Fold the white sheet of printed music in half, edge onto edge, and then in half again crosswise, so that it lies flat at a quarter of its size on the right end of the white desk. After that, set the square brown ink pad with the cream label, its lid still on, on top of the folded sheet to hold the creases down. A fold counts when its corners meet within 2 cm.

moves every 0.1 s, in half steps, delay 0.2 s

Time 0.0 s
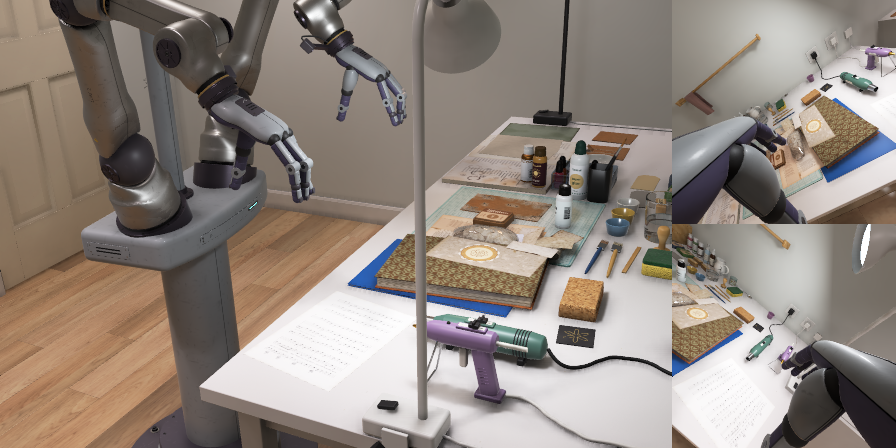C523 R468605538500600500592500461106t516488636i528615637m505616638r482616634 L513609648501600500408500539105t517512636i528385637m506384638r482384634

hold
Rt508504502i500504499m500501500
Rt541529501i502517492m500512499r500505499
Rt563562485i503527485m500527494r498516494
Rt554589463i504537472m500542482r497530486
Rt511594449i503526478m500539477r497529483
Rt484566460i502513487m500522484r497527479
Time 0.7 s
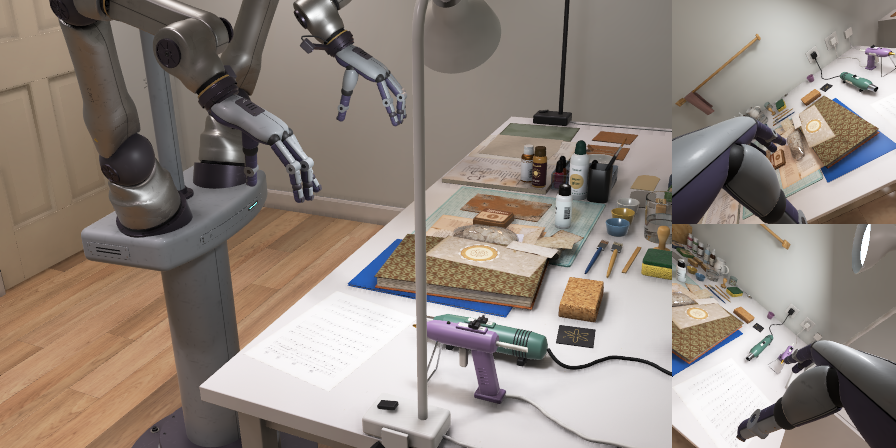C523 R468605538500600500592500461090t571530631i531637626m505636635r481627630 L513609648501600500408500539105t517512636i528385637m505384638r482384634

Rt477533481m500512489
Rt487511494i500503496m500505494r499509491
Rt495504498i500500499r500499501
Rt505496496i499493507r501494506
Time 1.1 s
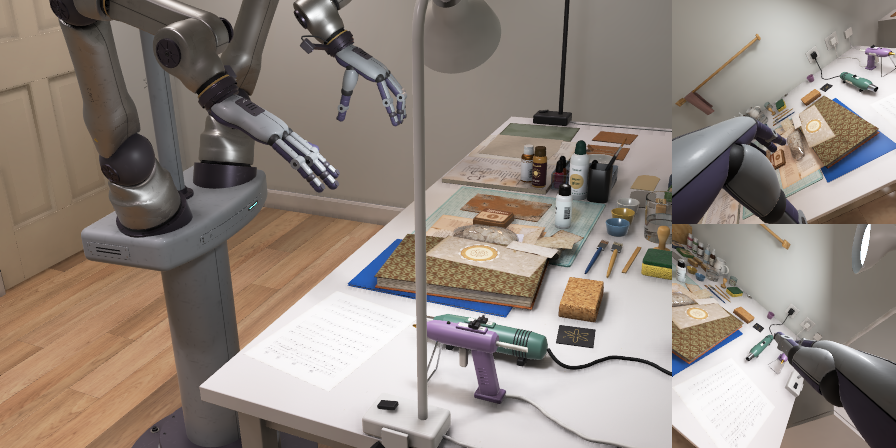C523 R468605538500600500592500461035t567610584i533656609m506668613r478659608 L513609648501600500408500539105t517512636i528385637m506384638r482384634

Rt507495497
Rt509495500r501495505
Rt506497501
Rt506497501i500500501
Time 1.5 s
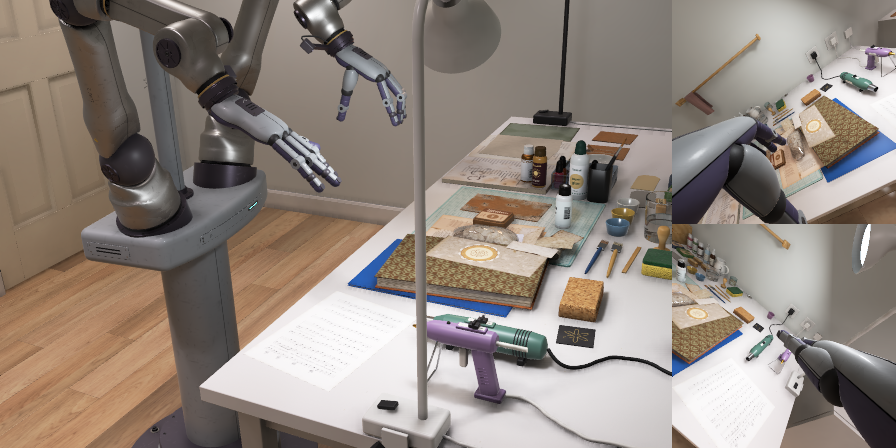C523 R468605538500600500592500461037t572607580i532651614m505670611r478654613 L513609648501600500408500539105t517512636i528385637m505384638r482384634

Rt506496500
Rt505496499
Rt504494498
Rt503494497
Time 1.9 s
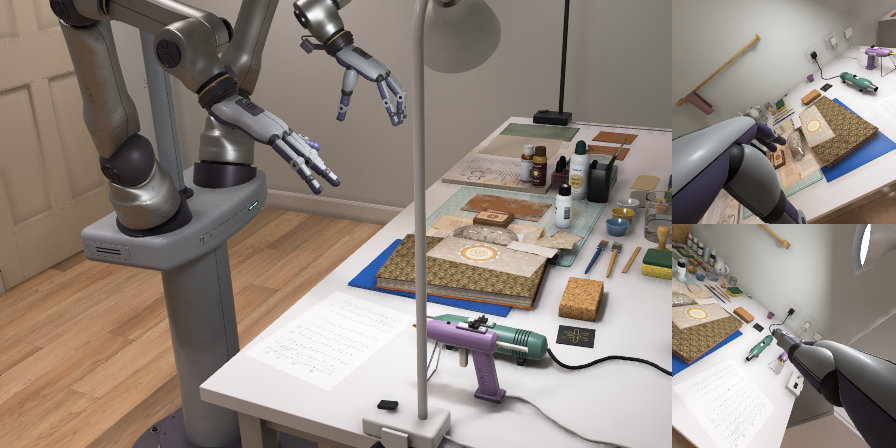C523 R468605538500600500592500461039t579605582i532650615m505670611r479652615 L513609648501600500408500539105t517512636i528385637m506384638r482384634

Rt502493497
Rt494497498
Rt491500498
Rt488503497 Li500501500r500501500
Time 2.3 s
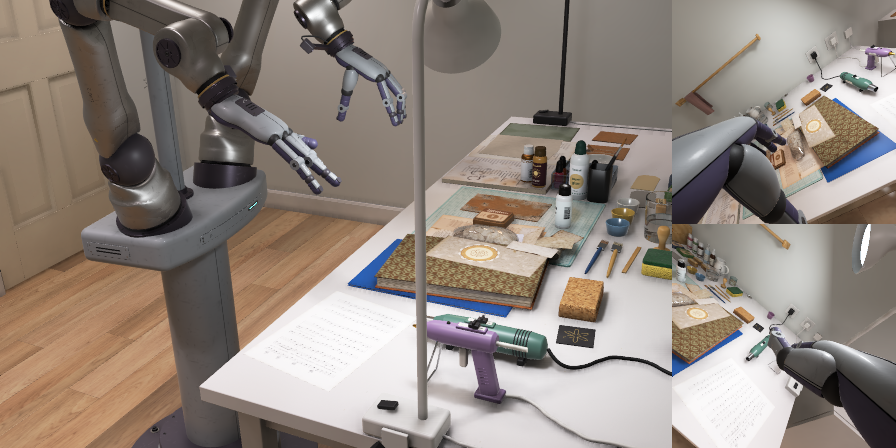C523 R468605538500600500592500461046t582598578i532650615m505670611r479652615 L513609648501600500408500539105t517512636i528385637m505384638r482384634

R501506498499496502500t488502497 L496504494496500494500t500494501i499506501m500506500r501506500
R502514496497490505500t488501498 L492510485490502484500t500489501i499511501m500512500r501512500
R501518494498488508500t491500499 L489512477485504481500t500488501i499513500m500512500r501512500
R502520492498488508500t495500500 L488514474482506482500t500488500i499511500m500512500r501512500
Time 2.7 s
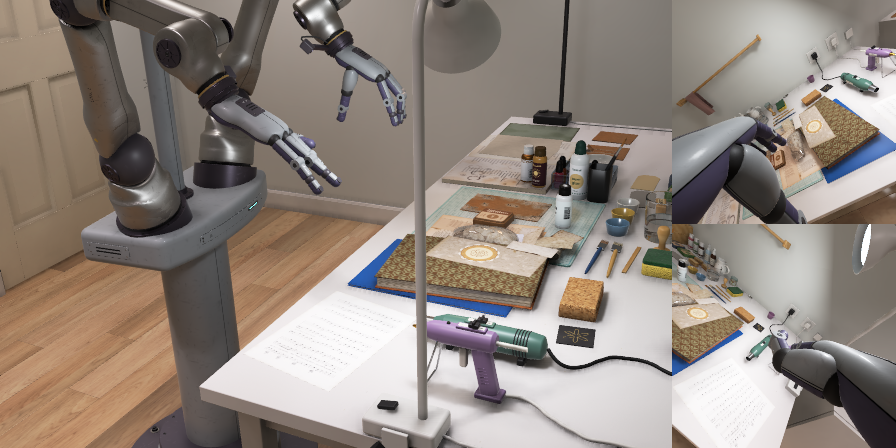C523 R468606537498600499593501463044t567600575i532650615m506670611r479652615 L513610647504600498408505539103t517508637i528389638m506388638r483388634

R503524493499488506500t498500501 L487516472480510486500t500489500i499510500m500512500r501512500
R502524492499486506500 L486518469480512490500t500489500i499512500m500512500r501512500
R502526492500486509500 L487518467480512495500t500489500i499511500m500512500r501512500
R503528490500488509500 L488520465481512498500t500490500i499511500m500512500r501512500
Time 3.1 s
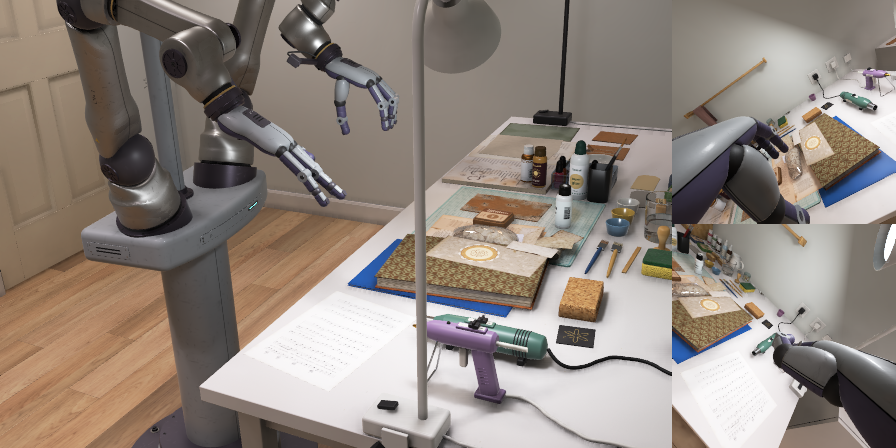C523 R468611536493600498596506472043t560600575i532650615m505670611r479652615 L510613640515597483412521543072t517493637i527404638m505404638r484404634

R503528490499488506500 L488520465481512502500t500491500i499510500m500511500r501510500
R503530490499486506500 L488518465482514505500t500492500i499506500m500505500r500505500
R503530490501486507500 L490518464483514507500t500496499i500504499m500502499r500503500
R503530490501486507500 L490518464483514512500t501481496i499513497m500507498
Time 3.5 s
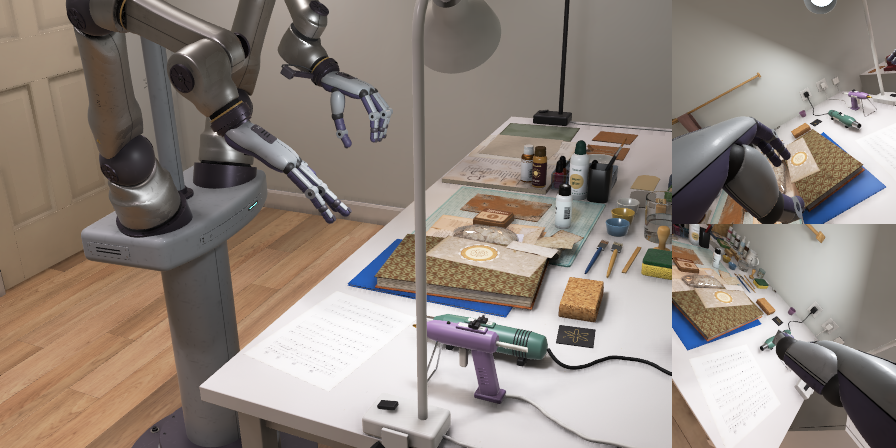C523 R469617534487599497598512482044t560600575i532650615m506670611r479652615 L507617632513594468417528548046t517481637i525418638m505419638r485418634

R503528490500486504500 L490520464484514515500t500500499i500501500m500501500
R503530490500488504500 L490518464487514514500t501490498i500506499m500504499
R501530489502488505500 L490518462490514517500t499507502i501494501m500497501
R502530492502486505500 L492518461491514518500
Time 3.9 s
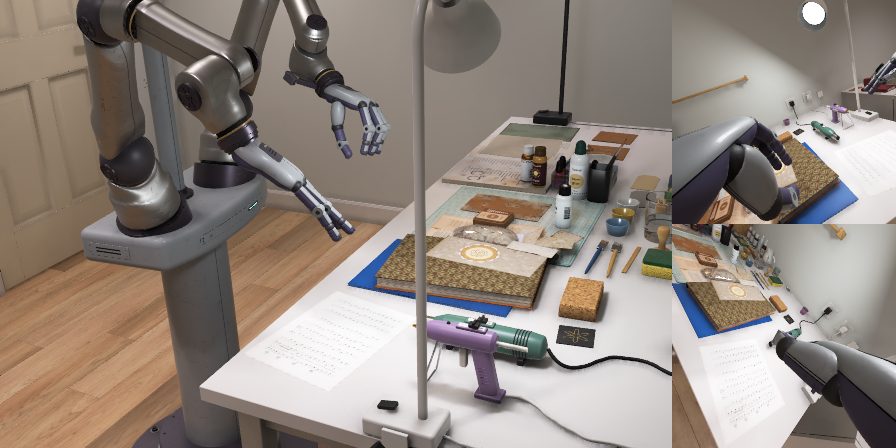C523 R469623531484599496598516493044t560600575i532650615m506670611r479652615 L504621624501590457420526554031t517471635i525425637m506422637r486420634

R503528490501486503500 L493518463493512519500
R501530489501486503500 L491518463495512520500
R501530489501486503500 L492516461499512520500
R502528492501486503500 L490516460502512519500t500501500
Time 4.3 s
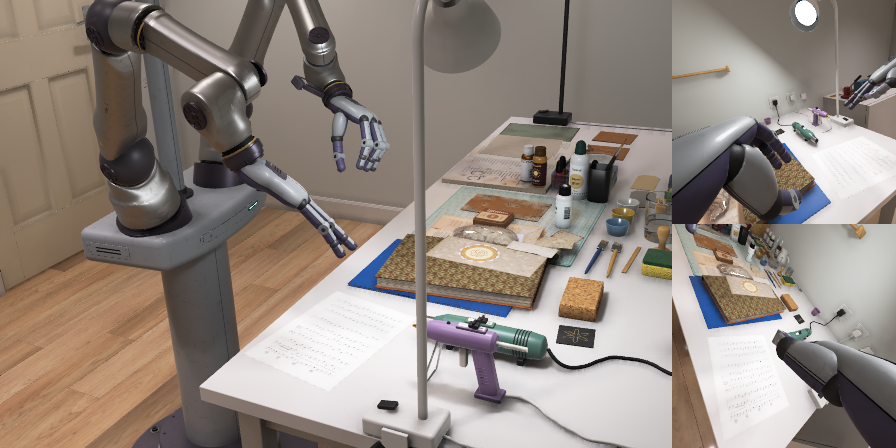C523 R469630529481598495598519503044t560600575i532650615m505670611r479652615 L502626615483587453423518561038t516476637i525421638m506420638r486420634

R501530489501486503500 L489516457507512517500
R501530489502486501500 L489516457510510516500
R503530490502486501500 L489516457510508516500
R502528492502486501500 L490518460512506512500
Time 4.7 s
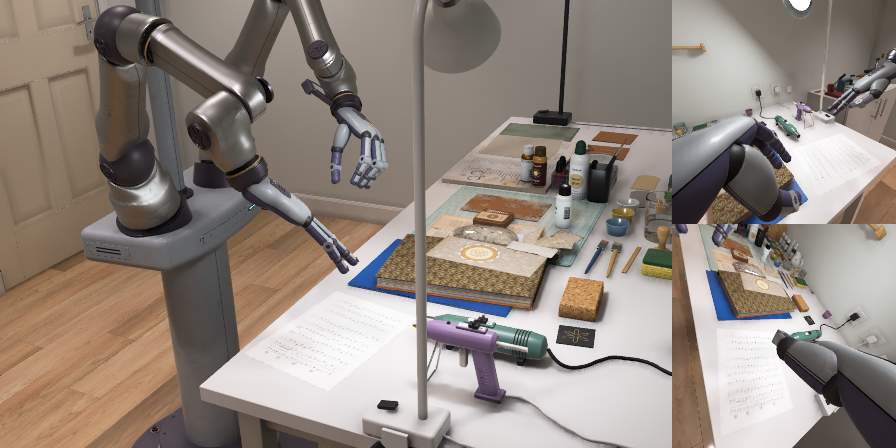C523 R469637527480598493597521514044t560600575i532650615m505670611r479652615 L499630607467585458428505569039t516477637i525421638m505420638r486420634

R501530489502486501500t499499500 L489518459515504510500
R501530489500486500500 L487516458516504508500
R502530492501486498500t499499499 L487518458517502506500
R500530491503486499500t501500500 L487518458519500502500
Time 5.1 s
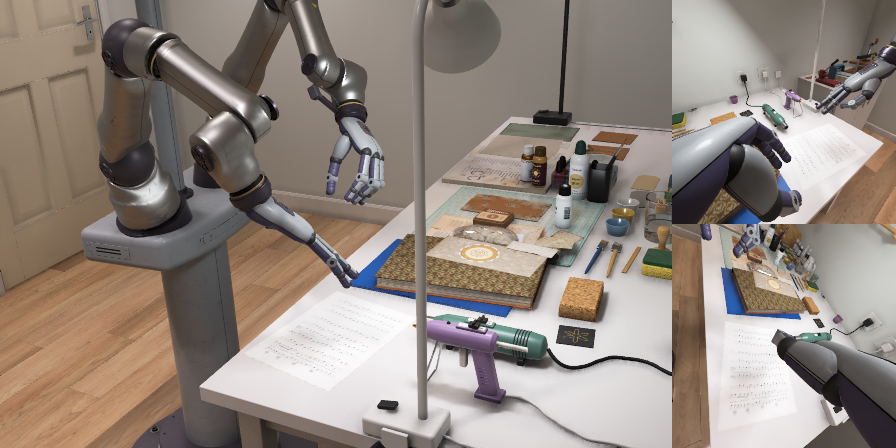C523 R470643525480598493594521525044t559600575i532650615m506670611r479652615 L496634598457585469431491572039t516477637i525421638m505420638r486420634

R500530491503488499500 L487518458521496499500
R502530492501486498500 L485516457520494496500
R499530493502486496500 L484516459520492492500
R499530493502486496500 L484518459519490489500
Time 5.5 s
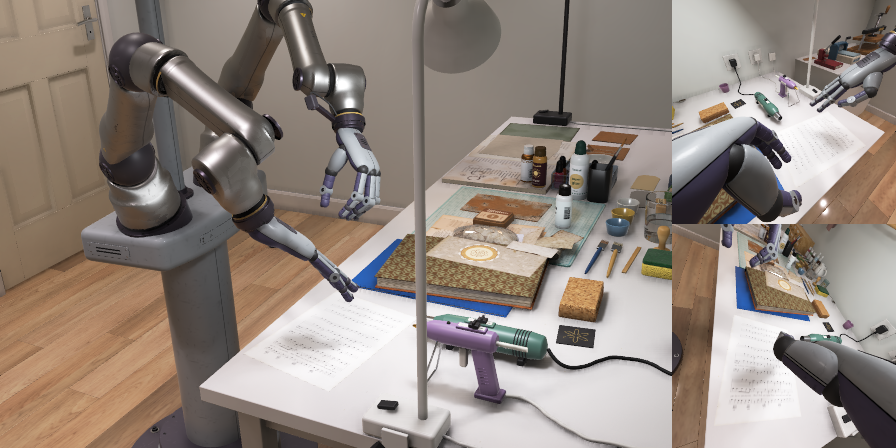C523 R470650523482598492591520535044t560600575i532650615m505670611r479652615 L493638589456588482430479569039t516477637i525421638m506420638r486420634

R500530496502486496500 L482520458518488486500
R500530496502486496500 L483520461518488482500
R499530497502486496500 L484522464517486479500
R501528498502486496500 L485528466515484478500
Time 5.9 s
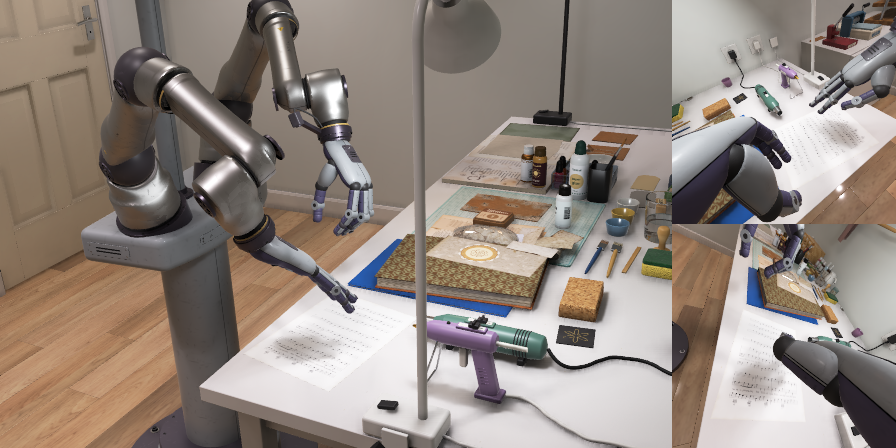C523 R470656522485599491587517545044t560600575i532650615m506670611r479652615 L490642581465593493423476560039t516477637i525421638m505420638r486420634

R500526500502486496500 L486532473514482476500
R498526499503486495500 L487536481513482473500
R498524499502490496500 L491536487510482469500
R500522500 L495534493507484468500
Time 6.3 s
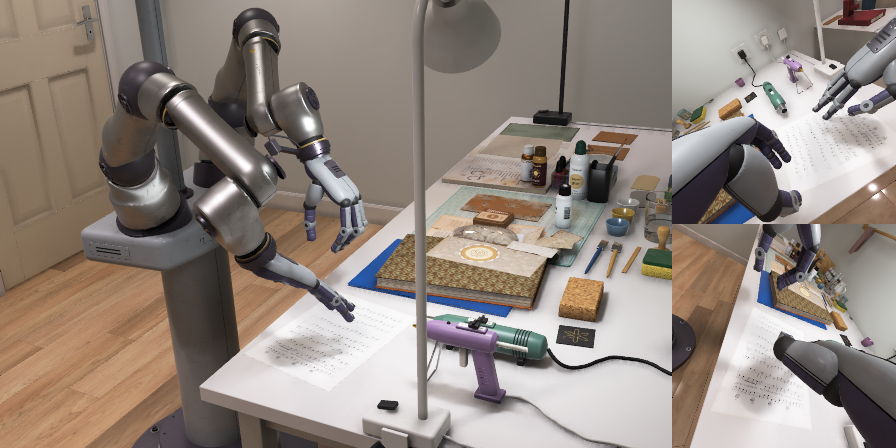C523 R470662521489599491582514555044t560600576i532650615m505670611r479652615 L488649575483598501413484547039t516477637i525421638m506420638r486420634

R500522500500498500500 L495532497503488475500
R500520500 L497532501
R500514500 L500522500
hold
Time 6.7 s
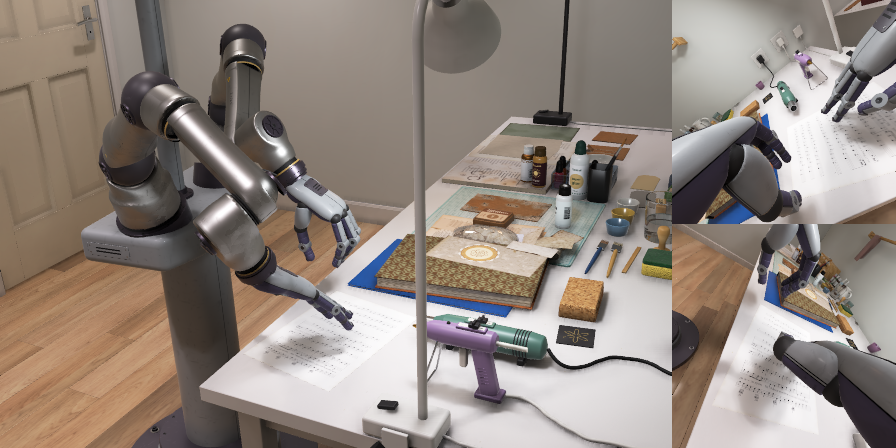C523 R470668521491599492580512558044t560600575i532650615m506670611r479652615 L487656574502600505407500537039t516477637i525421638m505420638r486420634

L500502500
hold
hold
R500508500
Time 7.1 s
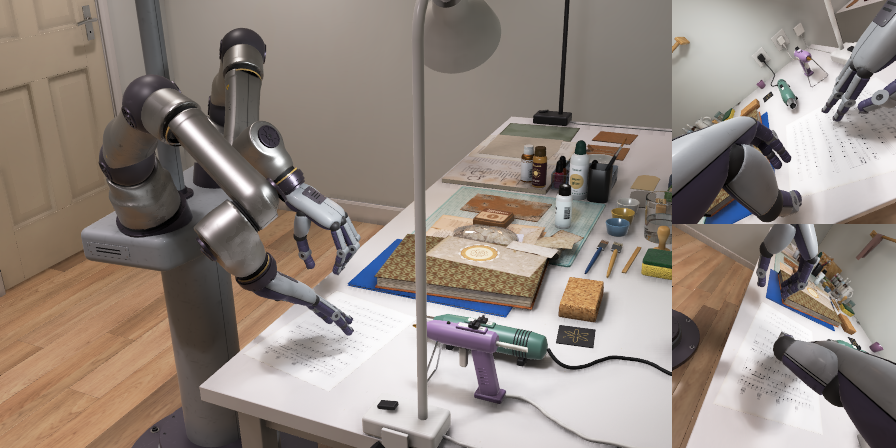C523 R470669521491599492580512558044t560600576i532650615m506670611r479652615 L487658574502600504407500537039t516477637i525421638m505420638r486420634

R500520500
R499530502502502501500
R499532502
R500524500
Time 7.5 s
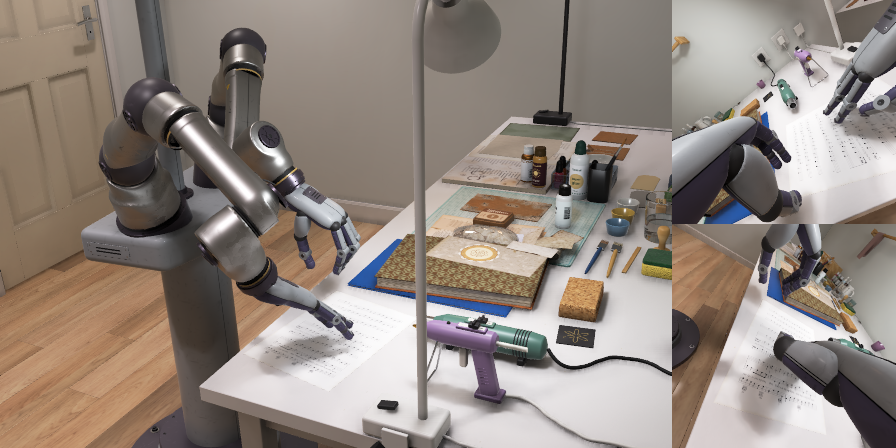C523 R470673521490599492581512558044t560600576i532650615m506670611r479652615 L487658574502600504407500537039t516477637i525421638m505420638r486420634

R500514500
R500506500
R500506500
R500506500
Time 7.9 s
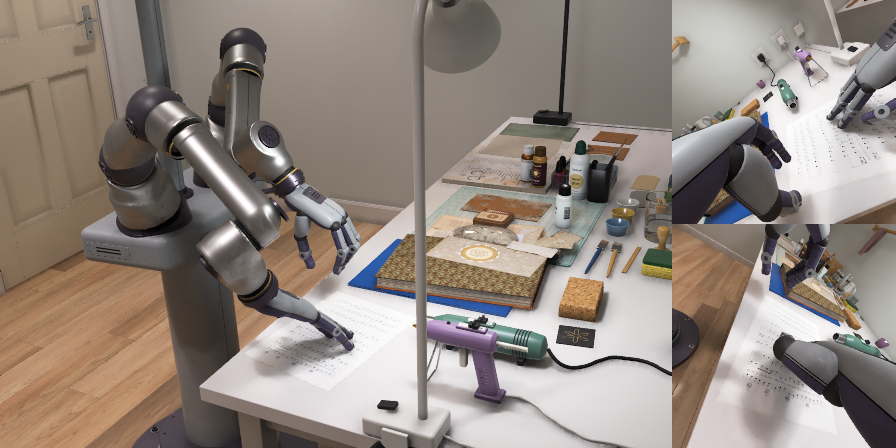C523 R470676521490599492581512557044t560600576i532650615m505670611r479652615 L487658574502600504407500537039t516477637i525421638m506420638r486420634

R500506500
hold
hold
R487506505499496502500
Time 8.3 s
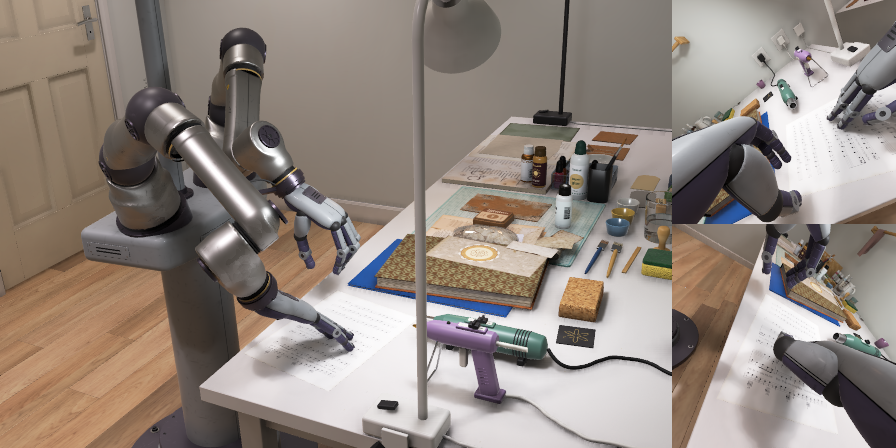C523 R470677521491599493581511557044t560600576i532651614m506670611r479652615 L487658574502600504407500537039t516477637i525421638m505420638r486420634

R472506508499492502500
R458506509498490504500
R454506509498488504500t501500500
R453506511498486504500
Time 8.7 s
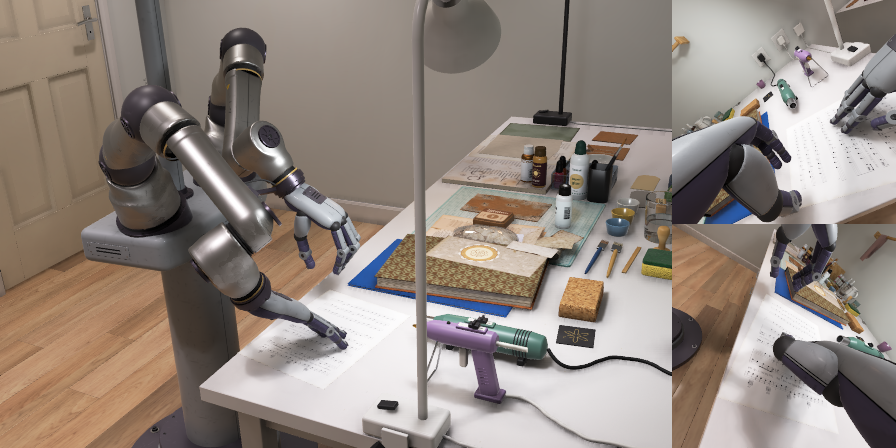C523 R465677523492599492578511561045t560600576i533652614m505670611r479653614 L487658574502600504407500537039t516477637i525421638m506420638r486420634

R453506511498486504500t499500500
R458508509498488504500t499500500
R466508506498490504500
R479506503
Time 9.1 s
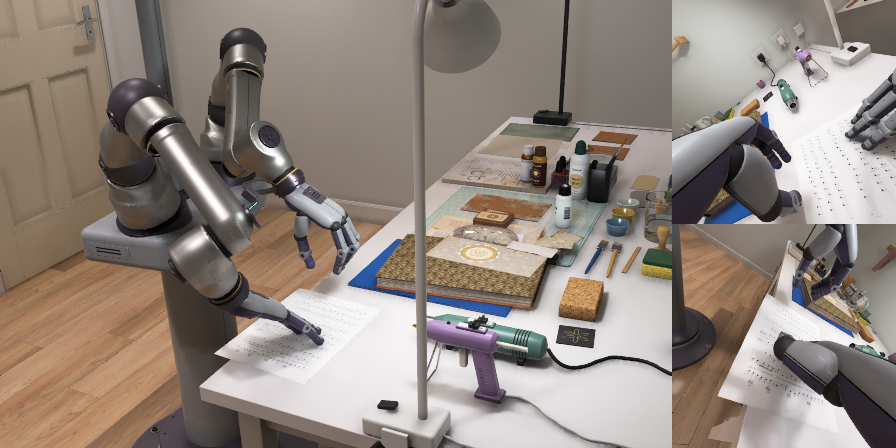C523 R456677525493599492573510568045t560600576i533652613m506670611r479653614 L487658574502600504407500537039t516477637i525421638m505420638r486420634

R490506502
Rt501500500
hold
L500504500
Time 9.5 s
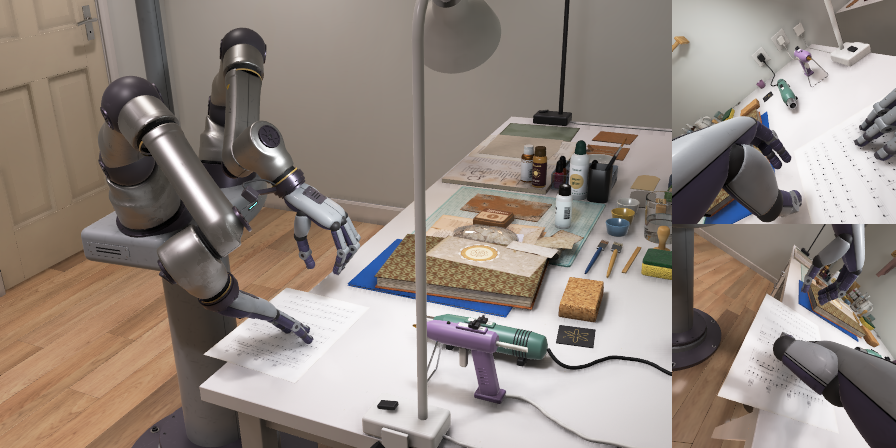C523 R453677525494599492572510569045t560600576i533652613m505670611r479653614 L487658574502600504407500537039t516477637i525421638m505420638r486420634

L505518498
Rt499500500 L512536497500502500500
L515546496500504500500
L512550497
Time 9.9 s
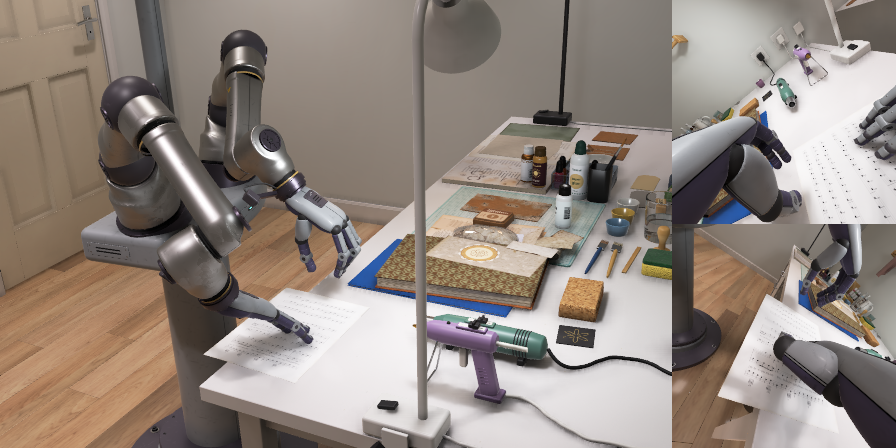C523 R453677525493599492572510569045t560600576i533652613m506670611r479653614 L489662573502600504407500538039t516477637i525421638m506420638r486420634

Rt501500500 L508550497
L505546498
L503530499
Rt499500500 L501516498
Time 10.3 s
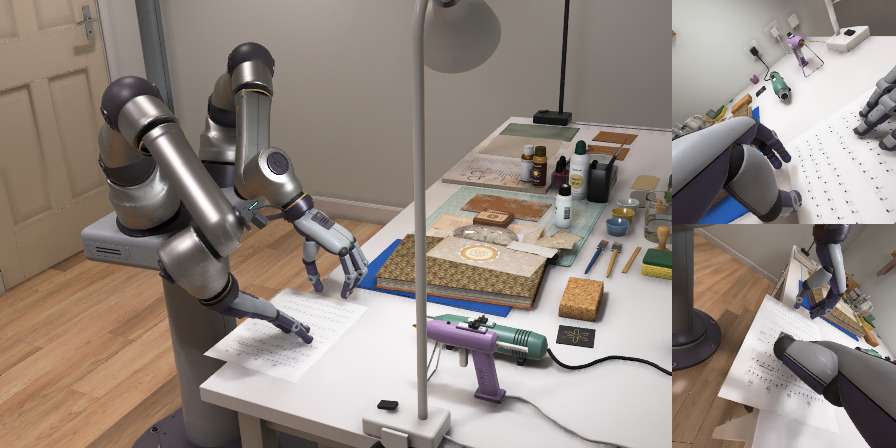C523 R453677525493599492572510569045t561600576i533652613m505670611r479653614 L491673573502600505408500539039t516477637i525421638m506420638r486420634

L500508500
L500510500
hold
Rt502500500 Lt502499500
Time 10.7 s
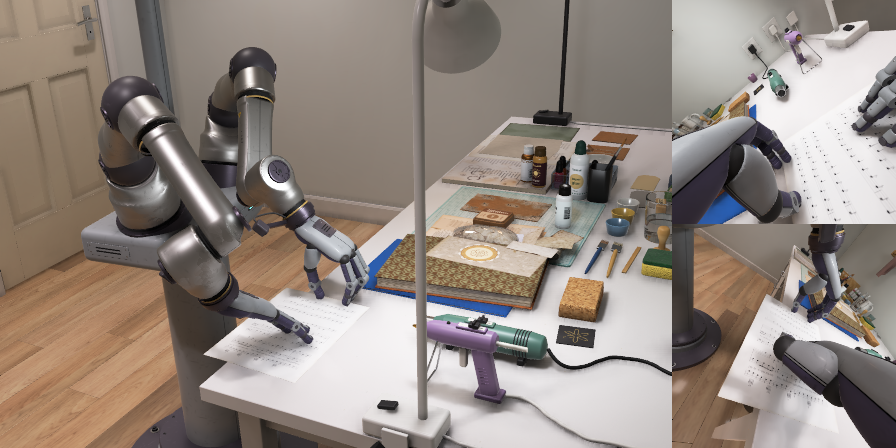C523 R453677525493599492572510569045t560600576i533652613m505670611r479653614 L491674573502600504408500539040t515478637i525421638m505420638r486420634

Rt501500500
Li500499501
R497502501 Lt503498500
R494482499
R487462494499498502500 L499510502502500501500
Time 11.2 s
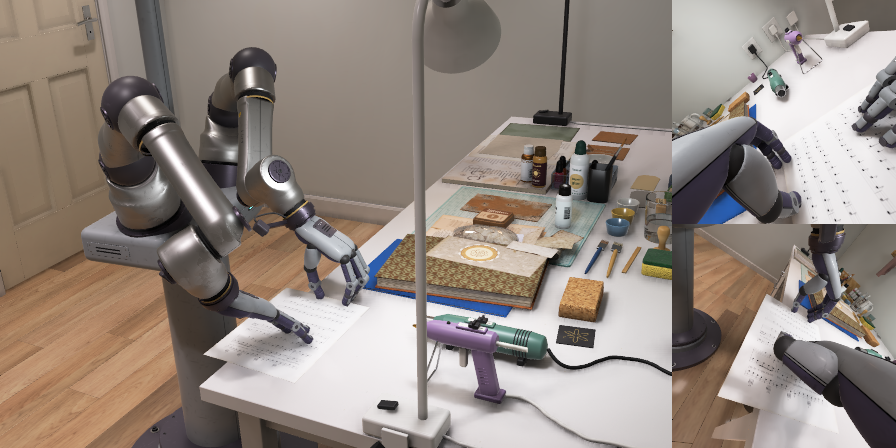C523 R453677525493599492572510569045t561600576i533652613m506670611r479653614 L491674572502600504408500539040t515478637i525421638m506420638r486420634

R468472484504498495500 Li500498500
R446498474511498492500t501500500
R448512475511498492500
R473508487t499500500 Li500498500
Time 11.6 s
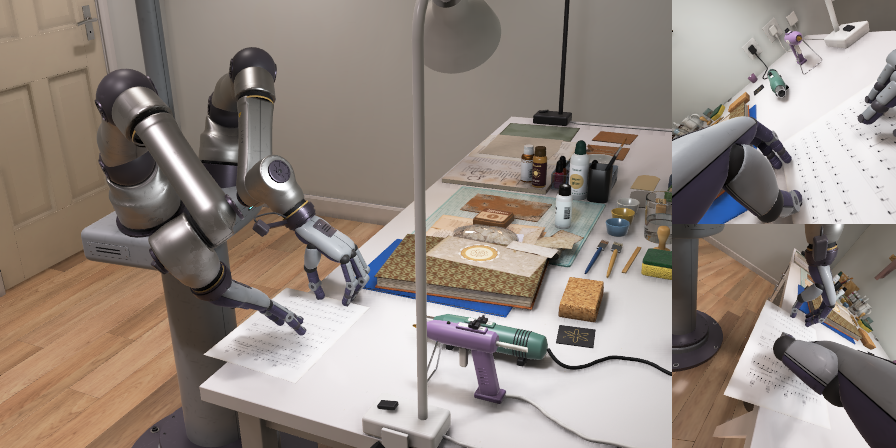C523 R448672523495600494571508570044t561600576i532650615m506670611r479652615 L491674572502600504408500539039t517477637i525421638m505420638r486420634

hold
R500500500500500500500 Li500498501
hold
hold
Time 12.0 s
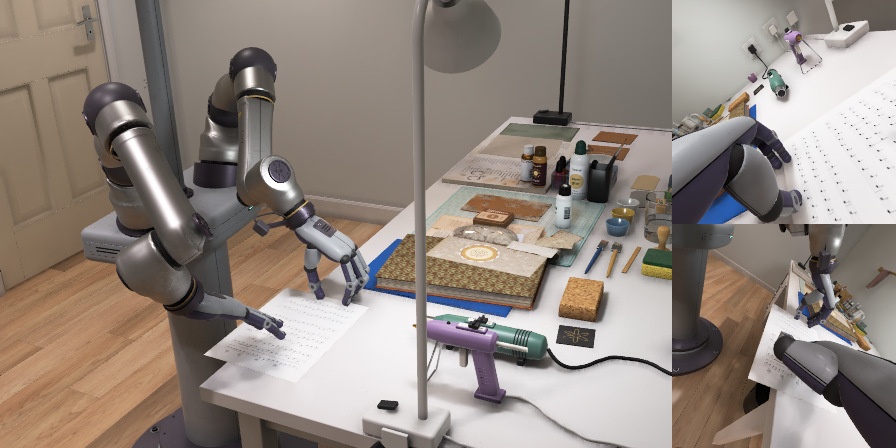C523 R443674521498600498570503571044t560600576i532650615m506670611r479652615 L491674573502600504408500539039t517476637i525421638m506420638r486420634

Rt501500500 L500500500500500500500i500497500
hold
Lt499500500
Li500501500
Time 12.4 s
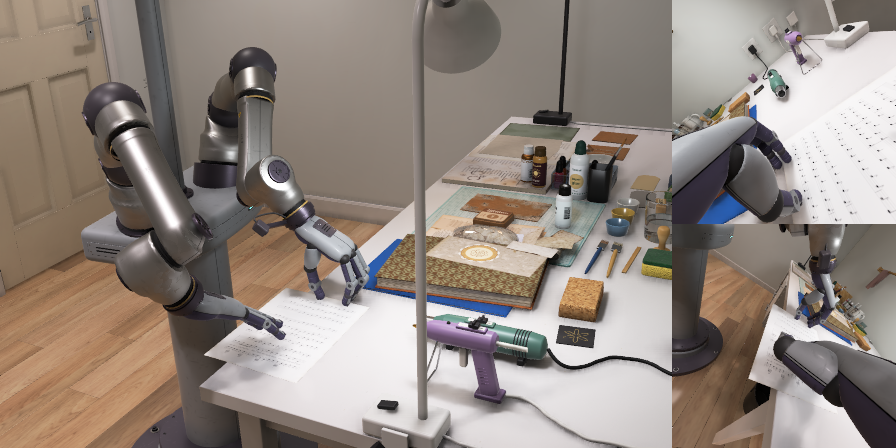C523 R443674521498600498571503571044t560600576i532650615m506670611r479652615 L491674572502600504408501539039t518476637i525420638m506420638r486420634

Rt499500500
Lt499501500
R486504493504500497500 L499502502i500501500
R464510483508498493500 L499506502502500501500i500501500
R442516472510498489500 L499506502
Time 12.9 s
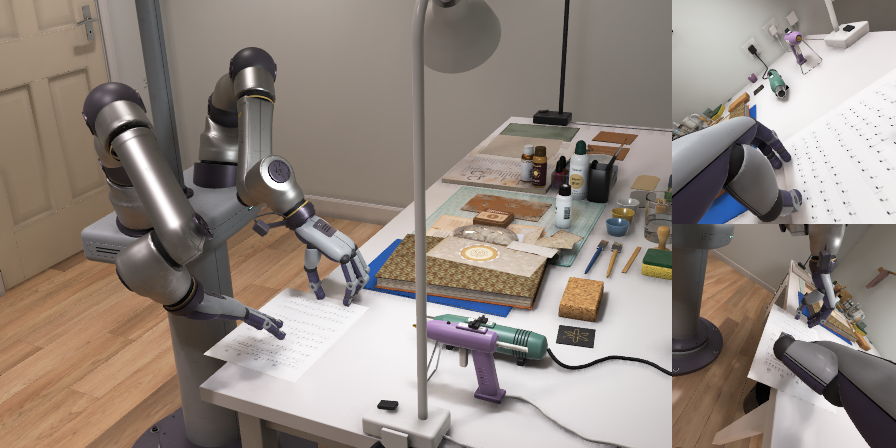C523 R443674521499600498570502571044t560600576i532650615m506670611r479652615 L491674572502600504408500539040t517476637i525420638m505420638r486420634

R432520467513498486500 Li500501500
R423524465515498487500
R422526465516498485500 Li500502500
R423528465516498485500
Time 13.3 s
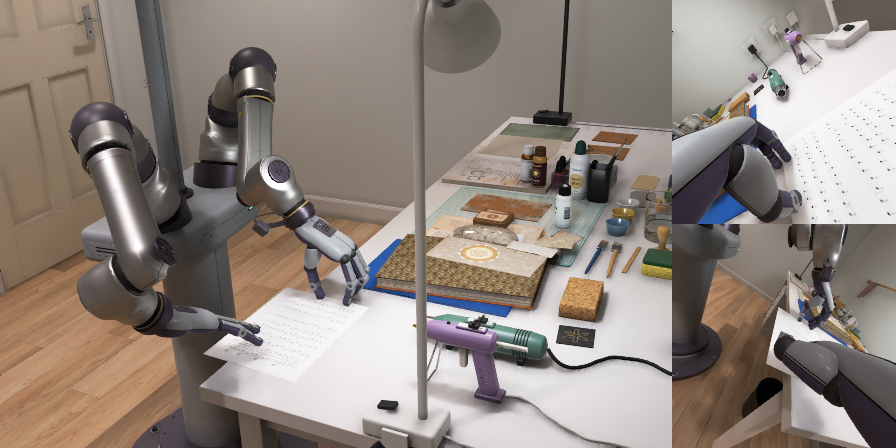C523 R430677515507599507569490572044t560600576i532650615m506670611r479652615 L491674573502600504408500539040t517477637i525420638m506420638r486420634

R429532468516496485500
R445546476512498488500t501500500
R468564487
R493566505
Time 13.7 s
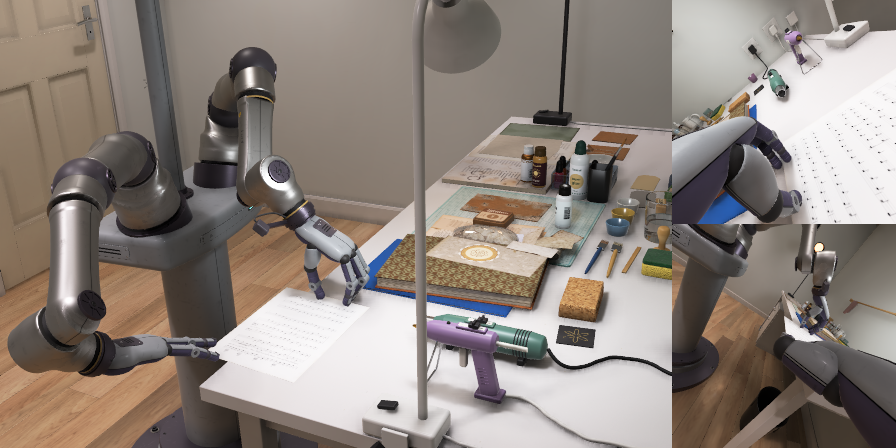C523 R414683508518596519565474571044t560600576i532650615m505670611r479652615 L491674573502600504408500539040t517477637i525420638m505420638r486420634

R511550523
R521530535
R525510545
R526494548
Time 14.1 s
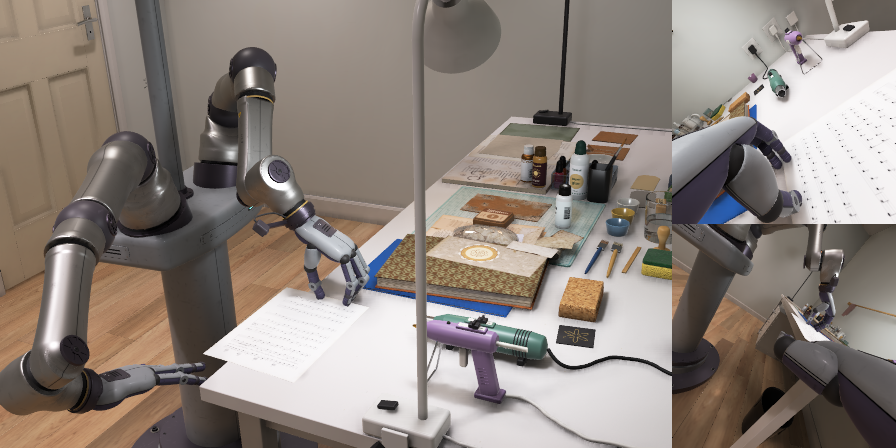C523 R414696511519596521565472570044t561600576i532650615m505670611r479652615 L491674573502600504408500539040t517477637i525420638m506420638r486420634

R524478543
R517464528 Li500502499
R512450512
R518452495
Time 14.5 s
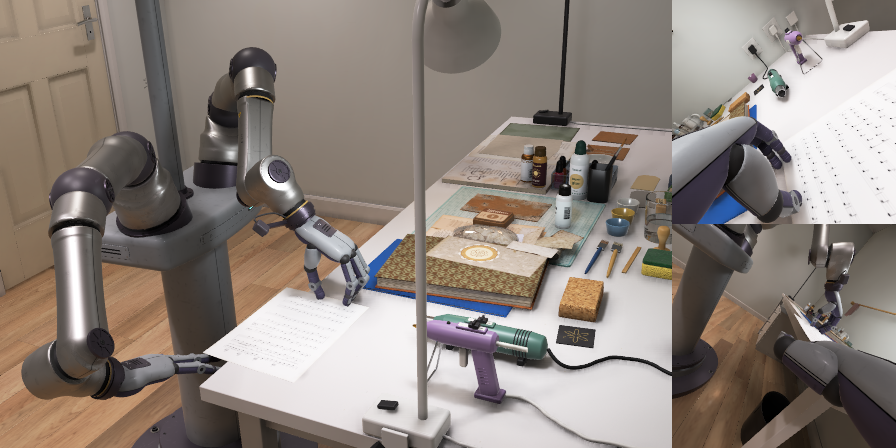C523 R419693520519596520565473570044t561600576i532650615m505670611r479652615 L491674573502600504408500539040t517477637i525420638m506420638r486420634

R531466482 L497506501
R546480473 Li500499500
R554490471 Li500499501
R550478480 Li500499501
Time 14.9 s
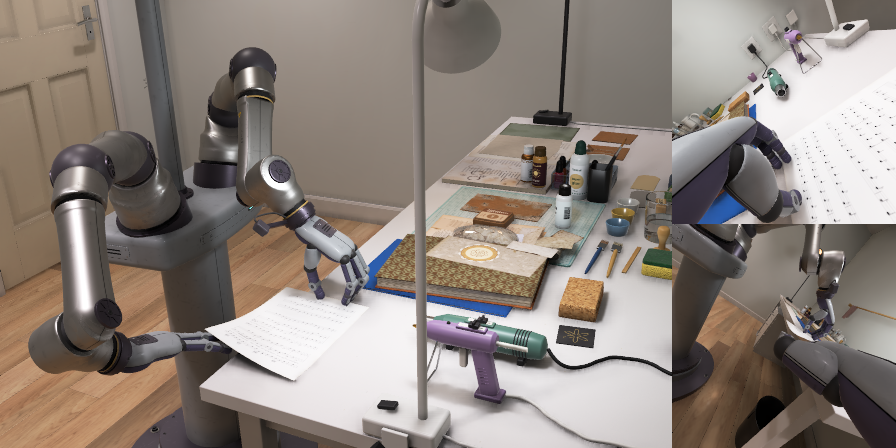C523 R424684518519596520565473570044t561600576i532650615m506670611r479652615 L491674573502600505408500539038t517476637i525422637m506420638r486420634

R540454495497500501500 L500506500
R528436511494500504500
R521430526493498505500
R524430538492498507500 Li500497501
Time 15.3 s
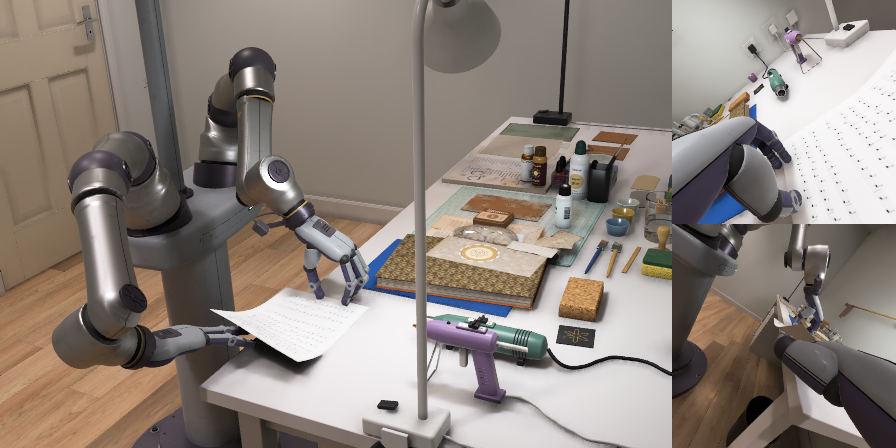C523 R434677515518597519566474571044t561600576i532650615m505670611r479652615 L491674573502600505408500539039t516477637i525422638m506420638r486420634

R528436547491498509500
R534450554490496511500
R538466560489496510500
R538486560489496510500 Li500496500
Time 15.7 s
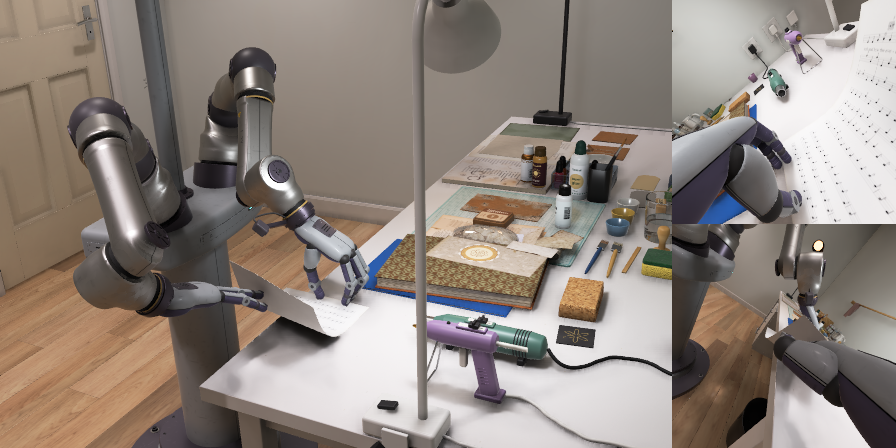C523 R440663524512599512566483573043t561600576i532650615m506670611r479652615 L491674573502600505408500539039t516477637i525422638m506420638r486420634

R535502557488494512500
R531516546489494510500
R525522536489496508500
R515520520493498505500 Li500496501
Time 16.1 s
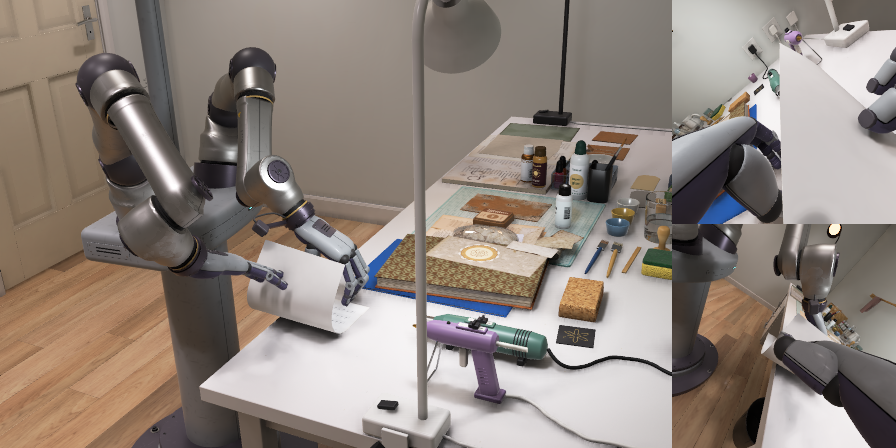C523 R447661536503600503564496577044t561600576i532650615m505670611r479652615 L491674573502600505408500539039t516477637i525421638m505420638r486420634

R507508508
R502502501
hold
Li500495500
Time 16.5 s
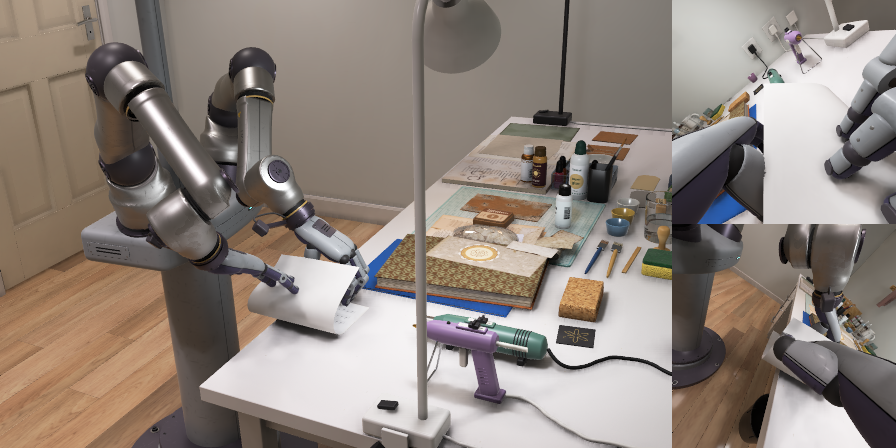C523 R450664540499600498563502578044t561600576i532650615m506670611r479652615 L491674573502600505408500539039t516477637i525421638m506420638r486420634

R500504504499498502500
R505514513496494503500 L499508502
R507524519494490504500 Li500496501
R507528519494490504500
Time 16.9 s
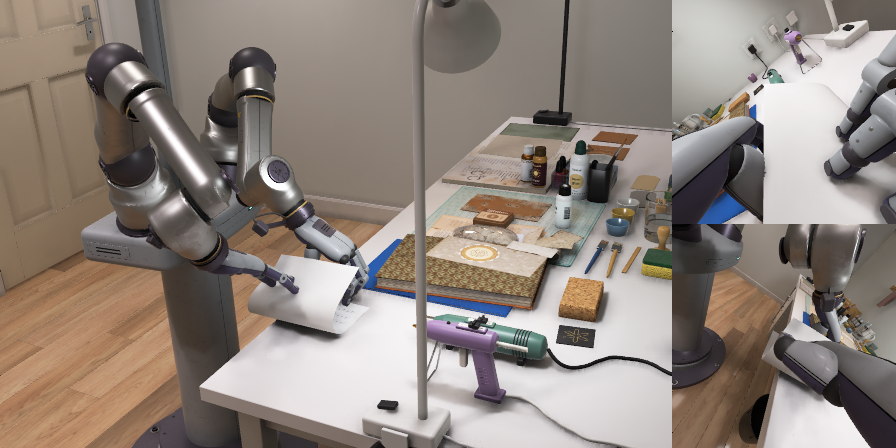C523 R450665541499600498562502579044t561600576i532650615m506670611r479652615 L491674573502600505408500539039t516476637i525420638m506420638r486420634

R507528517494492504500
R506526514496494503500
R505522509496496503500 Lt501502501
hold
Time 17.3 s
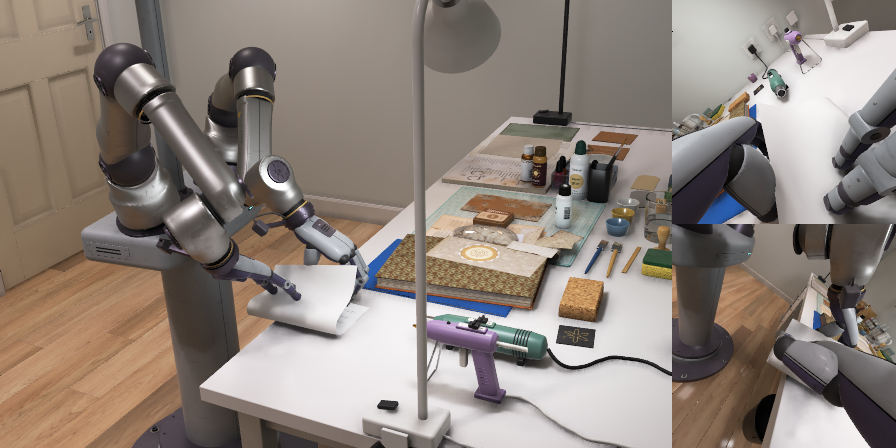C523 R451671545497600493556507582044t561600576i532650615m505670611r479652615 L491674573502600504408500539039t516476637i525420638m505420638r486420634

hold
R500500500
Li500497501
R501504503
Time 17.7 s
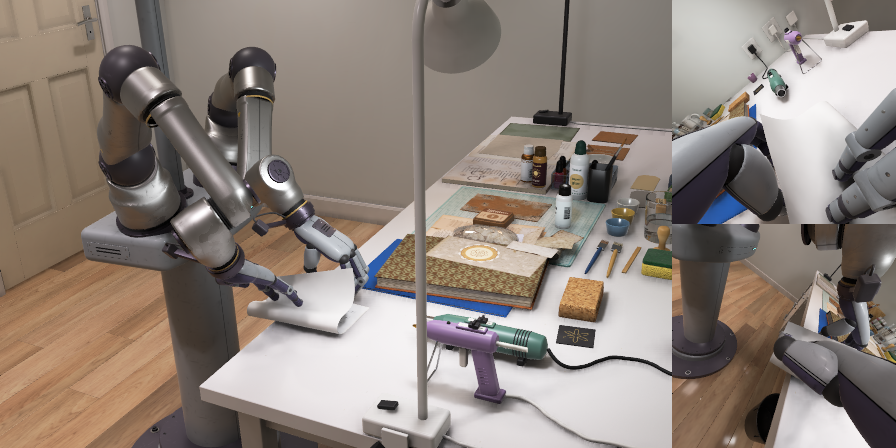C523 R452673545496600492555509583043t561600576i532650615m505670611r479652615 L491674573502600505408500539039t516476637i525420638m505420638r486420634

R503510508500504500500 L500510500
R503514512500506500500
R503516512500506500500 Lt501502500
R504516511502504501500 L499510502i500496500
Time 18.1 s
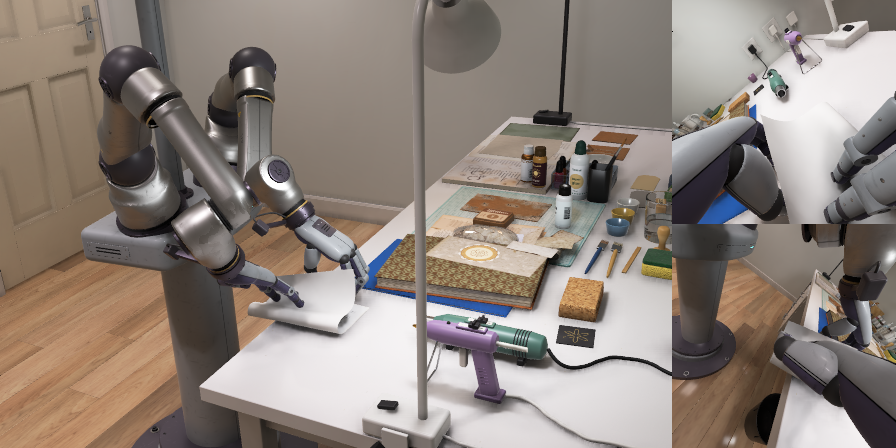C523 R452675547496600492557509581044t561600576i532650615m505670611r479652615 L491674573502600504408500539039t516477637i525421638m506420638r486420634

R504518506
R504516502
Lt501503500
hold
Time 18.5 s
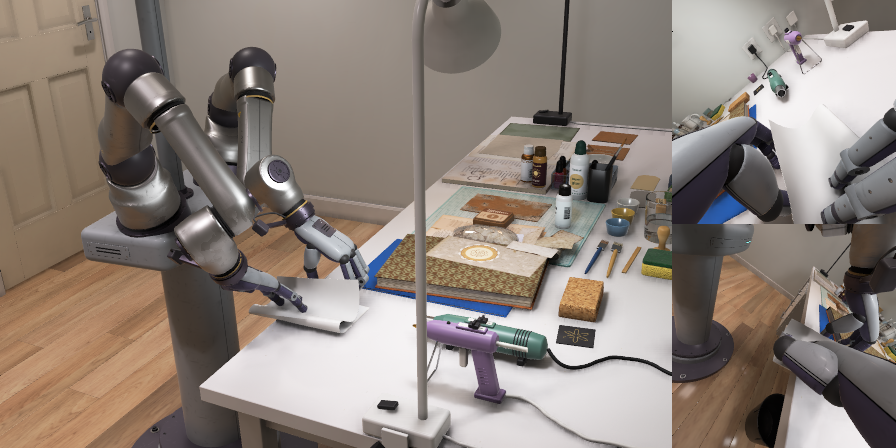C523 R453678549496600493559508580044t561600576i532650615m505670611r479653615 L491674573502600504408500539039t516476637i525420638m505420638r486420634

hold
hold
R498502499497504501500 L499510502
R496502498 Lt500502500
R497502496498504504500
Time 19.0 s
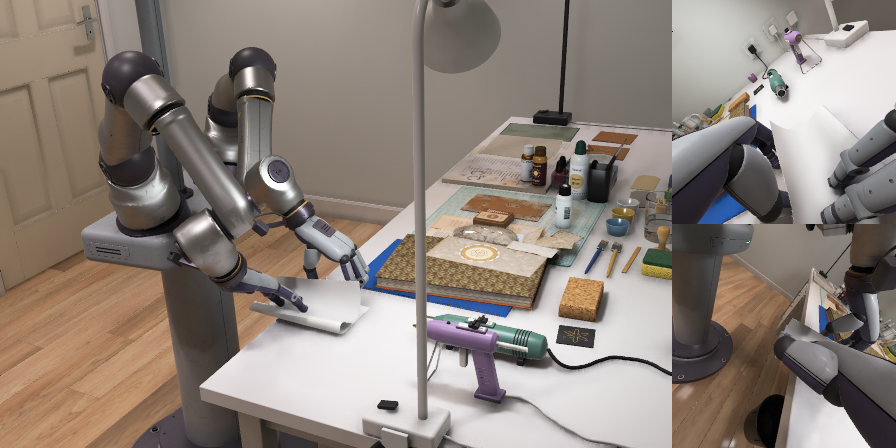C523 R453678549496600494559507580044t561600576i532650615m506670611r479653614 L491674573502600504408500539040t517477637i525421638m505420638r486420634

R497502496498506504500 L501510503
L503500508
R499504497 L507488517
L515482525t500499500i500499500r500501500
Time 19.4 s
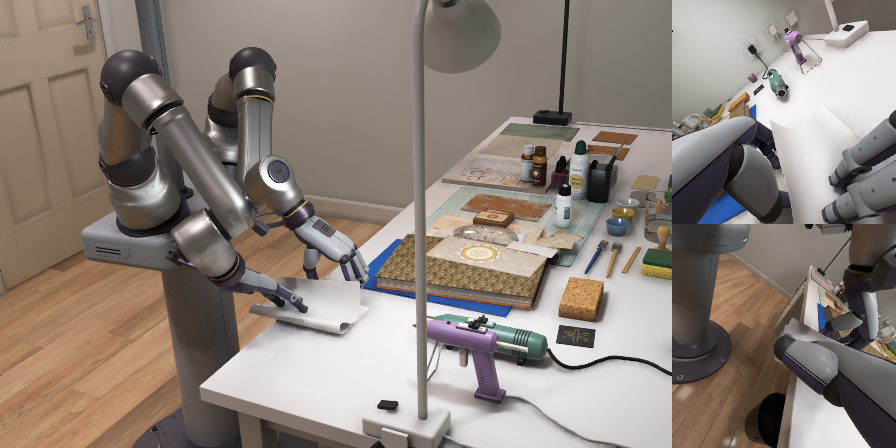C523 R452678548496600493562508578044t561600576i532651615m505671610r479654614 L491674573502600504408500539041t517478637i525420638m505420638r486420634

L517478530t500493499i500505499m500502499r500505500
L514464522t500487498i499509498m500504499
L506452510t501485497i499510498m500505499
Rt501500500 L501466503t500505501i500498501m500498501r500496500
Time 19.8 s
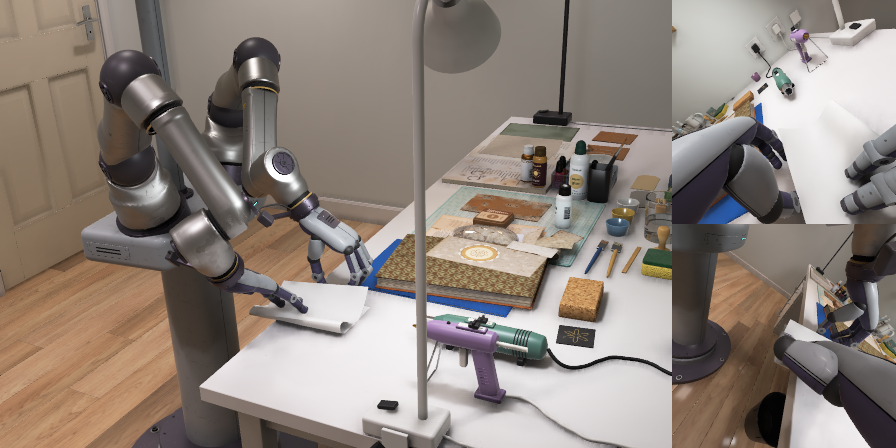C523 R452678548496600494562507578044t561600576i532651615m505671611r479654613 L494670578502600505408500539037t517475636i525420638m506421637r486423634

hold
Rt499499500 Lt499510502
hold
L499502497t500503500i500498500m500498500r500498500
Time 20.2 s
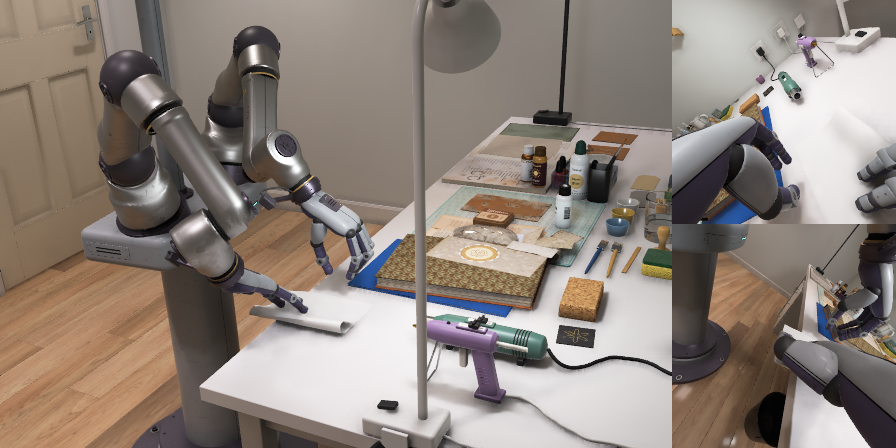C523 R452678548496600494562507578044t561600576i532651615m506671611r478654613 L494664579502600505408500539037t517475637i525421638m505421638r486420634

L489508490500494500500r500498500
L477516482500490500500
Rt501501500 L476526482500490500500
R500500500 L483530485500490500500
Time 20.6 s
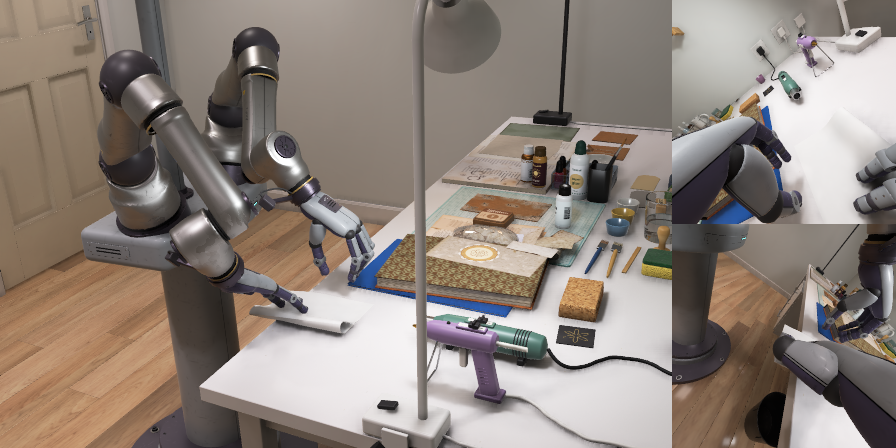C523 R452678548496600494562507578045t560599576i532651615m506671611r478654613 L492665578502600505407500537042t517478637i525419638m505419638r485418634

R499480497 L491530491
R500460491499500502500t499500500 L497528496
R506462469502492501500r500499501 L500516500
R508478446504484497500
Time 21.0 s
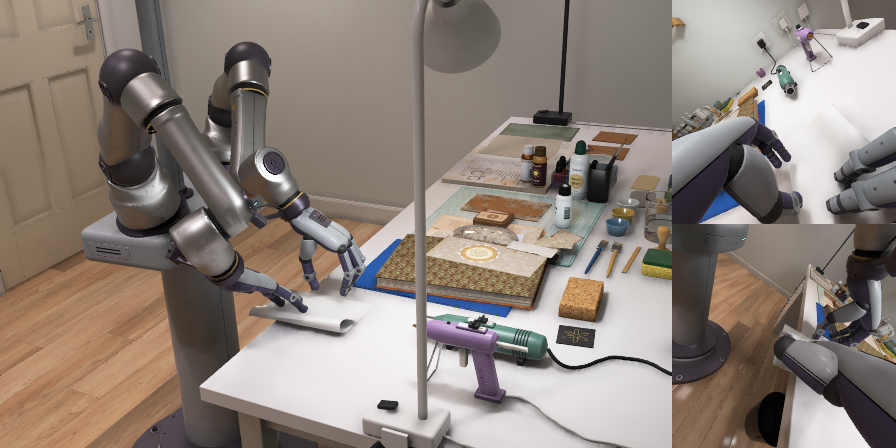C523 R452675548496600493562508578044t561600576i532650615m506670611r479653615 L489671575501600505405500531043t517479637i525419638m506419638r485418634

R507494448504486497500 L500500500
R505502471t501500500
R501502494500498500500
hold
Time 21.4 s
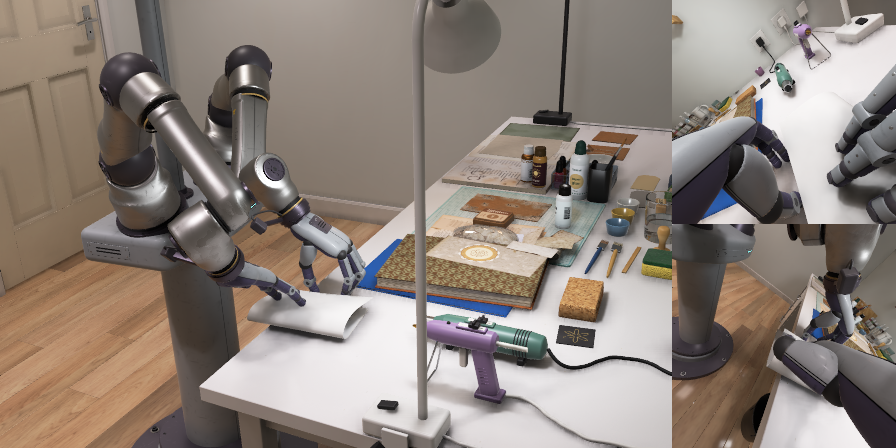C523 R454671539498600495555505583044t560600576i532650615m505670611r479652615 L489673575501600505405500532043t517479637i525419638m506419638r485418634

R500500500
R500500500t499500500
R503502490500498500500
R506506469503492499500
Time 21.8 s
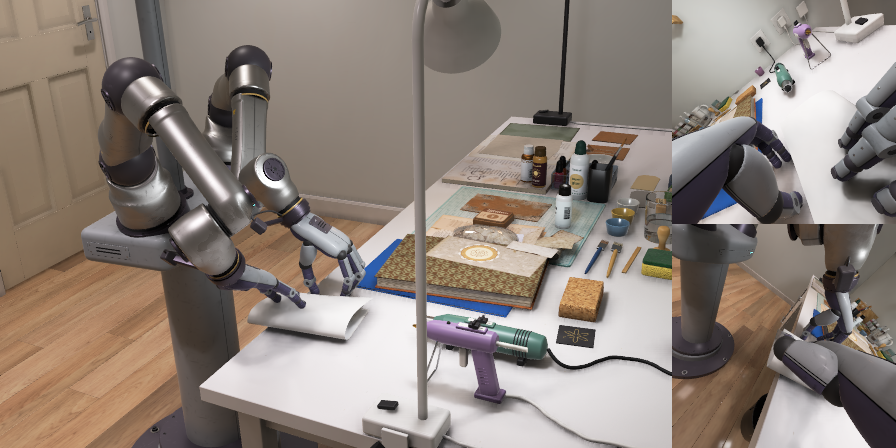C523 R454671538498600495555505584044t560600576i532650615m506670611r479652615 L489673575501600505405500532043t517479637i525419638m506419638r485418634

R507518463503490499500t501500500
R504534478503494499500 L500500500501500498500
R502542492t500499500
R500538496
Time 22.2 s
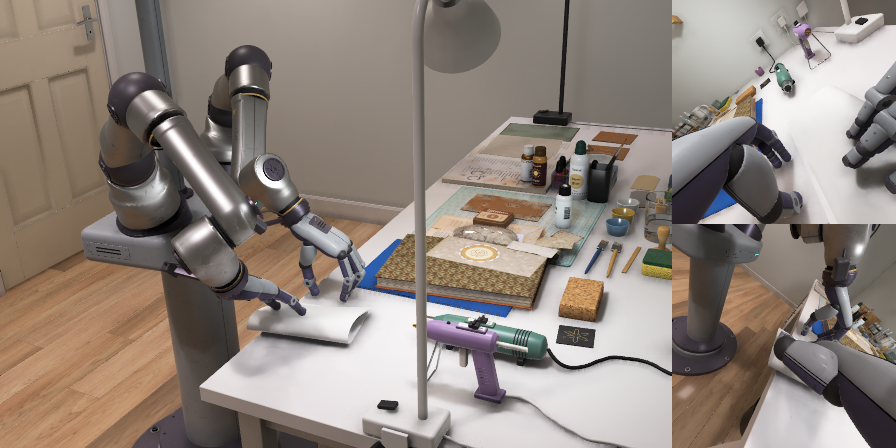C523 R455675533499600497550503587044t561600576i532650615m506670611r479652615 L489673575502600505405500531043t517479637i525419638m505419638r485418634

R501524498
R500500500500500500500
hold
hold
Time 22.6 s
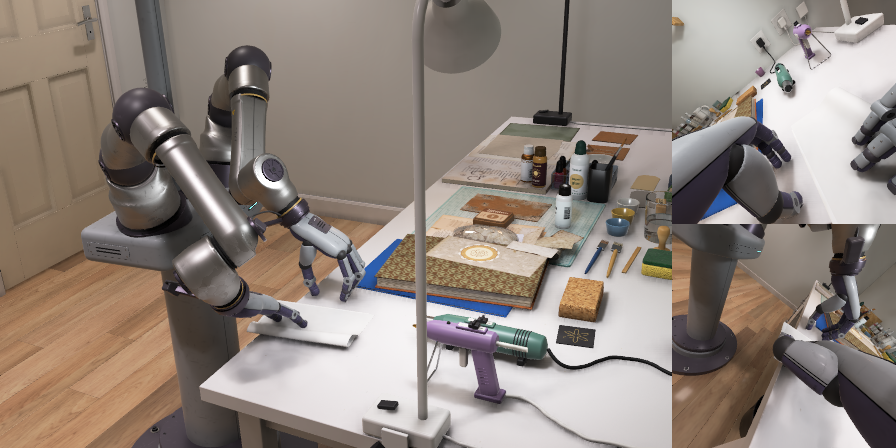C523 R455679532500600499550501587045t560599576i533651614m505670611r479653614 L489673575502600505405500531043t517479637i525419638m506419638r485418634

hold
hold
R500498500
R503486499497500501500 L500506500
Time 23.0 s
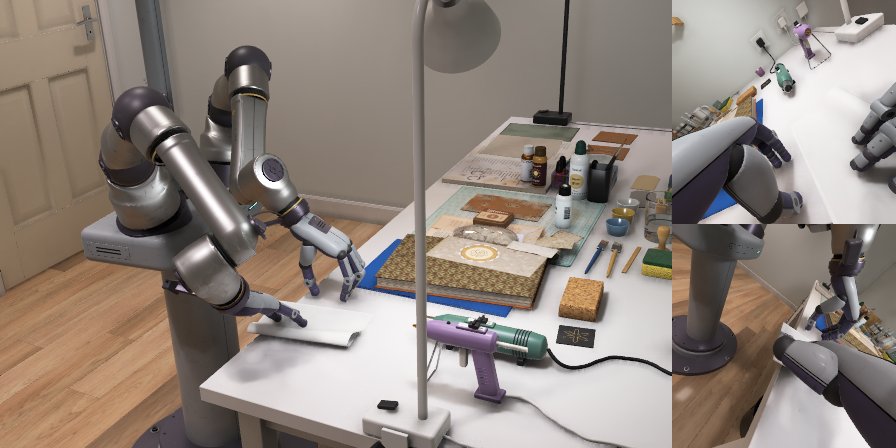C523 R455679532499600498550502587045t560599576i532651615m506670611r479653614 L489673575502600505405500531043t517479637i525419638m506419638r485418634

R508476497 L500510500
R528478489503500499500
R549490481512500494500t501501500
R546500482512500493500 Li500499500
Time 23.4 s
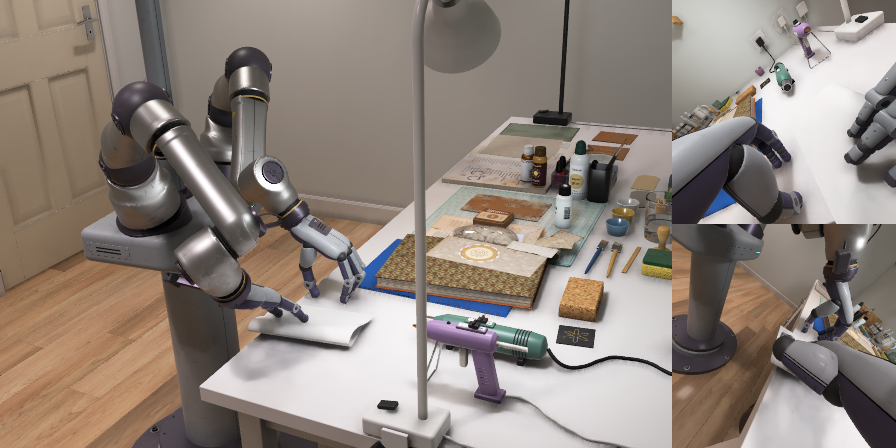C523 R458675531499600498550502587045t560599576i532650615m506670611r479652615 L489674575502600505405500531043t517479637i525419638m505419638r485418634

R522504491506500496500
Rt499500500
hold
L500500500
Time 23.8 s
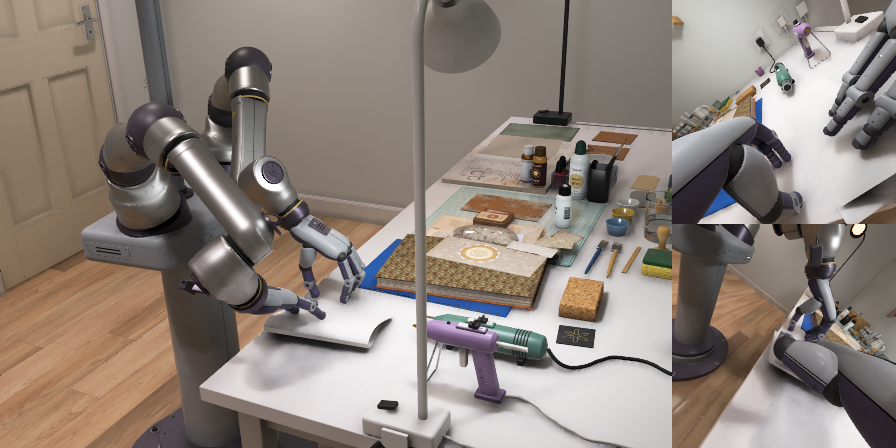C523 R464675529502600504550495587044t560600576i532650615m506670611r479652615 L489674575502600505405501531043t517479637i525419638m506419638r485418634

R514502494504500497500 Li500499500
R533508487509500495500t501500500 L500502500
R532522489509500495500
R518536495
R505538498
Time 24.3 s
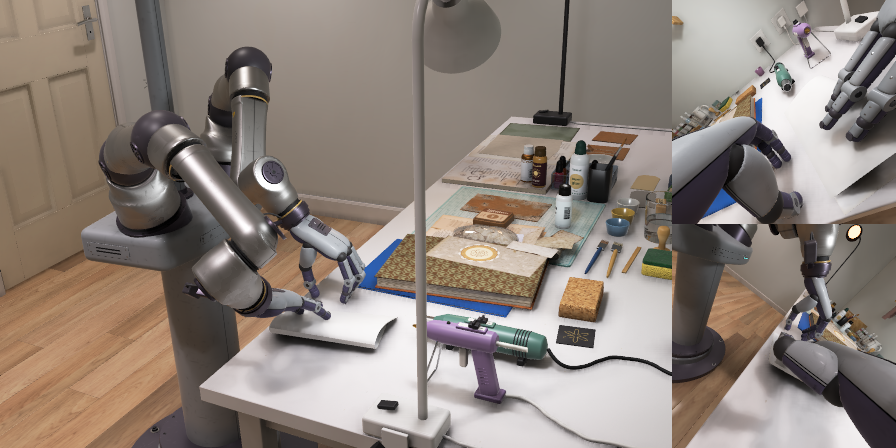C523 R468676528504600508550491586044t560600576i532650615m505670611r479652615 L489674575502600505405501531043t517479637i525419638m505419638r485418634

R501532498t499500499
R500520500
R500498500 L500500500
Rt501500500
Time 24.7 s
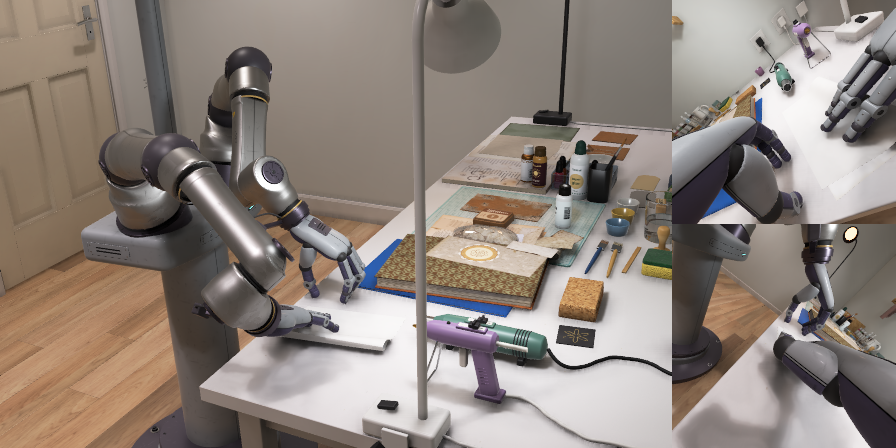C523 R470683527506599510549489586045t560600575i533652613m505670611r479653614 L489674575502600505405500531043t517479637i525419638m506419638r485418634

hold
hold
Rt499500500
R500502500
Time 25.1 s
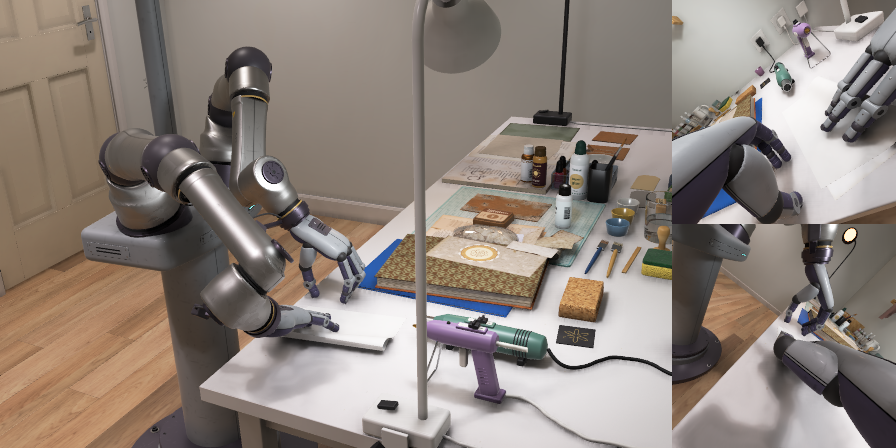C523 R470682527506599510549489586044t561600575i532651615m505670611r479653614 L489674575502600505405500531043t517479637i525418638m505419638r485418634

R500508500 L500502500
R500514500
R500514500t501500501
hold
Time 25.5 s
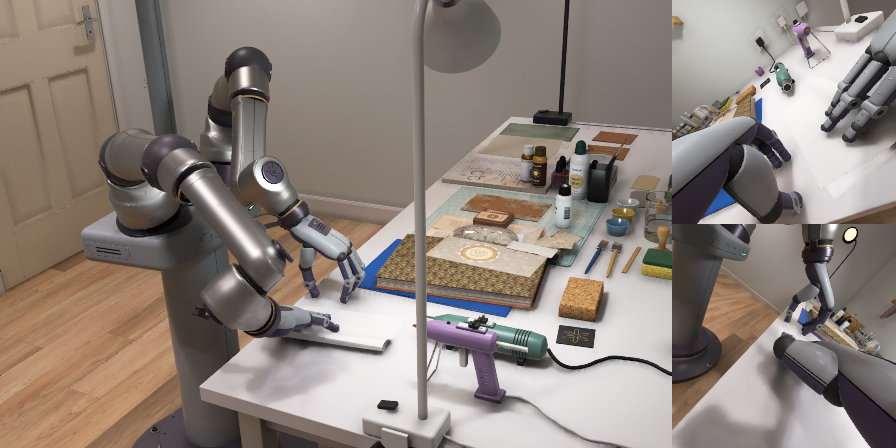C523 R470683527506599510549488586045t560600575i533653613m506670611r479653614 L489674575502600505405500531043t517479637i525418638m505419638r485418634

hold
R500508500496500505500 L501492498
R498508504496502505500t499500499 L500482500
R483508521496510505500 L500476500
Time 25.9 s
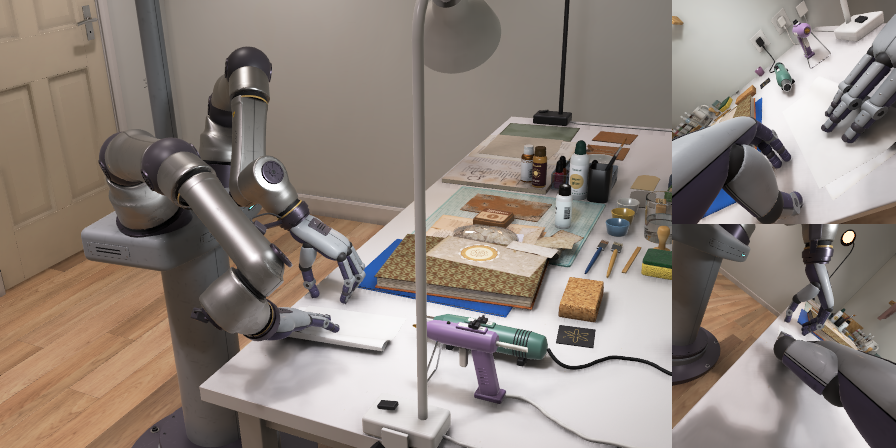C523 R470683527506599511550487586045t561600576i533653613m506670611r478654613 L489673575502600505405500531043t517479637i525418638m505419638r485418634

R466506543496516505500 L500476500
R453506555495520502500t501500500 L500476500
R449506560495522502500 L502476501498502499500
R452504559496516505500 L504476500498506499500
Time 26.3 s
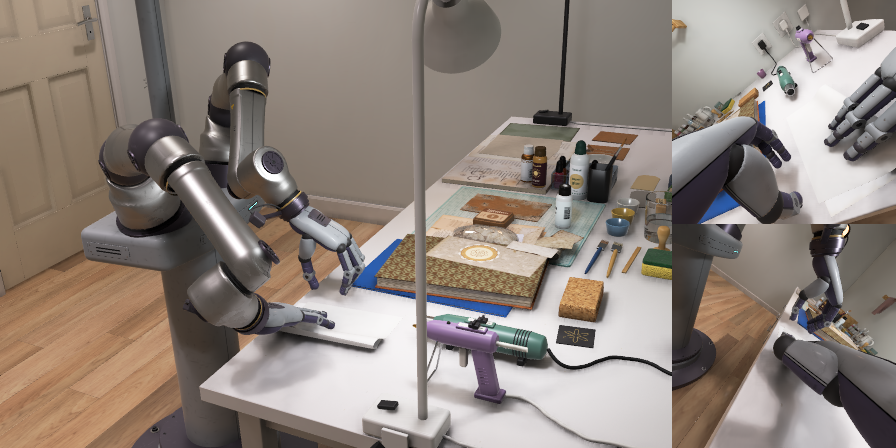C523 R464683535508599510559488580045t560600575i533653612m505670611r478654613 L489668575502600505405500532043t517479637i525418638m506419638r485418634

R459504553497508505500t499500500 L506480501500510500500
R465504545 L504488500
R470504539
R482504523
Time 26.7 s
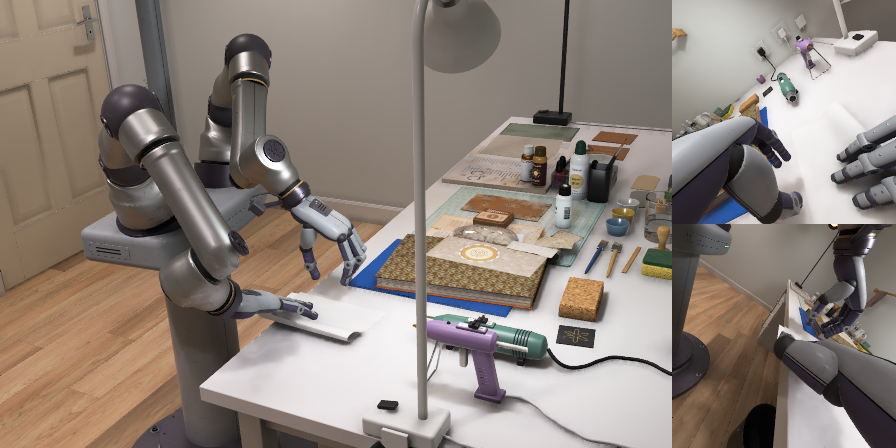C523 R455683546508599509566488574045t560600575i533653613m506670611r478654613 L490664575503600505407501536043t517479637i525418638m505419638r485418634

Rt502500500
Rt501500500
R499504502
L501504498
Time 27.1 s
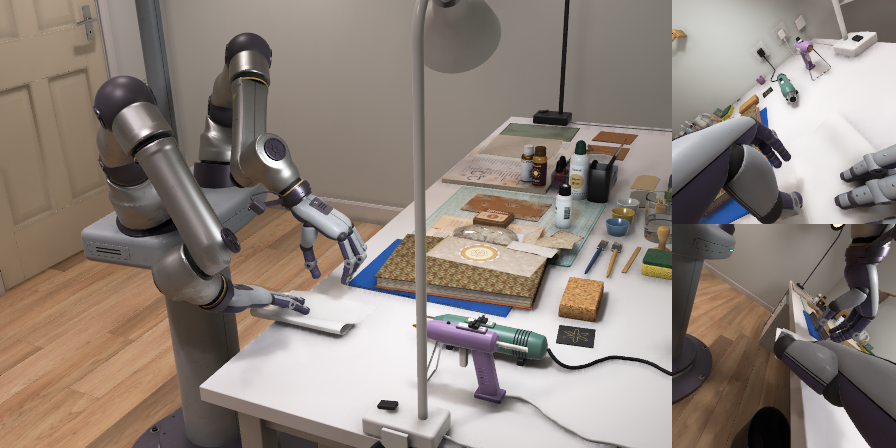C523 R453683549508599509566488574044t561600575i533652614m505670611r478655613 L490664575503600505407501536043t517479637i525418638m506419638r485418634

L503516495500498500500
L505528489500496500500
L505534489
Rt501500500 L503536495500498500500
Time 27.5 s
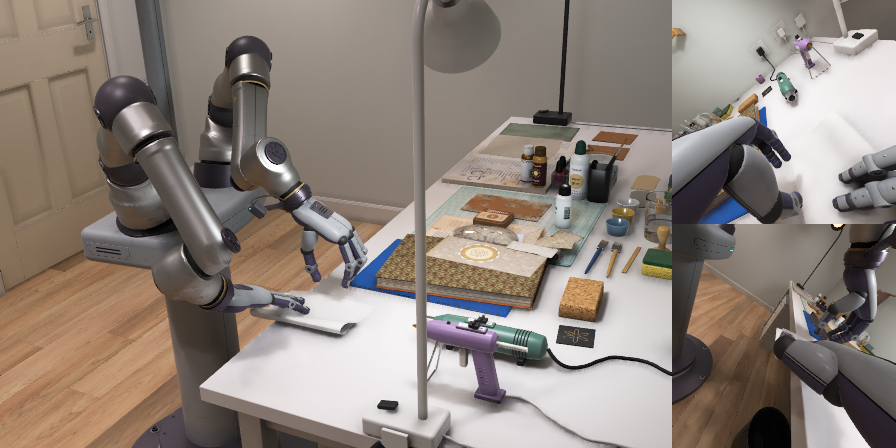C523 R453683549508599509566488574044t561600575i533651614m505670611r478655613 L491667574502600505406501535043t517479637i525418638m505419638r485418634

L501530498
R500500500t499500500 L500526500
R500482500 L500514500
R500464496496498503500
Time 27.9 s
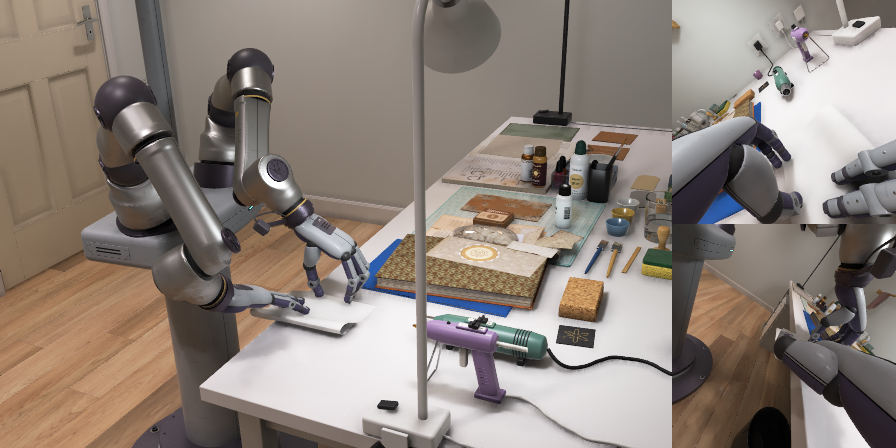C523 R453683549507599509566488574044t561600575i533651614m506670611r478654613 L491674573502600505406501534043t517479637i525418638m505419638r485418634

R504458482494494504500
R508462464492490507500
R511472450489486508500t501500501
R512482443489484508500t501500500
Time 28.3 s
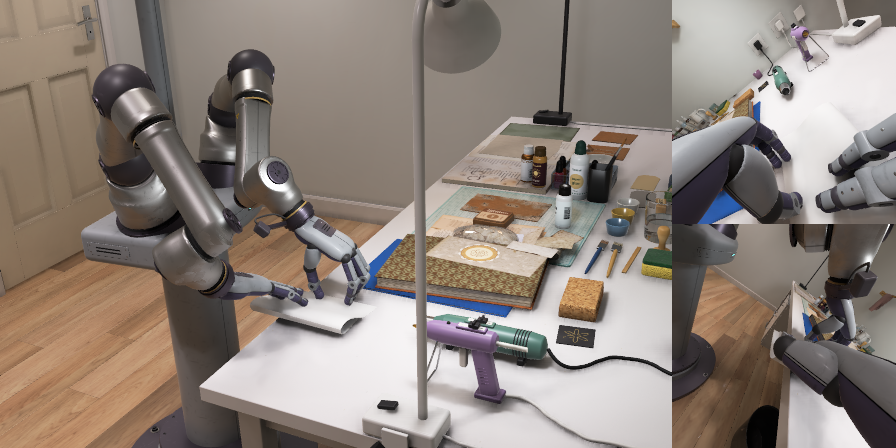C523 R453675545504600505563493578044t560600575i532650615m506670611r479652615 L491674573503600504406501534043t516479637i525419638m505419638r485418634

R513498446489484508500t500499500
R511512454490486506500
R504526473494492504500
R500536491
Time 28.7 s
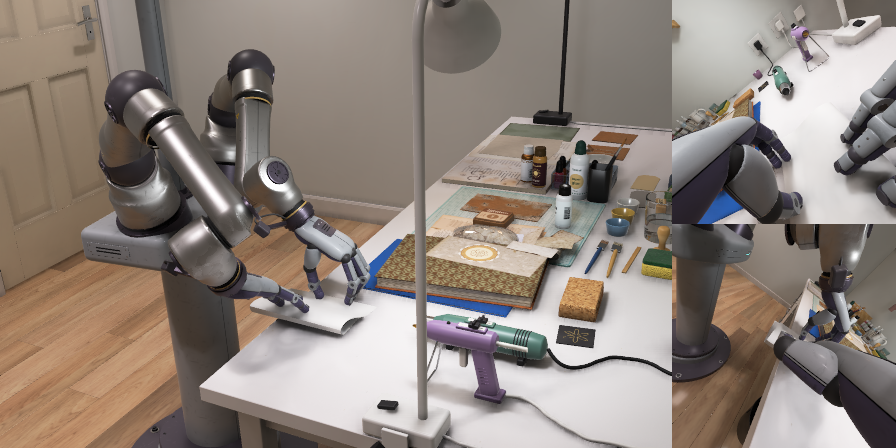C523 R456674533499600498553503585044t560600575i532650615m506670611r479652615 L491674573503600504406501534043t516479637i525419638m505419638r485418634

R500534500 L497500501
R500528500 L499496502
R500518500 L500500500
R502510501 L501508498
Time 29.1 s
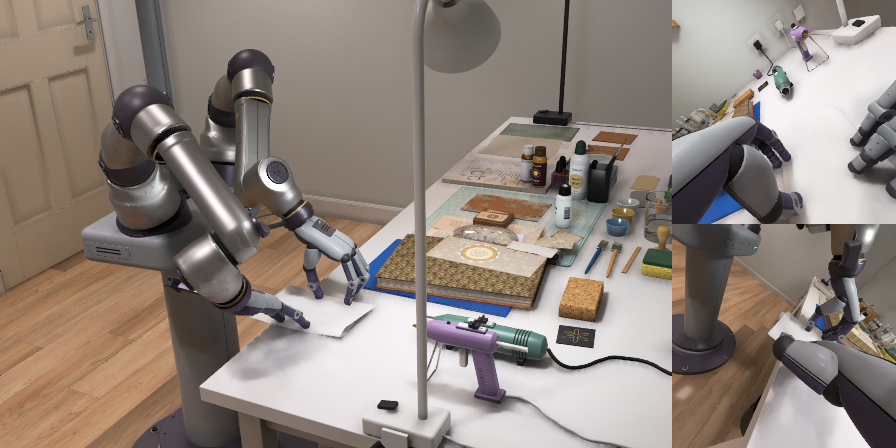C523 R456679532499600498552502585046t560599575i533652613m505670611r479654614 L491673573502600505406501534044t517479637i525418638m506419638r485418634

R504490502 L500508500
R510470498
R528470487503500499500
R546486478512500494500
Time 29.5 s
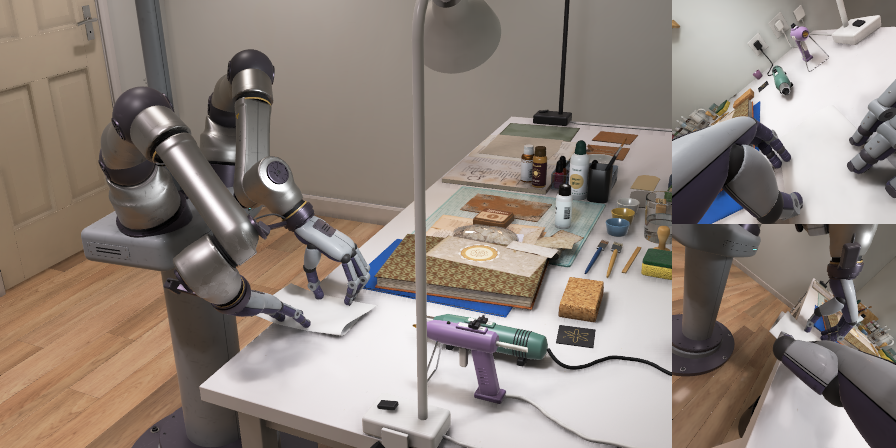C523 R457677532499600498552502585045t560599575i532651615m505670611r479652615 L491674573503600504406501534044t517479637i525419638m505419638r485418634

R557504474514502494500
R557514474513502491500
R539528483510500494500
R514532494
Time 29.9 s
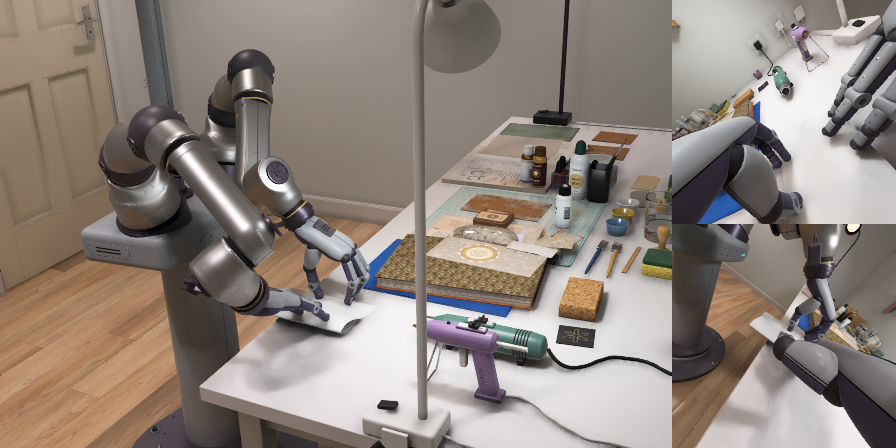C523 R468676527504600507552492585045t560599575i532650615m506670611r479652615 L491674573503600504406501534044t516479637i525419638m505419638r485418634

R504518497
R501504498
hold
R500500500 L500500500500500500500
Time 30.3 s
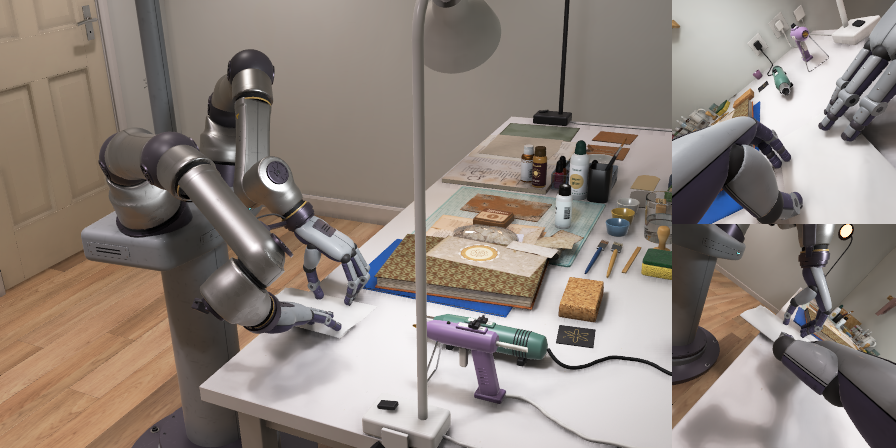C523 R470680526505599509552490585045t560599575i532650615m505670611r479652615 L491674573503600504406501534044t516479637i525419638m506419638r485418634

Lt500499501
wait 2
Lt500500499
hold
R500512500 L500504500
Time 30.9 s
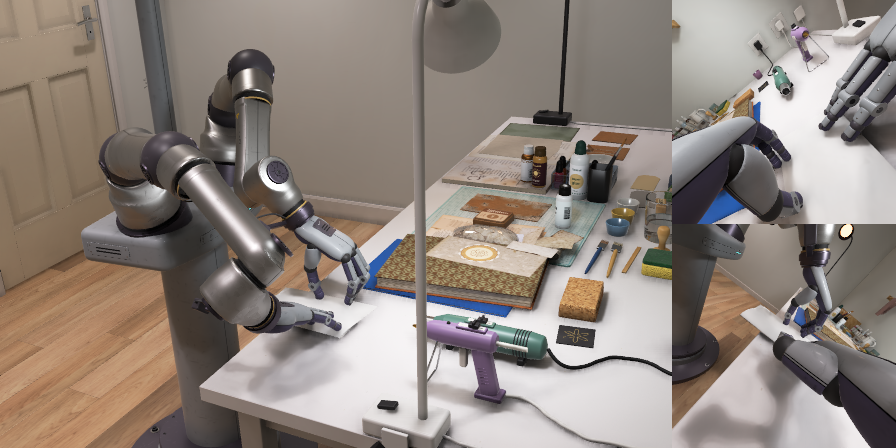C523 R470680526505599509552490585045t560599575i532650615m506670611r479652615 L491674573502600504406501534043t517478637i525418638m505419638r485418634

R500526500 L500508500
R500524500 L499508502502500501500
L497508501
R502510501
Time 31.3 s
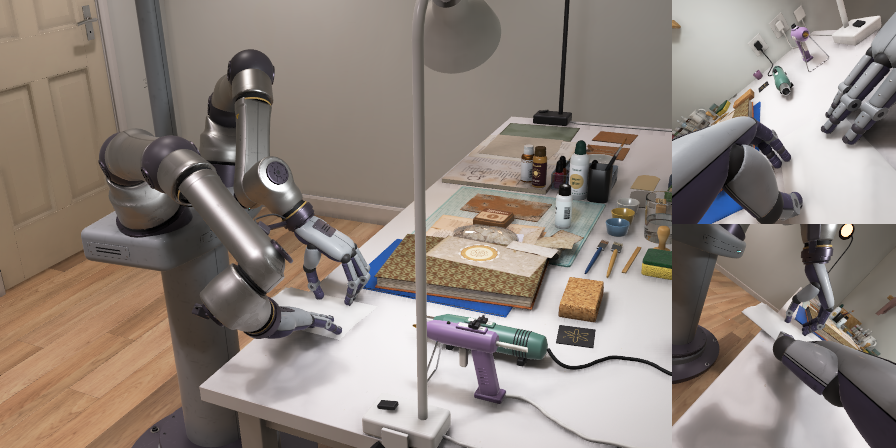C523 R470683526506599510552488584046t560599575i533652613m506670611r479654614 L491674573503600504406501534043t516479636i525418638m505419638r485418634

hold
Lt500500501
L499502502
L499492502
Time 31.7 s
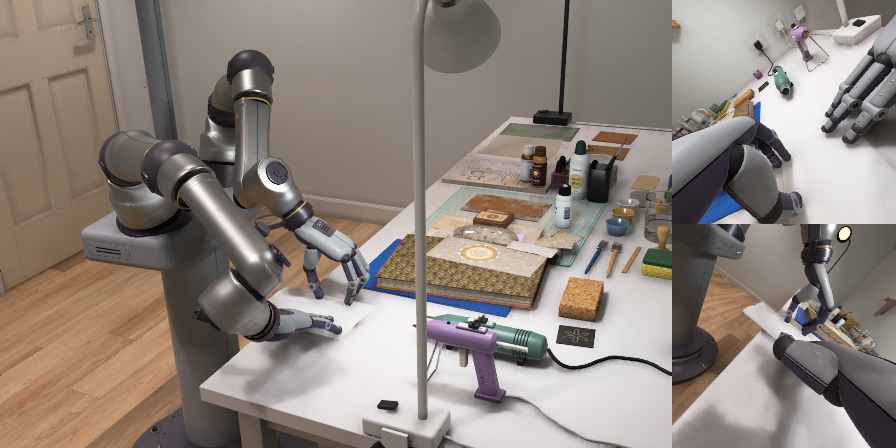C523 R470683526507599511552487584045t560599575i533652613m505670611r479654614 L491674573503600505406501534043t516479636i525418638m505418638r485418634

Rt501501500 L500482500i500501500
L501472498
Rt500501500 L501470498502508505500
Rt499500500 L501468498507518512500
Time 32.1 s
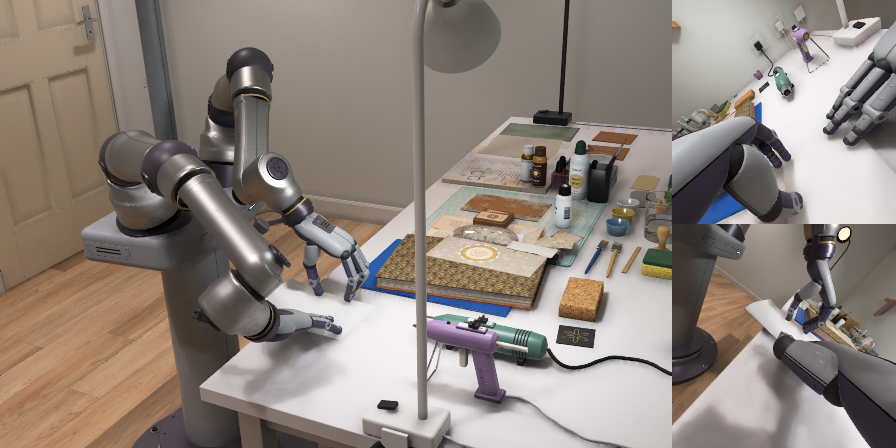C523 R470683526507599511552487584045t561600575i533653613m506670611r478654613 L491671573502600505406500534043t516479637i525419638m506418638r485418634

L504468502510524516500
L500466504509528518500
L499470511507528517500
Rt501500500 L498476519507530517500
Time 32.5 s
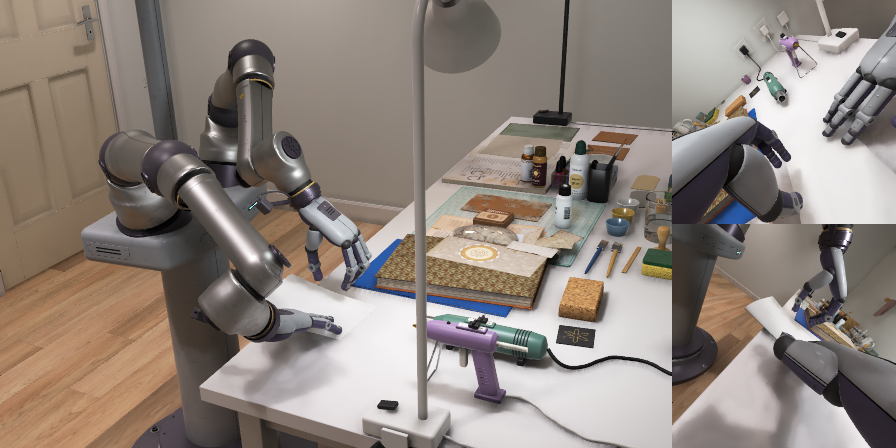C523 R470683526507599511552487584045t560600575i533653613m506670611r478654613 L491663574492599512414488549043t516479637i525419638m505418638r485418634

L497482525507532517500
L495488529506534516500
Rt499500500 L494492531504534515500
L495496533504534515500
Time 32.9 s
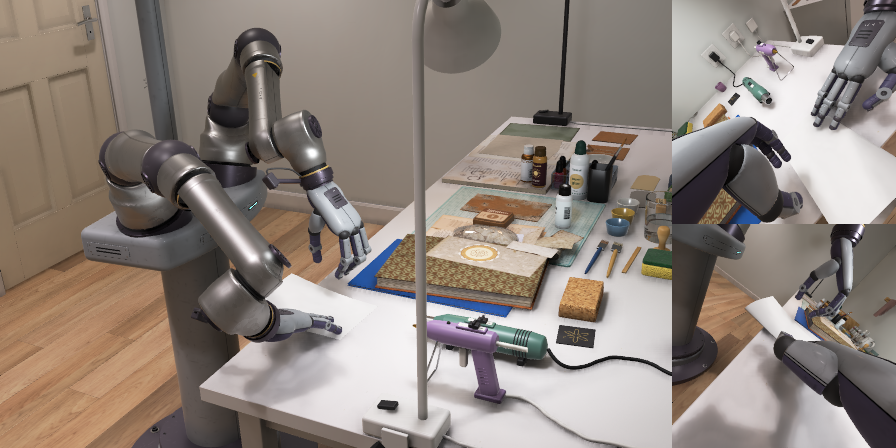C523 R470683526507599511552487584045t561600576i533653613m505670611r478654613 L489659579484597519430475567043t516479637i525419638m506418638r485418634

L493500532501534516500
L493500532498534514500
Rt502500500 L494500535496532513500
Rt501500500 L494500535494532513500
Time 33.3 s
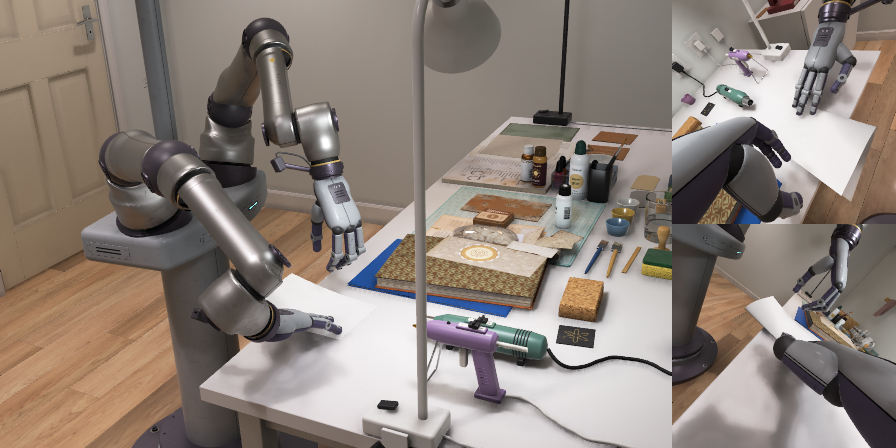C523 R470683526507599511552487584045t560600575i533653613m505670611r478654613 L488659587478595525453468582043t516479637i525419638m506418638r485418634

L492500534492532512500
Rt499500500 L493500532489530510500
L492500534488530507500
L494500535486528506500
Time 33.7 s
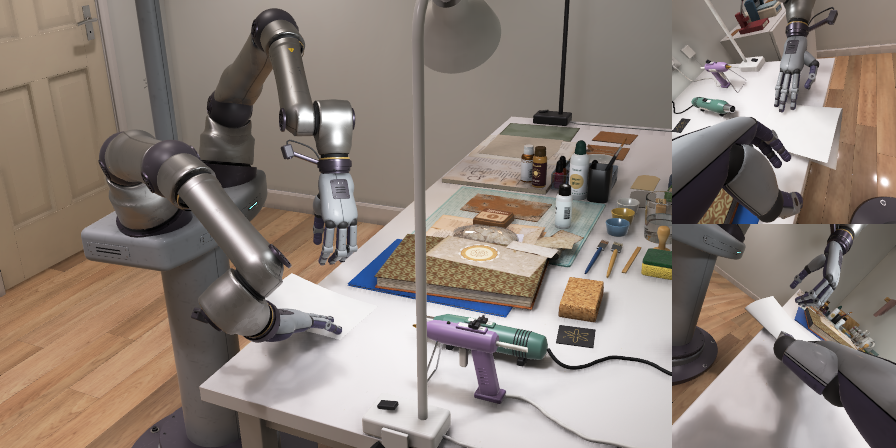C523 R470683526507599511552487584045t560600575i533653613m506670611r478654613 L486659594476594524477471593043t516479637i525419638m506418638r485418634

L493500537486526506500
Rt501500500 L493500537485526504500
L492500536483524503500
L492502536483522503500
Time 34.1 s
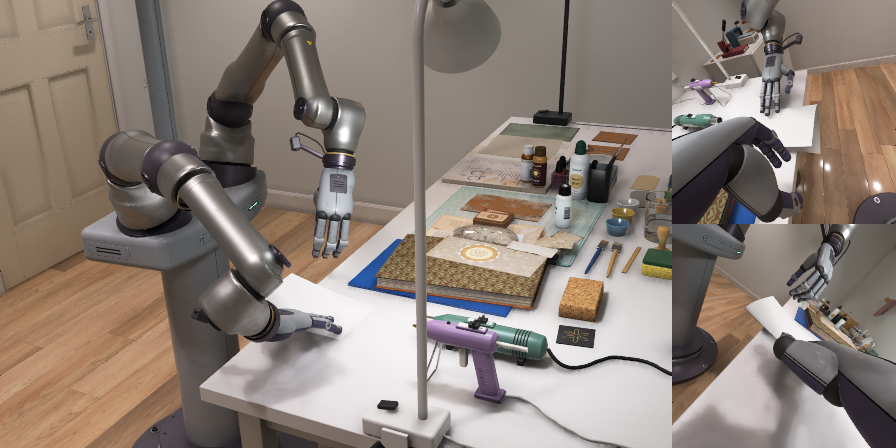C523 R470683526507599511552487584045t560600575i533653613m506670611r478654613 L484659602477596517498482598043t516479637i525419638m505418638r485418634

Rt499500500 L493504537482520500500
L492504536483520498500
L492504536484518497500
L492506534483514494500
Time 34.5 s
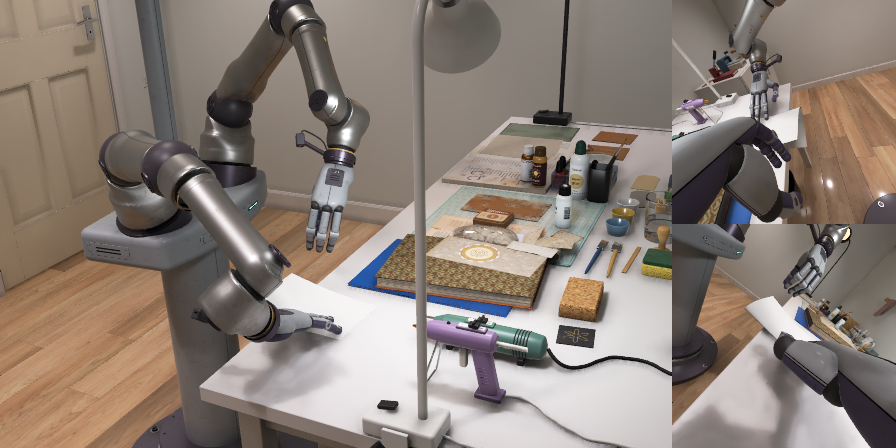C523 R470683526507599511552487584045t560600576i533653613m506670611r478654613 L482659609479597508513495599043t516479637i525419638m505418638r485418634

Rt501500500 L492506534484514492500
L493506532484514492500
L492506531485512490500
L492508530486510489500
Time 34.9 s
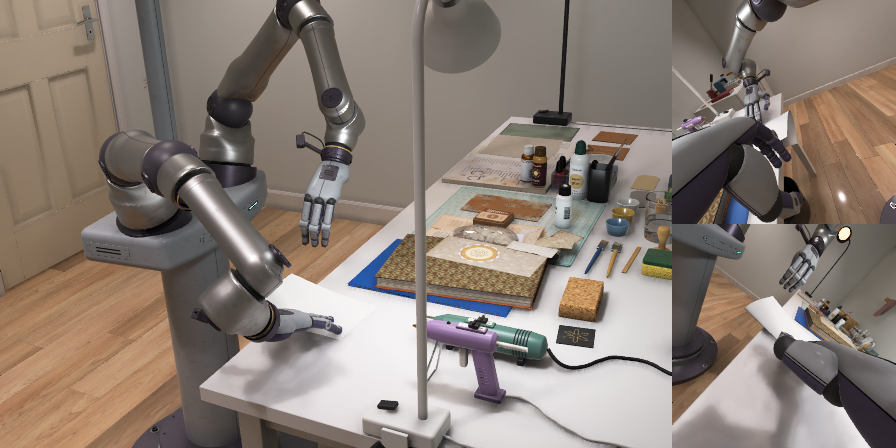C523 R470683526507599511552487584045t561600576i533653613m505670611r478654613 L480660616484599497524507597043t516479637i525419638m505418638r485418634

Rt499500500 L492508530486510487500
L493508528488510488500
L496504518492506489500
Rt501500500 L498502508
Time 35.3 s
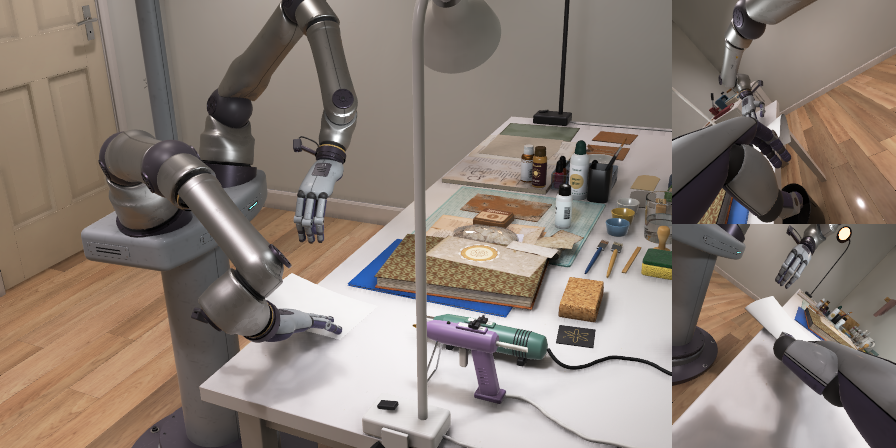C523 R470683526507599511552487584045t560600576i533653613m506670611r478654613 L479662622493599487532515594043t516479637i525419638m505418638r485418634

hold
hold
Rt499500500 Lt501499500i500498500
Lt523489499i501487501m500491502r500497500
Lt549466489i505454492m500464503r499484501
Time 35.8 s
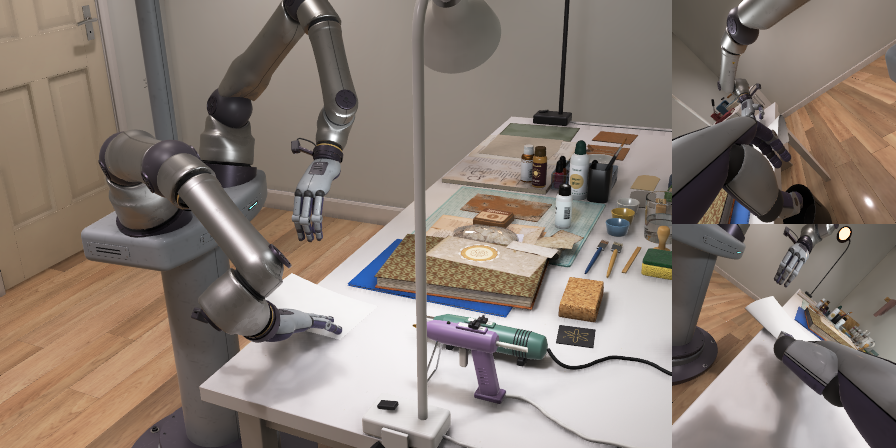C523 R470683526507599511552487584045t561600576i533653613m505670611r478654613 L479662623495599485533515593043t517479637i525418638m505418638r485418634

Lt555444471i507436477m500439493r496452495
Rt502500500 Lt532431455i506448475m500434480r494434479
Rt501500500 Lt495437453i504468476m500449471r495449478
Lt483461471
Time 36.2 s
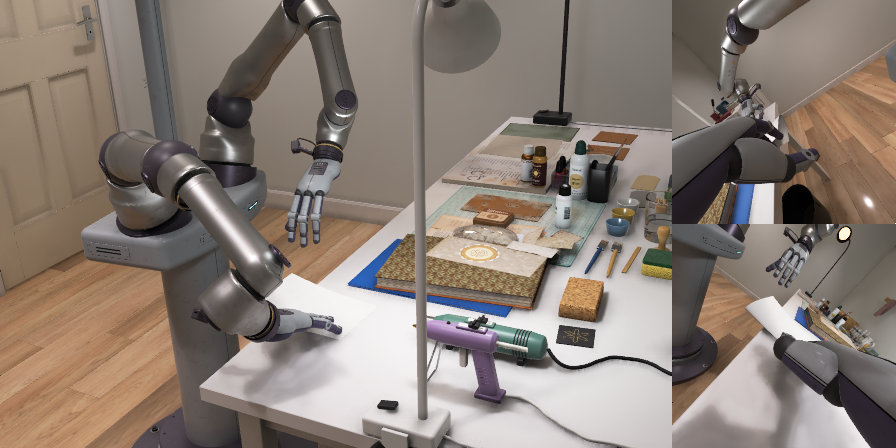C523 R470683526507599511552487584045t560600576i533653613m505670611r478654613 L479662623495599485533515593050t579425610i532356620m506359633r481371630

Lt487484488i501492492m500488488r499489490
Lt494496498m500496496r499492491
Lt496499501i499507508r500503502
hold
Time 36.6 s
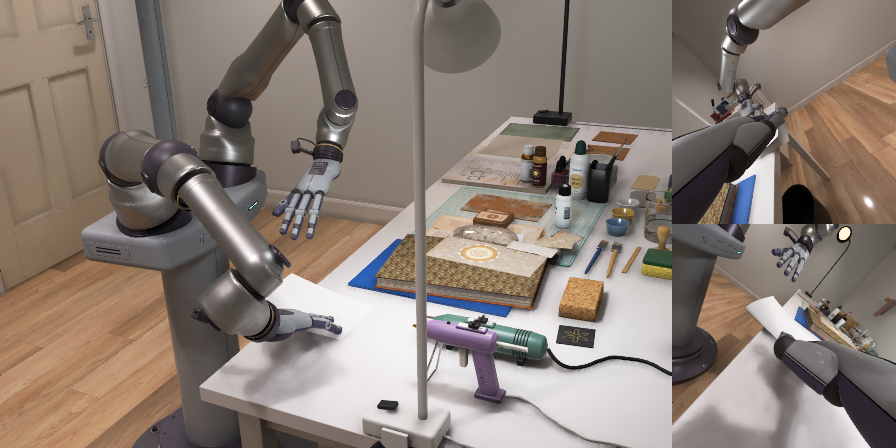C523 R470683526507599511552487584045t561600576i533653613m505670611r478654613 L479662623495599485533515593034t563386582i533341606m505331611r478343609

Rt501500500 Lt499500501
hold
Rt499499500 Lr500500501
hold
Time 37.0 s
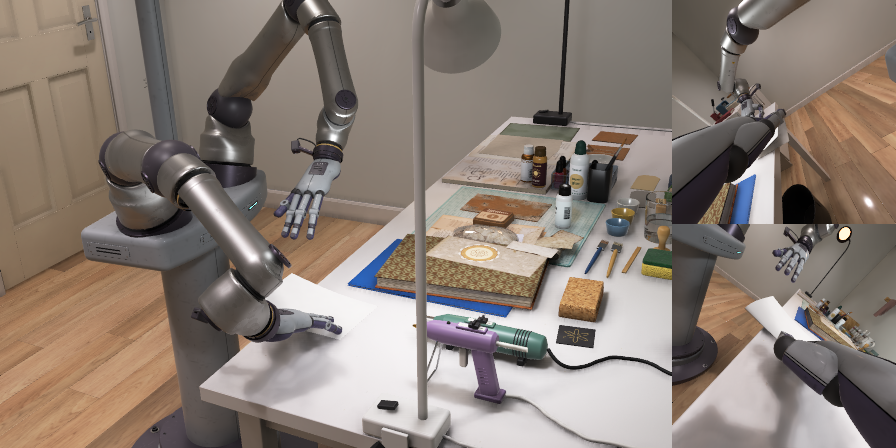C523 R470683526507599511552487584045t561600576i533653613m505670611r478654613 L479662623495599485533515593029t561386583i532350615m505330611r479348615

hold
hold
hold
Rt501501500
hold
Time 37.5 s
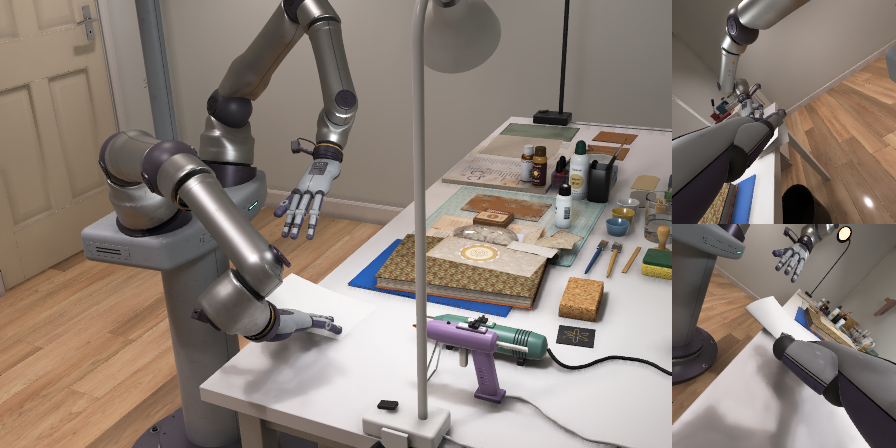C523 R470683526507599511552487584046t560599576i533653613m505670611r478654613 L479662623495599485533515593029t561386583i532350615m506330611r479348615

hold
Rt499500500 L500522500
L500546500
L500556500
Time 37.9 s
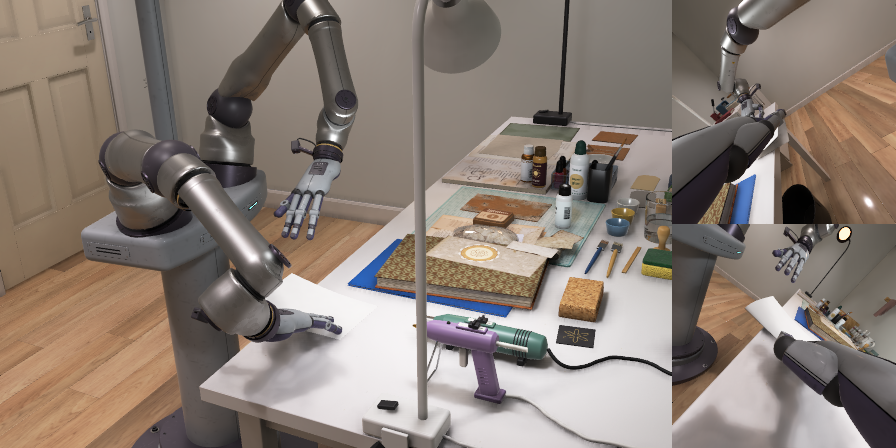C523 R470683526507599511552487584045t561600576i533653613m505670611r478654613 L479662623495599485533515593029t561386583i532350615m506330611r479348615

L500554500
Rt502500500 L502558501
Rt501500500 L503560499
L501562498
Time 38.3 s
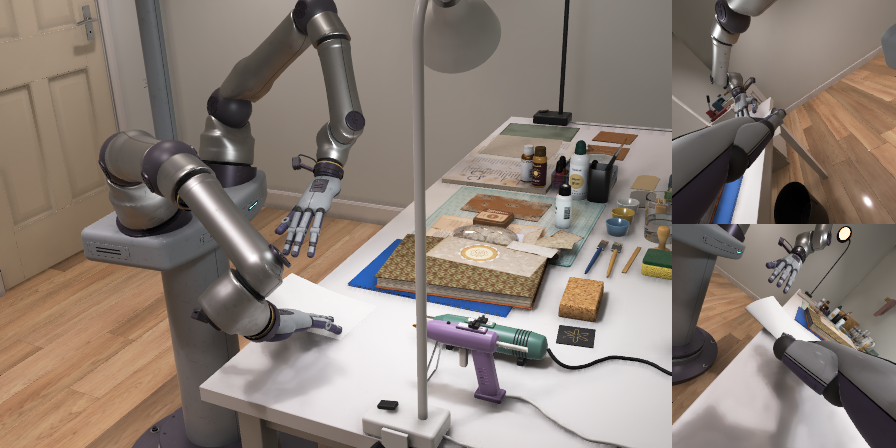C523 R470683526507599511552487584045t560600576i533653613m506670611r478654613 L478675623495599485533515593029t561386583i532350615m506330611r479348615

L498564499
L495562491
L491556478
L481534460
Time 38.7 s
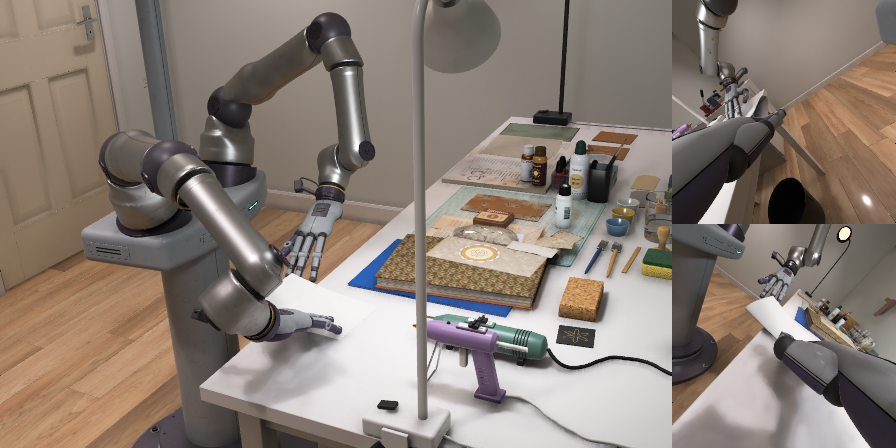C523 R470683526507599511552487584045t561600576i533653613m505670611r478654613 L478689623495599486533515593029t561386583i532350615m506330611r479348615

Rt501500500 L473512445
L470500439
Rt499500500 L470498439
L475482446
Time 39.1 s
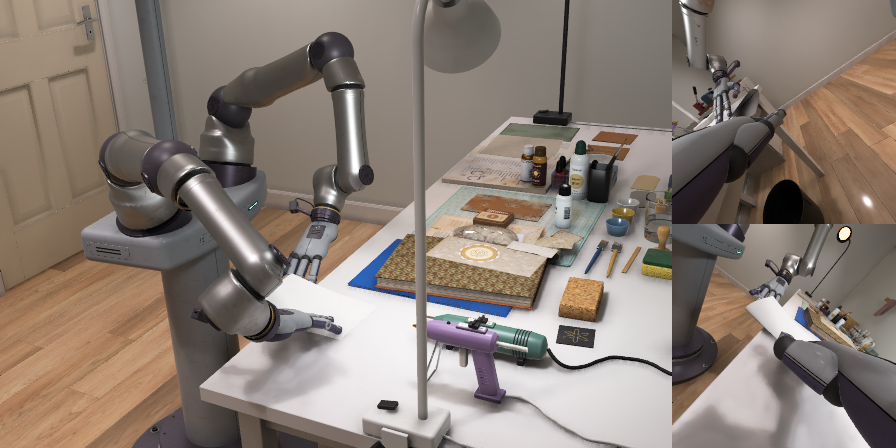C523 R470683526507599511552487584045t561600576i533653613m505670611r478654613 L474695613495599486533515593029t561386583i532350615m506330611r479348615

L481464457
L490446475
L496436494
Rt502500500 L501430498502500501500
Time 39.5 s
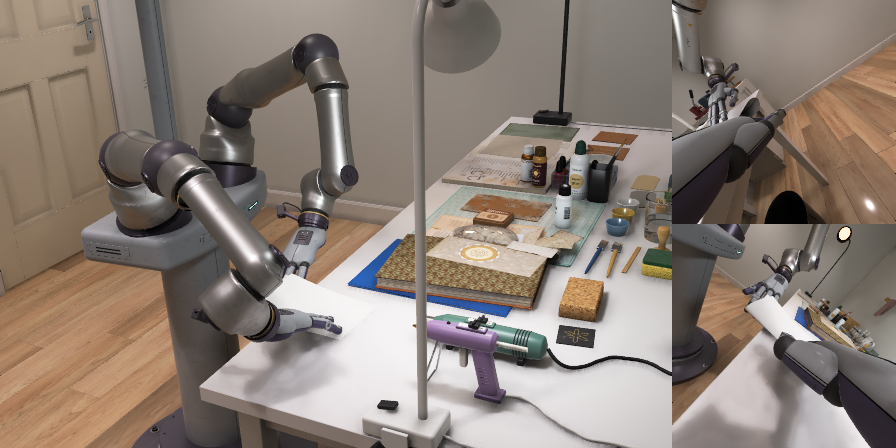C523 R470683526507599511552487584045t560600576i533653613m505670611r478654613 L469690602495599485533515593029t561386583i532350615m506330611r479348615

Rt501500500 L504432497503498499500
L515434492505496498500
Rt499500500 L528440487508496497500
L541448480508496497500
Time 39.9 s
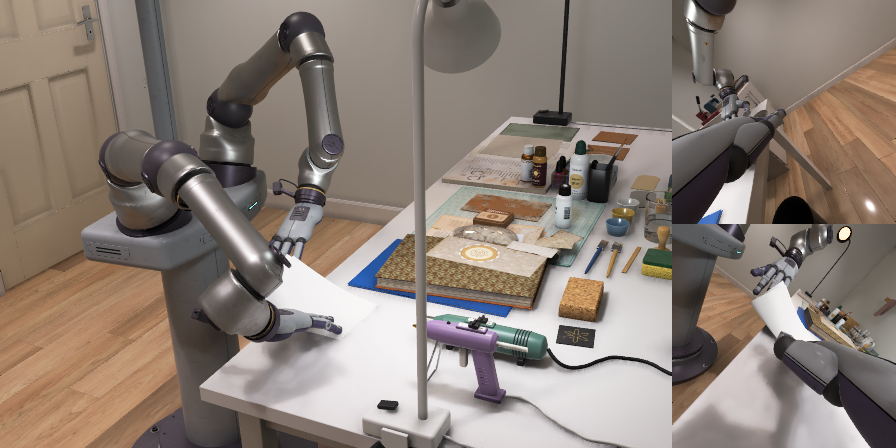C523 R470683526507599511552487584045t561600576i533653613m506670611r478654613 L469675602495599487532514594029t561386583i532350615m506330611r479348615

L547460476511494496500
L549480477513492495500
Rt501500500 L548498479513490495500
L541518484513490495500
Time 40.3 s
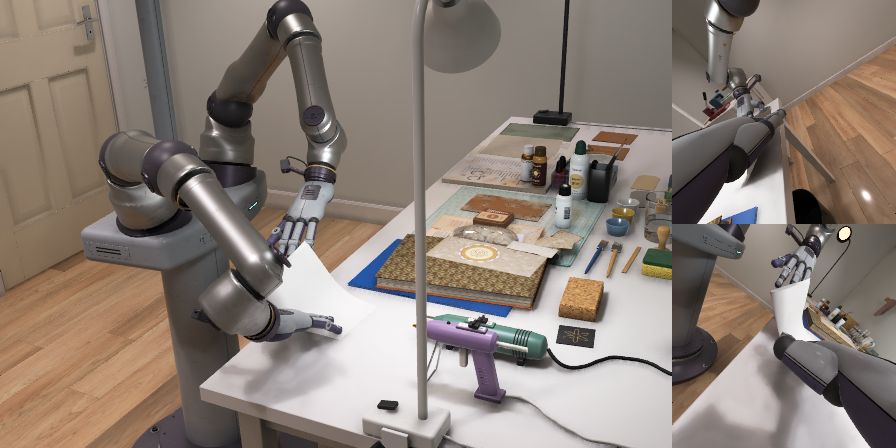C523 R470683526507599511552487584045t560600576i533653613m505670611r478654613 L479664598498600494529506596029t561386583i532350615m506330611r479348615

Rt500499500 L530528488513492495500
L518534495512494494500
Rt499500500 L510534498510496494500
L503522499507498495500
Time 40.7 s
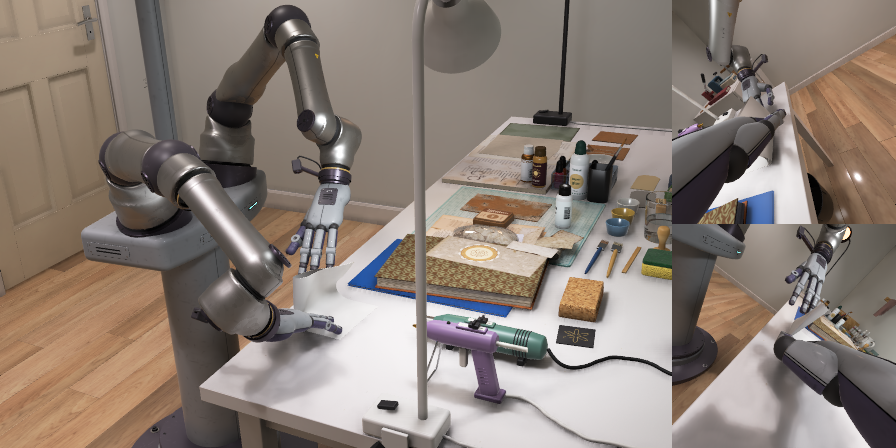C523 R470683526507599511552487584045t561600576i533653613m506670611r478654613 L487668595501600504523496597029t561386583i532350615m505330611r479348615

hold
Rt501500500
Rt501500500
L500504500
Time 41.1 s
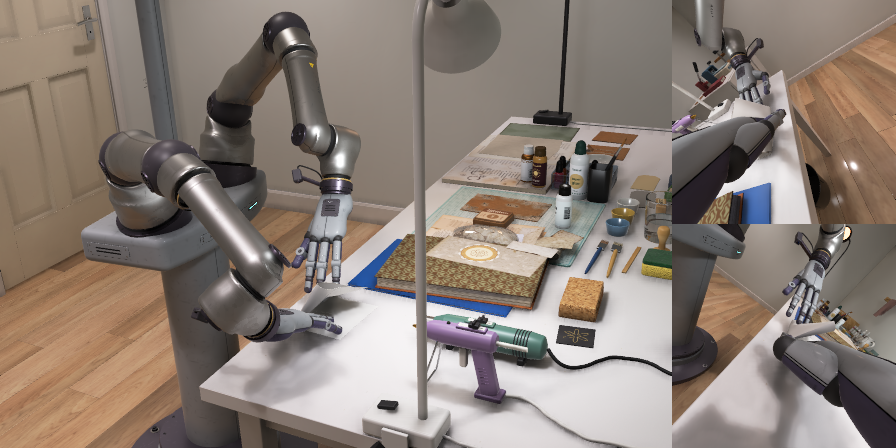C523 R470683526507599511552487584045t560600576i533653613m506670611r478654613 L488672595504600508521491597029t561386583i532350615m506330611r479348615

Rt499500500 L500512500501498503500
L503520499
L503524499503498504500
L500524500503498504500
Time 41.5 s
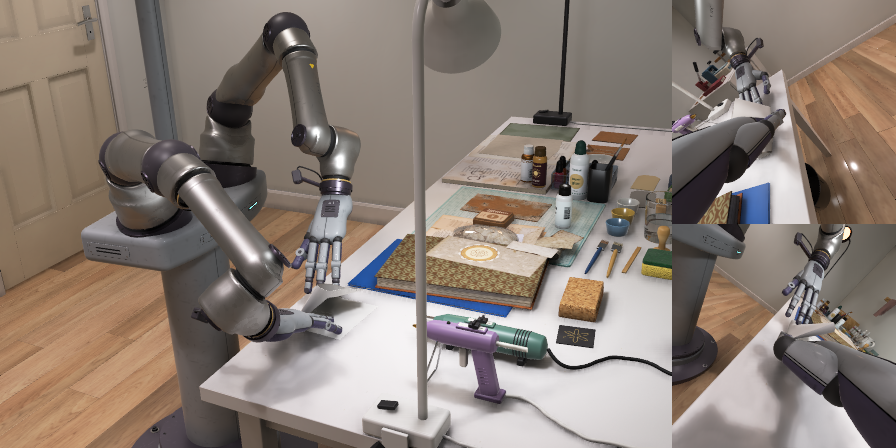C523 R470683526507599511552487584045t560600576i533653613m506670611r478654613 L488673595503600508520492598030t561386583i532350615m505330610r479348615

Rt501500500 L500522500
L500520500
L499514502
hold
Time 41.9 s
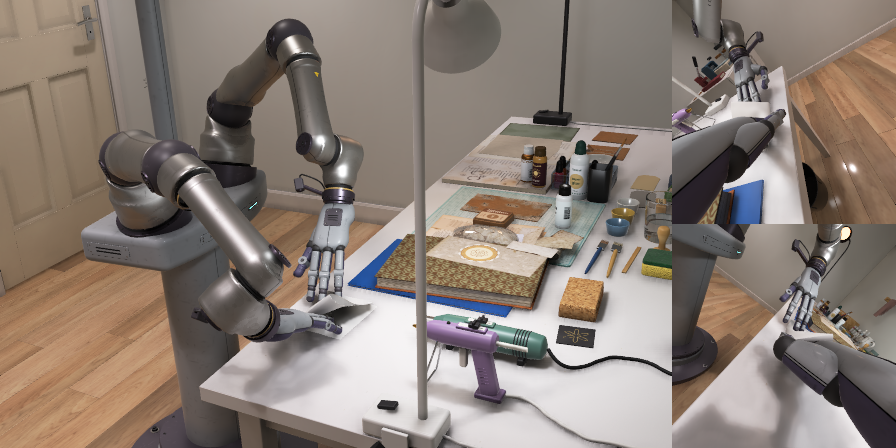C523 R470683526507599511552487584045t560600576i533653613m506670611r478654613 L488678595501600508519492598030t561386583i532350615m506329609r479348615

Rt499500500
hold
L500504500
Rt501500500 L501498498
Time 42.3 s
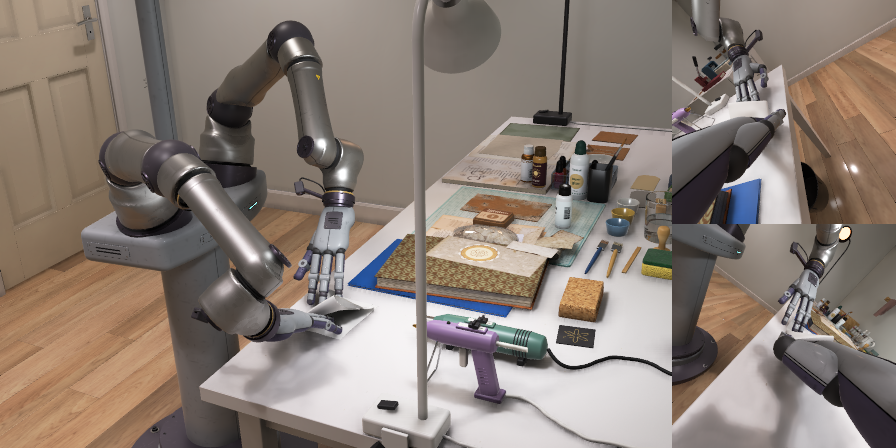C523 R470683526506599511552487584045t560600576i533653613m505670611r478654613 L488678595501600507519493598030t561386583i532350615m506329609r479347614

L502494496
L504498495
R500506500t499500500 L504506495
R499498497 L504510497
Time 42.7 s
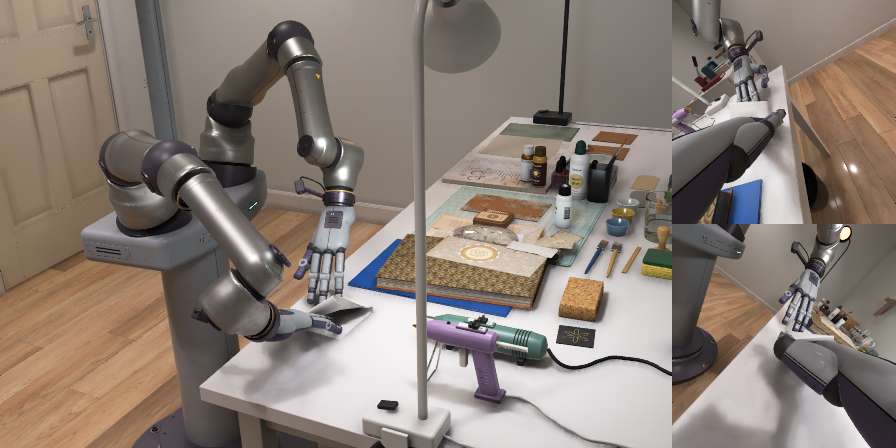C523 R470683526506599511552487584045t561600576i533653613m505670611r478654613 L488678594501600508520492598030t561386583i532350615m506330610r479348615

R496490494 L503512499
R494488486496500503500 L500512500
R488490479497502501500t502500500 L499510502
R482494473499504502500t501500500 Li500498497
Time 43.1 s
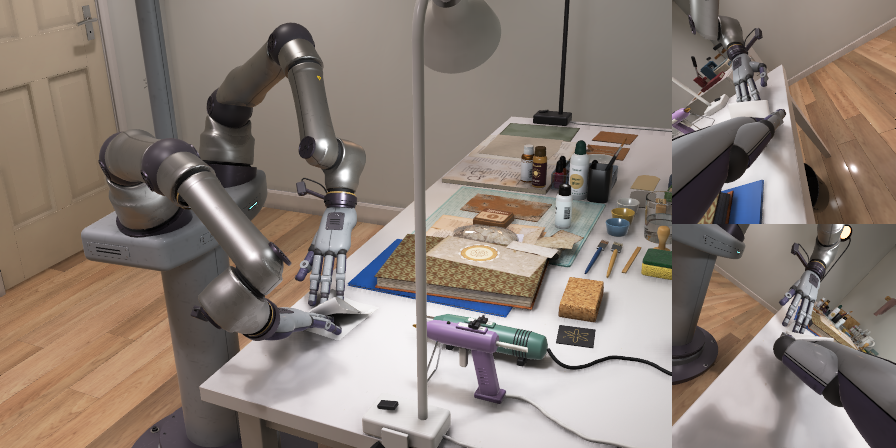C523 R470682525506599510552489584044t560600576i532651614m505670611r479652615 L489679593501600507520493598030t561386583i532350615m505329609r479346613

R480496468500506500500 Li501495494
R477494465500506500500 Li501495494
R482492473500506500500 Li500501501
R491496487 Li499504504
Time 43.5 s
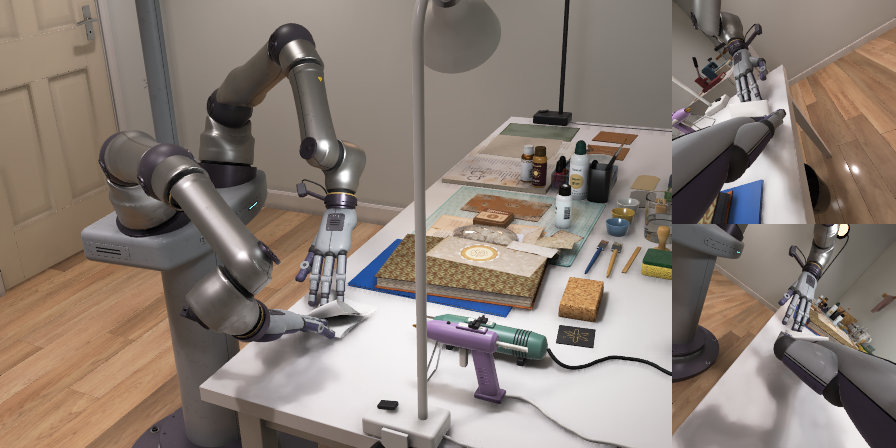C523 R466680519506599509555489583044t561600576i532650615m505670611r479652615 L489679593501600506520494598032t561386583i533346611m506329609r478346613

Li499504505
Rt501500500
R500500500 L500500500500500500500
Rt499500500 Li500501501
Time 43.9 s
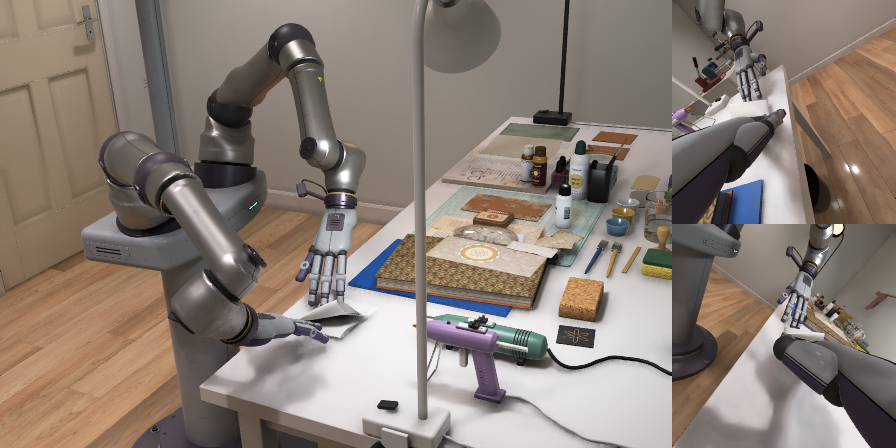C523 R464680516506599509557489581044t561600576i532650615m505670611r479652615 L489679593501600506520494598031t561386583i533349614m505328609r478346613

hold
hold
hold
R490474493500498500500 L499506502506500501500
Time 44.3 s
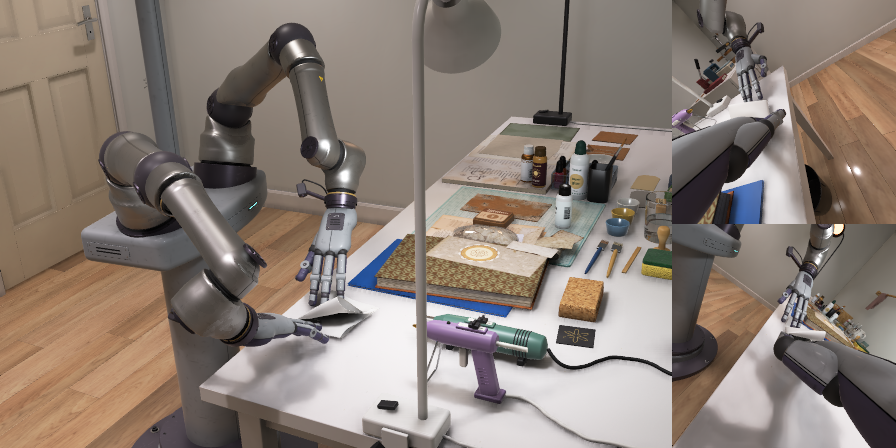C523 R464679516506599509557489581044t560600576i532650615m506670611r479652615 L489679593501600505520495598030t561386583i532350615m505329610r479347614

R481448489t501500500 L498508504509498500500
R478432494500496500500 L498508504508498502500
R485430508500492500500 L498508504506500501500i500498498
R497438530t500500499 Li501496495
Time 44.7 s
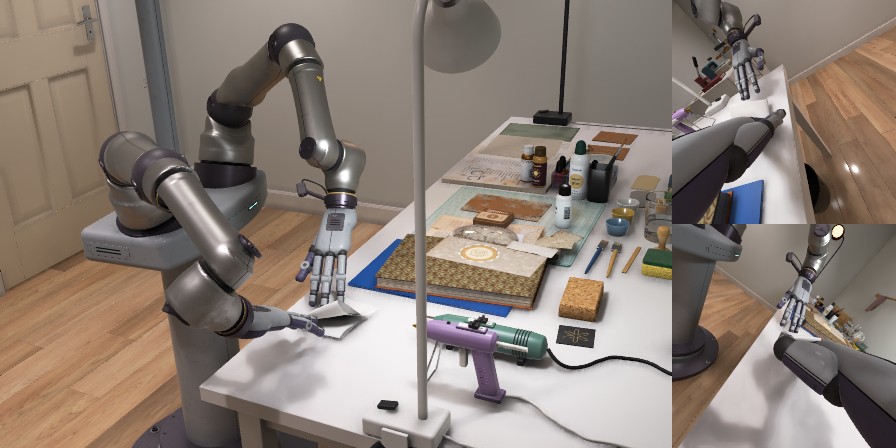C523 R461672515506599509556489582044t560600576i532650615m506670611r479652615 L489679593501600507519493598030t561386583i532349615m505328609r478346613

R508452553500496500500 Li501494493
R521476572 Li500500499
R529502574 Li500504504
R527532551499500502500
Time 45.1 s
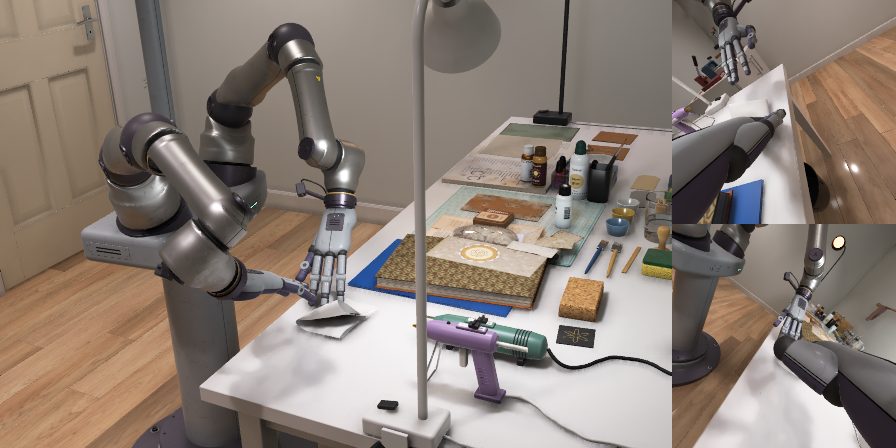C523 R461660523506599509553490584044t561600575i532650615m506670611r479652615 L489679594501600507519493598033t561386583i533344610m506328608r478346613

R520556523
R516566503497498501500 Li500501501
R511562492496498503500 Li500502502
R506554487
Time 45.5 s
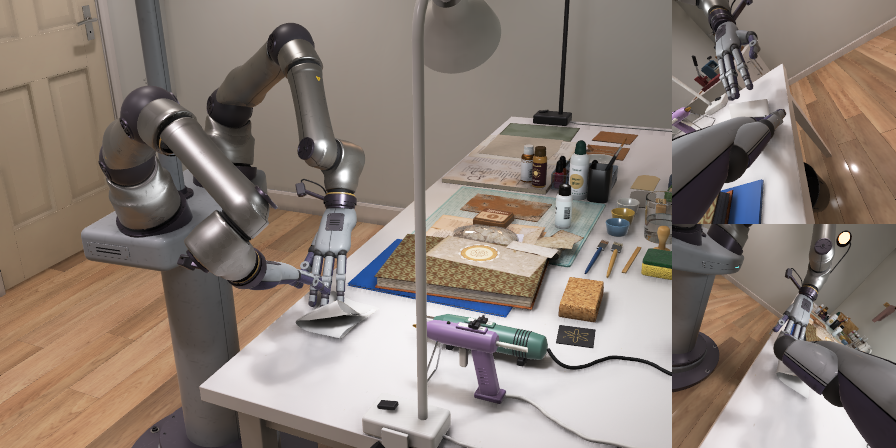C523 R466668533505600508553491585044t561600575i532650615m506670611r479652615 L489679593502600507519493598031t561386583i533349614m506328608r478346613

R502546487 Li500503503
R498540490
R499532493t500500501 Li500503503
R500520496 Li500503503
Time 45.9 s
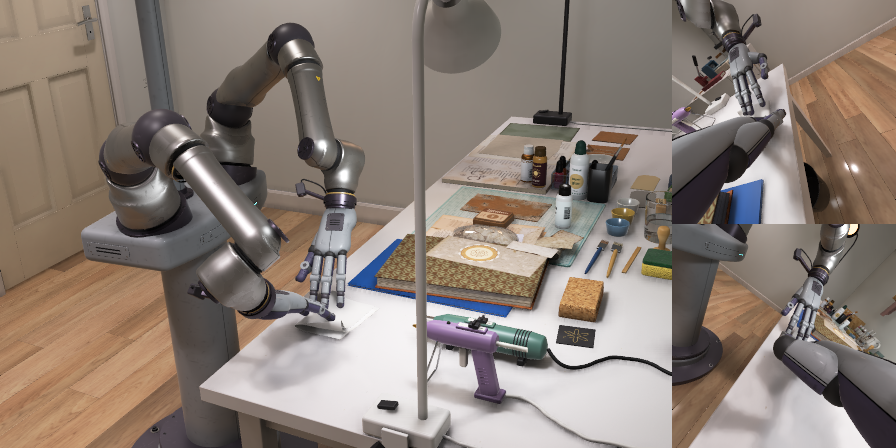C523 R467680530504600507552492585044t560600575i532651615m506670611r479653615 L489679593501600507519493598030t561386583i532350615m505328609r478346613

R499512497497502501500
Li500499499
R501508498 Li501496495
Li501494493
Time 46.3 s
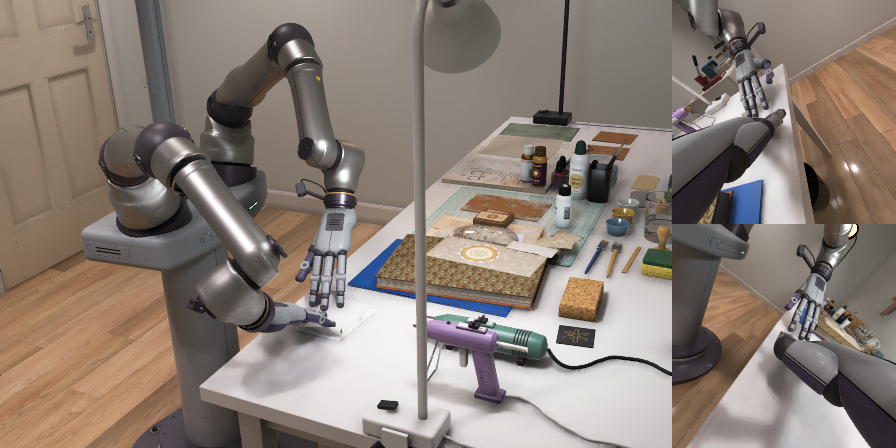C523 R467682530505600508552490585045t561600576i533653612m506670611r478655613 L489679593501600507519493598030t561386583i532350616m506329609r478346613

L499500502
L499490502505498503500i500502502
L500482500511488505500i499505505
L503478499516476508500i499505505
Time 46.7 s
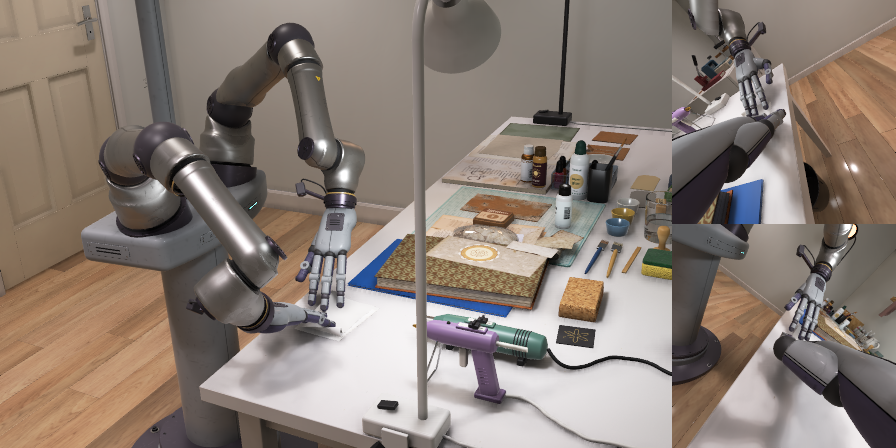C523 R467682530505599509552490585045t560600576i533653612m505670611r478655613 L489678594501600508519492598033t561386583i533344609m505329610r478346613

L502474496515470510500
L502472496514468507500
L502470496513466504500i500500501
L501470498512464503500
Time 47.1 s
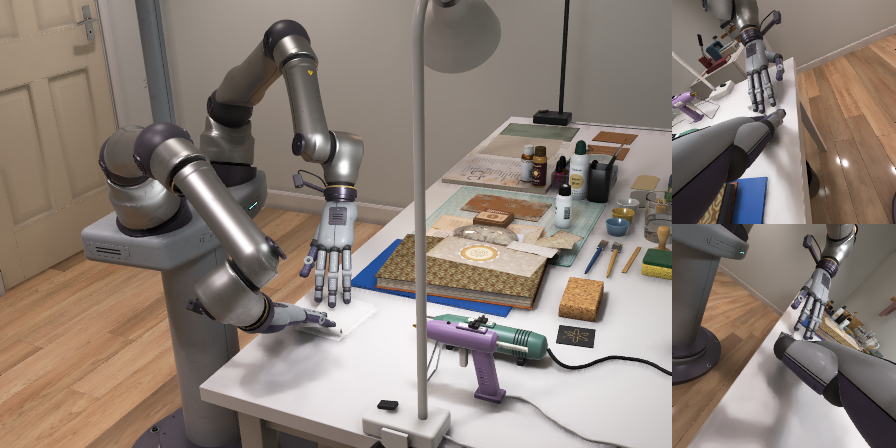C523 R467682530505599509552490585045t560600576i533653612m505670611r478655613 L489673594493598517502483598029t561386583i532350614m506330611r479348615

Rt501500500 L498468495510464503500
L497470492508464502500
Rt499500499 L497470488505464498500
L494472486504466495500
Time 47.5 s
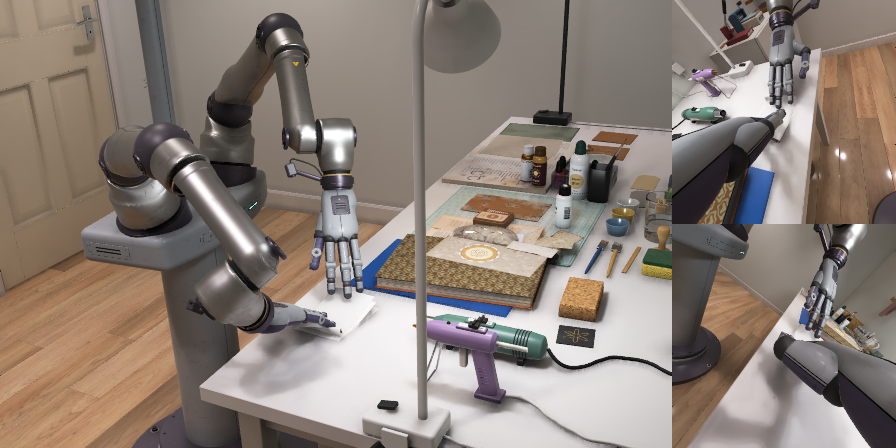C523 R467682529505599509552490585045t561600576i533653612m505670611r478655613 L489666593485596523476474594029t561386583i532350615m505330611r479348615

L493474483504464497500
L492476480502464496500
L492480480499464493500
Rt502500501 L490482480497464492500
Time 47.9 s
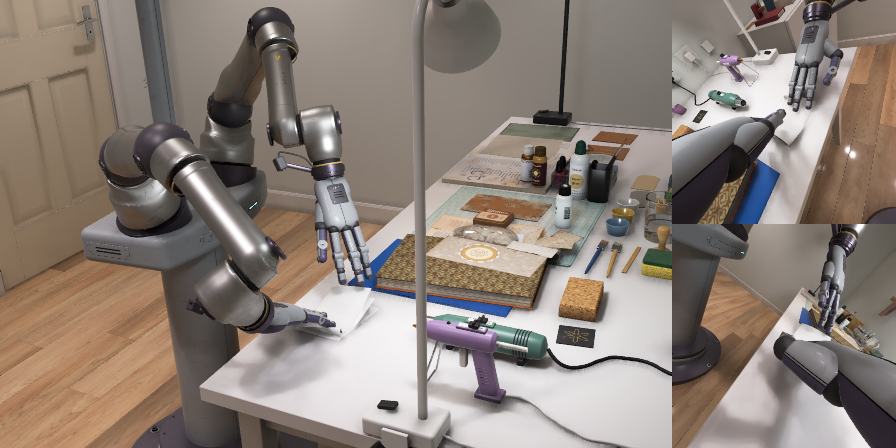C523 R467682529505599509552490585045t560600575i533653612m506670611r478655613 L487660590481596521451472583029t561386583i532350615m506330611r479348615

Rt501500501 L491484478495464493500
L490488480493466492500
Rt499500500 L489492481490466493500
L489494481488464492500
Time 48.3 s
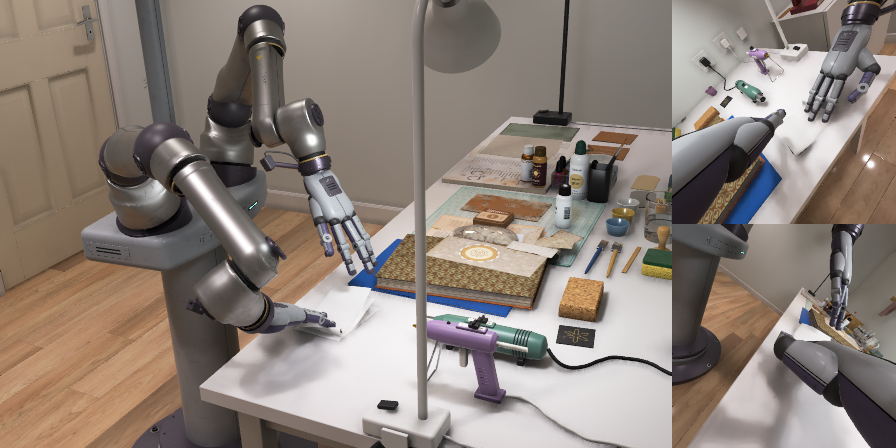C523 R467682529505599509552490585045t561600576i533653612m505670611r478655613 L485656585483598514429478567029t561386583i532350615m505330611r479348615

L493504488490464493500
L496514494490468493500
Rt501500500 L498514499493480497500
hold
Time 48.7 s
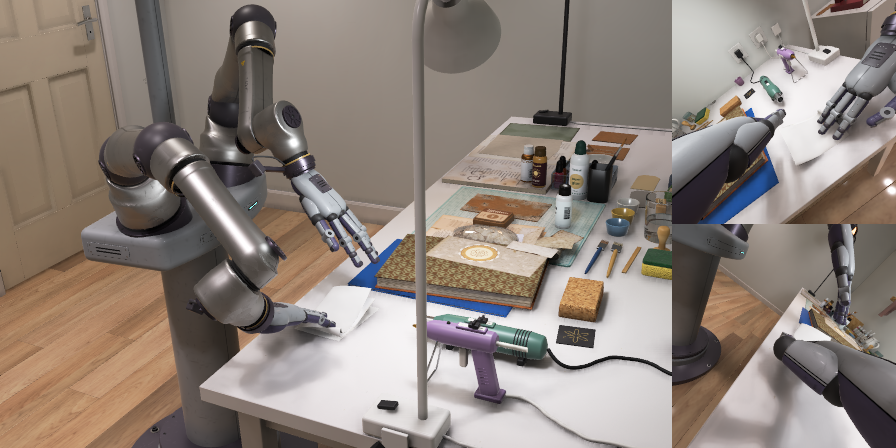C523 R467682529505599509552490585045t560600576i533653612m506670611r478655613 L484656581487599502413487547029t561386583i532350615m505330611r479348615

Rt500499500
hold
hold
Lt511509505i499505504m500502503r500501500
Lt524537524i498516513m500514513r501506505
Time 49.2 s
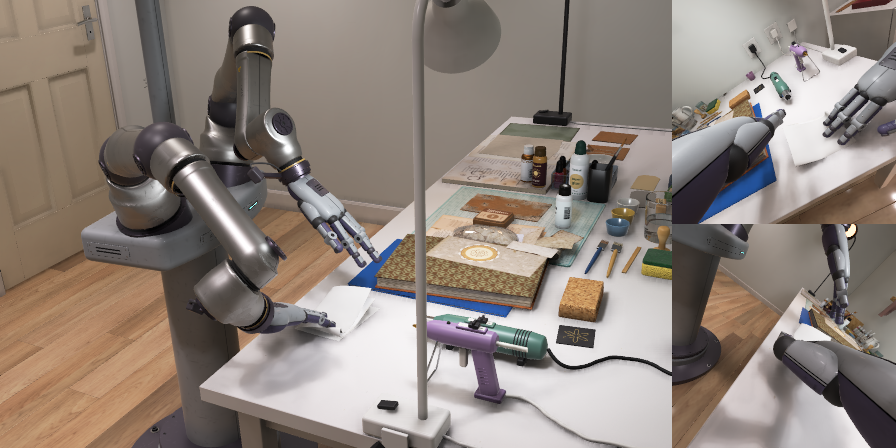C523 R467682529505599509552490585046t560599576i533653612m506670611r478655613 L484657581488599499410489543029t561386583i532350615m505330611r479348615

Rt501501500 Lt513570543i497525518m500531522r502515511
Rt500501500 Lt474595549i497525515m500544522r502521513
Lt437590531i498520510m500539513r503525512
Lt447558511r502521508
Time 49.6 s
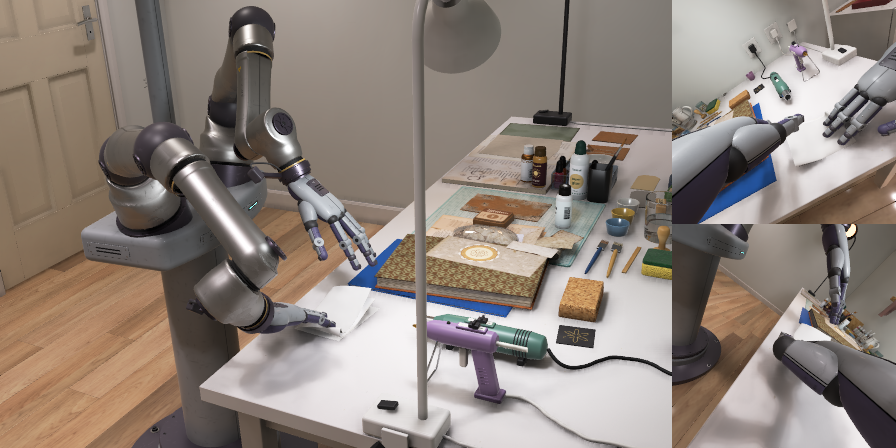C523 R467682529505599509552490585046t561600576i533653612m506670611r478655613 L484657581488599499410489543058t582436616i530370630m505353629r480359623

Lt472530498
Lt487511497
L497500496r500502501
Rt501500500 L484502488500502500500
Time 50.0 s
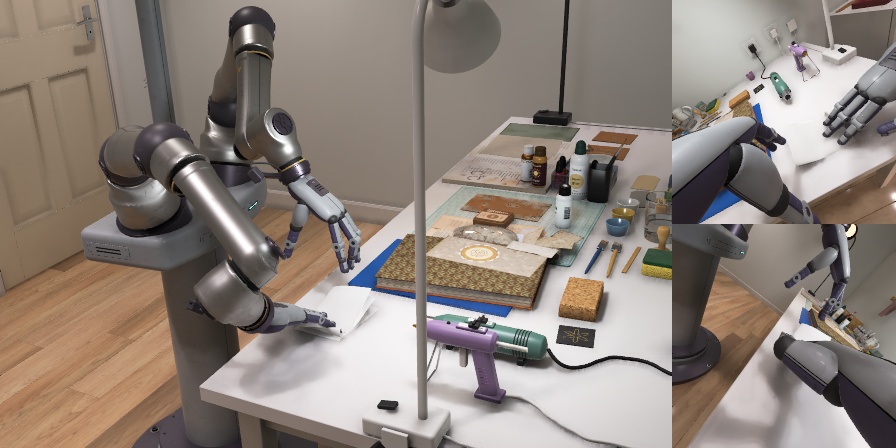C523 R467682529505599509552490585045t560600576i533653612m505670611r478655613 L484657581488599499410489543105t523510637i528385637m506384638r482383633

L468504478500504500500
Rt500499500 L460504472500506500500
L457504468500506500500
L457506470500508500500
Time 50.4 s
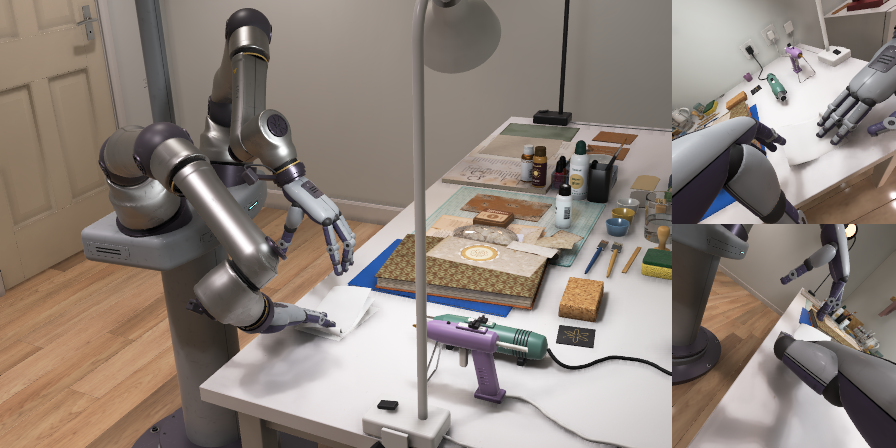C523 R467682529505599509552490585045t561600576i533653612m506670611r478655613 L479658578487599499411489544105t517513636i528385637m506384638r482384634

L458512471500508500500
L472528480
Rt501501500 L486544489
Rt500501500 L497546496
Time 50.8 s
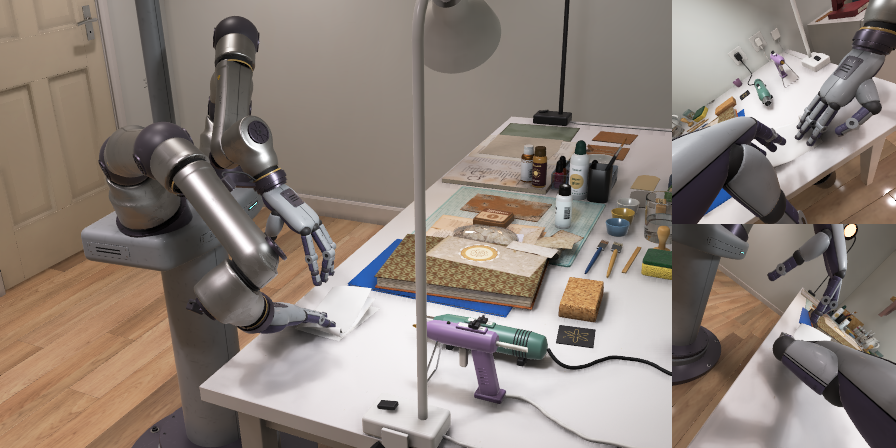C523 R467682529505599509552490585046t560599576i533653612m506670611r478655613 L470660571488599500414489549105t517513636i528385637m505384638r482384634

L500542500
L502538501
L500532500
L500530500
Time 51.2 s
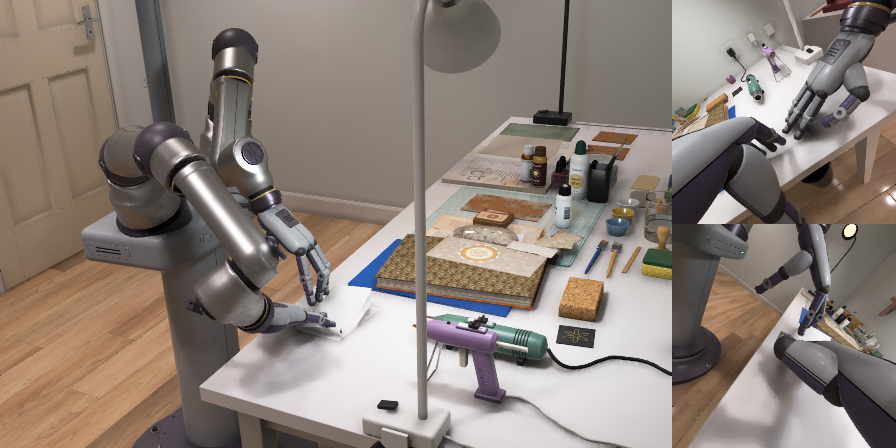C523 R467682529505599509552490585045t561600576i533653612m506670611r478655613 L469670571488599500414489549105t517513636i528385637m506384638r482384634

L499526502
Rt501500500 L498526504r500499499
L498522504
Rt500499500 L498504504r500498499
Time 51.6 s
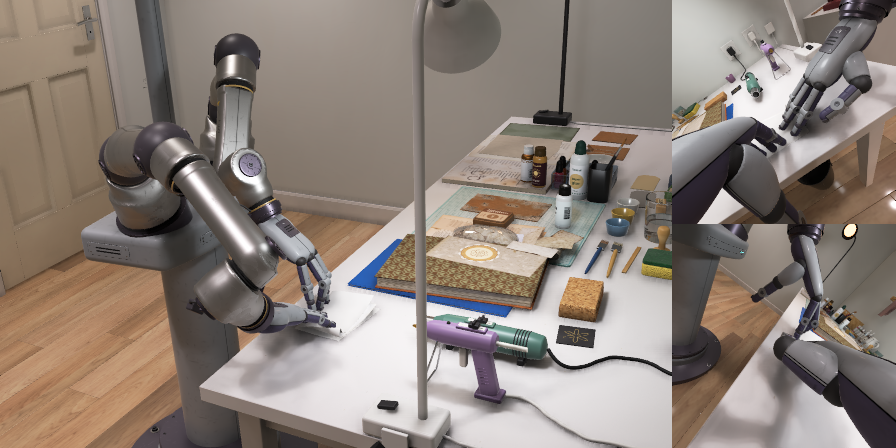C523 R467682529505600508552490585045t560600576i533653612m506670611r478655613 L469673570490600498413492549105t517513636i528386637m506385637r482385634

L500484504
L506470512m500500501
L513468519r500499500
L517488526
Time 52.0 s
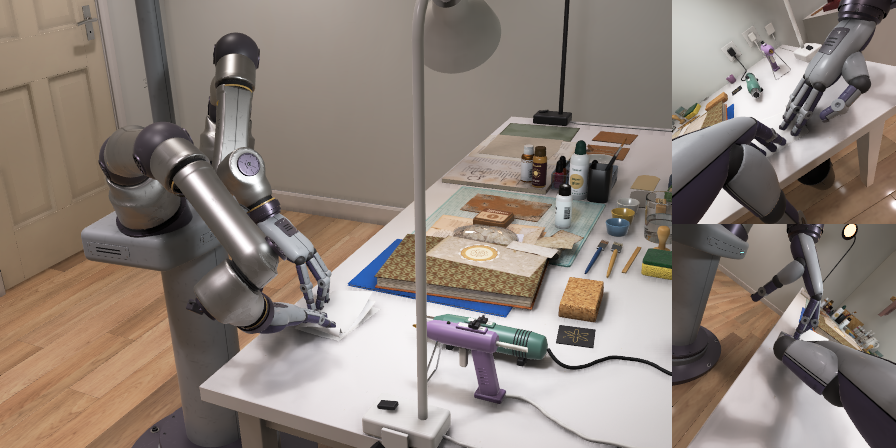C523 R467682529505599508552490585046t560600576i533653612m505670611r478655613 L469670571489599499413491549105t517513636i528385637m505384638r482384633

Rt501501500 L517512528r500501500
L511526519
R501504498t499500500 L503532508
R501494498 L499532502
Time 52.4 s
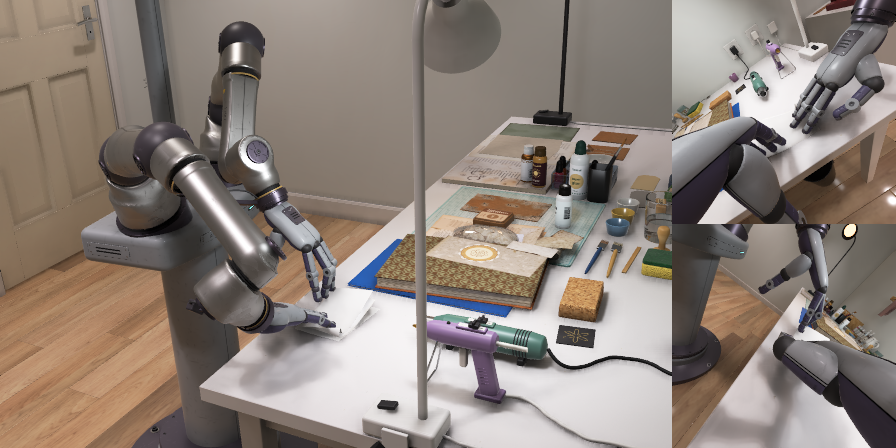C523 R467682529505599508552490585046t561600576i533653612m506670611r478655613 L472670576488599500414489549105t517513636i528385637m506384638r482384633

R499484497 L499528502
R496480498490506506500 L498526504m500499500r500499501
R494480499487512509500
R492478498485516513500t501500500 Lm500497501
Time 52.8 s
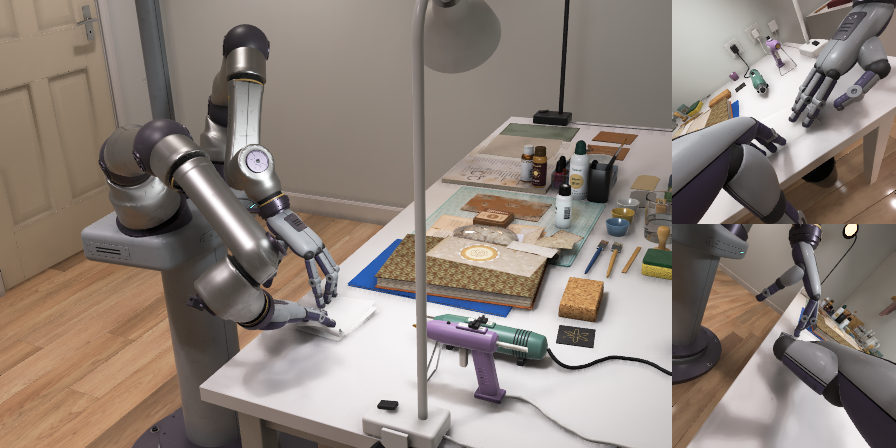C523 R467680529504600507553492585045t560600576i533651614m506670611r479654614 L473673576490600498413492549105t517513636i528385637m505386637r482385633

R490478497482520514500
R488476497480520515500 Lm500496501
R487476496481520515500 Lr500499499
R488480497482520514500 Lm500496501
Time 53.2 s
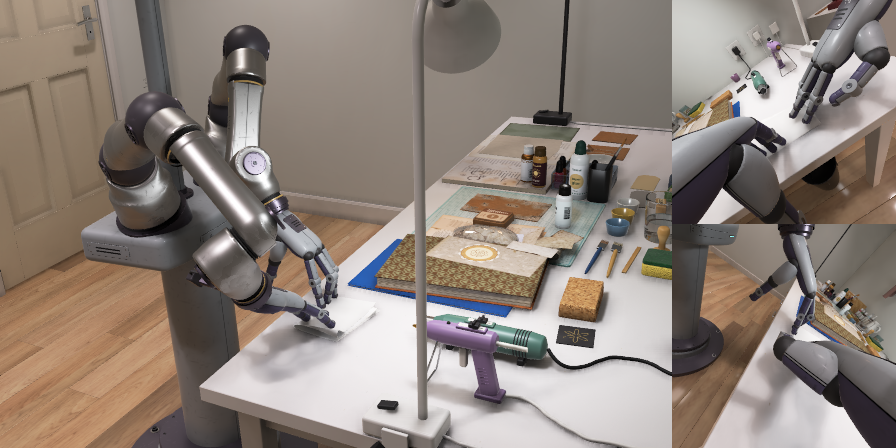C523 R465675529495600494563508577044t561600576i532651615m506670611r479654613 L473673576491600498413493549105t517513636i528385637m506386637r482384634

R490488497485518513500
R494504499491512509500 L499522506m500496502
R496520498 Lr500501500
R497520496
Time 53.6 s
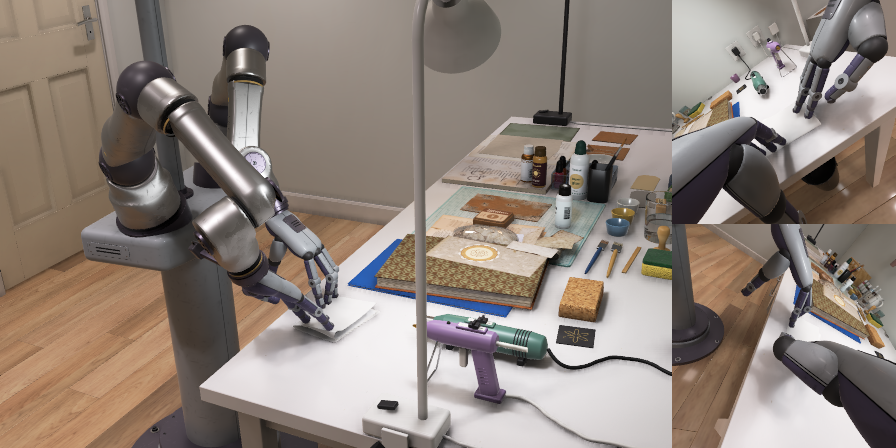C523 R462671528485598484571522567044t561600576i532651615m506670611r478656611 L473673576491600498413493549105t517513636i528385637m506384637r482383633

R499514497498502504500t499500500 Lm500497501
hold
hold
hold
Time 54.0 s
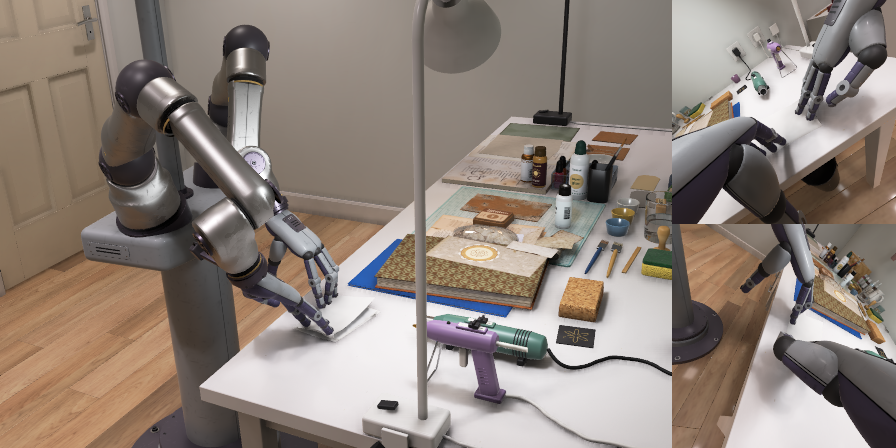C523 R462673528485598484572522566045t560600576i533651614m506671610r478656612 L473673576492600498413494549105t517513636i528385637m505385638r482384633

hold
Rt501500500 L499490506i500503501m500499500r500505500
L501454507t500489503i500506502m500503500r501506500
L507420508t500498501i500502501m500504500r500502500
L520410514t500490503i500505502m500505500r500503500
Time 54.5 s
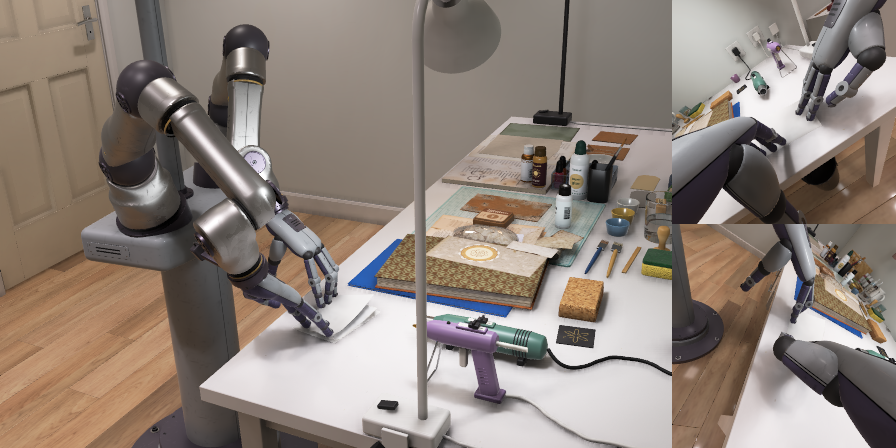C523 R462673528485597484572522566045t560600576i533651614m506671610r478654613 L473670576490599499413492549105t517512636i528386638m506383638r483387634

L545430531503502504500t500478503i499513502m500508500r500504500
L568458548503504504500t500501500i500499500m500499500r500501500
L581480557505504504500t500509497m500499499r500497500
Rt501500500 L583490558505504503500t500514497
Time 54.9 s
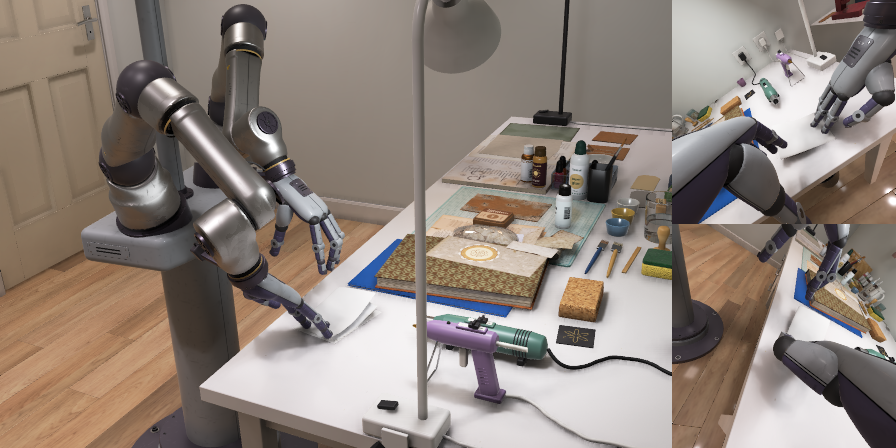C523 R462673528484597484572523566045t561600576i533651614m505671610r479653614 L480654582487599500414488550084t516495640i527397640m506391638r483391634

L585496559504502502500r500498500
Rt499500500 L585498559503502504500
L585500559
L587498559
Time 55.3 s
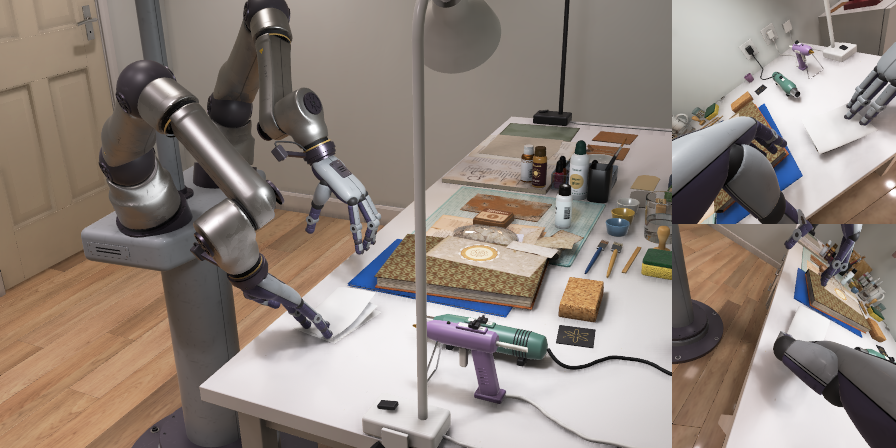C523 R462673528484597484572523566045t562600576i533651614m506671610r479653614 L498652595484599503416485552103t516508637i528389638m505389637r483388634

L585498559
L585496559
Rt501500500 L582496560
L584496560499502497500
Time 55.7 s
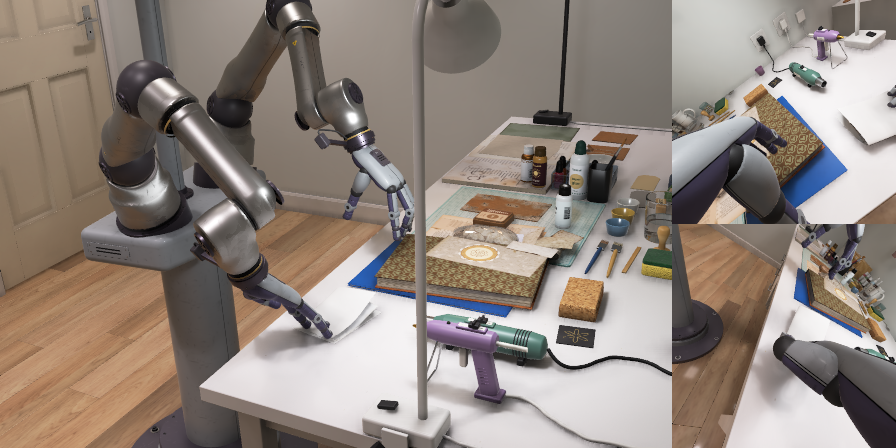C523 R462673528484597484572523566045t560600576i533651614m505671610r479653614 L517652608483598504416483552103t516509637i528389638m506389637r483388634

L584498560497502496500
Rt499500500 L583498558498500495500
L583498558498500495500
L583496558496500494500
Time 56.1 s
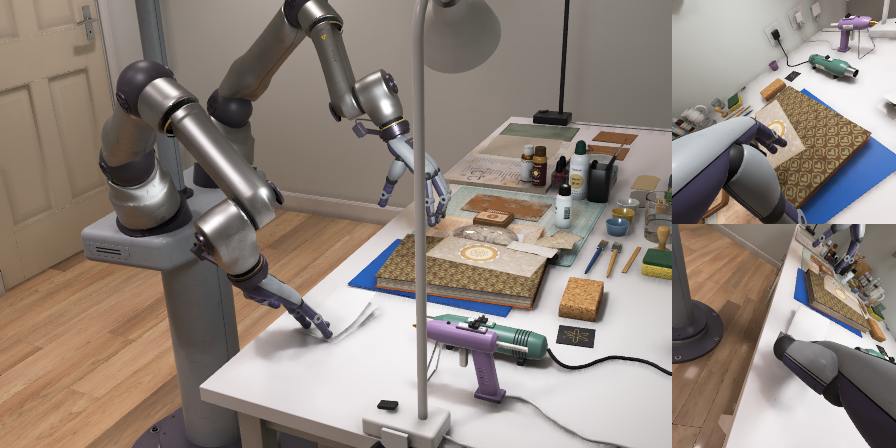C523 R462673528484597484572523566045t561600576i533651614m506671610r479653614 L535651622485599503417486553103t516509637i528389638m506389637r483388634

L584496560497500492500
Rt501500500 L582496560498500490500
L582496560499500488500
L584498560499502488500
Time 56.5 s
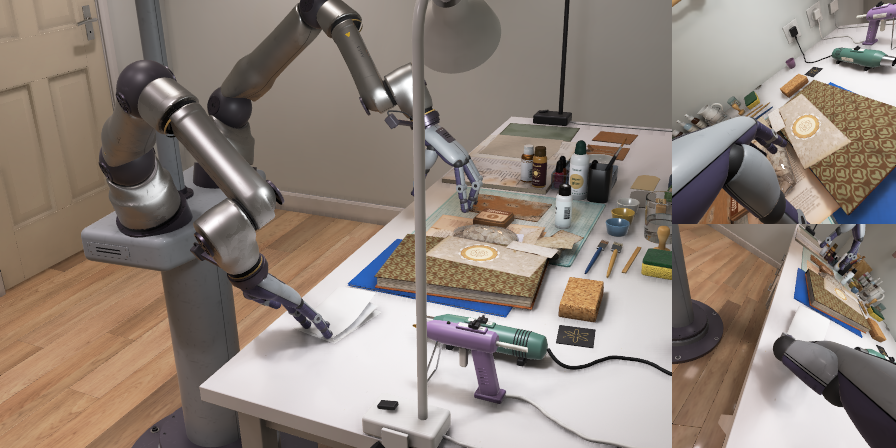C523 R462673528484597484572523566045t560600576i533651614m505671610r479653614 L553651635490599501416491554103t516509637i528389638m505389637r483388634

L581502557501502489500
L579508553501502489500
L571516550
L556520540
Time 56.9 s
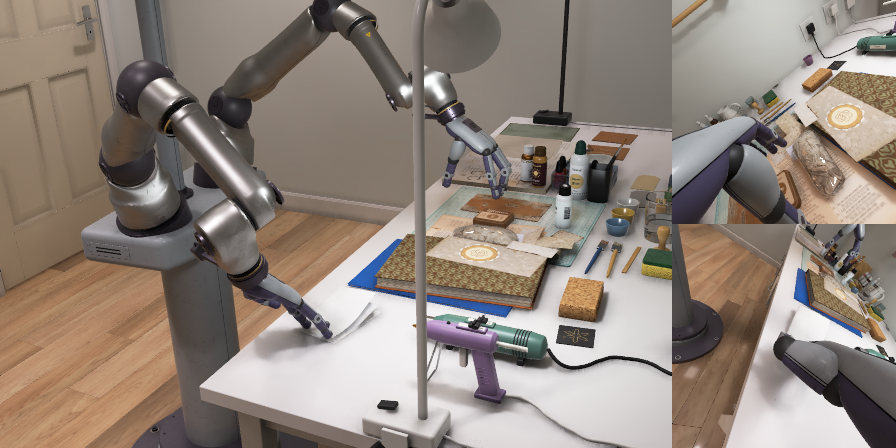C523 R462673528484597484572523566045t561600576i533651614m505671610r479653614 L572651648498600501416498555103t516509637i528389638m506389637r483388634

Rt501500500 L533514520501500498500
L513504506
Rt499500500
hold
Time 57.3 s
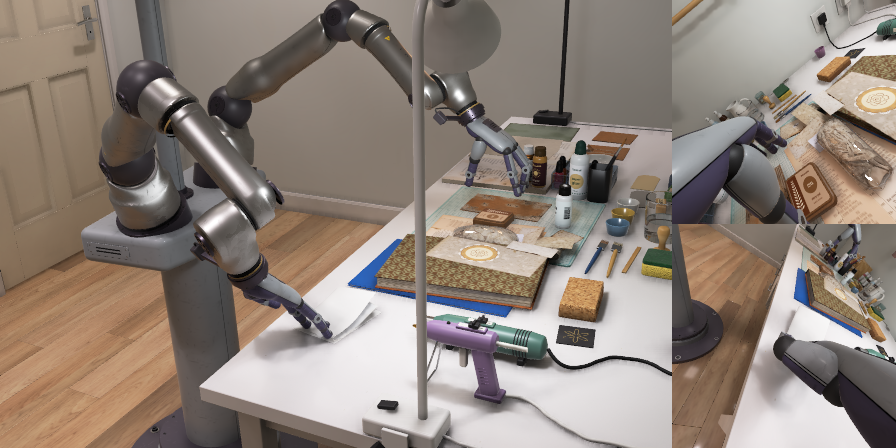C523 R462673528484597484572523566045t561600576i533651614m505671610r479653614 L581654655500600501417499555103t516509637i528389638m505389637r483388634

L500504500500498500500
L498520499500496500500
L496538498500494500500
Rt501500500 L495548497500494500500
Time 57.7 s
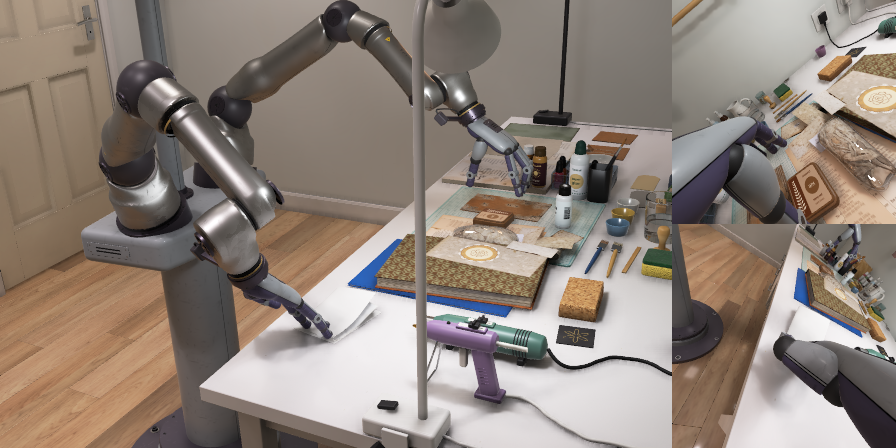C523 R462673528484597484572523566045t560600576i533651614m506671610r479653614 L582655655500600501416499554103t516509637i528389638m505389637r483388634

L495552497500494500500
L497548496
Rt499500500 L498542499
L498536499
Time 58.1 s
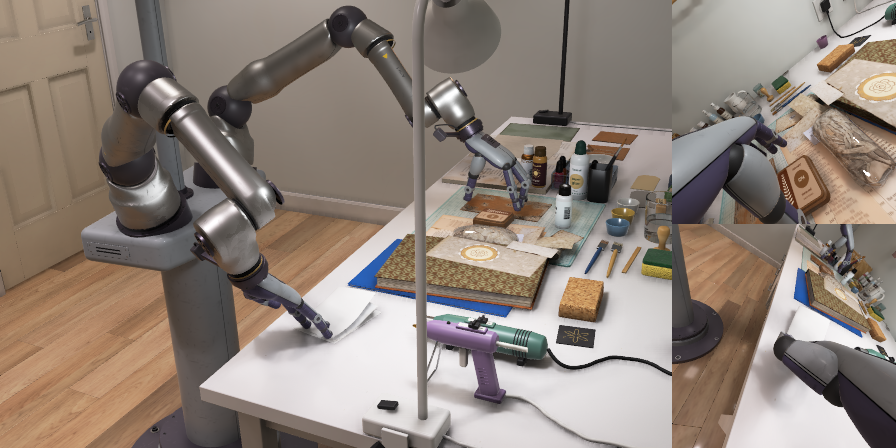C523 R462673528484597484572523566045t561600576i533651614m505671610r479653614 L581665655500600502414499551103t516509637i528389638m506389637r483388634

L502530501
L502518501
Rt502500500
Rt501500500
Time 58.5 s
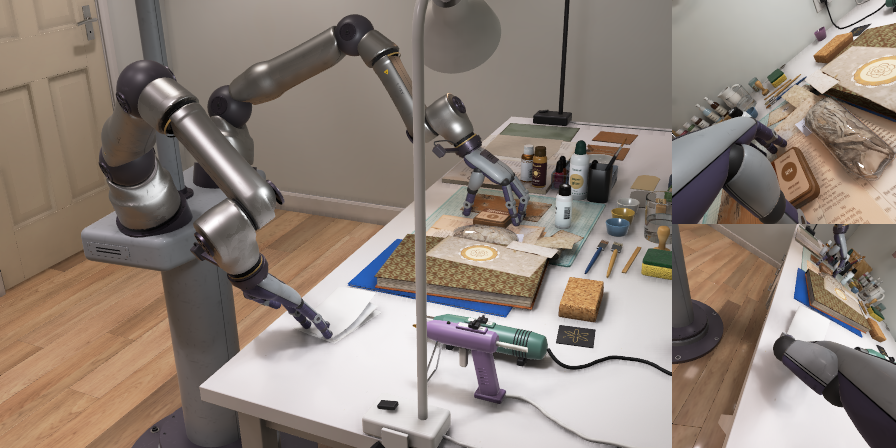C523 R462673528484597484572523566045t560600576i533651614m505671610r479653614 L580673655500600501414499551103t516509637i528389638m505389637r483388634

hold
Lt500496500i500501499m500504500r500503500
L502500496t500491500i499507499m500509500r501509500
L503500495t500488500i499511500m500513501r501513500
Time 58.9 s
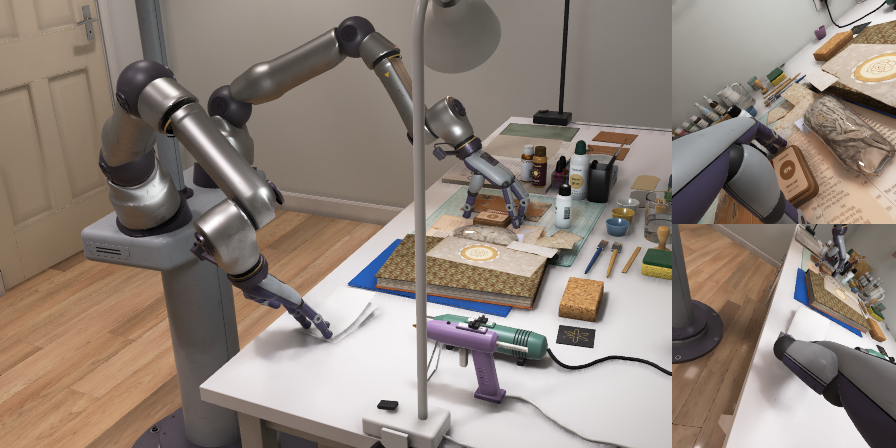C523 R462673528484597484572523566045t561600576i533651614m505671610r479653614 L580673655500600501414499551102t516508637i528389638m505389637r483388634

Lt500489500i499512500m500513500r501512500
Rt501500500 Lt500488500i499512500m500512500r501512500
Lt500495500i499511500m500505500r500505500
Rt499500500 Lt500501500i500505500m500499500r500505500
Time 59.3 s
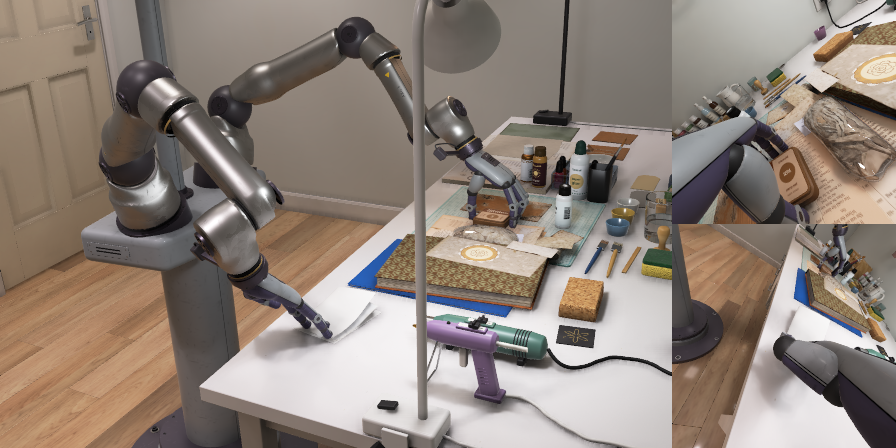C523 R462673528484597484572523566045t561600576i533651614m505671610r479653614 L581673654500600501414500551073t517494637i527403638m506404638r484404634

Lt500497500i500501500m500501500r500501500
Lt500488500i500504500m500504500r500502500
L500496500t500480499i499508500m500506499r500502500
L502468501t500479499i499510500m500507499r500503500
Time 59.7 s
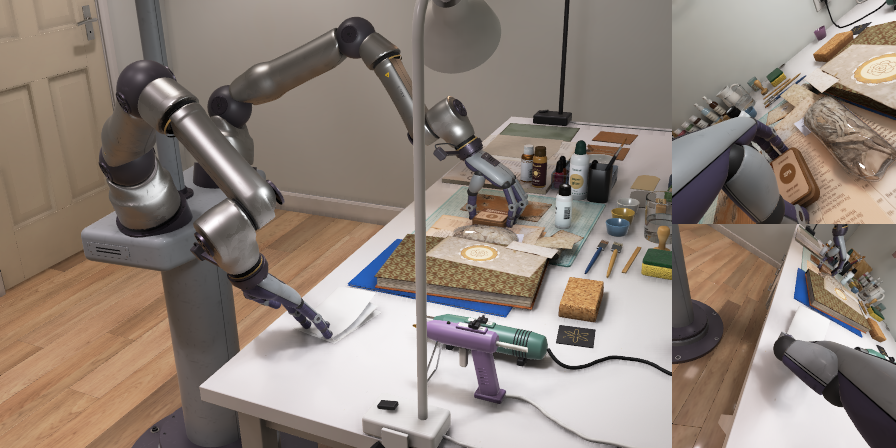C523 R462673528484597484572523566045t560600576i533651614m506671610r479653614 L581673654500600501414500551071t517494637i526406638m506405638r484406634

Rt501500500 L501436498t500479499i499511500
L496412494
L488404488i499511499
Rt500500499 L467418467
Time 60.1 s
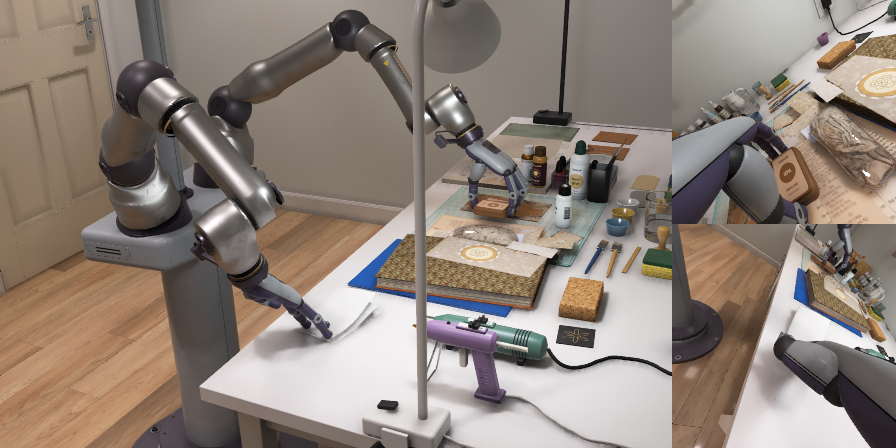C523 R462673528484597484572523566045t561600576i533651614m505671610r479653614 L581660654500600501414500551069t517492637i526406638m505406638r484405634

L447440444501500503500
L434468429503502504500
L428488423504504506500
Rt501500501 L427500421504504506500
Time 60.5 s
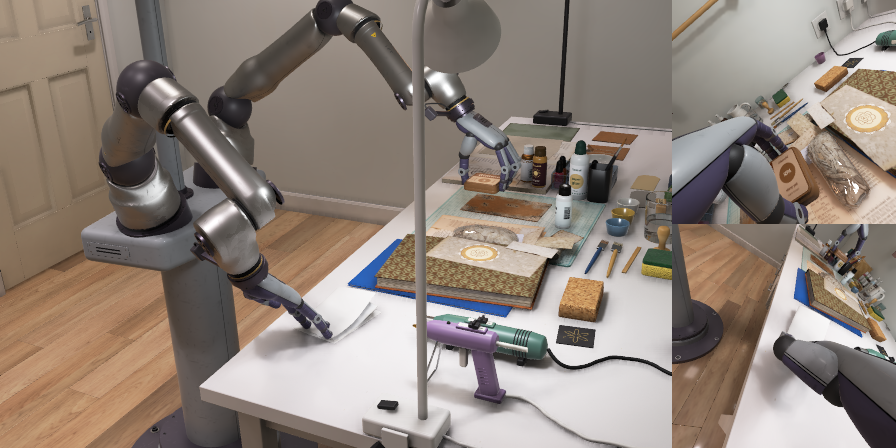C523 R462673528484597484572523566045t561600575i533651614m506671610r479653614 L571647643499600501414498551069t517493637i526407638m506406638r484405634

Rt500500501 L429502421505504504500
Rt499500500 L427502421505506504500
L425502422505506504500
L426502422
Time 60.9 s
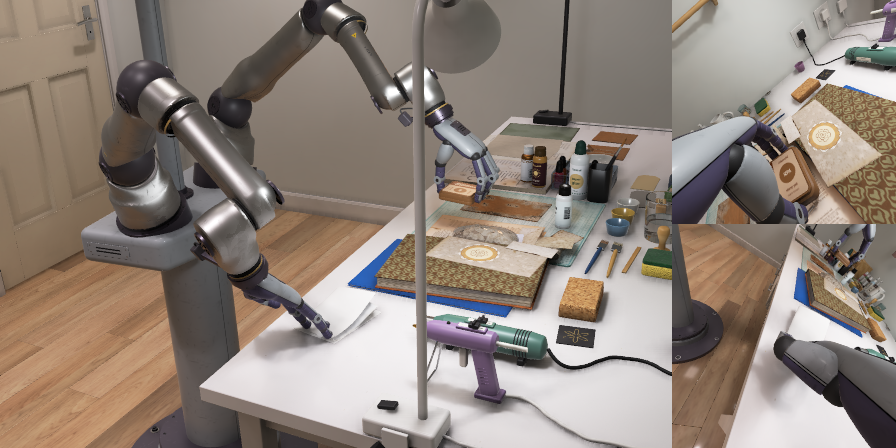C523 R462673528484597484572523566045t561600576i533651614m505671610r479653614 L555647625495600505416493554069t517492637i526407638m505406638r484405634

L427500421504502502500
L429502421504504502500
Rt501500500 L427502421
L426500422501502498500
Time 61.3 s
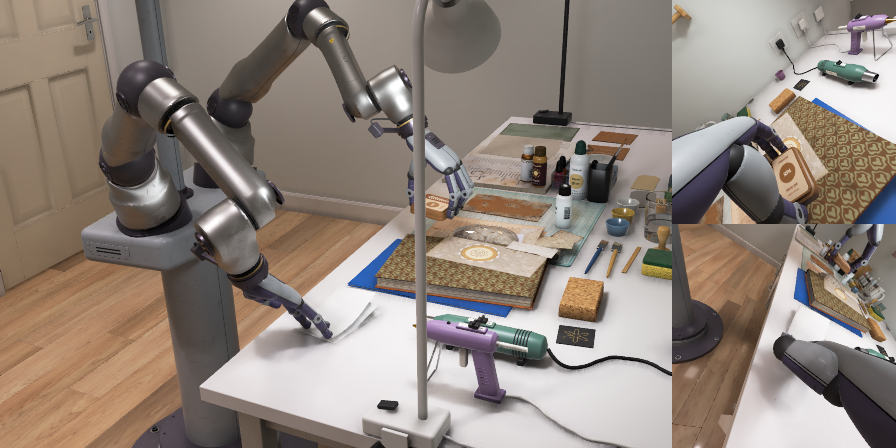C523 R462673528484597484572523566045t560600575i533651614m506671610r479653614 L539647608494600508418491556069t517492637i526407638m506406638r484405634

L426500422
L428502423501500498500
Rt499500500 L426500422499500497500
L426500422497500496500
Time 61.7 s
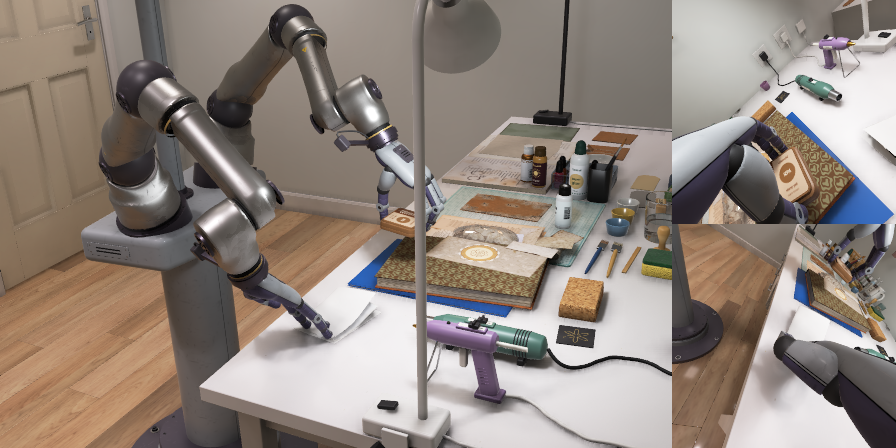C523 R462673528484597484572523566045t561600575i533651614m506671610r479653614 L522647591495600509418491556069t517492637i526407638m506406638r484405634

L425500422495500496500
Rt501500500 L426502422495498497500
L428502423495498497500
L428506423493498497500
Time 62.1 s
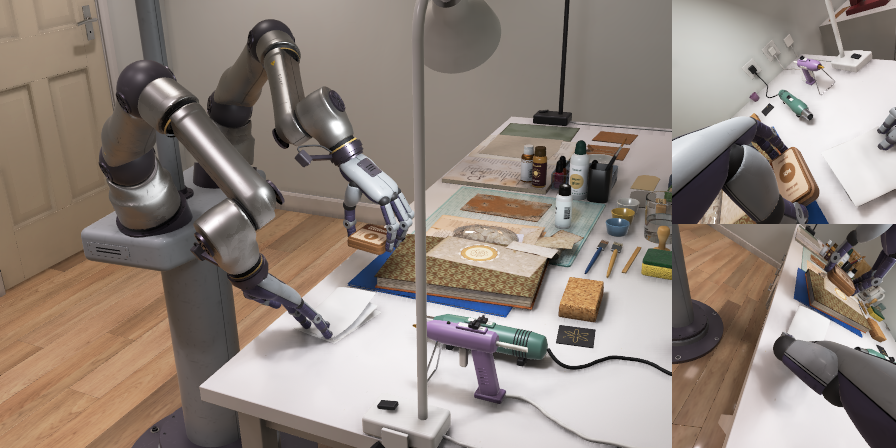C523 R462673528484597484572523566045t560600575i533651614m505671610r479653614 L506647573498600506417495556069t517492637i526407638m505406638r484405634

Rt499500500 L434514430491496496500
L451536450
L475550473
L492536489
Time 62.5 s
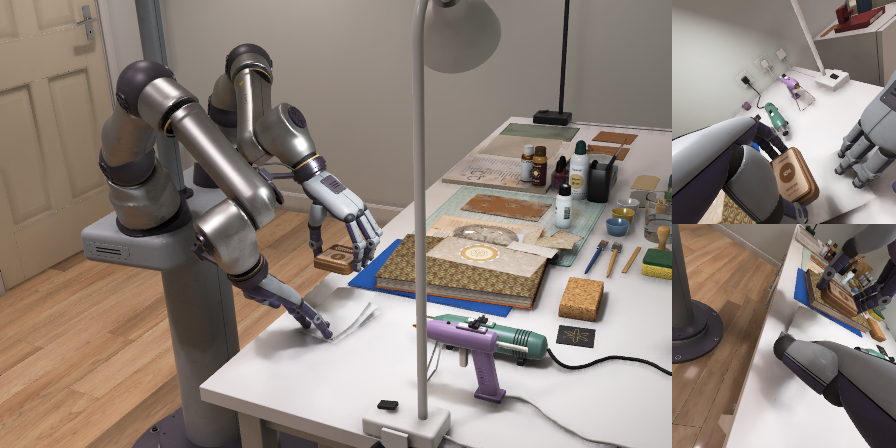C523 R462673528484597484572523566044t560600575i533651614m505671610r479653614 L493652559500600501416500554069t517492637i526407638m506406638r484405634

Rt501500500
hold
hold
L504522502
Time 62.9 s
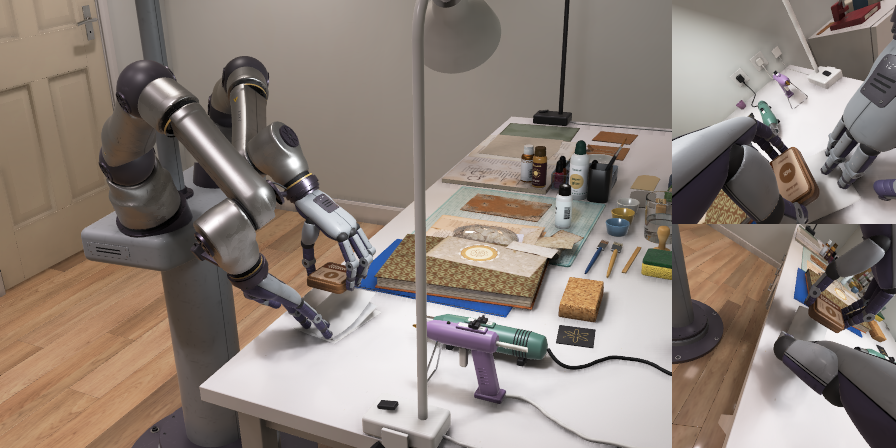C523 R462673528484597484572523566045t560600575i533651614m506671610r479653614 L491656557500600501416500554069t517492637i526407638m506406638r484405634

L505544504
L505554504
L504548502
Rt501500500 L502544501
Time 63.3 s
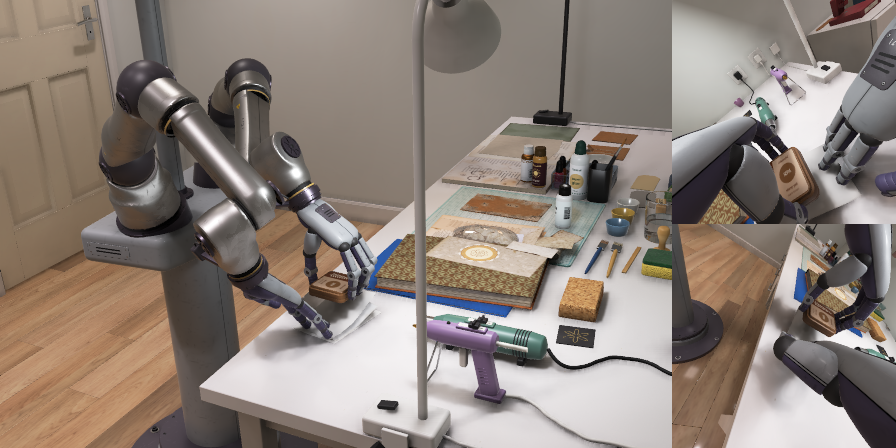C523 R462673528484597484572523566044t561600575i533651614m506671610r479653614 L492664558500600501416500554069t517492637i526407638m506406638r484405634

L498536499
Rt499500500 L500528500
R499502497 L500524500
R496494494 L500516500
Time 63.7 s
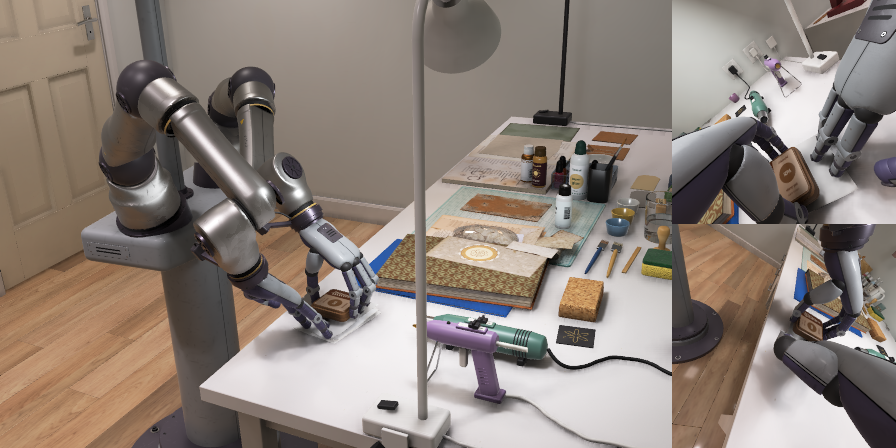C523 R462673528484597484572523566044t561600575i533651614m505671610r479653614 L492672558500600501416500554069t517493637i526407638m506406638r484405634

R494484486
R489486477
R486490469t501500500
R482494463
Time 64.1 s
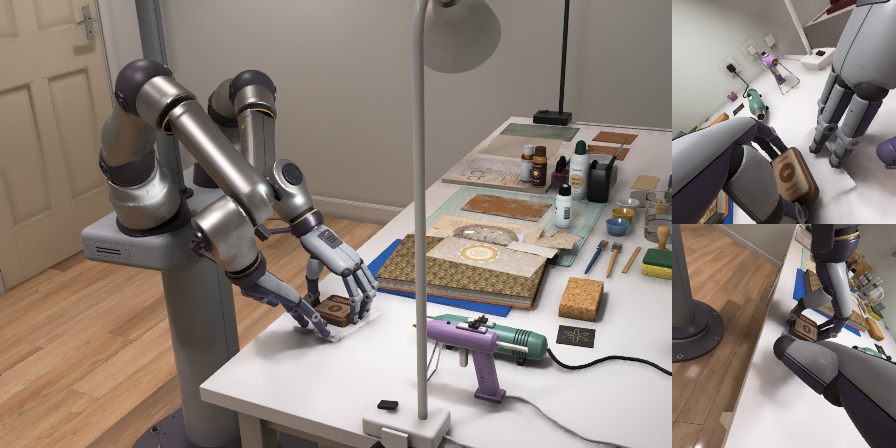C523 R460671525483597483572524565044t560600575i532651615m505670611r479652615 L492674558500600501416500554069t517493637i526407638m506406638r484405634

R481494462t500499500
R487496476
hold
hold
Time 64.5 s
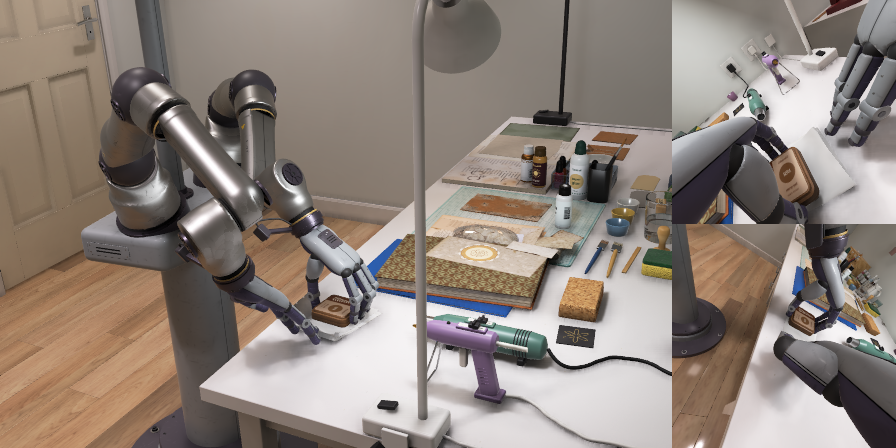C523 R457669518483597483572524566044t560600575i532650615m506670611r479652615 L492674558500600501416500554069t517492637i526407638m506406638r484405634

R500500500 L500500500
Rt501501500
Rt500501500
hold
hold
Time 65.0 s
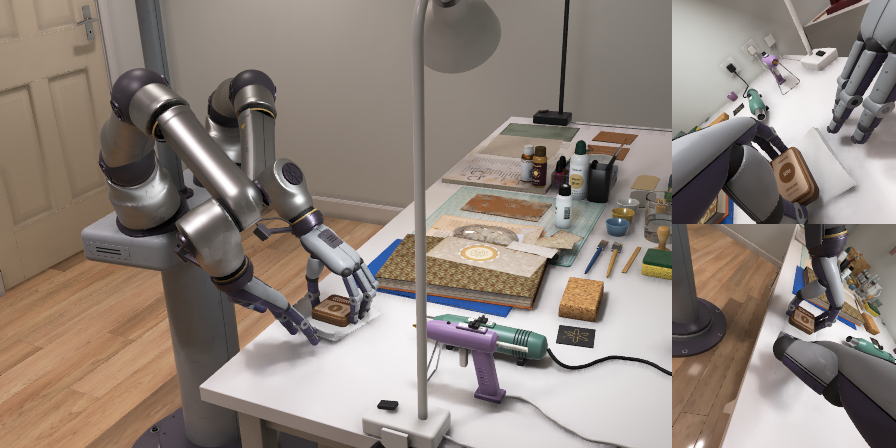C523 R457669518483597483572524565044t560600575i532650615m506670611r479652615 L492673558500600501416500554069t517492637i526407638m506406638r484405634

L500502500
L500504500497500501500
hold
L500504500
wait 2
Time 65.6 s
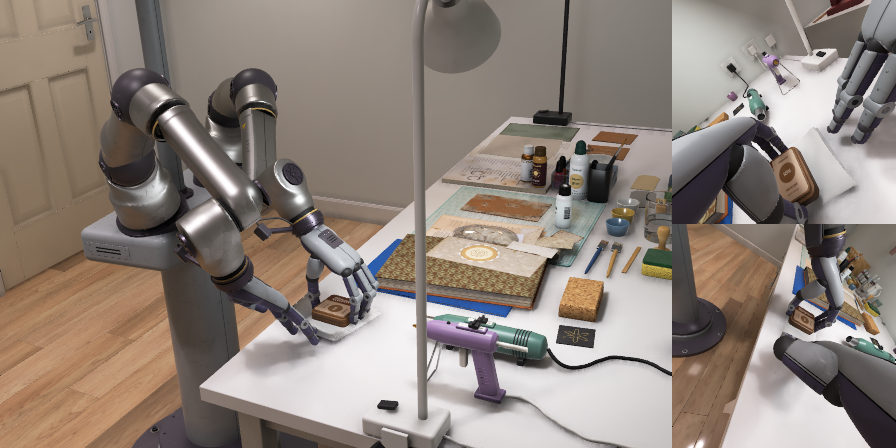C523 R457669518483597483572524565044t560600575i532650615m506670611r479652615 L492674558500600500416500554069t517492637i526407638m506406638r484405634

L500500500
hold
Rt500499500
hold
Rt501500500 L500500500
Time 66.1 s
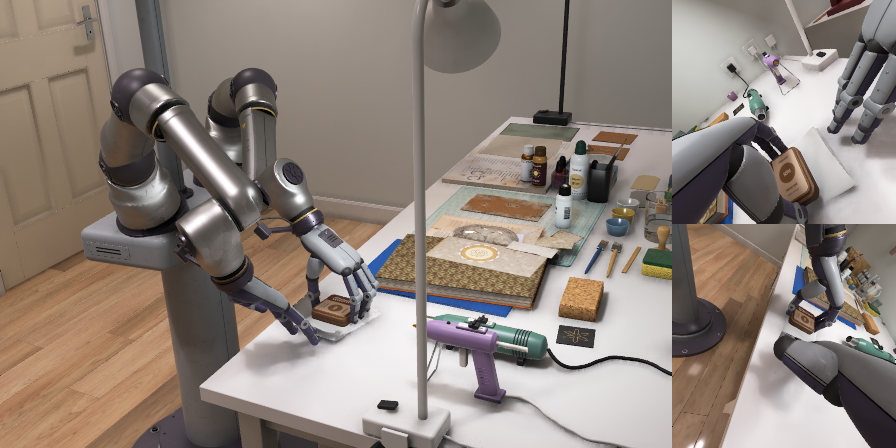C523 R457669518483597483572524565044t560600575i532650615m505670611r479652615 L492673558500600500416500554069t517492637i526407638m506406638r484405634

Rt501500500
hold
Rt499500500
Lm500507499
R500494500 Lt501483499i499508500m500505499r500501500
R500480500 Lt500496501i500499501m500497500r499495500
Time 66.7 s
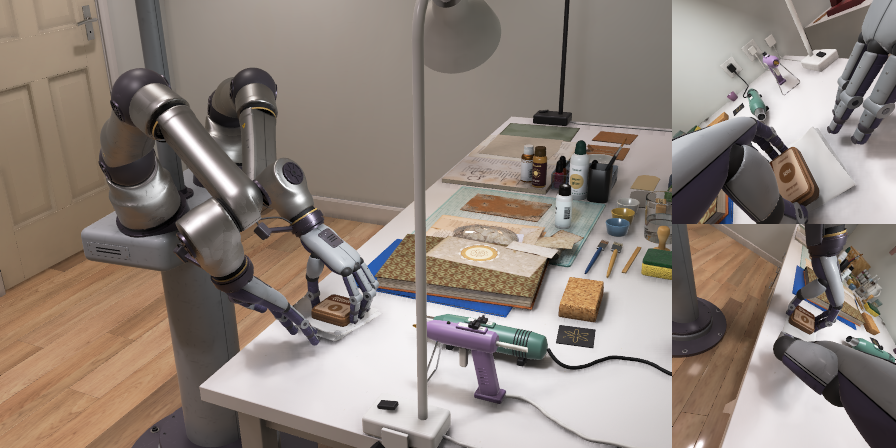C523 R457669518483597483572524565044t560600575i532650615m506670611r479652615 L492673558500600500416500554069t517492637i526407638m505406638r484405634

R500470500t501500500 Lt500508500i501489500m500489500r499489500
R500468500 Lt500512500i501487500m500487500r499488500
R497468501 Lt500514499i501489499m500490500
R490468502 Lt500508499i500495500
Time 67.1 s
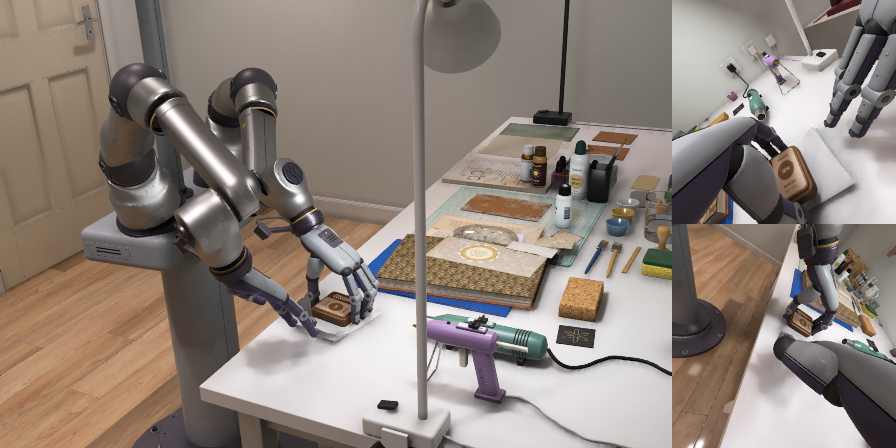C523 R457664518483597483572524565044t561600575i532650615m505670611r479652615 L492674558500600500416500554085t517499637i527397638m505396638r483396634

R483468503t499500500 L500484500t500502500i500499500m500499500
R478470505 L500462500t500499500
R471472506 L499444502
R468474507t501500500 L500438509
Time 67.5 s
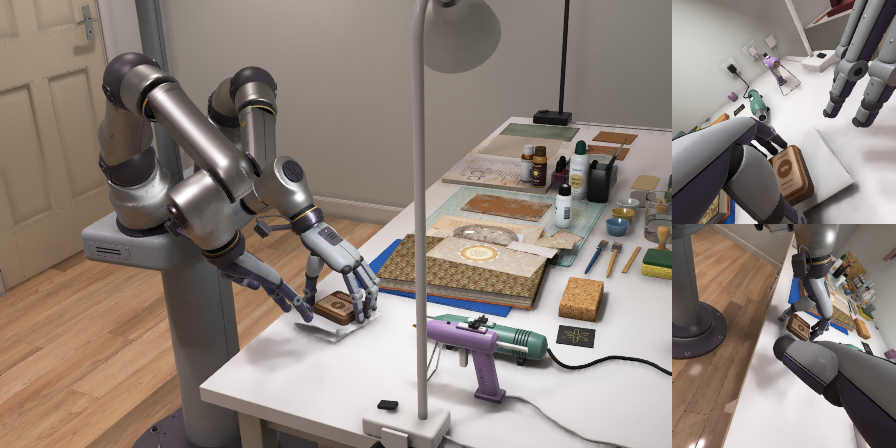C523 R453657518483597483572524565044t560600575i532650615m506670611r479652615 L492670558500600500416500554097t517506637i528393638m506392638r483392634

R465472508t501500500 L499438524
R463470507 L500442542
R473478505 L500448555
R488492503 L500454564
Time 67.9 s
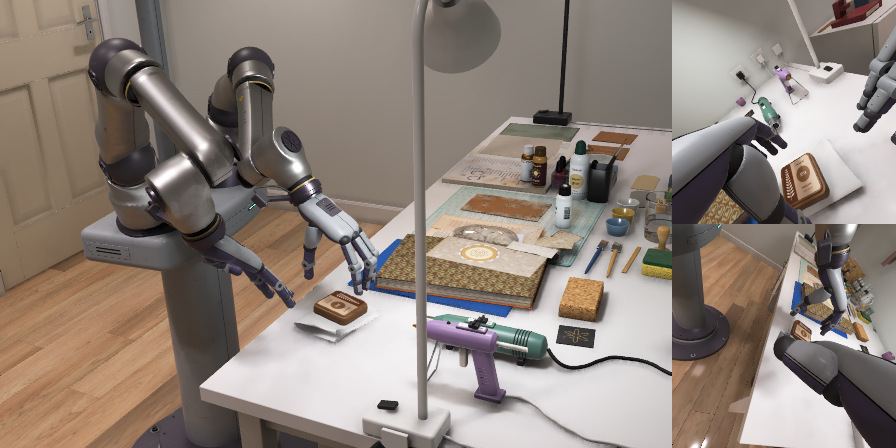C523 R445651520483597483572524565044t561600575i532650615m506670611r479652615 L492656563500600500416500554096t517505637i528393638m506392638r483392634

L500454569
L499454571
L502468552
L500488522
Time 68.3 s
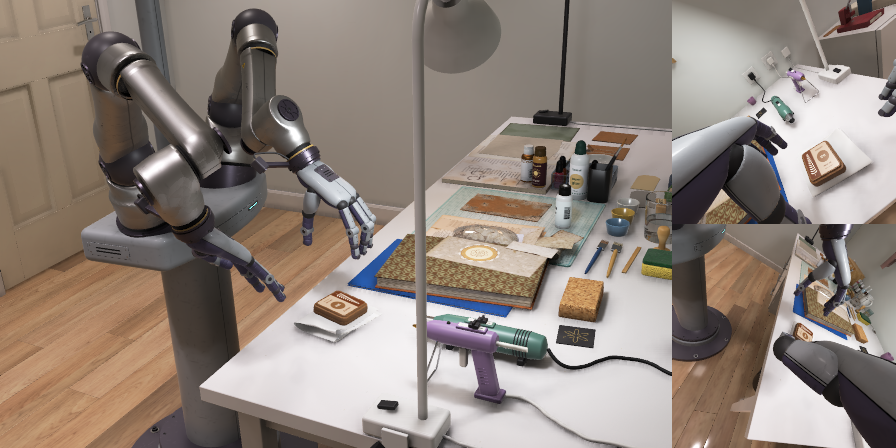C523 R444650520483597483572524565044t561600575i532650615m505670611r479652615 L492646578500600499416501554096t517505637i528393638m506392638r483392634

Rt499500500 L500500504
L500500500
hold
L512502499498502499500
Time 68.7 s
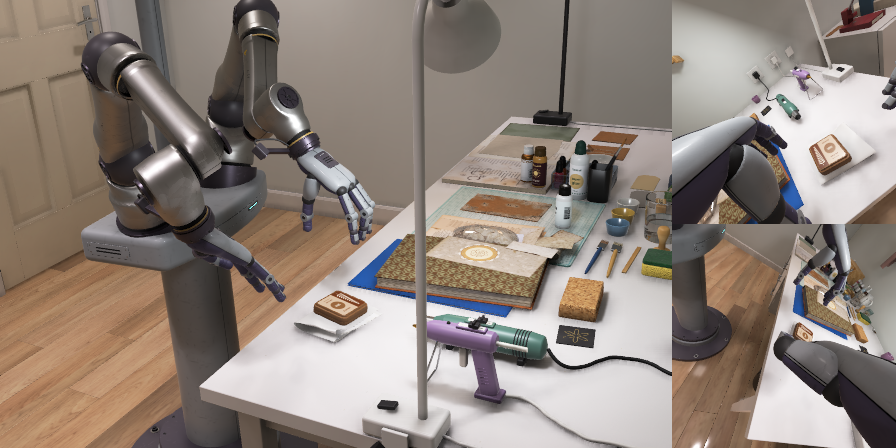C523 R444650520483597483572524565044t560600575i532650615m506670611r479652615 L492644581500600500416500554096t517505637i528393638m505392638r483392634

L531506500496502500500
Rt501500500 L547510500493504501500
L553512501492504503500
L557512501492504503500
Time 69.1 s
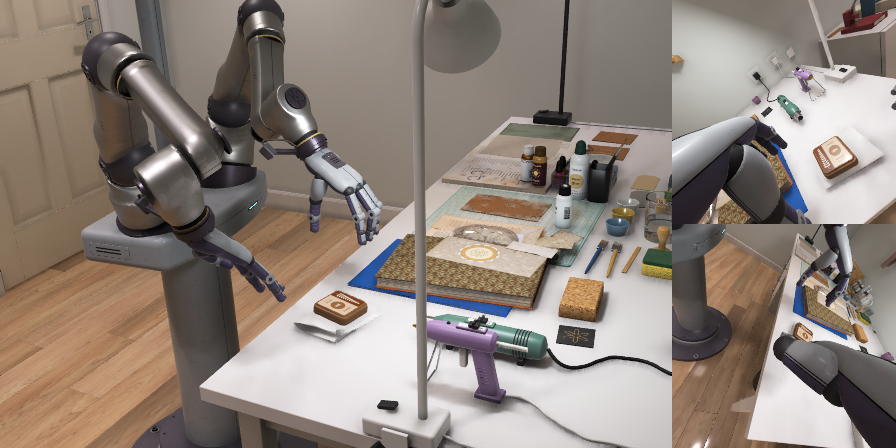C523 R444650520483597483572524565044t560600575i532650615m506670611r479652615 L498645581500600497417502556096t517505637i528393638m506392638r483392634

L560512500490504502500
L563514499488504501500
L569516500488506503500
L573516500485506504500
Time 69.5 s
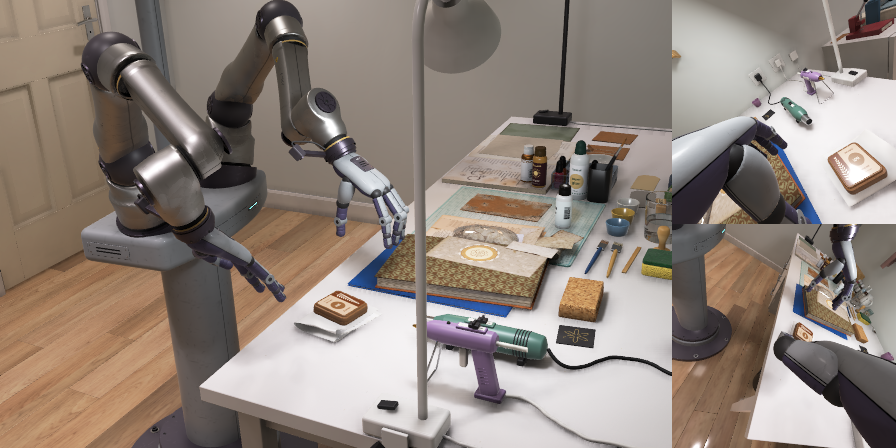C523 R444650520483597483572524565044t561600575i532650615m506670611r479652615 L511648581498599490419504558096t517505637i528393638m505392638r483392634

L578516500483508503500
L578524495488506503500
L573530486493502501500
Rt499500500 L561534478
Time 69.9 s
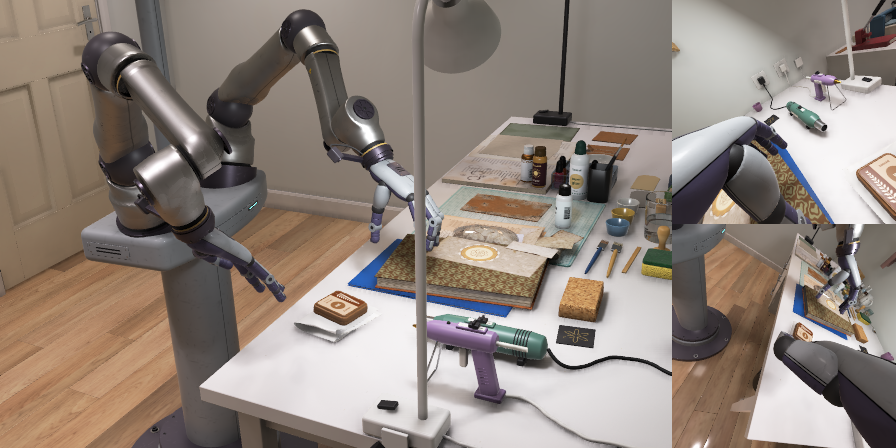C523 R444649520483597483572524565044t561600575i532650615m505670611r479652615 L527653580494598480422508562096t517505637i528393638m505392638r483392634

L552534476
L534524481
L514510489
Rt501500500
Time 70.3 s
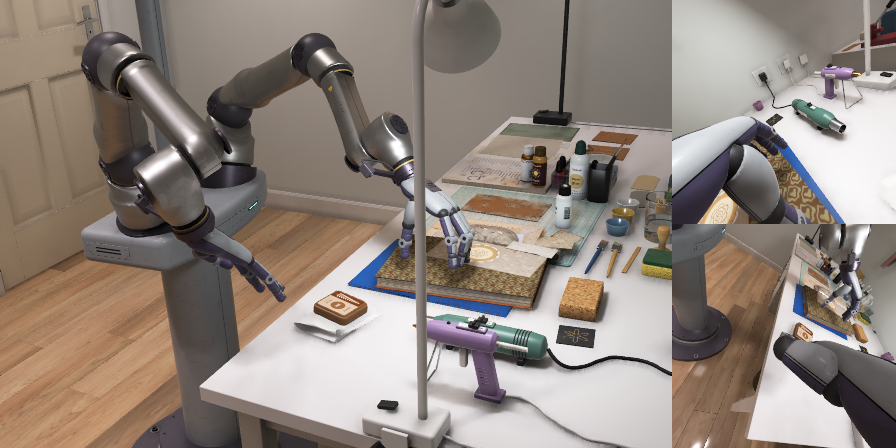C523 R444650520483597483572524565044t560600575i532650615m506670611r479652615 L538660576494598479422509562096t517505637i528393638m506392638r483392634

hold
hold
R513502500496496503500
R532506498493492505500t499500500
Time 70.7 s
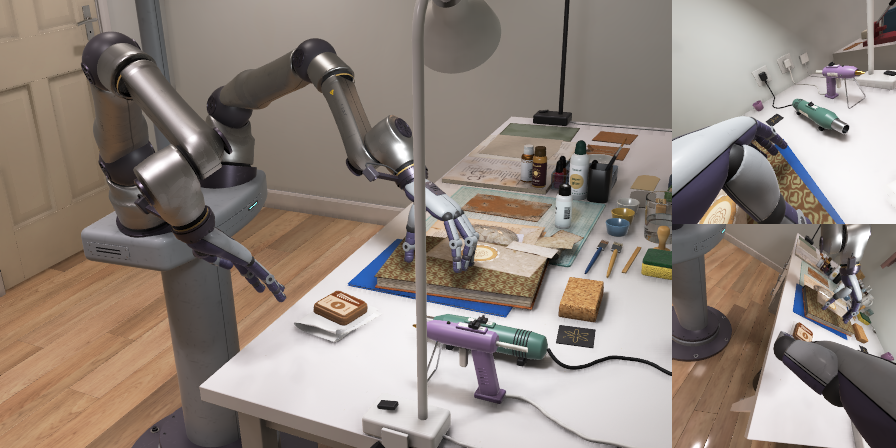C523 R444650520483597483572524565044t561600575i532650615m506670611r479652615 L539660576495598479422509562096t517505637i528393638m506392638r483392634

R546510496490490506500
R551510496489490508500
R553512496489490510500t501500500
R557512496489490510500t500499500
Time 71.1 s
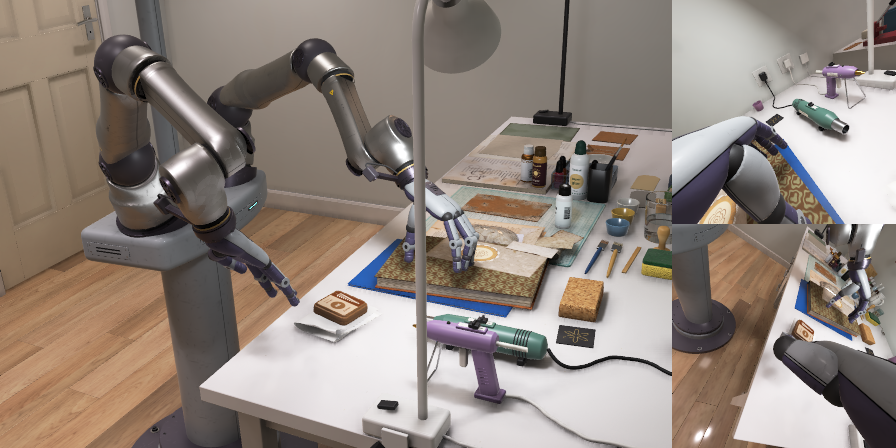C523 R453651519480595476566532568044t560600575i532650615m505670611r479652615 L539660576495598479422509562096t517505637i528393638m506392638r483392634

R555516500489490510500
R552522503489490508500
R539530503493492505500
R519536507
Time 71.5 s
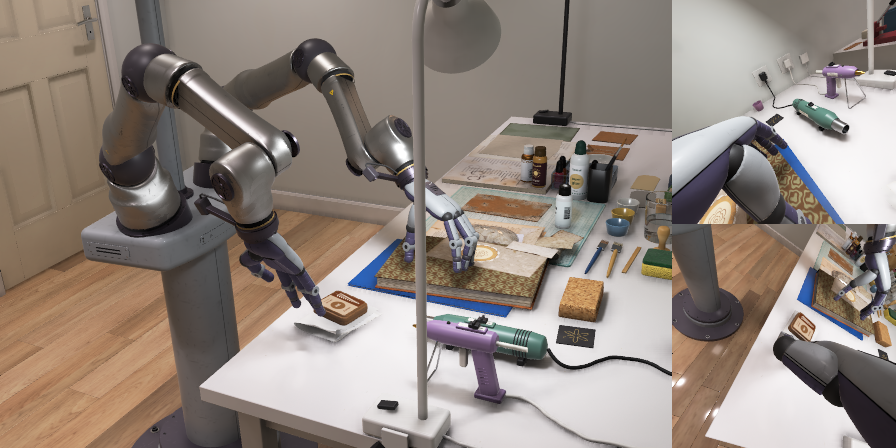C523 R464655518475591466558542570044t560599575i532650615m506670611r479652615 L539660576495598479422509562096t517505637i528393638m506392638r483392634

R505528507
Rt501500500
R500502500
hold
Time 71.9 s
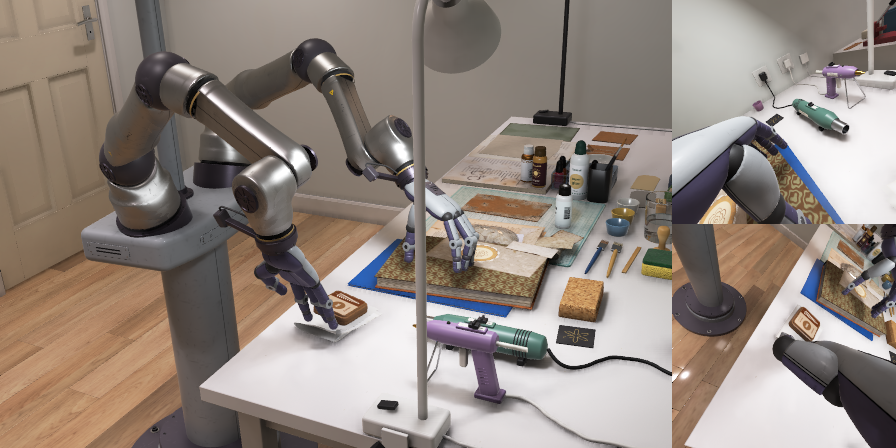C523 R467660519474590465556544570045t560599575i532650615m506670611r479652615 L539660576495598479422509562096t517505637i528393638m506392638r483392634

hold
R499504497
R496510494
R495514493
R496512494
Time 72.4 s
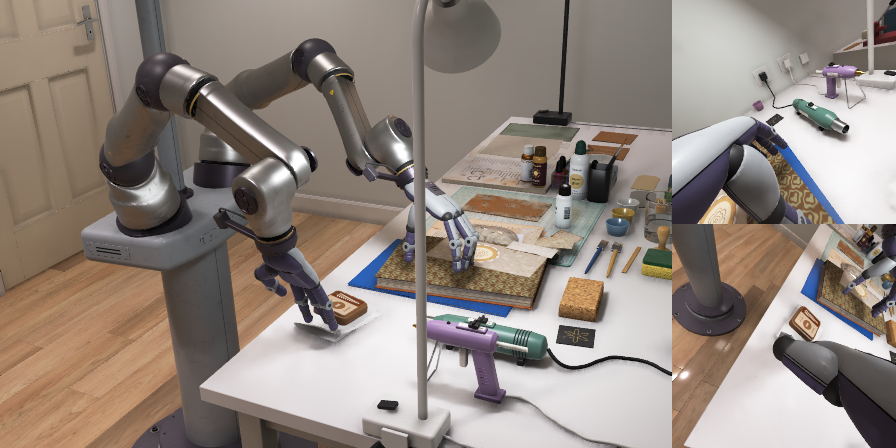C523 R467661519474590465556544570044t561599575i532650615m505670611r479652615 L539660576495598479422509562096t517505637i528393638m505392638r483392634

R498510495
R496510494
R495510493
R495510491
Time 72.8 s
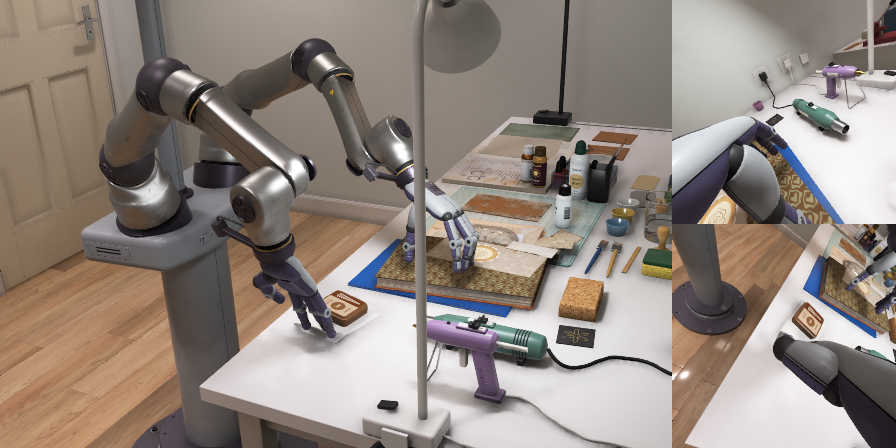C523 R466664517474590465556543570045t561599575i532650615m506670611r479652615 L539660576495598479422509562096t517505637i528393638m506392638r483392634

R496506494
hold
hold
L497500501503502499500
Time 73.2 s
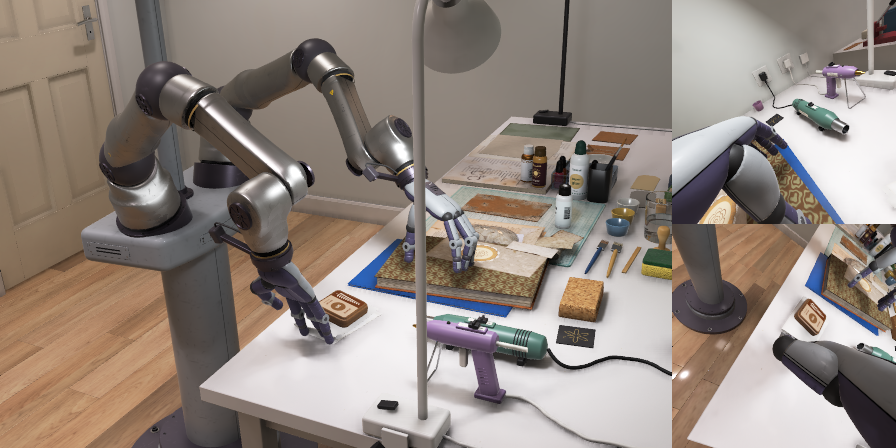C523 R465665516474590465556543570044t561599575i532650615m506670611r479652615 L539660576495598479422509562096t517505637i528393638m505392638r483392634

L483498498509508495500
L465496494518516491500
L454496494520520490500
L447496495521524493500
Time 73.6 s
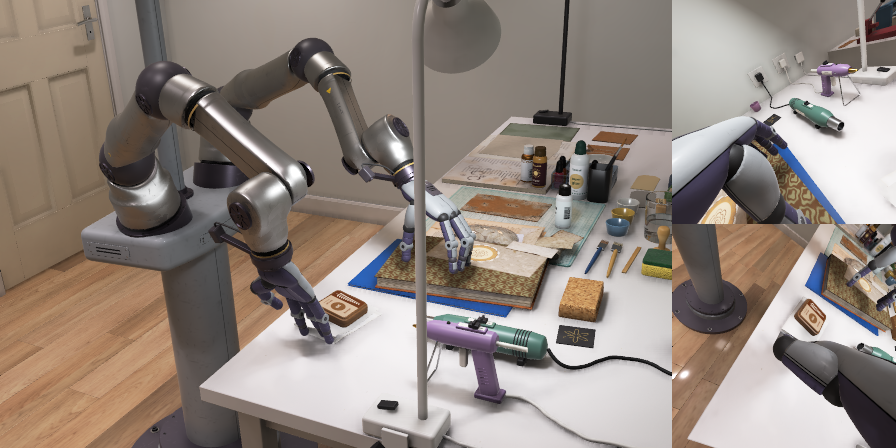C523 R465665516474590465556543570044t561599575i532650615m506670611r479652615 L535659575497599486426507567096t517505637i528393638m506392638r483392634

L444496496520526494500
L441496494520526496500
L443498495518528500500
L443500495517530502500
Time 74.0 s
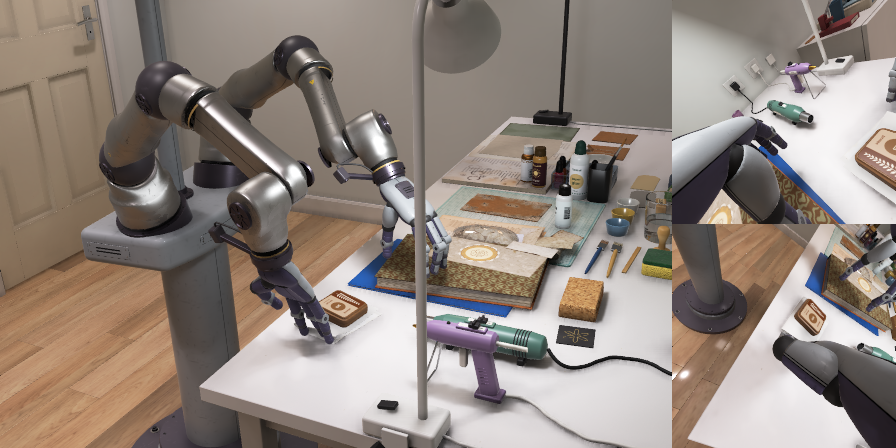C523 R465665516474590465556543570045t561599575i532650615m506670611r479652615 L523659575500600502440499580096t517505637i528393638m506392638r483392634

L448510493513530504500
L457522488511530505500
L473534487507528508500
L483536485503526508500
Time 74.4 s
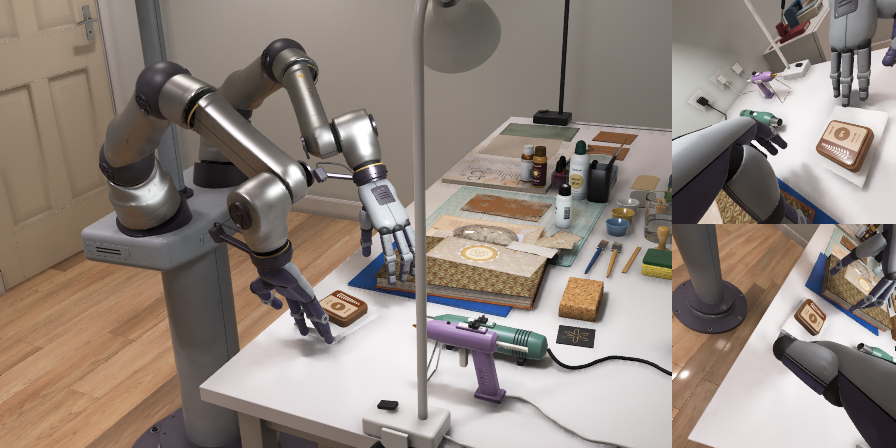C523 R465665516474590465556543570044t561599575i532650615m505670611r479652615 L512661573499599512460489591096t517505637i528393638m506392638r483392634

L490536489499516506500
L492530489
L496516494
hold
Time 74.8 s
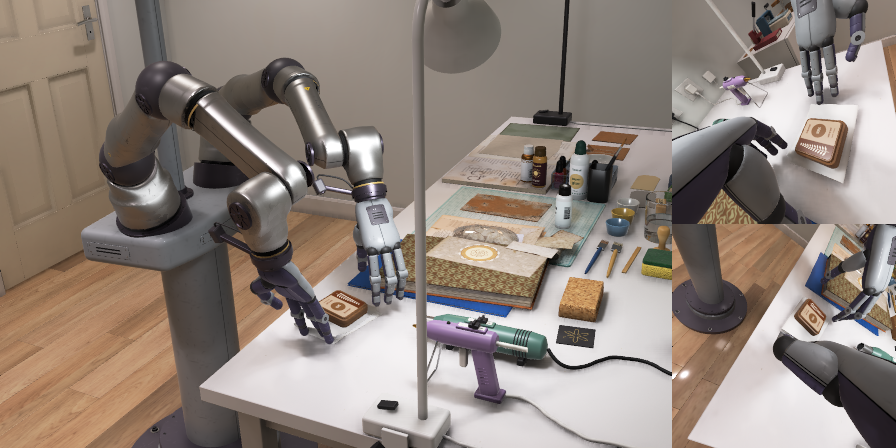C523 R465665516474590465556543570045t561599575i532650615m506670611r479652615 L509668571496599513472486595096t517505637i528393638m505392638r483392634

L502500501
hold
hold
hold
R503490504 L497506501
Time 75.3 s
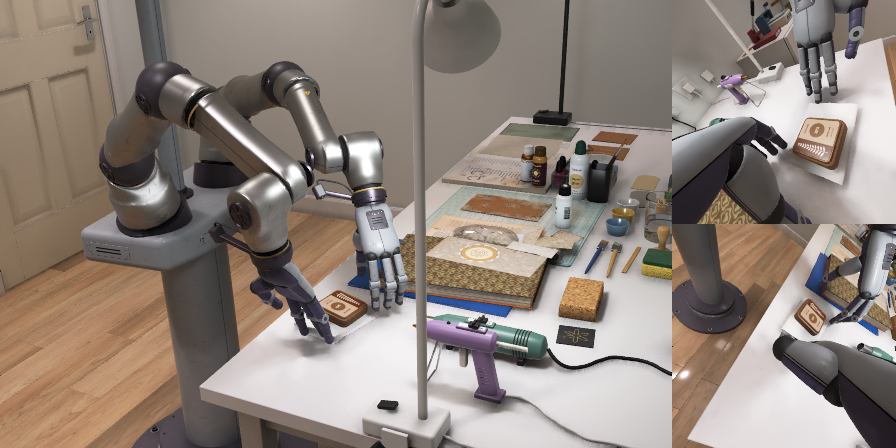C523 R465665516474590465556543570044t561599575i532650615m505670611r479652615 L509669570496599513472486595096t517505637i528393638m506392638r483392634

R505480507 L496512503
R512484517 L498514504
R517496524 L499512502
R518508522 L499510502
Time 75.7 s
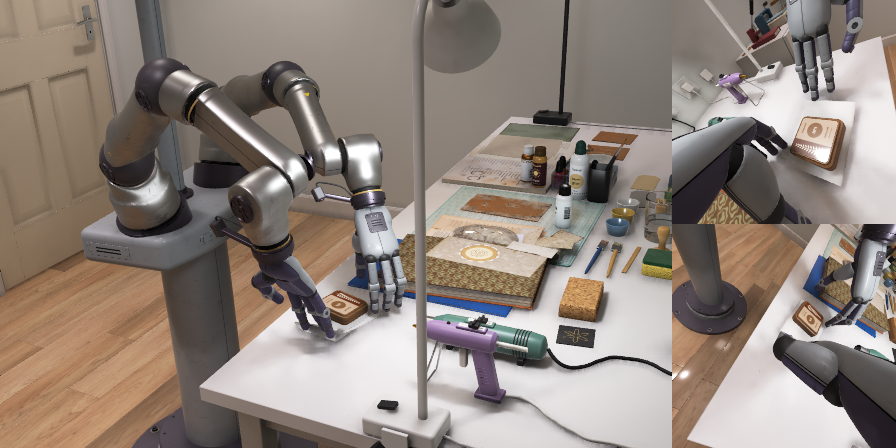C523 R466662518474590465556543570044t561599575i532650615m505670611r479652615 L508671571496599513472486595096t517505637i528393638m506392638r483392634

R513520515 L500506500
R505522507
R501516503
R500512500
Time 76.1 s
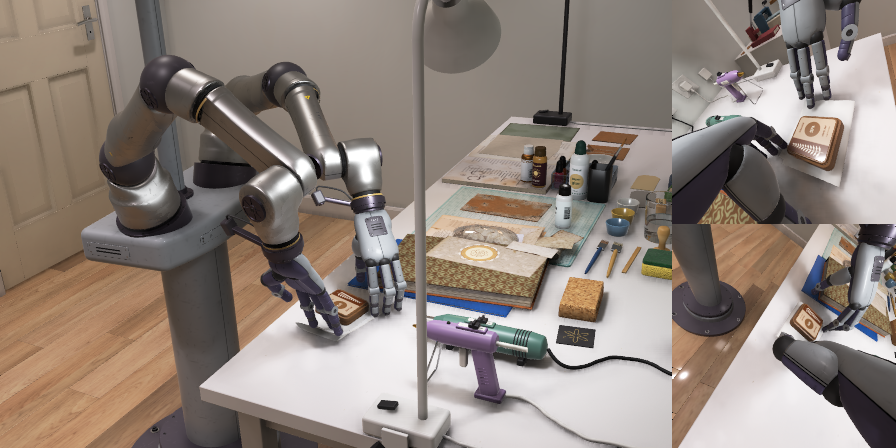C523 R469666522474590465556544570044t561599575i532650615m505670611r479652615 L508672571496599513472487595095t517505637i528393638m506392638r483392634

R500510500
hold
hold
hold
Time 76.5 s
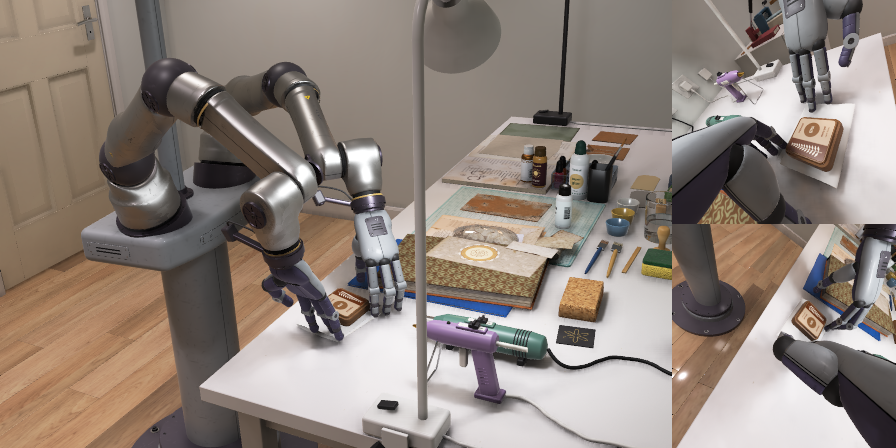C523 R469667522475590465556543571044t561599575i532650615m505670611r479652615 L508672571496599513472487595095t517505637i528393638m506392638r483392634

L500506500
L500510500
L500512500
L499512502
R497504496
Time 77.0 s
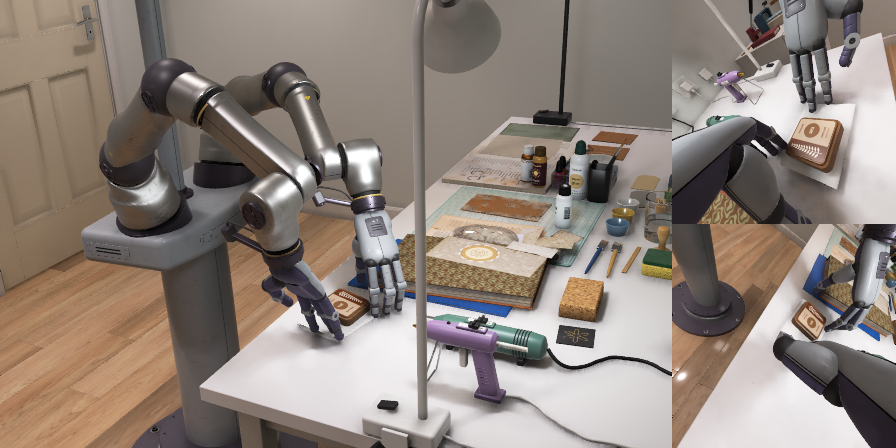C523 R469667522475590465556543571044t561599575i532650615m505670611r479652615 L508673570497599512472487595094t517505637i528393638m505394638r483392634

R496504494 L500512504m500497500
R495504493 Lm500496500
R494504495 Li500498499
R494502495
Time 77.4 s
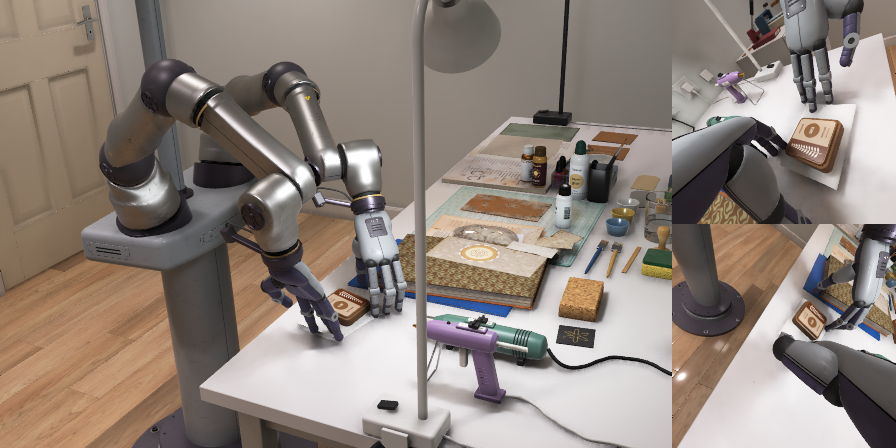C523 R469668521475590465557543571045t561599575i532650615m506671609r479652615 L508673570497599511472488595094t517505637i528394638m505394637r483392634

R495502493 Lm500495501
hold
hold
Li500501501m500494501
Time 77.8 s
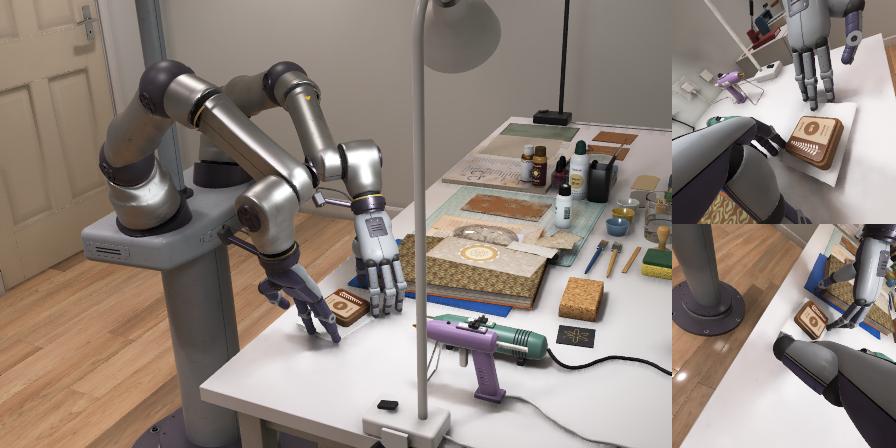C523 R468668520475590466557543571045t561599575i532650615m505672608r479652615 L508673570497599511472488595095t517505637i528392637m505394638r483392634

hold
R500500500500500500500 L500500500500500500500m500493500
hold
Lm500498500
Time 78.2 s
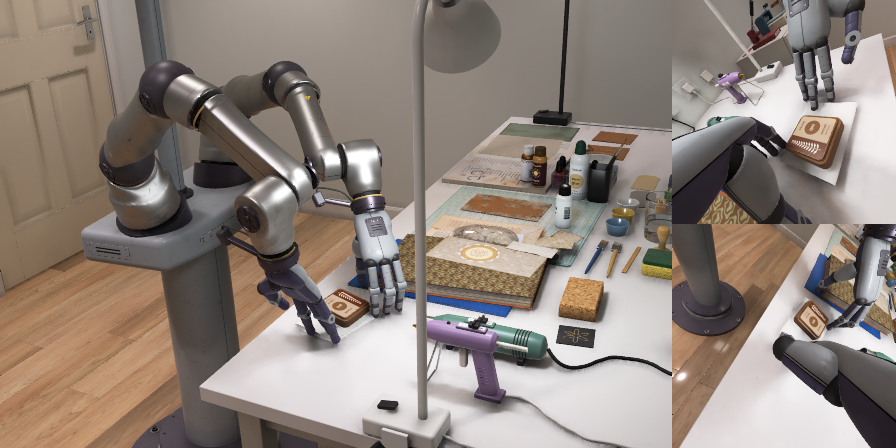C523 R468668520476591466557542571045t561599575i532650615m506672609r479652615 L508673570497599511472489595096t517505637i528392638m505391638r483392634

Lm500503500
Lm500504500
L500504500502500501500m500504500
R501502498496500503500 L499508502504500502500m500503500
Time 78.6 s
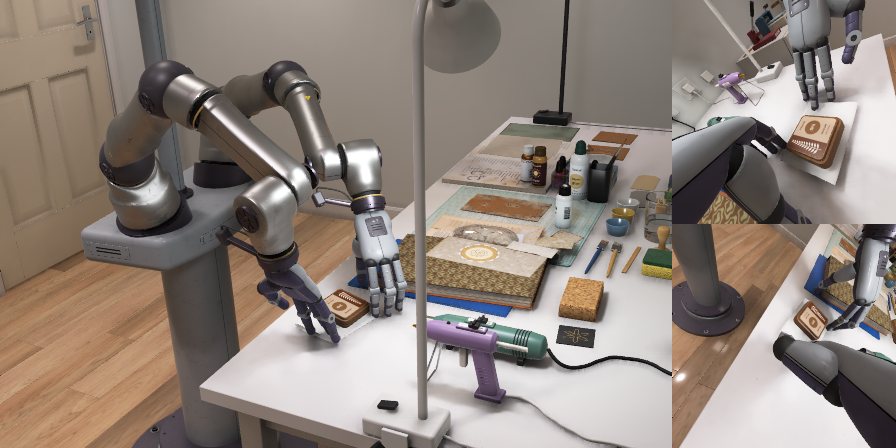C523 R468668520475591466557542571045t561599575i532650615m506671609r479652615 L508673570497599511472489595097t517505637i528393638m506390638r483392634

R501504498496500505500 L497512505505498503500m500503500
hold
hold
L499512506
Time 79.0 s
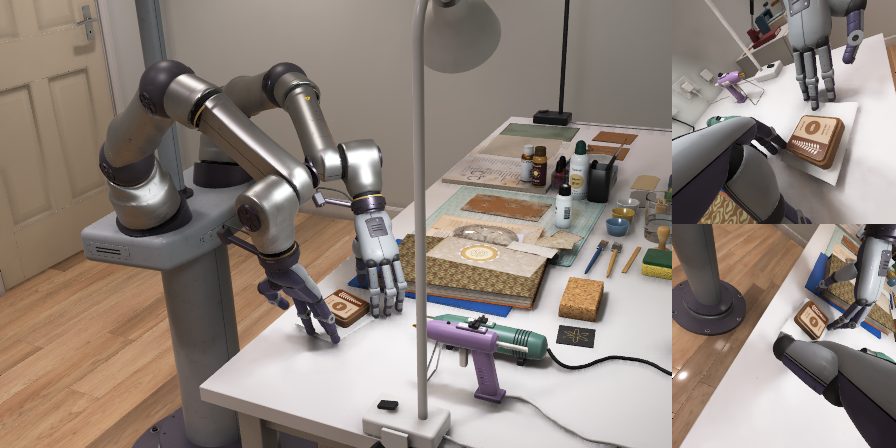C523 R468668520475590465556543571045t561599575i532650615m505672609r479652615 L508673570497599511472488595096t517505637i528393638m505391637r483392634

Li500500499m500504500
Lm500504501
R500500500500500500500 L500500500500500500500
Lm500504501
hold
Li500500501m500499500
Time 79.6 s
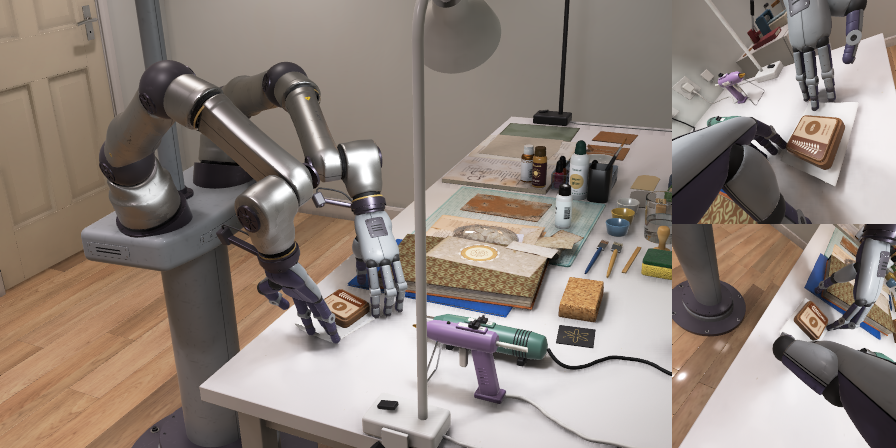C523 R468668520476591466556542571045t561599575i532650615m505671610r479652615 L508673570497599511472489595095t517505637i528393637m506394638r483392634

hold
L499504502502500501500m500498500
R499504497496500503500 L498508504505500503500
L497510505m500498500
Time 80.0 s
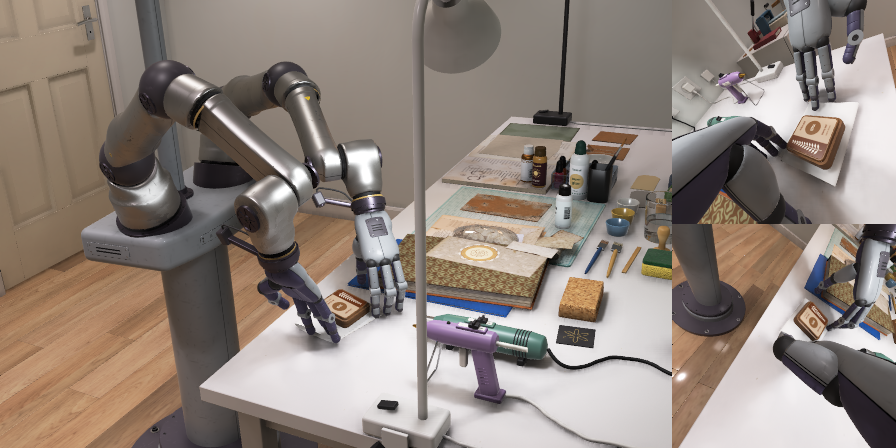C523 R468668520475591466556542571045t561599575i532650615m505671610r479652615 L508673570497599511472489595095t517505637i528393638m505394638r483392634

R500504500496500503500 L497512505506500501500m500498500
hold
L497512505504500502500i500501500m500498501
hold
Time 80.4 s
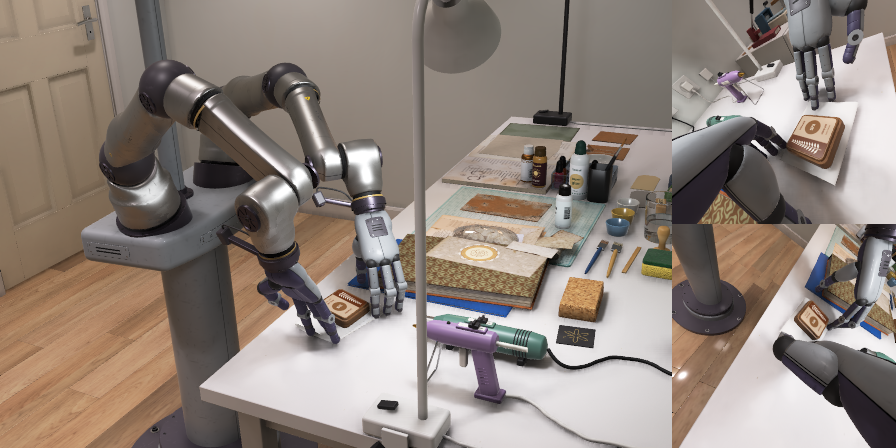C523 R468668520475590465556543570045t561599575i532650615m505672608r479652615 L508673570497599513472487595095t517505637i528392638m506393637r483392634

Li500502500
R500500500500500500500 L500500500500500500500
hold
hold
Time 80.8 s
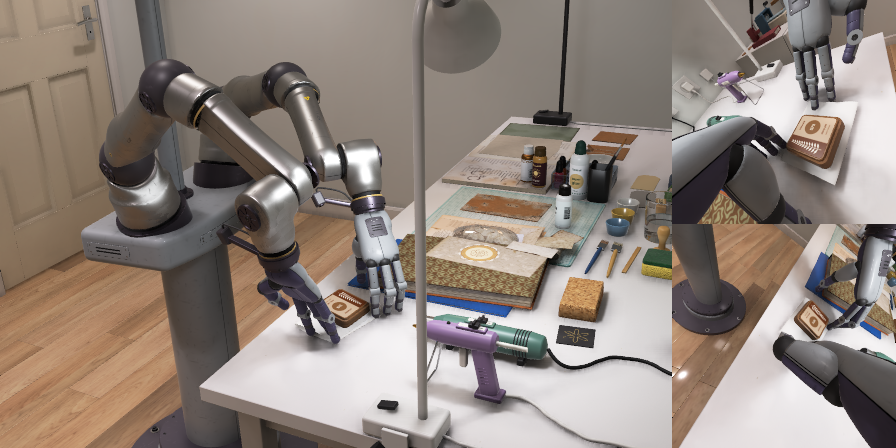C523 R468668520475590465556543571045t561599575i532650615m505672609r479652615 L508673570497599512472488595095t517505637i528393638m506393638r483392634

Li500499500m500501500
hold
L499504502
R501504498 L498508504504500502500
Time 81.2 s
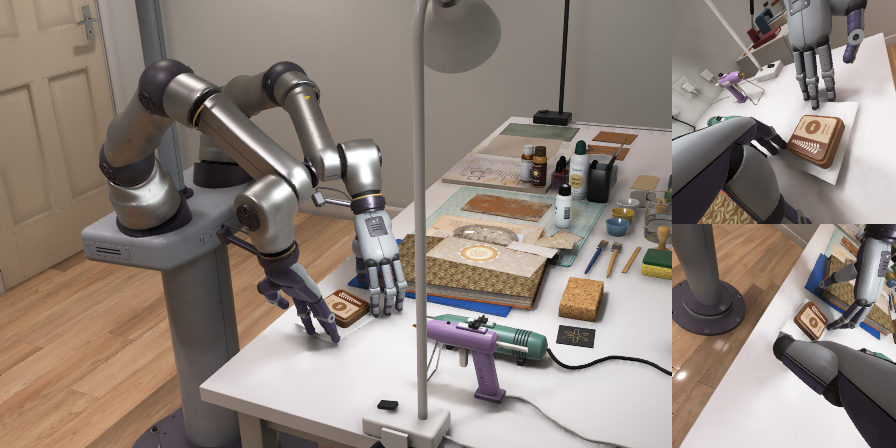C523 R468667520475590465556543571045t561599575i532650615m505671610r479652615 L508673570497599512472488595096t517505637i528393638m506392638r483392634

R499506497498500504500 L498512504505500503500m500501500
L498514504m500501500
L497514505m500501500
hold
hold
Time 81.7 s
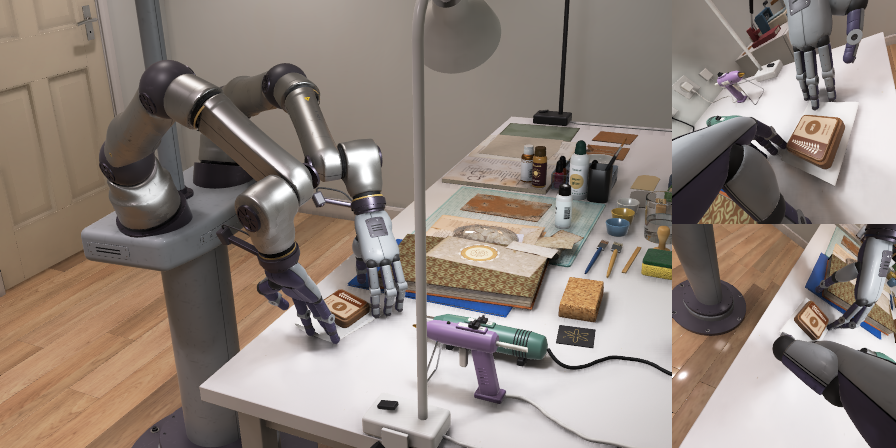C523 R468668520475590465556543571045t561599575i532650615m505672609r479652615 L508673570497599512472488595096t517505637i528393638m506392637r483392634

hold
Lm500501501
R500500500500500500500 L500500500500500500500
Lm500502501
Lm500501501
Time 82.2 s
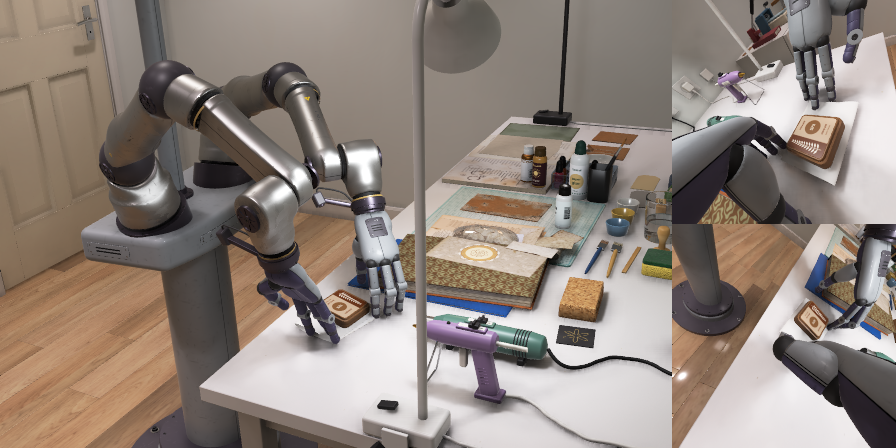C523 R468668520476591466556542571045t561599575i532650615m506671609r479652615 L508673570497599511472489595095t517505637i528393638m506392638r483392634

hold
hold
R501502498496500503500 L498508504504500502500
R501504498 L497512505505500503500m500499500
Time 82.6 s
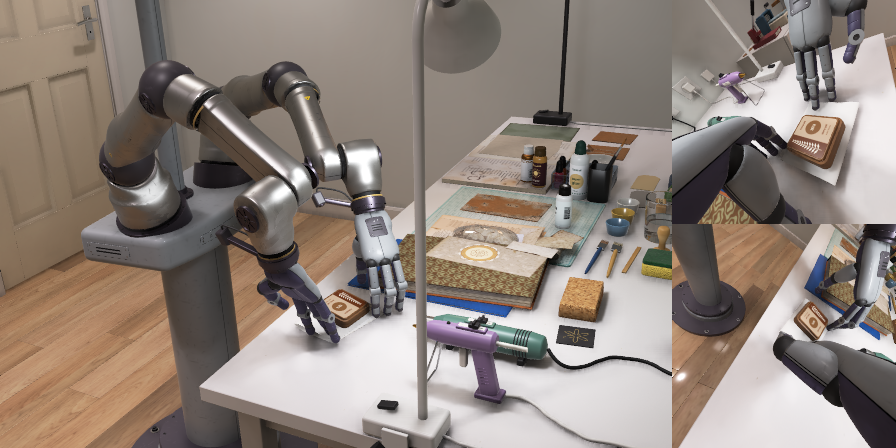C523 R468668520475591466556542571045t561599575i532650615m506671610r479652615 L508673570497599511472488595095t517505637i528393638m506393638r483392634

R498504499496502503500 L497514505
hold
R501504498
L497512505505500503500
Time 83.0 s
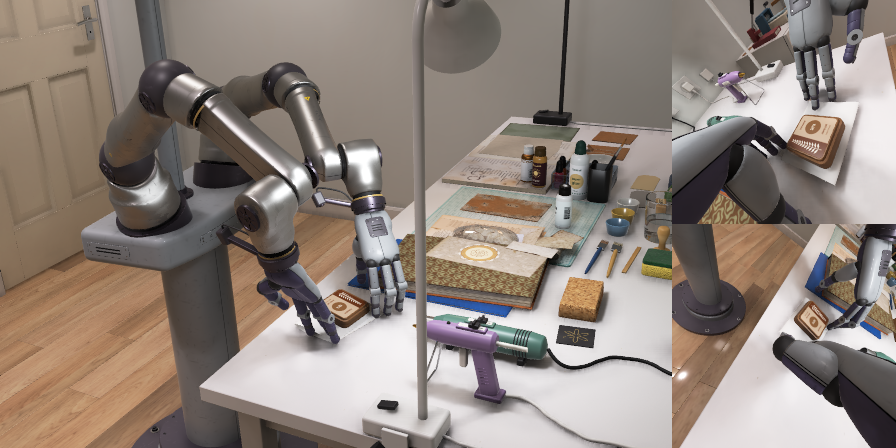C523 R467668520475590465557543570045t561599575i532650615m506672609r479652615 L508673570497599512472488595095t517505637i528393638m506392638r483392634

Lm500499500
hold
L497512505506500501500
L498500504509500491500
L497490501511502481500m500500501
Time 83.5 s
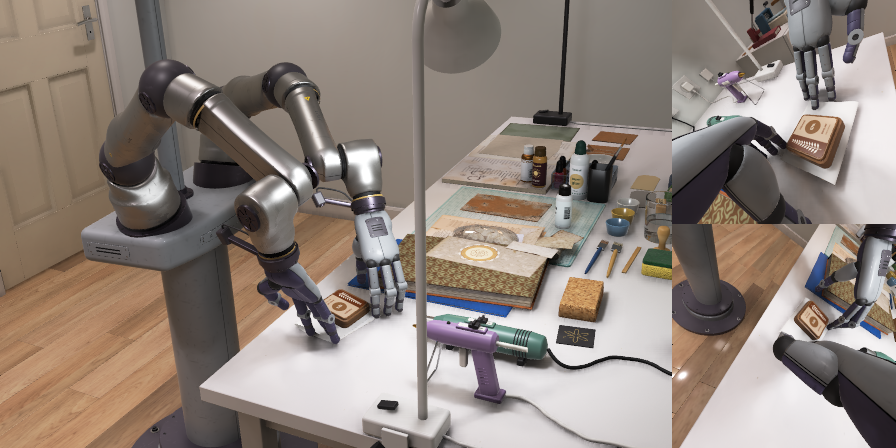C523 R467668520475590465556543570045t561599575i532650615m505672609r479652615 L508673570497599512472487595096t517505637i528392638m505392637r483392634

L499486497509502476500i500502500
L500492496509502476500i500501500
L499504497505500485500
L498512499
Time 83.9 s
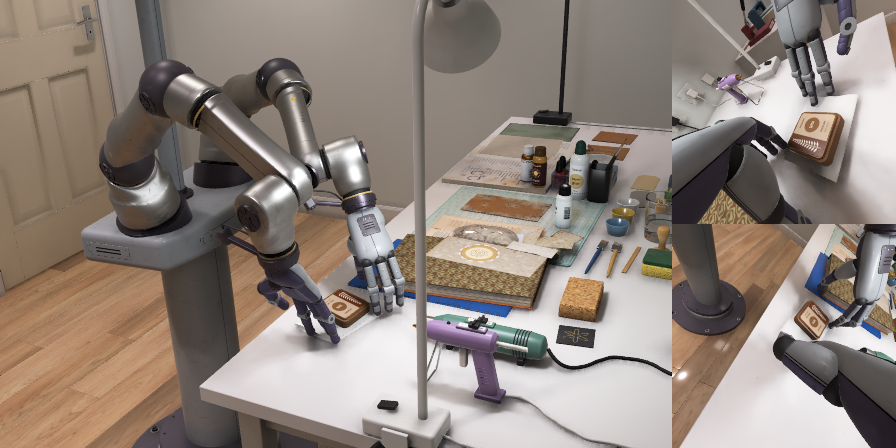C523 R468668520475590465556543570045t561599575i532650615m506672609r479652615 L509671570513597519470485594095t517505637i528393638m505392638r483392634

L500514500
L499514502
L498514504
L498514504i500498500
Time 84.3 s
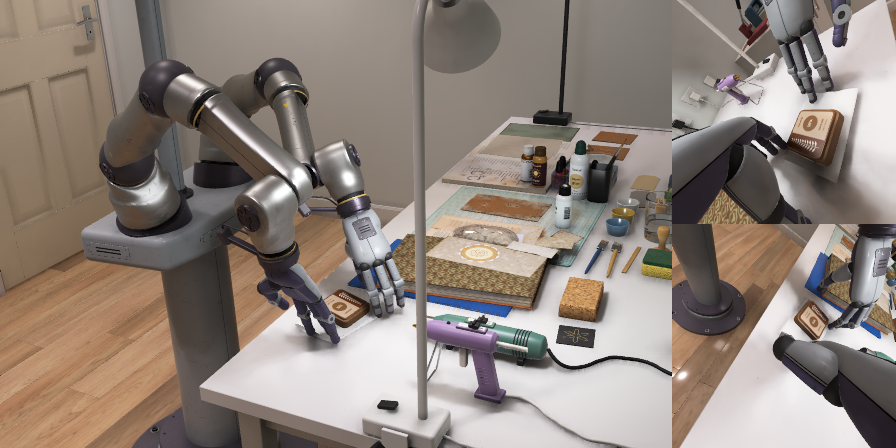C523 R468668520475590465556543570045t561599575i532650615m505672609r479652615 L509672570516597518470487594095t517505637i527394638m505392638r483392634

Li500497500
hold
Li500496499
R497504496 Li500495499
R495504493
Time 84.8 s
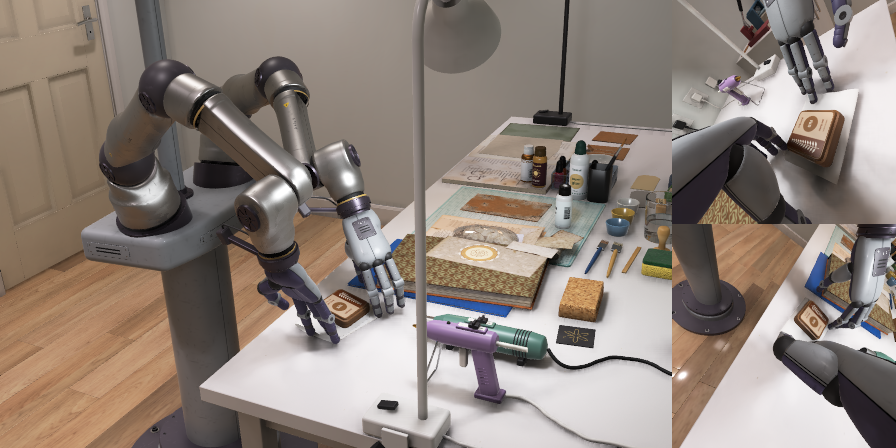C523 R468668520475590465557543570045t561599575i532650615m505672609r479652615 L509672570516597517470488595094t517505637i527395639m505392638r483392634

R493502492 Li501494499
R493502492
hold
Li501494499
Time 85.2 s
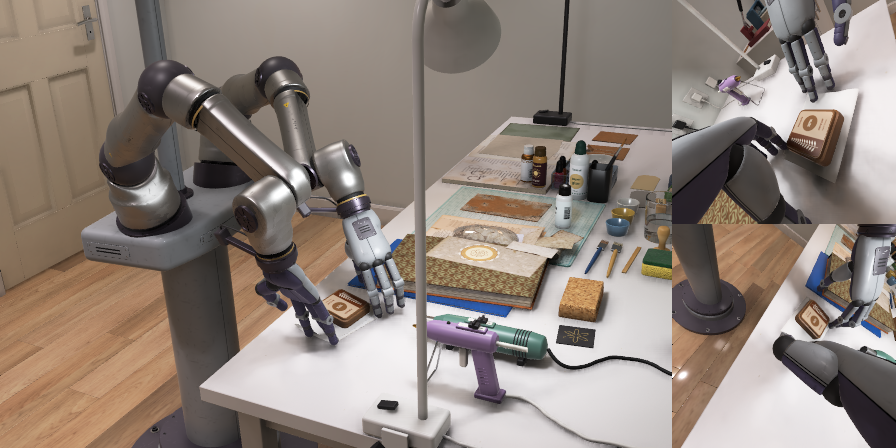C523 R466668519475590465557543570046t561599575i532650615m506673608r479652615 L509672570516597517470488595095t517505637i528394639m506392638r483392634

hold
Li500495498
hold
R499504497 Li500497499
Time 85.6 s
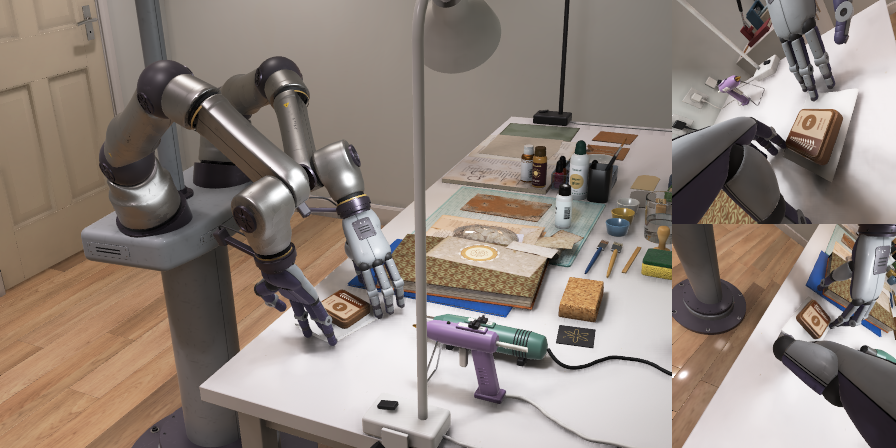C523 R466668519474590465557544570046t561599575i532650615m506673608r479652615 L509672570516597517470488595096t517505637i528391638m505392638r483392634

R497506496
R496510494 Li500498500
R493514492
R493516492 Li500499500
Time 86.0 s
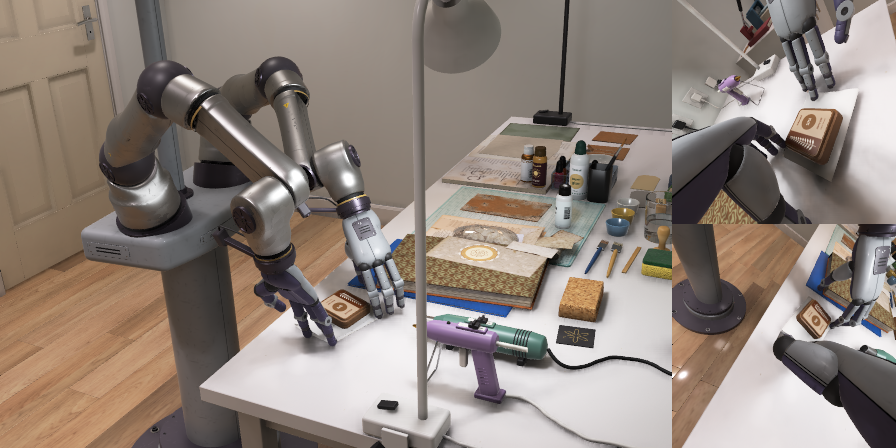C523 R466668518475590465557543570046t561599575i532650615m505674606r479652615 L509672570516597518470488595096t517505637i528391638m506392638r483392634

R495514493
hold
R497512496i500502498
Ri501505495 Li500499500
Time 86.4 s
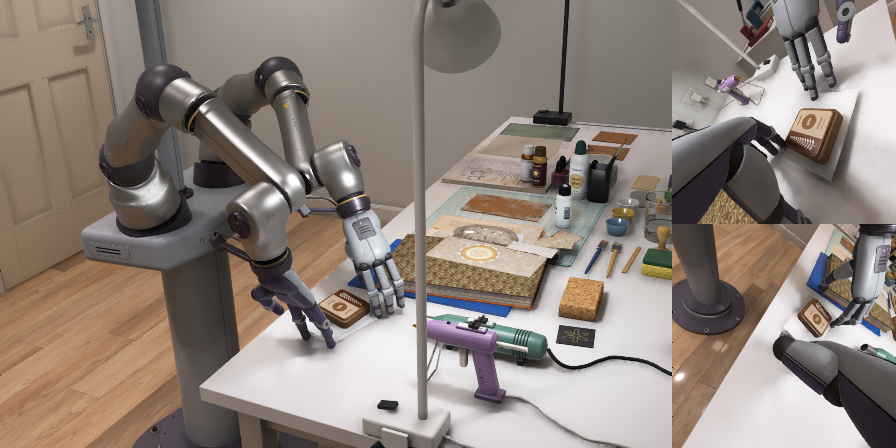C523 R465669518476591466557541571047t561599575i532650615m505675604r479652615 L509672570516597517470488595096t517505637i528391638m505392638r483392634

R497510496i501506493
Ri500501498 Li500500499
Ri500496504 L498510504i500500499
L500500504
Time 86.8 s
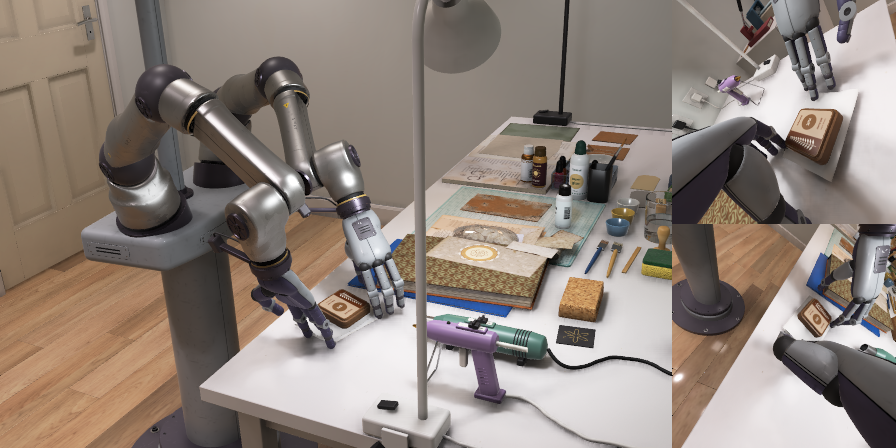C523 R465669518477591466557541571050t561599575i533656610m506675604r479652615 L509672570516597517470488595096t517505637i528391638m505392638r483392634

L500484504i500501501
L505470503
Ri500499501 L510464503
L513460506495490502500
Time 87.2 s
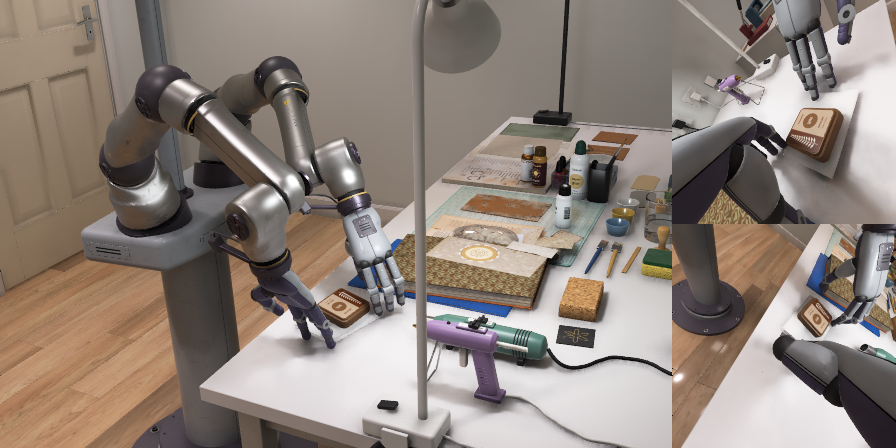C523 R465669518477591466557541571047t561599575i533651614m506676603r479652615 L510669570515597519470486594096t517505637i528392638m506392638r483392634

L519456507488480503500
Ri500499501 L529458509483476503500
L538468509482474505500
Ri500499502 L549482508480472508500
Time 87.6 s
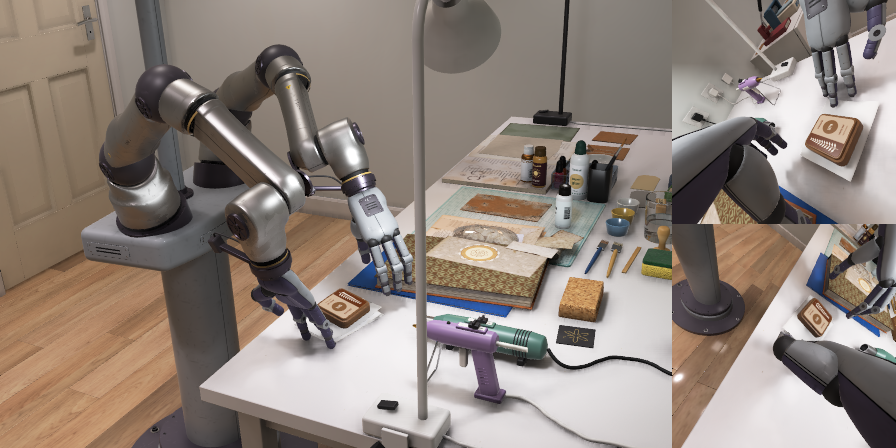C523 R465669518477591466557541571047t561599575i532651615m506675604r479652615 L514660572512598513459493591096t517505637i528392638m505392638r483392634

L555496506480472508500
L556504507482472509500
L555506506480474510500
Ri500502497 L552506507479474512500
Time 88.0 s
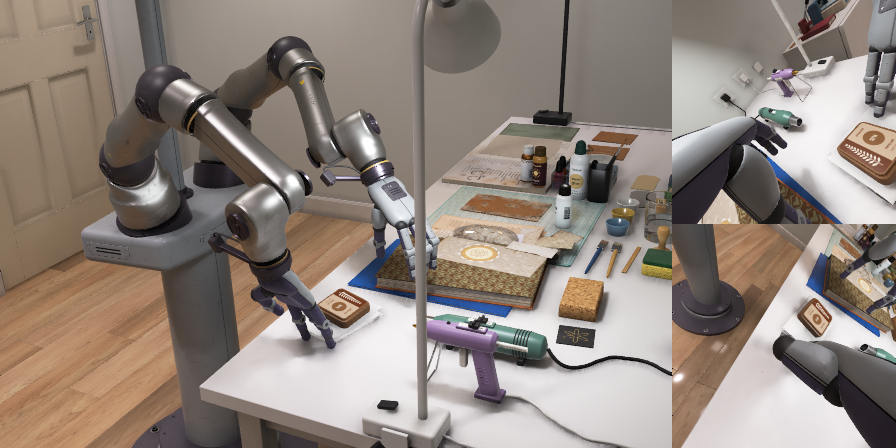C523 R465669518477591466557541571047t561599575i532650615m506675604r479652615 L525658573504600501440502580096t517505637i528392638m505392638r483392634

Ri501506494 L548506507481476513500
Ri501506493 L544508506481476513500
Ri500502497 L538508505481478513500
Ri500496504 L521504501488488507500
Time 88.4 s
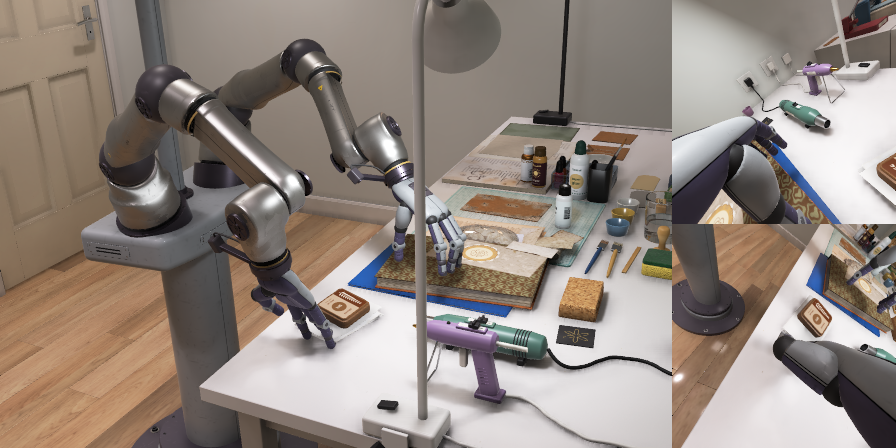C523 R465669518477591466557541571049t561599575i533655610m506676603r479652615 L535660574497599485426507567096t517505637i528392638m506392638r483392634

L509500500496496503500
Ri500496504
hold
R498508499
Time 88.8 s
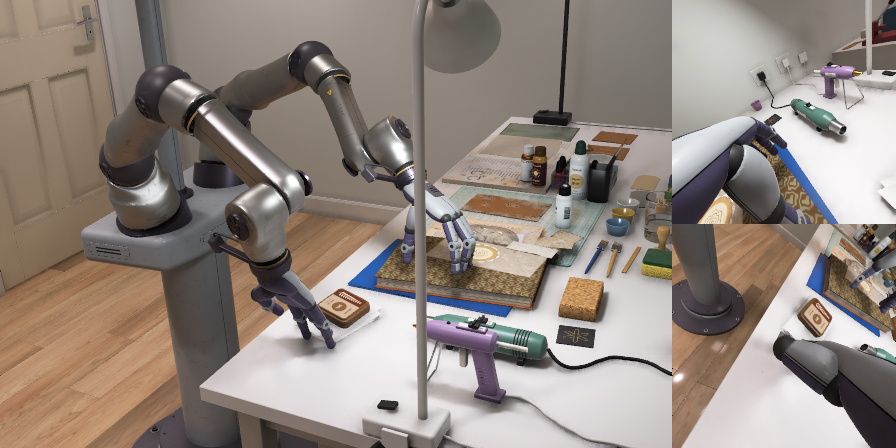C523 R465669518477591466557541571048t561599575i533651614m505676603r479652615 L538660574494598480422508562096t517505637i528392638m506392638r483392634

R503500504
R507490508
R507486508
R505482504
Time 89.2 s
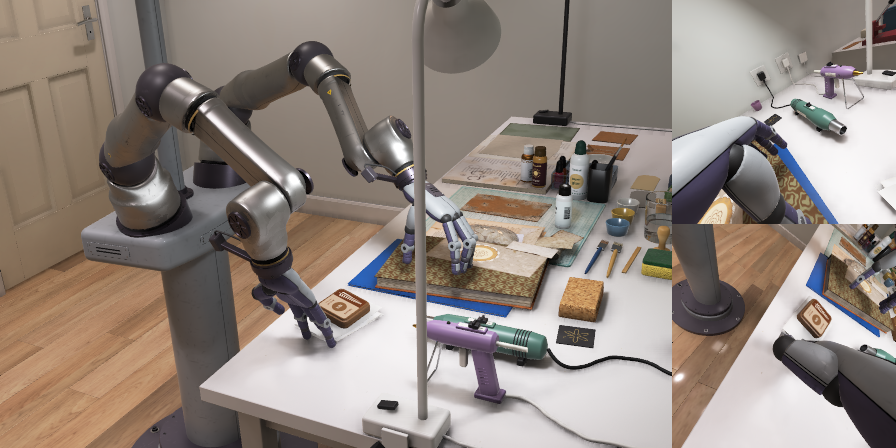C523 R466668519476591466557542571046t561599575i532650615m506673608r479652615 L538660574494598480422508562096t517505637i528392638m505392638r483392634

R500468500
R497456496
R489452495
R479452492
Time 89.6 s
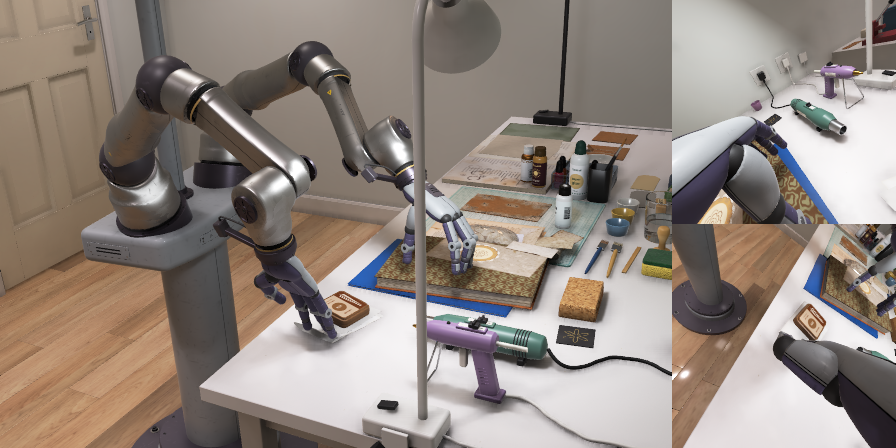C523 R466661519474590464556544570044t561599575i532650615m505670611r479652615 L538660574494598480422508562096t517505637i528392638m506392638r483392634

R466454488
R456456485
R448454484
R448454484
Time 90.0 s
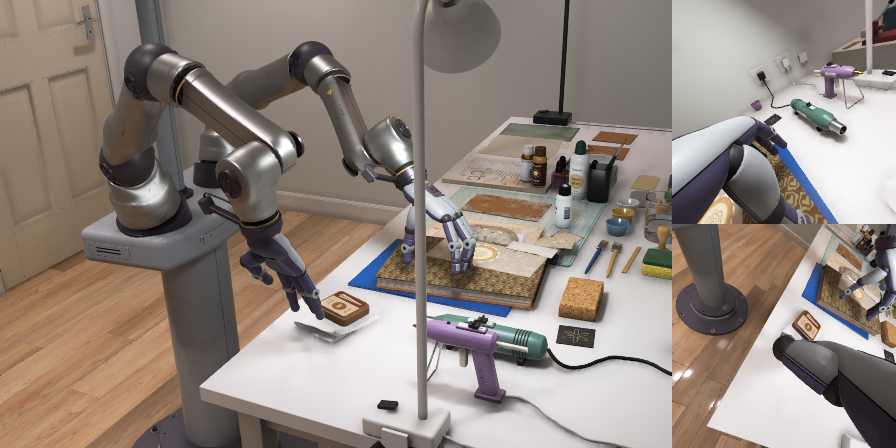C523 R459651516474590464556544570044t561599575i532650615m505670611r479652615 L538660574494598480422508562096t517505637i528392638m505392638r483392634

R468472489
hold
hold
R500500500
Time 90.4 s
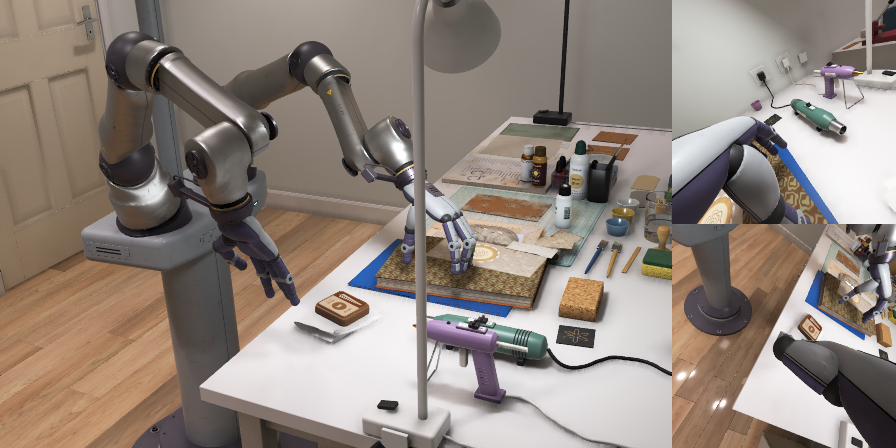C523 R452645514474590464556544570044t561599575i532650615m505670611r479652615 L538660574494598480422508562096t517505637i528392638m506392638r483392634

R501502503
R504510520496498503500
R508518539494498504500
R510522549494500504500
R511526552493500505500
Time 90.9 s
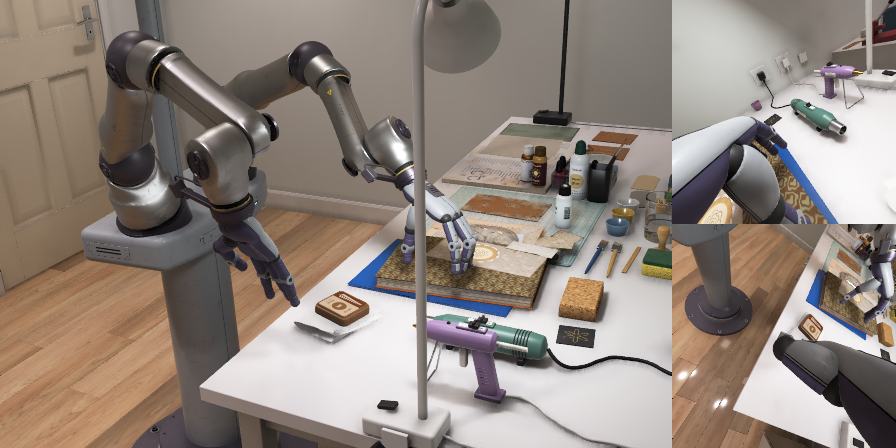C523 R453646517473589462555546569045t561599575i532650615m505670611r479652615 L538660574494598480422508562096t517505637i528392638m506392638r483392634

R512532554493498505500
R511538552493498505500
R508540535
R505540518
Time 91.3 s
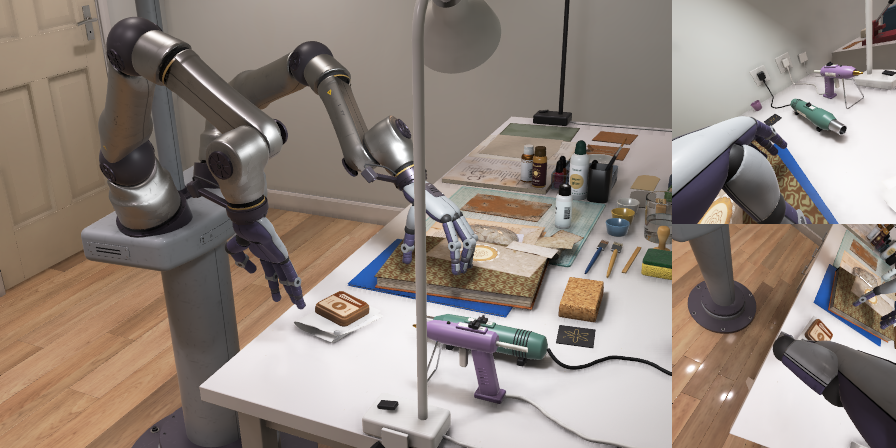C523 R455653528470585457553552567044t561599575i532650615m505670611r479652615 L538660574494598480422508562096t517505637i528392638m506392638r483392634

R499532506
R496522505
R493516505
R493512505
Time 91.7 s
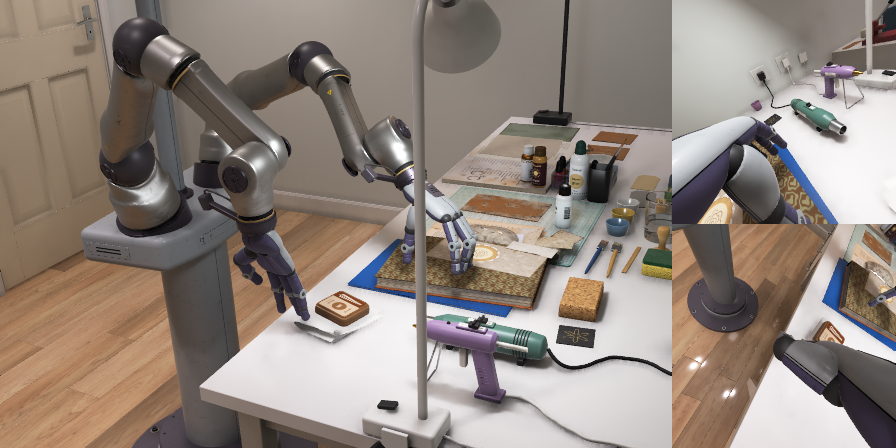C523 R455660532469584456552554566044t561599575i532650615m506670611r479652615 L538660574494598480422508562096t517505637i528392638m506392638r483392634

R492512507
R493514505
R491514500
R493516497
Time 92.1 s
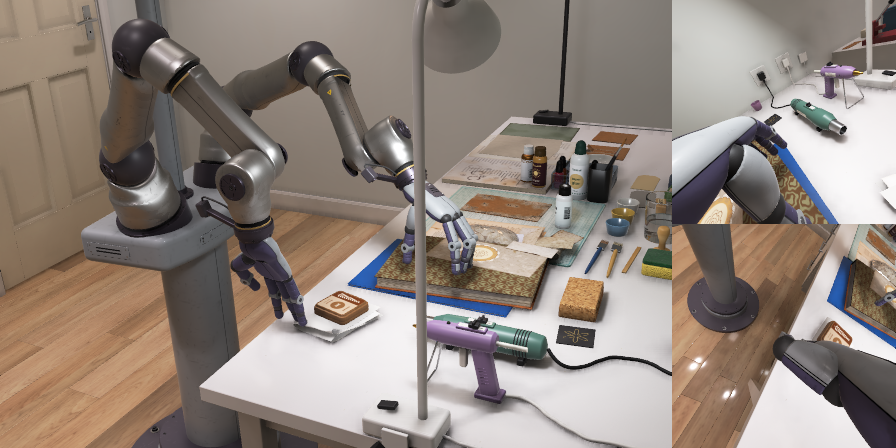C523 R454663533469584456552554566044t561599575i532650615m506670611r479652615 L538660574494598480422508562096t517505637i528392638m506392638r483392634

R492518494m500501498
R492520494m500503495
R495518496m500505493
hold
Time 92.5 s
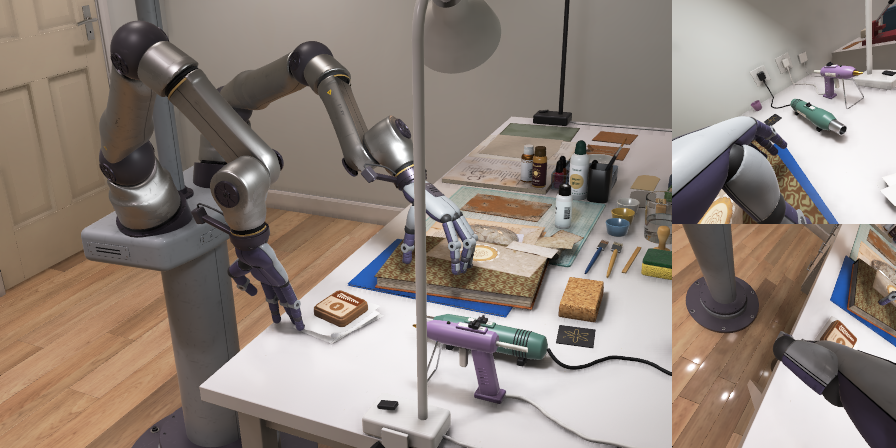C523 R452666532471586457553551567046t561599575i532650615m505673607r479653615 L538660574494598480422508562096t517505637i528392638m506392638r483392634

R498510499m500498503
Rm500494508
Ri500498502m500491512
Ri499496504m500487516
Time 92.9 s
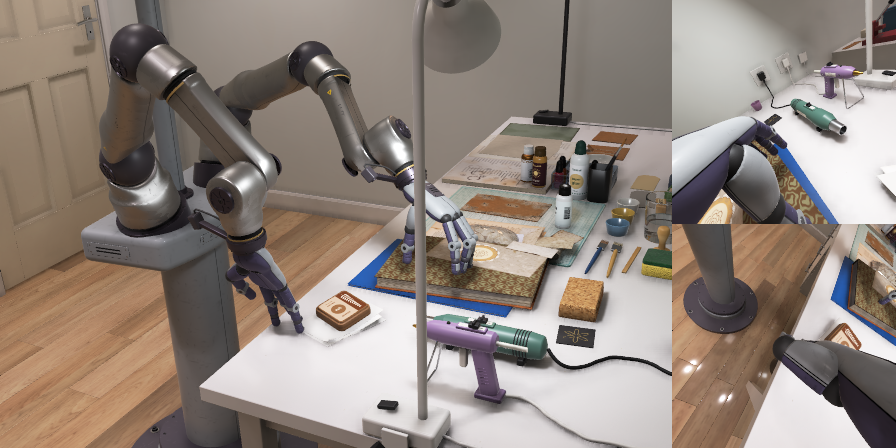C523 R452667532472586458554551567048t561599575i532650615m506677601r479653614 L538660574494598480422508562096t517505637i528392638m505392638r483392634

Ri499494505m500484518
R498502499i499495505m500484518
R505494504i500497503m500484518
R507486508i500503498
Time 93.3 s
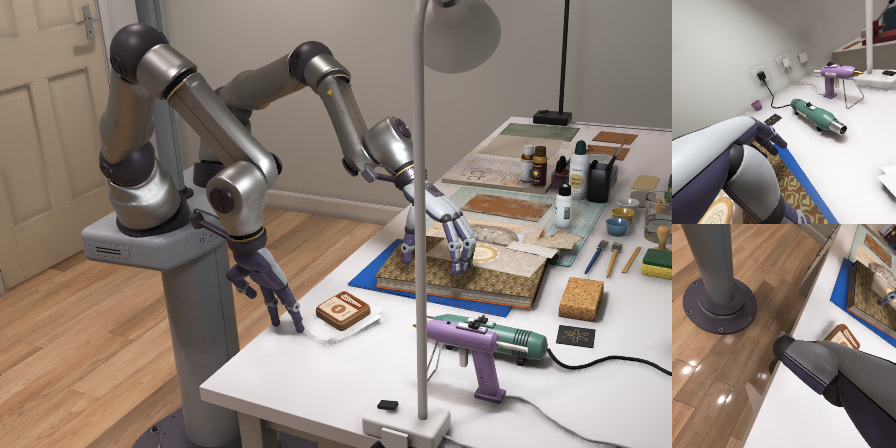C523 R453667533472587459554550568044t561599575i532646618m505673606r479651616 L538660574494598480422508562096t517505637i528392638m506392638r483392634

R506482505i501505495m500490511
R502476501m500498503
R495466496i500503497m500507493 L500500500
R491456487m500509490
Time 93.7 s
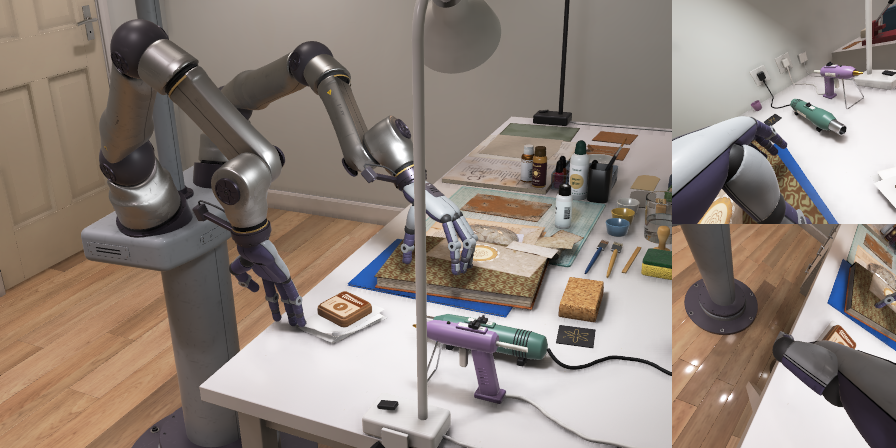C523 R454663534470585457553552567038t561599575i532648617m506659622r479652615 L538660574494598480422508562096t517505637i528392638m506392638r483392634

R489450477m500507491
R491458478m500504495
R494478488
hold
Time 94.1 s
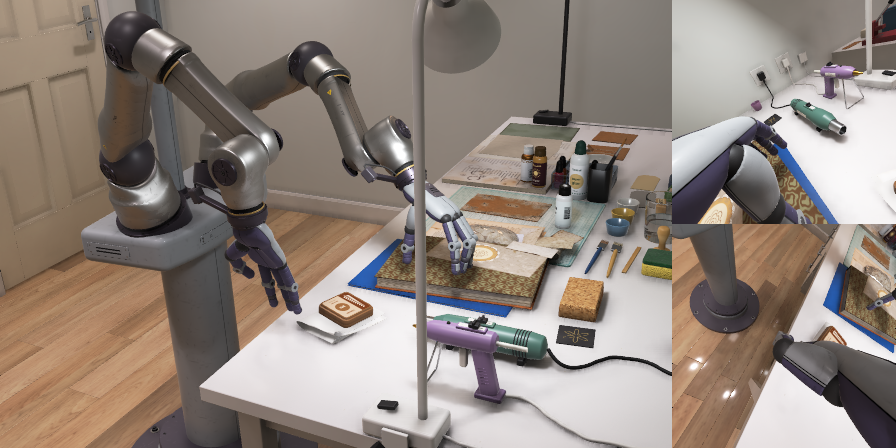C523 R452653531469585456552553567044t561599575i532650615m505669612r479652615 L538660574494598480422508562096t517505637i528392638m505392638r483392634

hold
hold
R504510500504508495500 L473494487505500498500t500499500i500501500r500502500
R508520502509518491500 L441488474512500494500t500492501i500504501m500502500
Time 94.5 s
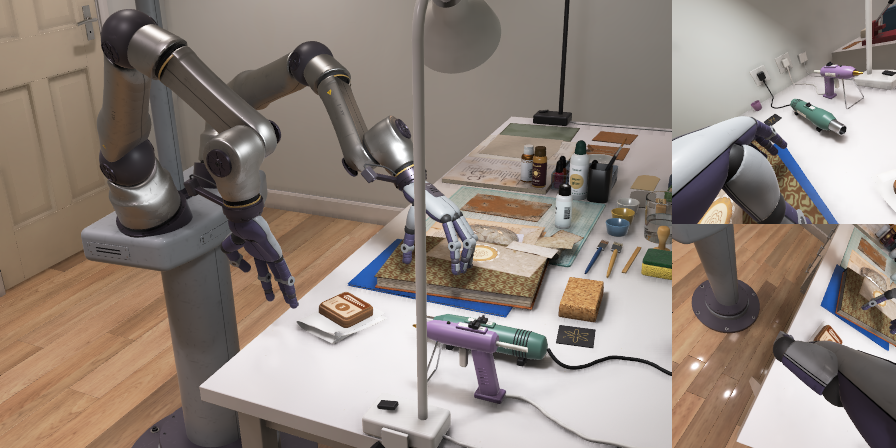C523 R451652530469585456552553566044t561599575i532650615m506670611r479652615 L538660574494598480422508562096t517505637i528392638m505392638r483392634

R508524502512522488500 L422486465516500494500t500498500i500502500
R512522503511520487500 L417488465515500496500t500494501i500503501
R511522501511520487500 L410492461515504496500t500503500i500500499
R510522503512520488500 L411498464513504495500
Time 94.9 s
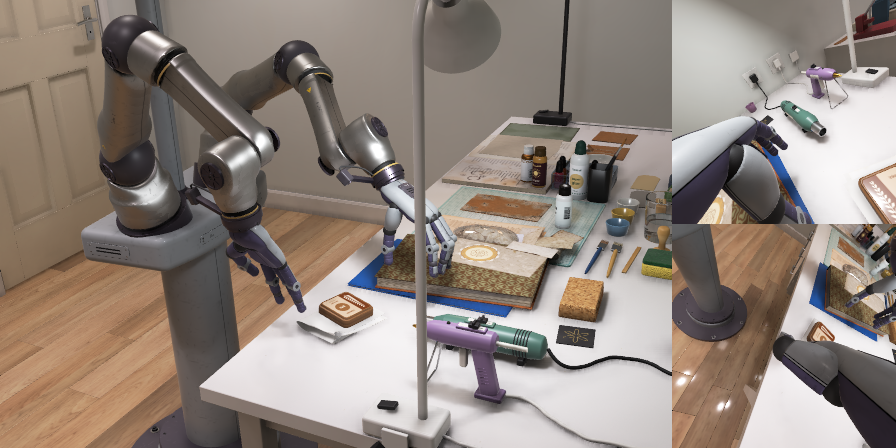C523 R453657531471590467566544562044t561599575i532650615m505670611r479652615 L523657567497599489422504562089t517500637i527395638m505393638r483394634

R508522502511520487500 L412506462512502497500
R508522502511520487500 L417510465512500497500t500501499i500499500
R507524503512518488500 L424512468
R508522502511518487500 L439512475
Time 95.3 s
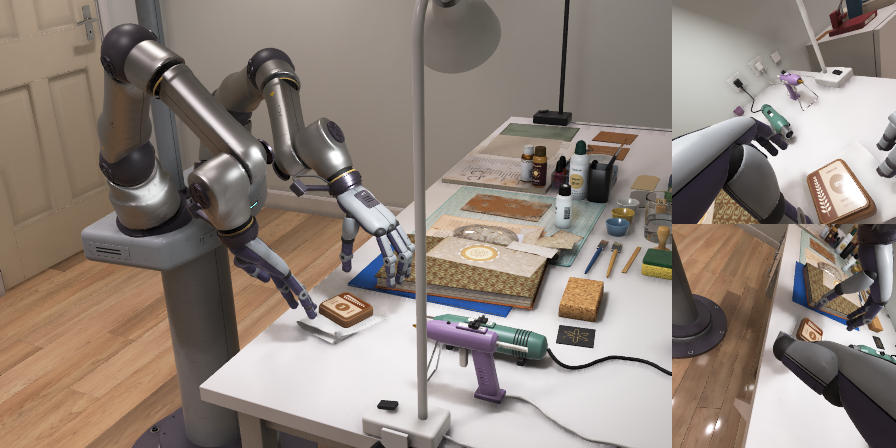C523 R456662532475595479578532553044t561599575i532650615m506670611r479652615 L504658560500600499423500564092t517503637i527395638m505394638r483394634

R506512501506512492500 L466506488
L488502497
L500500500
hold
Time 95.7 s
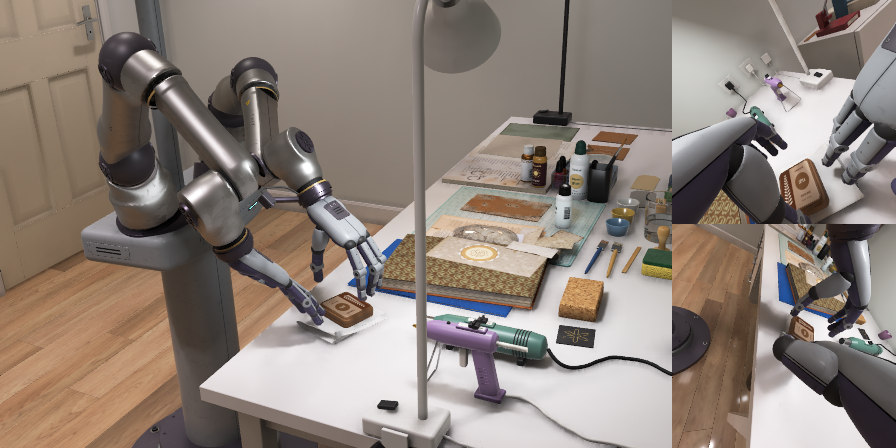C523 R457665532479597487584525548044t561599575i532650615m505670611r479652615 L495659556500600500423500564092t517503637i528394638m506394638r483394634

L500504500502502501500
L502518496506508505500
L501534494508512511500
L498542495505510507500
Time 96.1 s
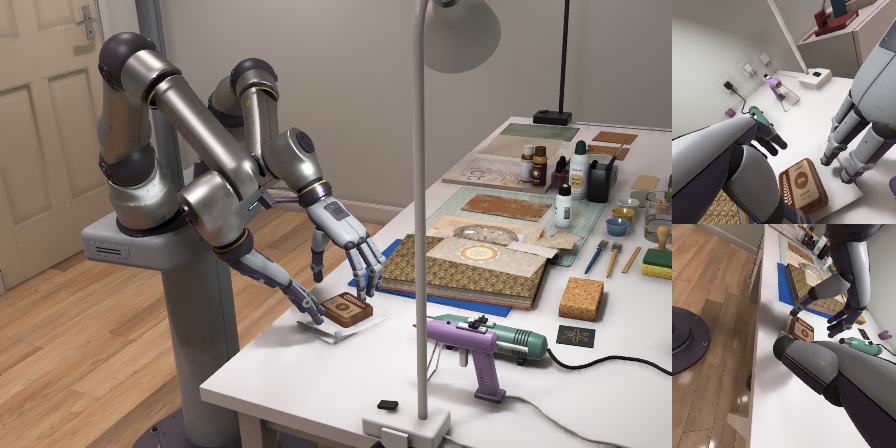C523 R457665532479597486584525548044t561599575i532650615m506670611r479652615 L495661556498600502425497566092t517503637i528394638m505394638r483394634

L497540496503506504500
L498534499
L500528500
L500516500
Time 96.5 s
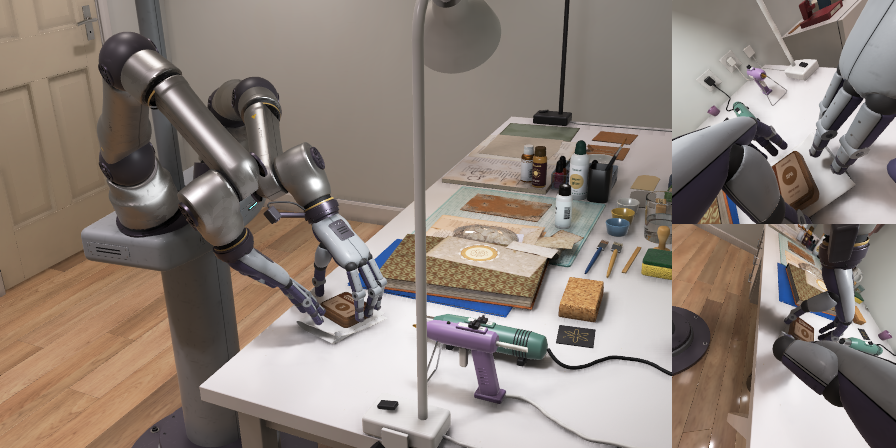C523 R457665532479597486584525548044t561599575i532650615m505670611r479652615 L495670556494600506429492569092t517503637i528394638m506394638r483394634

hold
hold
R500514500t501501500i500502498 Lt500496500i500503500m500502499r500503500
R500528500 Lt500490500i499509500m500508499r501508500
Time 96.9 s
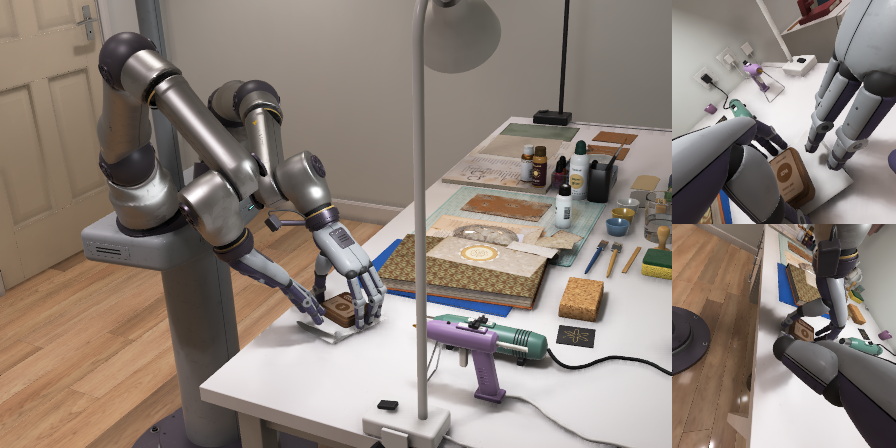C523 R457665532479597486584525548044t561599575i532650615m505670611r479652615 L495672556495600505428492569092t517503637i528394638m505394638r483394634

R500532500t501501501 Lt500487500i499513500m500512500r501512500
R498528499t501500501 Lt500488500i499512500m500512500r501512500
R498524499t500499500 Lt500495500i500505500m500505500r500505500
R498518499t499500500 Li500501500m500499500r500500499
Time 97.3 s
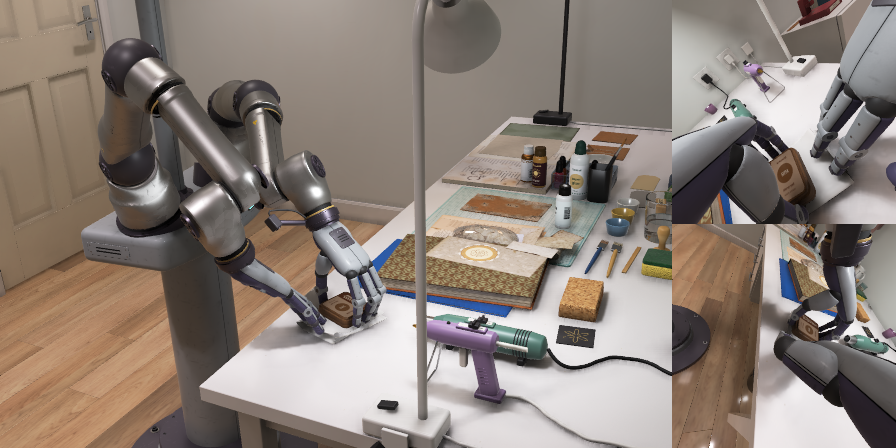C523 R457671532479597487584525548044t562600576i533652613m505670611r479652615 L495672556495600505428492569071t517493637i526405638m506404638r484404634

R498512499 Lt500488500i500504500m500501500r500501500
R496508498t501500500 Lt500481499i499509500m500504500r500502500
Rt502500500 Lt500480499i499511500m500506500r500503500
Lt500480498i499513499m500507499
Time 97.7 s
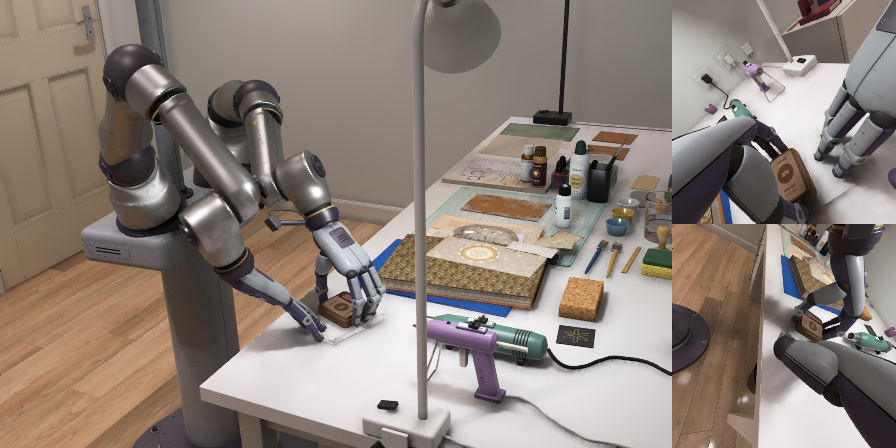C523 R456673532480597487584524548045t562600576i533653612m505671609r479652615 L495672556495600505428492569070t517492637i526405638m505404638r484404634

Rt502501501
hold
Rt499500500 L502498501t500479499i499511500r500503500
L504482497
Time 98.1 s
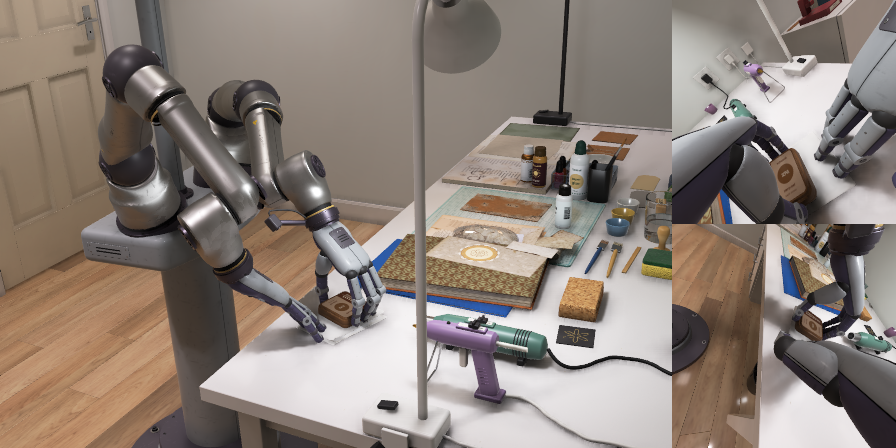C523 R456673532480597487584524548045t564601577i533653612m505671609r479652615 L495672556495600505428492569069t517492637i526406638m506405638r484404633

L504468495
Rt501500500 L506466492497500496500
Rt502500500 L510474489495500496500
Rt502500500 L510496489495500496500
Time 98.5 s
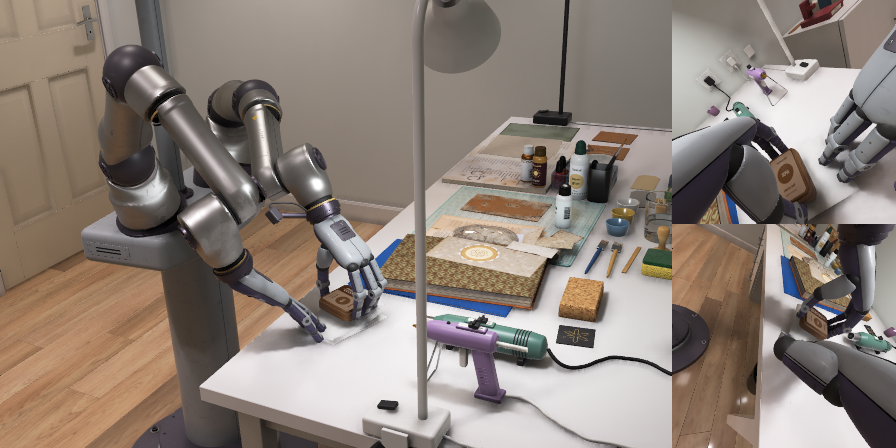C523 R456674532480597487584524548045t563600576i533653612m506671609r479652615 L496667555496600505428494569069t517492637i526406638m505405638r484404633

Rt502500500 L508518493
Rt499500500 L505526494
Rt498500500 L504524495
L504524497
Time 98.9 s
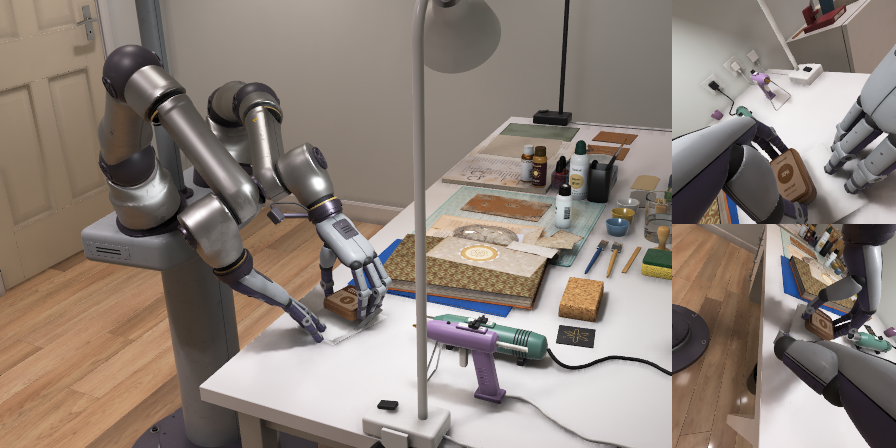C523 R456674532480597487584524548045t565600577i533653612m506671609r479652615 L498668553497600503428496570069t517492637i526406638m506405638r484404633

L504518497498500499500
Rt502500500 L504510497
L503504499
hold
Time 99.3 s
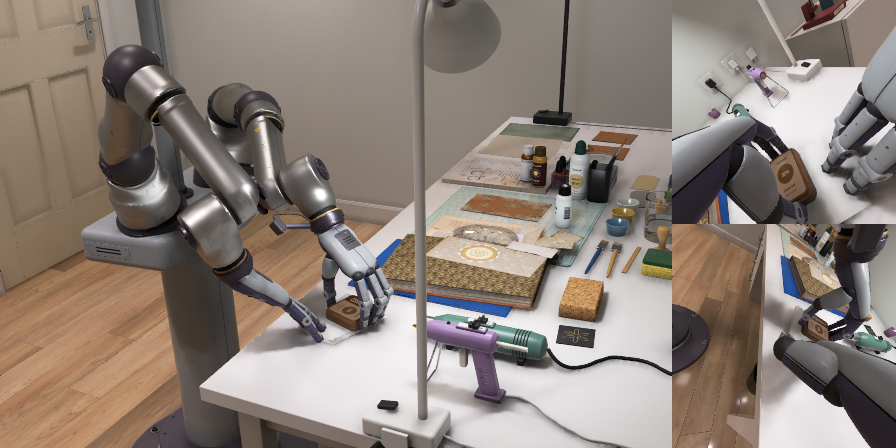C523 R456674532480597487584524548045t564601577i533653612m506671609r479652615 L498672552498600502428497570069t517492637i526406638m505405638r484404633

Rt498500500
R500502500t495499499i500497503 Lt501480498
R500492500 Lt500487500i500507500m500502500r500500501
R499480497 Lt500499500i500498500m500496500r500495500
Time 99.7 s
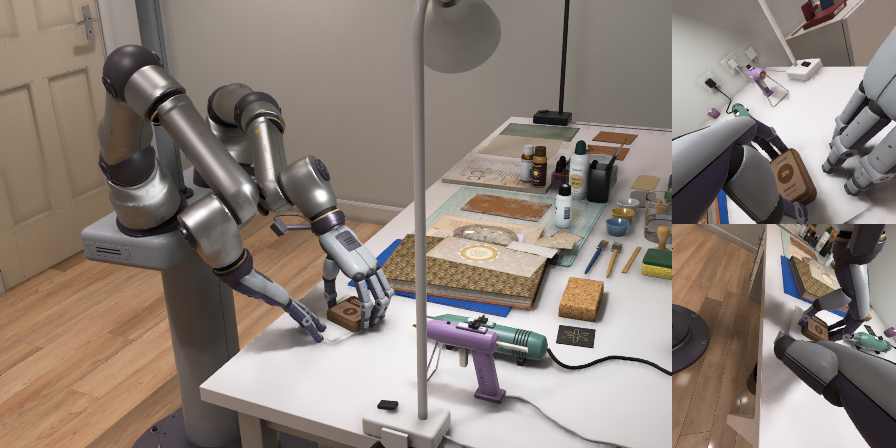C523 R456673532480597487584524548045t563600576i533653612m505671609r479652615 L498672552498600502428497570069t517492637i526406638m506405638r484404633

R495474493 Lt500508500i501492500m500492500r499492500
R486470487t501500500 Lt500510500i501491500m500492500
R483464481499498502500 Lt500510500
R485460475496492503500t500500499 Lt500507499i500498500m500498500
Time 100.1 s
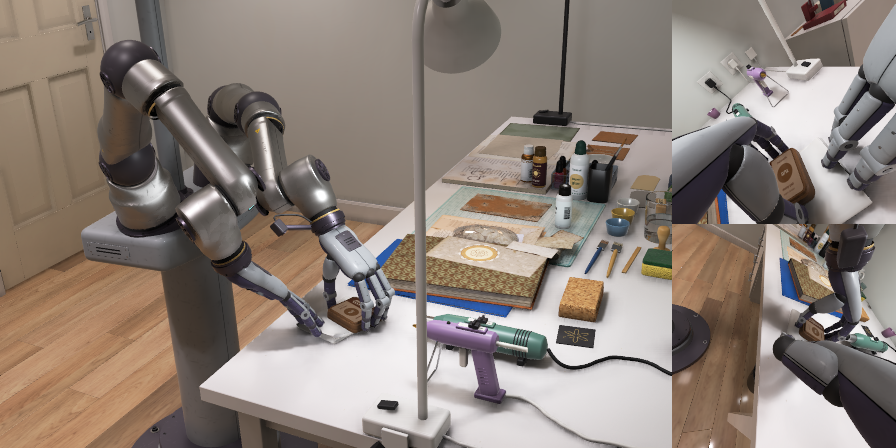C523 R455668530479597487584525548044t560599576i532651615m506670610r479652615 L498672552498600502428497570082t517497637i527399638m506398638r484397634

R492464476496488505500t499500500 L500498500
R497482488 Lt500501500
Lt500498500
R500500500
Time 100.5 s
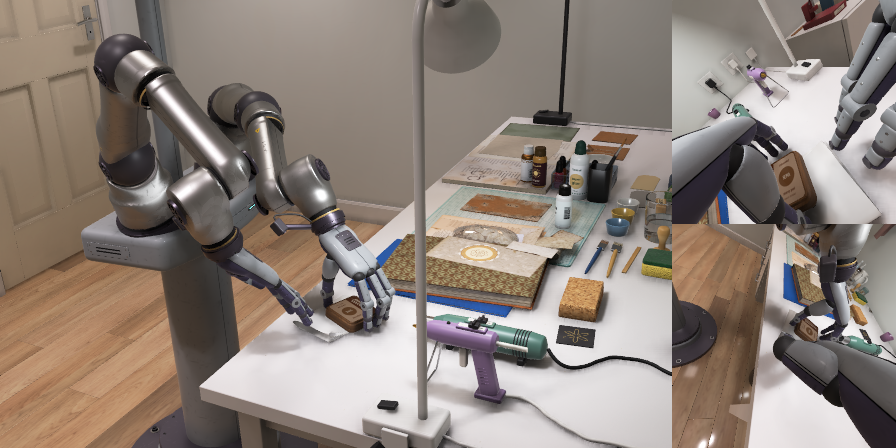C523 R453661526478596483581527552044t560600575i532651615m506670610r479652615 L498672552498600502428497570091t517504636i527396638m506396638r483396634

Rt501500500 Lt500498500
R499496497500498500500
R499482488496490503500t500500499 L500496500
R500468478492482507500t499500500 L500490500
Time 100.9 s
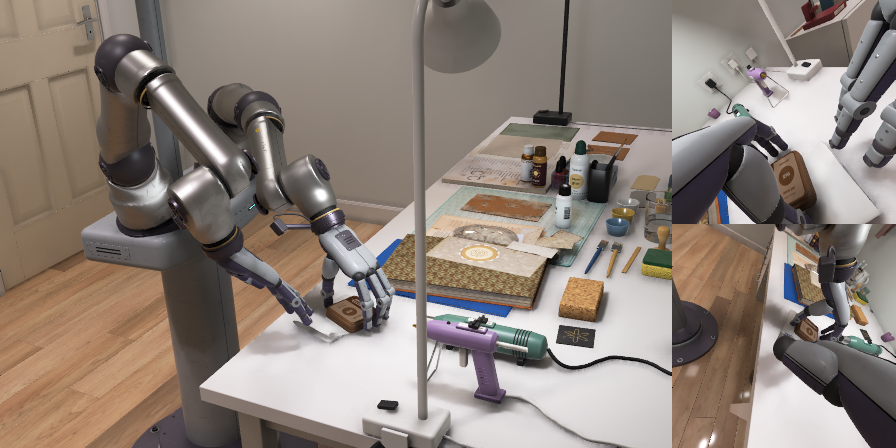C523 R453661526478596483580528553044t561599576i532651615m506670610r479652615 L498672552498600502428497570089t517502637i527396638m505396638r483396634

R499454471490474511500 L500474500
R497448465489470513500 L500458500
R499446462488470512500 L500446500
R499452464489472513500t501500500 L505444504498500499500
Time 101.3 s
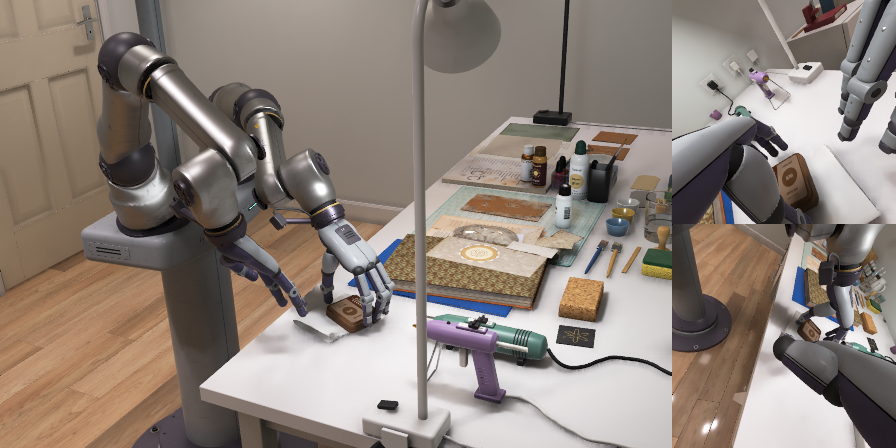C523 R452651519476593473567537564044t560600576i532651615m505670610r479652615 L498667552498600502428497570089t517502637i527396638m505396638r483396634

R499470479494484508500 L525450517497500496500
L549458532495498496500
L568466544490496497500
Rt499500500 L577476548489496499500
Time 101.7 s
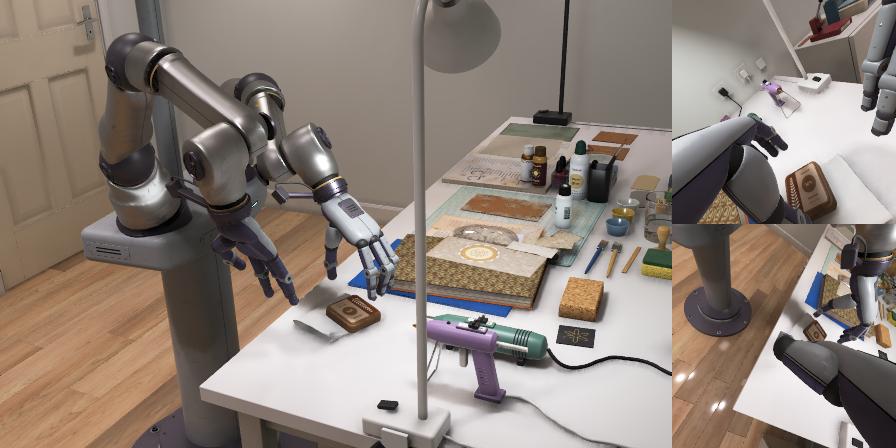C523 R452645514475590465556543570044t561600576i532651615m506670610r479652615 L504656556500600500428500569089t517502637i527396638m505396638r483396634

L581498548490494502500
L581516543489492504500
L584526543487492505500
L579526543486494506500
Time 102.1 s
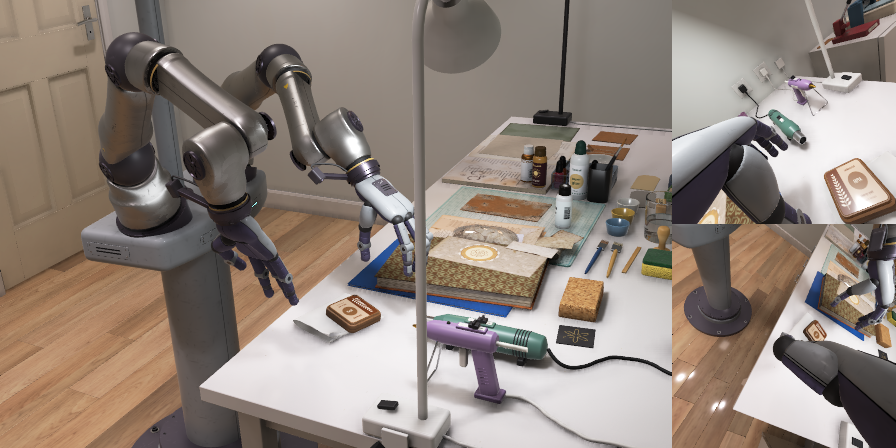C523 R452645514475590465556543570044t560600576i532651615m506670610r479652615 L521654566499600491425505566089t517502637i527396638m506396638r483396634

L572522539485496508500
L559518530486498506500
L532510517491498505500t500499500
L509502504
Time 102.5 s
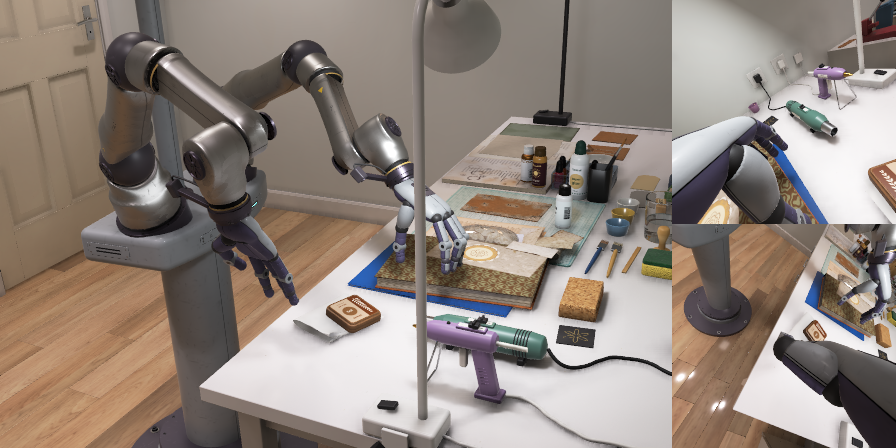C523 R452645514475590465556543570044t560600576i532651615m506670610r479652615 L536659574495598481422508562089t517502637i527396638m505396638r483396634

L501500498498500499500
Rt501500500
hold
hold
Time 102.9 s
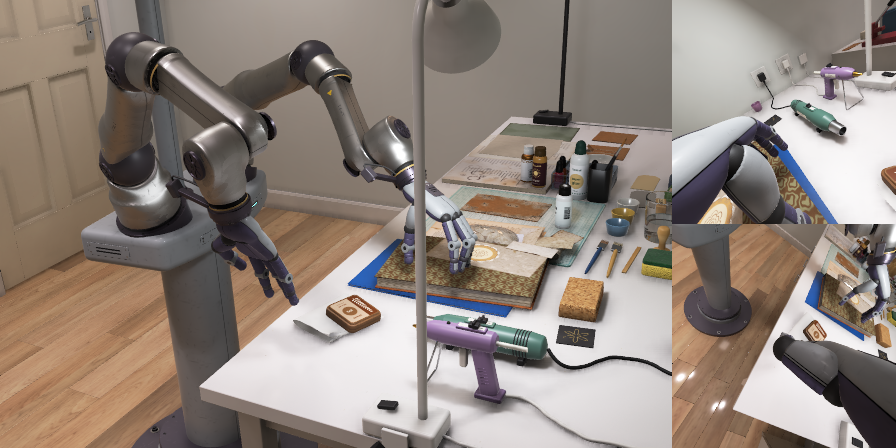C523 R452645514475590465556543570044t560600576i532651615m505670610r479652615 L538660574494598479422509562088t517501637i527396638m505396638r483396634

hold
hold
hold
hold
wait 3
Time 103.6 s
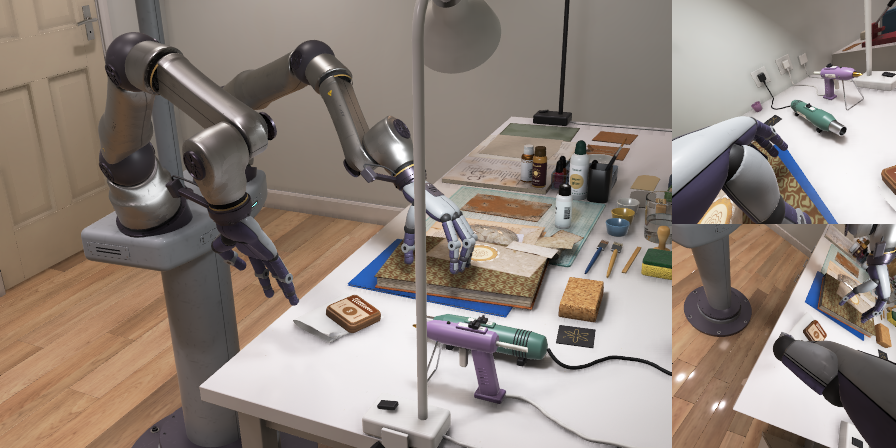C523 R452645514475590465556543570044t561600576i532651615m506670610r479652615 L538660574494598479422509562088t517501637i527396638m505396638r483396634

hold
hold
hold
hold
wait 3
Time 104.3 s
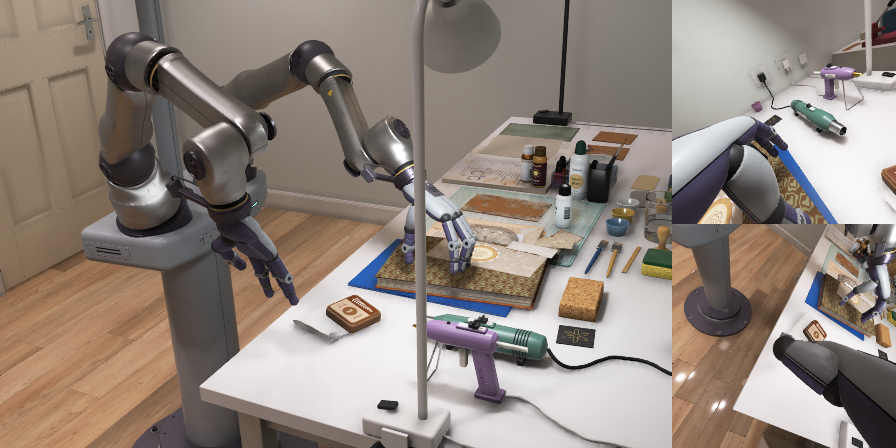C523 R452645514475590465556543570044t561600576i532651615m505670610r479652615 L538660574494598479422509562088t517501637i527396638m506396638r483396634

done
